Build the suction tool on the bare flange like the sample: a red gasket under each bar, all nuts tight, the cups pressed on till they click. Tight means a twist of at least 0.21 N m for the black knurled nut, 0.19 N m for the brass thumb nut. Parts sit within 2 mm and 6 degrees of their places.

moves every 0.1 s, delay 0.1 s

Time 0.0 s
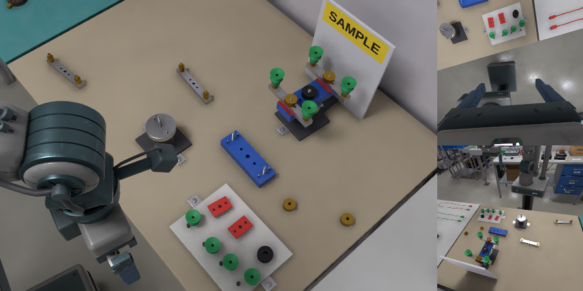C560 R465656305499600500549500413110e379580297

hold
B505500506
B516500521
B530501541
R502501503 B540502555
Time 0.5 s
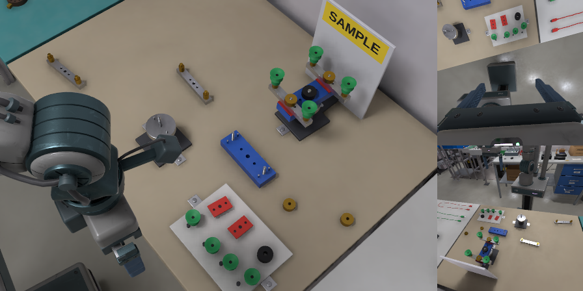C560 R467656309500600500552500414110e381580298

B541502556
B533501544
B519501524
hold
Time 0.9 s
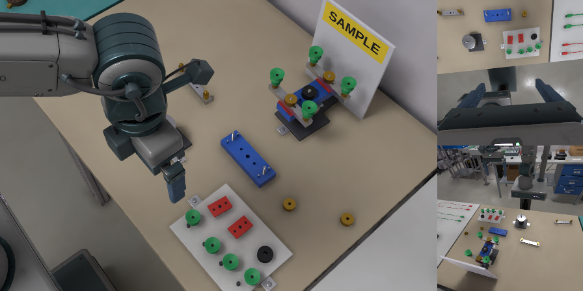C560 R476656333499600500563500422110e392580309

R499499497
hold
hold
hold
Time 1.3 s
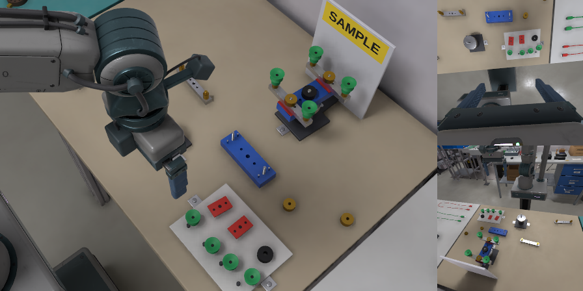C560 R476656333499600500563500423110e393580310

hold
R505508506500504500460
R511517513500508500460
R518528521500516500460
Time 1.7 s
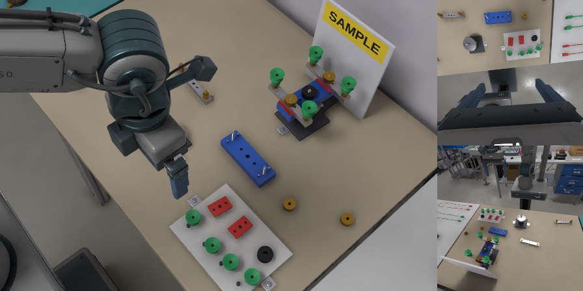C560 R478658334500600500561500420096e394580310

R522535525500522500481
R525539527500527500500
R526539528500530499500
R525539529501532499500
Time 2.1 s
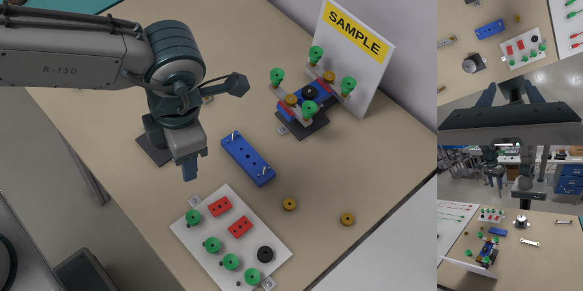C560 R487672344499600500533500406062e407581316

R524539528501533499500
R525539528501534499500
R526539528500535499500
R525539529500534500500
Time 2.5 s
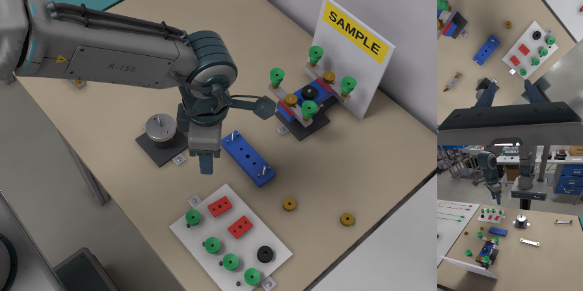C560 R496687355500600500487500401062e422586325

R525539529500533500500
R525539528501532499500
R525538527501531499500
R523538526501529499500
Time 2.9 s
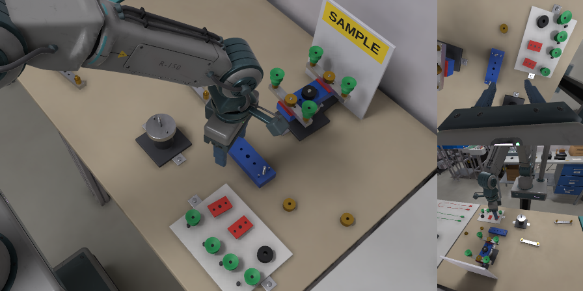C560 R506703367500600500444500417062e436596337

R521537524500525499500
R516531518500518499500
R510522511500511499500
R505511504
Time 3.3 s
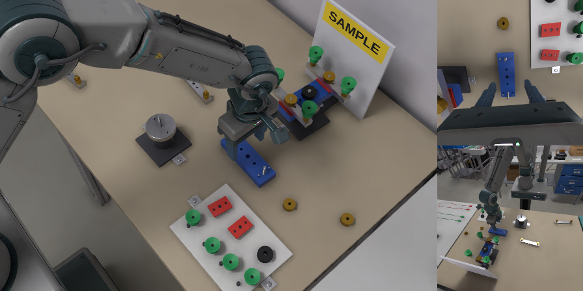C560 R514717375500600500421500438062e446607348

R501504501
hold
hold
hold
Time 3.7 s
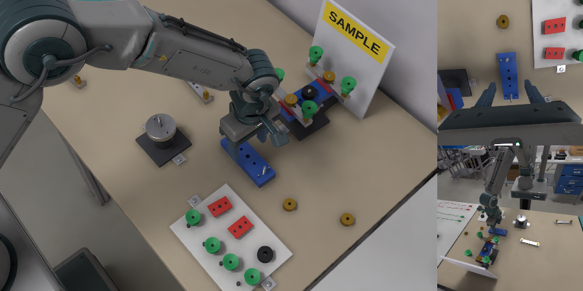C560 R515719376501600500420500440062e447609350

R501508500
R502517500
R502524500
R502525500
R501521500
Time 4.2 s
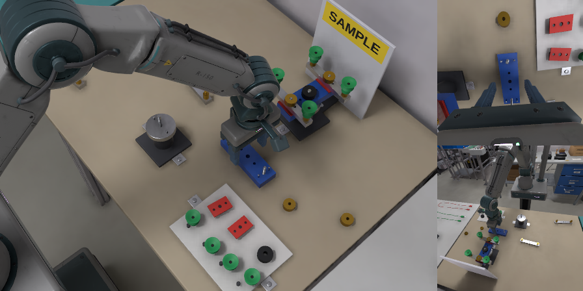C560 R515725376500600500420500440062e449612351

R500516500
R500508500
R500504499
hold
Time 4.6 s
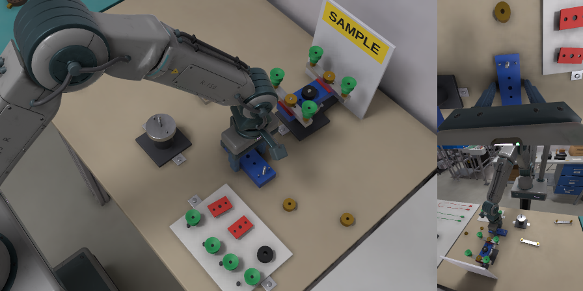C560 R515731376500600500420500440062e452616352

R500501500
R500500500500500501460
R500500500500500501460
R500500500500500500460
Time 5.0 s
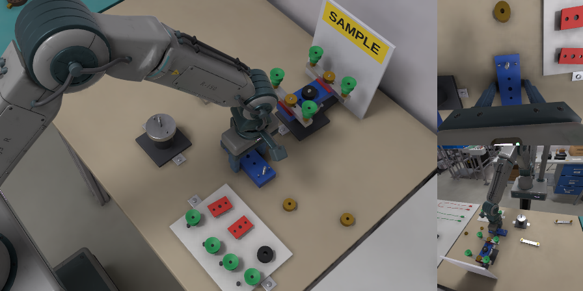C560 R515732376500600500420500440058e452616352

R500500500500500500490
R500500500500500500490
R500500500500500500490
hold
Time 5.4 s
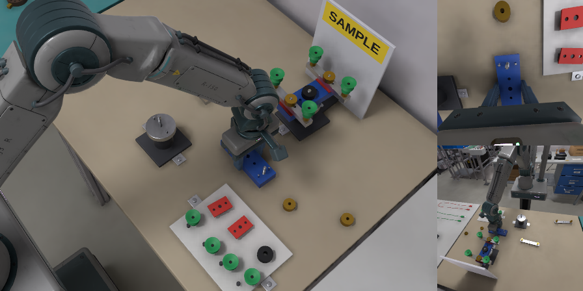C560 R515732376500600500420500440044e452616352

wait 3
R498490500
R494478501
R483465503
R471459505
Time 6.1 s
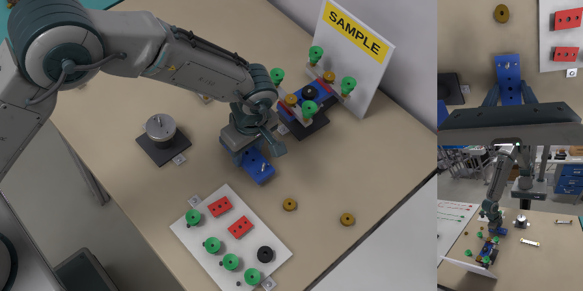C560 R514727376500600500420500440044e451614352

R463457507
R459458507500500500500
R458461506
R460464506
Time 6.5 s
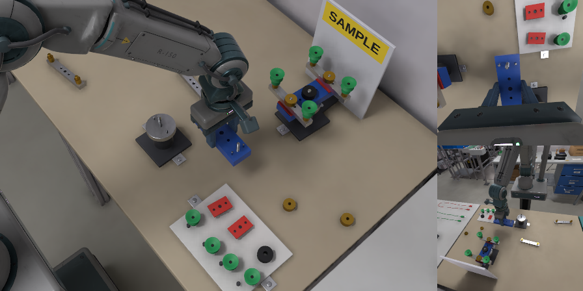C560 R499710379500600500420500440044e437601349

R468474505
R477486504
R488496502
hold
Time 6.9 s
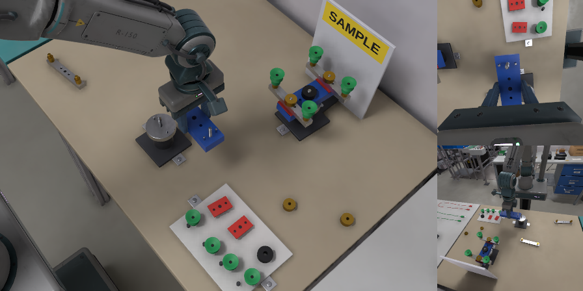C560 R487702381500600500420500440044e425593344

hold
R500499500
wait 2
R490498504
R479498508500499500500
R466498513500497500500
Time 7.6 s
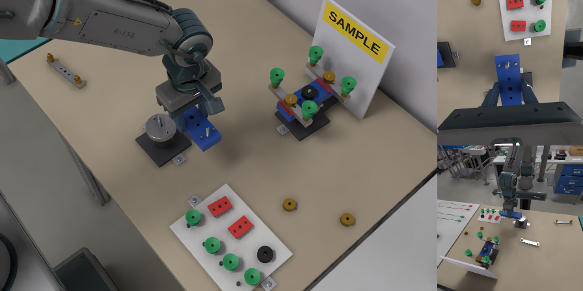C560 R486702381500600500420500440044e424592344

R461499514500496500500
R467502512
R478505508
R490505504500499501500
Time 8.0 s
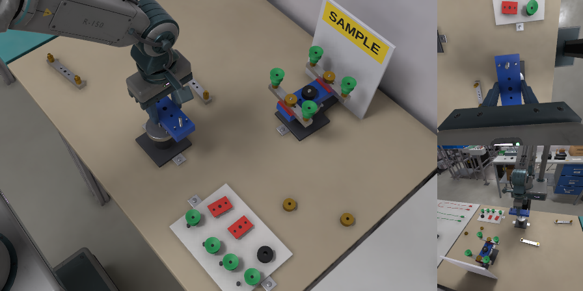C560 R472702386501600500423500437044e417589343

R497503501
hold
hold
R500499500
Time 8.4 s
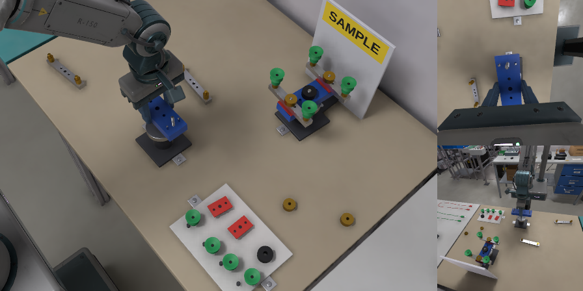C560 R470704387500600500423500436044e416589344

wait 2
R500500500
R500502500
R500504500
R500505500
R500505500
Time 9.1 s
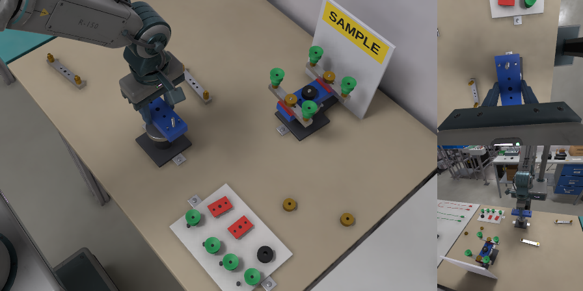C560 R470705387500600500423500436044e417590344

R500505500
R500505499
R500505499
R500505500
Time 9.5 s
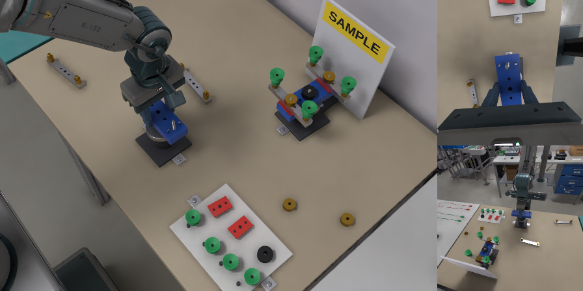C560 R470707387500600500423500436044e418591345

R499506500
R499506500
R500505500
R500504500
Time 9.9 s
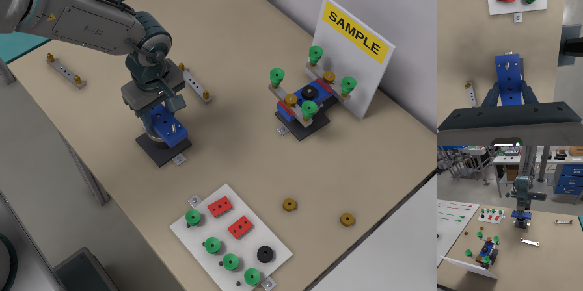C560 R470710387500600500423500436044e419591347

R500505500
R500505500
R500505500
R500505500
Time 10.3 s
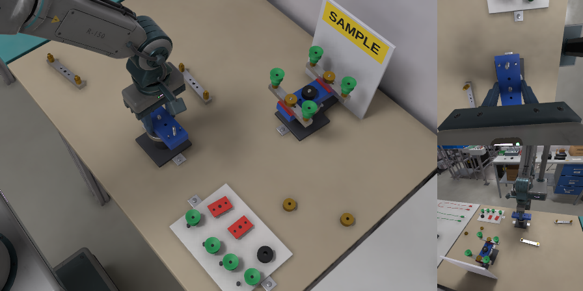C560 R470712387500600500423500436044e420592348

R500506500
R500504500
hold
hold
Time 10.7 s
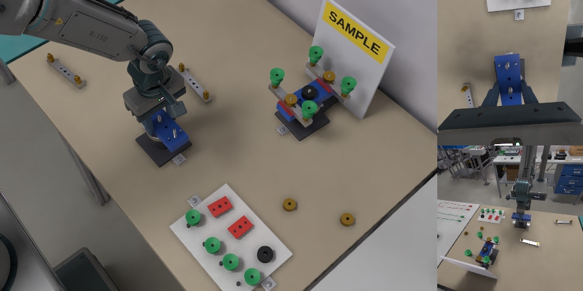C560 R470714387500600500423500436044e421593349

R500499500
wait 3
R500500500500500500515
R500500500500500500514
hold
hold
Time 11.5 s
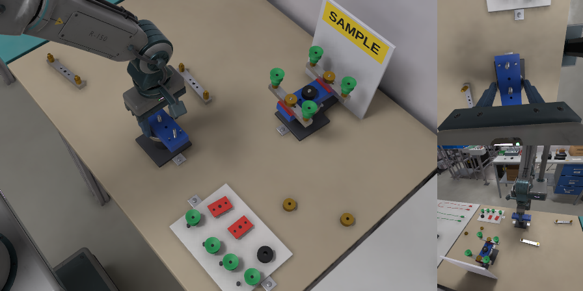C560 R470714387500600500423500436058e421593349

R500496499
R501486499500499500500
R504475494500497499486
R513466484500493499500
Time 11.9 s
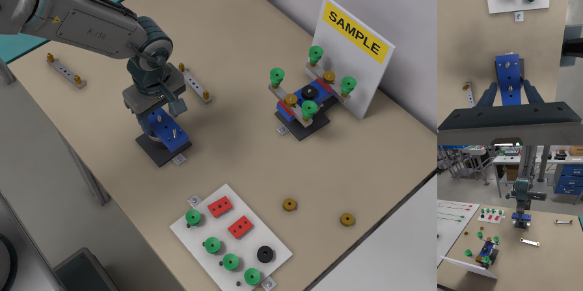C560 R470711387500600500424500435045e420592348

R523465471500489500500
R531472461500487501500
R535481456500485500500
R537486454500484500500
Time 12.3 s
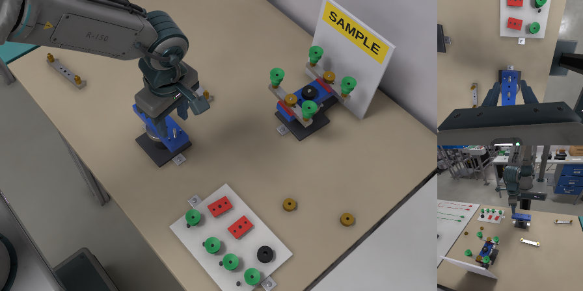C560 R479698375500600500434500425044e418588338

R537488453499483500500
R538489453499483500500
R537490453499482500500
R538490453500482500500
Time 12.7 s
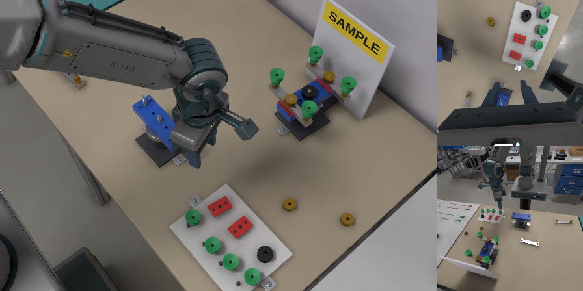C560 R494694356500600500454500411044e423588332

R538490453500482500500
R538490454500482500500
R537494454499482500500
R535504456499483500500
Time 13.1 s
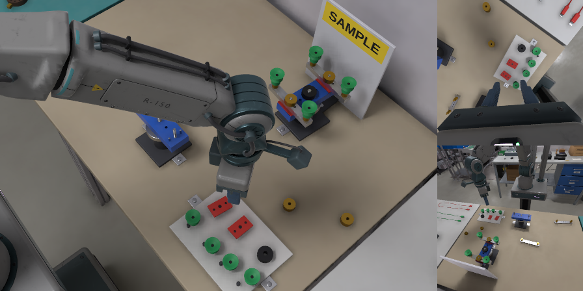C560 R510690338500600501478501403044e431590326

R531520461500483500500
R522539473500484500500
R512552485500485499500
R505557496499486499500
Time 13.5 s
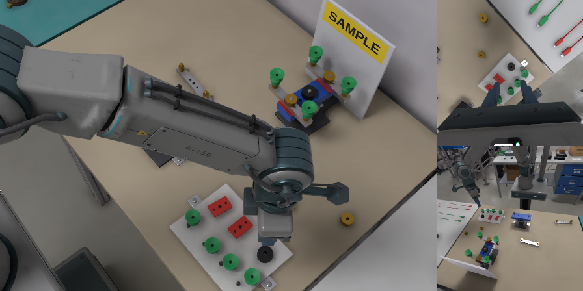C560 R521700324499600501500501400044e443596322

R501553499500488499500
R500542500500491500500
R500527500500495500500
R499512501
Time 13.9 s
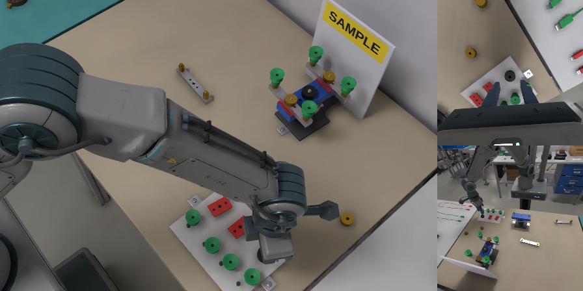C560 R521719323499600500516501401044e453604321

R499504501
R500500500500500499500
hold
hold
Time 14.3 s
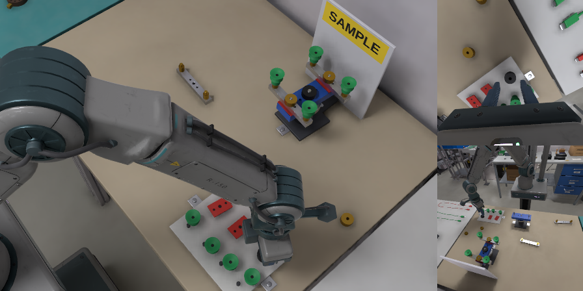C560 R521721323500600500516500401044e454605322

R501510500
R503520500
R503524500
R502519500
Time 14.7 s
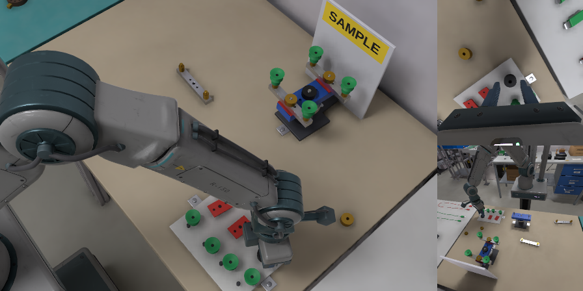C560 R522726323500600500516500401044e456607322

R500511500
R500506500
hold
hold
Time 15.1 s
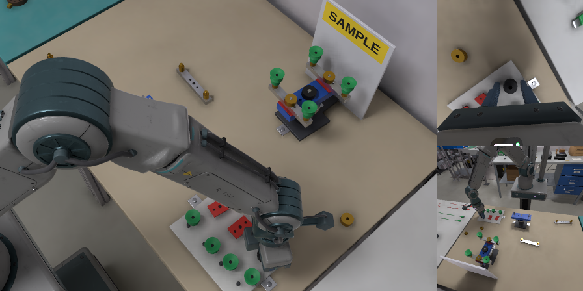C560 R522731323500600500516500401044e459610322

R500499500500500500460
R500499500500500500460
R500500500500500500470
R500500500
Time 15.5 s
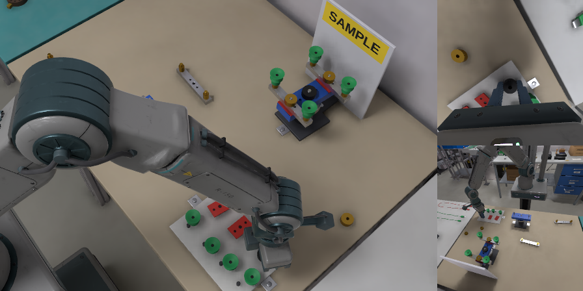C560 R522730323500600500516500401028e459610322

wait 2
R499488501500498500500
R496477505500495500500
R486468516500484500500
R476468529500473501500
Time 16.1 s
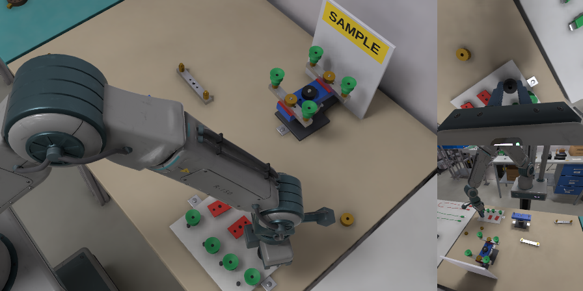C560 R522726324500600500519500402028e457607322

R469472538500465501500
R467477541500462500500
R467481540500461500500
R468482539500461500500
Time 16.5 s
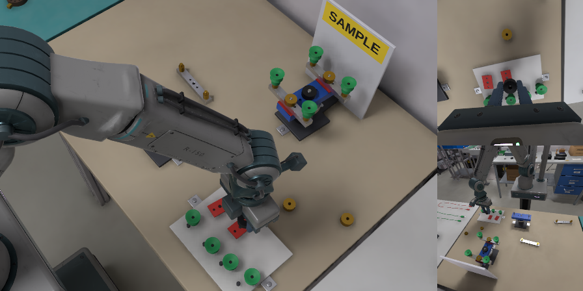C560 R511715337500600500559500419028e446598323

R469483537500461501500
R469484536499461501500
R470484536499461500500
R470483537500461500500
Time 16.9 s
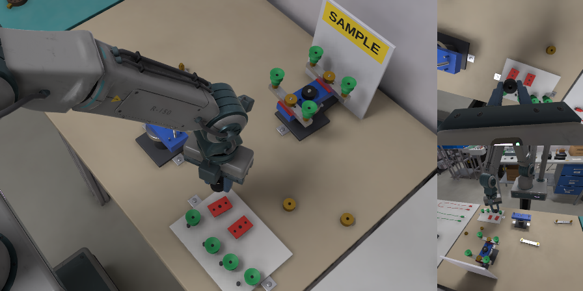C560 R498708352500600500593500462028e437593324

R469483537500461501500
R469483538500461501500
R468483540500461500500
R467485540500461500500
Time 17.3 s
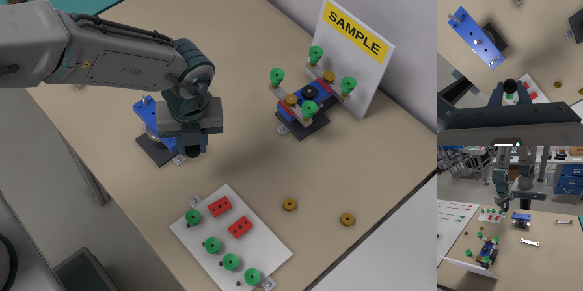C560 R486701367500600499599500516028e430589325

R466493541500462500500
R468503539500465501500
R478515527500474501500
R489520514500484500500
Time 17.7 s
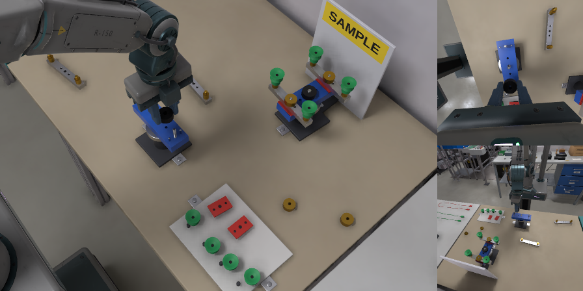C560 R472698383500600499577500564028e426588328

R497516504501493500500
R499507501
R500501499500500500500
hold
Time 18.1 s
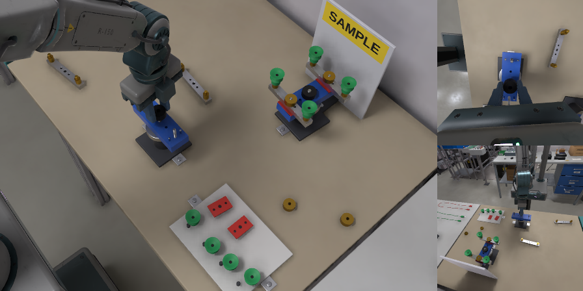C560 R469704387500600500567500574028e429590331

hold
hold
R500502501
R499504502
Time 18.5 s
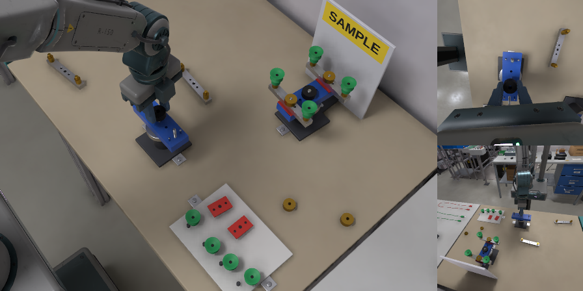C560 R469704387500600499567500574028e429590331

R499506502
R499506501
R500506500
R500505500
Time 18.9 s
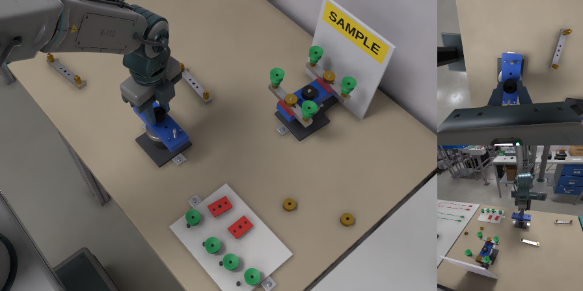C560 R469706388500600499567500574028e430591332

R500506500
R500506500
hold
R500500500
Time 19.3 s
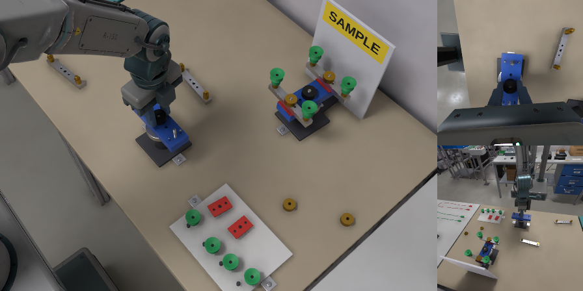C560 R469708387500600499567500574028e432592333

hold
hold
hold
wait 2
R500500501501521500500
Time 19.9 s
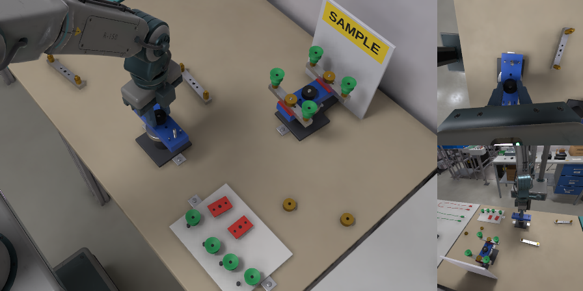C560 R469708387500600499567500574028e431592333

R500500501501543500500
R500500501501555500500
R500500500500555500500
R499500500500555500500
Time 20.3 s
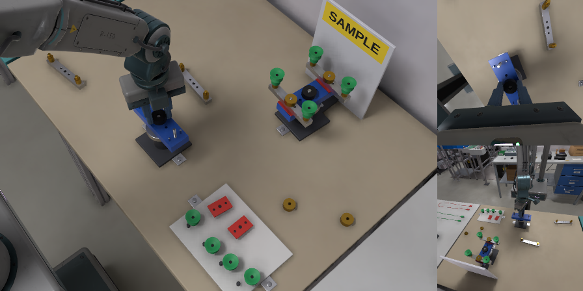C560 R469708388500600500596500527028e429591335

R499500500500556500500
R499500500500556500500
R499500500500556500500
R499500500501555500500
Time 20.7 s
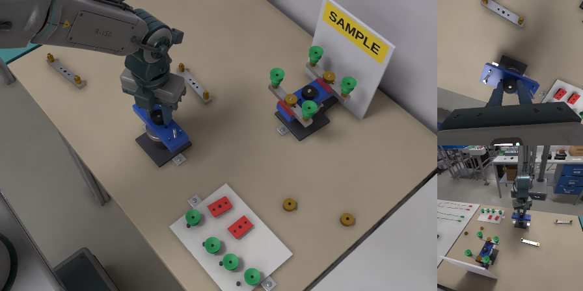C560 R470708387500600500588500452028e426591338

R498500500501555500500
R498500500500556500500
R498500501500556500500
R498500501501556500500
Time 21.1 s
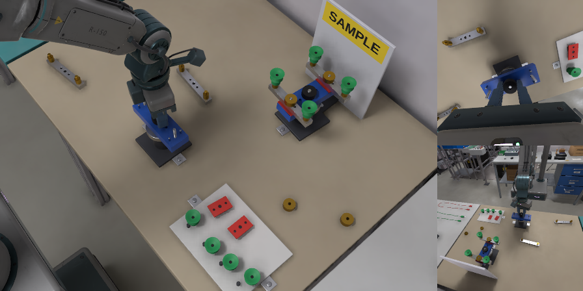C560 R470708387500600500529500404028e422591342

R498500501501555500500
R498500501501555500500
R498500502501555500500
R498500502501556500500
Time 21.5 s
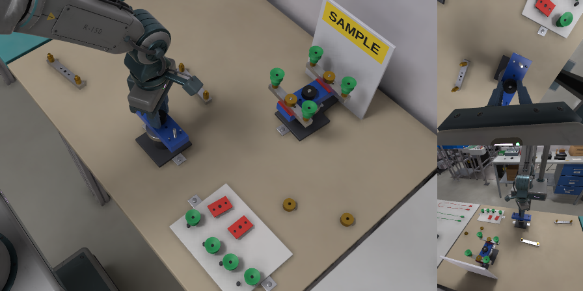C560 R470708387501600500455500411028e419591345

R498500502501556500500
R498500502501556500500
R498500502501555500500
R498500502501555500500
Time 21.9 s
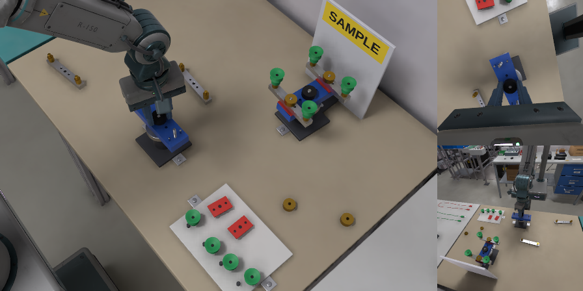C560 R470708387500600499405500468028e415592349

R499500503501555500500
R499500503501556500500
R499500503501552499514
R499500503501534499510
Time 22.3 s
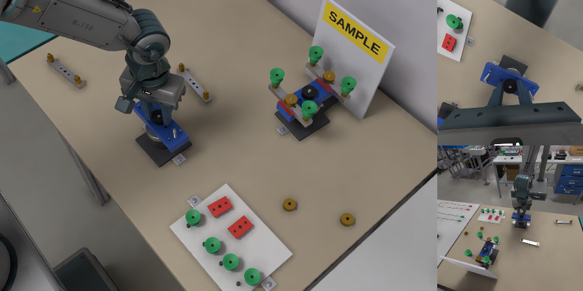C560 R469708387500600499410500543028e411593354

R499500503501514500500
hold
hold
R500499499500500500500
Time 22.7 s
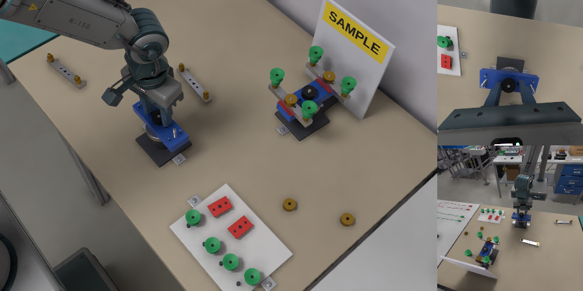C560 R469709388500600500421500561038e409593356

hold
R501500499
hold
hold
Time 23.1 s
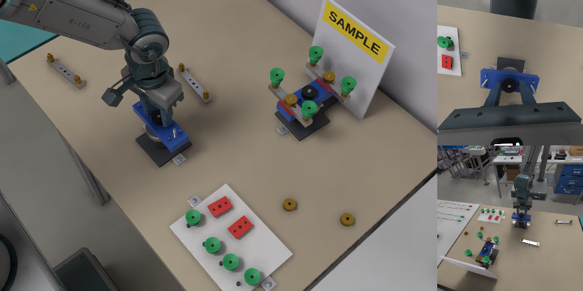C560 R469708388500600500421500561038e409593356

R499500500500477500500
R499500500500453500500
R500499500500440500500
R501499500500440500500
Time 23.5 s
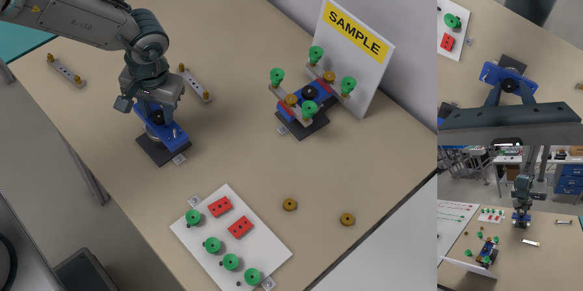C560 R469709388500600500403500525038e411593354

R500499500500440500500
R500500500500440500500
R500500500500440500500
R500500500500440500500
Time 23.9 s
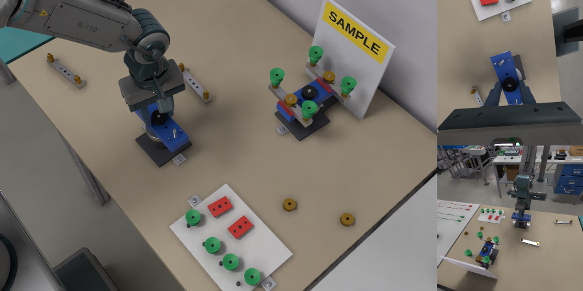C560 R469708388500600500417500445038e415591349

R500500500499440500500
R500500500499440500500
R500500500500439500500
R500500500500439500500
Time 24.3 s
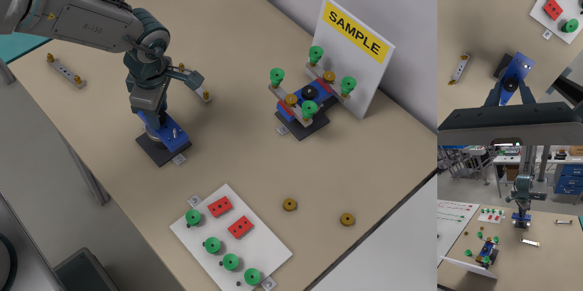C560 R469708388500600500485500401038e419591345

R500500499500440500500
R500500500499440500500
R500500500499440500500
R500500500500440500500
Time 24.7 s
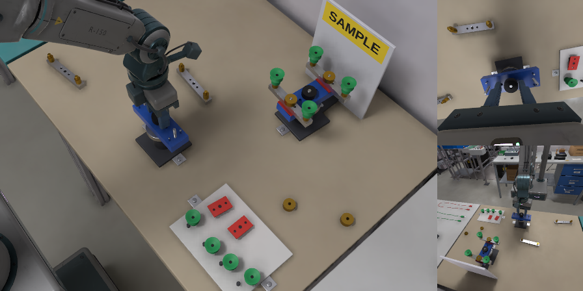C560 R469708388500600500564500423038e423591341

R500500500500440500500
R500500499500440500500
R500500500499440500500
R500500500499440500500
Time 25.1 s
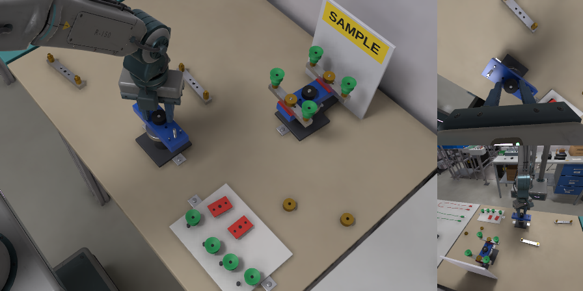C560 R469708388500600500600500496038e426591337

R500500500499439500500
R500500500500439500500
R500500500500440500500
R500500500500440500500
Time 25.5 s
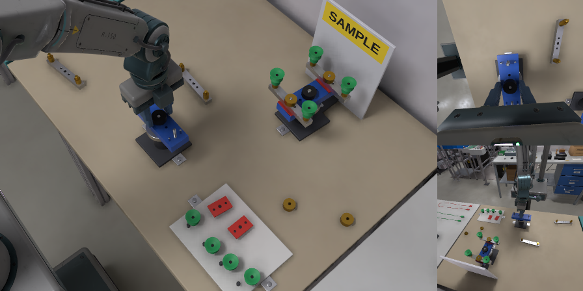C560 R469708388500600500570500572038e431591333

R500500500499440500500
R500500499499440500500
R500500500500440500500
R500500500500444501500
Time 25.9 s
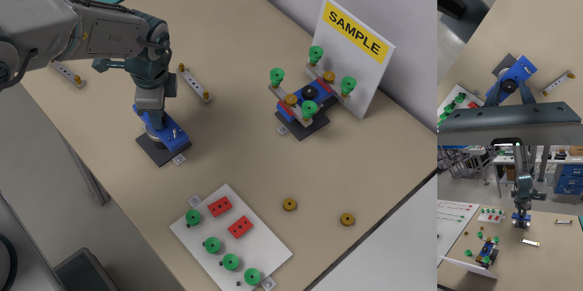C560 R469708388500600500494501600038e435593329

R500500500500463500500
R500500500500484500500
hold
R500500500500500500462
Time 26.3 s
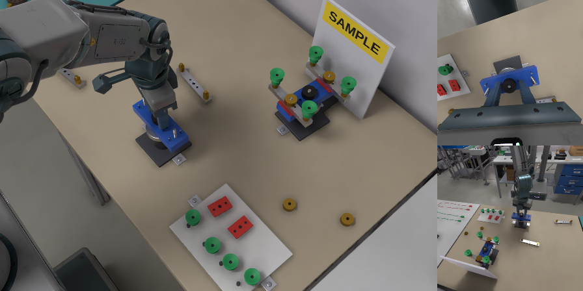C560 R469708388500600500452500588038e438594326

R501500500500501500500
hold
hold
hold
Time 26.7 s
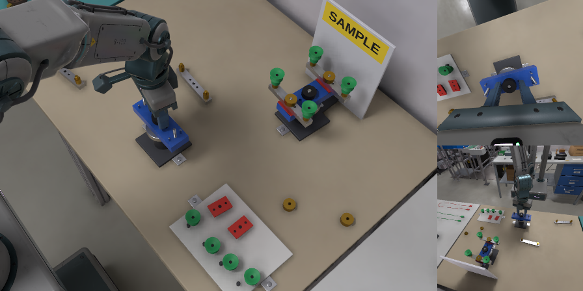C560 R469708387500600500452501588029e439594326

hold
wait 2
R499500501501523500500
R499500501501546500500
R499500501500559500500
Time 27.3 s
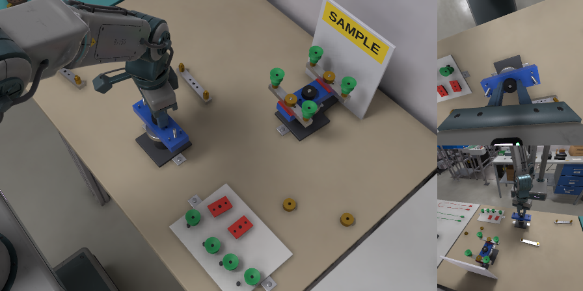C560 R470708387500600500461500592027e438594326

R499500501500561500500
R499500501501561500500
R499500501501561500500
R499500501501561500500
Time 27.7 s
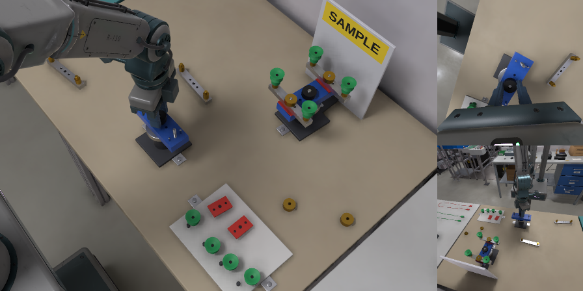C560 R470708387500600499541501591027e433592331

R499500502501561500500
R499500502501561500500
R499500502501561499500
R499500502501561499500
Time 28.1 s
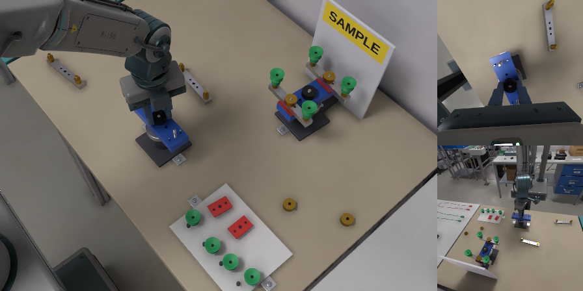C560 R469708387499600499595501531027e429591335

R499500502501561499500
R499499502501561499500
R499499502501561499500
R499499502501561499500
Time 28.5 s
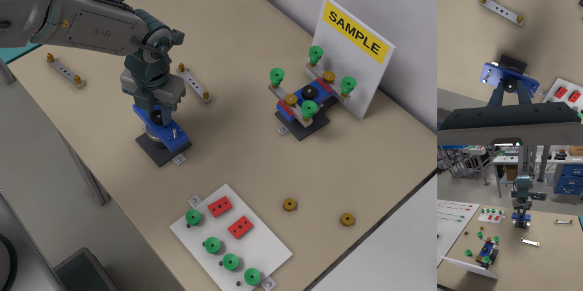C560 R469708387499600499586500450027e425591339

R499499502501561499500
R499499502501561499500
R499499502501561499500
R499499502501561499500
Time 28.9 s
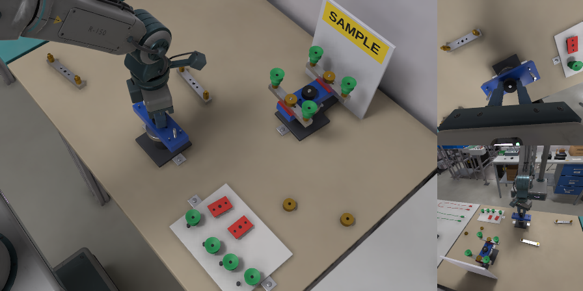C560 R469708387500600500520500402027e421591343

R499499502501561500500
R499499501501561500500
R499499501501561500500
R499499501501561500500
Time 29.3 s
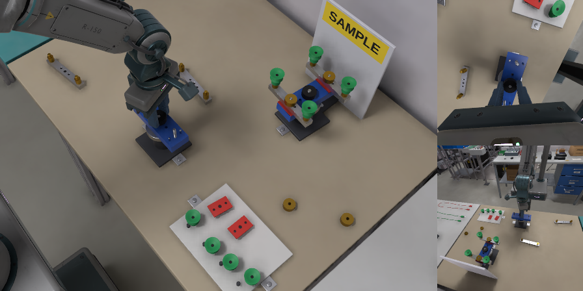C560 R469709387500600500441500419027e417591347

R499499501501561499500
R499499501501561499500
R499499501501561499500
R499499501501560499500
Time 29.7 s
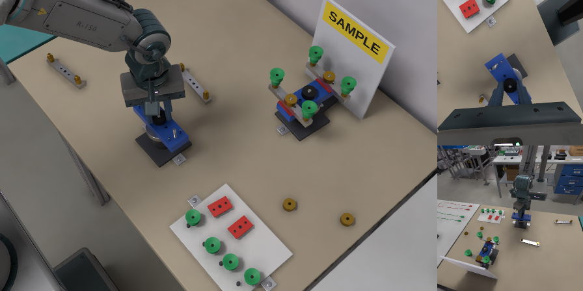C560 R469709387500600500400500490027e413592351

R499499501501557499514
R499499501501538499511
hold
R501500500500503500500
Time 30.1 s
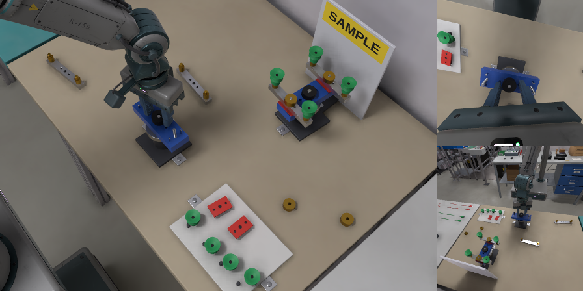C560 R469708388500600500419500559038e409593356

R500500500
hold
hold
hold
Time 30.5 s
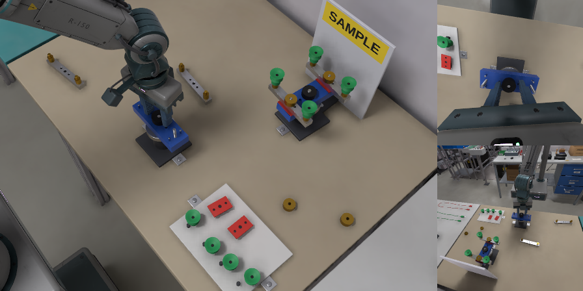C560 R469708388500600500421500561038e409593356

hold
R500500500500477500500
R500500500500453500500
R501500499500440500500
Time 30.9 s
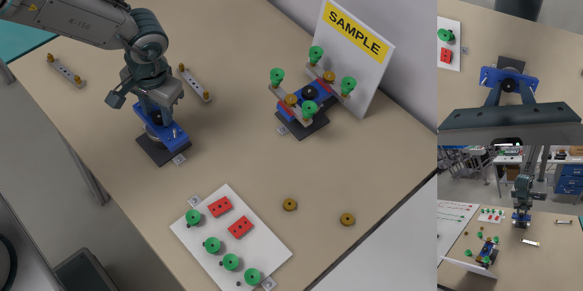C560 R469708388500600500410500544038e410593355

R501500500500440500500
R500500500500440500500
R500500500499440500500
R500500499499440500500
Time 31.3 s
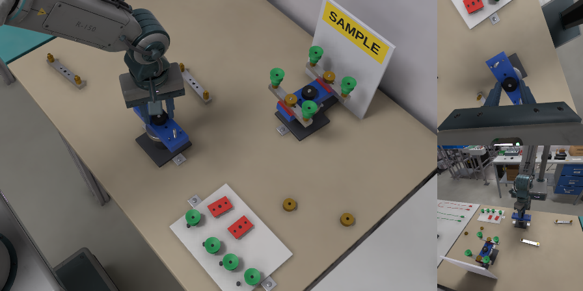C560 R469709388500600500407500463038e414592350

R500499500500440500500
R500499500500440500500
R500500500500440500500
R500501500500439500500
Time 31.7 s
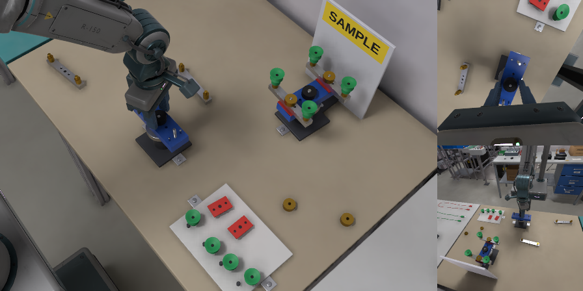C560 R469708387500600500465500406038e418591346

R500500500499439500500
R500500500499440500500
R500500500499440500500
R500500500500440500500
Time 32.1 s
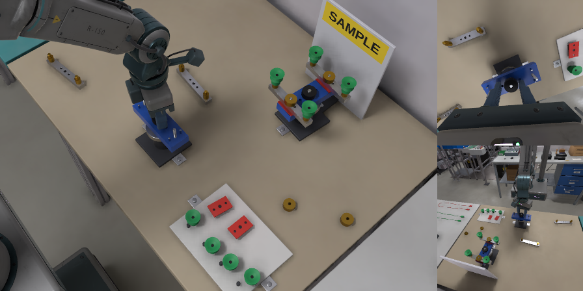C560 R469708388500600500546500411038e422591342

R500500500500440500500
R500500500500440500500
R500500500499440500500
R500500499499440500500
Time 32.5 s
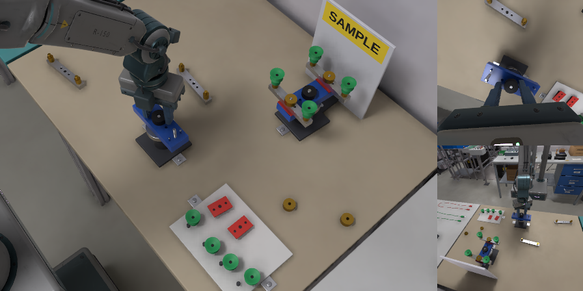C560 R469708388500600500597500475038e425591338

R500500500499440500500
R500501500499439500500
R500500500500439500500
R500500499500440500500
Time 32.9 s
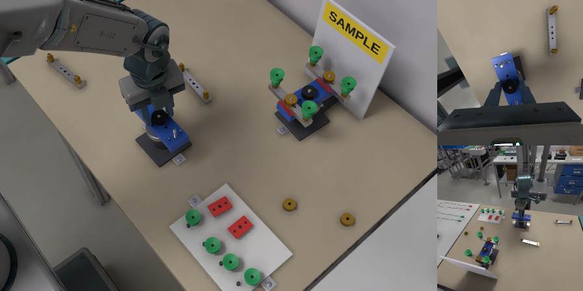C560 R469709388500600500583500556038e429591335

R500500499500440500500
R500500500499440500500
R500500500499440500500
R500500500500440500500
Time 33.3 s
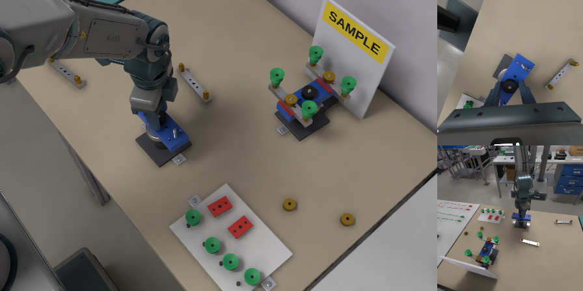C560 R469708388500600500514500599038e434592330

R500500500500444501500
R500500500500463500500
R500500500500484500500
hold
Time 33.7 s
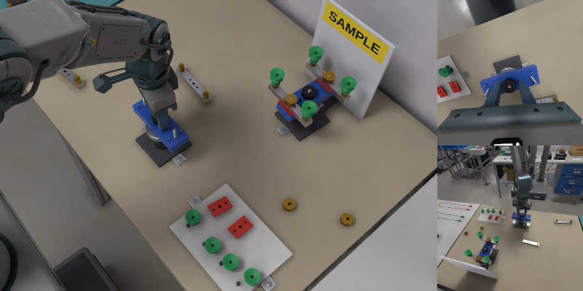C560 R469708387500600500452500588038e438594326

R500500500500500500462
R501500500500501500500
R499500502
hold
hold
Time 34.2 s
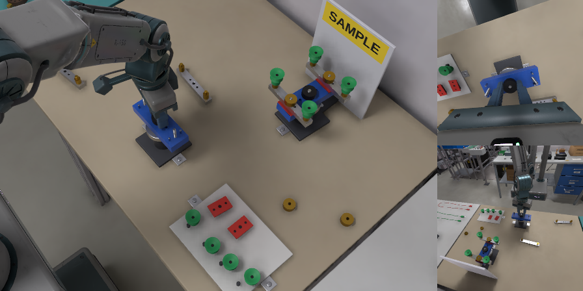C560 R469708387500600500452500588028e439594326

hold
R499500501500523500500
R499500501501547500500
R499500501501560500500
R499500501501561500500
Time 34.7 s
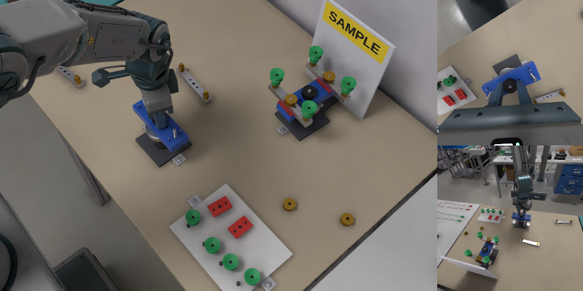C560 R469708387500600500480500598028e437593328

R499500501501561500500
R500500501500561500500
R500500501500561500500
R500500501500561500500
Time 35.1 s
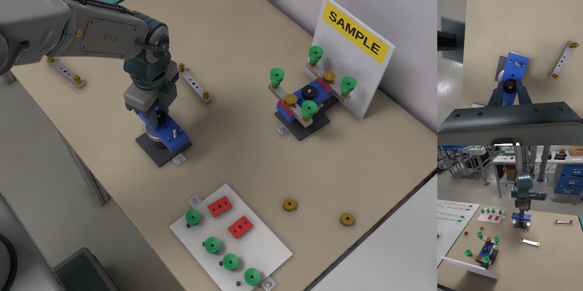C560 R469709387500600500559500581027e432592332

R500500500501561500500
R499499500501560500500
R499499500501560500500
R499499500501561500500
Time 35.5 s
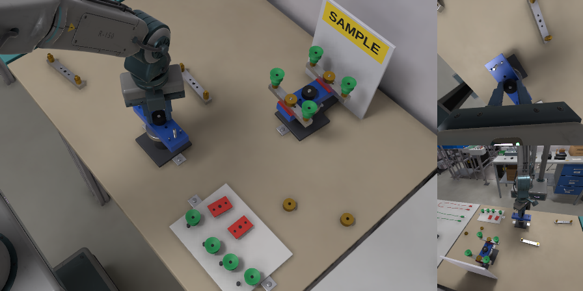C560 R469709388500600500600500510027e428591337

R499499500501561500500
R498499500501560500500
R498499500501560500500
R498499500500560500500
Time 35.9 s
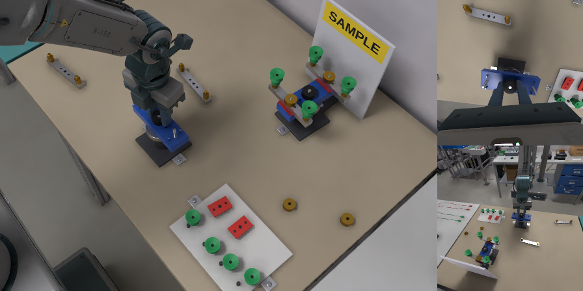C560 R470709387500600500574500433027e424591340

R498499500500561500500
R498499501501561500500
R498499501501560500500
R498499501501560500500
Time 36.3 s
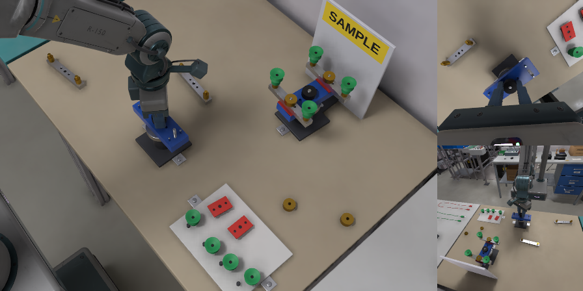C560 R470709387500600500499500400027e420591344

R498499502501560500500
R498499502501561500500
R498499502501560500500
R498499503501560500500
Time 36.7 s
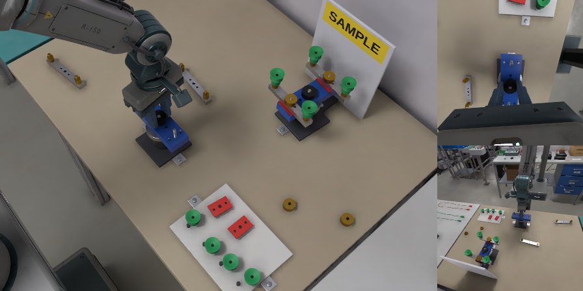C560 R470709387500600499425500434027e417592348

R498499503501560499500
R498499503501561499500
R499499503501560499500
R499499503501556499515
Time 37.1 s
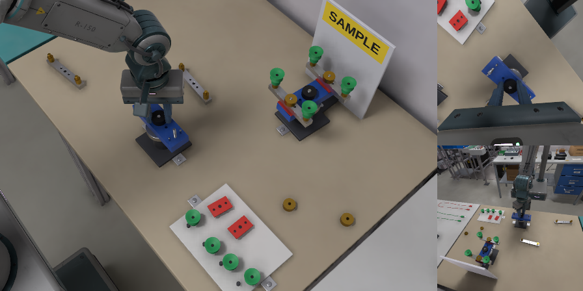C560 R469709387500600499401500511027e412593353

R499499503501537499511
R500499501501516499500
R501500499
hold
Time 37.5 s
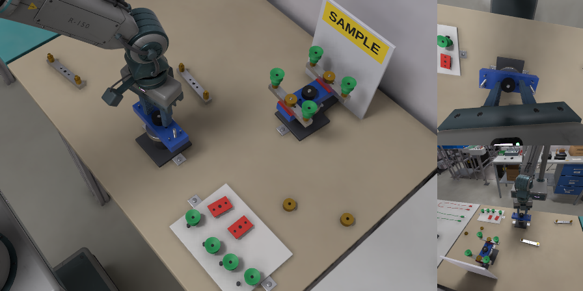C560 R469709388500600500421500561038e409594357

hold
hold
hold
R500500499500477500500
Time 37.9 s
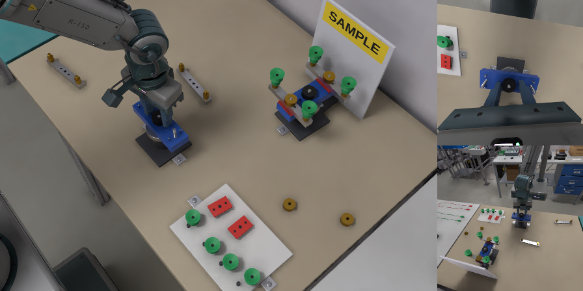C560 R469709388500600500421500561038e409594356

R500500500499454500500
R500500500499440500500
R500500500500439500500
R500500500500440500500
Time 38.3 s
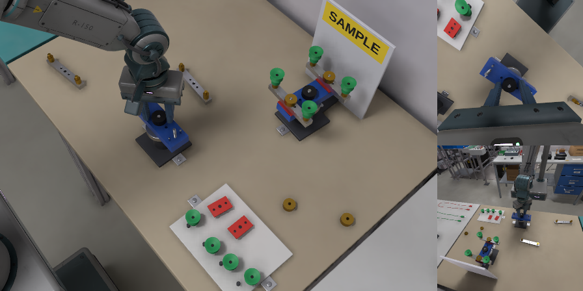C560 R469709388500600500400500504038e412593353

R500499499500440500500
R500500500500440500500
R500500500500440500500
R501500500499440500500
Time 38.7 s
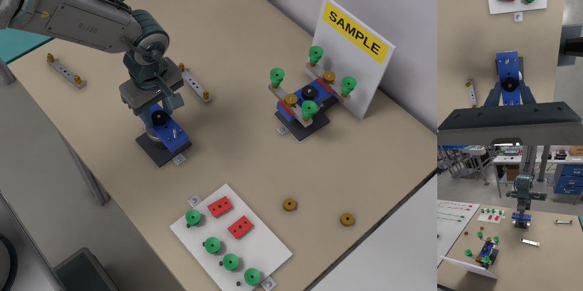C560 R469709388500600500430500428038e416591348

R500500500499440500500
R500500500499440500500
R500500500500440500500
R500500500500439500500
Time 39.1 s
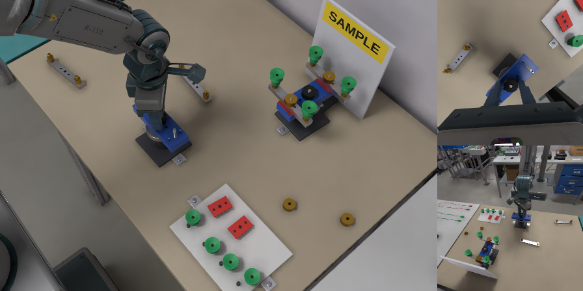C560 R469709388500600500506500400038e420591344

R500500500499439500500
R500500499499440500500
R500500500499440500500
R500500500500440501500
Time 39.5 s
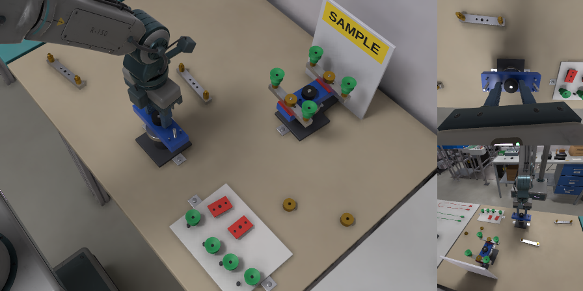C560 R469709388500600500578500438038e424591340

R500500500500440501500
R500500499500440500500
R500500500500440499500
R500500500499440500500
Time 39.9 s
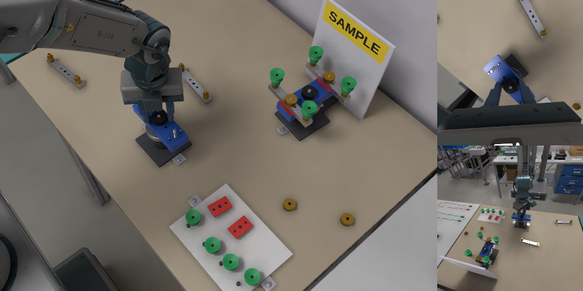C560 R469709388500600500599500517038e428591336

R500500500499440500500
R500500500500439500500
R500500500500439500500
R500501500500440500500
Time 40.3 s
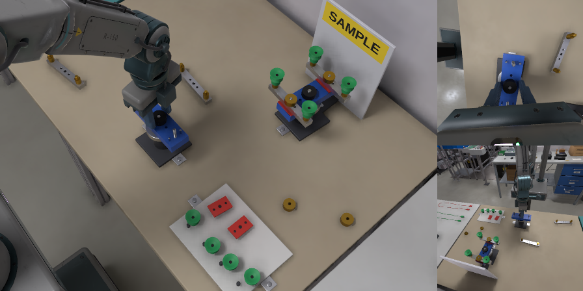C560 R469709388500600500553500585038e432592333

R500501500499440500500
R500500499500440500500
R500500500500444500500
R500500500500463500500
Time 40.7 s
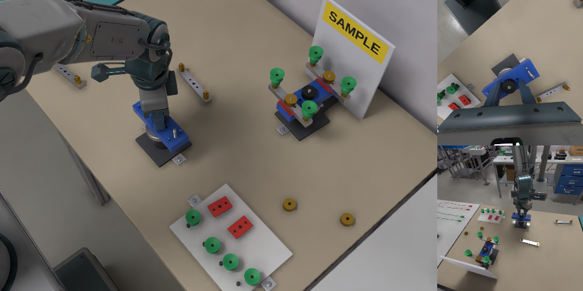C560 R469709388500600500473500596038e437593328

hold
hold
R500500500500500500462
hold
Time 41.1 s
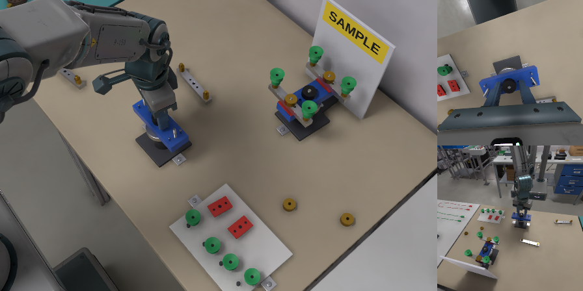C560 R469709388500600500452500588038e439594326

hold
hold
hold
hold
R499500501500523500500
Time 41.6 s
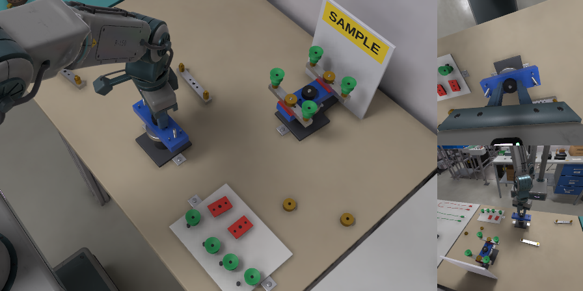C560 R469709387500600500452500588028e439594326

R499500501501547500500
R499500501501560500500
R499500501501561500500
R499500501501561500500
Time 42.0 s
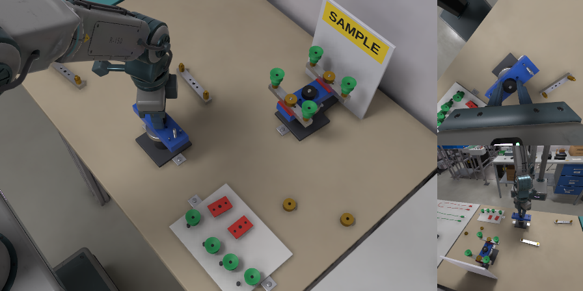C560 R469709387500600500510500599028e435593329

R499500501501561500500
R499500501501561500500
R499500501501562500500
R500499501501562500500
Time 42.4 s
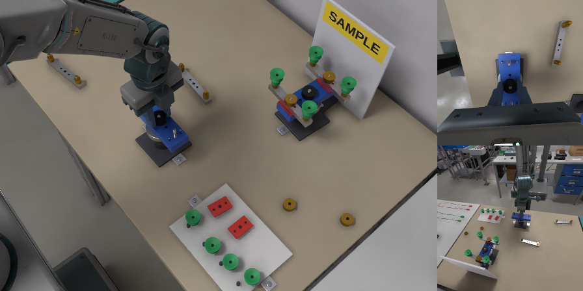C560 R469709388500600500581500559028e431592334

R500499500501561501500
R499499500501560500500
R499499500501560500500
R499499500500560500500
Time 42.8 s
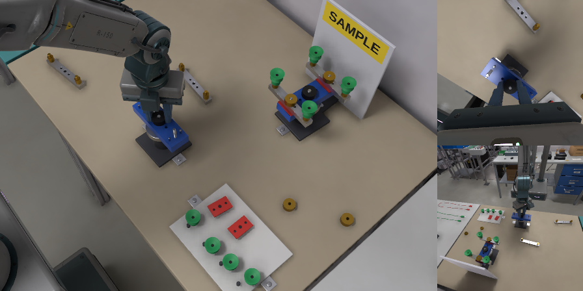C560 R470709388500600500598500479027e427591338

R498499500501561500500
R498499500501561500500
R498499500501561500500
R498499500500560500500
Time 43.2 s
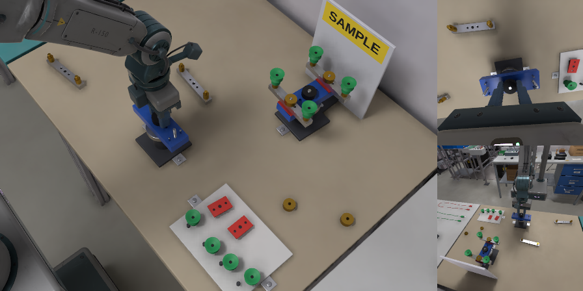C560 R470709387500600500549500413027e423591341

R497499501501560500500
R497499501501560500500
R497499501501560500500
R497499502501560501500
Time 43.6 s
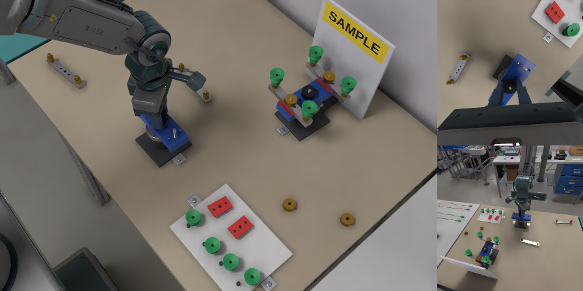C560 R470709387501600500468500405027e419591345

R497499502501560500500
R498499502502561500500
R498499503502561500500
R498499503502560500500
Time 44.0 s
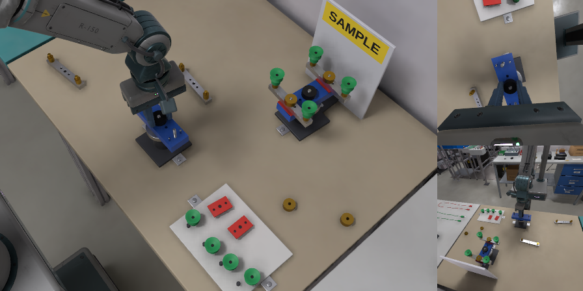C560 R470709387500600499408500460027e415592350

R498499503501560500500
R499499503501560499500
R499499503501556499515
R499499503501537499511
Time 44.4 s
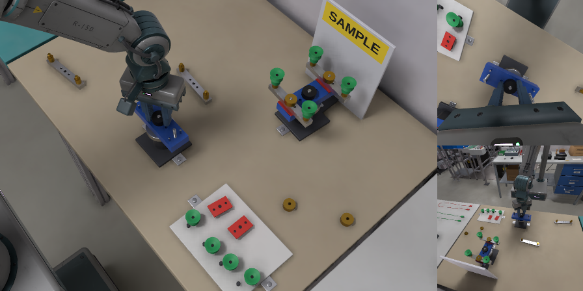C560 R469709387499600499409500541027e411593355

R499499502501516499500
hold
R501500499
hold
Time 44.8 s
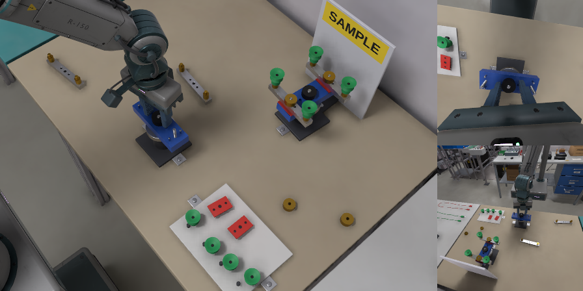C560 R469709388500600500421500561038e409594357

R501500500
hold
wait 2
R499500500500477500500
R499500500499453500500
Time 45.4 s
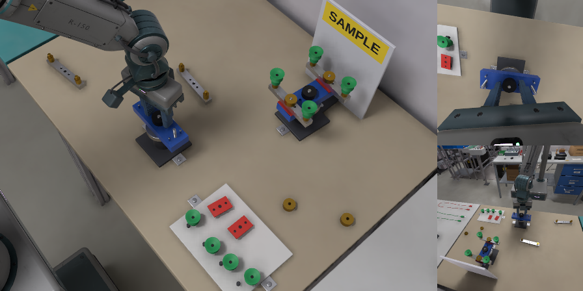C560 R469709388500600500420500560038e409594357

R500500500499440500500
R501500500500440500500
R500500500500440500500
R500500499500440500500
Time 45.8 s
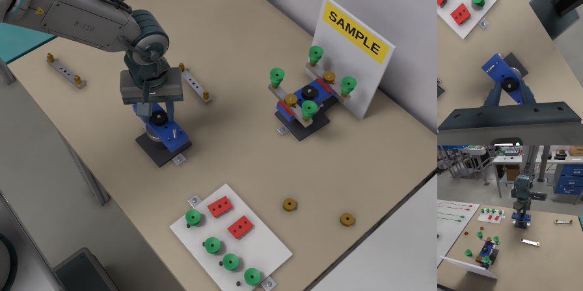C560 R469709388500600500401500483038e413592352

R500500500499440500500
R500500500499440500500
R500499500500439500500
R500500500500439501500
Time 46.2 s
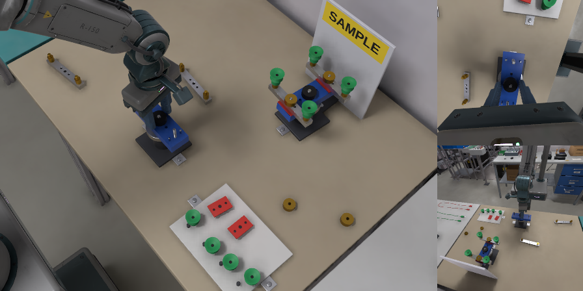C560 R469709388501600500446500416038e417591348

R501500500499440500500
R500500500499440500500
R500500500500440500500
R500500499500440500500
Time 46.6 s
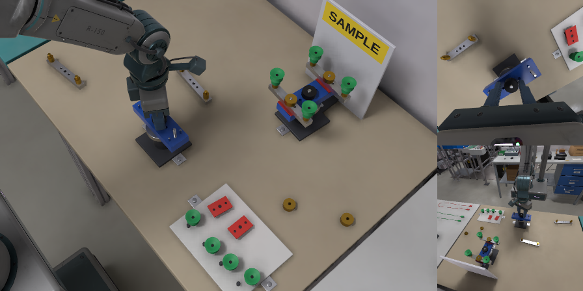C560 R469709388500600500527500404038e421591344

R500501500499440500500
R499500500499440500500
R500500500499440500500
R500500499500440500500
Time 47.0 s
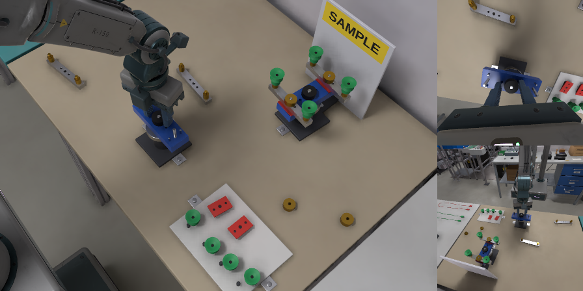C560 R469709388500600500590500456038e425591340

R500500500500439500500
R500500500500439500500
R501500500499440500500
R500500500499440500500
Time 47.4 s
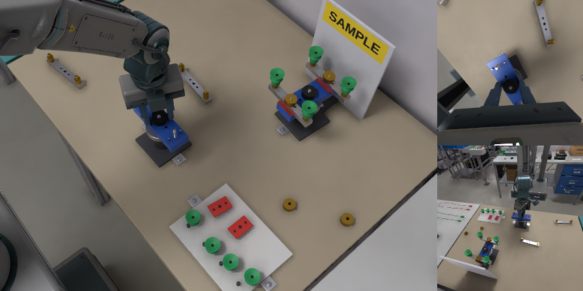C560 R469709388500600500593500537038e429591336

R500500500499440500500
R500500500500440500500
R500500499500440500500
R500500499500440500500
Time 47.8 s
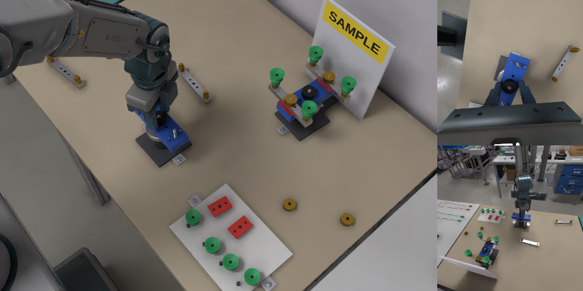C560 R469709388500600500535500594038e433592332

R500500500499440500500e517506486
R500501500499444500500
R500500500500463500500
R500500500500484501500
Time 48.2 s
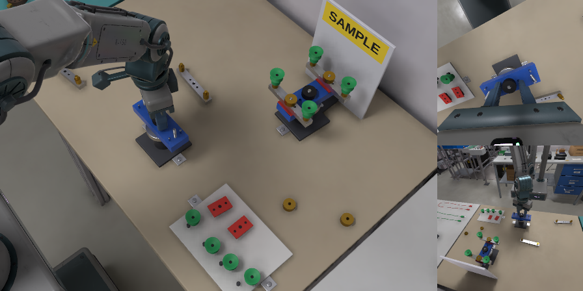C560 R469709387501600499457501590038e439594326

hold
R500500501500500500462
R500500500
hold
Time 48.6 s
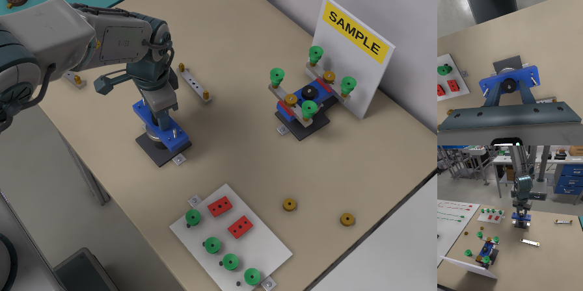C560 R469709387500600499452501588029e440595325

hold
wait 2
R499500501501524500500
R499500501501547500500
R499500501501560500500
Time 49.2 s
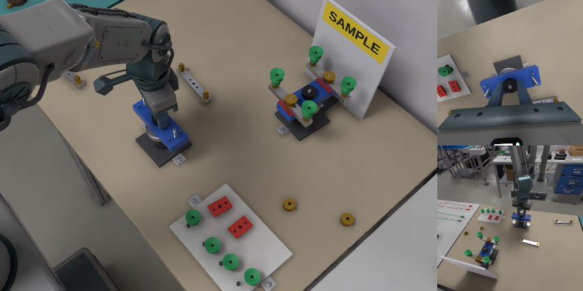C560 R470709387500600500460500592028e439595326

R499500501501560500500
R499500501501561500500
R499500501501561500500
R499500502501561500500
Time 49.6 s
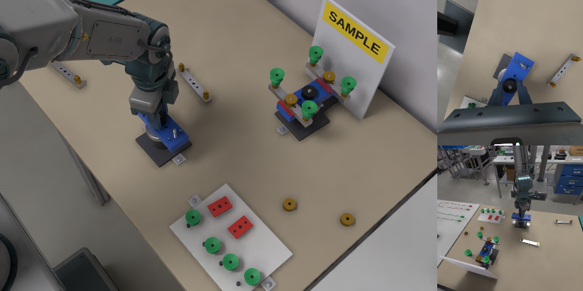C560 R470709387500600500541500591028e434593331

R499499502501561500500
R499499502501561500500
R499499502501561500500
R499499502501561500500
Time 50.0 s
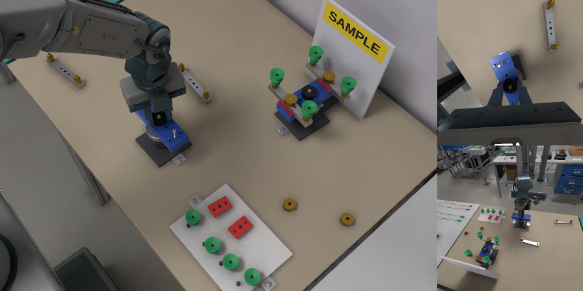C560 R469709387500600499595500530028e430592335

R499499502501561500500
R499499502501561500500
R499499502501560499500
R499499502501560499500
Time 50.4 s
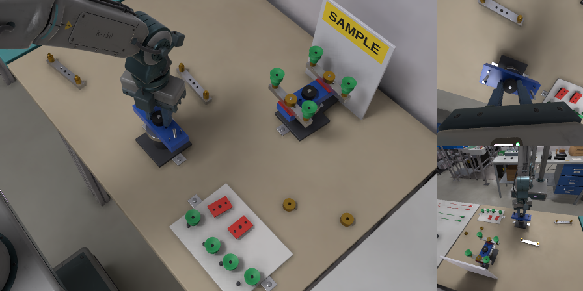C560 R469709387499600500586500449028e426591339

R499499501501559500500
R499499501501548500500
R499499501501535500500
R499499502501527500500
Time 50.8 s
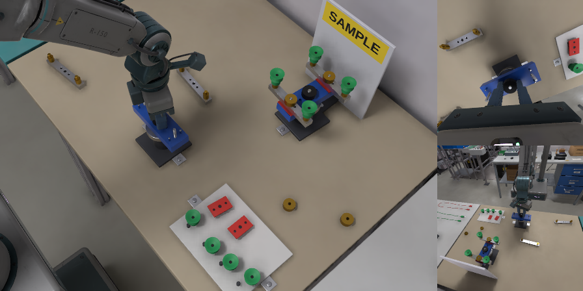C560 R469710387500600500527500404028e422591343

R499499502500525500500
R499499502500525500500
R499499502501525500500
R499499502501525500500
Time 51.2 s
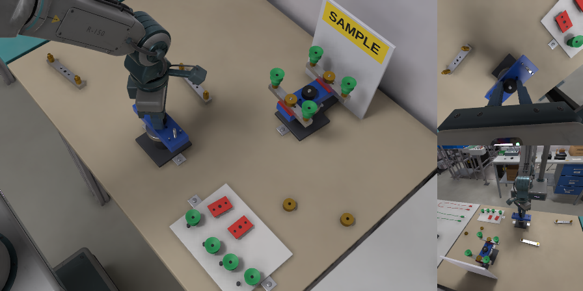C560 R469710387500600500491500400028e420591345

R499499502501525500500
R499499502501525500500
R499499502501525500500
R500499501501525500500
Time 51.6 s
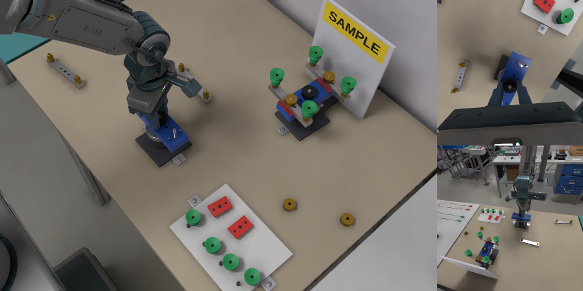C560 R469710387500600500458500409027e419591346

R500499501501525500500
R500499501501526500500
R500499501501525500500
R500500500500495500500
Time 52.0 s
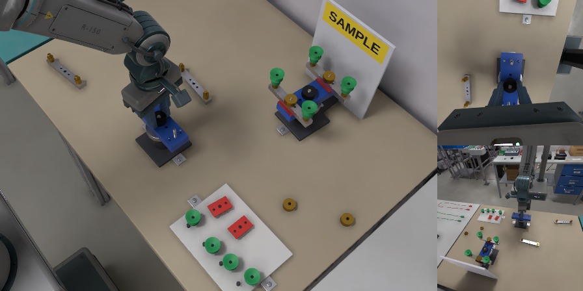C560 R469710387500600500430500428027e417591348

hold
hold
hold
hold
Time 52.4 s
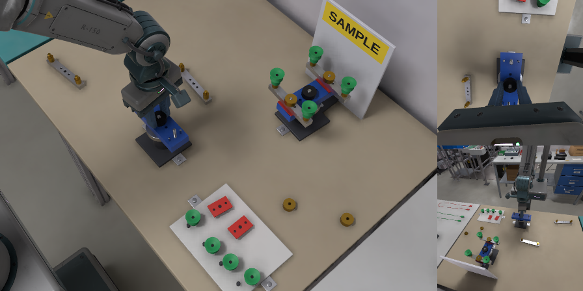C560 R469710387500600500433500426027e417591348

R500500500500504500500
R500500500500508500500
R500500500500508500500
hold
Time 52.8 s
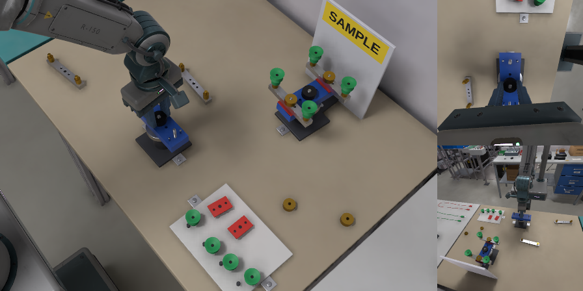C560 R469710387500600500429500430027e417591348

hold
R500500500500501500515
hold
hold
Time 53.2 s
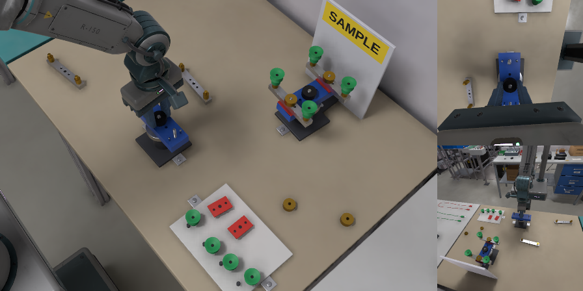C560 R469710387500600500428500431042e417592348

hold
R500498499
R501489499500499500500
R503479496500496500500
R512473485500487500503
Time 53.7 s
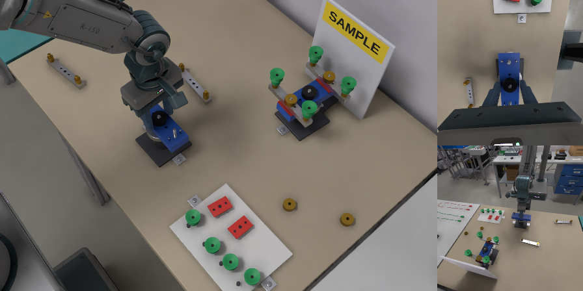C560 R469708387500600500428500431042e417591347

R523475472500478500500
R533487461500470500500
R536500456499467500496
R537510455499464500500
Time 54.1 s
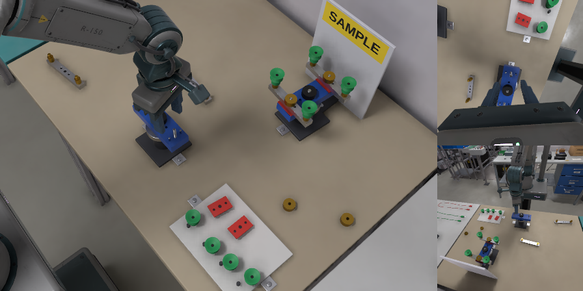C560 R477699378500600500449500414045e417588339

R537512455499463500500
R537512454500462500500
R537512455500461500500
R537513455500462500500
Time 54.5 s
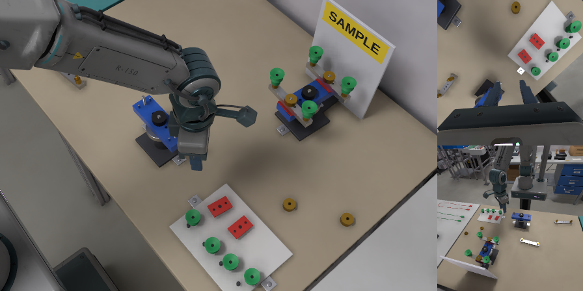C560 R492703360500600500497500400041e427590334

R536517456499464500500
R532524461499467500500
R527531468499470500500
R517532479500478500500
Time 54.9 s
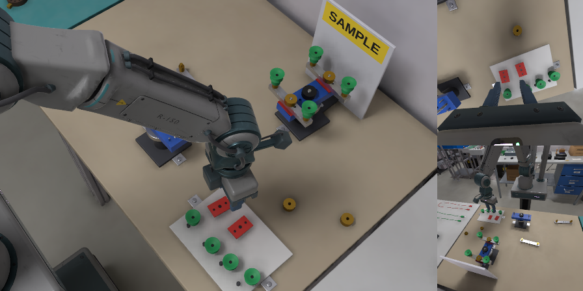C560 R506710343500600500546500411041e440595327

R509526490500486499500
R502515497
hold
R500500500500500500500
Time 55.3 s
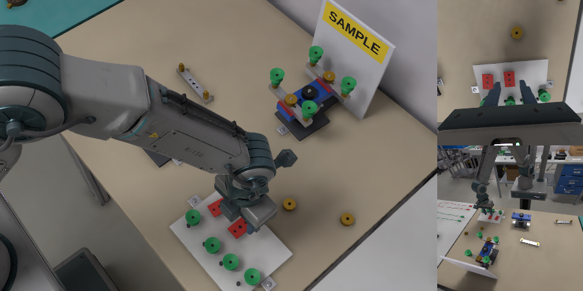C560 R511721337500600500564500424041e449601325

hold
hold
R499510501
R498519501500501500500
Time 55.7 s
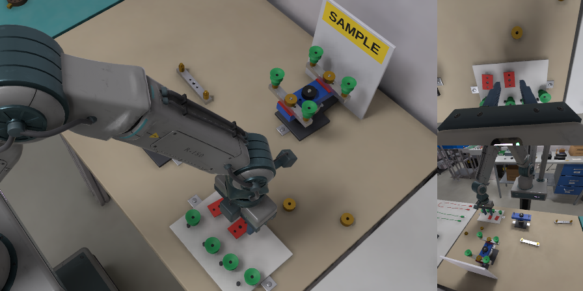C560 R511721337500600500565500424041e449601325

R499523501
R500517500
R500510500
R500505500
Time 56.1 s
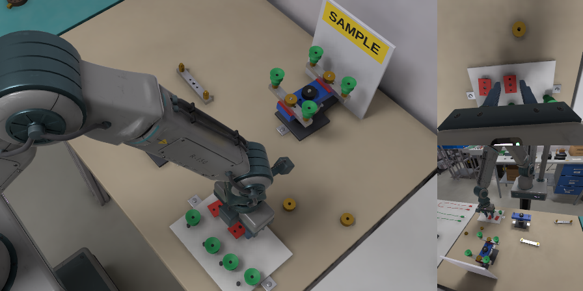C560 R511728337500600500564500423041e453604326

hold
hold
R500499500500500500460
hold
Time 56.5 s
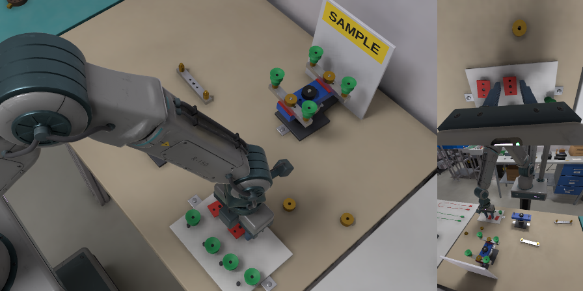C560 R511730337500600500564500423041e453605326

hold
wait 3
R499490500
R499478501
R496463505
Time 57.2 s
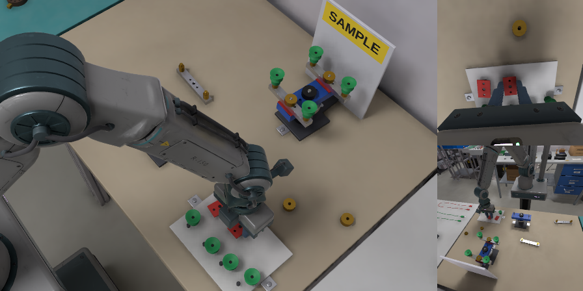C560 R511729337500600500564500423027e453604326

R491455511
R483455521
R476461529
R471472536
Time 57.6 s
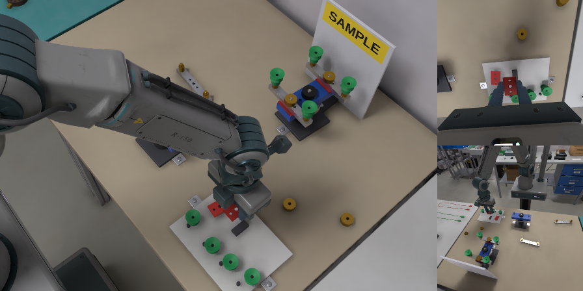C560 R507712341500600500564500423027e442596326

R468480540
R466485543
R465486544
R465487543
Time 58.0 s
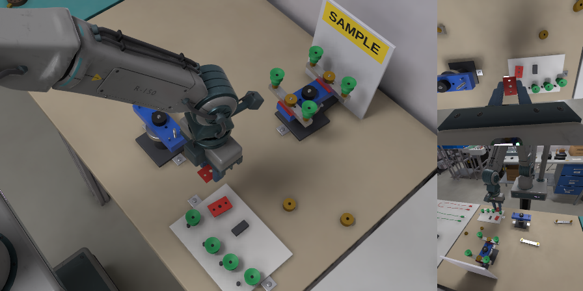C560 R495703357500600500564500423027e430590329

R465487543
R465486543
R465486544
R465487543
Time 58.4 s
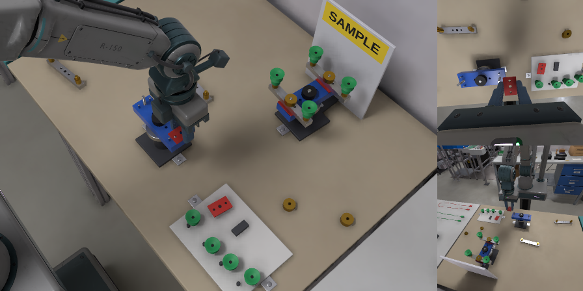C560 R481697374500600500564499423027e422588333

R466490543501500500500
R468500541
R471512536
R481520524
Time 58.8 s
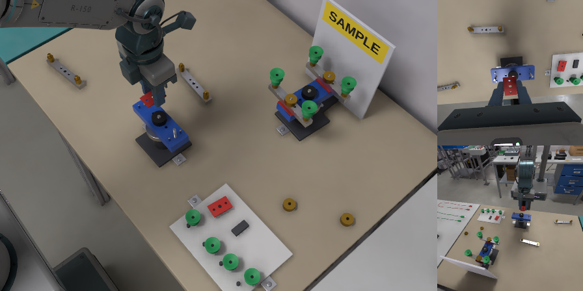C560 R467694391500600500564500423027e417587337

R490521512
R497514503
R500507500
hold
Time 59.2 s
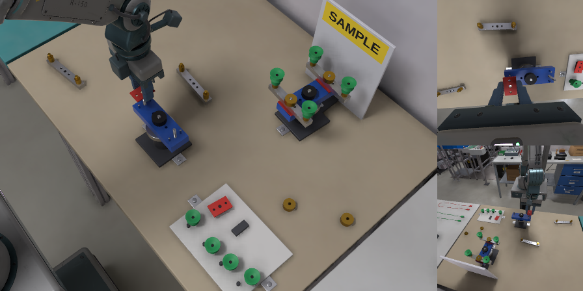C560 R462701398500600500564500423027e418589342

hold
hold
hold
R499501500
R499503500
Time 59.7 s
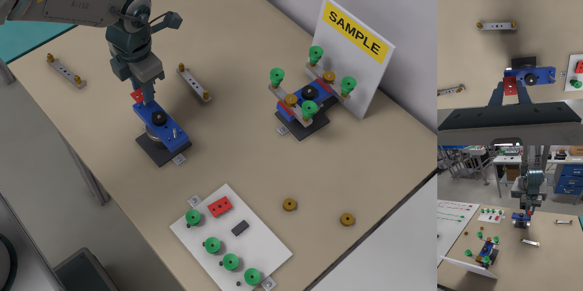C560 R462702398500600500564500423027e419589342

R499505499500499500500
R500505499
R500506500
R500506500
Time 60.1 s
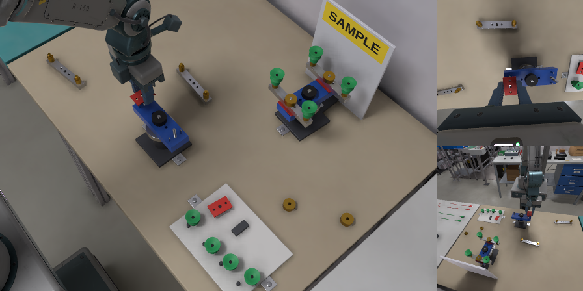C560 R461704397500600500565500424027e419590342

R500506500
R500506500
R500506500
R500506500
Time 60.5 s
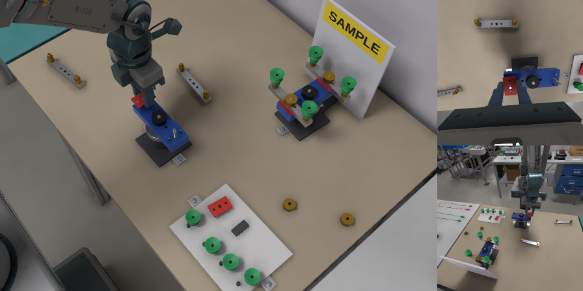C560 R461706398500600500564500424027e420591344

R500506500
R500506499
R500506500
R500506500
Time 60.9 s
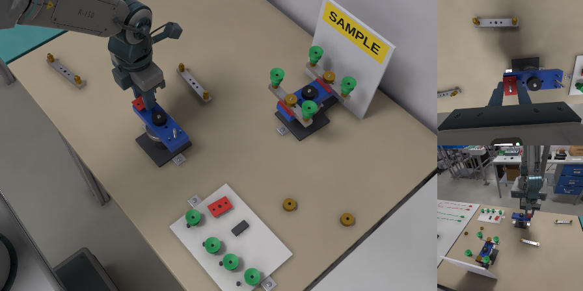C560 R461708398500600500564500424027e421591345

R500506500
hold
hold
hold
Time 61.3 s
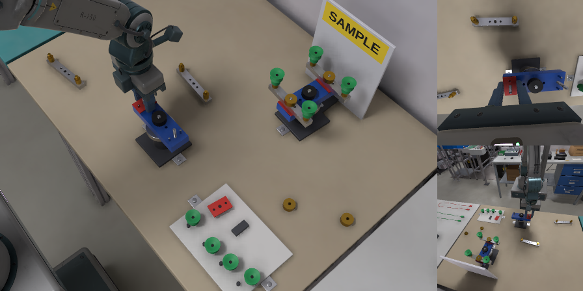C560 R461710398500600500564500424027e422592346

R500500500500500500515
R500500500500500500514
hold
hold
R500494500
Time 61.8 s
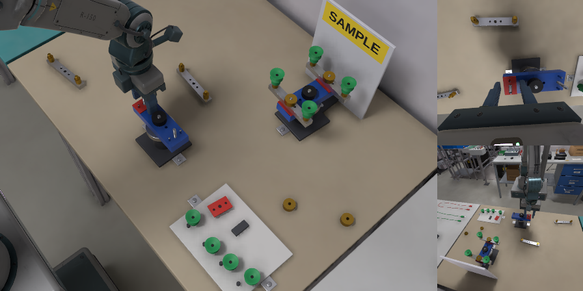C560 R461710398500600500564500424041e422592346

R500483500
R503469496500501500500
R508457489500502500500
R516457479
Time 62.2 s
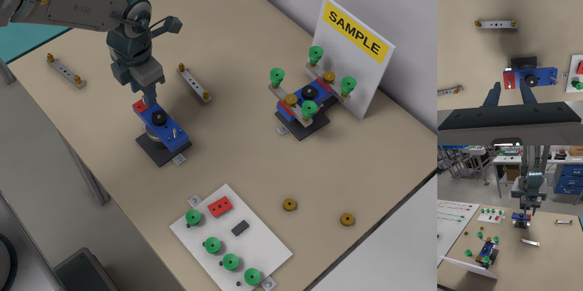C560 R462702397500600500564500423041e419590343

R525464468500502500500
R532477460499503501500
R536488455499503501500
R537494454500503500500
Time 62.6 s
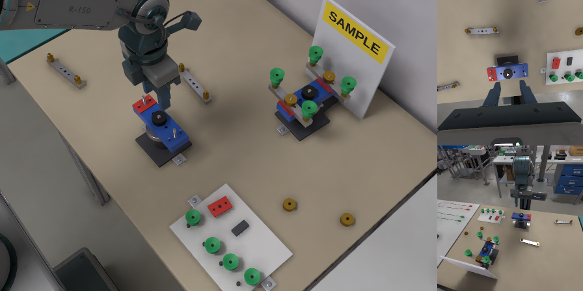C560 R472689384500600500561500421041e416586333

R537496453500503500500
R537496453500503500500
R537498453499503500500
R536506455499503499500
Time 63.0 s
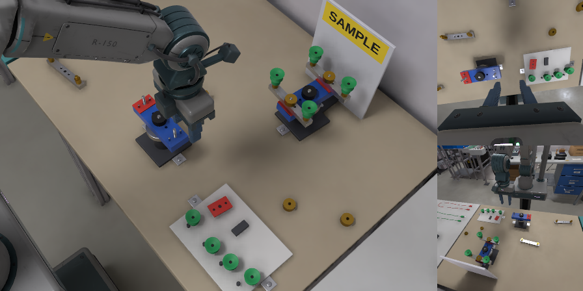C560 R487687365499600500558501419041e419586328

R533517458500503499500
R526532467500503500500
R517545479500503500500
R509554490499503500500
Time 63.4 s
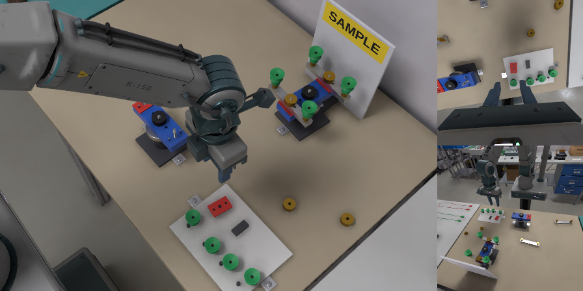C560 R499696350499600500555501416041e428588326

R503556497
R500550499500502499500
R499538500
R500522500
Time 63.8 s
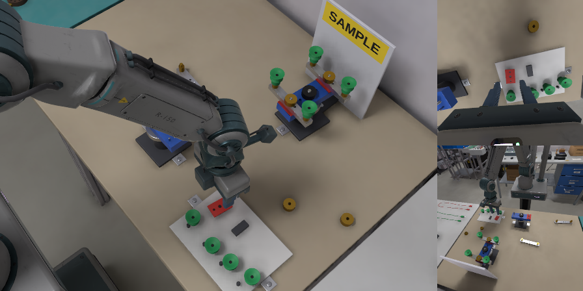C560 R501717348500600500552500415041e440596330

R500510500500500500500
R500502500
hold
hold
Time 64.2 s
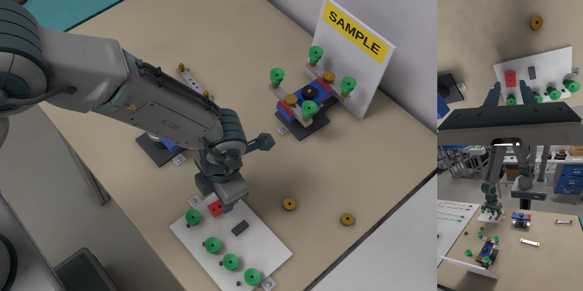C560 R501721348500600500552500414041e443598331

R500509500500501500500
R500519499
R500522499
R500517500
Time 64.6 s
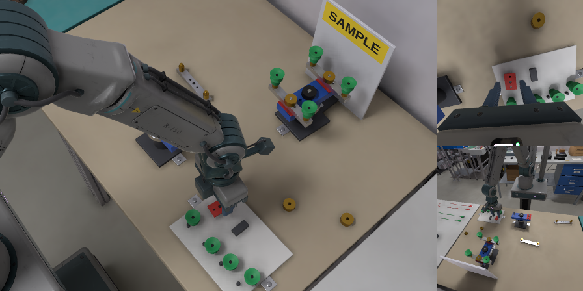C560 R501726348500600500551500414041e445599332

R500510500
R500505500
R500502500
hold
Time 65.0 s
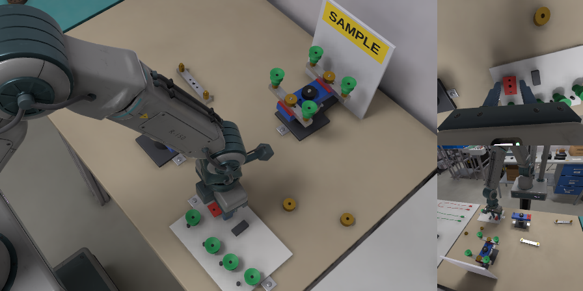C560 R501729348500600500551500414041e448602333

R500500500500500500460
hold
hold
hold
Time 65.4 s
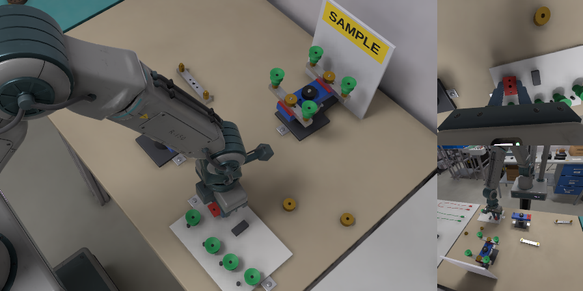C560 R501730348500600500551500414027e448602333

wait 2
R498489502
R496478505
R489466515500498500500
R481462524500496500500
R476460532500495500500
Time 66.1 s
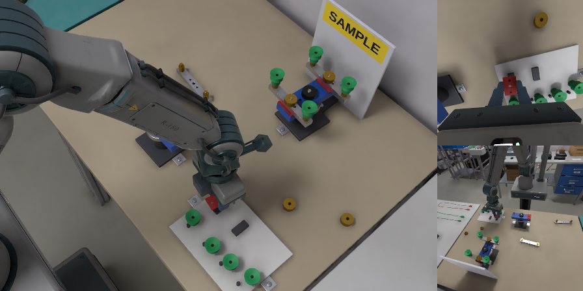C560 R499722350500600500552500414027e442598332

R473460534500495500500
R473461534500495500500
R473462535500494501500
R473470537500494501500
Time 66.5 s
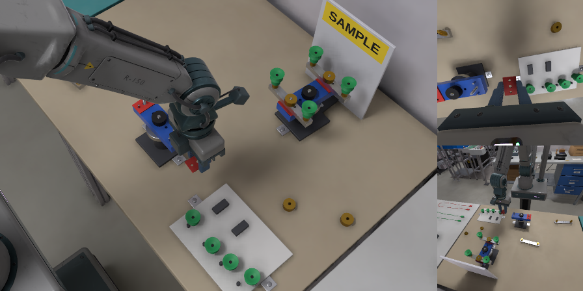C560 R489706363501600500558500418027e428590333

R474481536500495501500
R481499525500497500500
R490512513500498500500
R497514504
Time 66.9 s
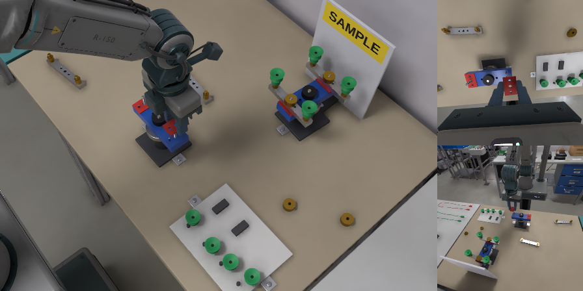C560 R479698377500600500563500422027e421588334

R500508501
hold
hold
hold
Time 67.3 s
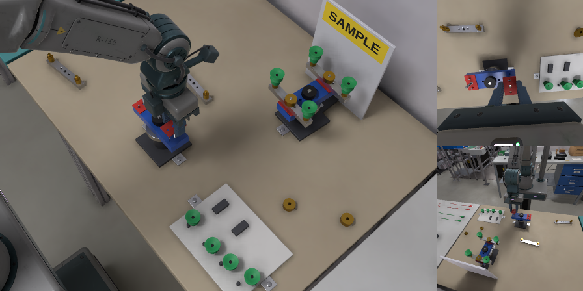C560 R478702378500600500564500423027e423589336

R500500500
hold
R500501500
R500503500
R500505500
R500506500
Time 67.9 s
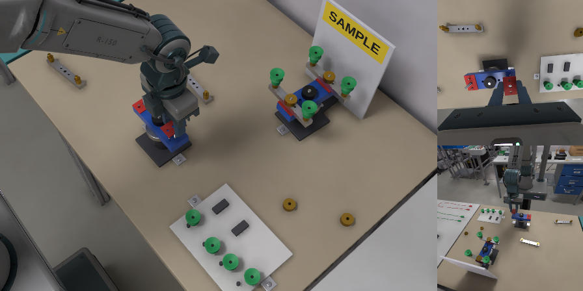C560 R478702378500600500564500423027e423589336

R500505500
R500505500
R500505500
R500506500
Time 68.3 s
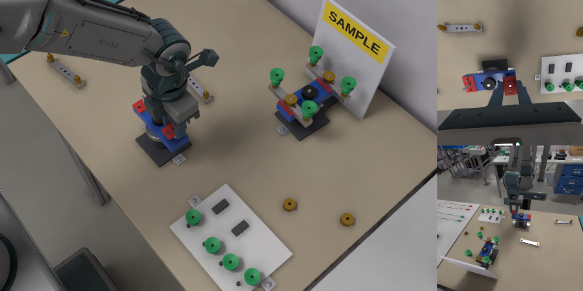C560 R478704378500600500564500423027e424589337

R500505500
R500505500
R500505500
R500505500
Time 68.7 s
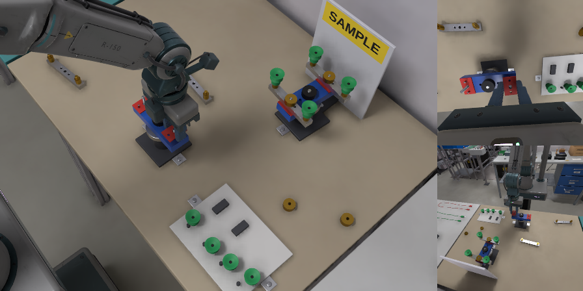C560 R478706378500600500564500423027e425590337

R500505500
R500505500
R500506500
R500507500
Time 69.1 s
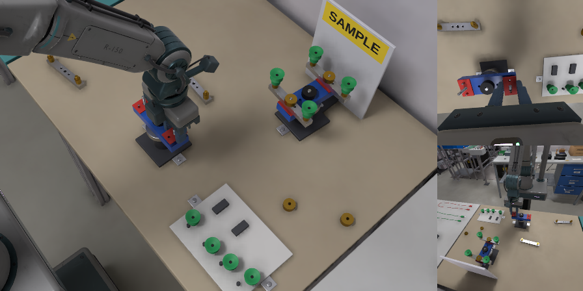C560 R478708378500600500564500423027e426591338

R500507500
hold
hold
R500500500500500500514
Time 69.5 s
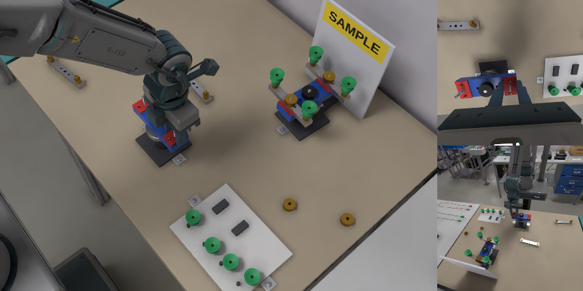C560 R478710378500600500563500423027e427591339

hold
hold
hold
R500498500
R500490500500501500500
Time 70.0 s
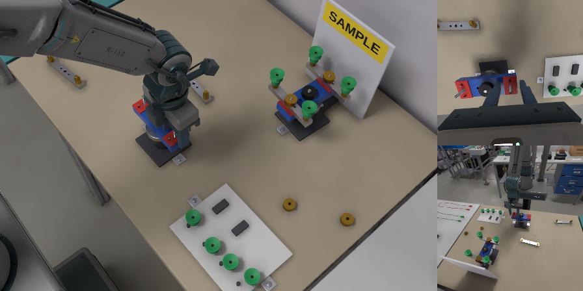C560 R478710378500600500563500423041e427591339

R499478501500503500492
R493465505500507500500
R486458511500512500500
R475464520500516500500
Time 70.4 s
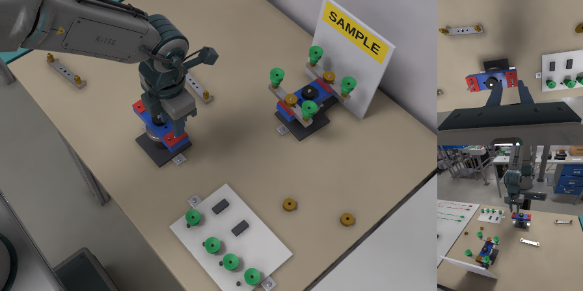C560 R476700379500600500558500419033e422589336

R466475528500518500500
R459489534500519500500
R457498536500520500500
R456503536500521501500
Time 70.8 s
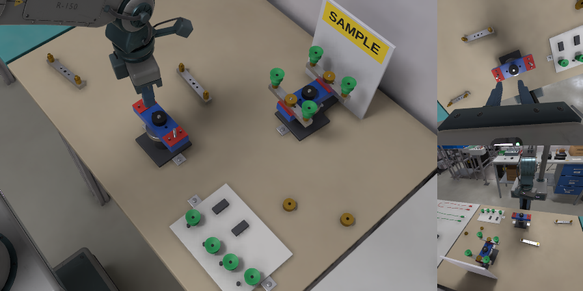C560 R463691390501600500536500407033e413585335

R457504537501521501500
R457504537501522500500
R456504537501522500500
R456503536500523500500
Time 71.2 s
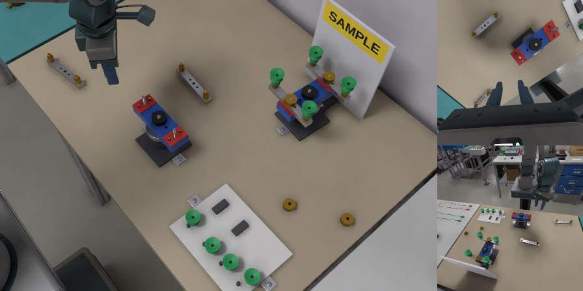C560 R445693405500600500507500400033e408586340

R457503536500523500500
R457504536500523500500
R456504537501522501500
R456507536501521501500
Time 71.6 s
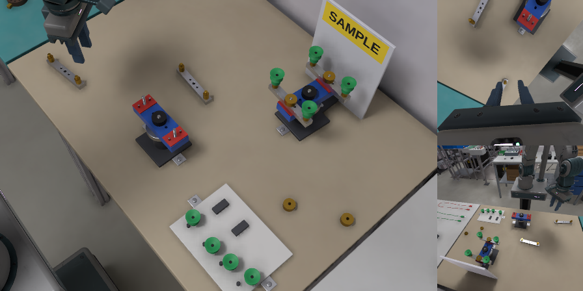C560 R428694420501600499475499403033e403588348

R459512534501521500500
R464524530501520500500
R471536524501519500500
R482545515500518500500
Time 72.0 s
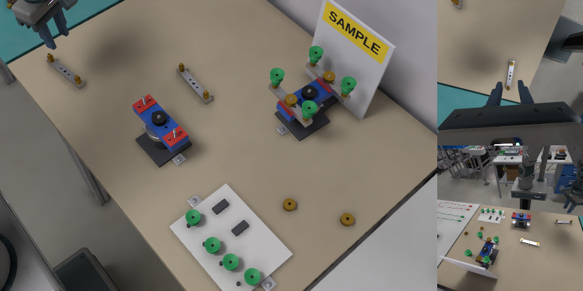C560 R412701433500600500449500414033e398593359

R491548508500516500500
R497540502501511500500
R500529500501507500500
R501514499
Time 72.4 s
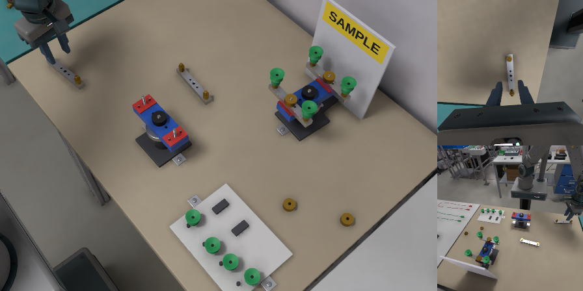C560 R408719436500600500434500425033e395601370

R501505500
hold
hold
R500507499
R500515498500499500500
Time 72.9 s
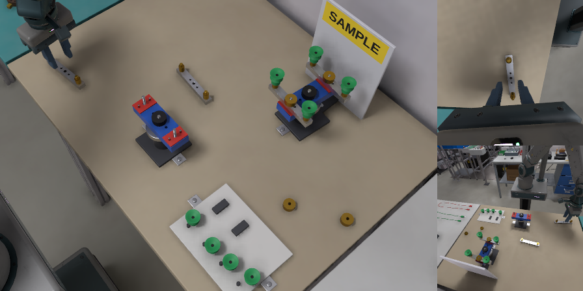C560 R408721436500600500432500427033e396602372

R500521498
R500521499
R500519499
R500514499
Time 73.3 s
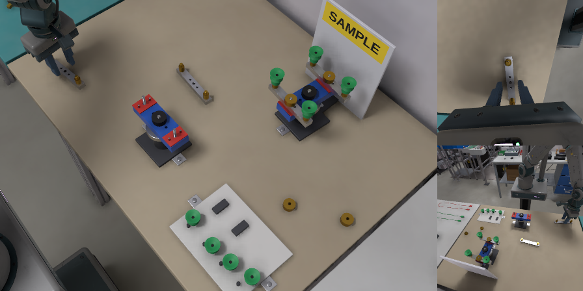C560 R408728435500600500433500426033e396606375

R501508500
R500504500
R500501500
hold
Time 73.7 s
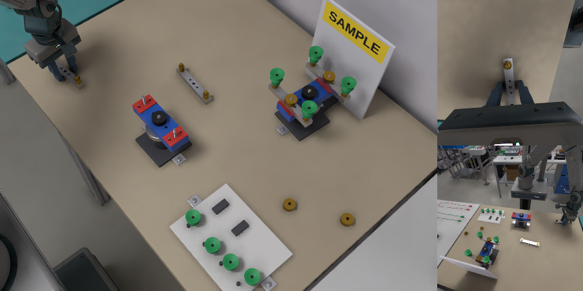C560 R409732435500600500433500426033e396608377

R500499500500500500467
hold
hold
hold
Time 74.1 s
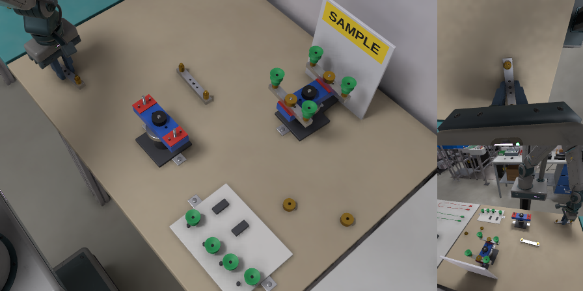C560 R408732435500600500433500426017e396608378

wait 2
R501489499500499500500
R501477498500497500500
R505462495500492500500
R511454490500487500500
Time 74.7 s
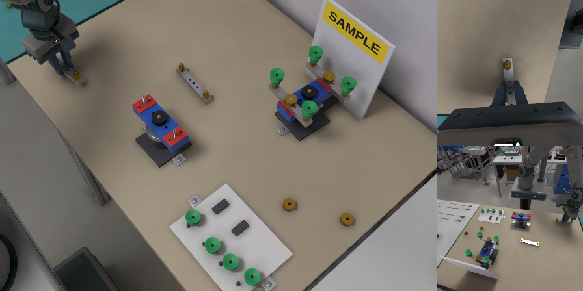C560 R409727435500600500435500424017e396605375

R521454483500483500500
R530461476500480500500
R537472470499478500500
R541479466499478500500
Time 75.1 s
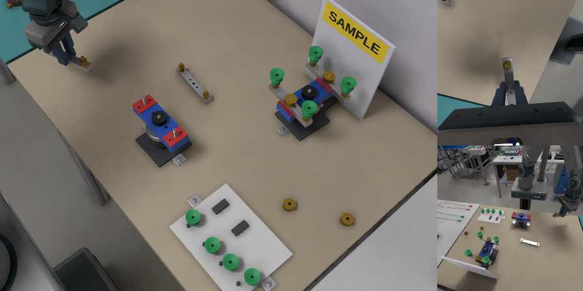C560 R418710427500600501456501410017e400596363

R542484464499477500500
R543485464499476500500
R543486465499475500500
R543486465500475500500
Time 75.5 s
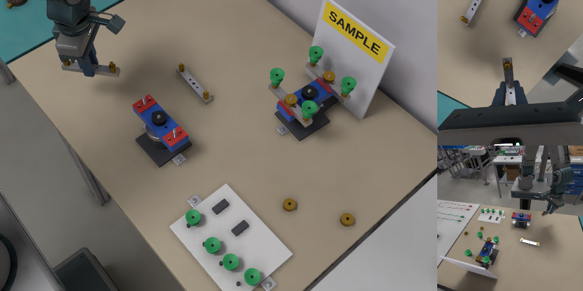C560 R435703413500600500487500401017e407590351

R543486464500475500500
R543485464500476500500
R543486464499476500500
R543486464499476500500
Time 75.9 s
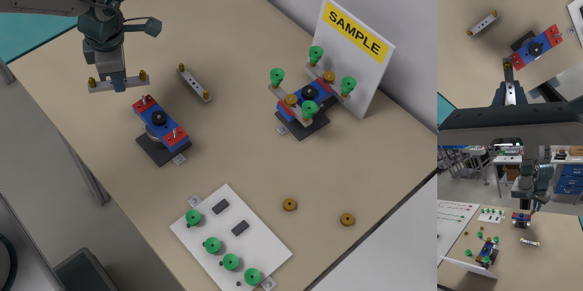C560 R452697399500600501521501402017e411587341

R543487464499477499500
R543489465500479499500
R541499467500480500500
R537510470499482500500
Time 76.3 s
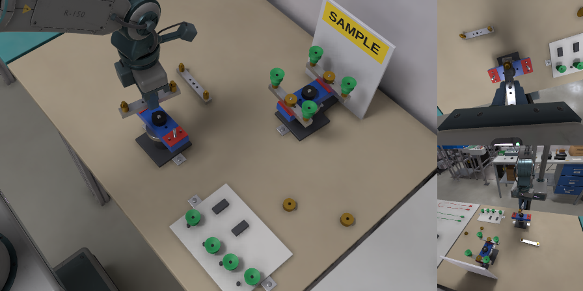C560 R469693385500600501550500413017e415586334

R525519479499487500500
R512520490500492499500
R503514497500496499500
R500506500
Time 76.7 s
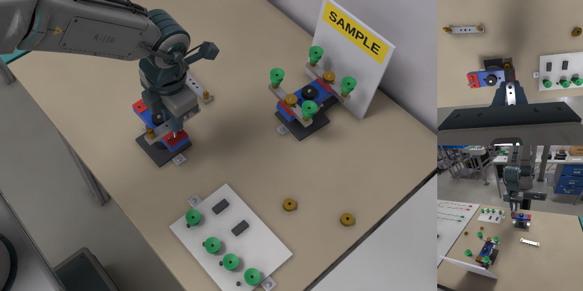C560 R478700378500600500563500423017e422588333

R500501500
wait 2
R500501500
R500503500
R500505500
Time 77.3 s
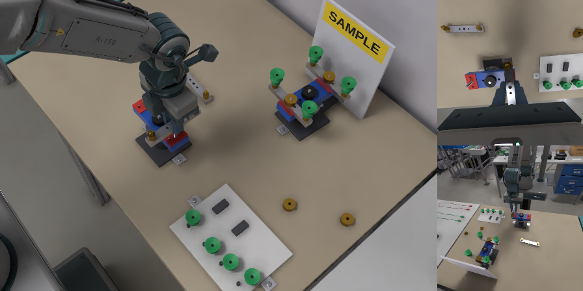C560 R478701378500600500564500423017e423588334

R500505501
R500505500
R500505500
R500506500
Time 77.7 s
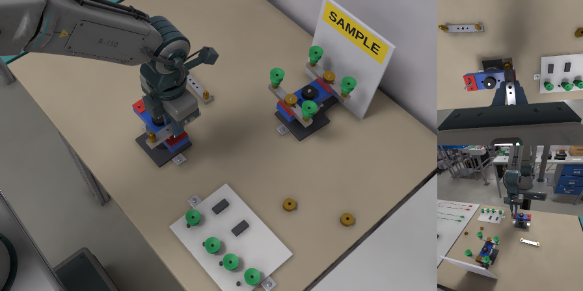C560 R478703378500600500564500423017e424589335

R500506500
R500506500
R500506500
R500506500
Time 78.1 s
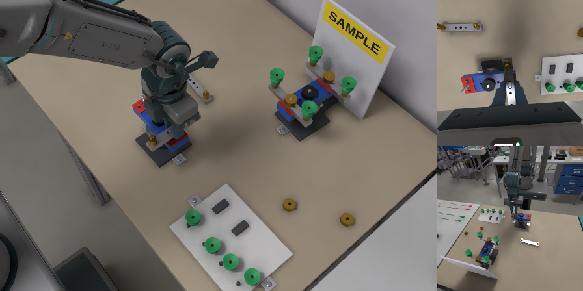C560 R478705378500600500564500423017e425590336

R500506500
R500505500
R500506500
R500505500
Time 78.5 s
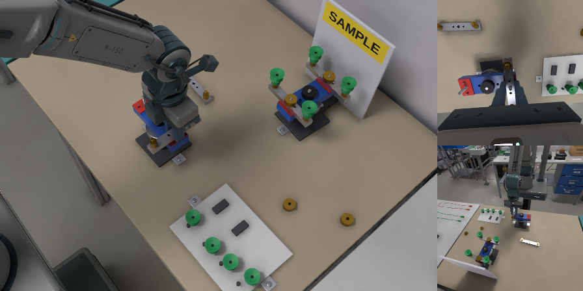C560 R478708378500600500564500423017e426591337

hold
hold
R500501500501500500515
R500501500501500500514
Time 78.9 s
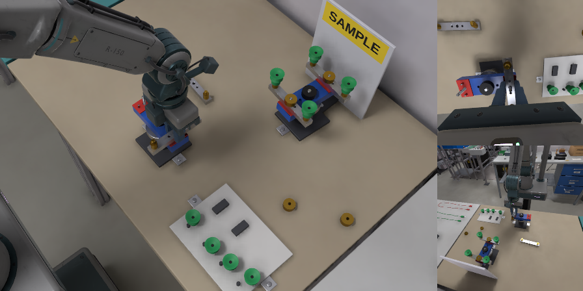C560 R478709378500600500564500423017e427591337

hold
hold
R500495500
R500485500500499500500
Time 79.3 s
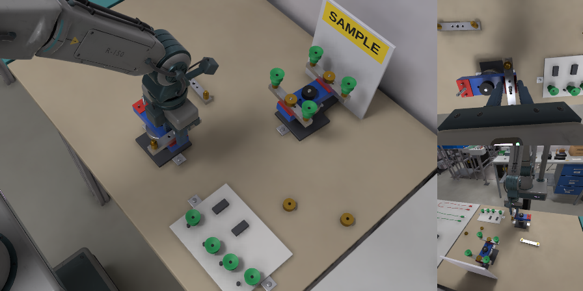C560 R478709378500600501564500423031e427591337

R501473504499492500500
R502462512499482500505
R504467525500473500500
R506482539500468501500
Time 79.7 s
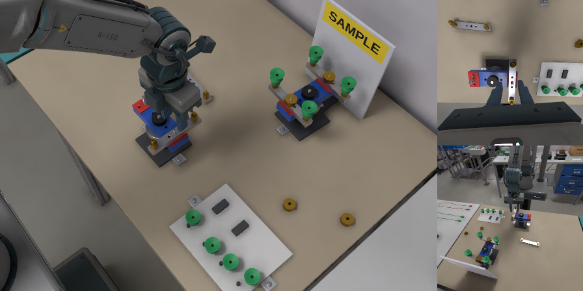C560 R479698381500600500575500434036e423589334

R507501548499465501497
R508513550499464500500
R507518547500463500500
R507519545500463500500
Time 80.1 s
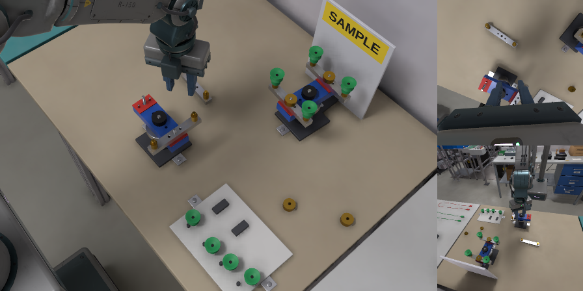C560 R481698399500600500597500477033e430594341

R507522545500464500500
R506524546500464500500
R506529542501466500500
R506534536501468499500
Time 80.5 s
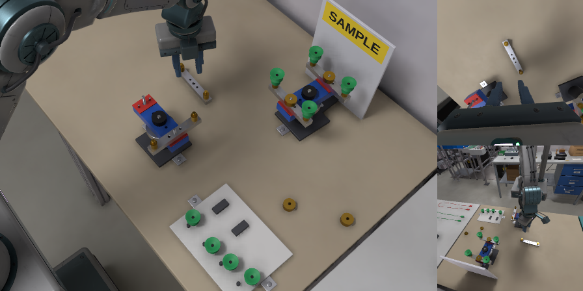C560 R484707417499600499596501528033e440605352

R504535525501475499500
R502530515500483500500
R501520505500491500500
hold
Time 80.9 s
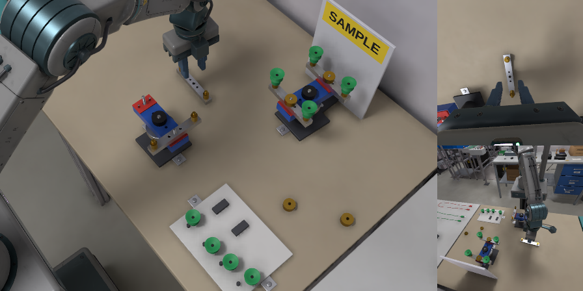C560 R485720426499600499583501556033e447617360

R500501500501499499500
R500499500
R500500500500500500500
hold
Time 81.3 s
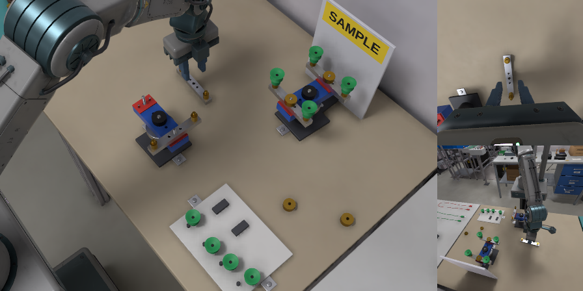C560 R486721426500600500582500558033e448618360

hold
R499507500
R498515500
R498522500500499500500
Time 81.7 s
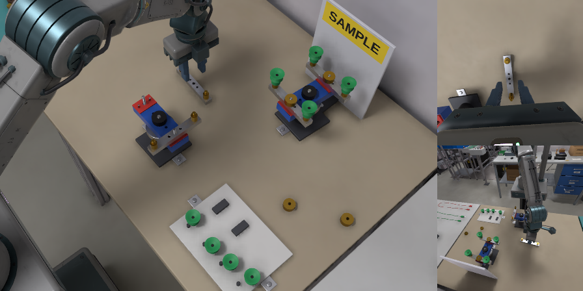C560 R485723426500600500582500558033e448618360

R499521500
R499518500
R500514500
R500508500
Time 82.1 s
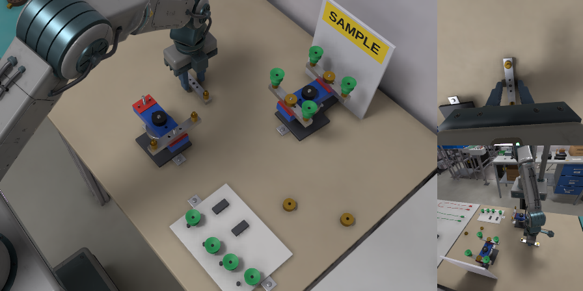C560 R485731427500600500581500558033e450622363

R501504499
hold
R500500500500500500467
R500500500
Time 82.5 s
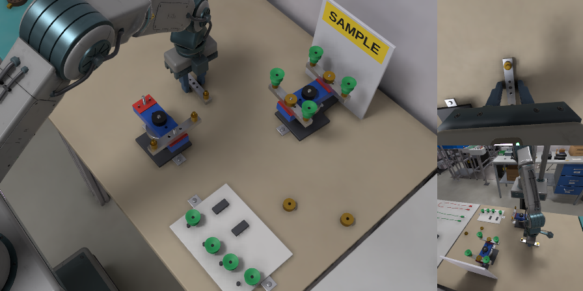C560 R485732426500600500581500558029e450623363

hold
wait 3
R500490500500501500500
R500479500500503500500
R500464500501513500500
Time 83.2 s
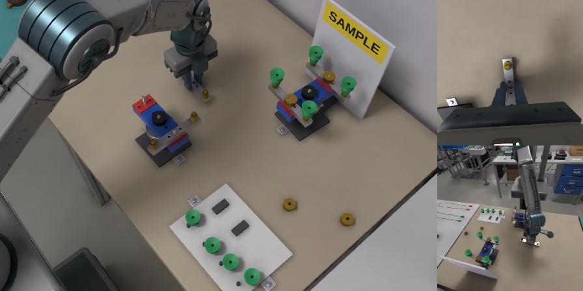C560 R485730427500600500582500558017e450622363

R498456498500524500500
R495453494500532500500
R491456491500534500500
R488462484500535500500
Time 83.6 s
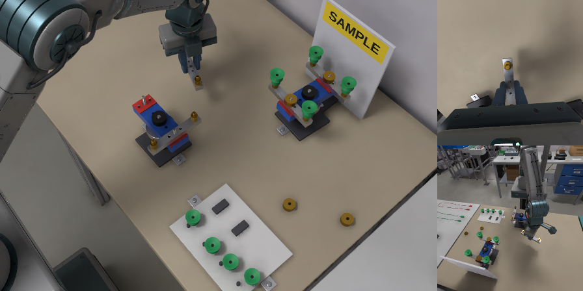C560 R484713425500600500596500527017e444614360

R484468479500535500500
R480475475500535500500
R477480472500535500500
R475485469500535501500
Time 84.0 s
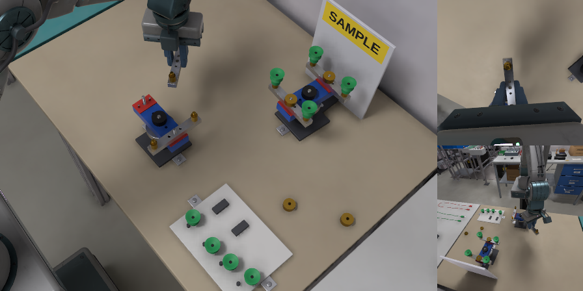C560 R477701417500600500598500479017e434602354

R474488467500535501500
R472493465500533501500
R473497467500531500500
R479505474500523500500
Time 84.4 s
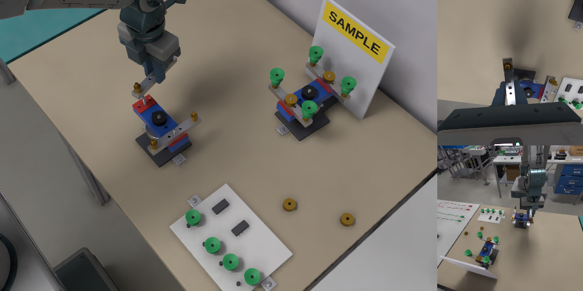C560 R466698403500600500577500436017e422592345

R488510485500515500500
R495510494
R499505498
R499501499500500500500
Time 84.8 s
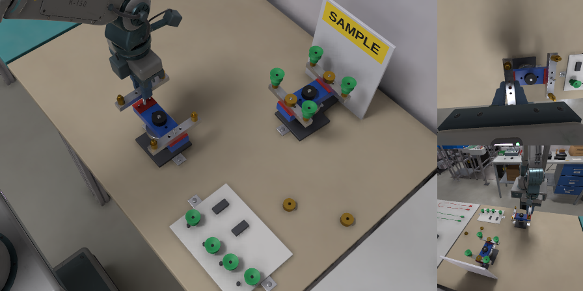C560 R462701398500600500564500423017e418589342

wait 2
R500500500
R500502500
R500504499499500501500
R500505499
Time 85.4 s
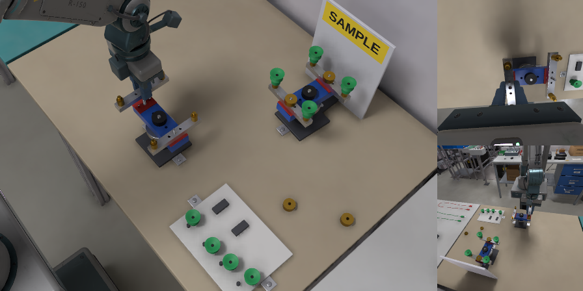C560 R461701398500600500564500423017e418589342

R500505500
R500506500
R500506500
R500506500
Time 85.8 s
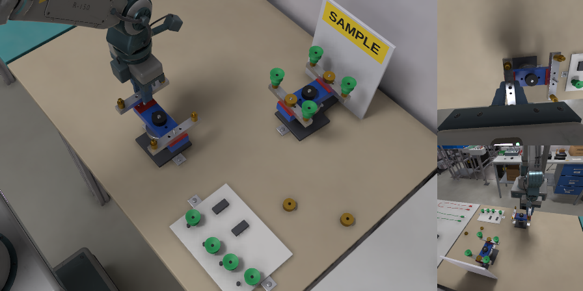C560 R461703398499600499564500423017e419590343

R500505500
R500505500
R500506500
R500506499
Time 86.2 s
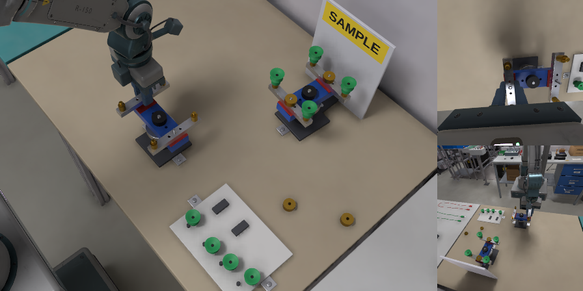C560 R461706398499600500564500423017e420591344

R500506499
R500505500
R500505500
R500503500
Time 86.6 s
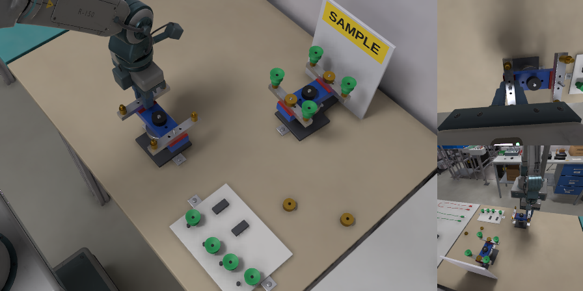C560 R461708397499600500564500423017e421592346

hold
hold
R500501500500500500515
R500501500500500500514
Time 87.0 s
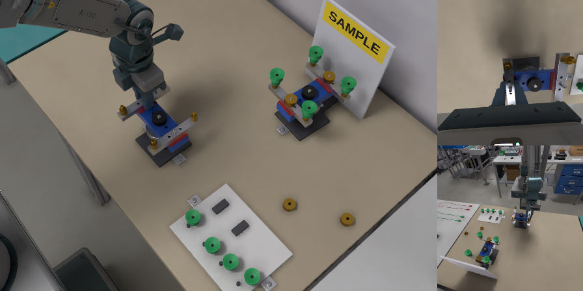C560 R461709398499600500564500423017e421592346

hold
hold
R500494499
R500484499
R505470497500500499508
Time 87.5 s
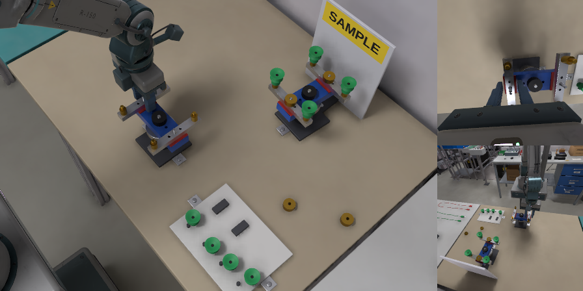C560 R461709398499600499564500423031e421592346

R512459493
R525462487500500500500
R537475479
R547491475
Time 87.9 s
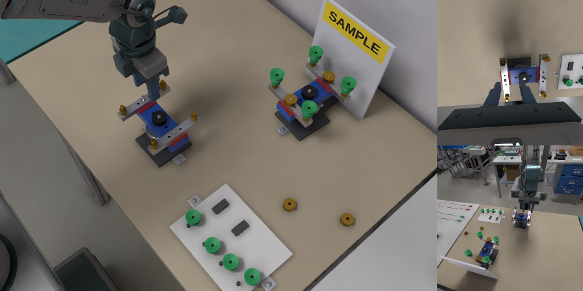C560 R466695395500600500564500423039e417588339

R550502473
R550508472
R550510472
R550510472
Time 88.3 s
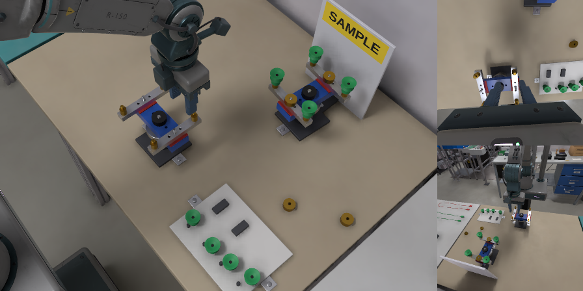C560 R485694384499600500564500423039e426591338

R550510472
R549510472
R550510473
R550510473
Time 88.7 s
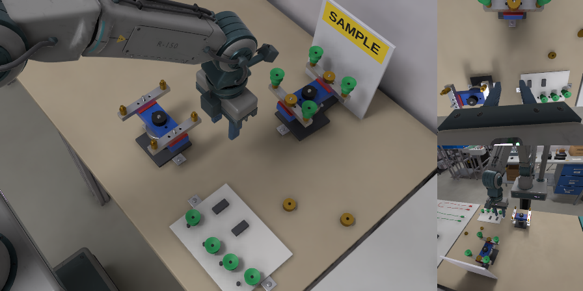C560 R505698373499600500564500423039e438596337

R550510473
R549510472
R549510472
R550510473
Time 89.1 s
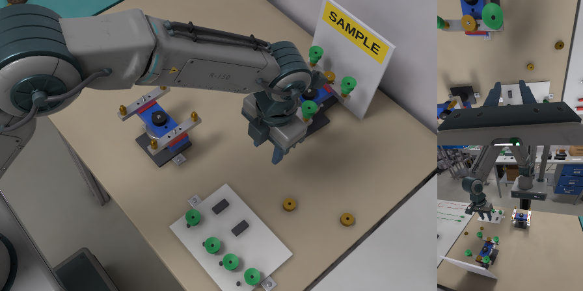C560 R525702362499600500564501423039e451605335

R550510473
R549511473
R549512473
R546518475
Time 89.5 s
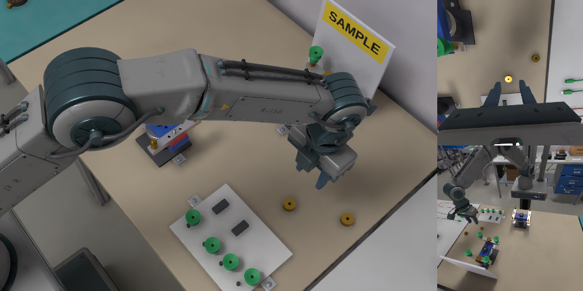C560 R545706351499600500564501423039e465619331

R541527478
R530531484
R517529491
R506520497
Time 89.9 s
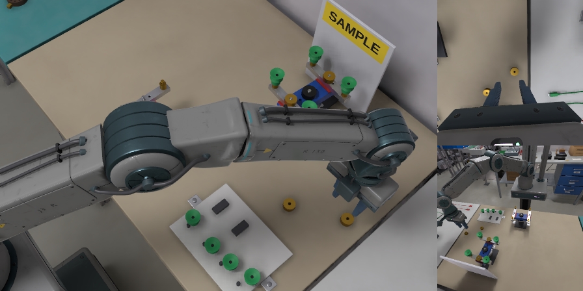C560 R561716342499600500564501423039e477638327

hold
R500502500
hold
hold
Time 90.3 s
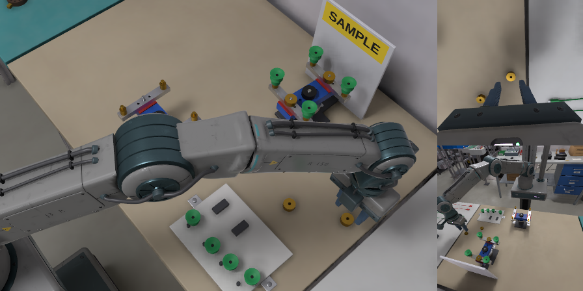C560 R563721341500600500564501423039e479642327

hold
R502507500
R503515501
R503522501
R502521501
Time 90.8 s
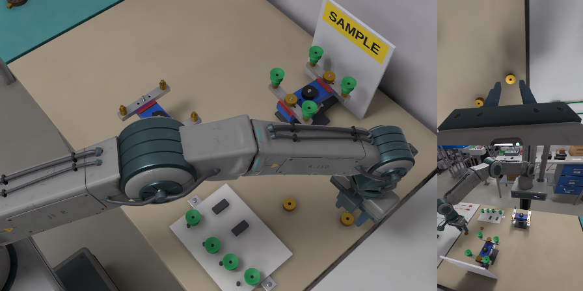C560 R564725342500600500564500423039e479644327

R501518500
R501514500
R500508500
R500503500
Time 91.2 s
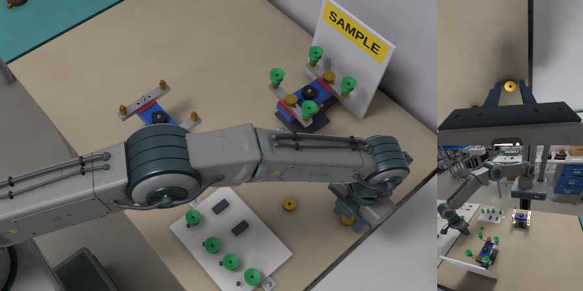C560 R564732342499600500564501423039e481649327

hold
hold
R500500500500500500461
hold
hold
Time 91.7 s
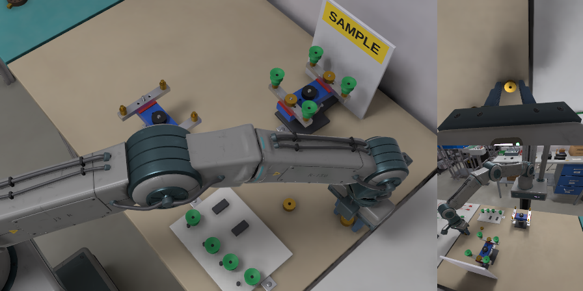C560 R564732342500600500564500423023e481649327

hold
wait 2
R497490501500499500500
R492481504500496500500
R479473511500488499500
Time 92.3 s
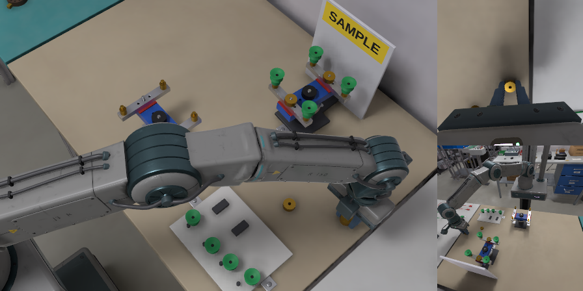C560 R564730342500600500564500424022e481648327

R465474519499480500500
R455475524499474500500
R452478525500471501500
R452479525500469501500
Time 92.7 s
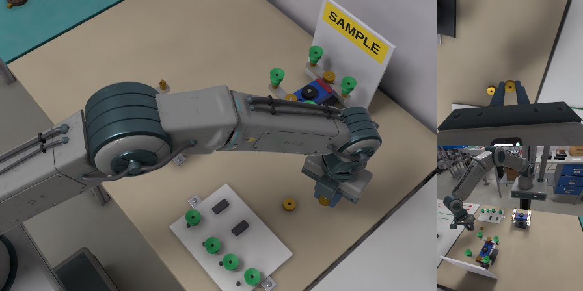C560 R550720350501600500583499445022e472629329

R452479525500467501500
R452479526500466500500
R452480526500465501500
R452480526499463501500
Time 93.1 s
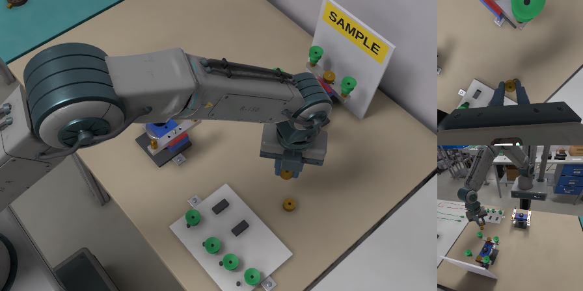C560 R530712360501600500599499488022e460612330

R452480526499463501500
R452479526500462500500
R452479525500462501500
R452480525500462501500
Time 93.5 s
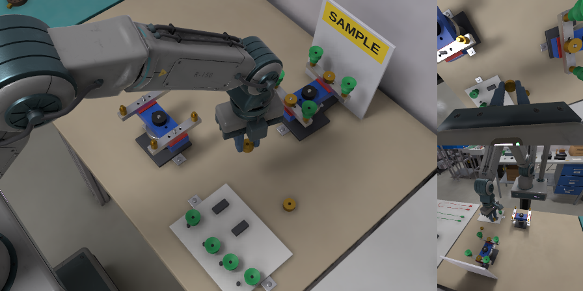C560 R511704370501600500592499540022e448601329

R452480526500463501500
R452480526500463500500
R452479526500464500500
R452480526500465501500
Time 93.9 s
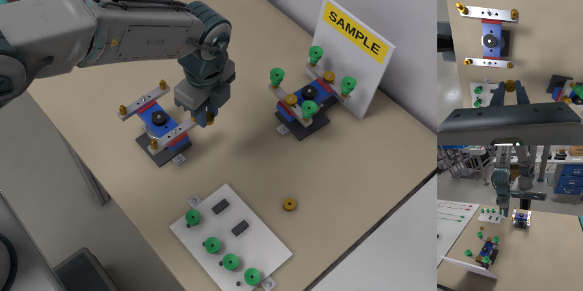C560 R492696381501600500559499580022e437594327

R452480526500466501500
R452484526500467501500
R452490526500469500500
R458509522500471500500
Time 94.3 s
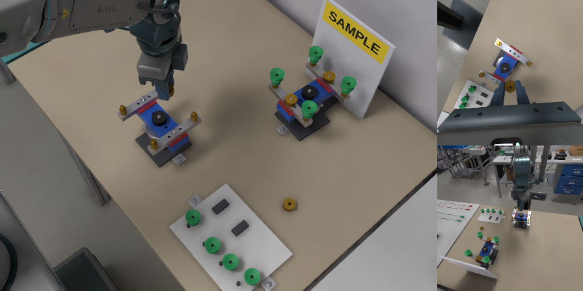C560 R472688391500600500516500599022e428589327

R468526517500474500500
R482532510500481501500
R492527505500488501500
R498516501500494500500
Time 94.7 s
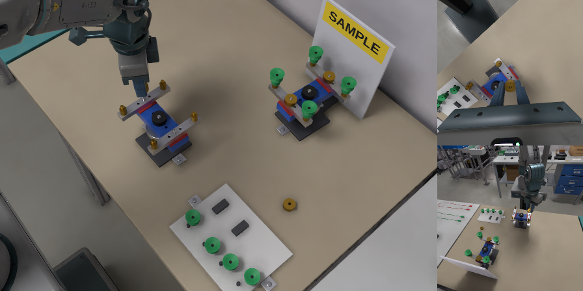C560 R461697397500600500484500599022e428590330

hold
R501501500
hold
hold
hold
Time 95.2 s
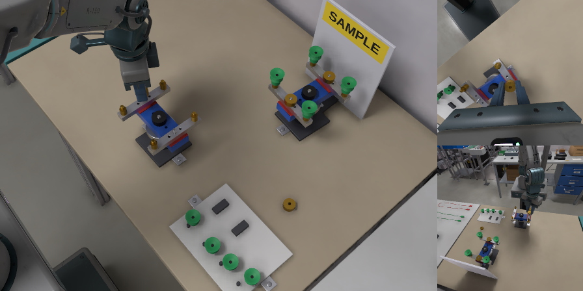C560 R461700397500600500481500598022e430591332

hold
R500500500
R500502500
R500505499
R500506499
R500506500
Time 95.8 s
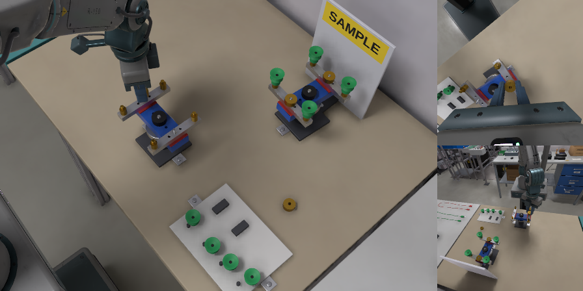C560 R461701397500600500481500598022e431591332

R500505500
R500505500
R500505500
R499504500
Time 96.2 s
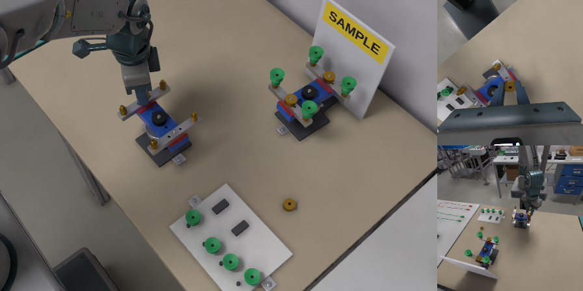C560 R461704397500600500481500598022e432592333

R500502500
R500501500
hold
hold
R500501500500523500500
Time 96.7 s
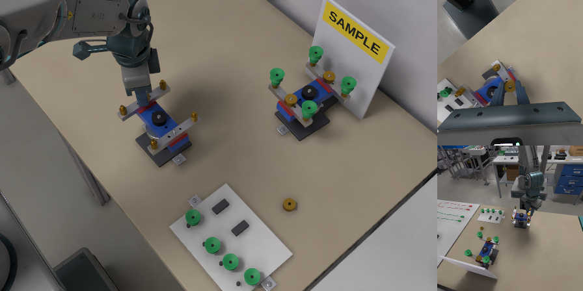C560 R461704397500600500481500598022e432592333

R500501500500547500500
R500501500500560500500
R500501499501560500500
R500501499501560500500
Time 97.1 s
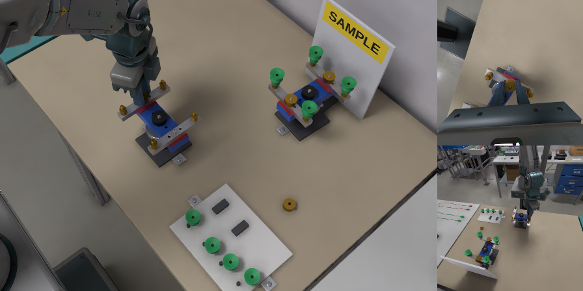C560 R461705397500600500541500591022e429591335

R500501499500561500500
R500501498500561500500
R499501498500561500500
R499501498500560500500
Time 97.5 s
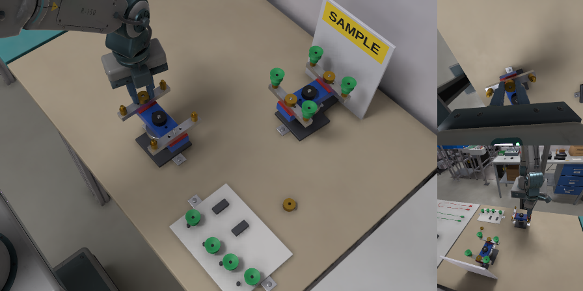C560 R461705398500600500595500531022e425591339

R499501498500560500500
R499501498500561501500
R498501498500561501500
R498501498500560501500
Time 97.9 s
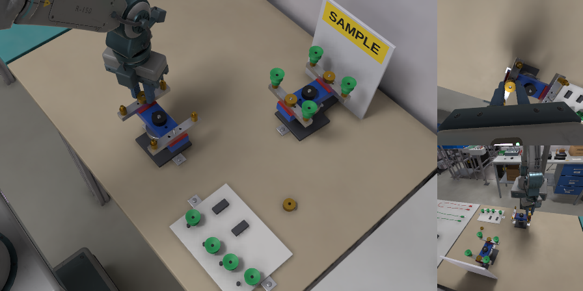C560 R461705398500600500587500450022e421590342

R498501498500560501500
R497501498500561501500
R497501498501561500500
R497501499501560500500
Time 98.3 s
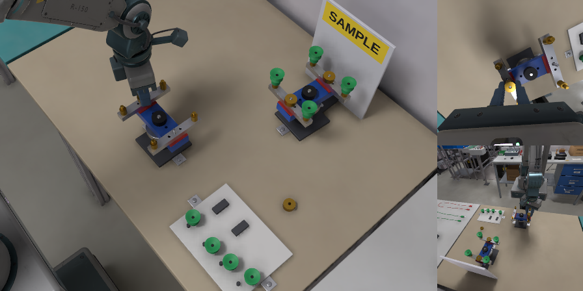C560 R462705397500600500521500402022e417590345

R497501499501560501500
R497501500501560501500
R497500500501560501500
R497500500501560501500
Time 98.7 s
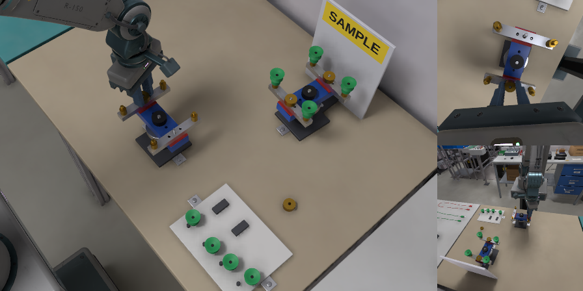C560 R461705397501600500442500419022e413590348

R497500501501561501500
R497500501501561501500
R497500501501561500500
R498500501501560500500
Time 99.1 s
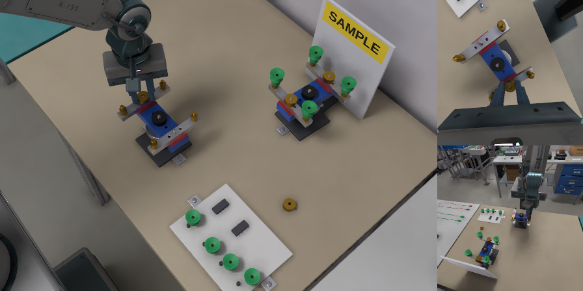C560 R461705397500600500401500490022e409591352

R498501501501556501515
R499500501500537501511
R499500501500516500500
R500500500
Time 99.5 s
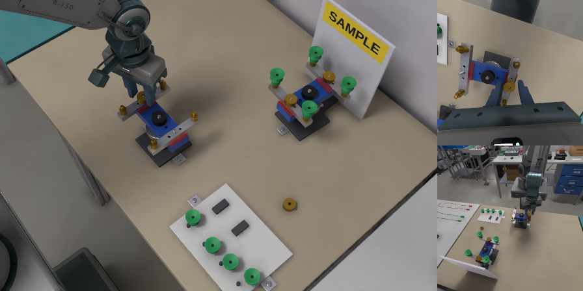C560 R461705397500600500414500551033e405592355

hold
hold
hold
R500500500500477500500
R500500500500453500500
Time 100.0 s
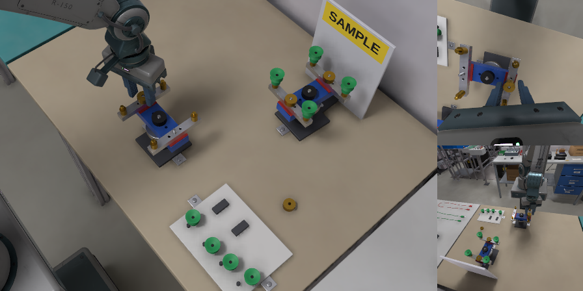C560 R461705397500600500414500551033e405592356

R501500500500440500500
R501500499500440500500
R500500500499440500500
R500499500499440500500
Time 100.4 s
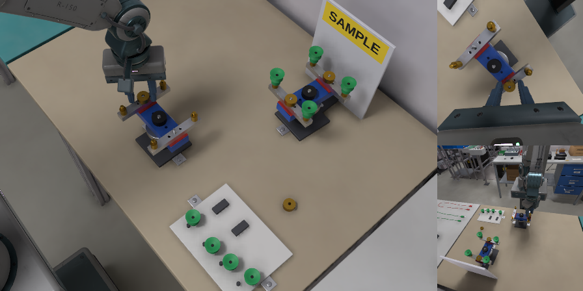C560 R461705397500600500402500482033e409591352

R500499500500440500500
R500500499500440500500
R500500499499439500500
R500500500499439500500
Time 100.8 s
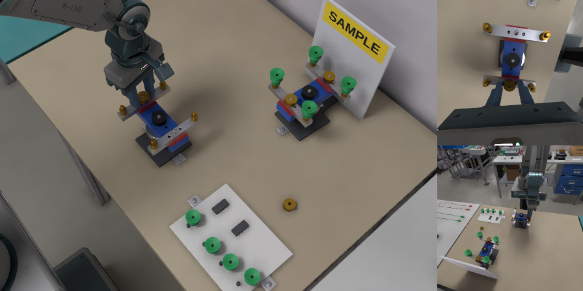C560 R461705397500600500447500415033e413590348

R500500501500440500500
R500500500500440500500
R500500500499440500500
R500500500499440500500
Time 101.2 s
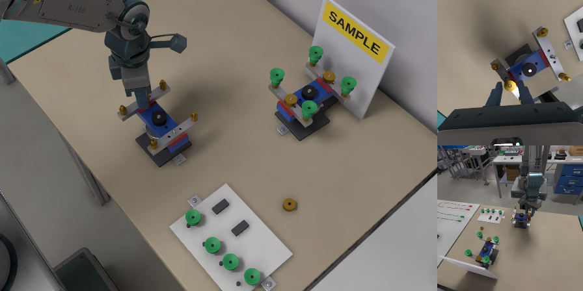C560 R461705397500600500528500404033e417590345

R500500500499440500500
R500500499500440500500
R500500500500440500500
R500500500499439500500
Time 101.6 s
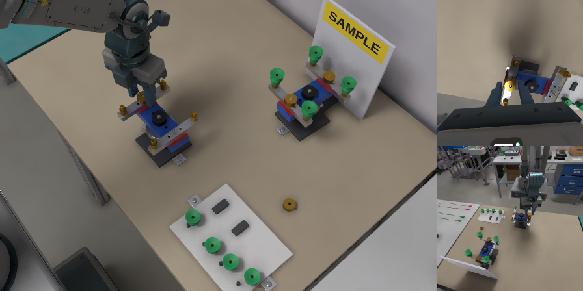C560 R461705397500600500590500456033e421590342

R500500500499439500500
R500500500499440500500
R500500499500440500500
R500500500500440500500
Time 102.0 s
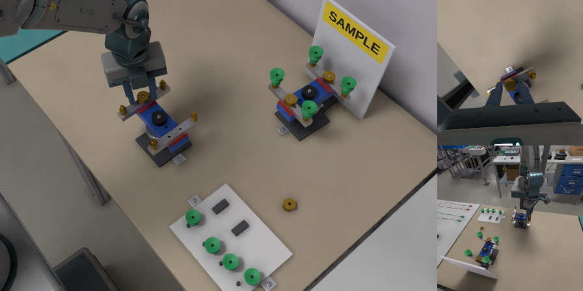C560 R461705397500600500593500538033e425590339

R500500500499440500500
R500500500499440500500
R500500500500440500500
R500500499500440500500
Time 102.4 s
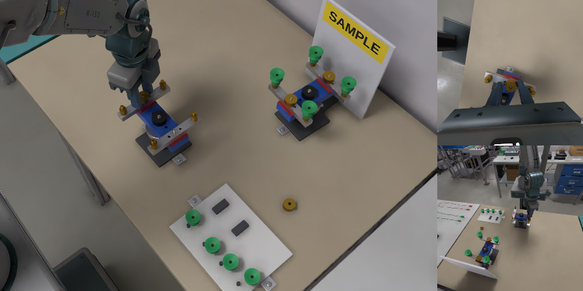C560 R461705397500600500534500594033e429591335

R500500500500439500500
R500500500499443500500
R501500500500463500500
R500500500500485500500
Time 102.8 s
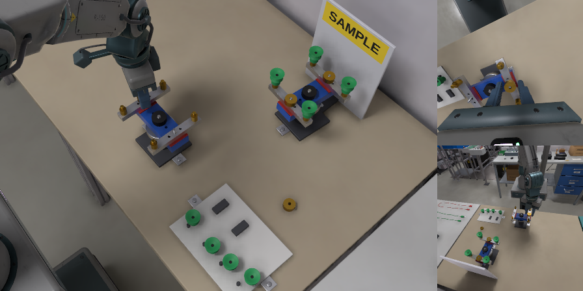C560 R461705397500600500454500589033e434593331

hold
R500500500500500500467
hold
hold
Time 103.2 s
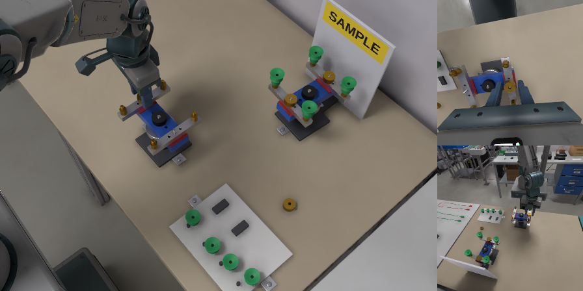C560 R461705397500600500442500582026e435593331

hold
hold
hold
R500500500500523500500
R500500500500547500500
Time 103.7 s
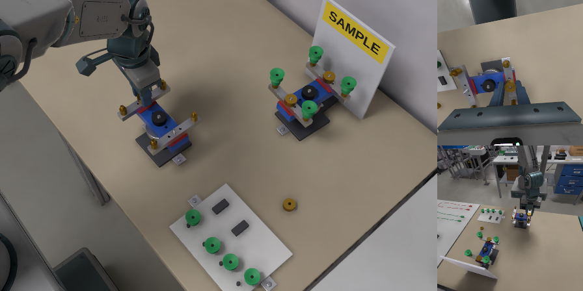C560 R461705397500600500443500582024e436593331

R500500500500560500500
R500500500500560500500
R500500500500560500500
R500500499501561500500
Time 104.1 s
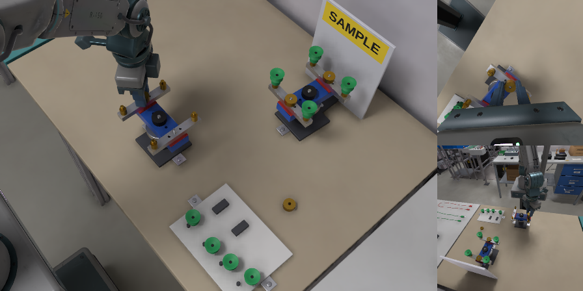C560 R461705397500600500520500598024e431592334

R500500499501561500500
R500500499500560500500
R500500498500560500500
R499499498500560500500
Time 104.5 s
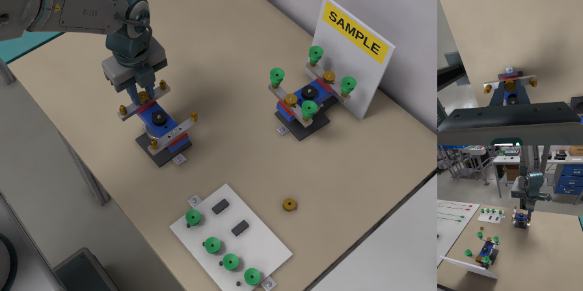C560 R461705398500600500586500550023e426591338

R499499498500560500500
R499500499500560501500
R499499499500561501500
R499499499500561500500
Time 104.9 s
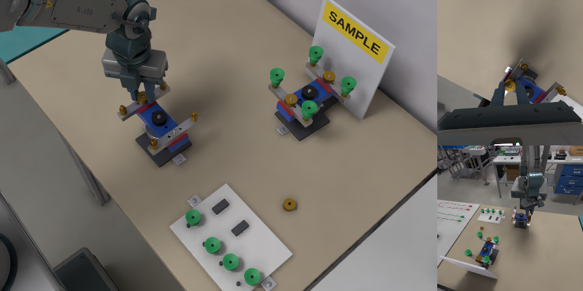C560 R461705397500600500595500469022e422590341

R499499499500560500500
R499499499501560500500
R499499499501560500500
R499499499501560500500
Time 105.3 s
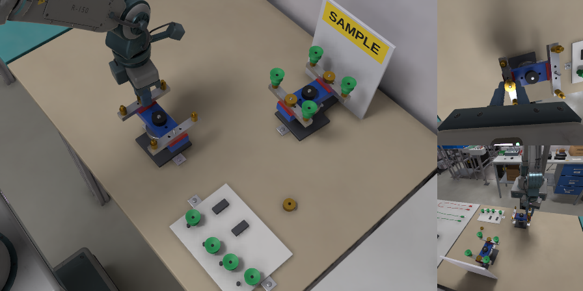C560 R461705397501600500541500409022e418590344

R498499499500560501500
R498499499501561501500
R498499499501561501500
R498499499501560500500
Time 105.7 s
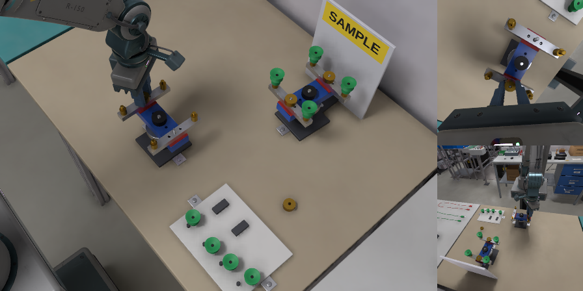C560 R461705397500600500459500409022e414590347

R498499499500560500500
R498499499500560500500
R498499499500560500500
R498499499501560501500
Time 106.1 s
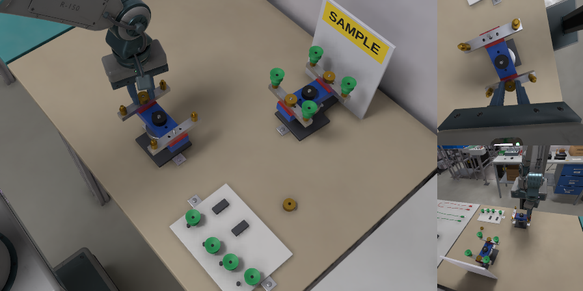C560 R461705397500600500405500469022e410591351

R498499499501561500500
R498499499501557500514
R498499499500537500511
R499500500500515500500
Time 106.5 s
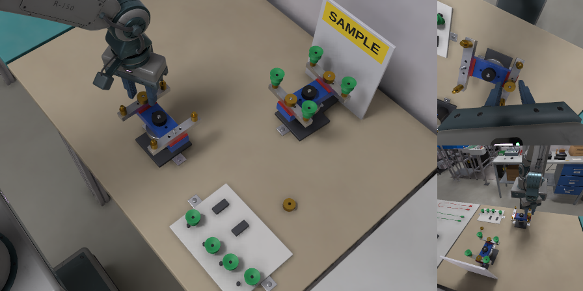C560 R461705397500600501411500547036e406592354

hold
hold
hold
R500499500500477500500
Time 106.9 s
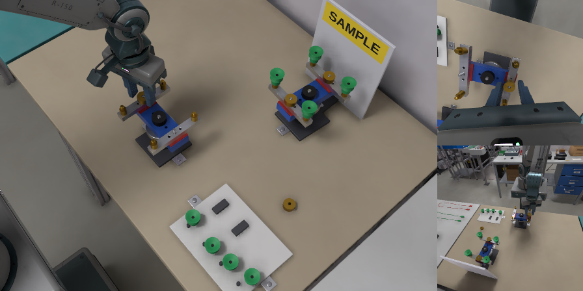C560 R461705397500600500414500551033e405592355

R500500500499454500500
R501500499499440500500
R501500499500439500500
R500499500500440500500
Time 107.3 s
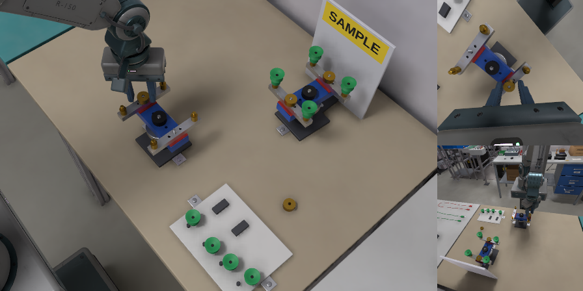C560 R461705397500600500400500492033e408591353

R500499500500440500500
R500500500499440500500
R500500500499440500500
R500500500499440500500
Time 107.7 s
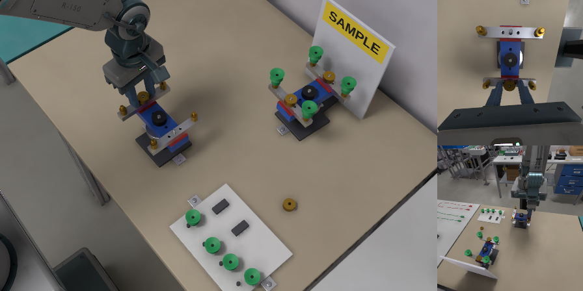C560 R461705397500600500438500421033e412590349

R500500500500440500500
R500500500500439501500
R500500499499439500500
R500500500499440500500
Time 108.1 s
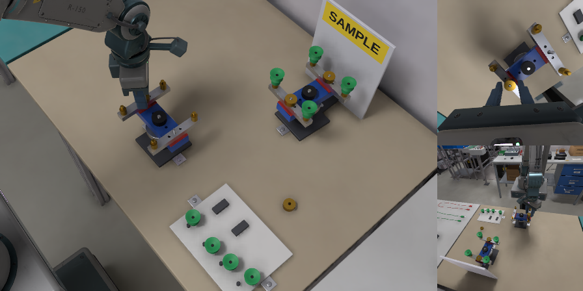C560 R461705397500600500518500402033e416590346

R500500500500440500500
R500500500500440500500
R500500499500440500500
R500499500499440500500
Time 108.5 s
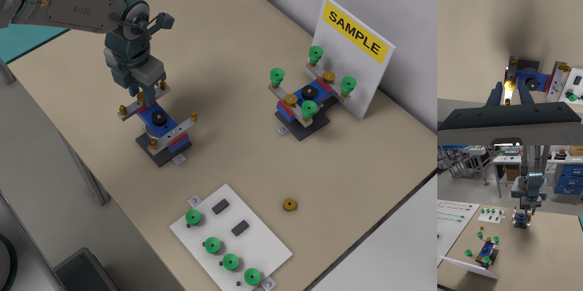C560 R461705397500600500585500447033e420590342

R500500500499440500500
R500500500499440500500
R500500500500439500500
R501500500500439500500
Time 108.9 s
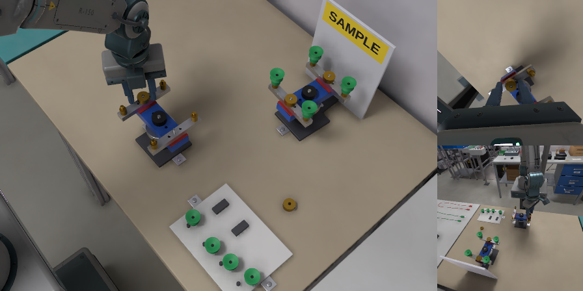C560 R461705397500600500596500528033e424590339

R500500499500440500500
R500500499499440500500
R500500500499440500500
R500500501500440500500
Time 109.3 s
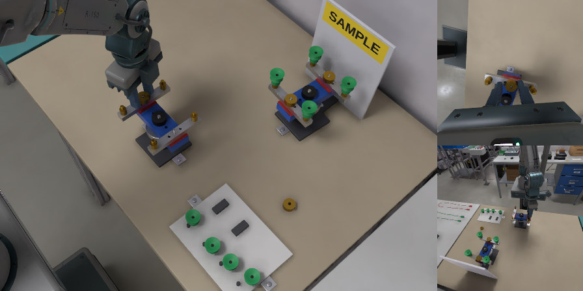C560 R461705397500600500543500590033e428591336

R500500500500440500500
R500500499500440500500
R500500500499443500500
R500500500500463500500
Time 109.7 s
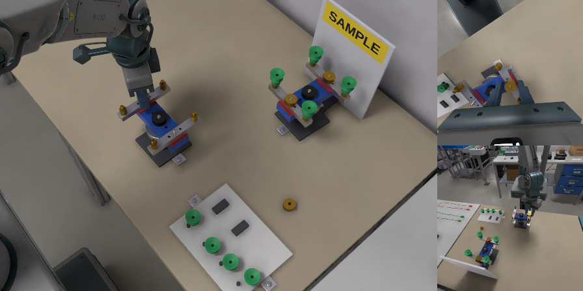C560 R461705397500600500463500593033e433592332

R500500500500484500500
hold
R500500500500500500467
hold
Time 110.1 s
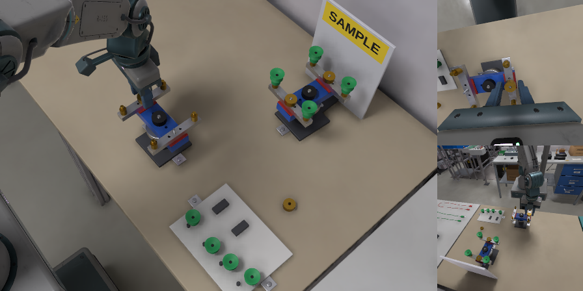C560 R461705397500600500442500581033e436593331

R500500500
hold
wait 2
R500500500500524500500
R500500500500547500500
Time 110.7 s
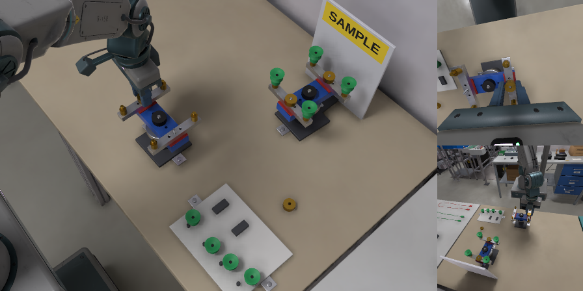C560 R461705397500600500443500582023e436593331

R500500500500560500500
R500500500500560500500
R500500500501560500500
R500500499501560500500
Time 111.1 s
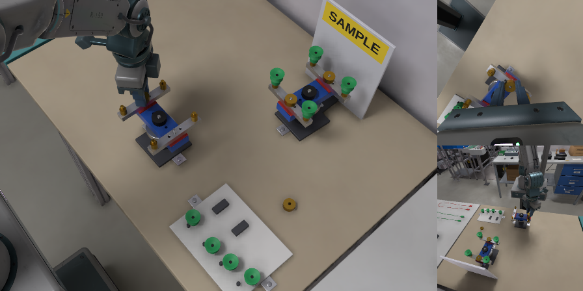C560 R461705397500600500521500598022e431592334

R500500499500560500500
R500500499500561500500
R500499498500561500500
R499499498500560500500
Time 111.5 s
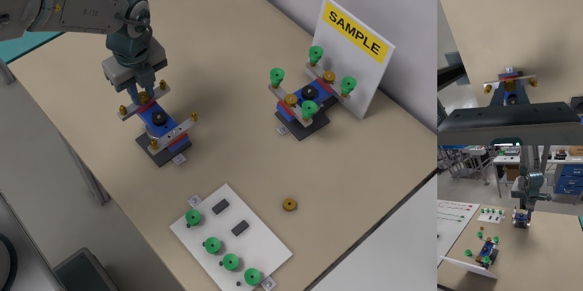C560 R461705398500600500587500550022e426591338

R499499498500560500500
R499499498500560500500
R499499498500561500500
R498499498500561500500
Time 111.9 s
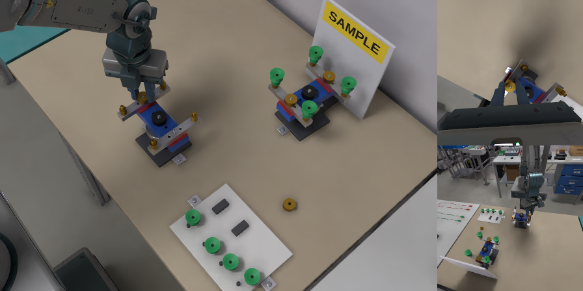C560 R461705398500600500595500469022e422590341

R498499498500560500500
R498499498500560501500
R498499498500560501500
R497499498501560501500
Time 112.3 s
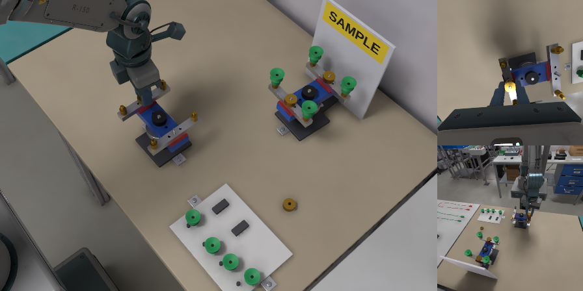C560 R462705397500600500541500409022e418590344

R497499499501560500500
R497499499500560500500
R497499500500560501500
R497499500501560501500
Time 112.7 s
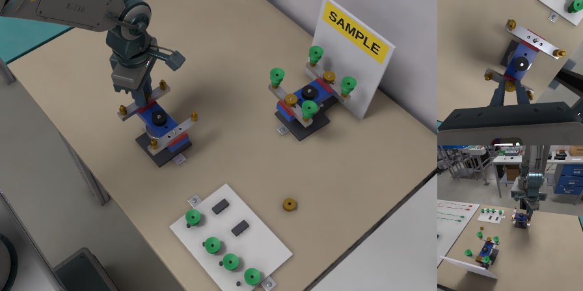C560 R462705397501600500460500409022e414590347

R497499500501560501500
R497499501501561500500
R497499501501561500500
R497499501501560500500
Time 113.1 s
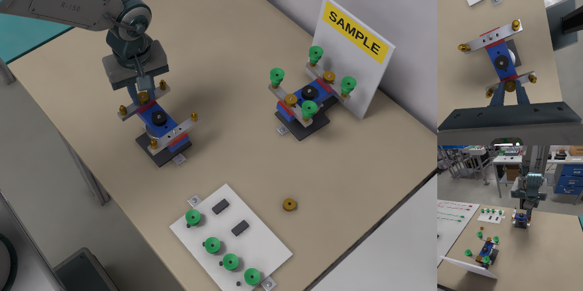C560 R461705397500600500405500469022e411591351

R498499501501560500500
R498499501501556500514
R499499501501537500511
hold
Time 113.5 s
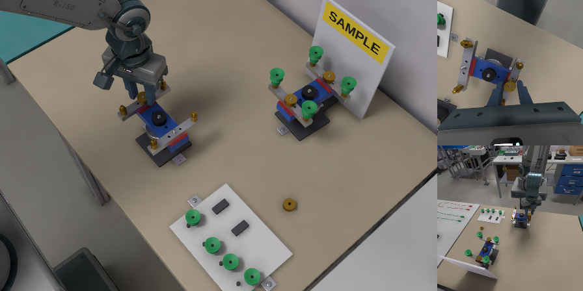C560 R461705397500600500411500546037e406592355

R500501499500503500500
hold
R500500500
hold
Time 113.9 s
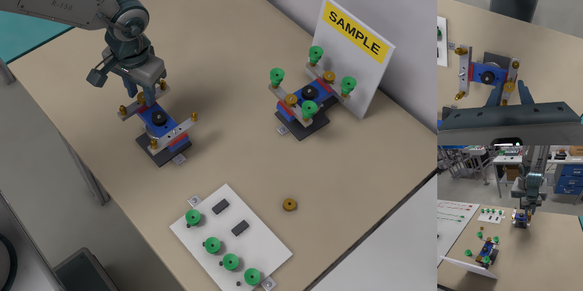C560 R461705397500600500414500552033e405592355

hold
hold
hold
R500500500500477500500
R500500500500453500500
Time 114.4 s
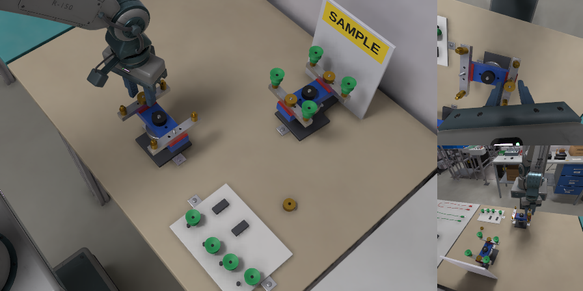C560 R461705397500600500414500550033e405592355

R500500500500440500500
R500500499499440500500
R500500500499440500500
R500499500499440500500
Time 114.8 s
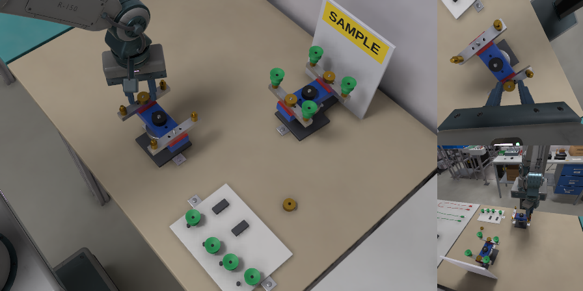C560 R461705397500600500404500472033e409591352

R500500500500440500500
R500500500500440500500
R500500499500439500500
R500500500499439500500
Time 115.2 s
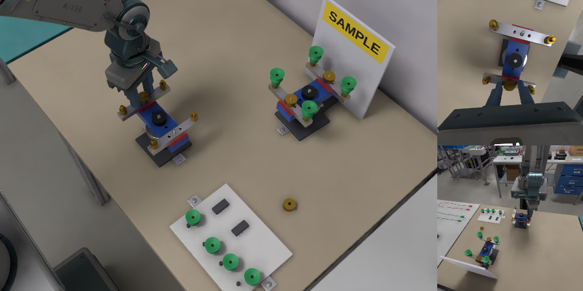C560 R461705397500600500456500410033e413590348

R500500500499440500500
R500500500499440500500
R500500500500440500500
R500500499500440500500
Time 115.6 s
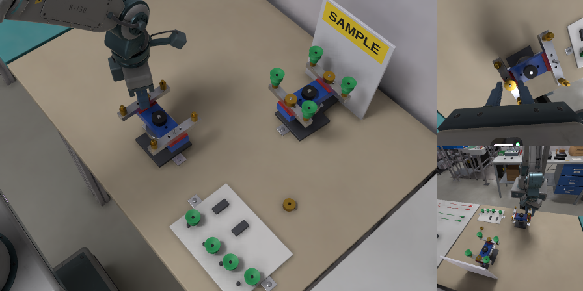C560 R461705397500600500538500407033e417590345

R500500500499440500500
R501500500499440500500
R500500500499439500500
R500500500500439500500
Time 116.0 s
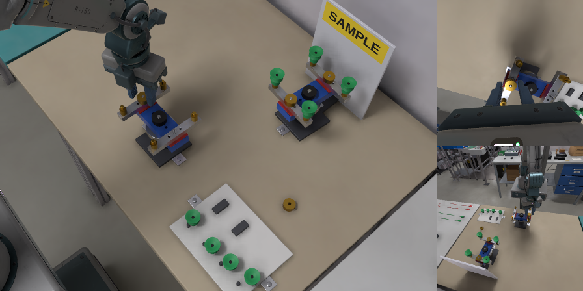C560 R461705397500600500594500466033e421590342

R500500500500440500500
R500500500499440500500
R500500500499440500500
R500500500499440500500
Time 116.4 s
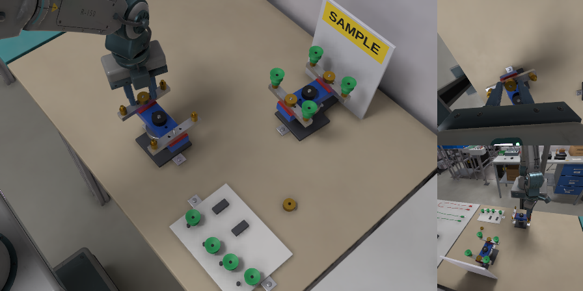C560 R461705397501600500588500547033e425591339

R500500499500440500500
R500500500500440500500
R500500500500440500500
R500500500499440500500
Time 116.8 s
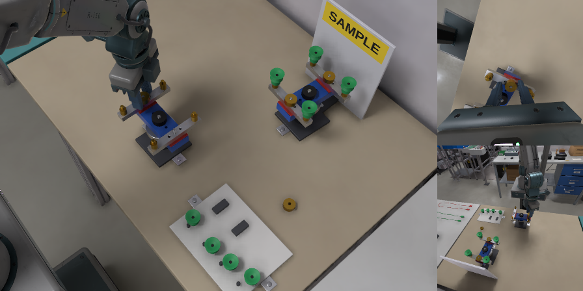C560 R461705397500600500524500597033e429591335

R500501500499439500500
R500500500500443500500
R500500500500463501500
R500500499500485500500
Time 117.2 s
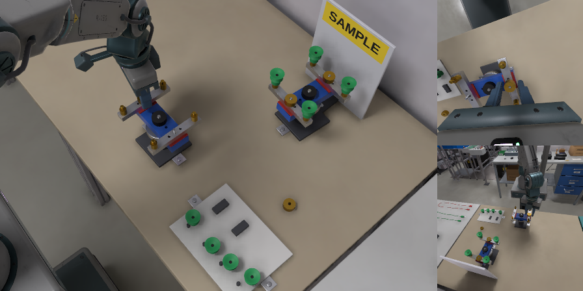C560 R461705397500600500447500585033e435593331

hold
R500500500500500500467
hold
hold
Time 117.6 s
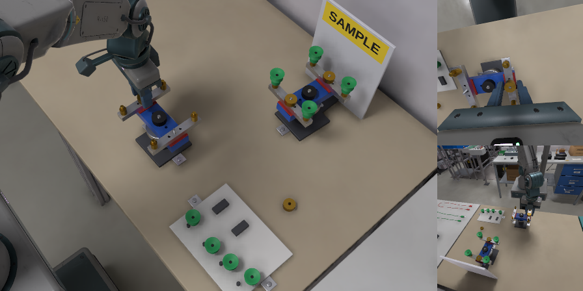C560 R461705397500600500442500582024e436593331

hold
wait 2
R500500500500524500500
R500500500500547500500
R500500500500560500500
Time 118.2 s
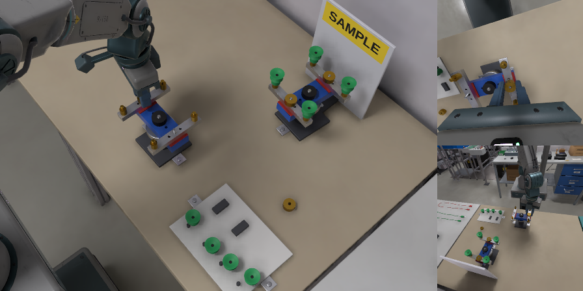C560 R461705397500600500460500592023e435593331

R500500500500560500500
R500500500500560500500
R500500499500560499500
R500500499500560499500
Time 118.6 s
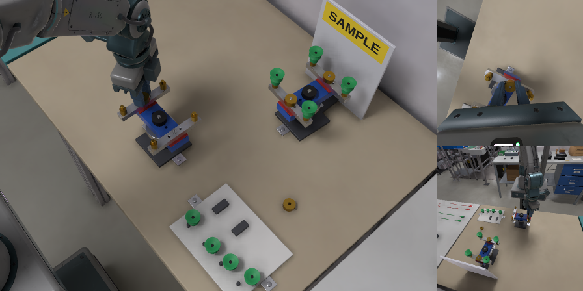C560 R461705397500600500541500591022e430592335

R500500499500560500500
R500500498501560500500
R500500498501561500500
R499500498500561500500
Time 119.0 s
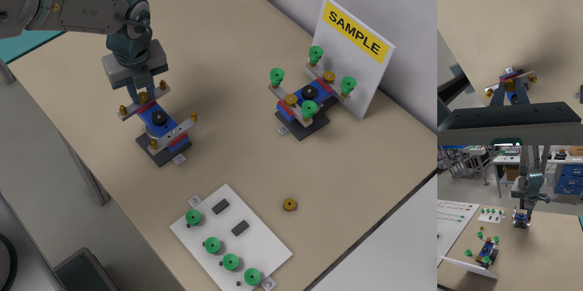C560 R461705398500600501595500531022e425591339

R499500498500561500500
R499500498500560500500
R498500498500560501500
R498500498500560501500
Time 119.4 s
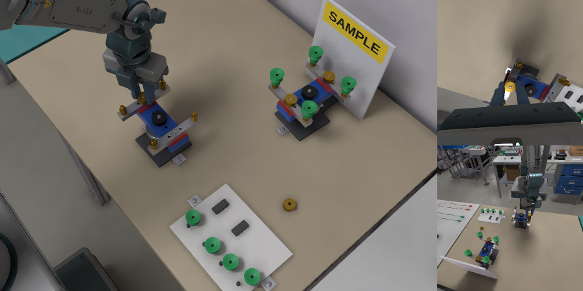C560 R461705398501600500587500450022e421590342

R498500498500560501500
R497500498500560501500
R497500498500560501500
R497499499501560501500
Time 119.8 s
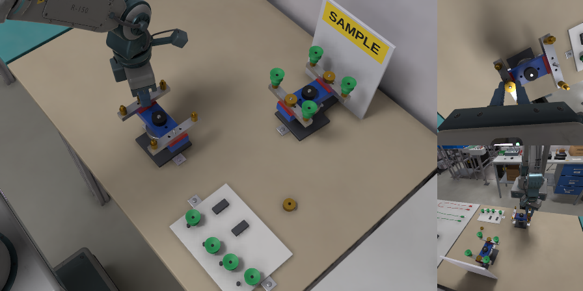C560 R462705397501600500521500402022e417590345

R497499499501560501500
R497500500501561501500
R497500500501561501500
R497500500501560500500
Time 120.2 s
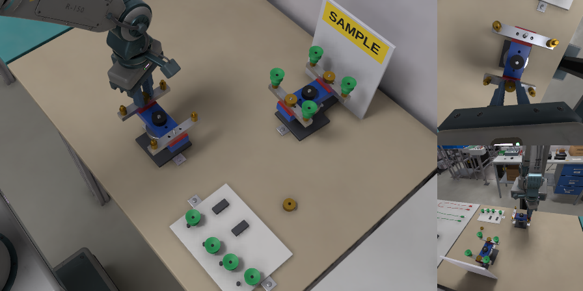C560 R461705397500600500441500419022e414591348

R497499501501560500500
R497499501500560500500
R497499501501560500500
R498499501501560500500
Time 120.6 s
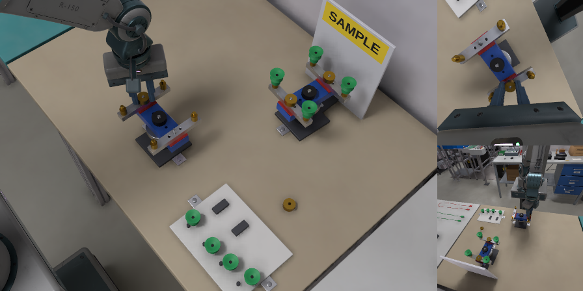C560 R461706397500600499401500490022e409591352

R498499501501557500515
R499499501501537500511
R499499501501515500500
hold
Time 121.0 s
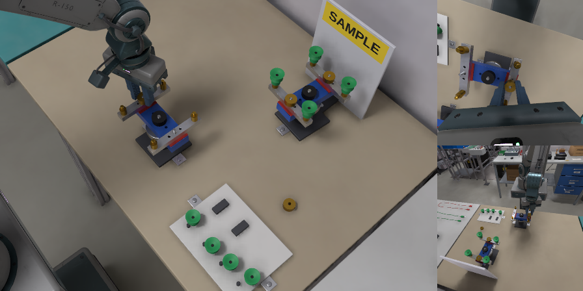C560 R461706397500600500414500551022e405592356

hold
hold
hold
hold
R500500500499477500500
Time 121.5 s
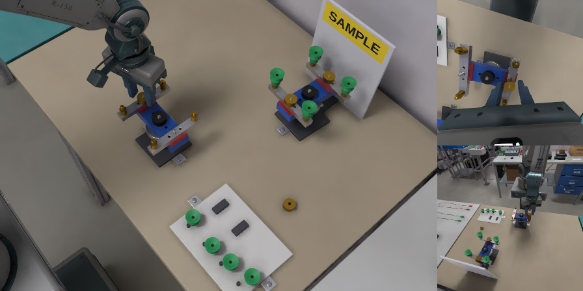C560 R461705397500600500414500551033e405592355

R500500500499454500500
R500500500500441500500
R500500499500440501500
R500500499499439500500
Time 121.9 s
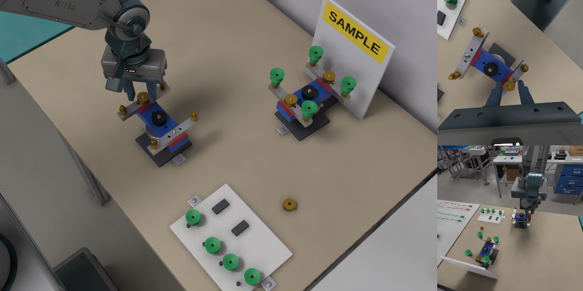C560 R461705397500600500400500504033e408591353

R500500500499439500500
R500500500500440500500
R500500500500440500500
R500500500500440500500
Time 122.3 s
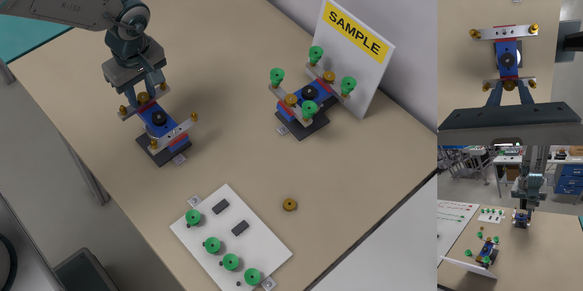C560 R461705397500600500431500428033e412591349

R500500500499440500500
R500500500499440500500
R500500500499439500500
R500500500500439500500
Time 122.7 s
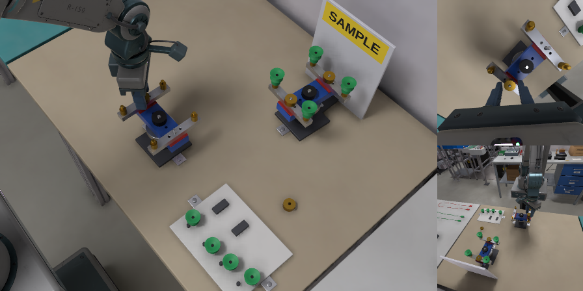C560 R461705397500600500507500400033e416590346

R500500500500440500500
R500500499500440500500
R500500500499440500500
R501500500499440500500
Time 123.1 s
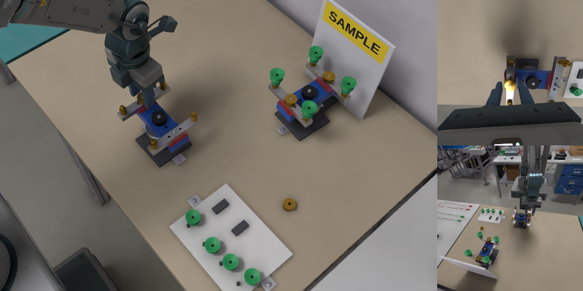C560 R461705397500600500579500439033e420590343

R500500500499440500500
R500500499500440500500
R500500500500440500500
R500501500499439500500
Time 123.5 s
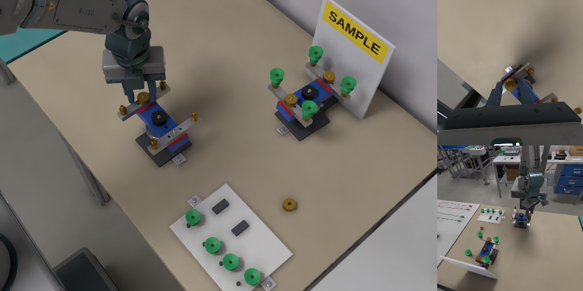C560 R461705397500600500598500517033e424590339

R500501500499439500500
R500500500500440500500
R500499500500440500500
R500500500500440500500
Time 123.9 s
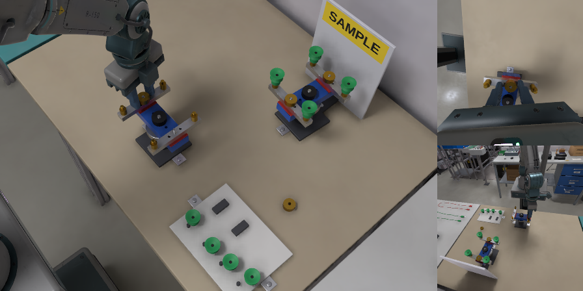C560 R461706397500600500553500585033e429591336

R500501500499440500500
R500501500499440500500
R500500500500443500500
R500500500500463500500
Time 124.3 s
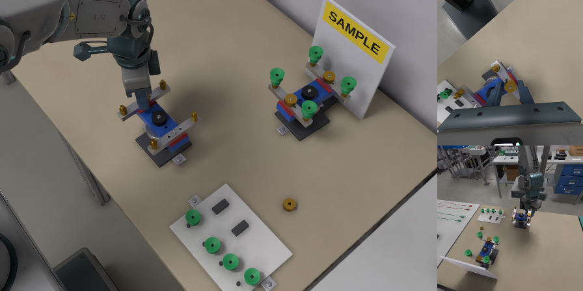C560 R461706397500600500472500596033e434593333

R500500499500485500500
hold
R500500500500500500467
hold
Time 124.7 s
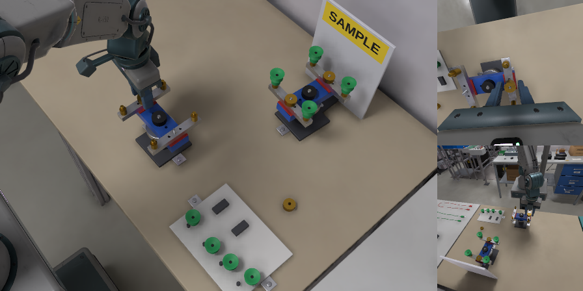C560 R461706397500600500442500582033e436594331

hold
hold
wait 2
R500500500500524500500
R500500500501547500500
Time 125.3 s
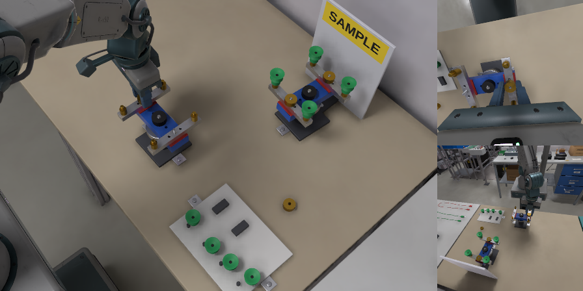C560 R461706397500600500442500582024e436594331

R500499500501559500500
R500499500501560500500
R500499500500560500500
R500499499500560500500
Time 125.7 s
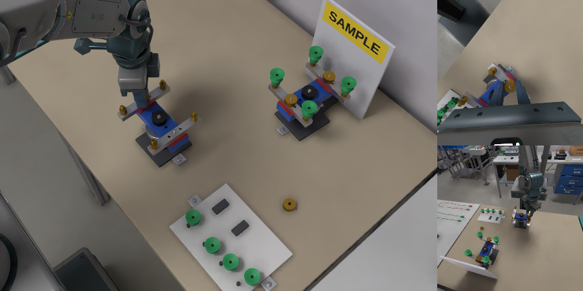C560 R461706397500600500510500599024e431592334

R500499499501560500500
R500499499501561500500
R500499498500561500500
R500499498500560500500
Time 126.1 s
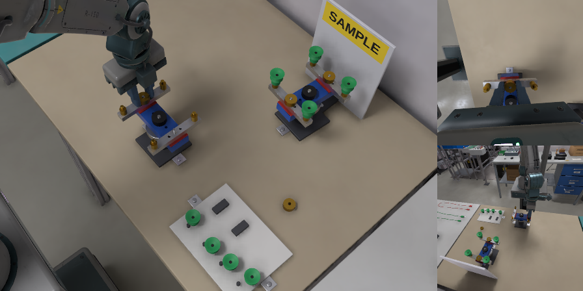C560 R461706398500600501581500559024e427591338

R499499498500560500500
R499499498500558500500
R499499498500547500500
R498499498500534501500
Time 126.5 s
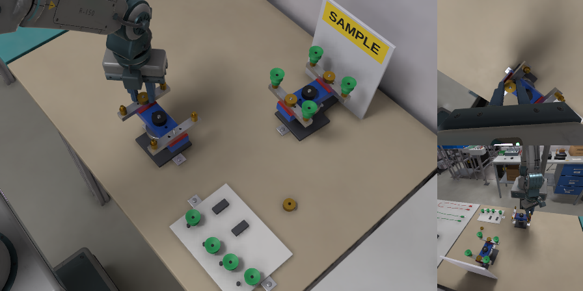C560 R461706398500600500598500480024e422591341

R498499498500527501500
R498499498499525501500
R498499498499525500500
R498499498500525500500
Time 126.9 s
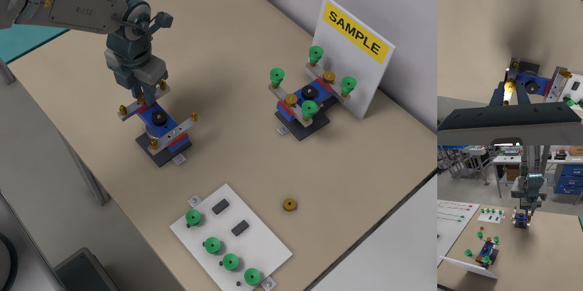C560 R461706398500600500581500441024e420590343

R498499498500525500500
R497499498500524501500
R498499498500524501500
R498499499500525501500
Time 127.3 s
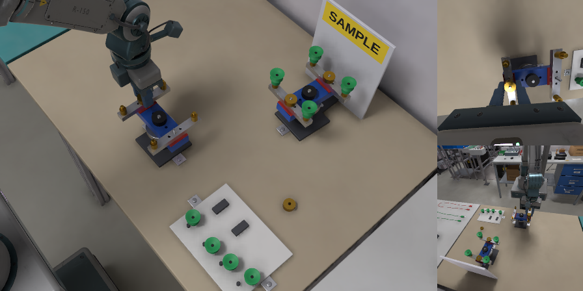C560 R461706397501600500556500417024e419590344

R499499500500525501500
R500499500500525500500
R500499500500525500500
R500499500500524500500
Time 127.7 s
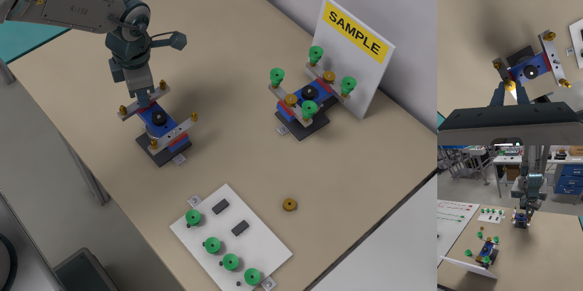C560 R461706397500600500524500403022e417590345

R500499500500519500500
R500499500500513500500
R500499500500510500500
R500500500500500500500
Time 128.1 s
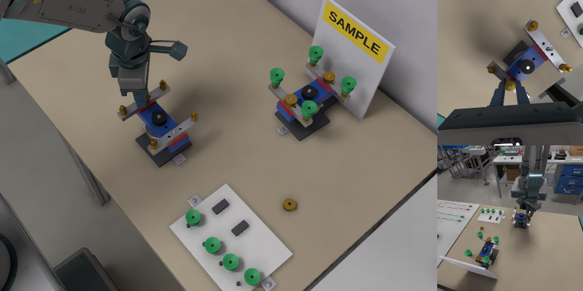C560 R461706397500600500498500400022e416590347

hold
hold
hold
hold
R500500500500503500500
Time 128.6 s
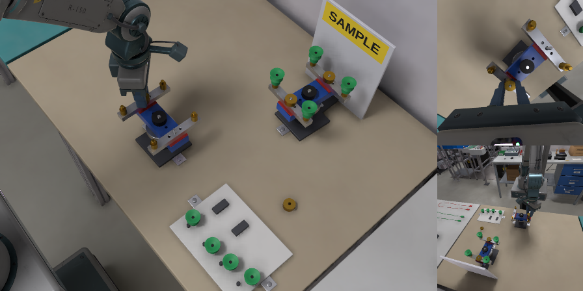C560 R461706397500600500497500400022e416590347

R500500500500508500500
R500500500500508500500
hold
hold
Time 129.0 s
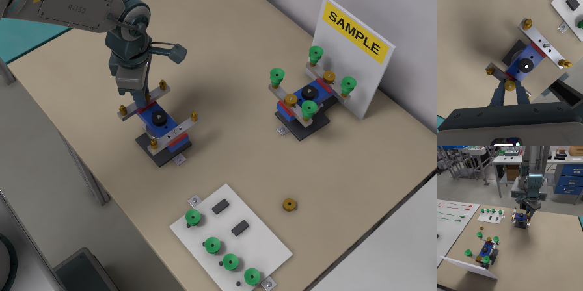C560 R461706397500600500491500400022e416591347

R500500499500501500515
hold
hold
hold
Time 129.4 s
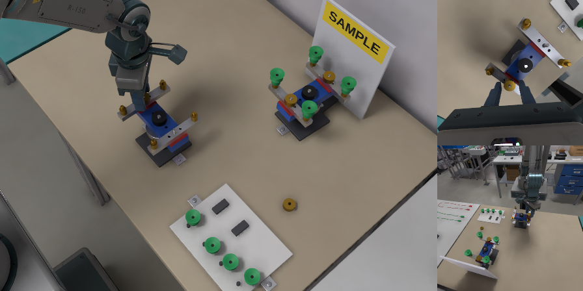C560 R461706397500600500490500400037e416590347

R500498500
R500488500
R503476499500500500505
R511463493
R522460486500500500497
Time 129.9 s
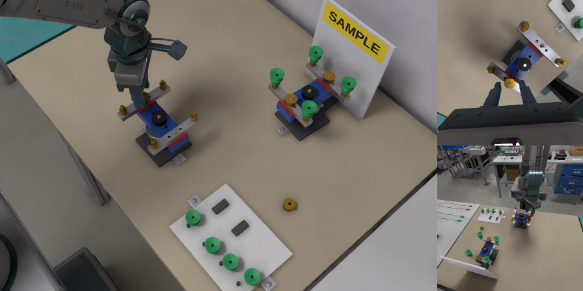C560 R461701397500600500490500400042e414589345

R535475477
R545495472
R550511469
R550516469
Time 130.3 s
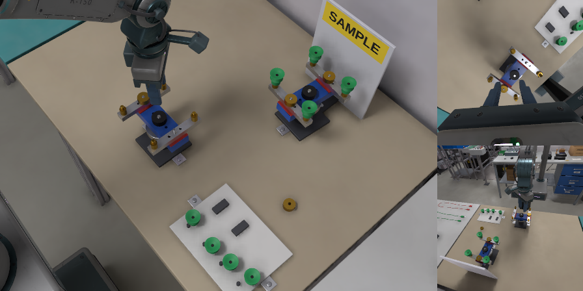C560 R473691389500600500490500400039e416588340

R549518468
R549519469
R549519470
R549519469
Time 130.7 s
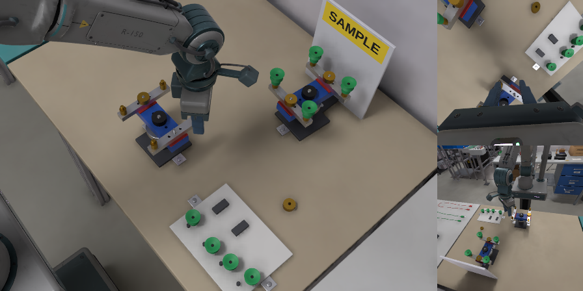C560 R493698377500600500490500400039e428593341

R548518469
R548519469
R549519470
R549519470
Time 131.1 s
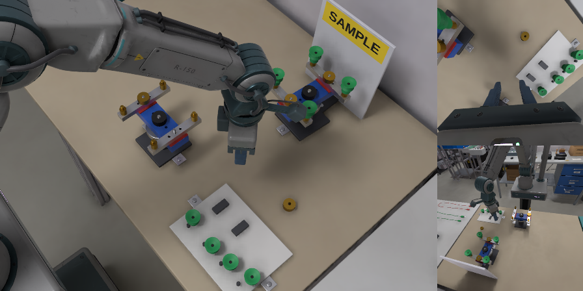C560 R513706364499600500490500400039e442601340

R547522471
R542525473
R530526481
R518523489
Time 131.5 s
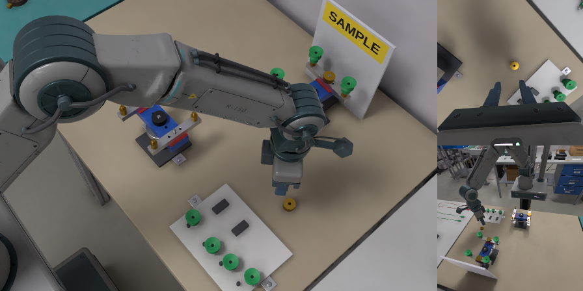C560 R531715353499600500490500401039e457612337

R507514496
hold
hold
hold
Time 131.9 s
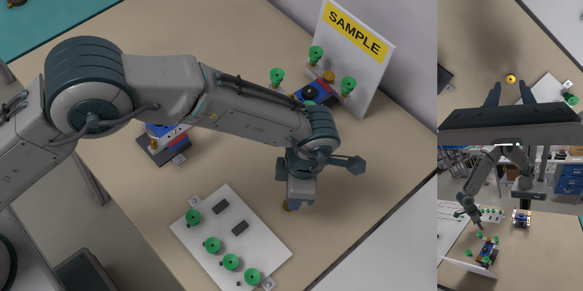C560 R536721350500600500490500401039e462617336

hold
R500507500
R499515499
R499521499
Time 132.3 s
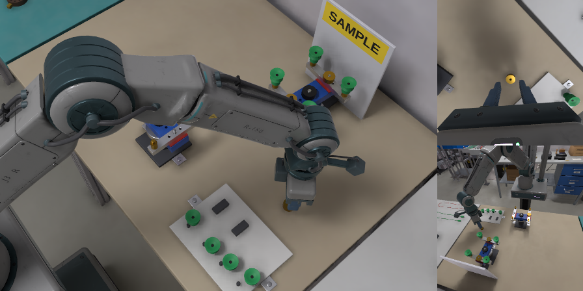C560 R536723350500600500490500401039e462617337

R499521500
R500518500
R500514500499500500500
R500508500
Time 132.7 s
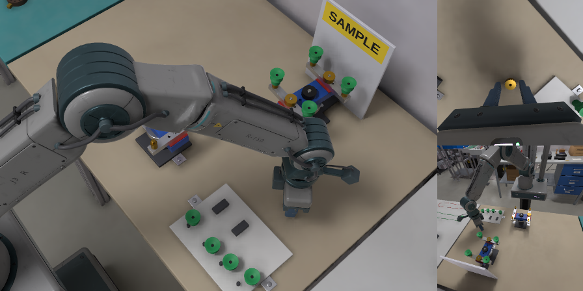C560 R536731350500600500490500401039e464621337

R500504500
hold
hold
R500500500500500500461
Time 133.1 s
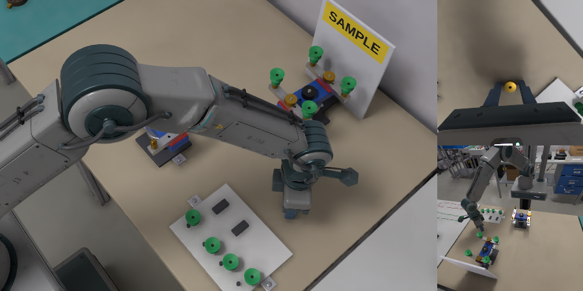C560 R536732350500600499490499401039e465622338

hold
hold
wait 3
R498490501500499500500
R493480503500496500500
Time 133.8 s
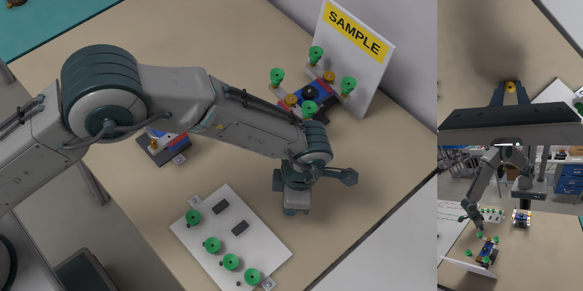C560 R536732350500600499490499401024e465622338

R481472509500486500500
R468471515500474500500
R461473520500467500500
R460475520500464500500
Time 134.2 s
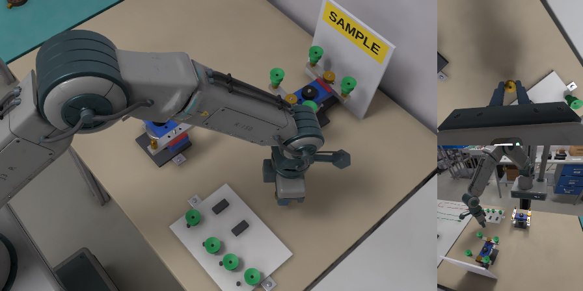C560 R529723353500600500508500400024e459614337

R461478519500463501500
R463479517500463501500
R464480517499463501500
R464481517499463500500
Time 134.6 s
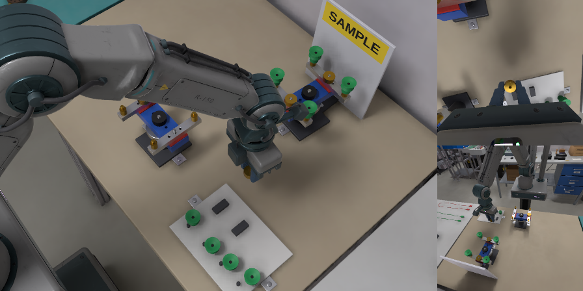C560 R514714360501600500556500417024e447602334

R464481518500463501500
R463480517500464501500
R463479517500464501500
R461480519500464500500
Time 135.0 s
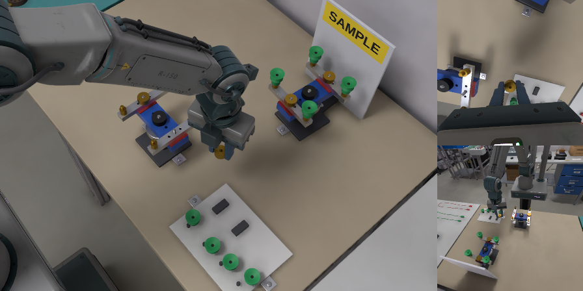C560 R499706367500600500590500456024e438595331

R459482520500464500500
R459486520500467500500
R468496515500475501500
R480506510500485501500
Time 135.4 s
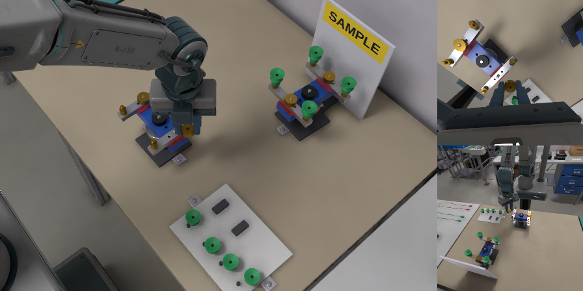C560 R483699375501600500600499503024e427589328

R492509505500493501500
R497505502
hold
hold
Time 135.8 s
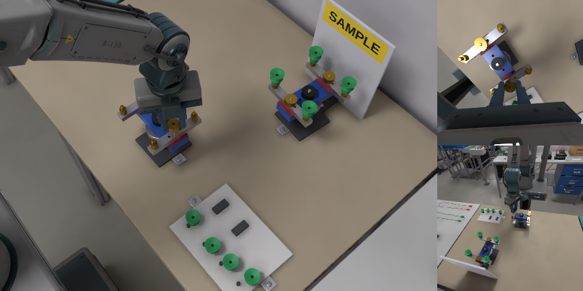C560 R478701378500600500598500518024e427589329

hold
hold
R500502500
R501504501
R501506501
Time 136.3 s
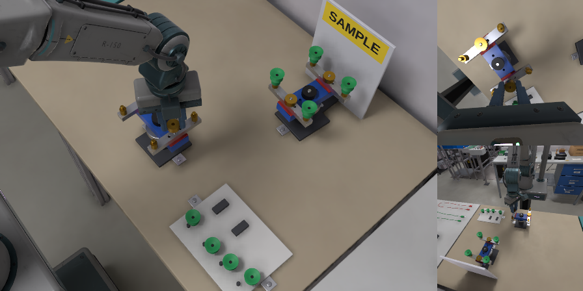C560 R478701378500600500598500517024e427589329

R501506500
R500506500
R500505500
R500505500
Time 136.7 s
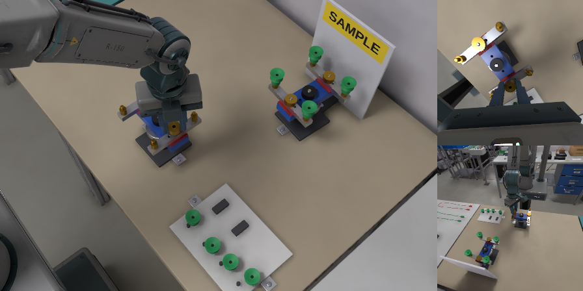C560 R478703378500600500598500517024e428589330

R500505500
hold
R500500500
hold
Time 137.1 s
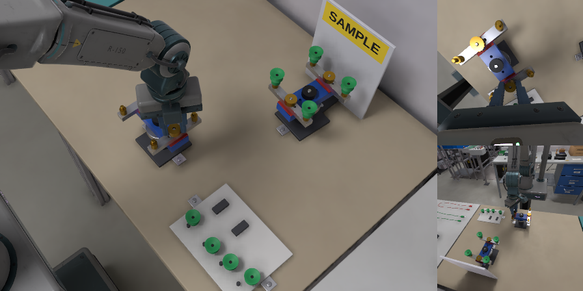C560 R478705378500600500598500517024e429590330

hold
hold
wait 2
R500500501500522500500
R500500501500545500500
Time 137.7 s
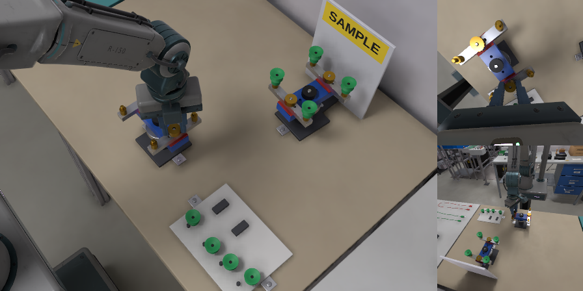C560 R478705378500600500599500516024e429590330

R500500500500558500500
R499500500500559500500
R499500500500559500500
R499500501500559500500
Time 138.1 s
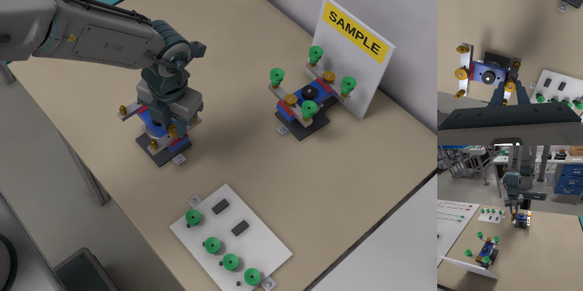C560 R478705378500600500581500442024e426590334

R499500501500559500500
R498500501500559500500
R498500501501559500500
R498500501501559500500
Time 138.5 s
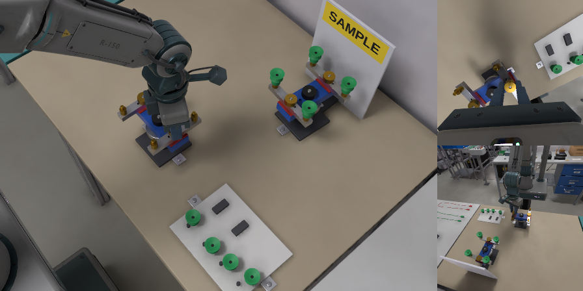C560 R478705377500600499513499401024e424590337

R498500502501559500500
R498500502501559500500
R498500502501559500500
R498500503501559500500
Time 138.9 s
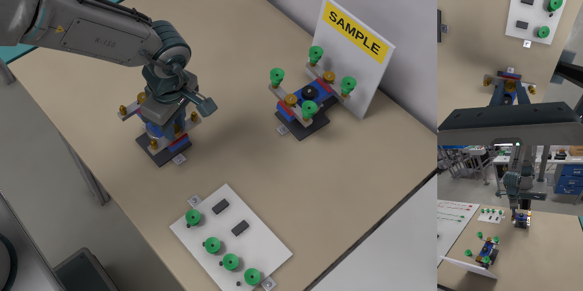C560 R478705377500600499436499423024e421590341

R498500503501559500500
R499500503501559500500
R499500504501559500500
R499500504501558499500
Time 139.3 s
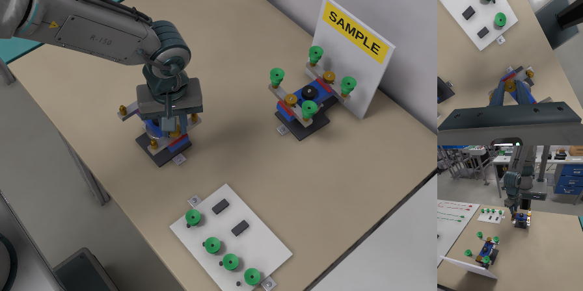C560 R478705377499600499400499494024e418591346

R499500504501558499500
R500500504501555499515
R500500504501537499509
hold
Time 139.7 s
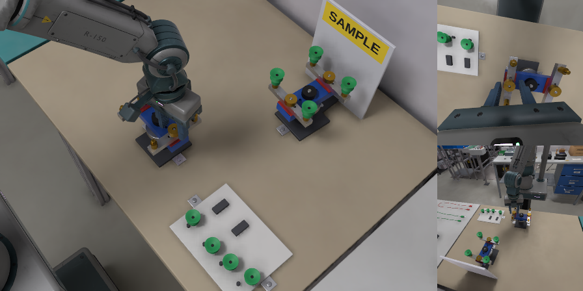C560 R478705378500600500424500565039e414592350

hold
hold
R500500499
hold
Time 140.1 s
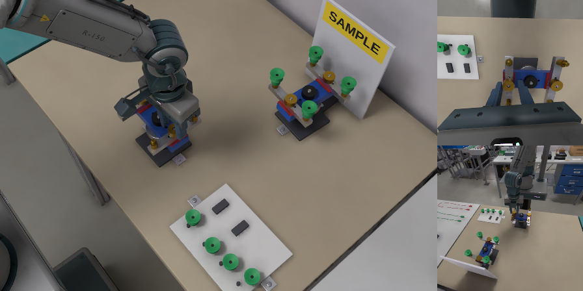C560 R478705378500600500428500570033e414592351

hold
hold
R500500501
R500500501500488500500
R500500501500466500500
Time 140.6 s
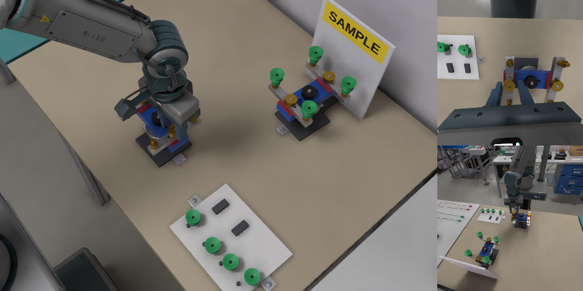C560 R478705378500600500428500569033e414592351

R500500500500448500500
R500499499500440500500
R500500499499439500500
R500500500499440500500
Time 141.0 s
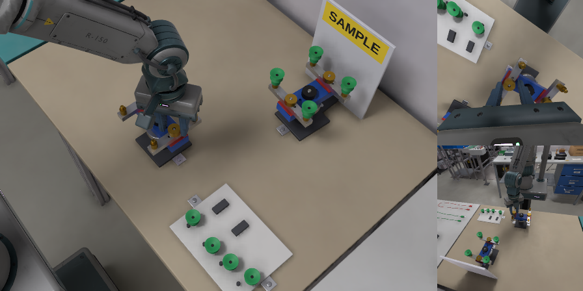C560 R478705378500600500401500516033e416591347

R500500500499440501500
R500499500500440501500
R500500499500439500500
R500500500500440500500
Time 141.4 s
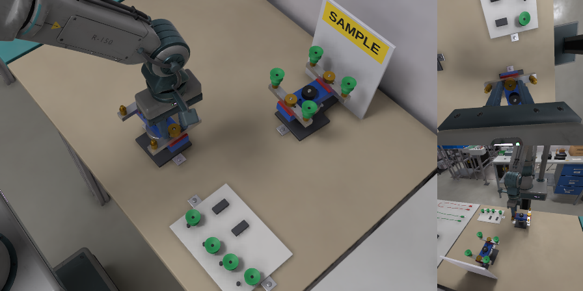C560 R478705378500600500422499437033e420590343

R500500500499440500500
R501499500499440500500
R500500500500439500500
R500500500500440500500
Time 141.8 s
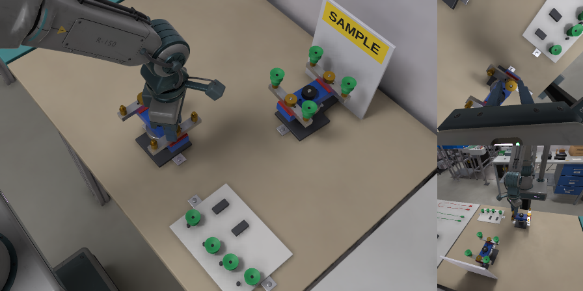C560 R478705378500600499495499400033e422590339

R500500500500440500500
R500500500499440500500
R500500500499440500500
R500500500499440500500
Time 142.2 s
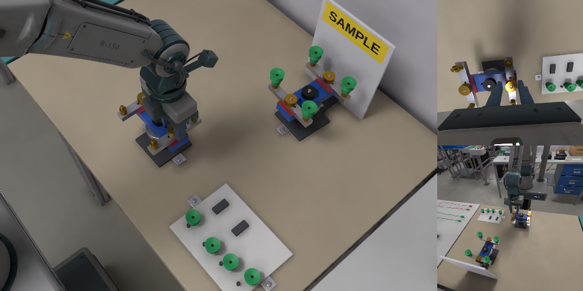C560 R478705378501600500571500429033e425589335

R500500500500439500500
R500500499500439500500
R500500500499440500500
R500500500499440500500
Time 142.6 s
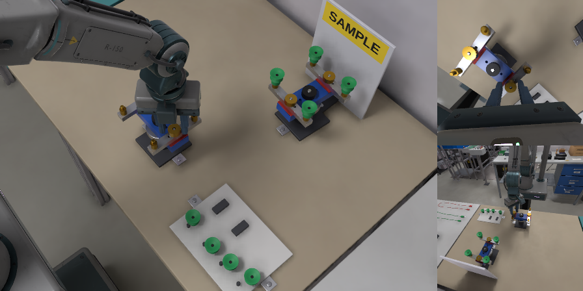C560 R478705378501600500600499505033e428590331

R500500500499440500500
R500500499500440500500
R500500500500440500500
R500500500499440501500
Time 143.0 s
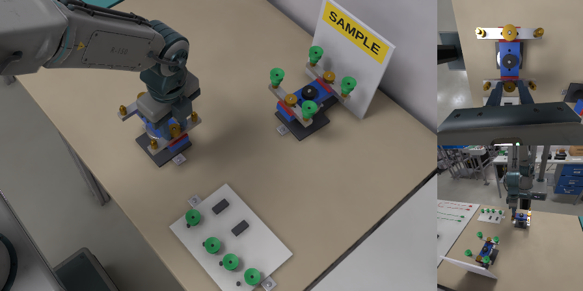C560 R478705378501600500563499578033e431590327

R500500500499440500500
R500500500500439500500
R500500500500452500500
R500500500500474500500
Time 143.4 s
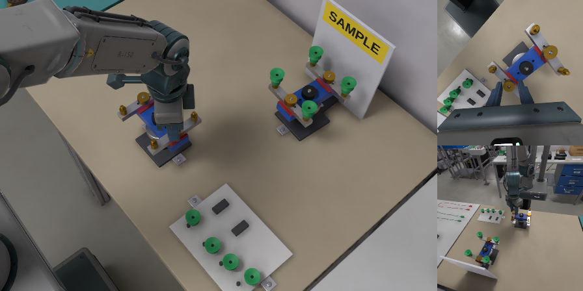C560 R478705378500600500484500599033e435591323

hold
hold
R500500499500501500467
hold
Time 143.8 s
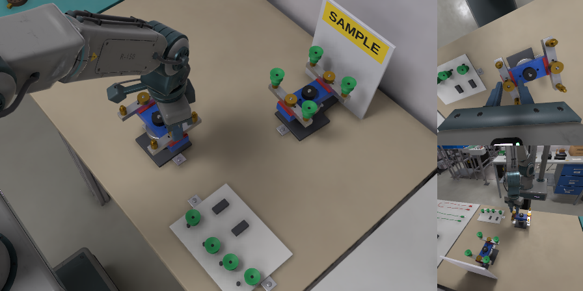C560 R478705378500600500462500593033e436592321

R500500500
hold
hold
hold
R500500502500523500500
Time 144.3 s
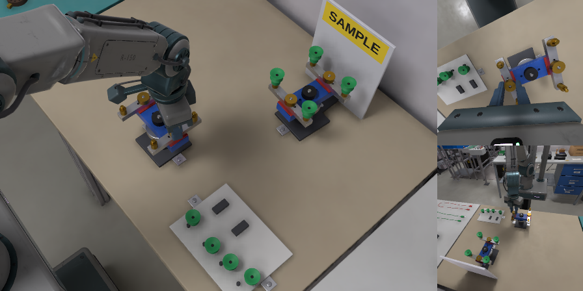C560 R478705377500600500463500593023e436592321

R500500502501547500500
R500500502501560500500
R500500502501561500500
R500500502501561500500
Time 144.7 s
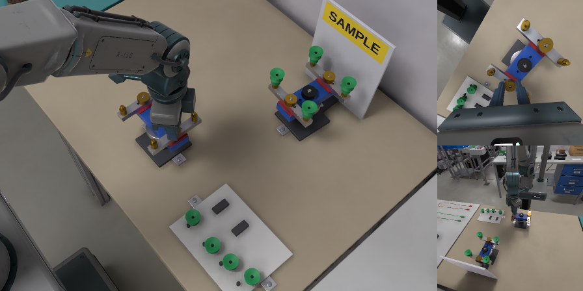C560 R478705377500600500522500598023e434591324

R500500502501561500500
R500500502501561499500
R500500502501561499500
R500500502501561500500
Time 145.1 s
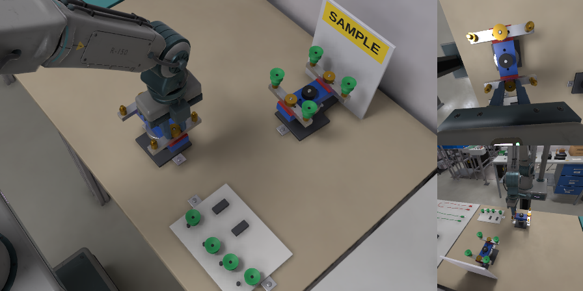C560 R478705377500600500587500549023e430590329

R500500502501561500500
R500500502501562500500
R500500502501562500500
R500500502501561500500
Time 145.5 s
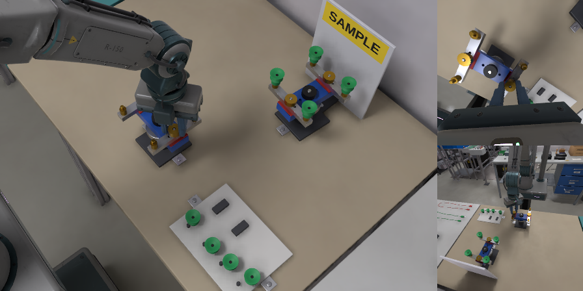C560 R478705377500600500595500468023e427590333

R499500502500561500500
R499499502500561500500
R499499502501562500500
R499499502501561499500
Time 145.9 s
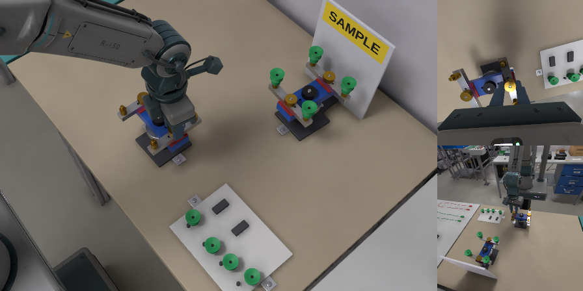C560 R478705377500600499540499408023e424590337

R499499502501561499500
R499499502501561500500
R499499502501562500500
R500499502501562500500
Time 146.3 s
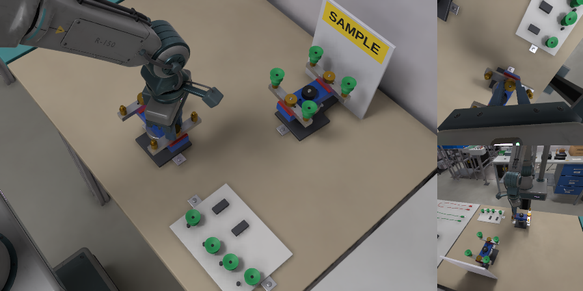C560 R478705378500600499458499409023e421590340

R500500502501561500500
R500500502501561500500
R500499501501561500500
R500499501501561500500
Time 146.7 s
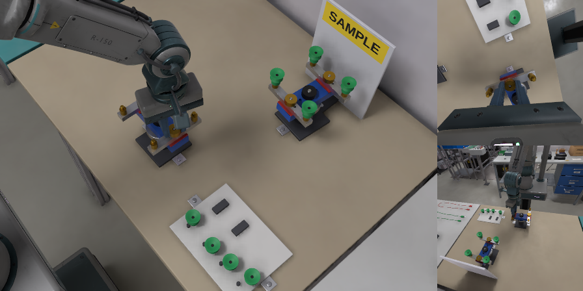C560 R478705378499600500404499471022e419590345

R500499501501561500500
R499499501500561500500
R499499501500557500514
R499499502500537500511
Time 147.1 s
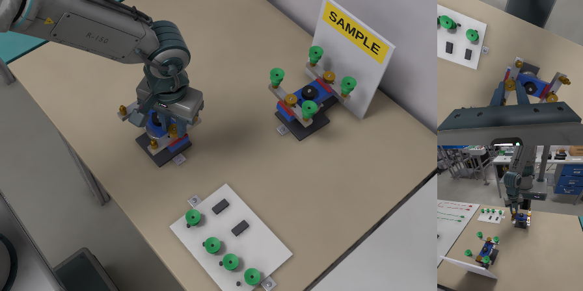C560 R478705378499600500414499551027e415592349

R500500500500516499500
hold
hold
hold
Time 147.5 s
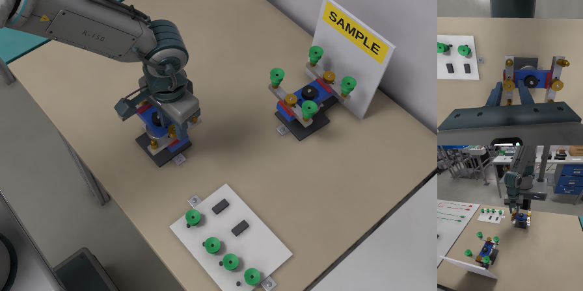C560 R478705378500600500429500570033e413592352

R500500500
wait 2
R500500500500476500500
R500500500500453500500
R500500500500441500500
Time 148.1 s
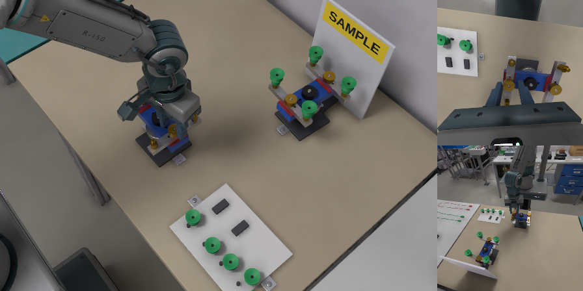C560 R478705378500600500416500554033e414592351

R500500500500440500500
R500500500499440500500
R500499499499440500500
R500500500499440501500
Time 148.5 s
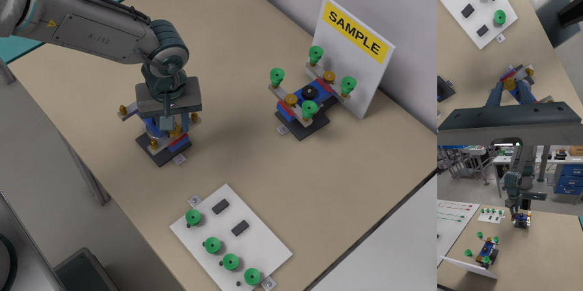C560 R478705378500600500403500474033e417591346

R500500500500439501500
R501500500500439500500
R500500499500440500500
R500500500500440500500
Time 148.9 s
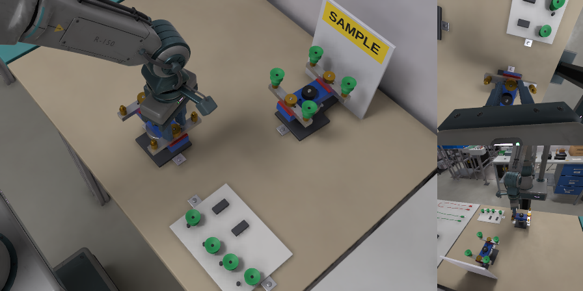C560 R478705378500600500455500411033e421590342

R500500500499440500500
R500500500499440500500
R500500500500440500500
R500500500500440500500
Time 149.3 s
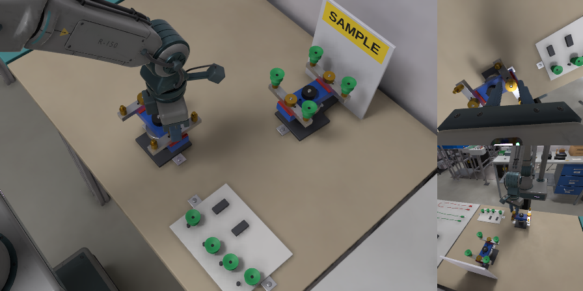C560 R478705378500600499536499407033e423590338

R501500500500440500500
R500500500499439500500
R500500500499439500500
R500500500499440500500
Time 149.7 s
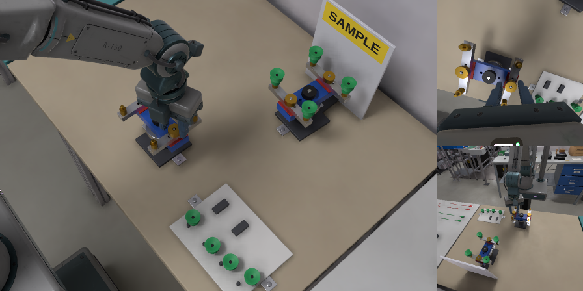C560 R478705378500600500593500464033e426590334

R500500500500440500500
R500500500500440500500
R500500499500440500500
R500500500499440500500
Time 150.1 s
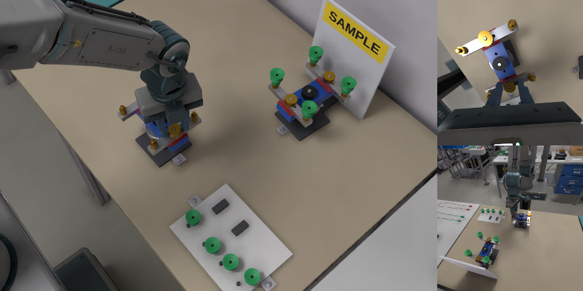C560 R478705378500600500589499545033e429590330

R500500500499440500500
R500500500499439500500
R500500499500439500500e513504485
R500500500500440501500
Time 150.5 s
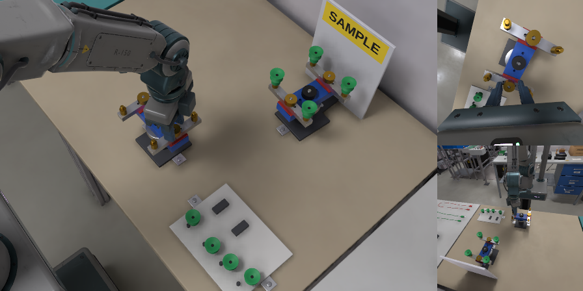C560 R478705378500600500526500597033e433591326

R500500500500444501500
R500501500500463500500
hold
R499500500
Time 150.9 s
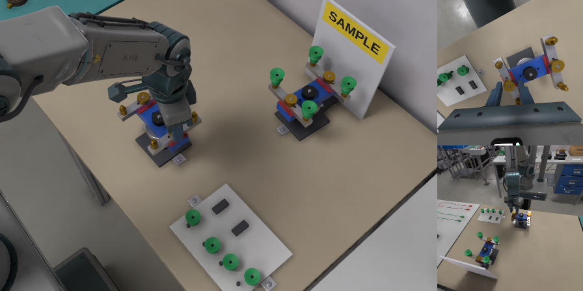C560 R478705378500600500463500593033e437592321

R500500500500500500467
hold
R500500500
hold
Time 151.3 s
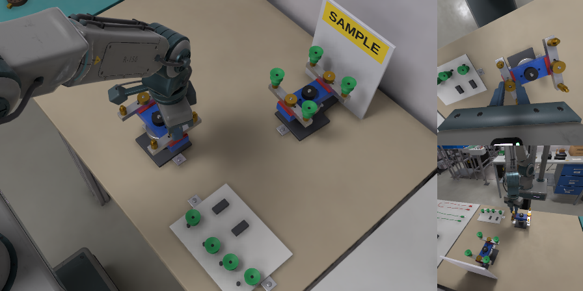C560 R478705377500600500463500593022e437592320

hold
hold
R499500502500523500500
R499500502500547500500
R499500502501560500500
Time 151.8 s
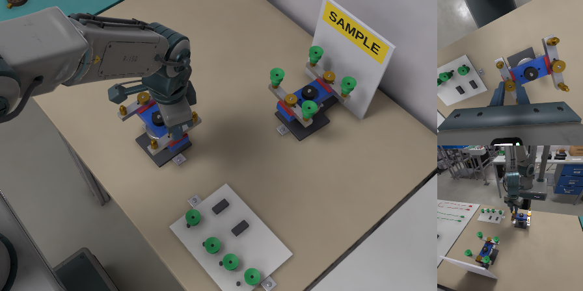C560 R478705377500600500471500596022e437592321

R499500502501561500500
R499500502501561500500
R499500502501561500500
R499499502501561500500
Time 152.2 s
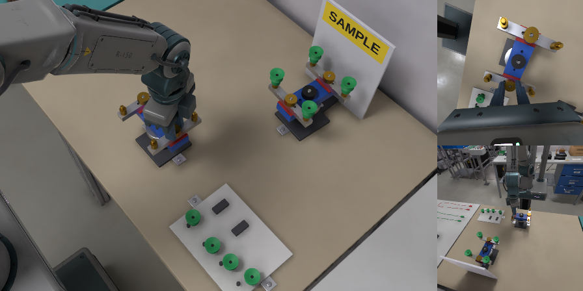C560 R478705377500600500551500586022e433591326

R499499502501561500500
R499499503501562500500
R499499503501562499500
R500499503501561499500
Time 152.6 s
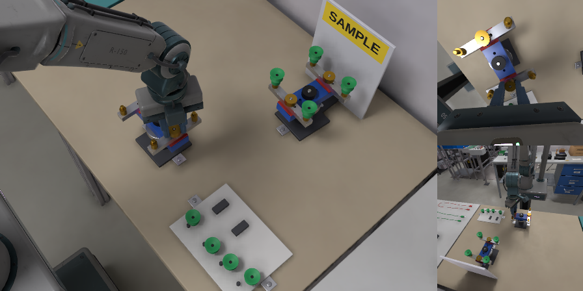C560 R478705377500600500598500520022e429590330

R500499503501561499500
R500499503501561500500
R500499503501561499500
R500499503501561499500
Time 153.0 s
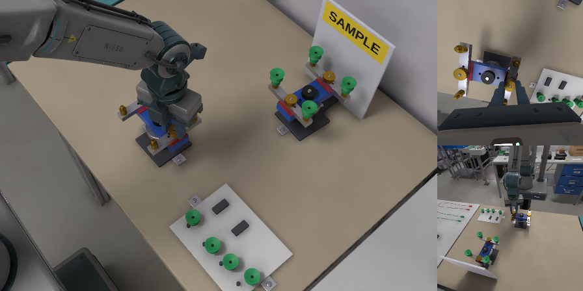C560 R478705377500600499580500440022e426590334

R500499502501562499500
R500499502501562499500
R500499502501561499500
R500499502501561499500
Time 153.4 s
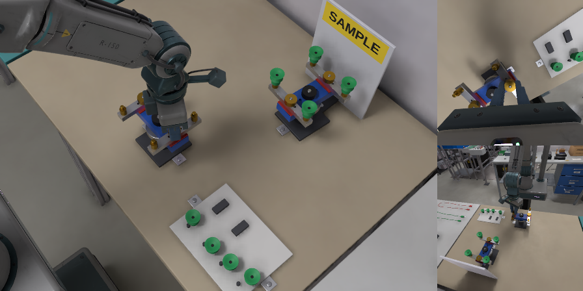C560 R478705377500600499509499400022e423590338

R500499502501561500500
R500499502501561500500
R500499502501561499500
R500499502501562499500
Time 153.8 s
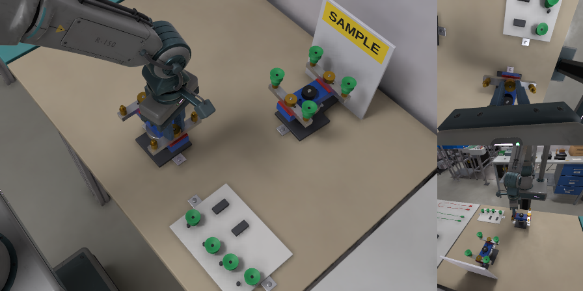C560 R478705377499600499432499426022e421590342

R500499502501562499500
R499499502501561499500
R499499502501561499500
R499499502501561499500
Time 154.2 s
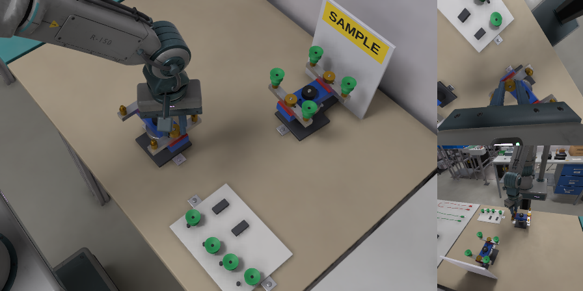C560 R478706377499600499400499501022e417591347

R499499502501557500515
R499499502501538500511
hold
R501500499500503499500
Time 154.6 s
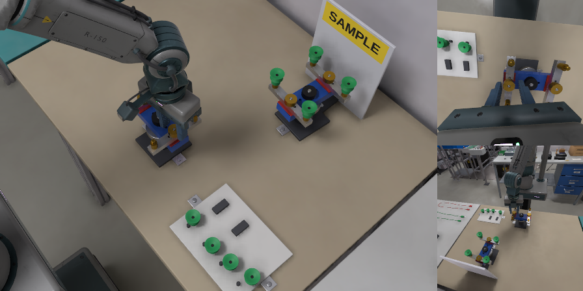C560 R478705378499600500426499567033e414592351

hold
hold
R500500500500500500500
hold
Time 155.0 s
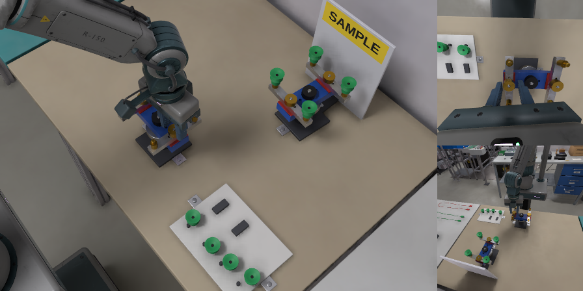C560 R478705378500600500428500569033e414592351

hold
R500500500500477500500
R500500500500454500500
R500499500500441500500
R500500500499440500500
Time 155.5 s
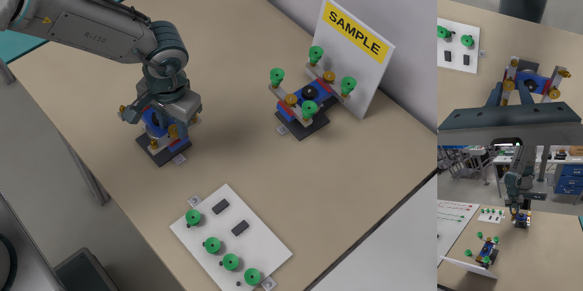C560 R478705378500600500411500546033e415591349

R500500500499439500500
R500500500500439500500
R500499499500440500500
R500500499499440500500
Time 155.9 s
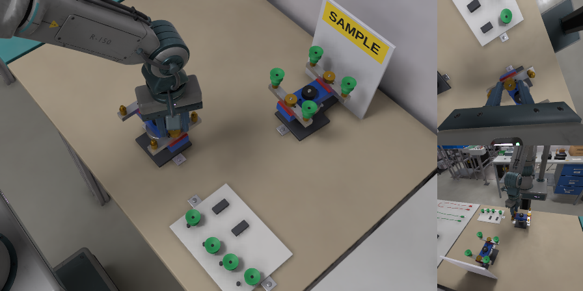C560 R478705378500600500407500464033e418590345

R500500500499440500500
R501500501500440501500
R501500500500440501500
R500500500500440500500
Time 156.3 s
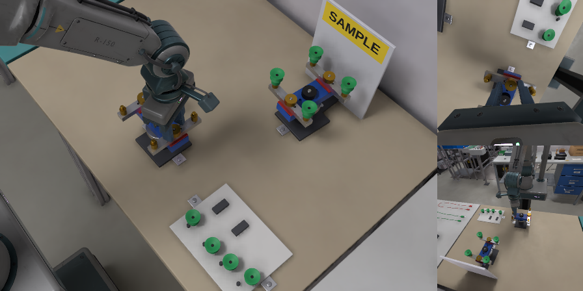C560 R478705378500600500464500407033e422590341

R500500500500439500500
R500500500500439500500
R500500500499440500500
R500500500499440500500
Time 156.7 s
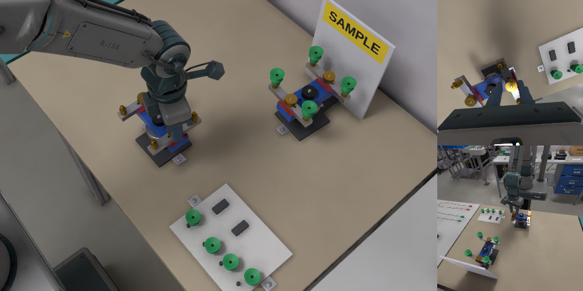C560 R478705378500600500546500411033e425590337

R500500500500440500500
R500500499500440500500
R500500499500440500500
R500500500499440500500
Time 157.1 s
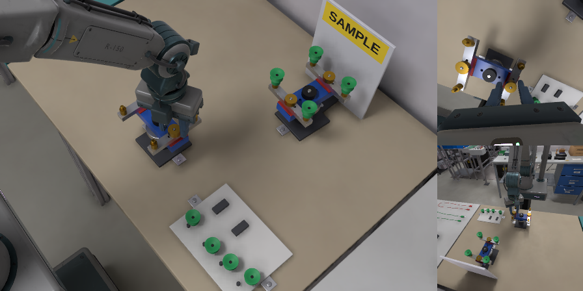C560 R478705378500600500597500474033e427590333

R500500500499440500500
R500500500500439500500
R500500500500439500500
R500500500500440500500
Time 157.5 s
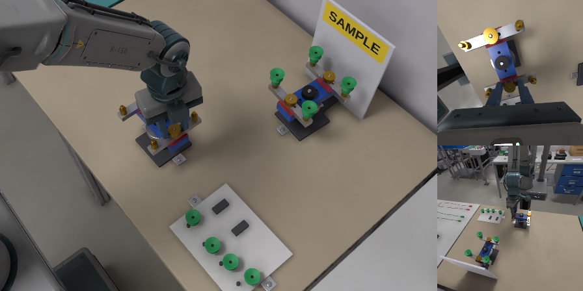C560 R478705378500600500584500554033e430590329

R500501500500440500500
R500500500500440500500
R500500500499440500500
R500500500499444500500
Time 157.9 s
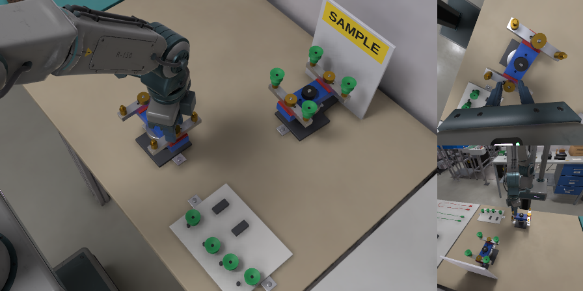C560 R478705378500600501516499599033e434591324

R500501500500463500500
R500500500500484500500
hold
R500500500500500500467
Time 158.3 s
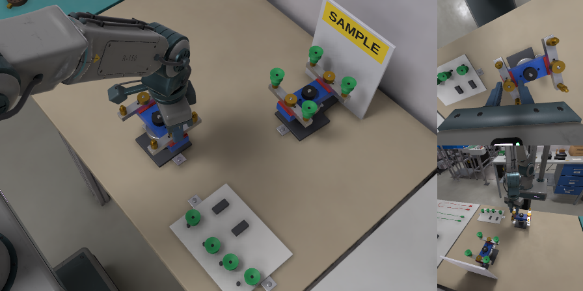C560 R478705378500600500463500593033e437592321

hold
hold
hold
hold
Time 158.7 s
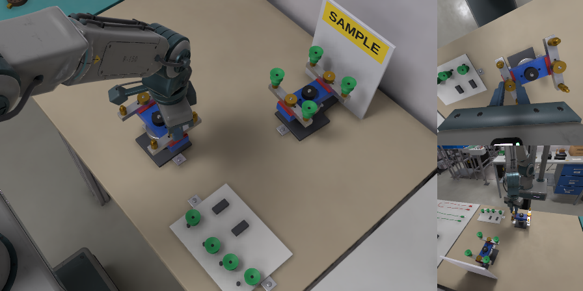C560 R478705378500600500463500593023e437592321

hold
R499500501500524500500
R499500501501547500500
R498500502501560500500
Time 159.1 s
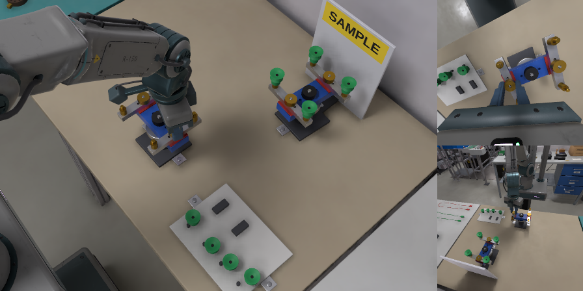C560 R478705378500600500472500596022e437592322

R498500502501560500500
R498500502501561500500
R499500502501561500500
R499500503501561500500
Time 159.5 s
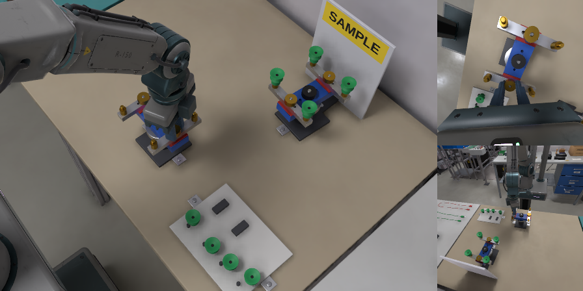C560 R478705377500600500551500586022e432591327

R499500503501561500500
R499499503501561500500
R499499503501561499500
R499499503501561499500
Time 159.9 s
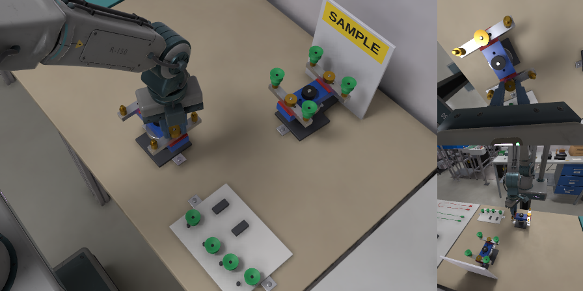C560 R478706377500600499598500519022e429590331

R500499503502561499500
R500499503502561499500
R500499503501561499500
R500499503501561499500
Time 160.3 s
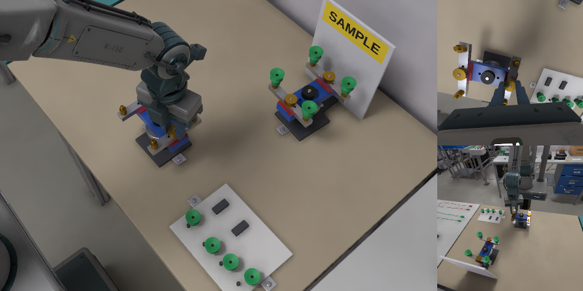C560 R478706377500600499580500440022e426590335

R500499503501561499500
R500499503501561499500
R500499503501561499500
R500499502501561499500
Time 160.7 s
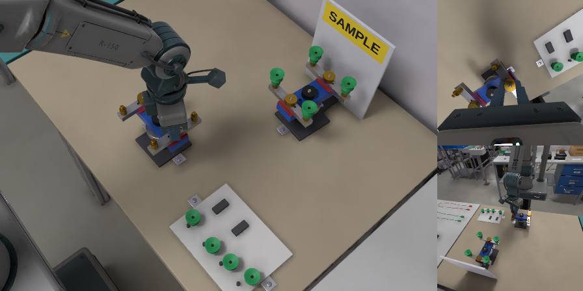C560 R478706377500600499509499400022e423590339

R500499502501561499500
R500499502501561500500
R500499502501561500500
R500499502501561500500
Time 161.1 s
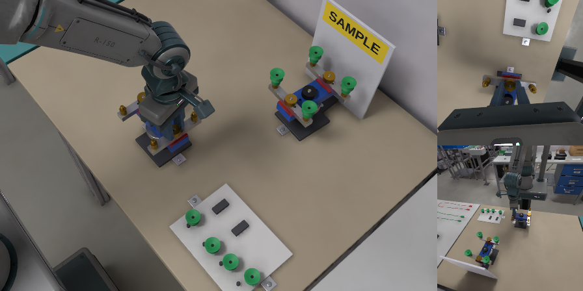C560 R478706378500600499432499427022e420590343

R500499501501561499500
R500499501501561499500
R500499501501561499500
R499499501501561500500
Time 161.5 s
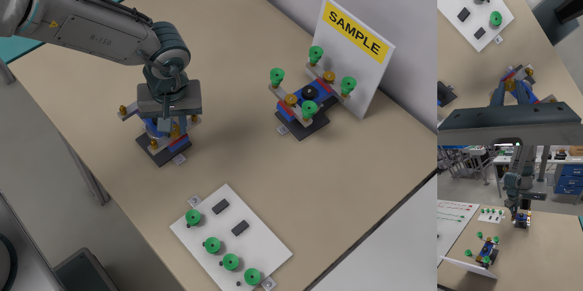C560 R478706378499600500400499502022e417591347

R499499501500557500515
R499499501500537500511
R499499501500516500500
hold
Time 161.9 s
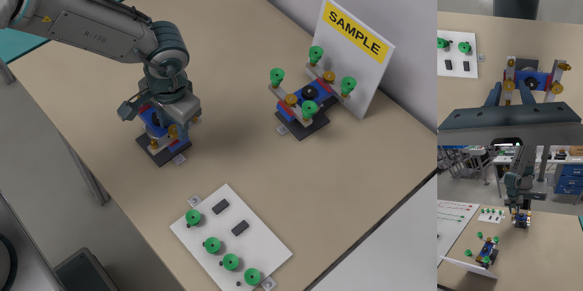C560 R478706378500600500426500568037e414592352

hold
hold
R501500500500500500506
hold
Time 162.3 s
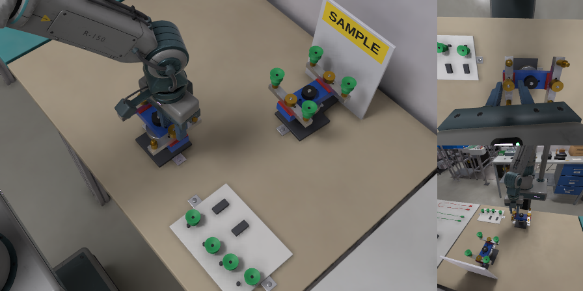C560 R478706378499600500428500570033e414592352

R500500500
hold
hold
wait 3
R500500500500476500500
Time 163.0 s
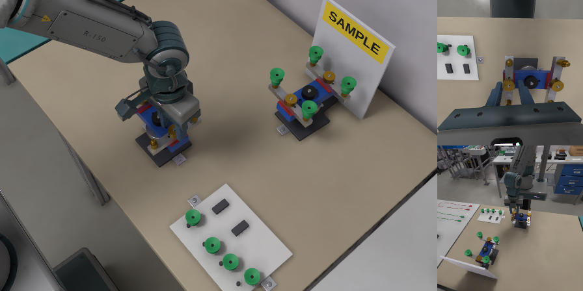C560 R478706378499600500428500570033e414592352

R500500500500453500500
R501500499500440500500
R501500499500440500500
R500500500500440500500
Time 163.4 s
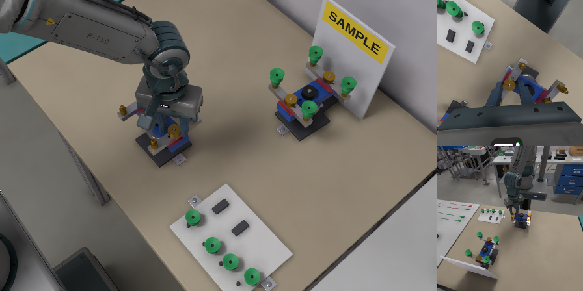C560 R478706378499600500401499516033e416592349

R500499500500440500500
R500499500500440500500
R500500500500440500500
R500500500500440500500
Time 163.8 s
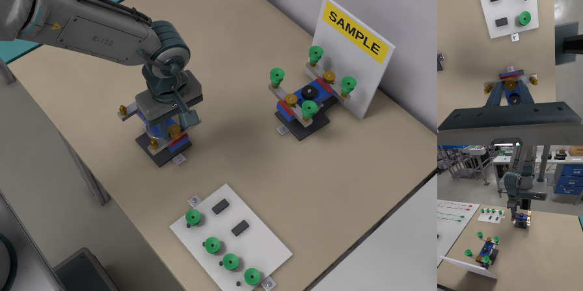C560 R478705378500600500422500437033e419590344

R500500500500440500500
R500500500499439500500
R500500500499439500500
R500500500500440500500
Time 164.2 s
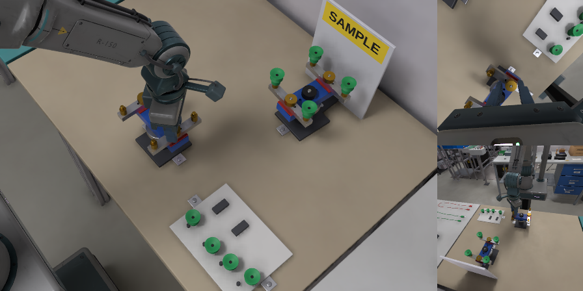C560 R478706378500600499495499400033e422590340

R500500499500440500500
R500500500500440500500
R500500500499440500500
R500500500499440500500
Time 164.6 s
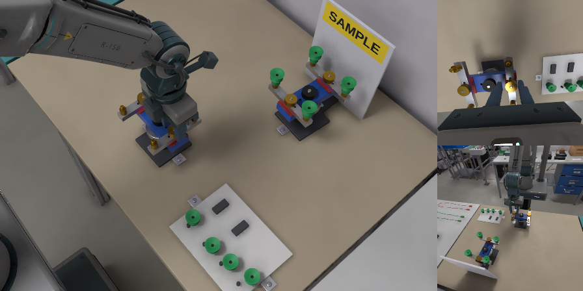C560 R478706378500600500571500429033e425590336

R500500500499440500500
R500500500500440500500
R500500500500439500500
R500500499500439500500
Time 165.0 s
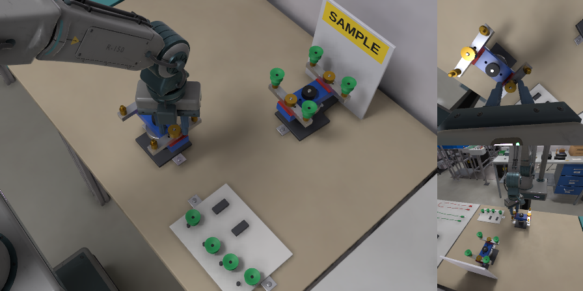C560 R478706378500600500600500505033e428590332

R500500500499440500500
R500500500499440500500
R500500500499440500500
R500500500500440500500
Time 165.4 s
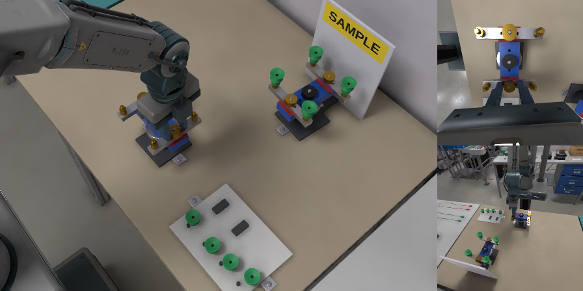C560 R478705378500600500563500578033e431590328

R500500500500440500500
R500500500500440500500
R500500500499443500500e513505485
R500500500500463500500
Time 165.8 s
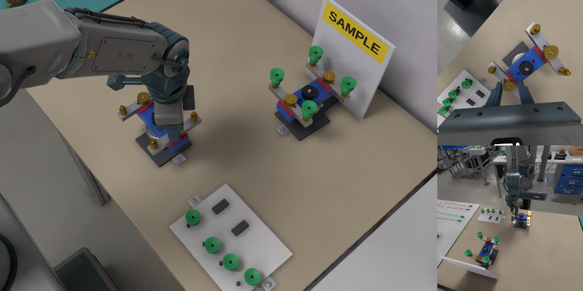C560 R478705378500600500485500599033e435592323

R500500500500485500500
hold
R500500500500500500467
hold
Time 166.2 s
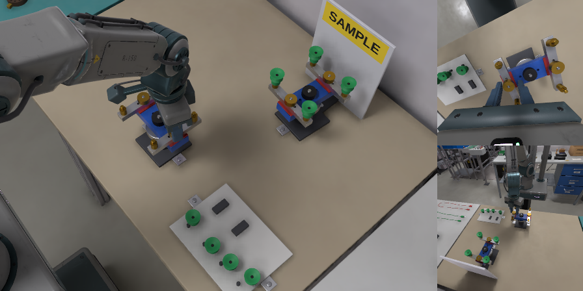C560 R478705378500600500463500593033e438593321

hold
hold
hold
hold
R499500502500523501500
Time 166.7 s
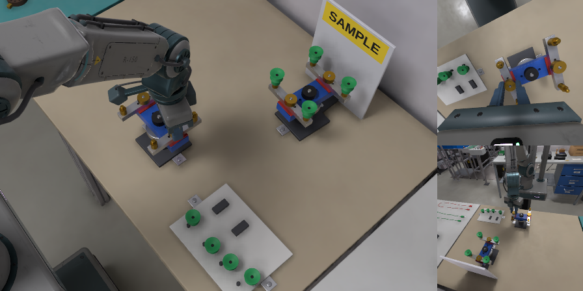C560 R478705378500600500463500593023e438593320

R499500502500546500500
R499500502501560500500
R499500502501561500500
R499500502501561500500
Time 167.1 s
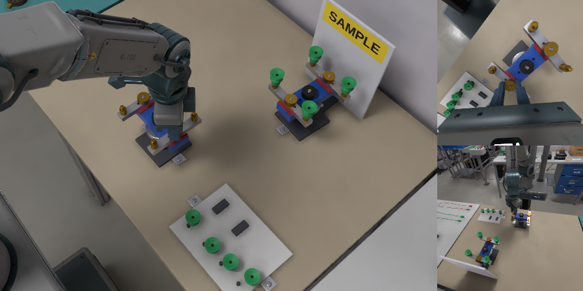C560 R478705377500600500512500599022e435592324

R499499502501561500500
R499499503501562500500
R499499503501562499500
R499499503501561499500
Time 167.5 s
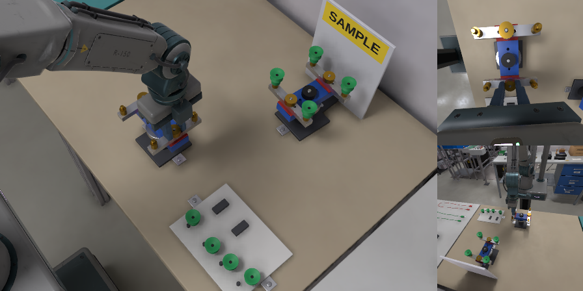C560 R478706377500600500582500558022e431591328

R499499503501561499500
R499499503501561500500
R500499503501561499500
R500499503501561499500
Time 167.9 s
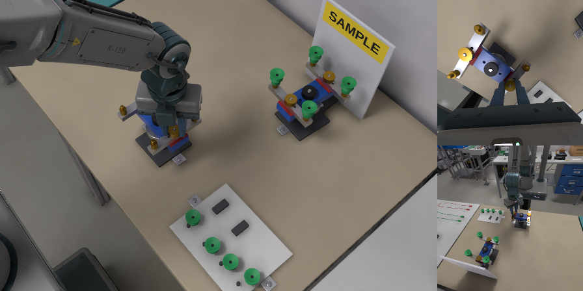C560 R478706377500600499598500478022e428590332

R500499503501562499500
R500499503501562499500
R500499503501561499500
R500499503501561499500
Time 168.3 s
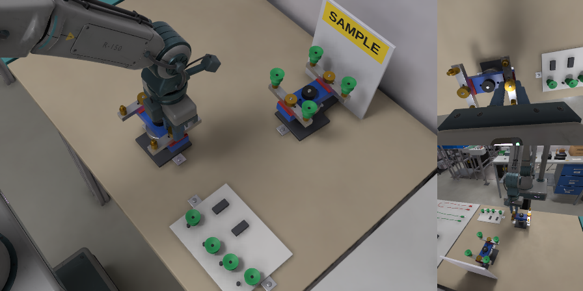C560 R478706377499600499549499413022e425590336

R500499503501559499500
R500499502501548499500
R500499502501535499500
R500499502501527499500
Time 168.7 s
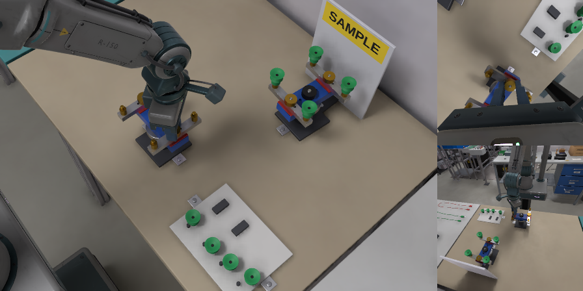C560 R478706377499600499474499403022e422590340

R500499502501525499500
R500499502501524500500
R500499502501524500500
R500499502501525500500
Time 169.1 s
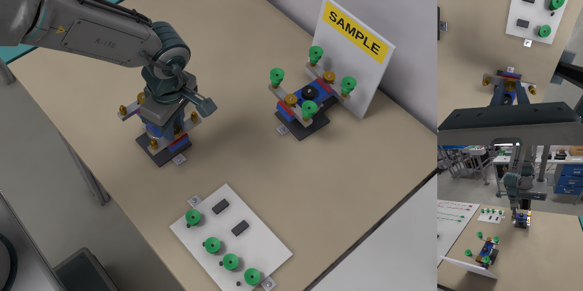C560 R478706378500600499442499418022e421590342

R500499502501525500500
R500499502501525499500
R500499502501525499500
R500499501501525500500
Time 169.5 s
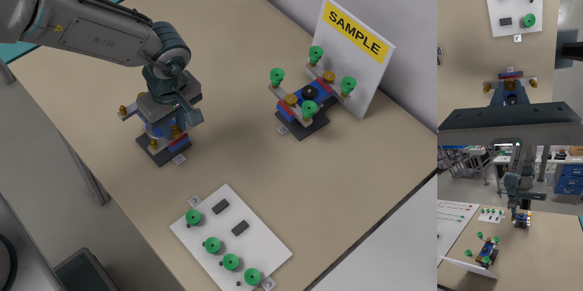C560 R478706378499600499419499442022e420590343

R500499501500524500500
R500499501500519500500
R500499501500513500500
R500500500500499500500
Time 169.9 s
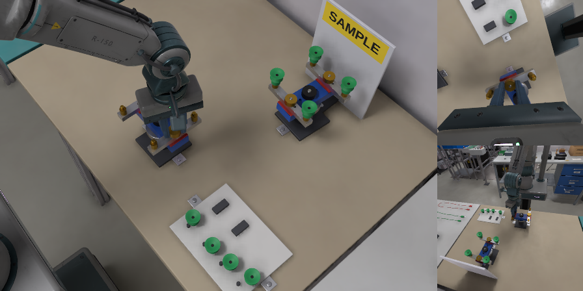C560 R478706378500600499405499469022e419591345

hold
hold
hold
hold
R500500500500504500500
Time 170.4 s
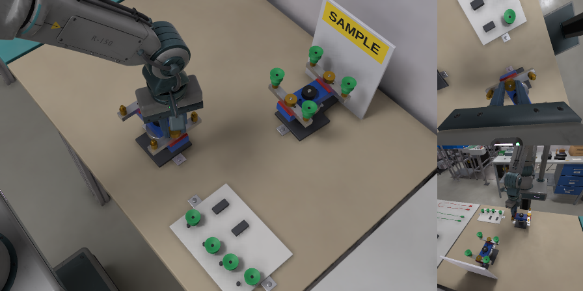C560 R478706378500600499405499468022e419591345

R500500500500508500500
R500500500500508500500
hold
hold
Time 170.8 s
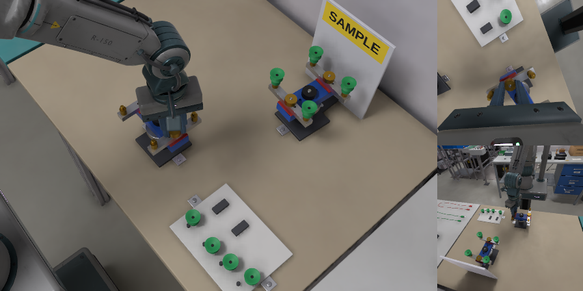C560 R478706378500600499403499475022e418591345

R500500500500501500515
hold
hold
hold
R500498500
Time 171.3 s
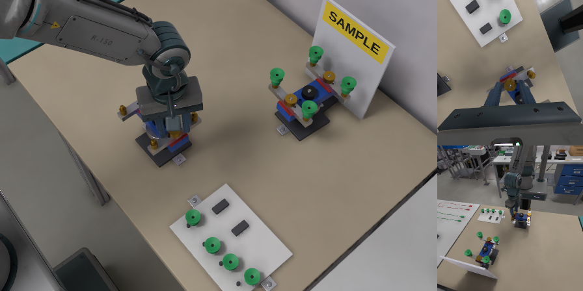C560 R478706378500600499403499476037e418591346

R500491499
R500481498500500500505
R502470492
R504467484
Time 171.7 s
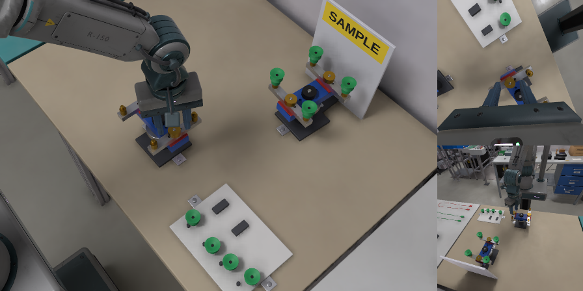C560 R478701377500600499403499476042e417590344

R507484471
R510506461
R511525458
R511531459
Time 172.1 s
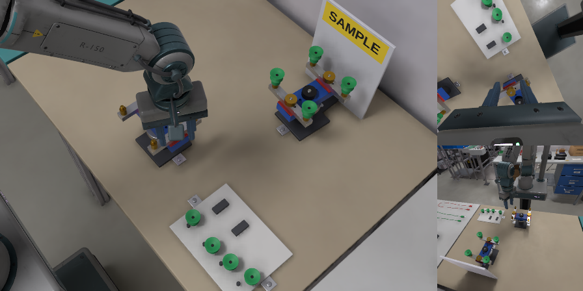C560 R481697365500600500403500476042e415587337

R510534461
R510534462
R510534464
R508532467
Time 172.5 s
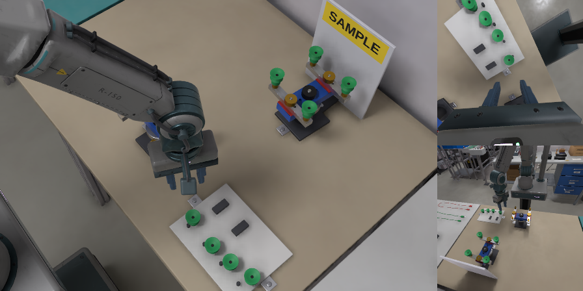C560 R485711350499600500403499476042e423589337

R506526476
R503520485
R502511494
hold
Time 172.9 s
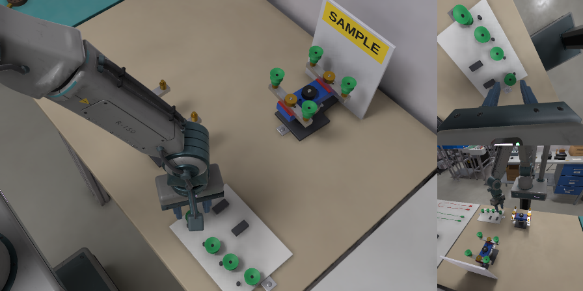C560 R487721341499600500403499476042e432593337

hold
hold
R500507499501500499500
R500515498
R499518498
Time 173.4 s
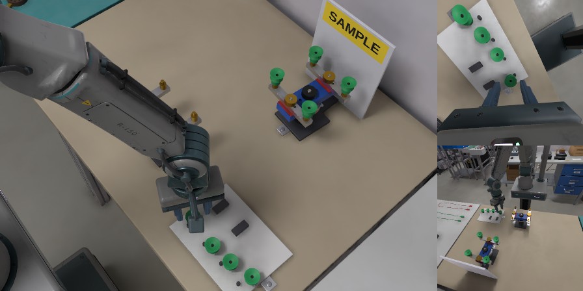C560 R487722341500600500403500476042e433594337

R499514499
R499509500
R500504500
hold
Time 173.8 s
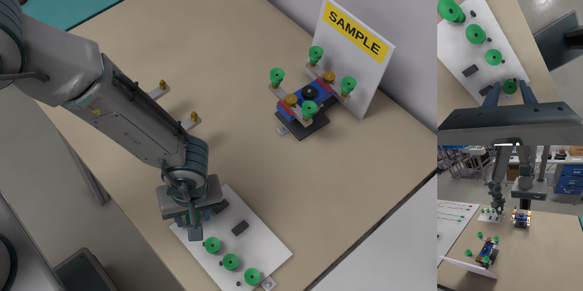C560 R487728340500600500403500476042e437596338

R500500500
R500500500500500500460
R500500500500500500460
R500500500500500500462
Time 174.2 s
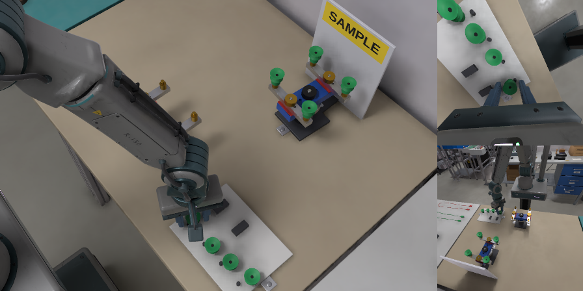C560 R487728340500600500403501476028e437596338

hold
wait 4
R500489500
R500477500
R500461501
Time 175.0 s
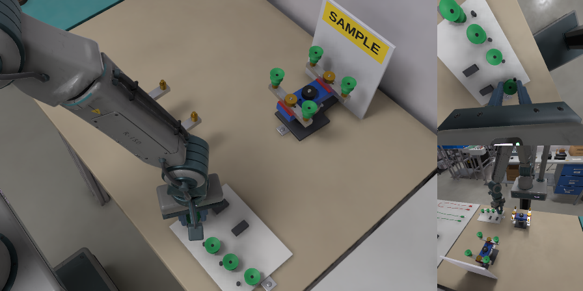C560 R487726340500600500403500476027e436596338

R498452504
R496449513
R494452524
R491464537
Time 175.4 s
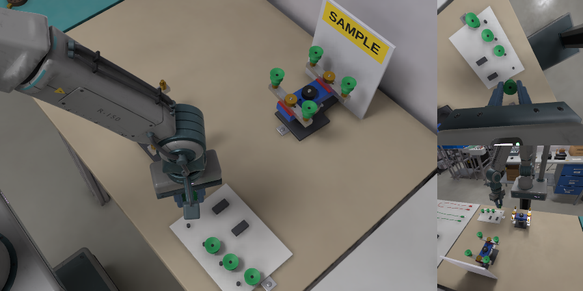C560 R486707344501600501403501476027e424589333

R489475547
R487486553
R487491556
R486494556501500500500
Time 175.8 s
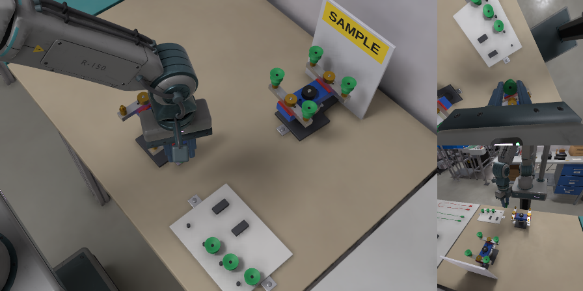C560 R482697362500600500403500476027e416586335

R486494556
R486493556
R486494556
R486496555
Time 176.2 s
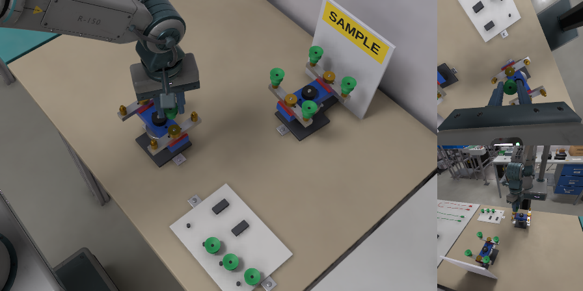C560 R476695385500600500403501476027e414588342

R487498551
R490502540
R493505526
R497505512
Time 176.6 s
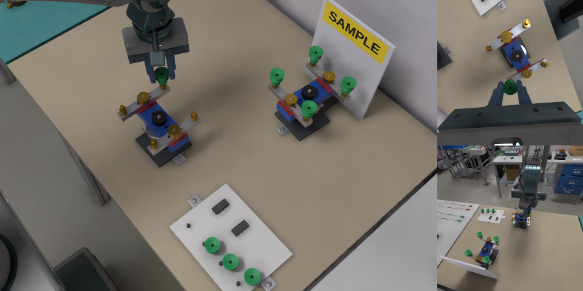C560 R471695403500600500403500476027e413592351

R500503505
hold
hold
R500500499
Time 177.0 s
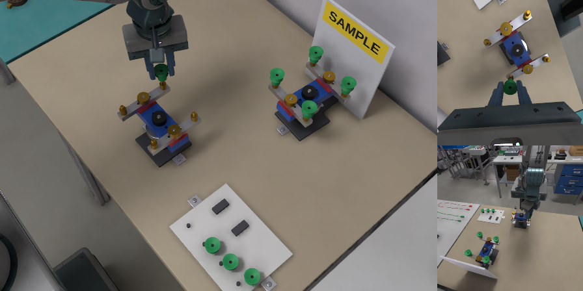C560 R471696405500600501403501476027e414593354

hold
hold
R500501500
R499503499
R499505499
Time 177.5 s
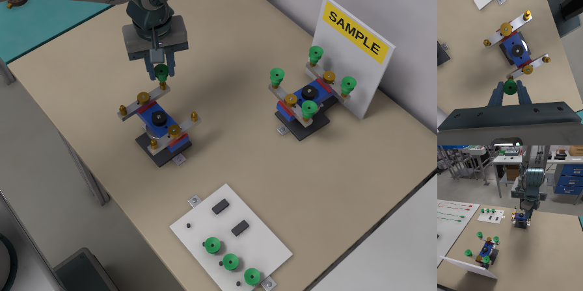C560 R471696405500600501403501476027e414593354

R499505500
R500505500
R500505500
R500506500
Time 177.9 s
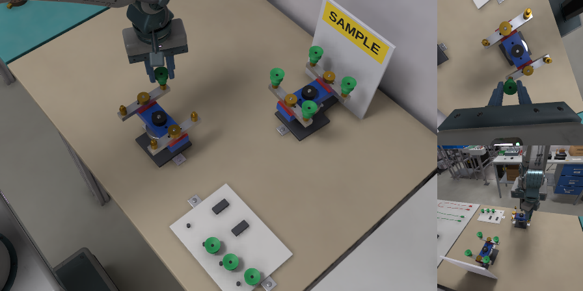C560 R471698405501600501403501476027e414594354

R500506500
R500507500
R500508500
R500508500
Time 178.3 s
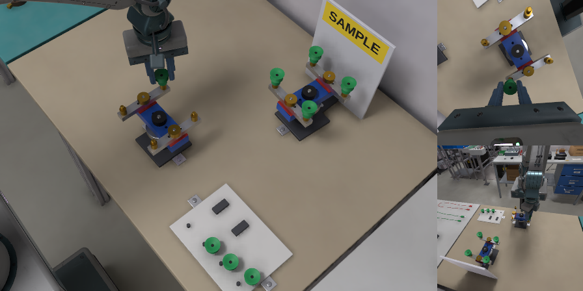C560 R471699405501600501403501476027e415594355

R500507500
R500504500
R500502500
R500501500
R500499500
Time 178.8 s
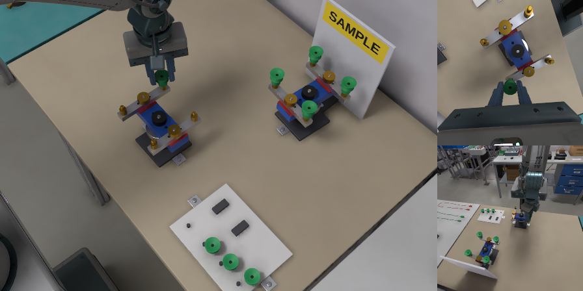C560 R471700405501600501403501476027e415594355

R500498500
hold
hold
R500498500500500500516
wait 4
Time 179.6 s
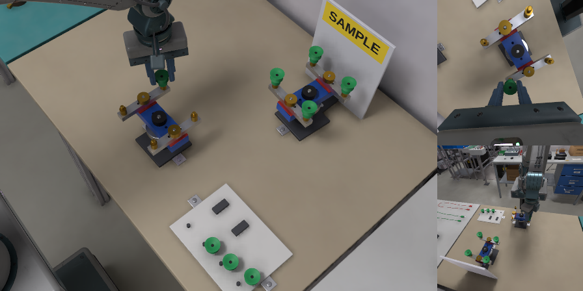C560 R471700405500600500403500476027e415594355

hold
R500494499
R500482498
R502470492500499500500
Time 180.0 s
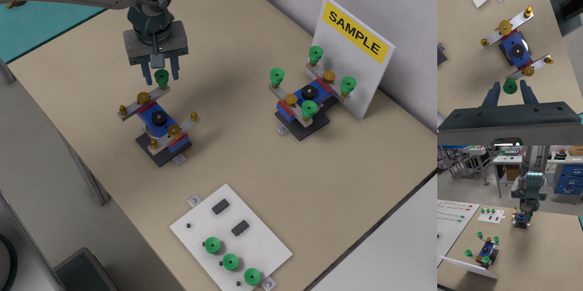C560 R471699405500600500403500476043e414594355

R506462481500497500503
R512469466500496500500
R516488453500496500500
R517507447500496500496
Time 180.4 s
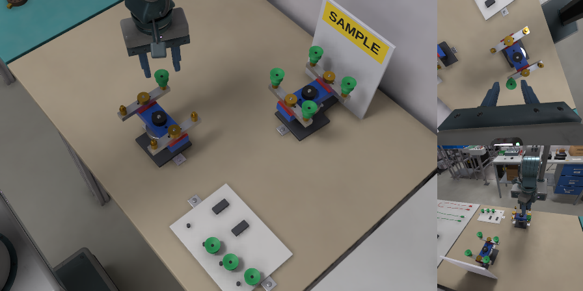C560 R473686398501600501404501472046e412589346

R518517447499496500500
R518519447499495500500
R518520446500495500500
R517520446500495500500
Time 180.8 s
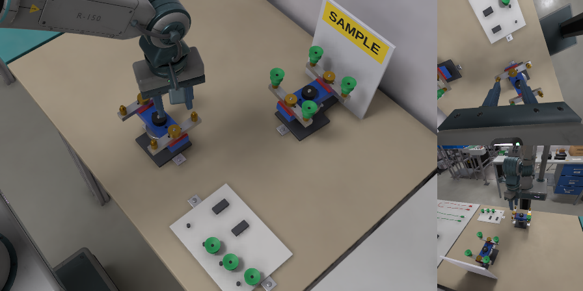C560 R480691377501600500406501467042e414587339

R517520446500495500500
R517520447499495500500
R518520447499495500500
R518521447499496500500
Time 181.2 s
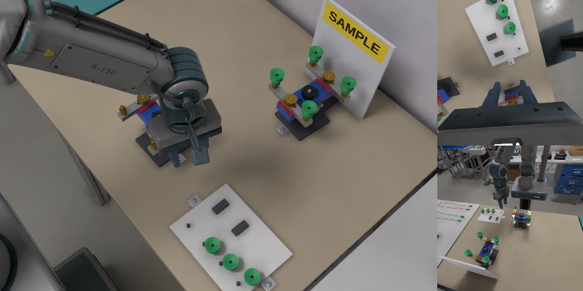C560 R487699356500600501408501460042e419587334

R517523448500496500500
R516527452500496500500
R514534458500496500500
R510536470499497500500
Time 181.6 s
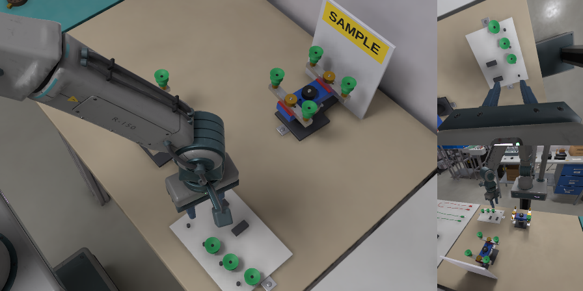C560 R494708335500600501411501455042e429590331

R505532483499498500500
R502520494
R500509498
R500502500
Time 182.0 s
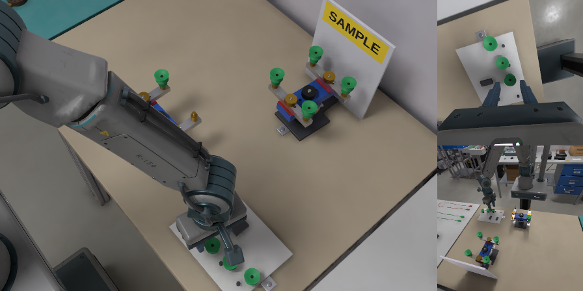C560 R497720326500600500412500452042e439595331

hold
hold
hold
R500507500
R501515499
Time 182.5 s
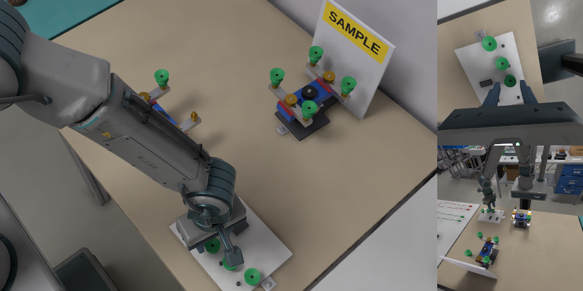C560 R497721326500600500412500452042e439596331

R501518499
R500515499
R499509500
hold
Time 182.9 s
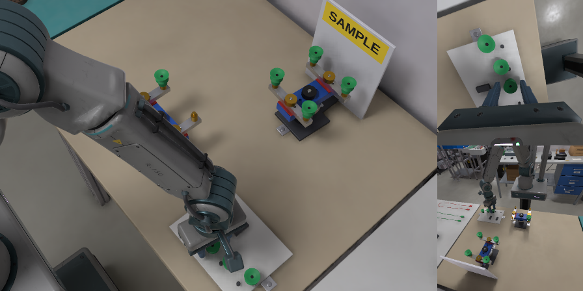C560 R497727326500600500412500452042e443598331

R501501499
hold
R500500500500499500460
R500500500500499500460
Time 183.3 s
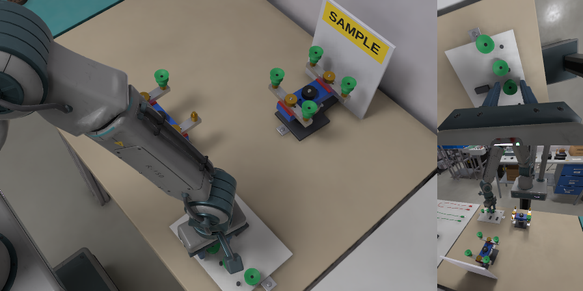C560 R497728326500600500412500452041e444599331

R500500500500500500472
hold
hold
hold
R500489500
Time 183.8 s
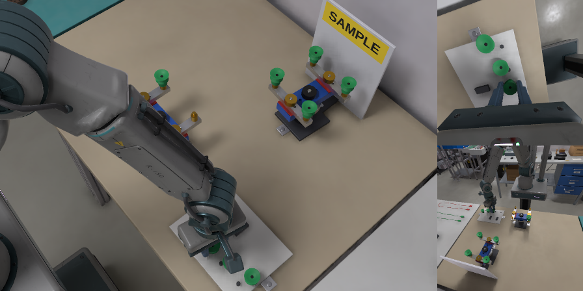C560 R497728326500600500412500452027e444599331

R499477501
R496462505
R492455511
R485454521
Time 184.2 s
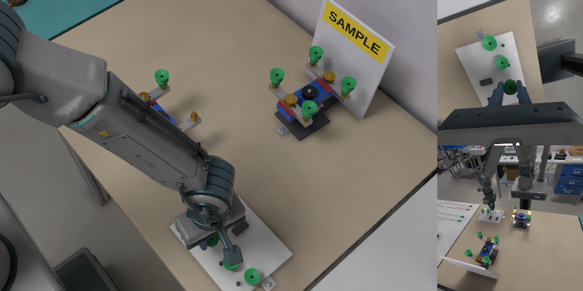C560 R496718327500600500412500452027e438595331

R478460530
R473470538
R470478542
R468483544
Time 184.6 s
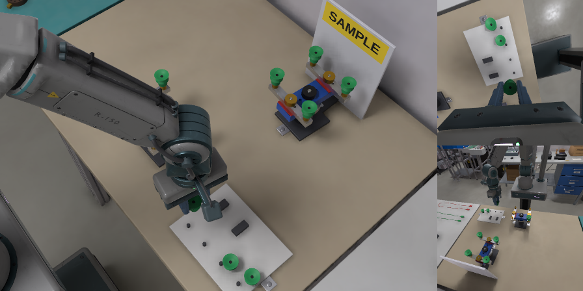C560 R487703340500600500413500452027e422587330

R468483545
R468484545
R468484544
R468484544501500500500
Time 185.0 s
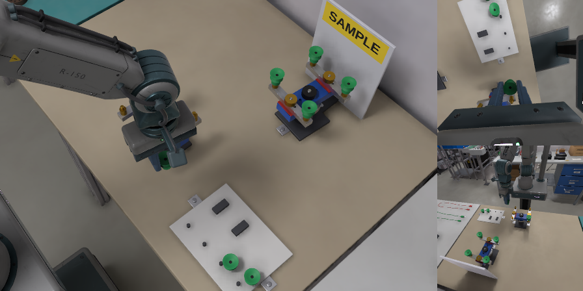C560 R474696358500600500412500452027e411584329

R468483545
R468484545
R468487545
R470497543
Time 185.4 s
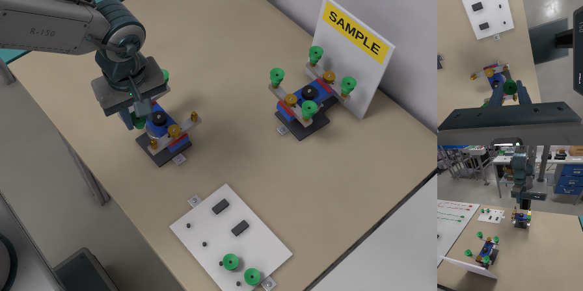C560 R461689375501600500412501452027e405582328

R473508539
R482518526
R491520513
R497515503
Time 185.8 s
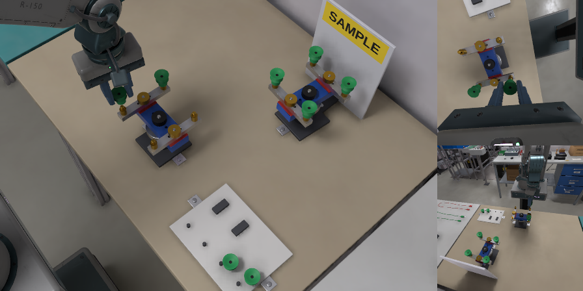C560 R452693389500600500413500452027e404584334

hold
hold
hold
hold
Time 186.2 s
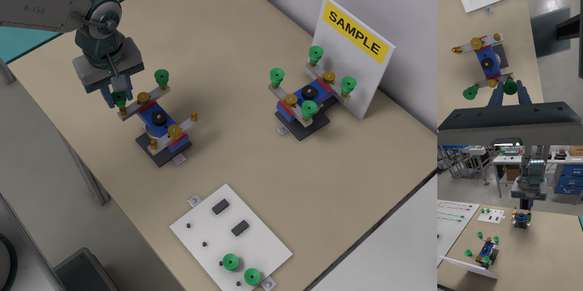C560 R452696389500600500412500452027e405584336

R500501499
R500503499
R501504499
R501505500
R500505500
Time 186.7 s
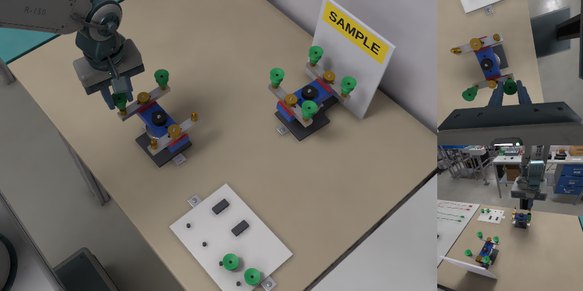C560 R452697389500600500412500452027e405584336

R500505500
R500505500
R500506500
R500507500
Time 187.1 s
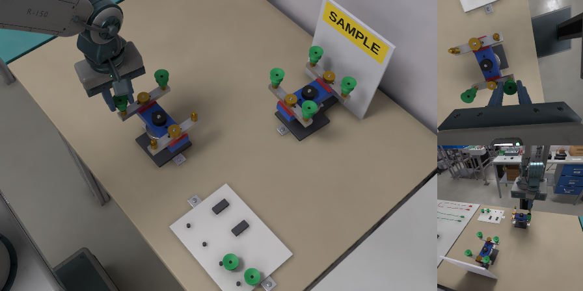C560 R452698389500600500413501452027e405585337

R500508500
R500509500
hold
hold
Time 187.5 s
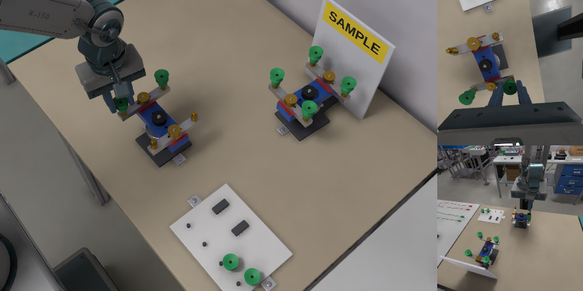C560 R452700389500600500413501452027e406585338

R500504500
R500502500
R500501500
R500499500
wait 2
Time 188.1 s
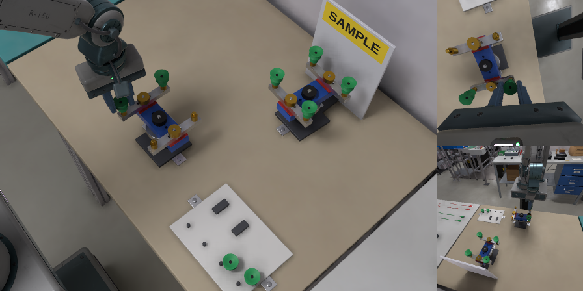C560 R452700389500600500413500452027e406585338

hold
hold
R500499499500500500516
hold
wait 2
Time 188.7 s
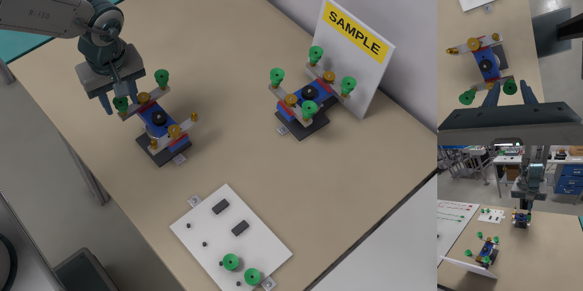C560 R452700389500600500413500452043e406585338

R500493500
R501481499
R505467493500499500503
R512459483
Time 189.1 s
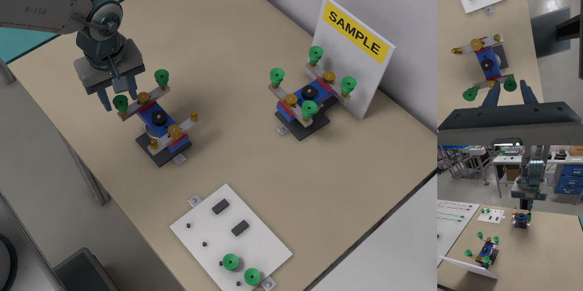C560 R452695389500600500413500452043e405584336

R522465471500499500500
R530481461500498500496
R535498454
R536507452499498501500
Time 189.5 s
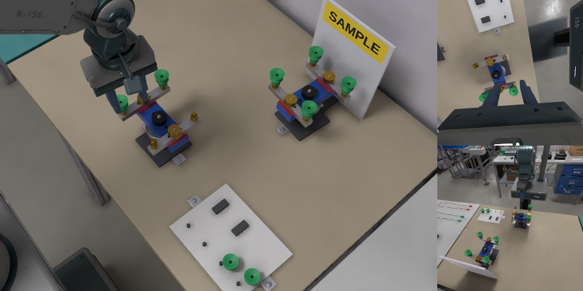C560 R461683376500600501414501449042e403582326

R536510451499498500500
R536511452500498500500
R536511452500498500500
R537511451500498500500
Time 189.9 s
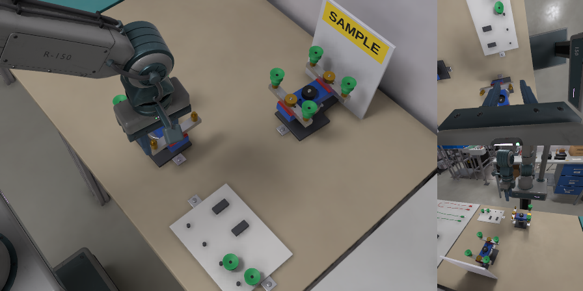C560 R476687357500600501415500447042e407582325

R537511452499498499500
R536510452499498499500
R535511452500498500500
R535514452500498500500
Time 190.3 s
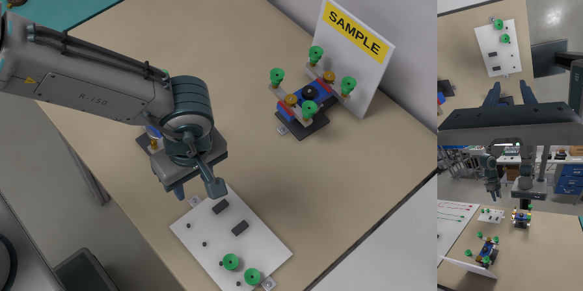C560 R490691338500600500417500445042e416584326

R533522456500498500500
R529532462499498499500
R522543472499498500500
R513551483499498499500
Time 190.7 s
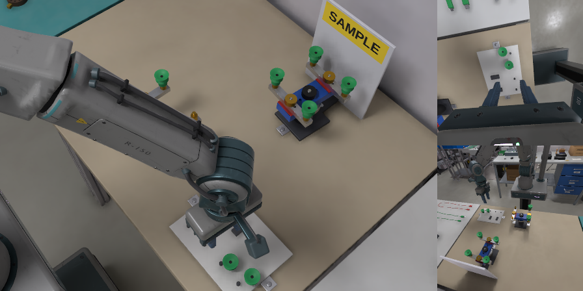C560 R503702321500600500418500442042e430590327

R506549493500498499500
R501539498
R500524500
R499511500500500500500
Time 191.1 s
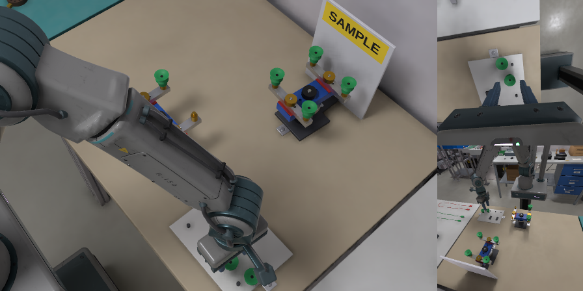C560 R505720318500600500420500441042e443598328

hold
hold
R501507501
R501515501
R501518501
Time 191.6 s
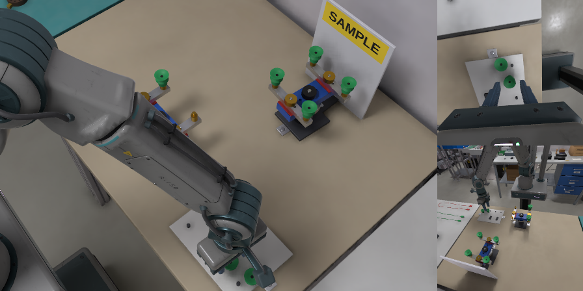C560 R505722318500600500420500441042e446599329

R500514500
R500508500
R500504500
R500502500
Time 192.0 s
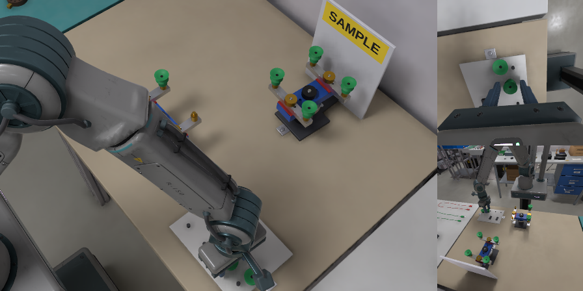C560 R505728318500600500419500441042e449602329

hold
hold
R500500500500500500460
R500500500500500500460
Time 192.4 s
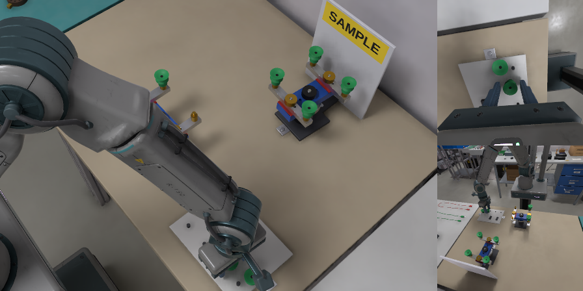C560 R505728318500600500420500441042e449602329

R500500500500500500473
hold
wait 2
R499489503
R498479508
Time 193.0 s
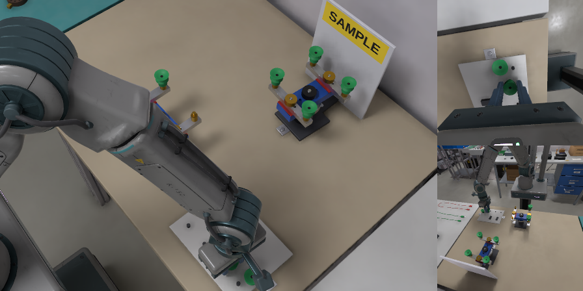C560 R505728318500600500419500441027e449602329

R494471523
R490471538
R487472549
R486473552
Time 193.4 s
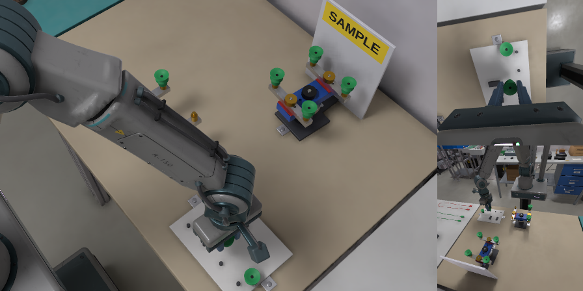C560 R503717329500600500420500441027e441597332

R486474552
R486474553
R486475553
R486475553
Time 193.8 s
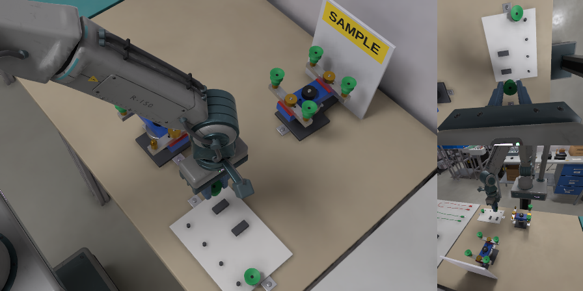C560 R497706350500600500420500441027e430593338

R486475552
R486475552
R487478552
R487483550
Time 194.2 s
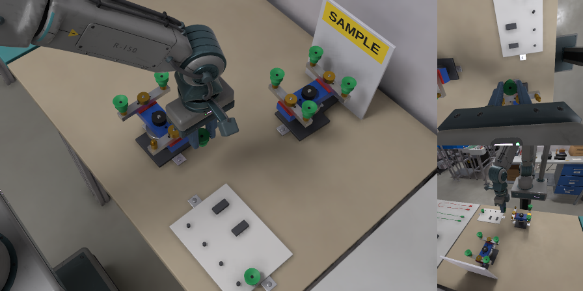C560 R491696371500600500420500441027e423591343

R490496539
R494506525
R498509511
R499505503
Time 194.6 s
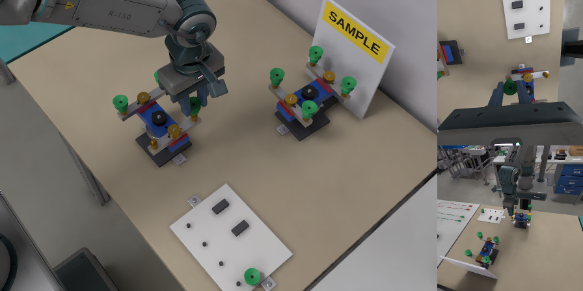C560 R488695385500600500420499441027e421593348

hold
hold
hold
R500501500
R500503501
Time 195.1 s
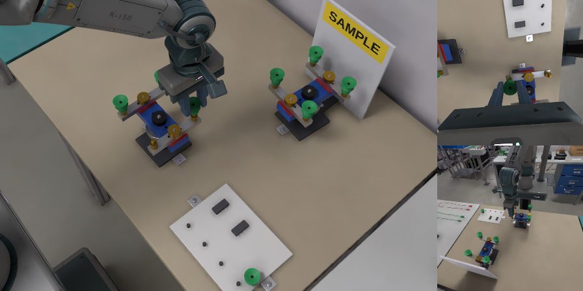C560 R488696385500600500420500441027e421593349

R500505501500500501500
R500506501
R500506500
R500505500
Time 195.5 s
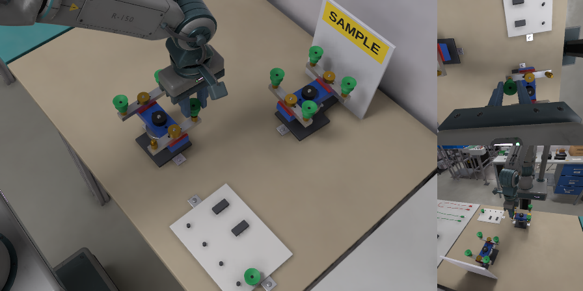C560 R488698385499600500420499441027e422594350

R500505500
R500507500
R500508500
R501509500
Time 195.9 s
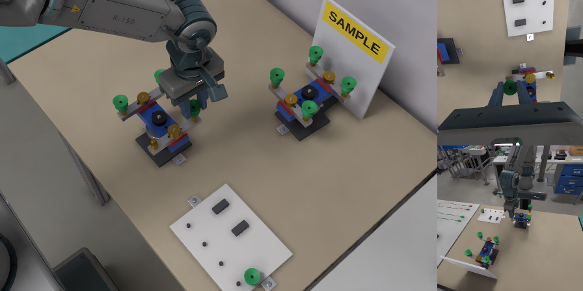C560 R488699385499600500420499441027e422594350

R501508500
R500506500
R500505500
R500503500
R500502500
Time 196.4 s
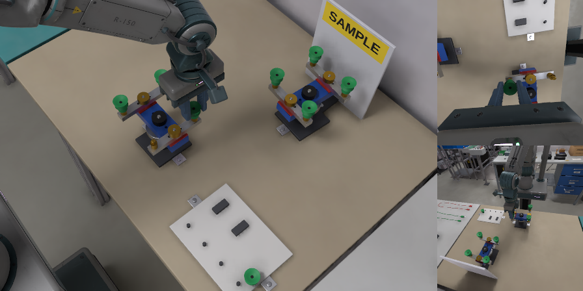C560 R488700385499600500420499441027e422595350

R500500500
R500499500
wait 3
R500499500500500500516
hold
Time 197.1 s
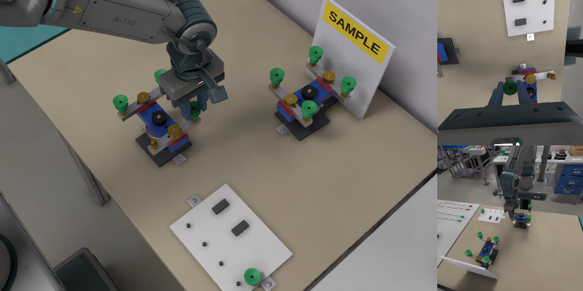C560 R488700385499600500420499441027e422595350

hold
hold
R500498499
R501490499
R501479497500499500503
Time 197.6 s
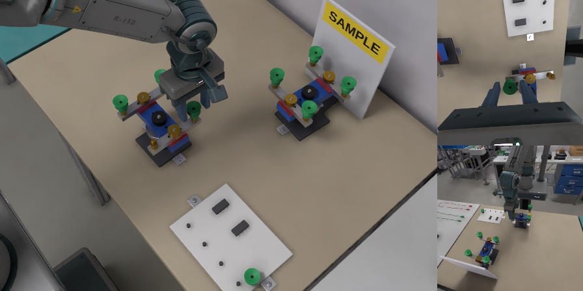C560 R488699385499600500420499441043e422594350

R504468489500496500500
R508465479500494499496
R513480465500493500500
R516500456500492500500
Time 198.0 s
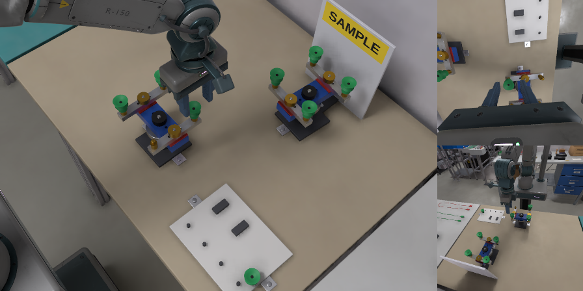C560 R490687380500600500423500436042e420591345

R518517452500491500500
R518523453500490500500
R517525453500490500500
R517526454499490500500
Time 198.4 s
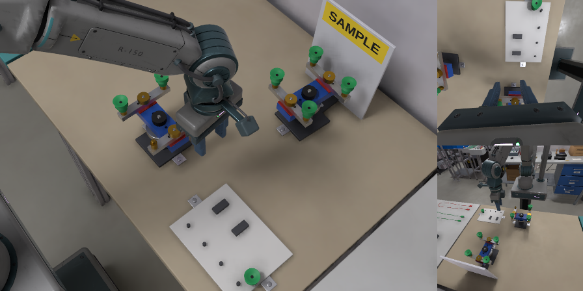C560 R497694361499600500432500427042e423590339

R517526453499490500500
R517525454500490500500
R517525454500490499500
R517525453500490499500
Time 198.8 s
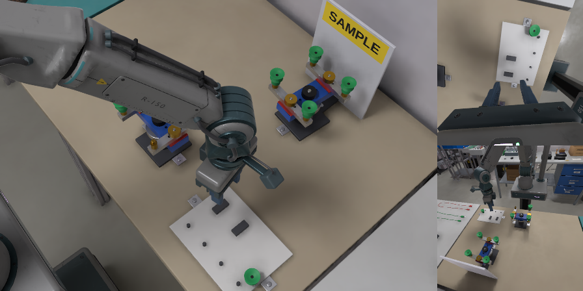C560 R504704342499600500443500418042e432593335

R517525453499491500500
R517525454500491500500
R517524456500492500500
R515523457500493499500
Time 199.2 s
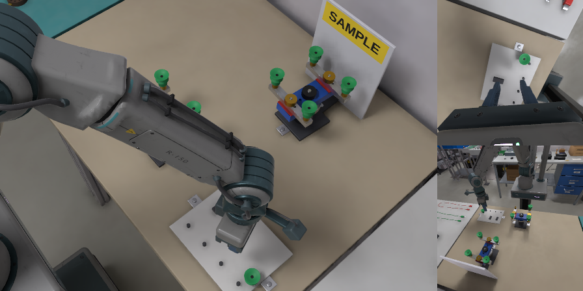C560 R510714324499600500454500411042e443597329

R512518466500495499500
R508513476500497499500
R504506489
R502502496
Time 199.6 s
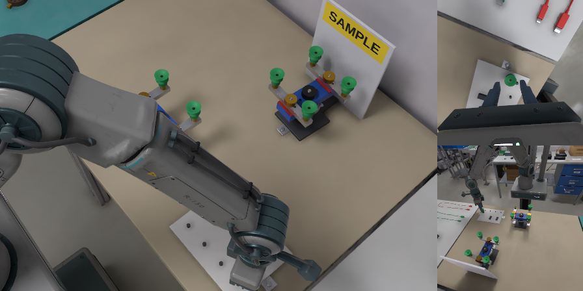C560 R515721311500600500460500408042e451602323

hold
hold
hold
R500508501
R500515502
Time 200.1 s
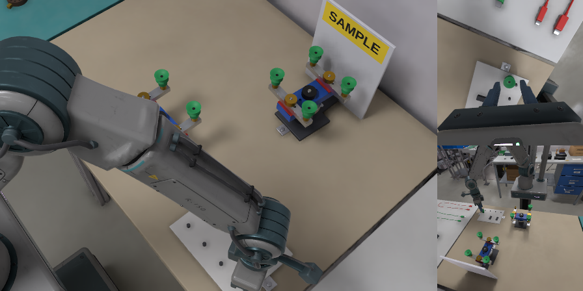C560 R515721311501600500460500408042e451602322

R500518502500500501500
R500514501
R499509500
R500504500
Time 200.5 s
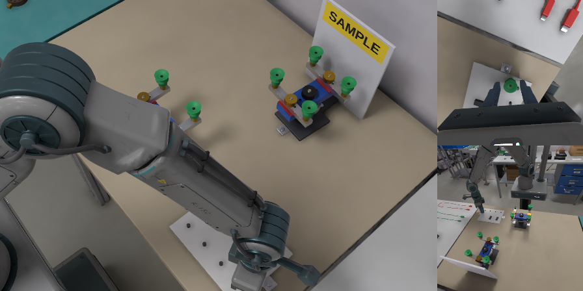C560 R515727311500600500460500408042e455605323

R500501500
hold
R500500500500500500460
R500500500500500500460
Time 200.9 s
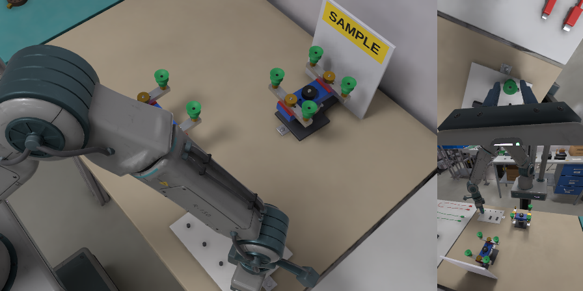C560 R515728311500600500460500408042e455606323

R500500500500500500471
hold
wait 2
R499490502
R496481505
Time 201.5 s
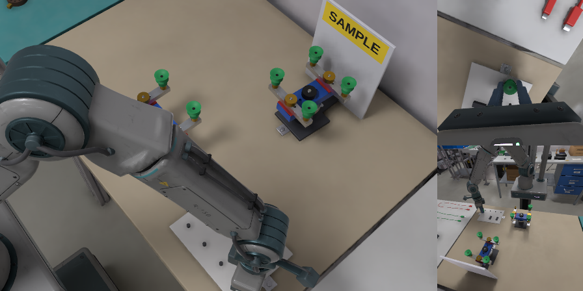C560 R515728311500600500460500408027e455606323

R486474517
R476474528
R471474537
R469476539
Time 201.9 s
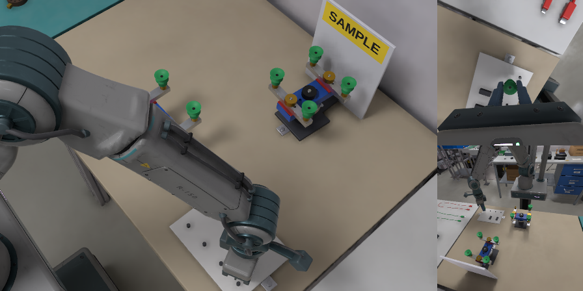C560 R510719317500600500460500408027e447600325

R468477539
R468478540
R468478541
R468478541
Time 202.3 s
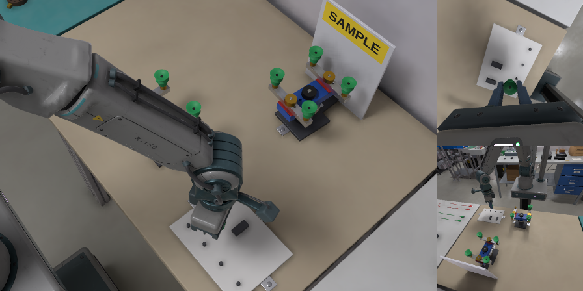C560 R498710333500600500460500408027e433592330

R468478540
R468477539
R468478540
R468479540
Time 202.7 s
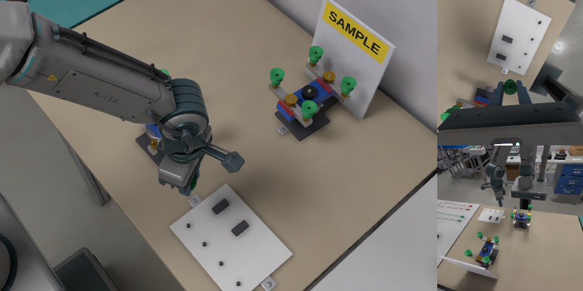C560 R485701349500600500460500408027e419586330

R468483540
R470487537
R477498528
R486507518
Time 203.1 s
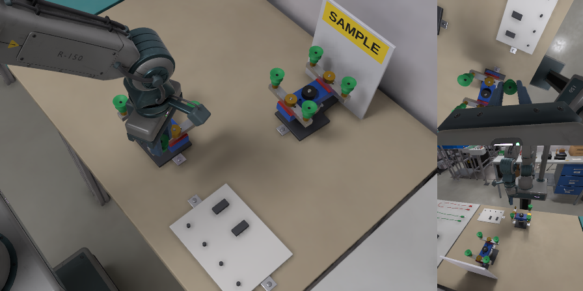C560 R472694365500600500460500408027e410584329

R494509508
R499505503
hold
hold
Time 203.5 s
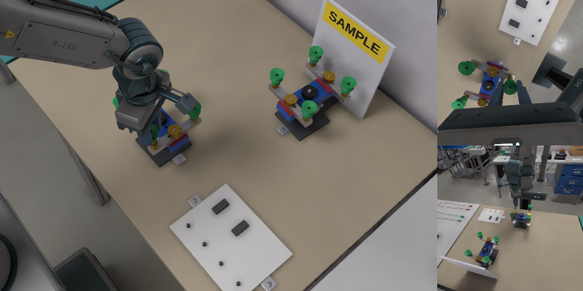C560 R468696370500600500460499408027e410584331

hold
R500501499
R500503499
R500505499501500501500
R500505499
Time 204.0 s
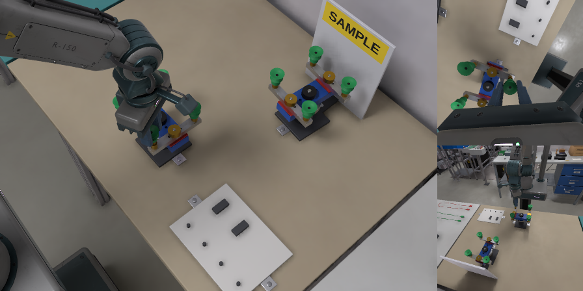C560 R468697370500600500460500408027e410584331

R501505499
R500505500
R500506500
R500507500
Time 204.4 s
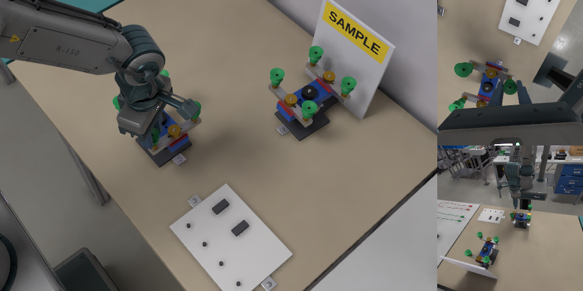C560 R468698369499600501460500408027e411584332

R500508500
R500509500
R500508500
hold
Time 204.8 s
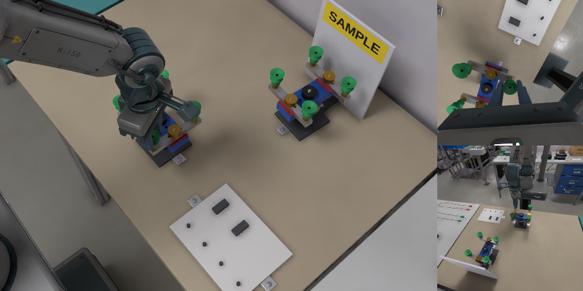C560 R468700369499600501460500408027e412585333

R500505500
R500503500
R500502500
R500500500
R500499500
hold
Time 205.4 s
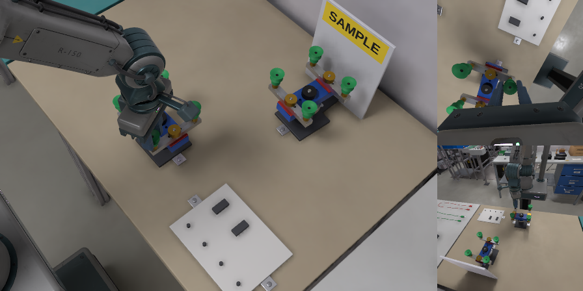C560 R468700369499600501460500408027e412585333

hold
R500499500500500500516
hold
hold
hold
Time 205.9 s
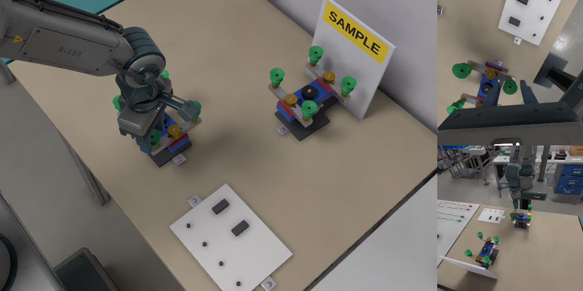C560 R468700369499600500460500408043e412585333

R500494500
R500484499
R499470499500500499500
R497458497
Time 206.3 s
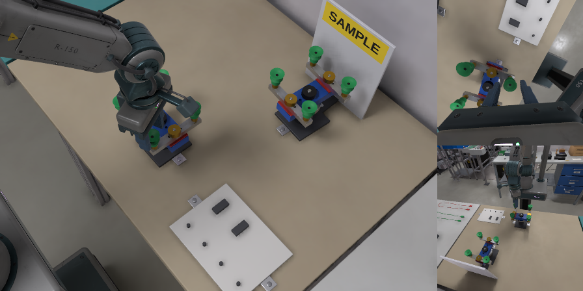C560 R468696369499600500460500408043e411584331

R495456496500500499540
R494464495500500500540
R495478496499500500540
R497490498499500500512
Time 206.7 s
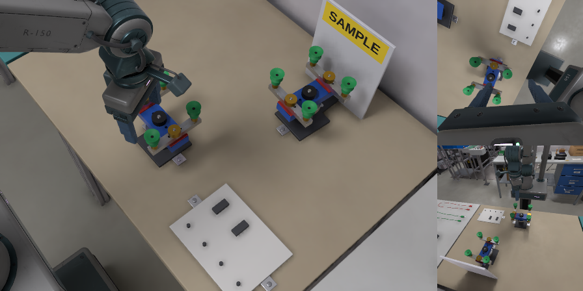C560 R467680368500600501460501408083e403581322

hold
hold
hold
hold
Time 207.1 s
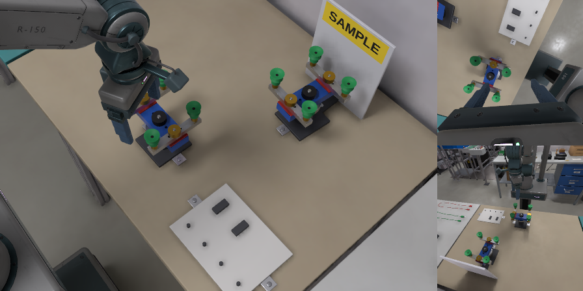C560 R466679367500600500460500408090e402581321

hold
hold
hold
hold
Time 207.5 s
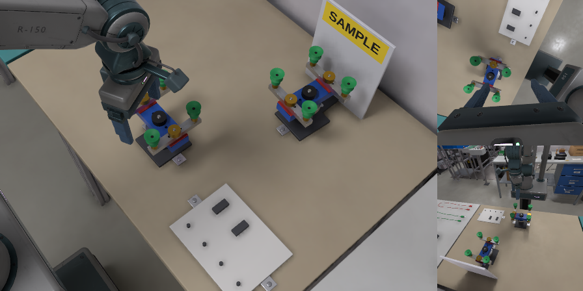C560 R466679367500600500460500408090e402581321

hold
hold
hold
hold
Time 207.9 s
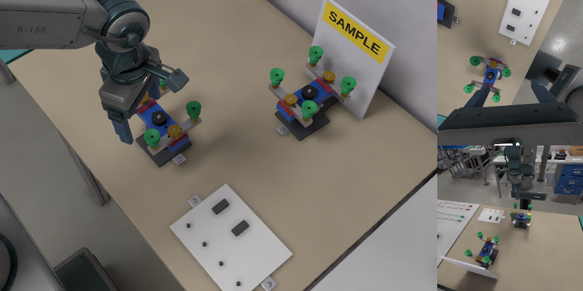C560 R466679367500600500460500408090e402581321

done
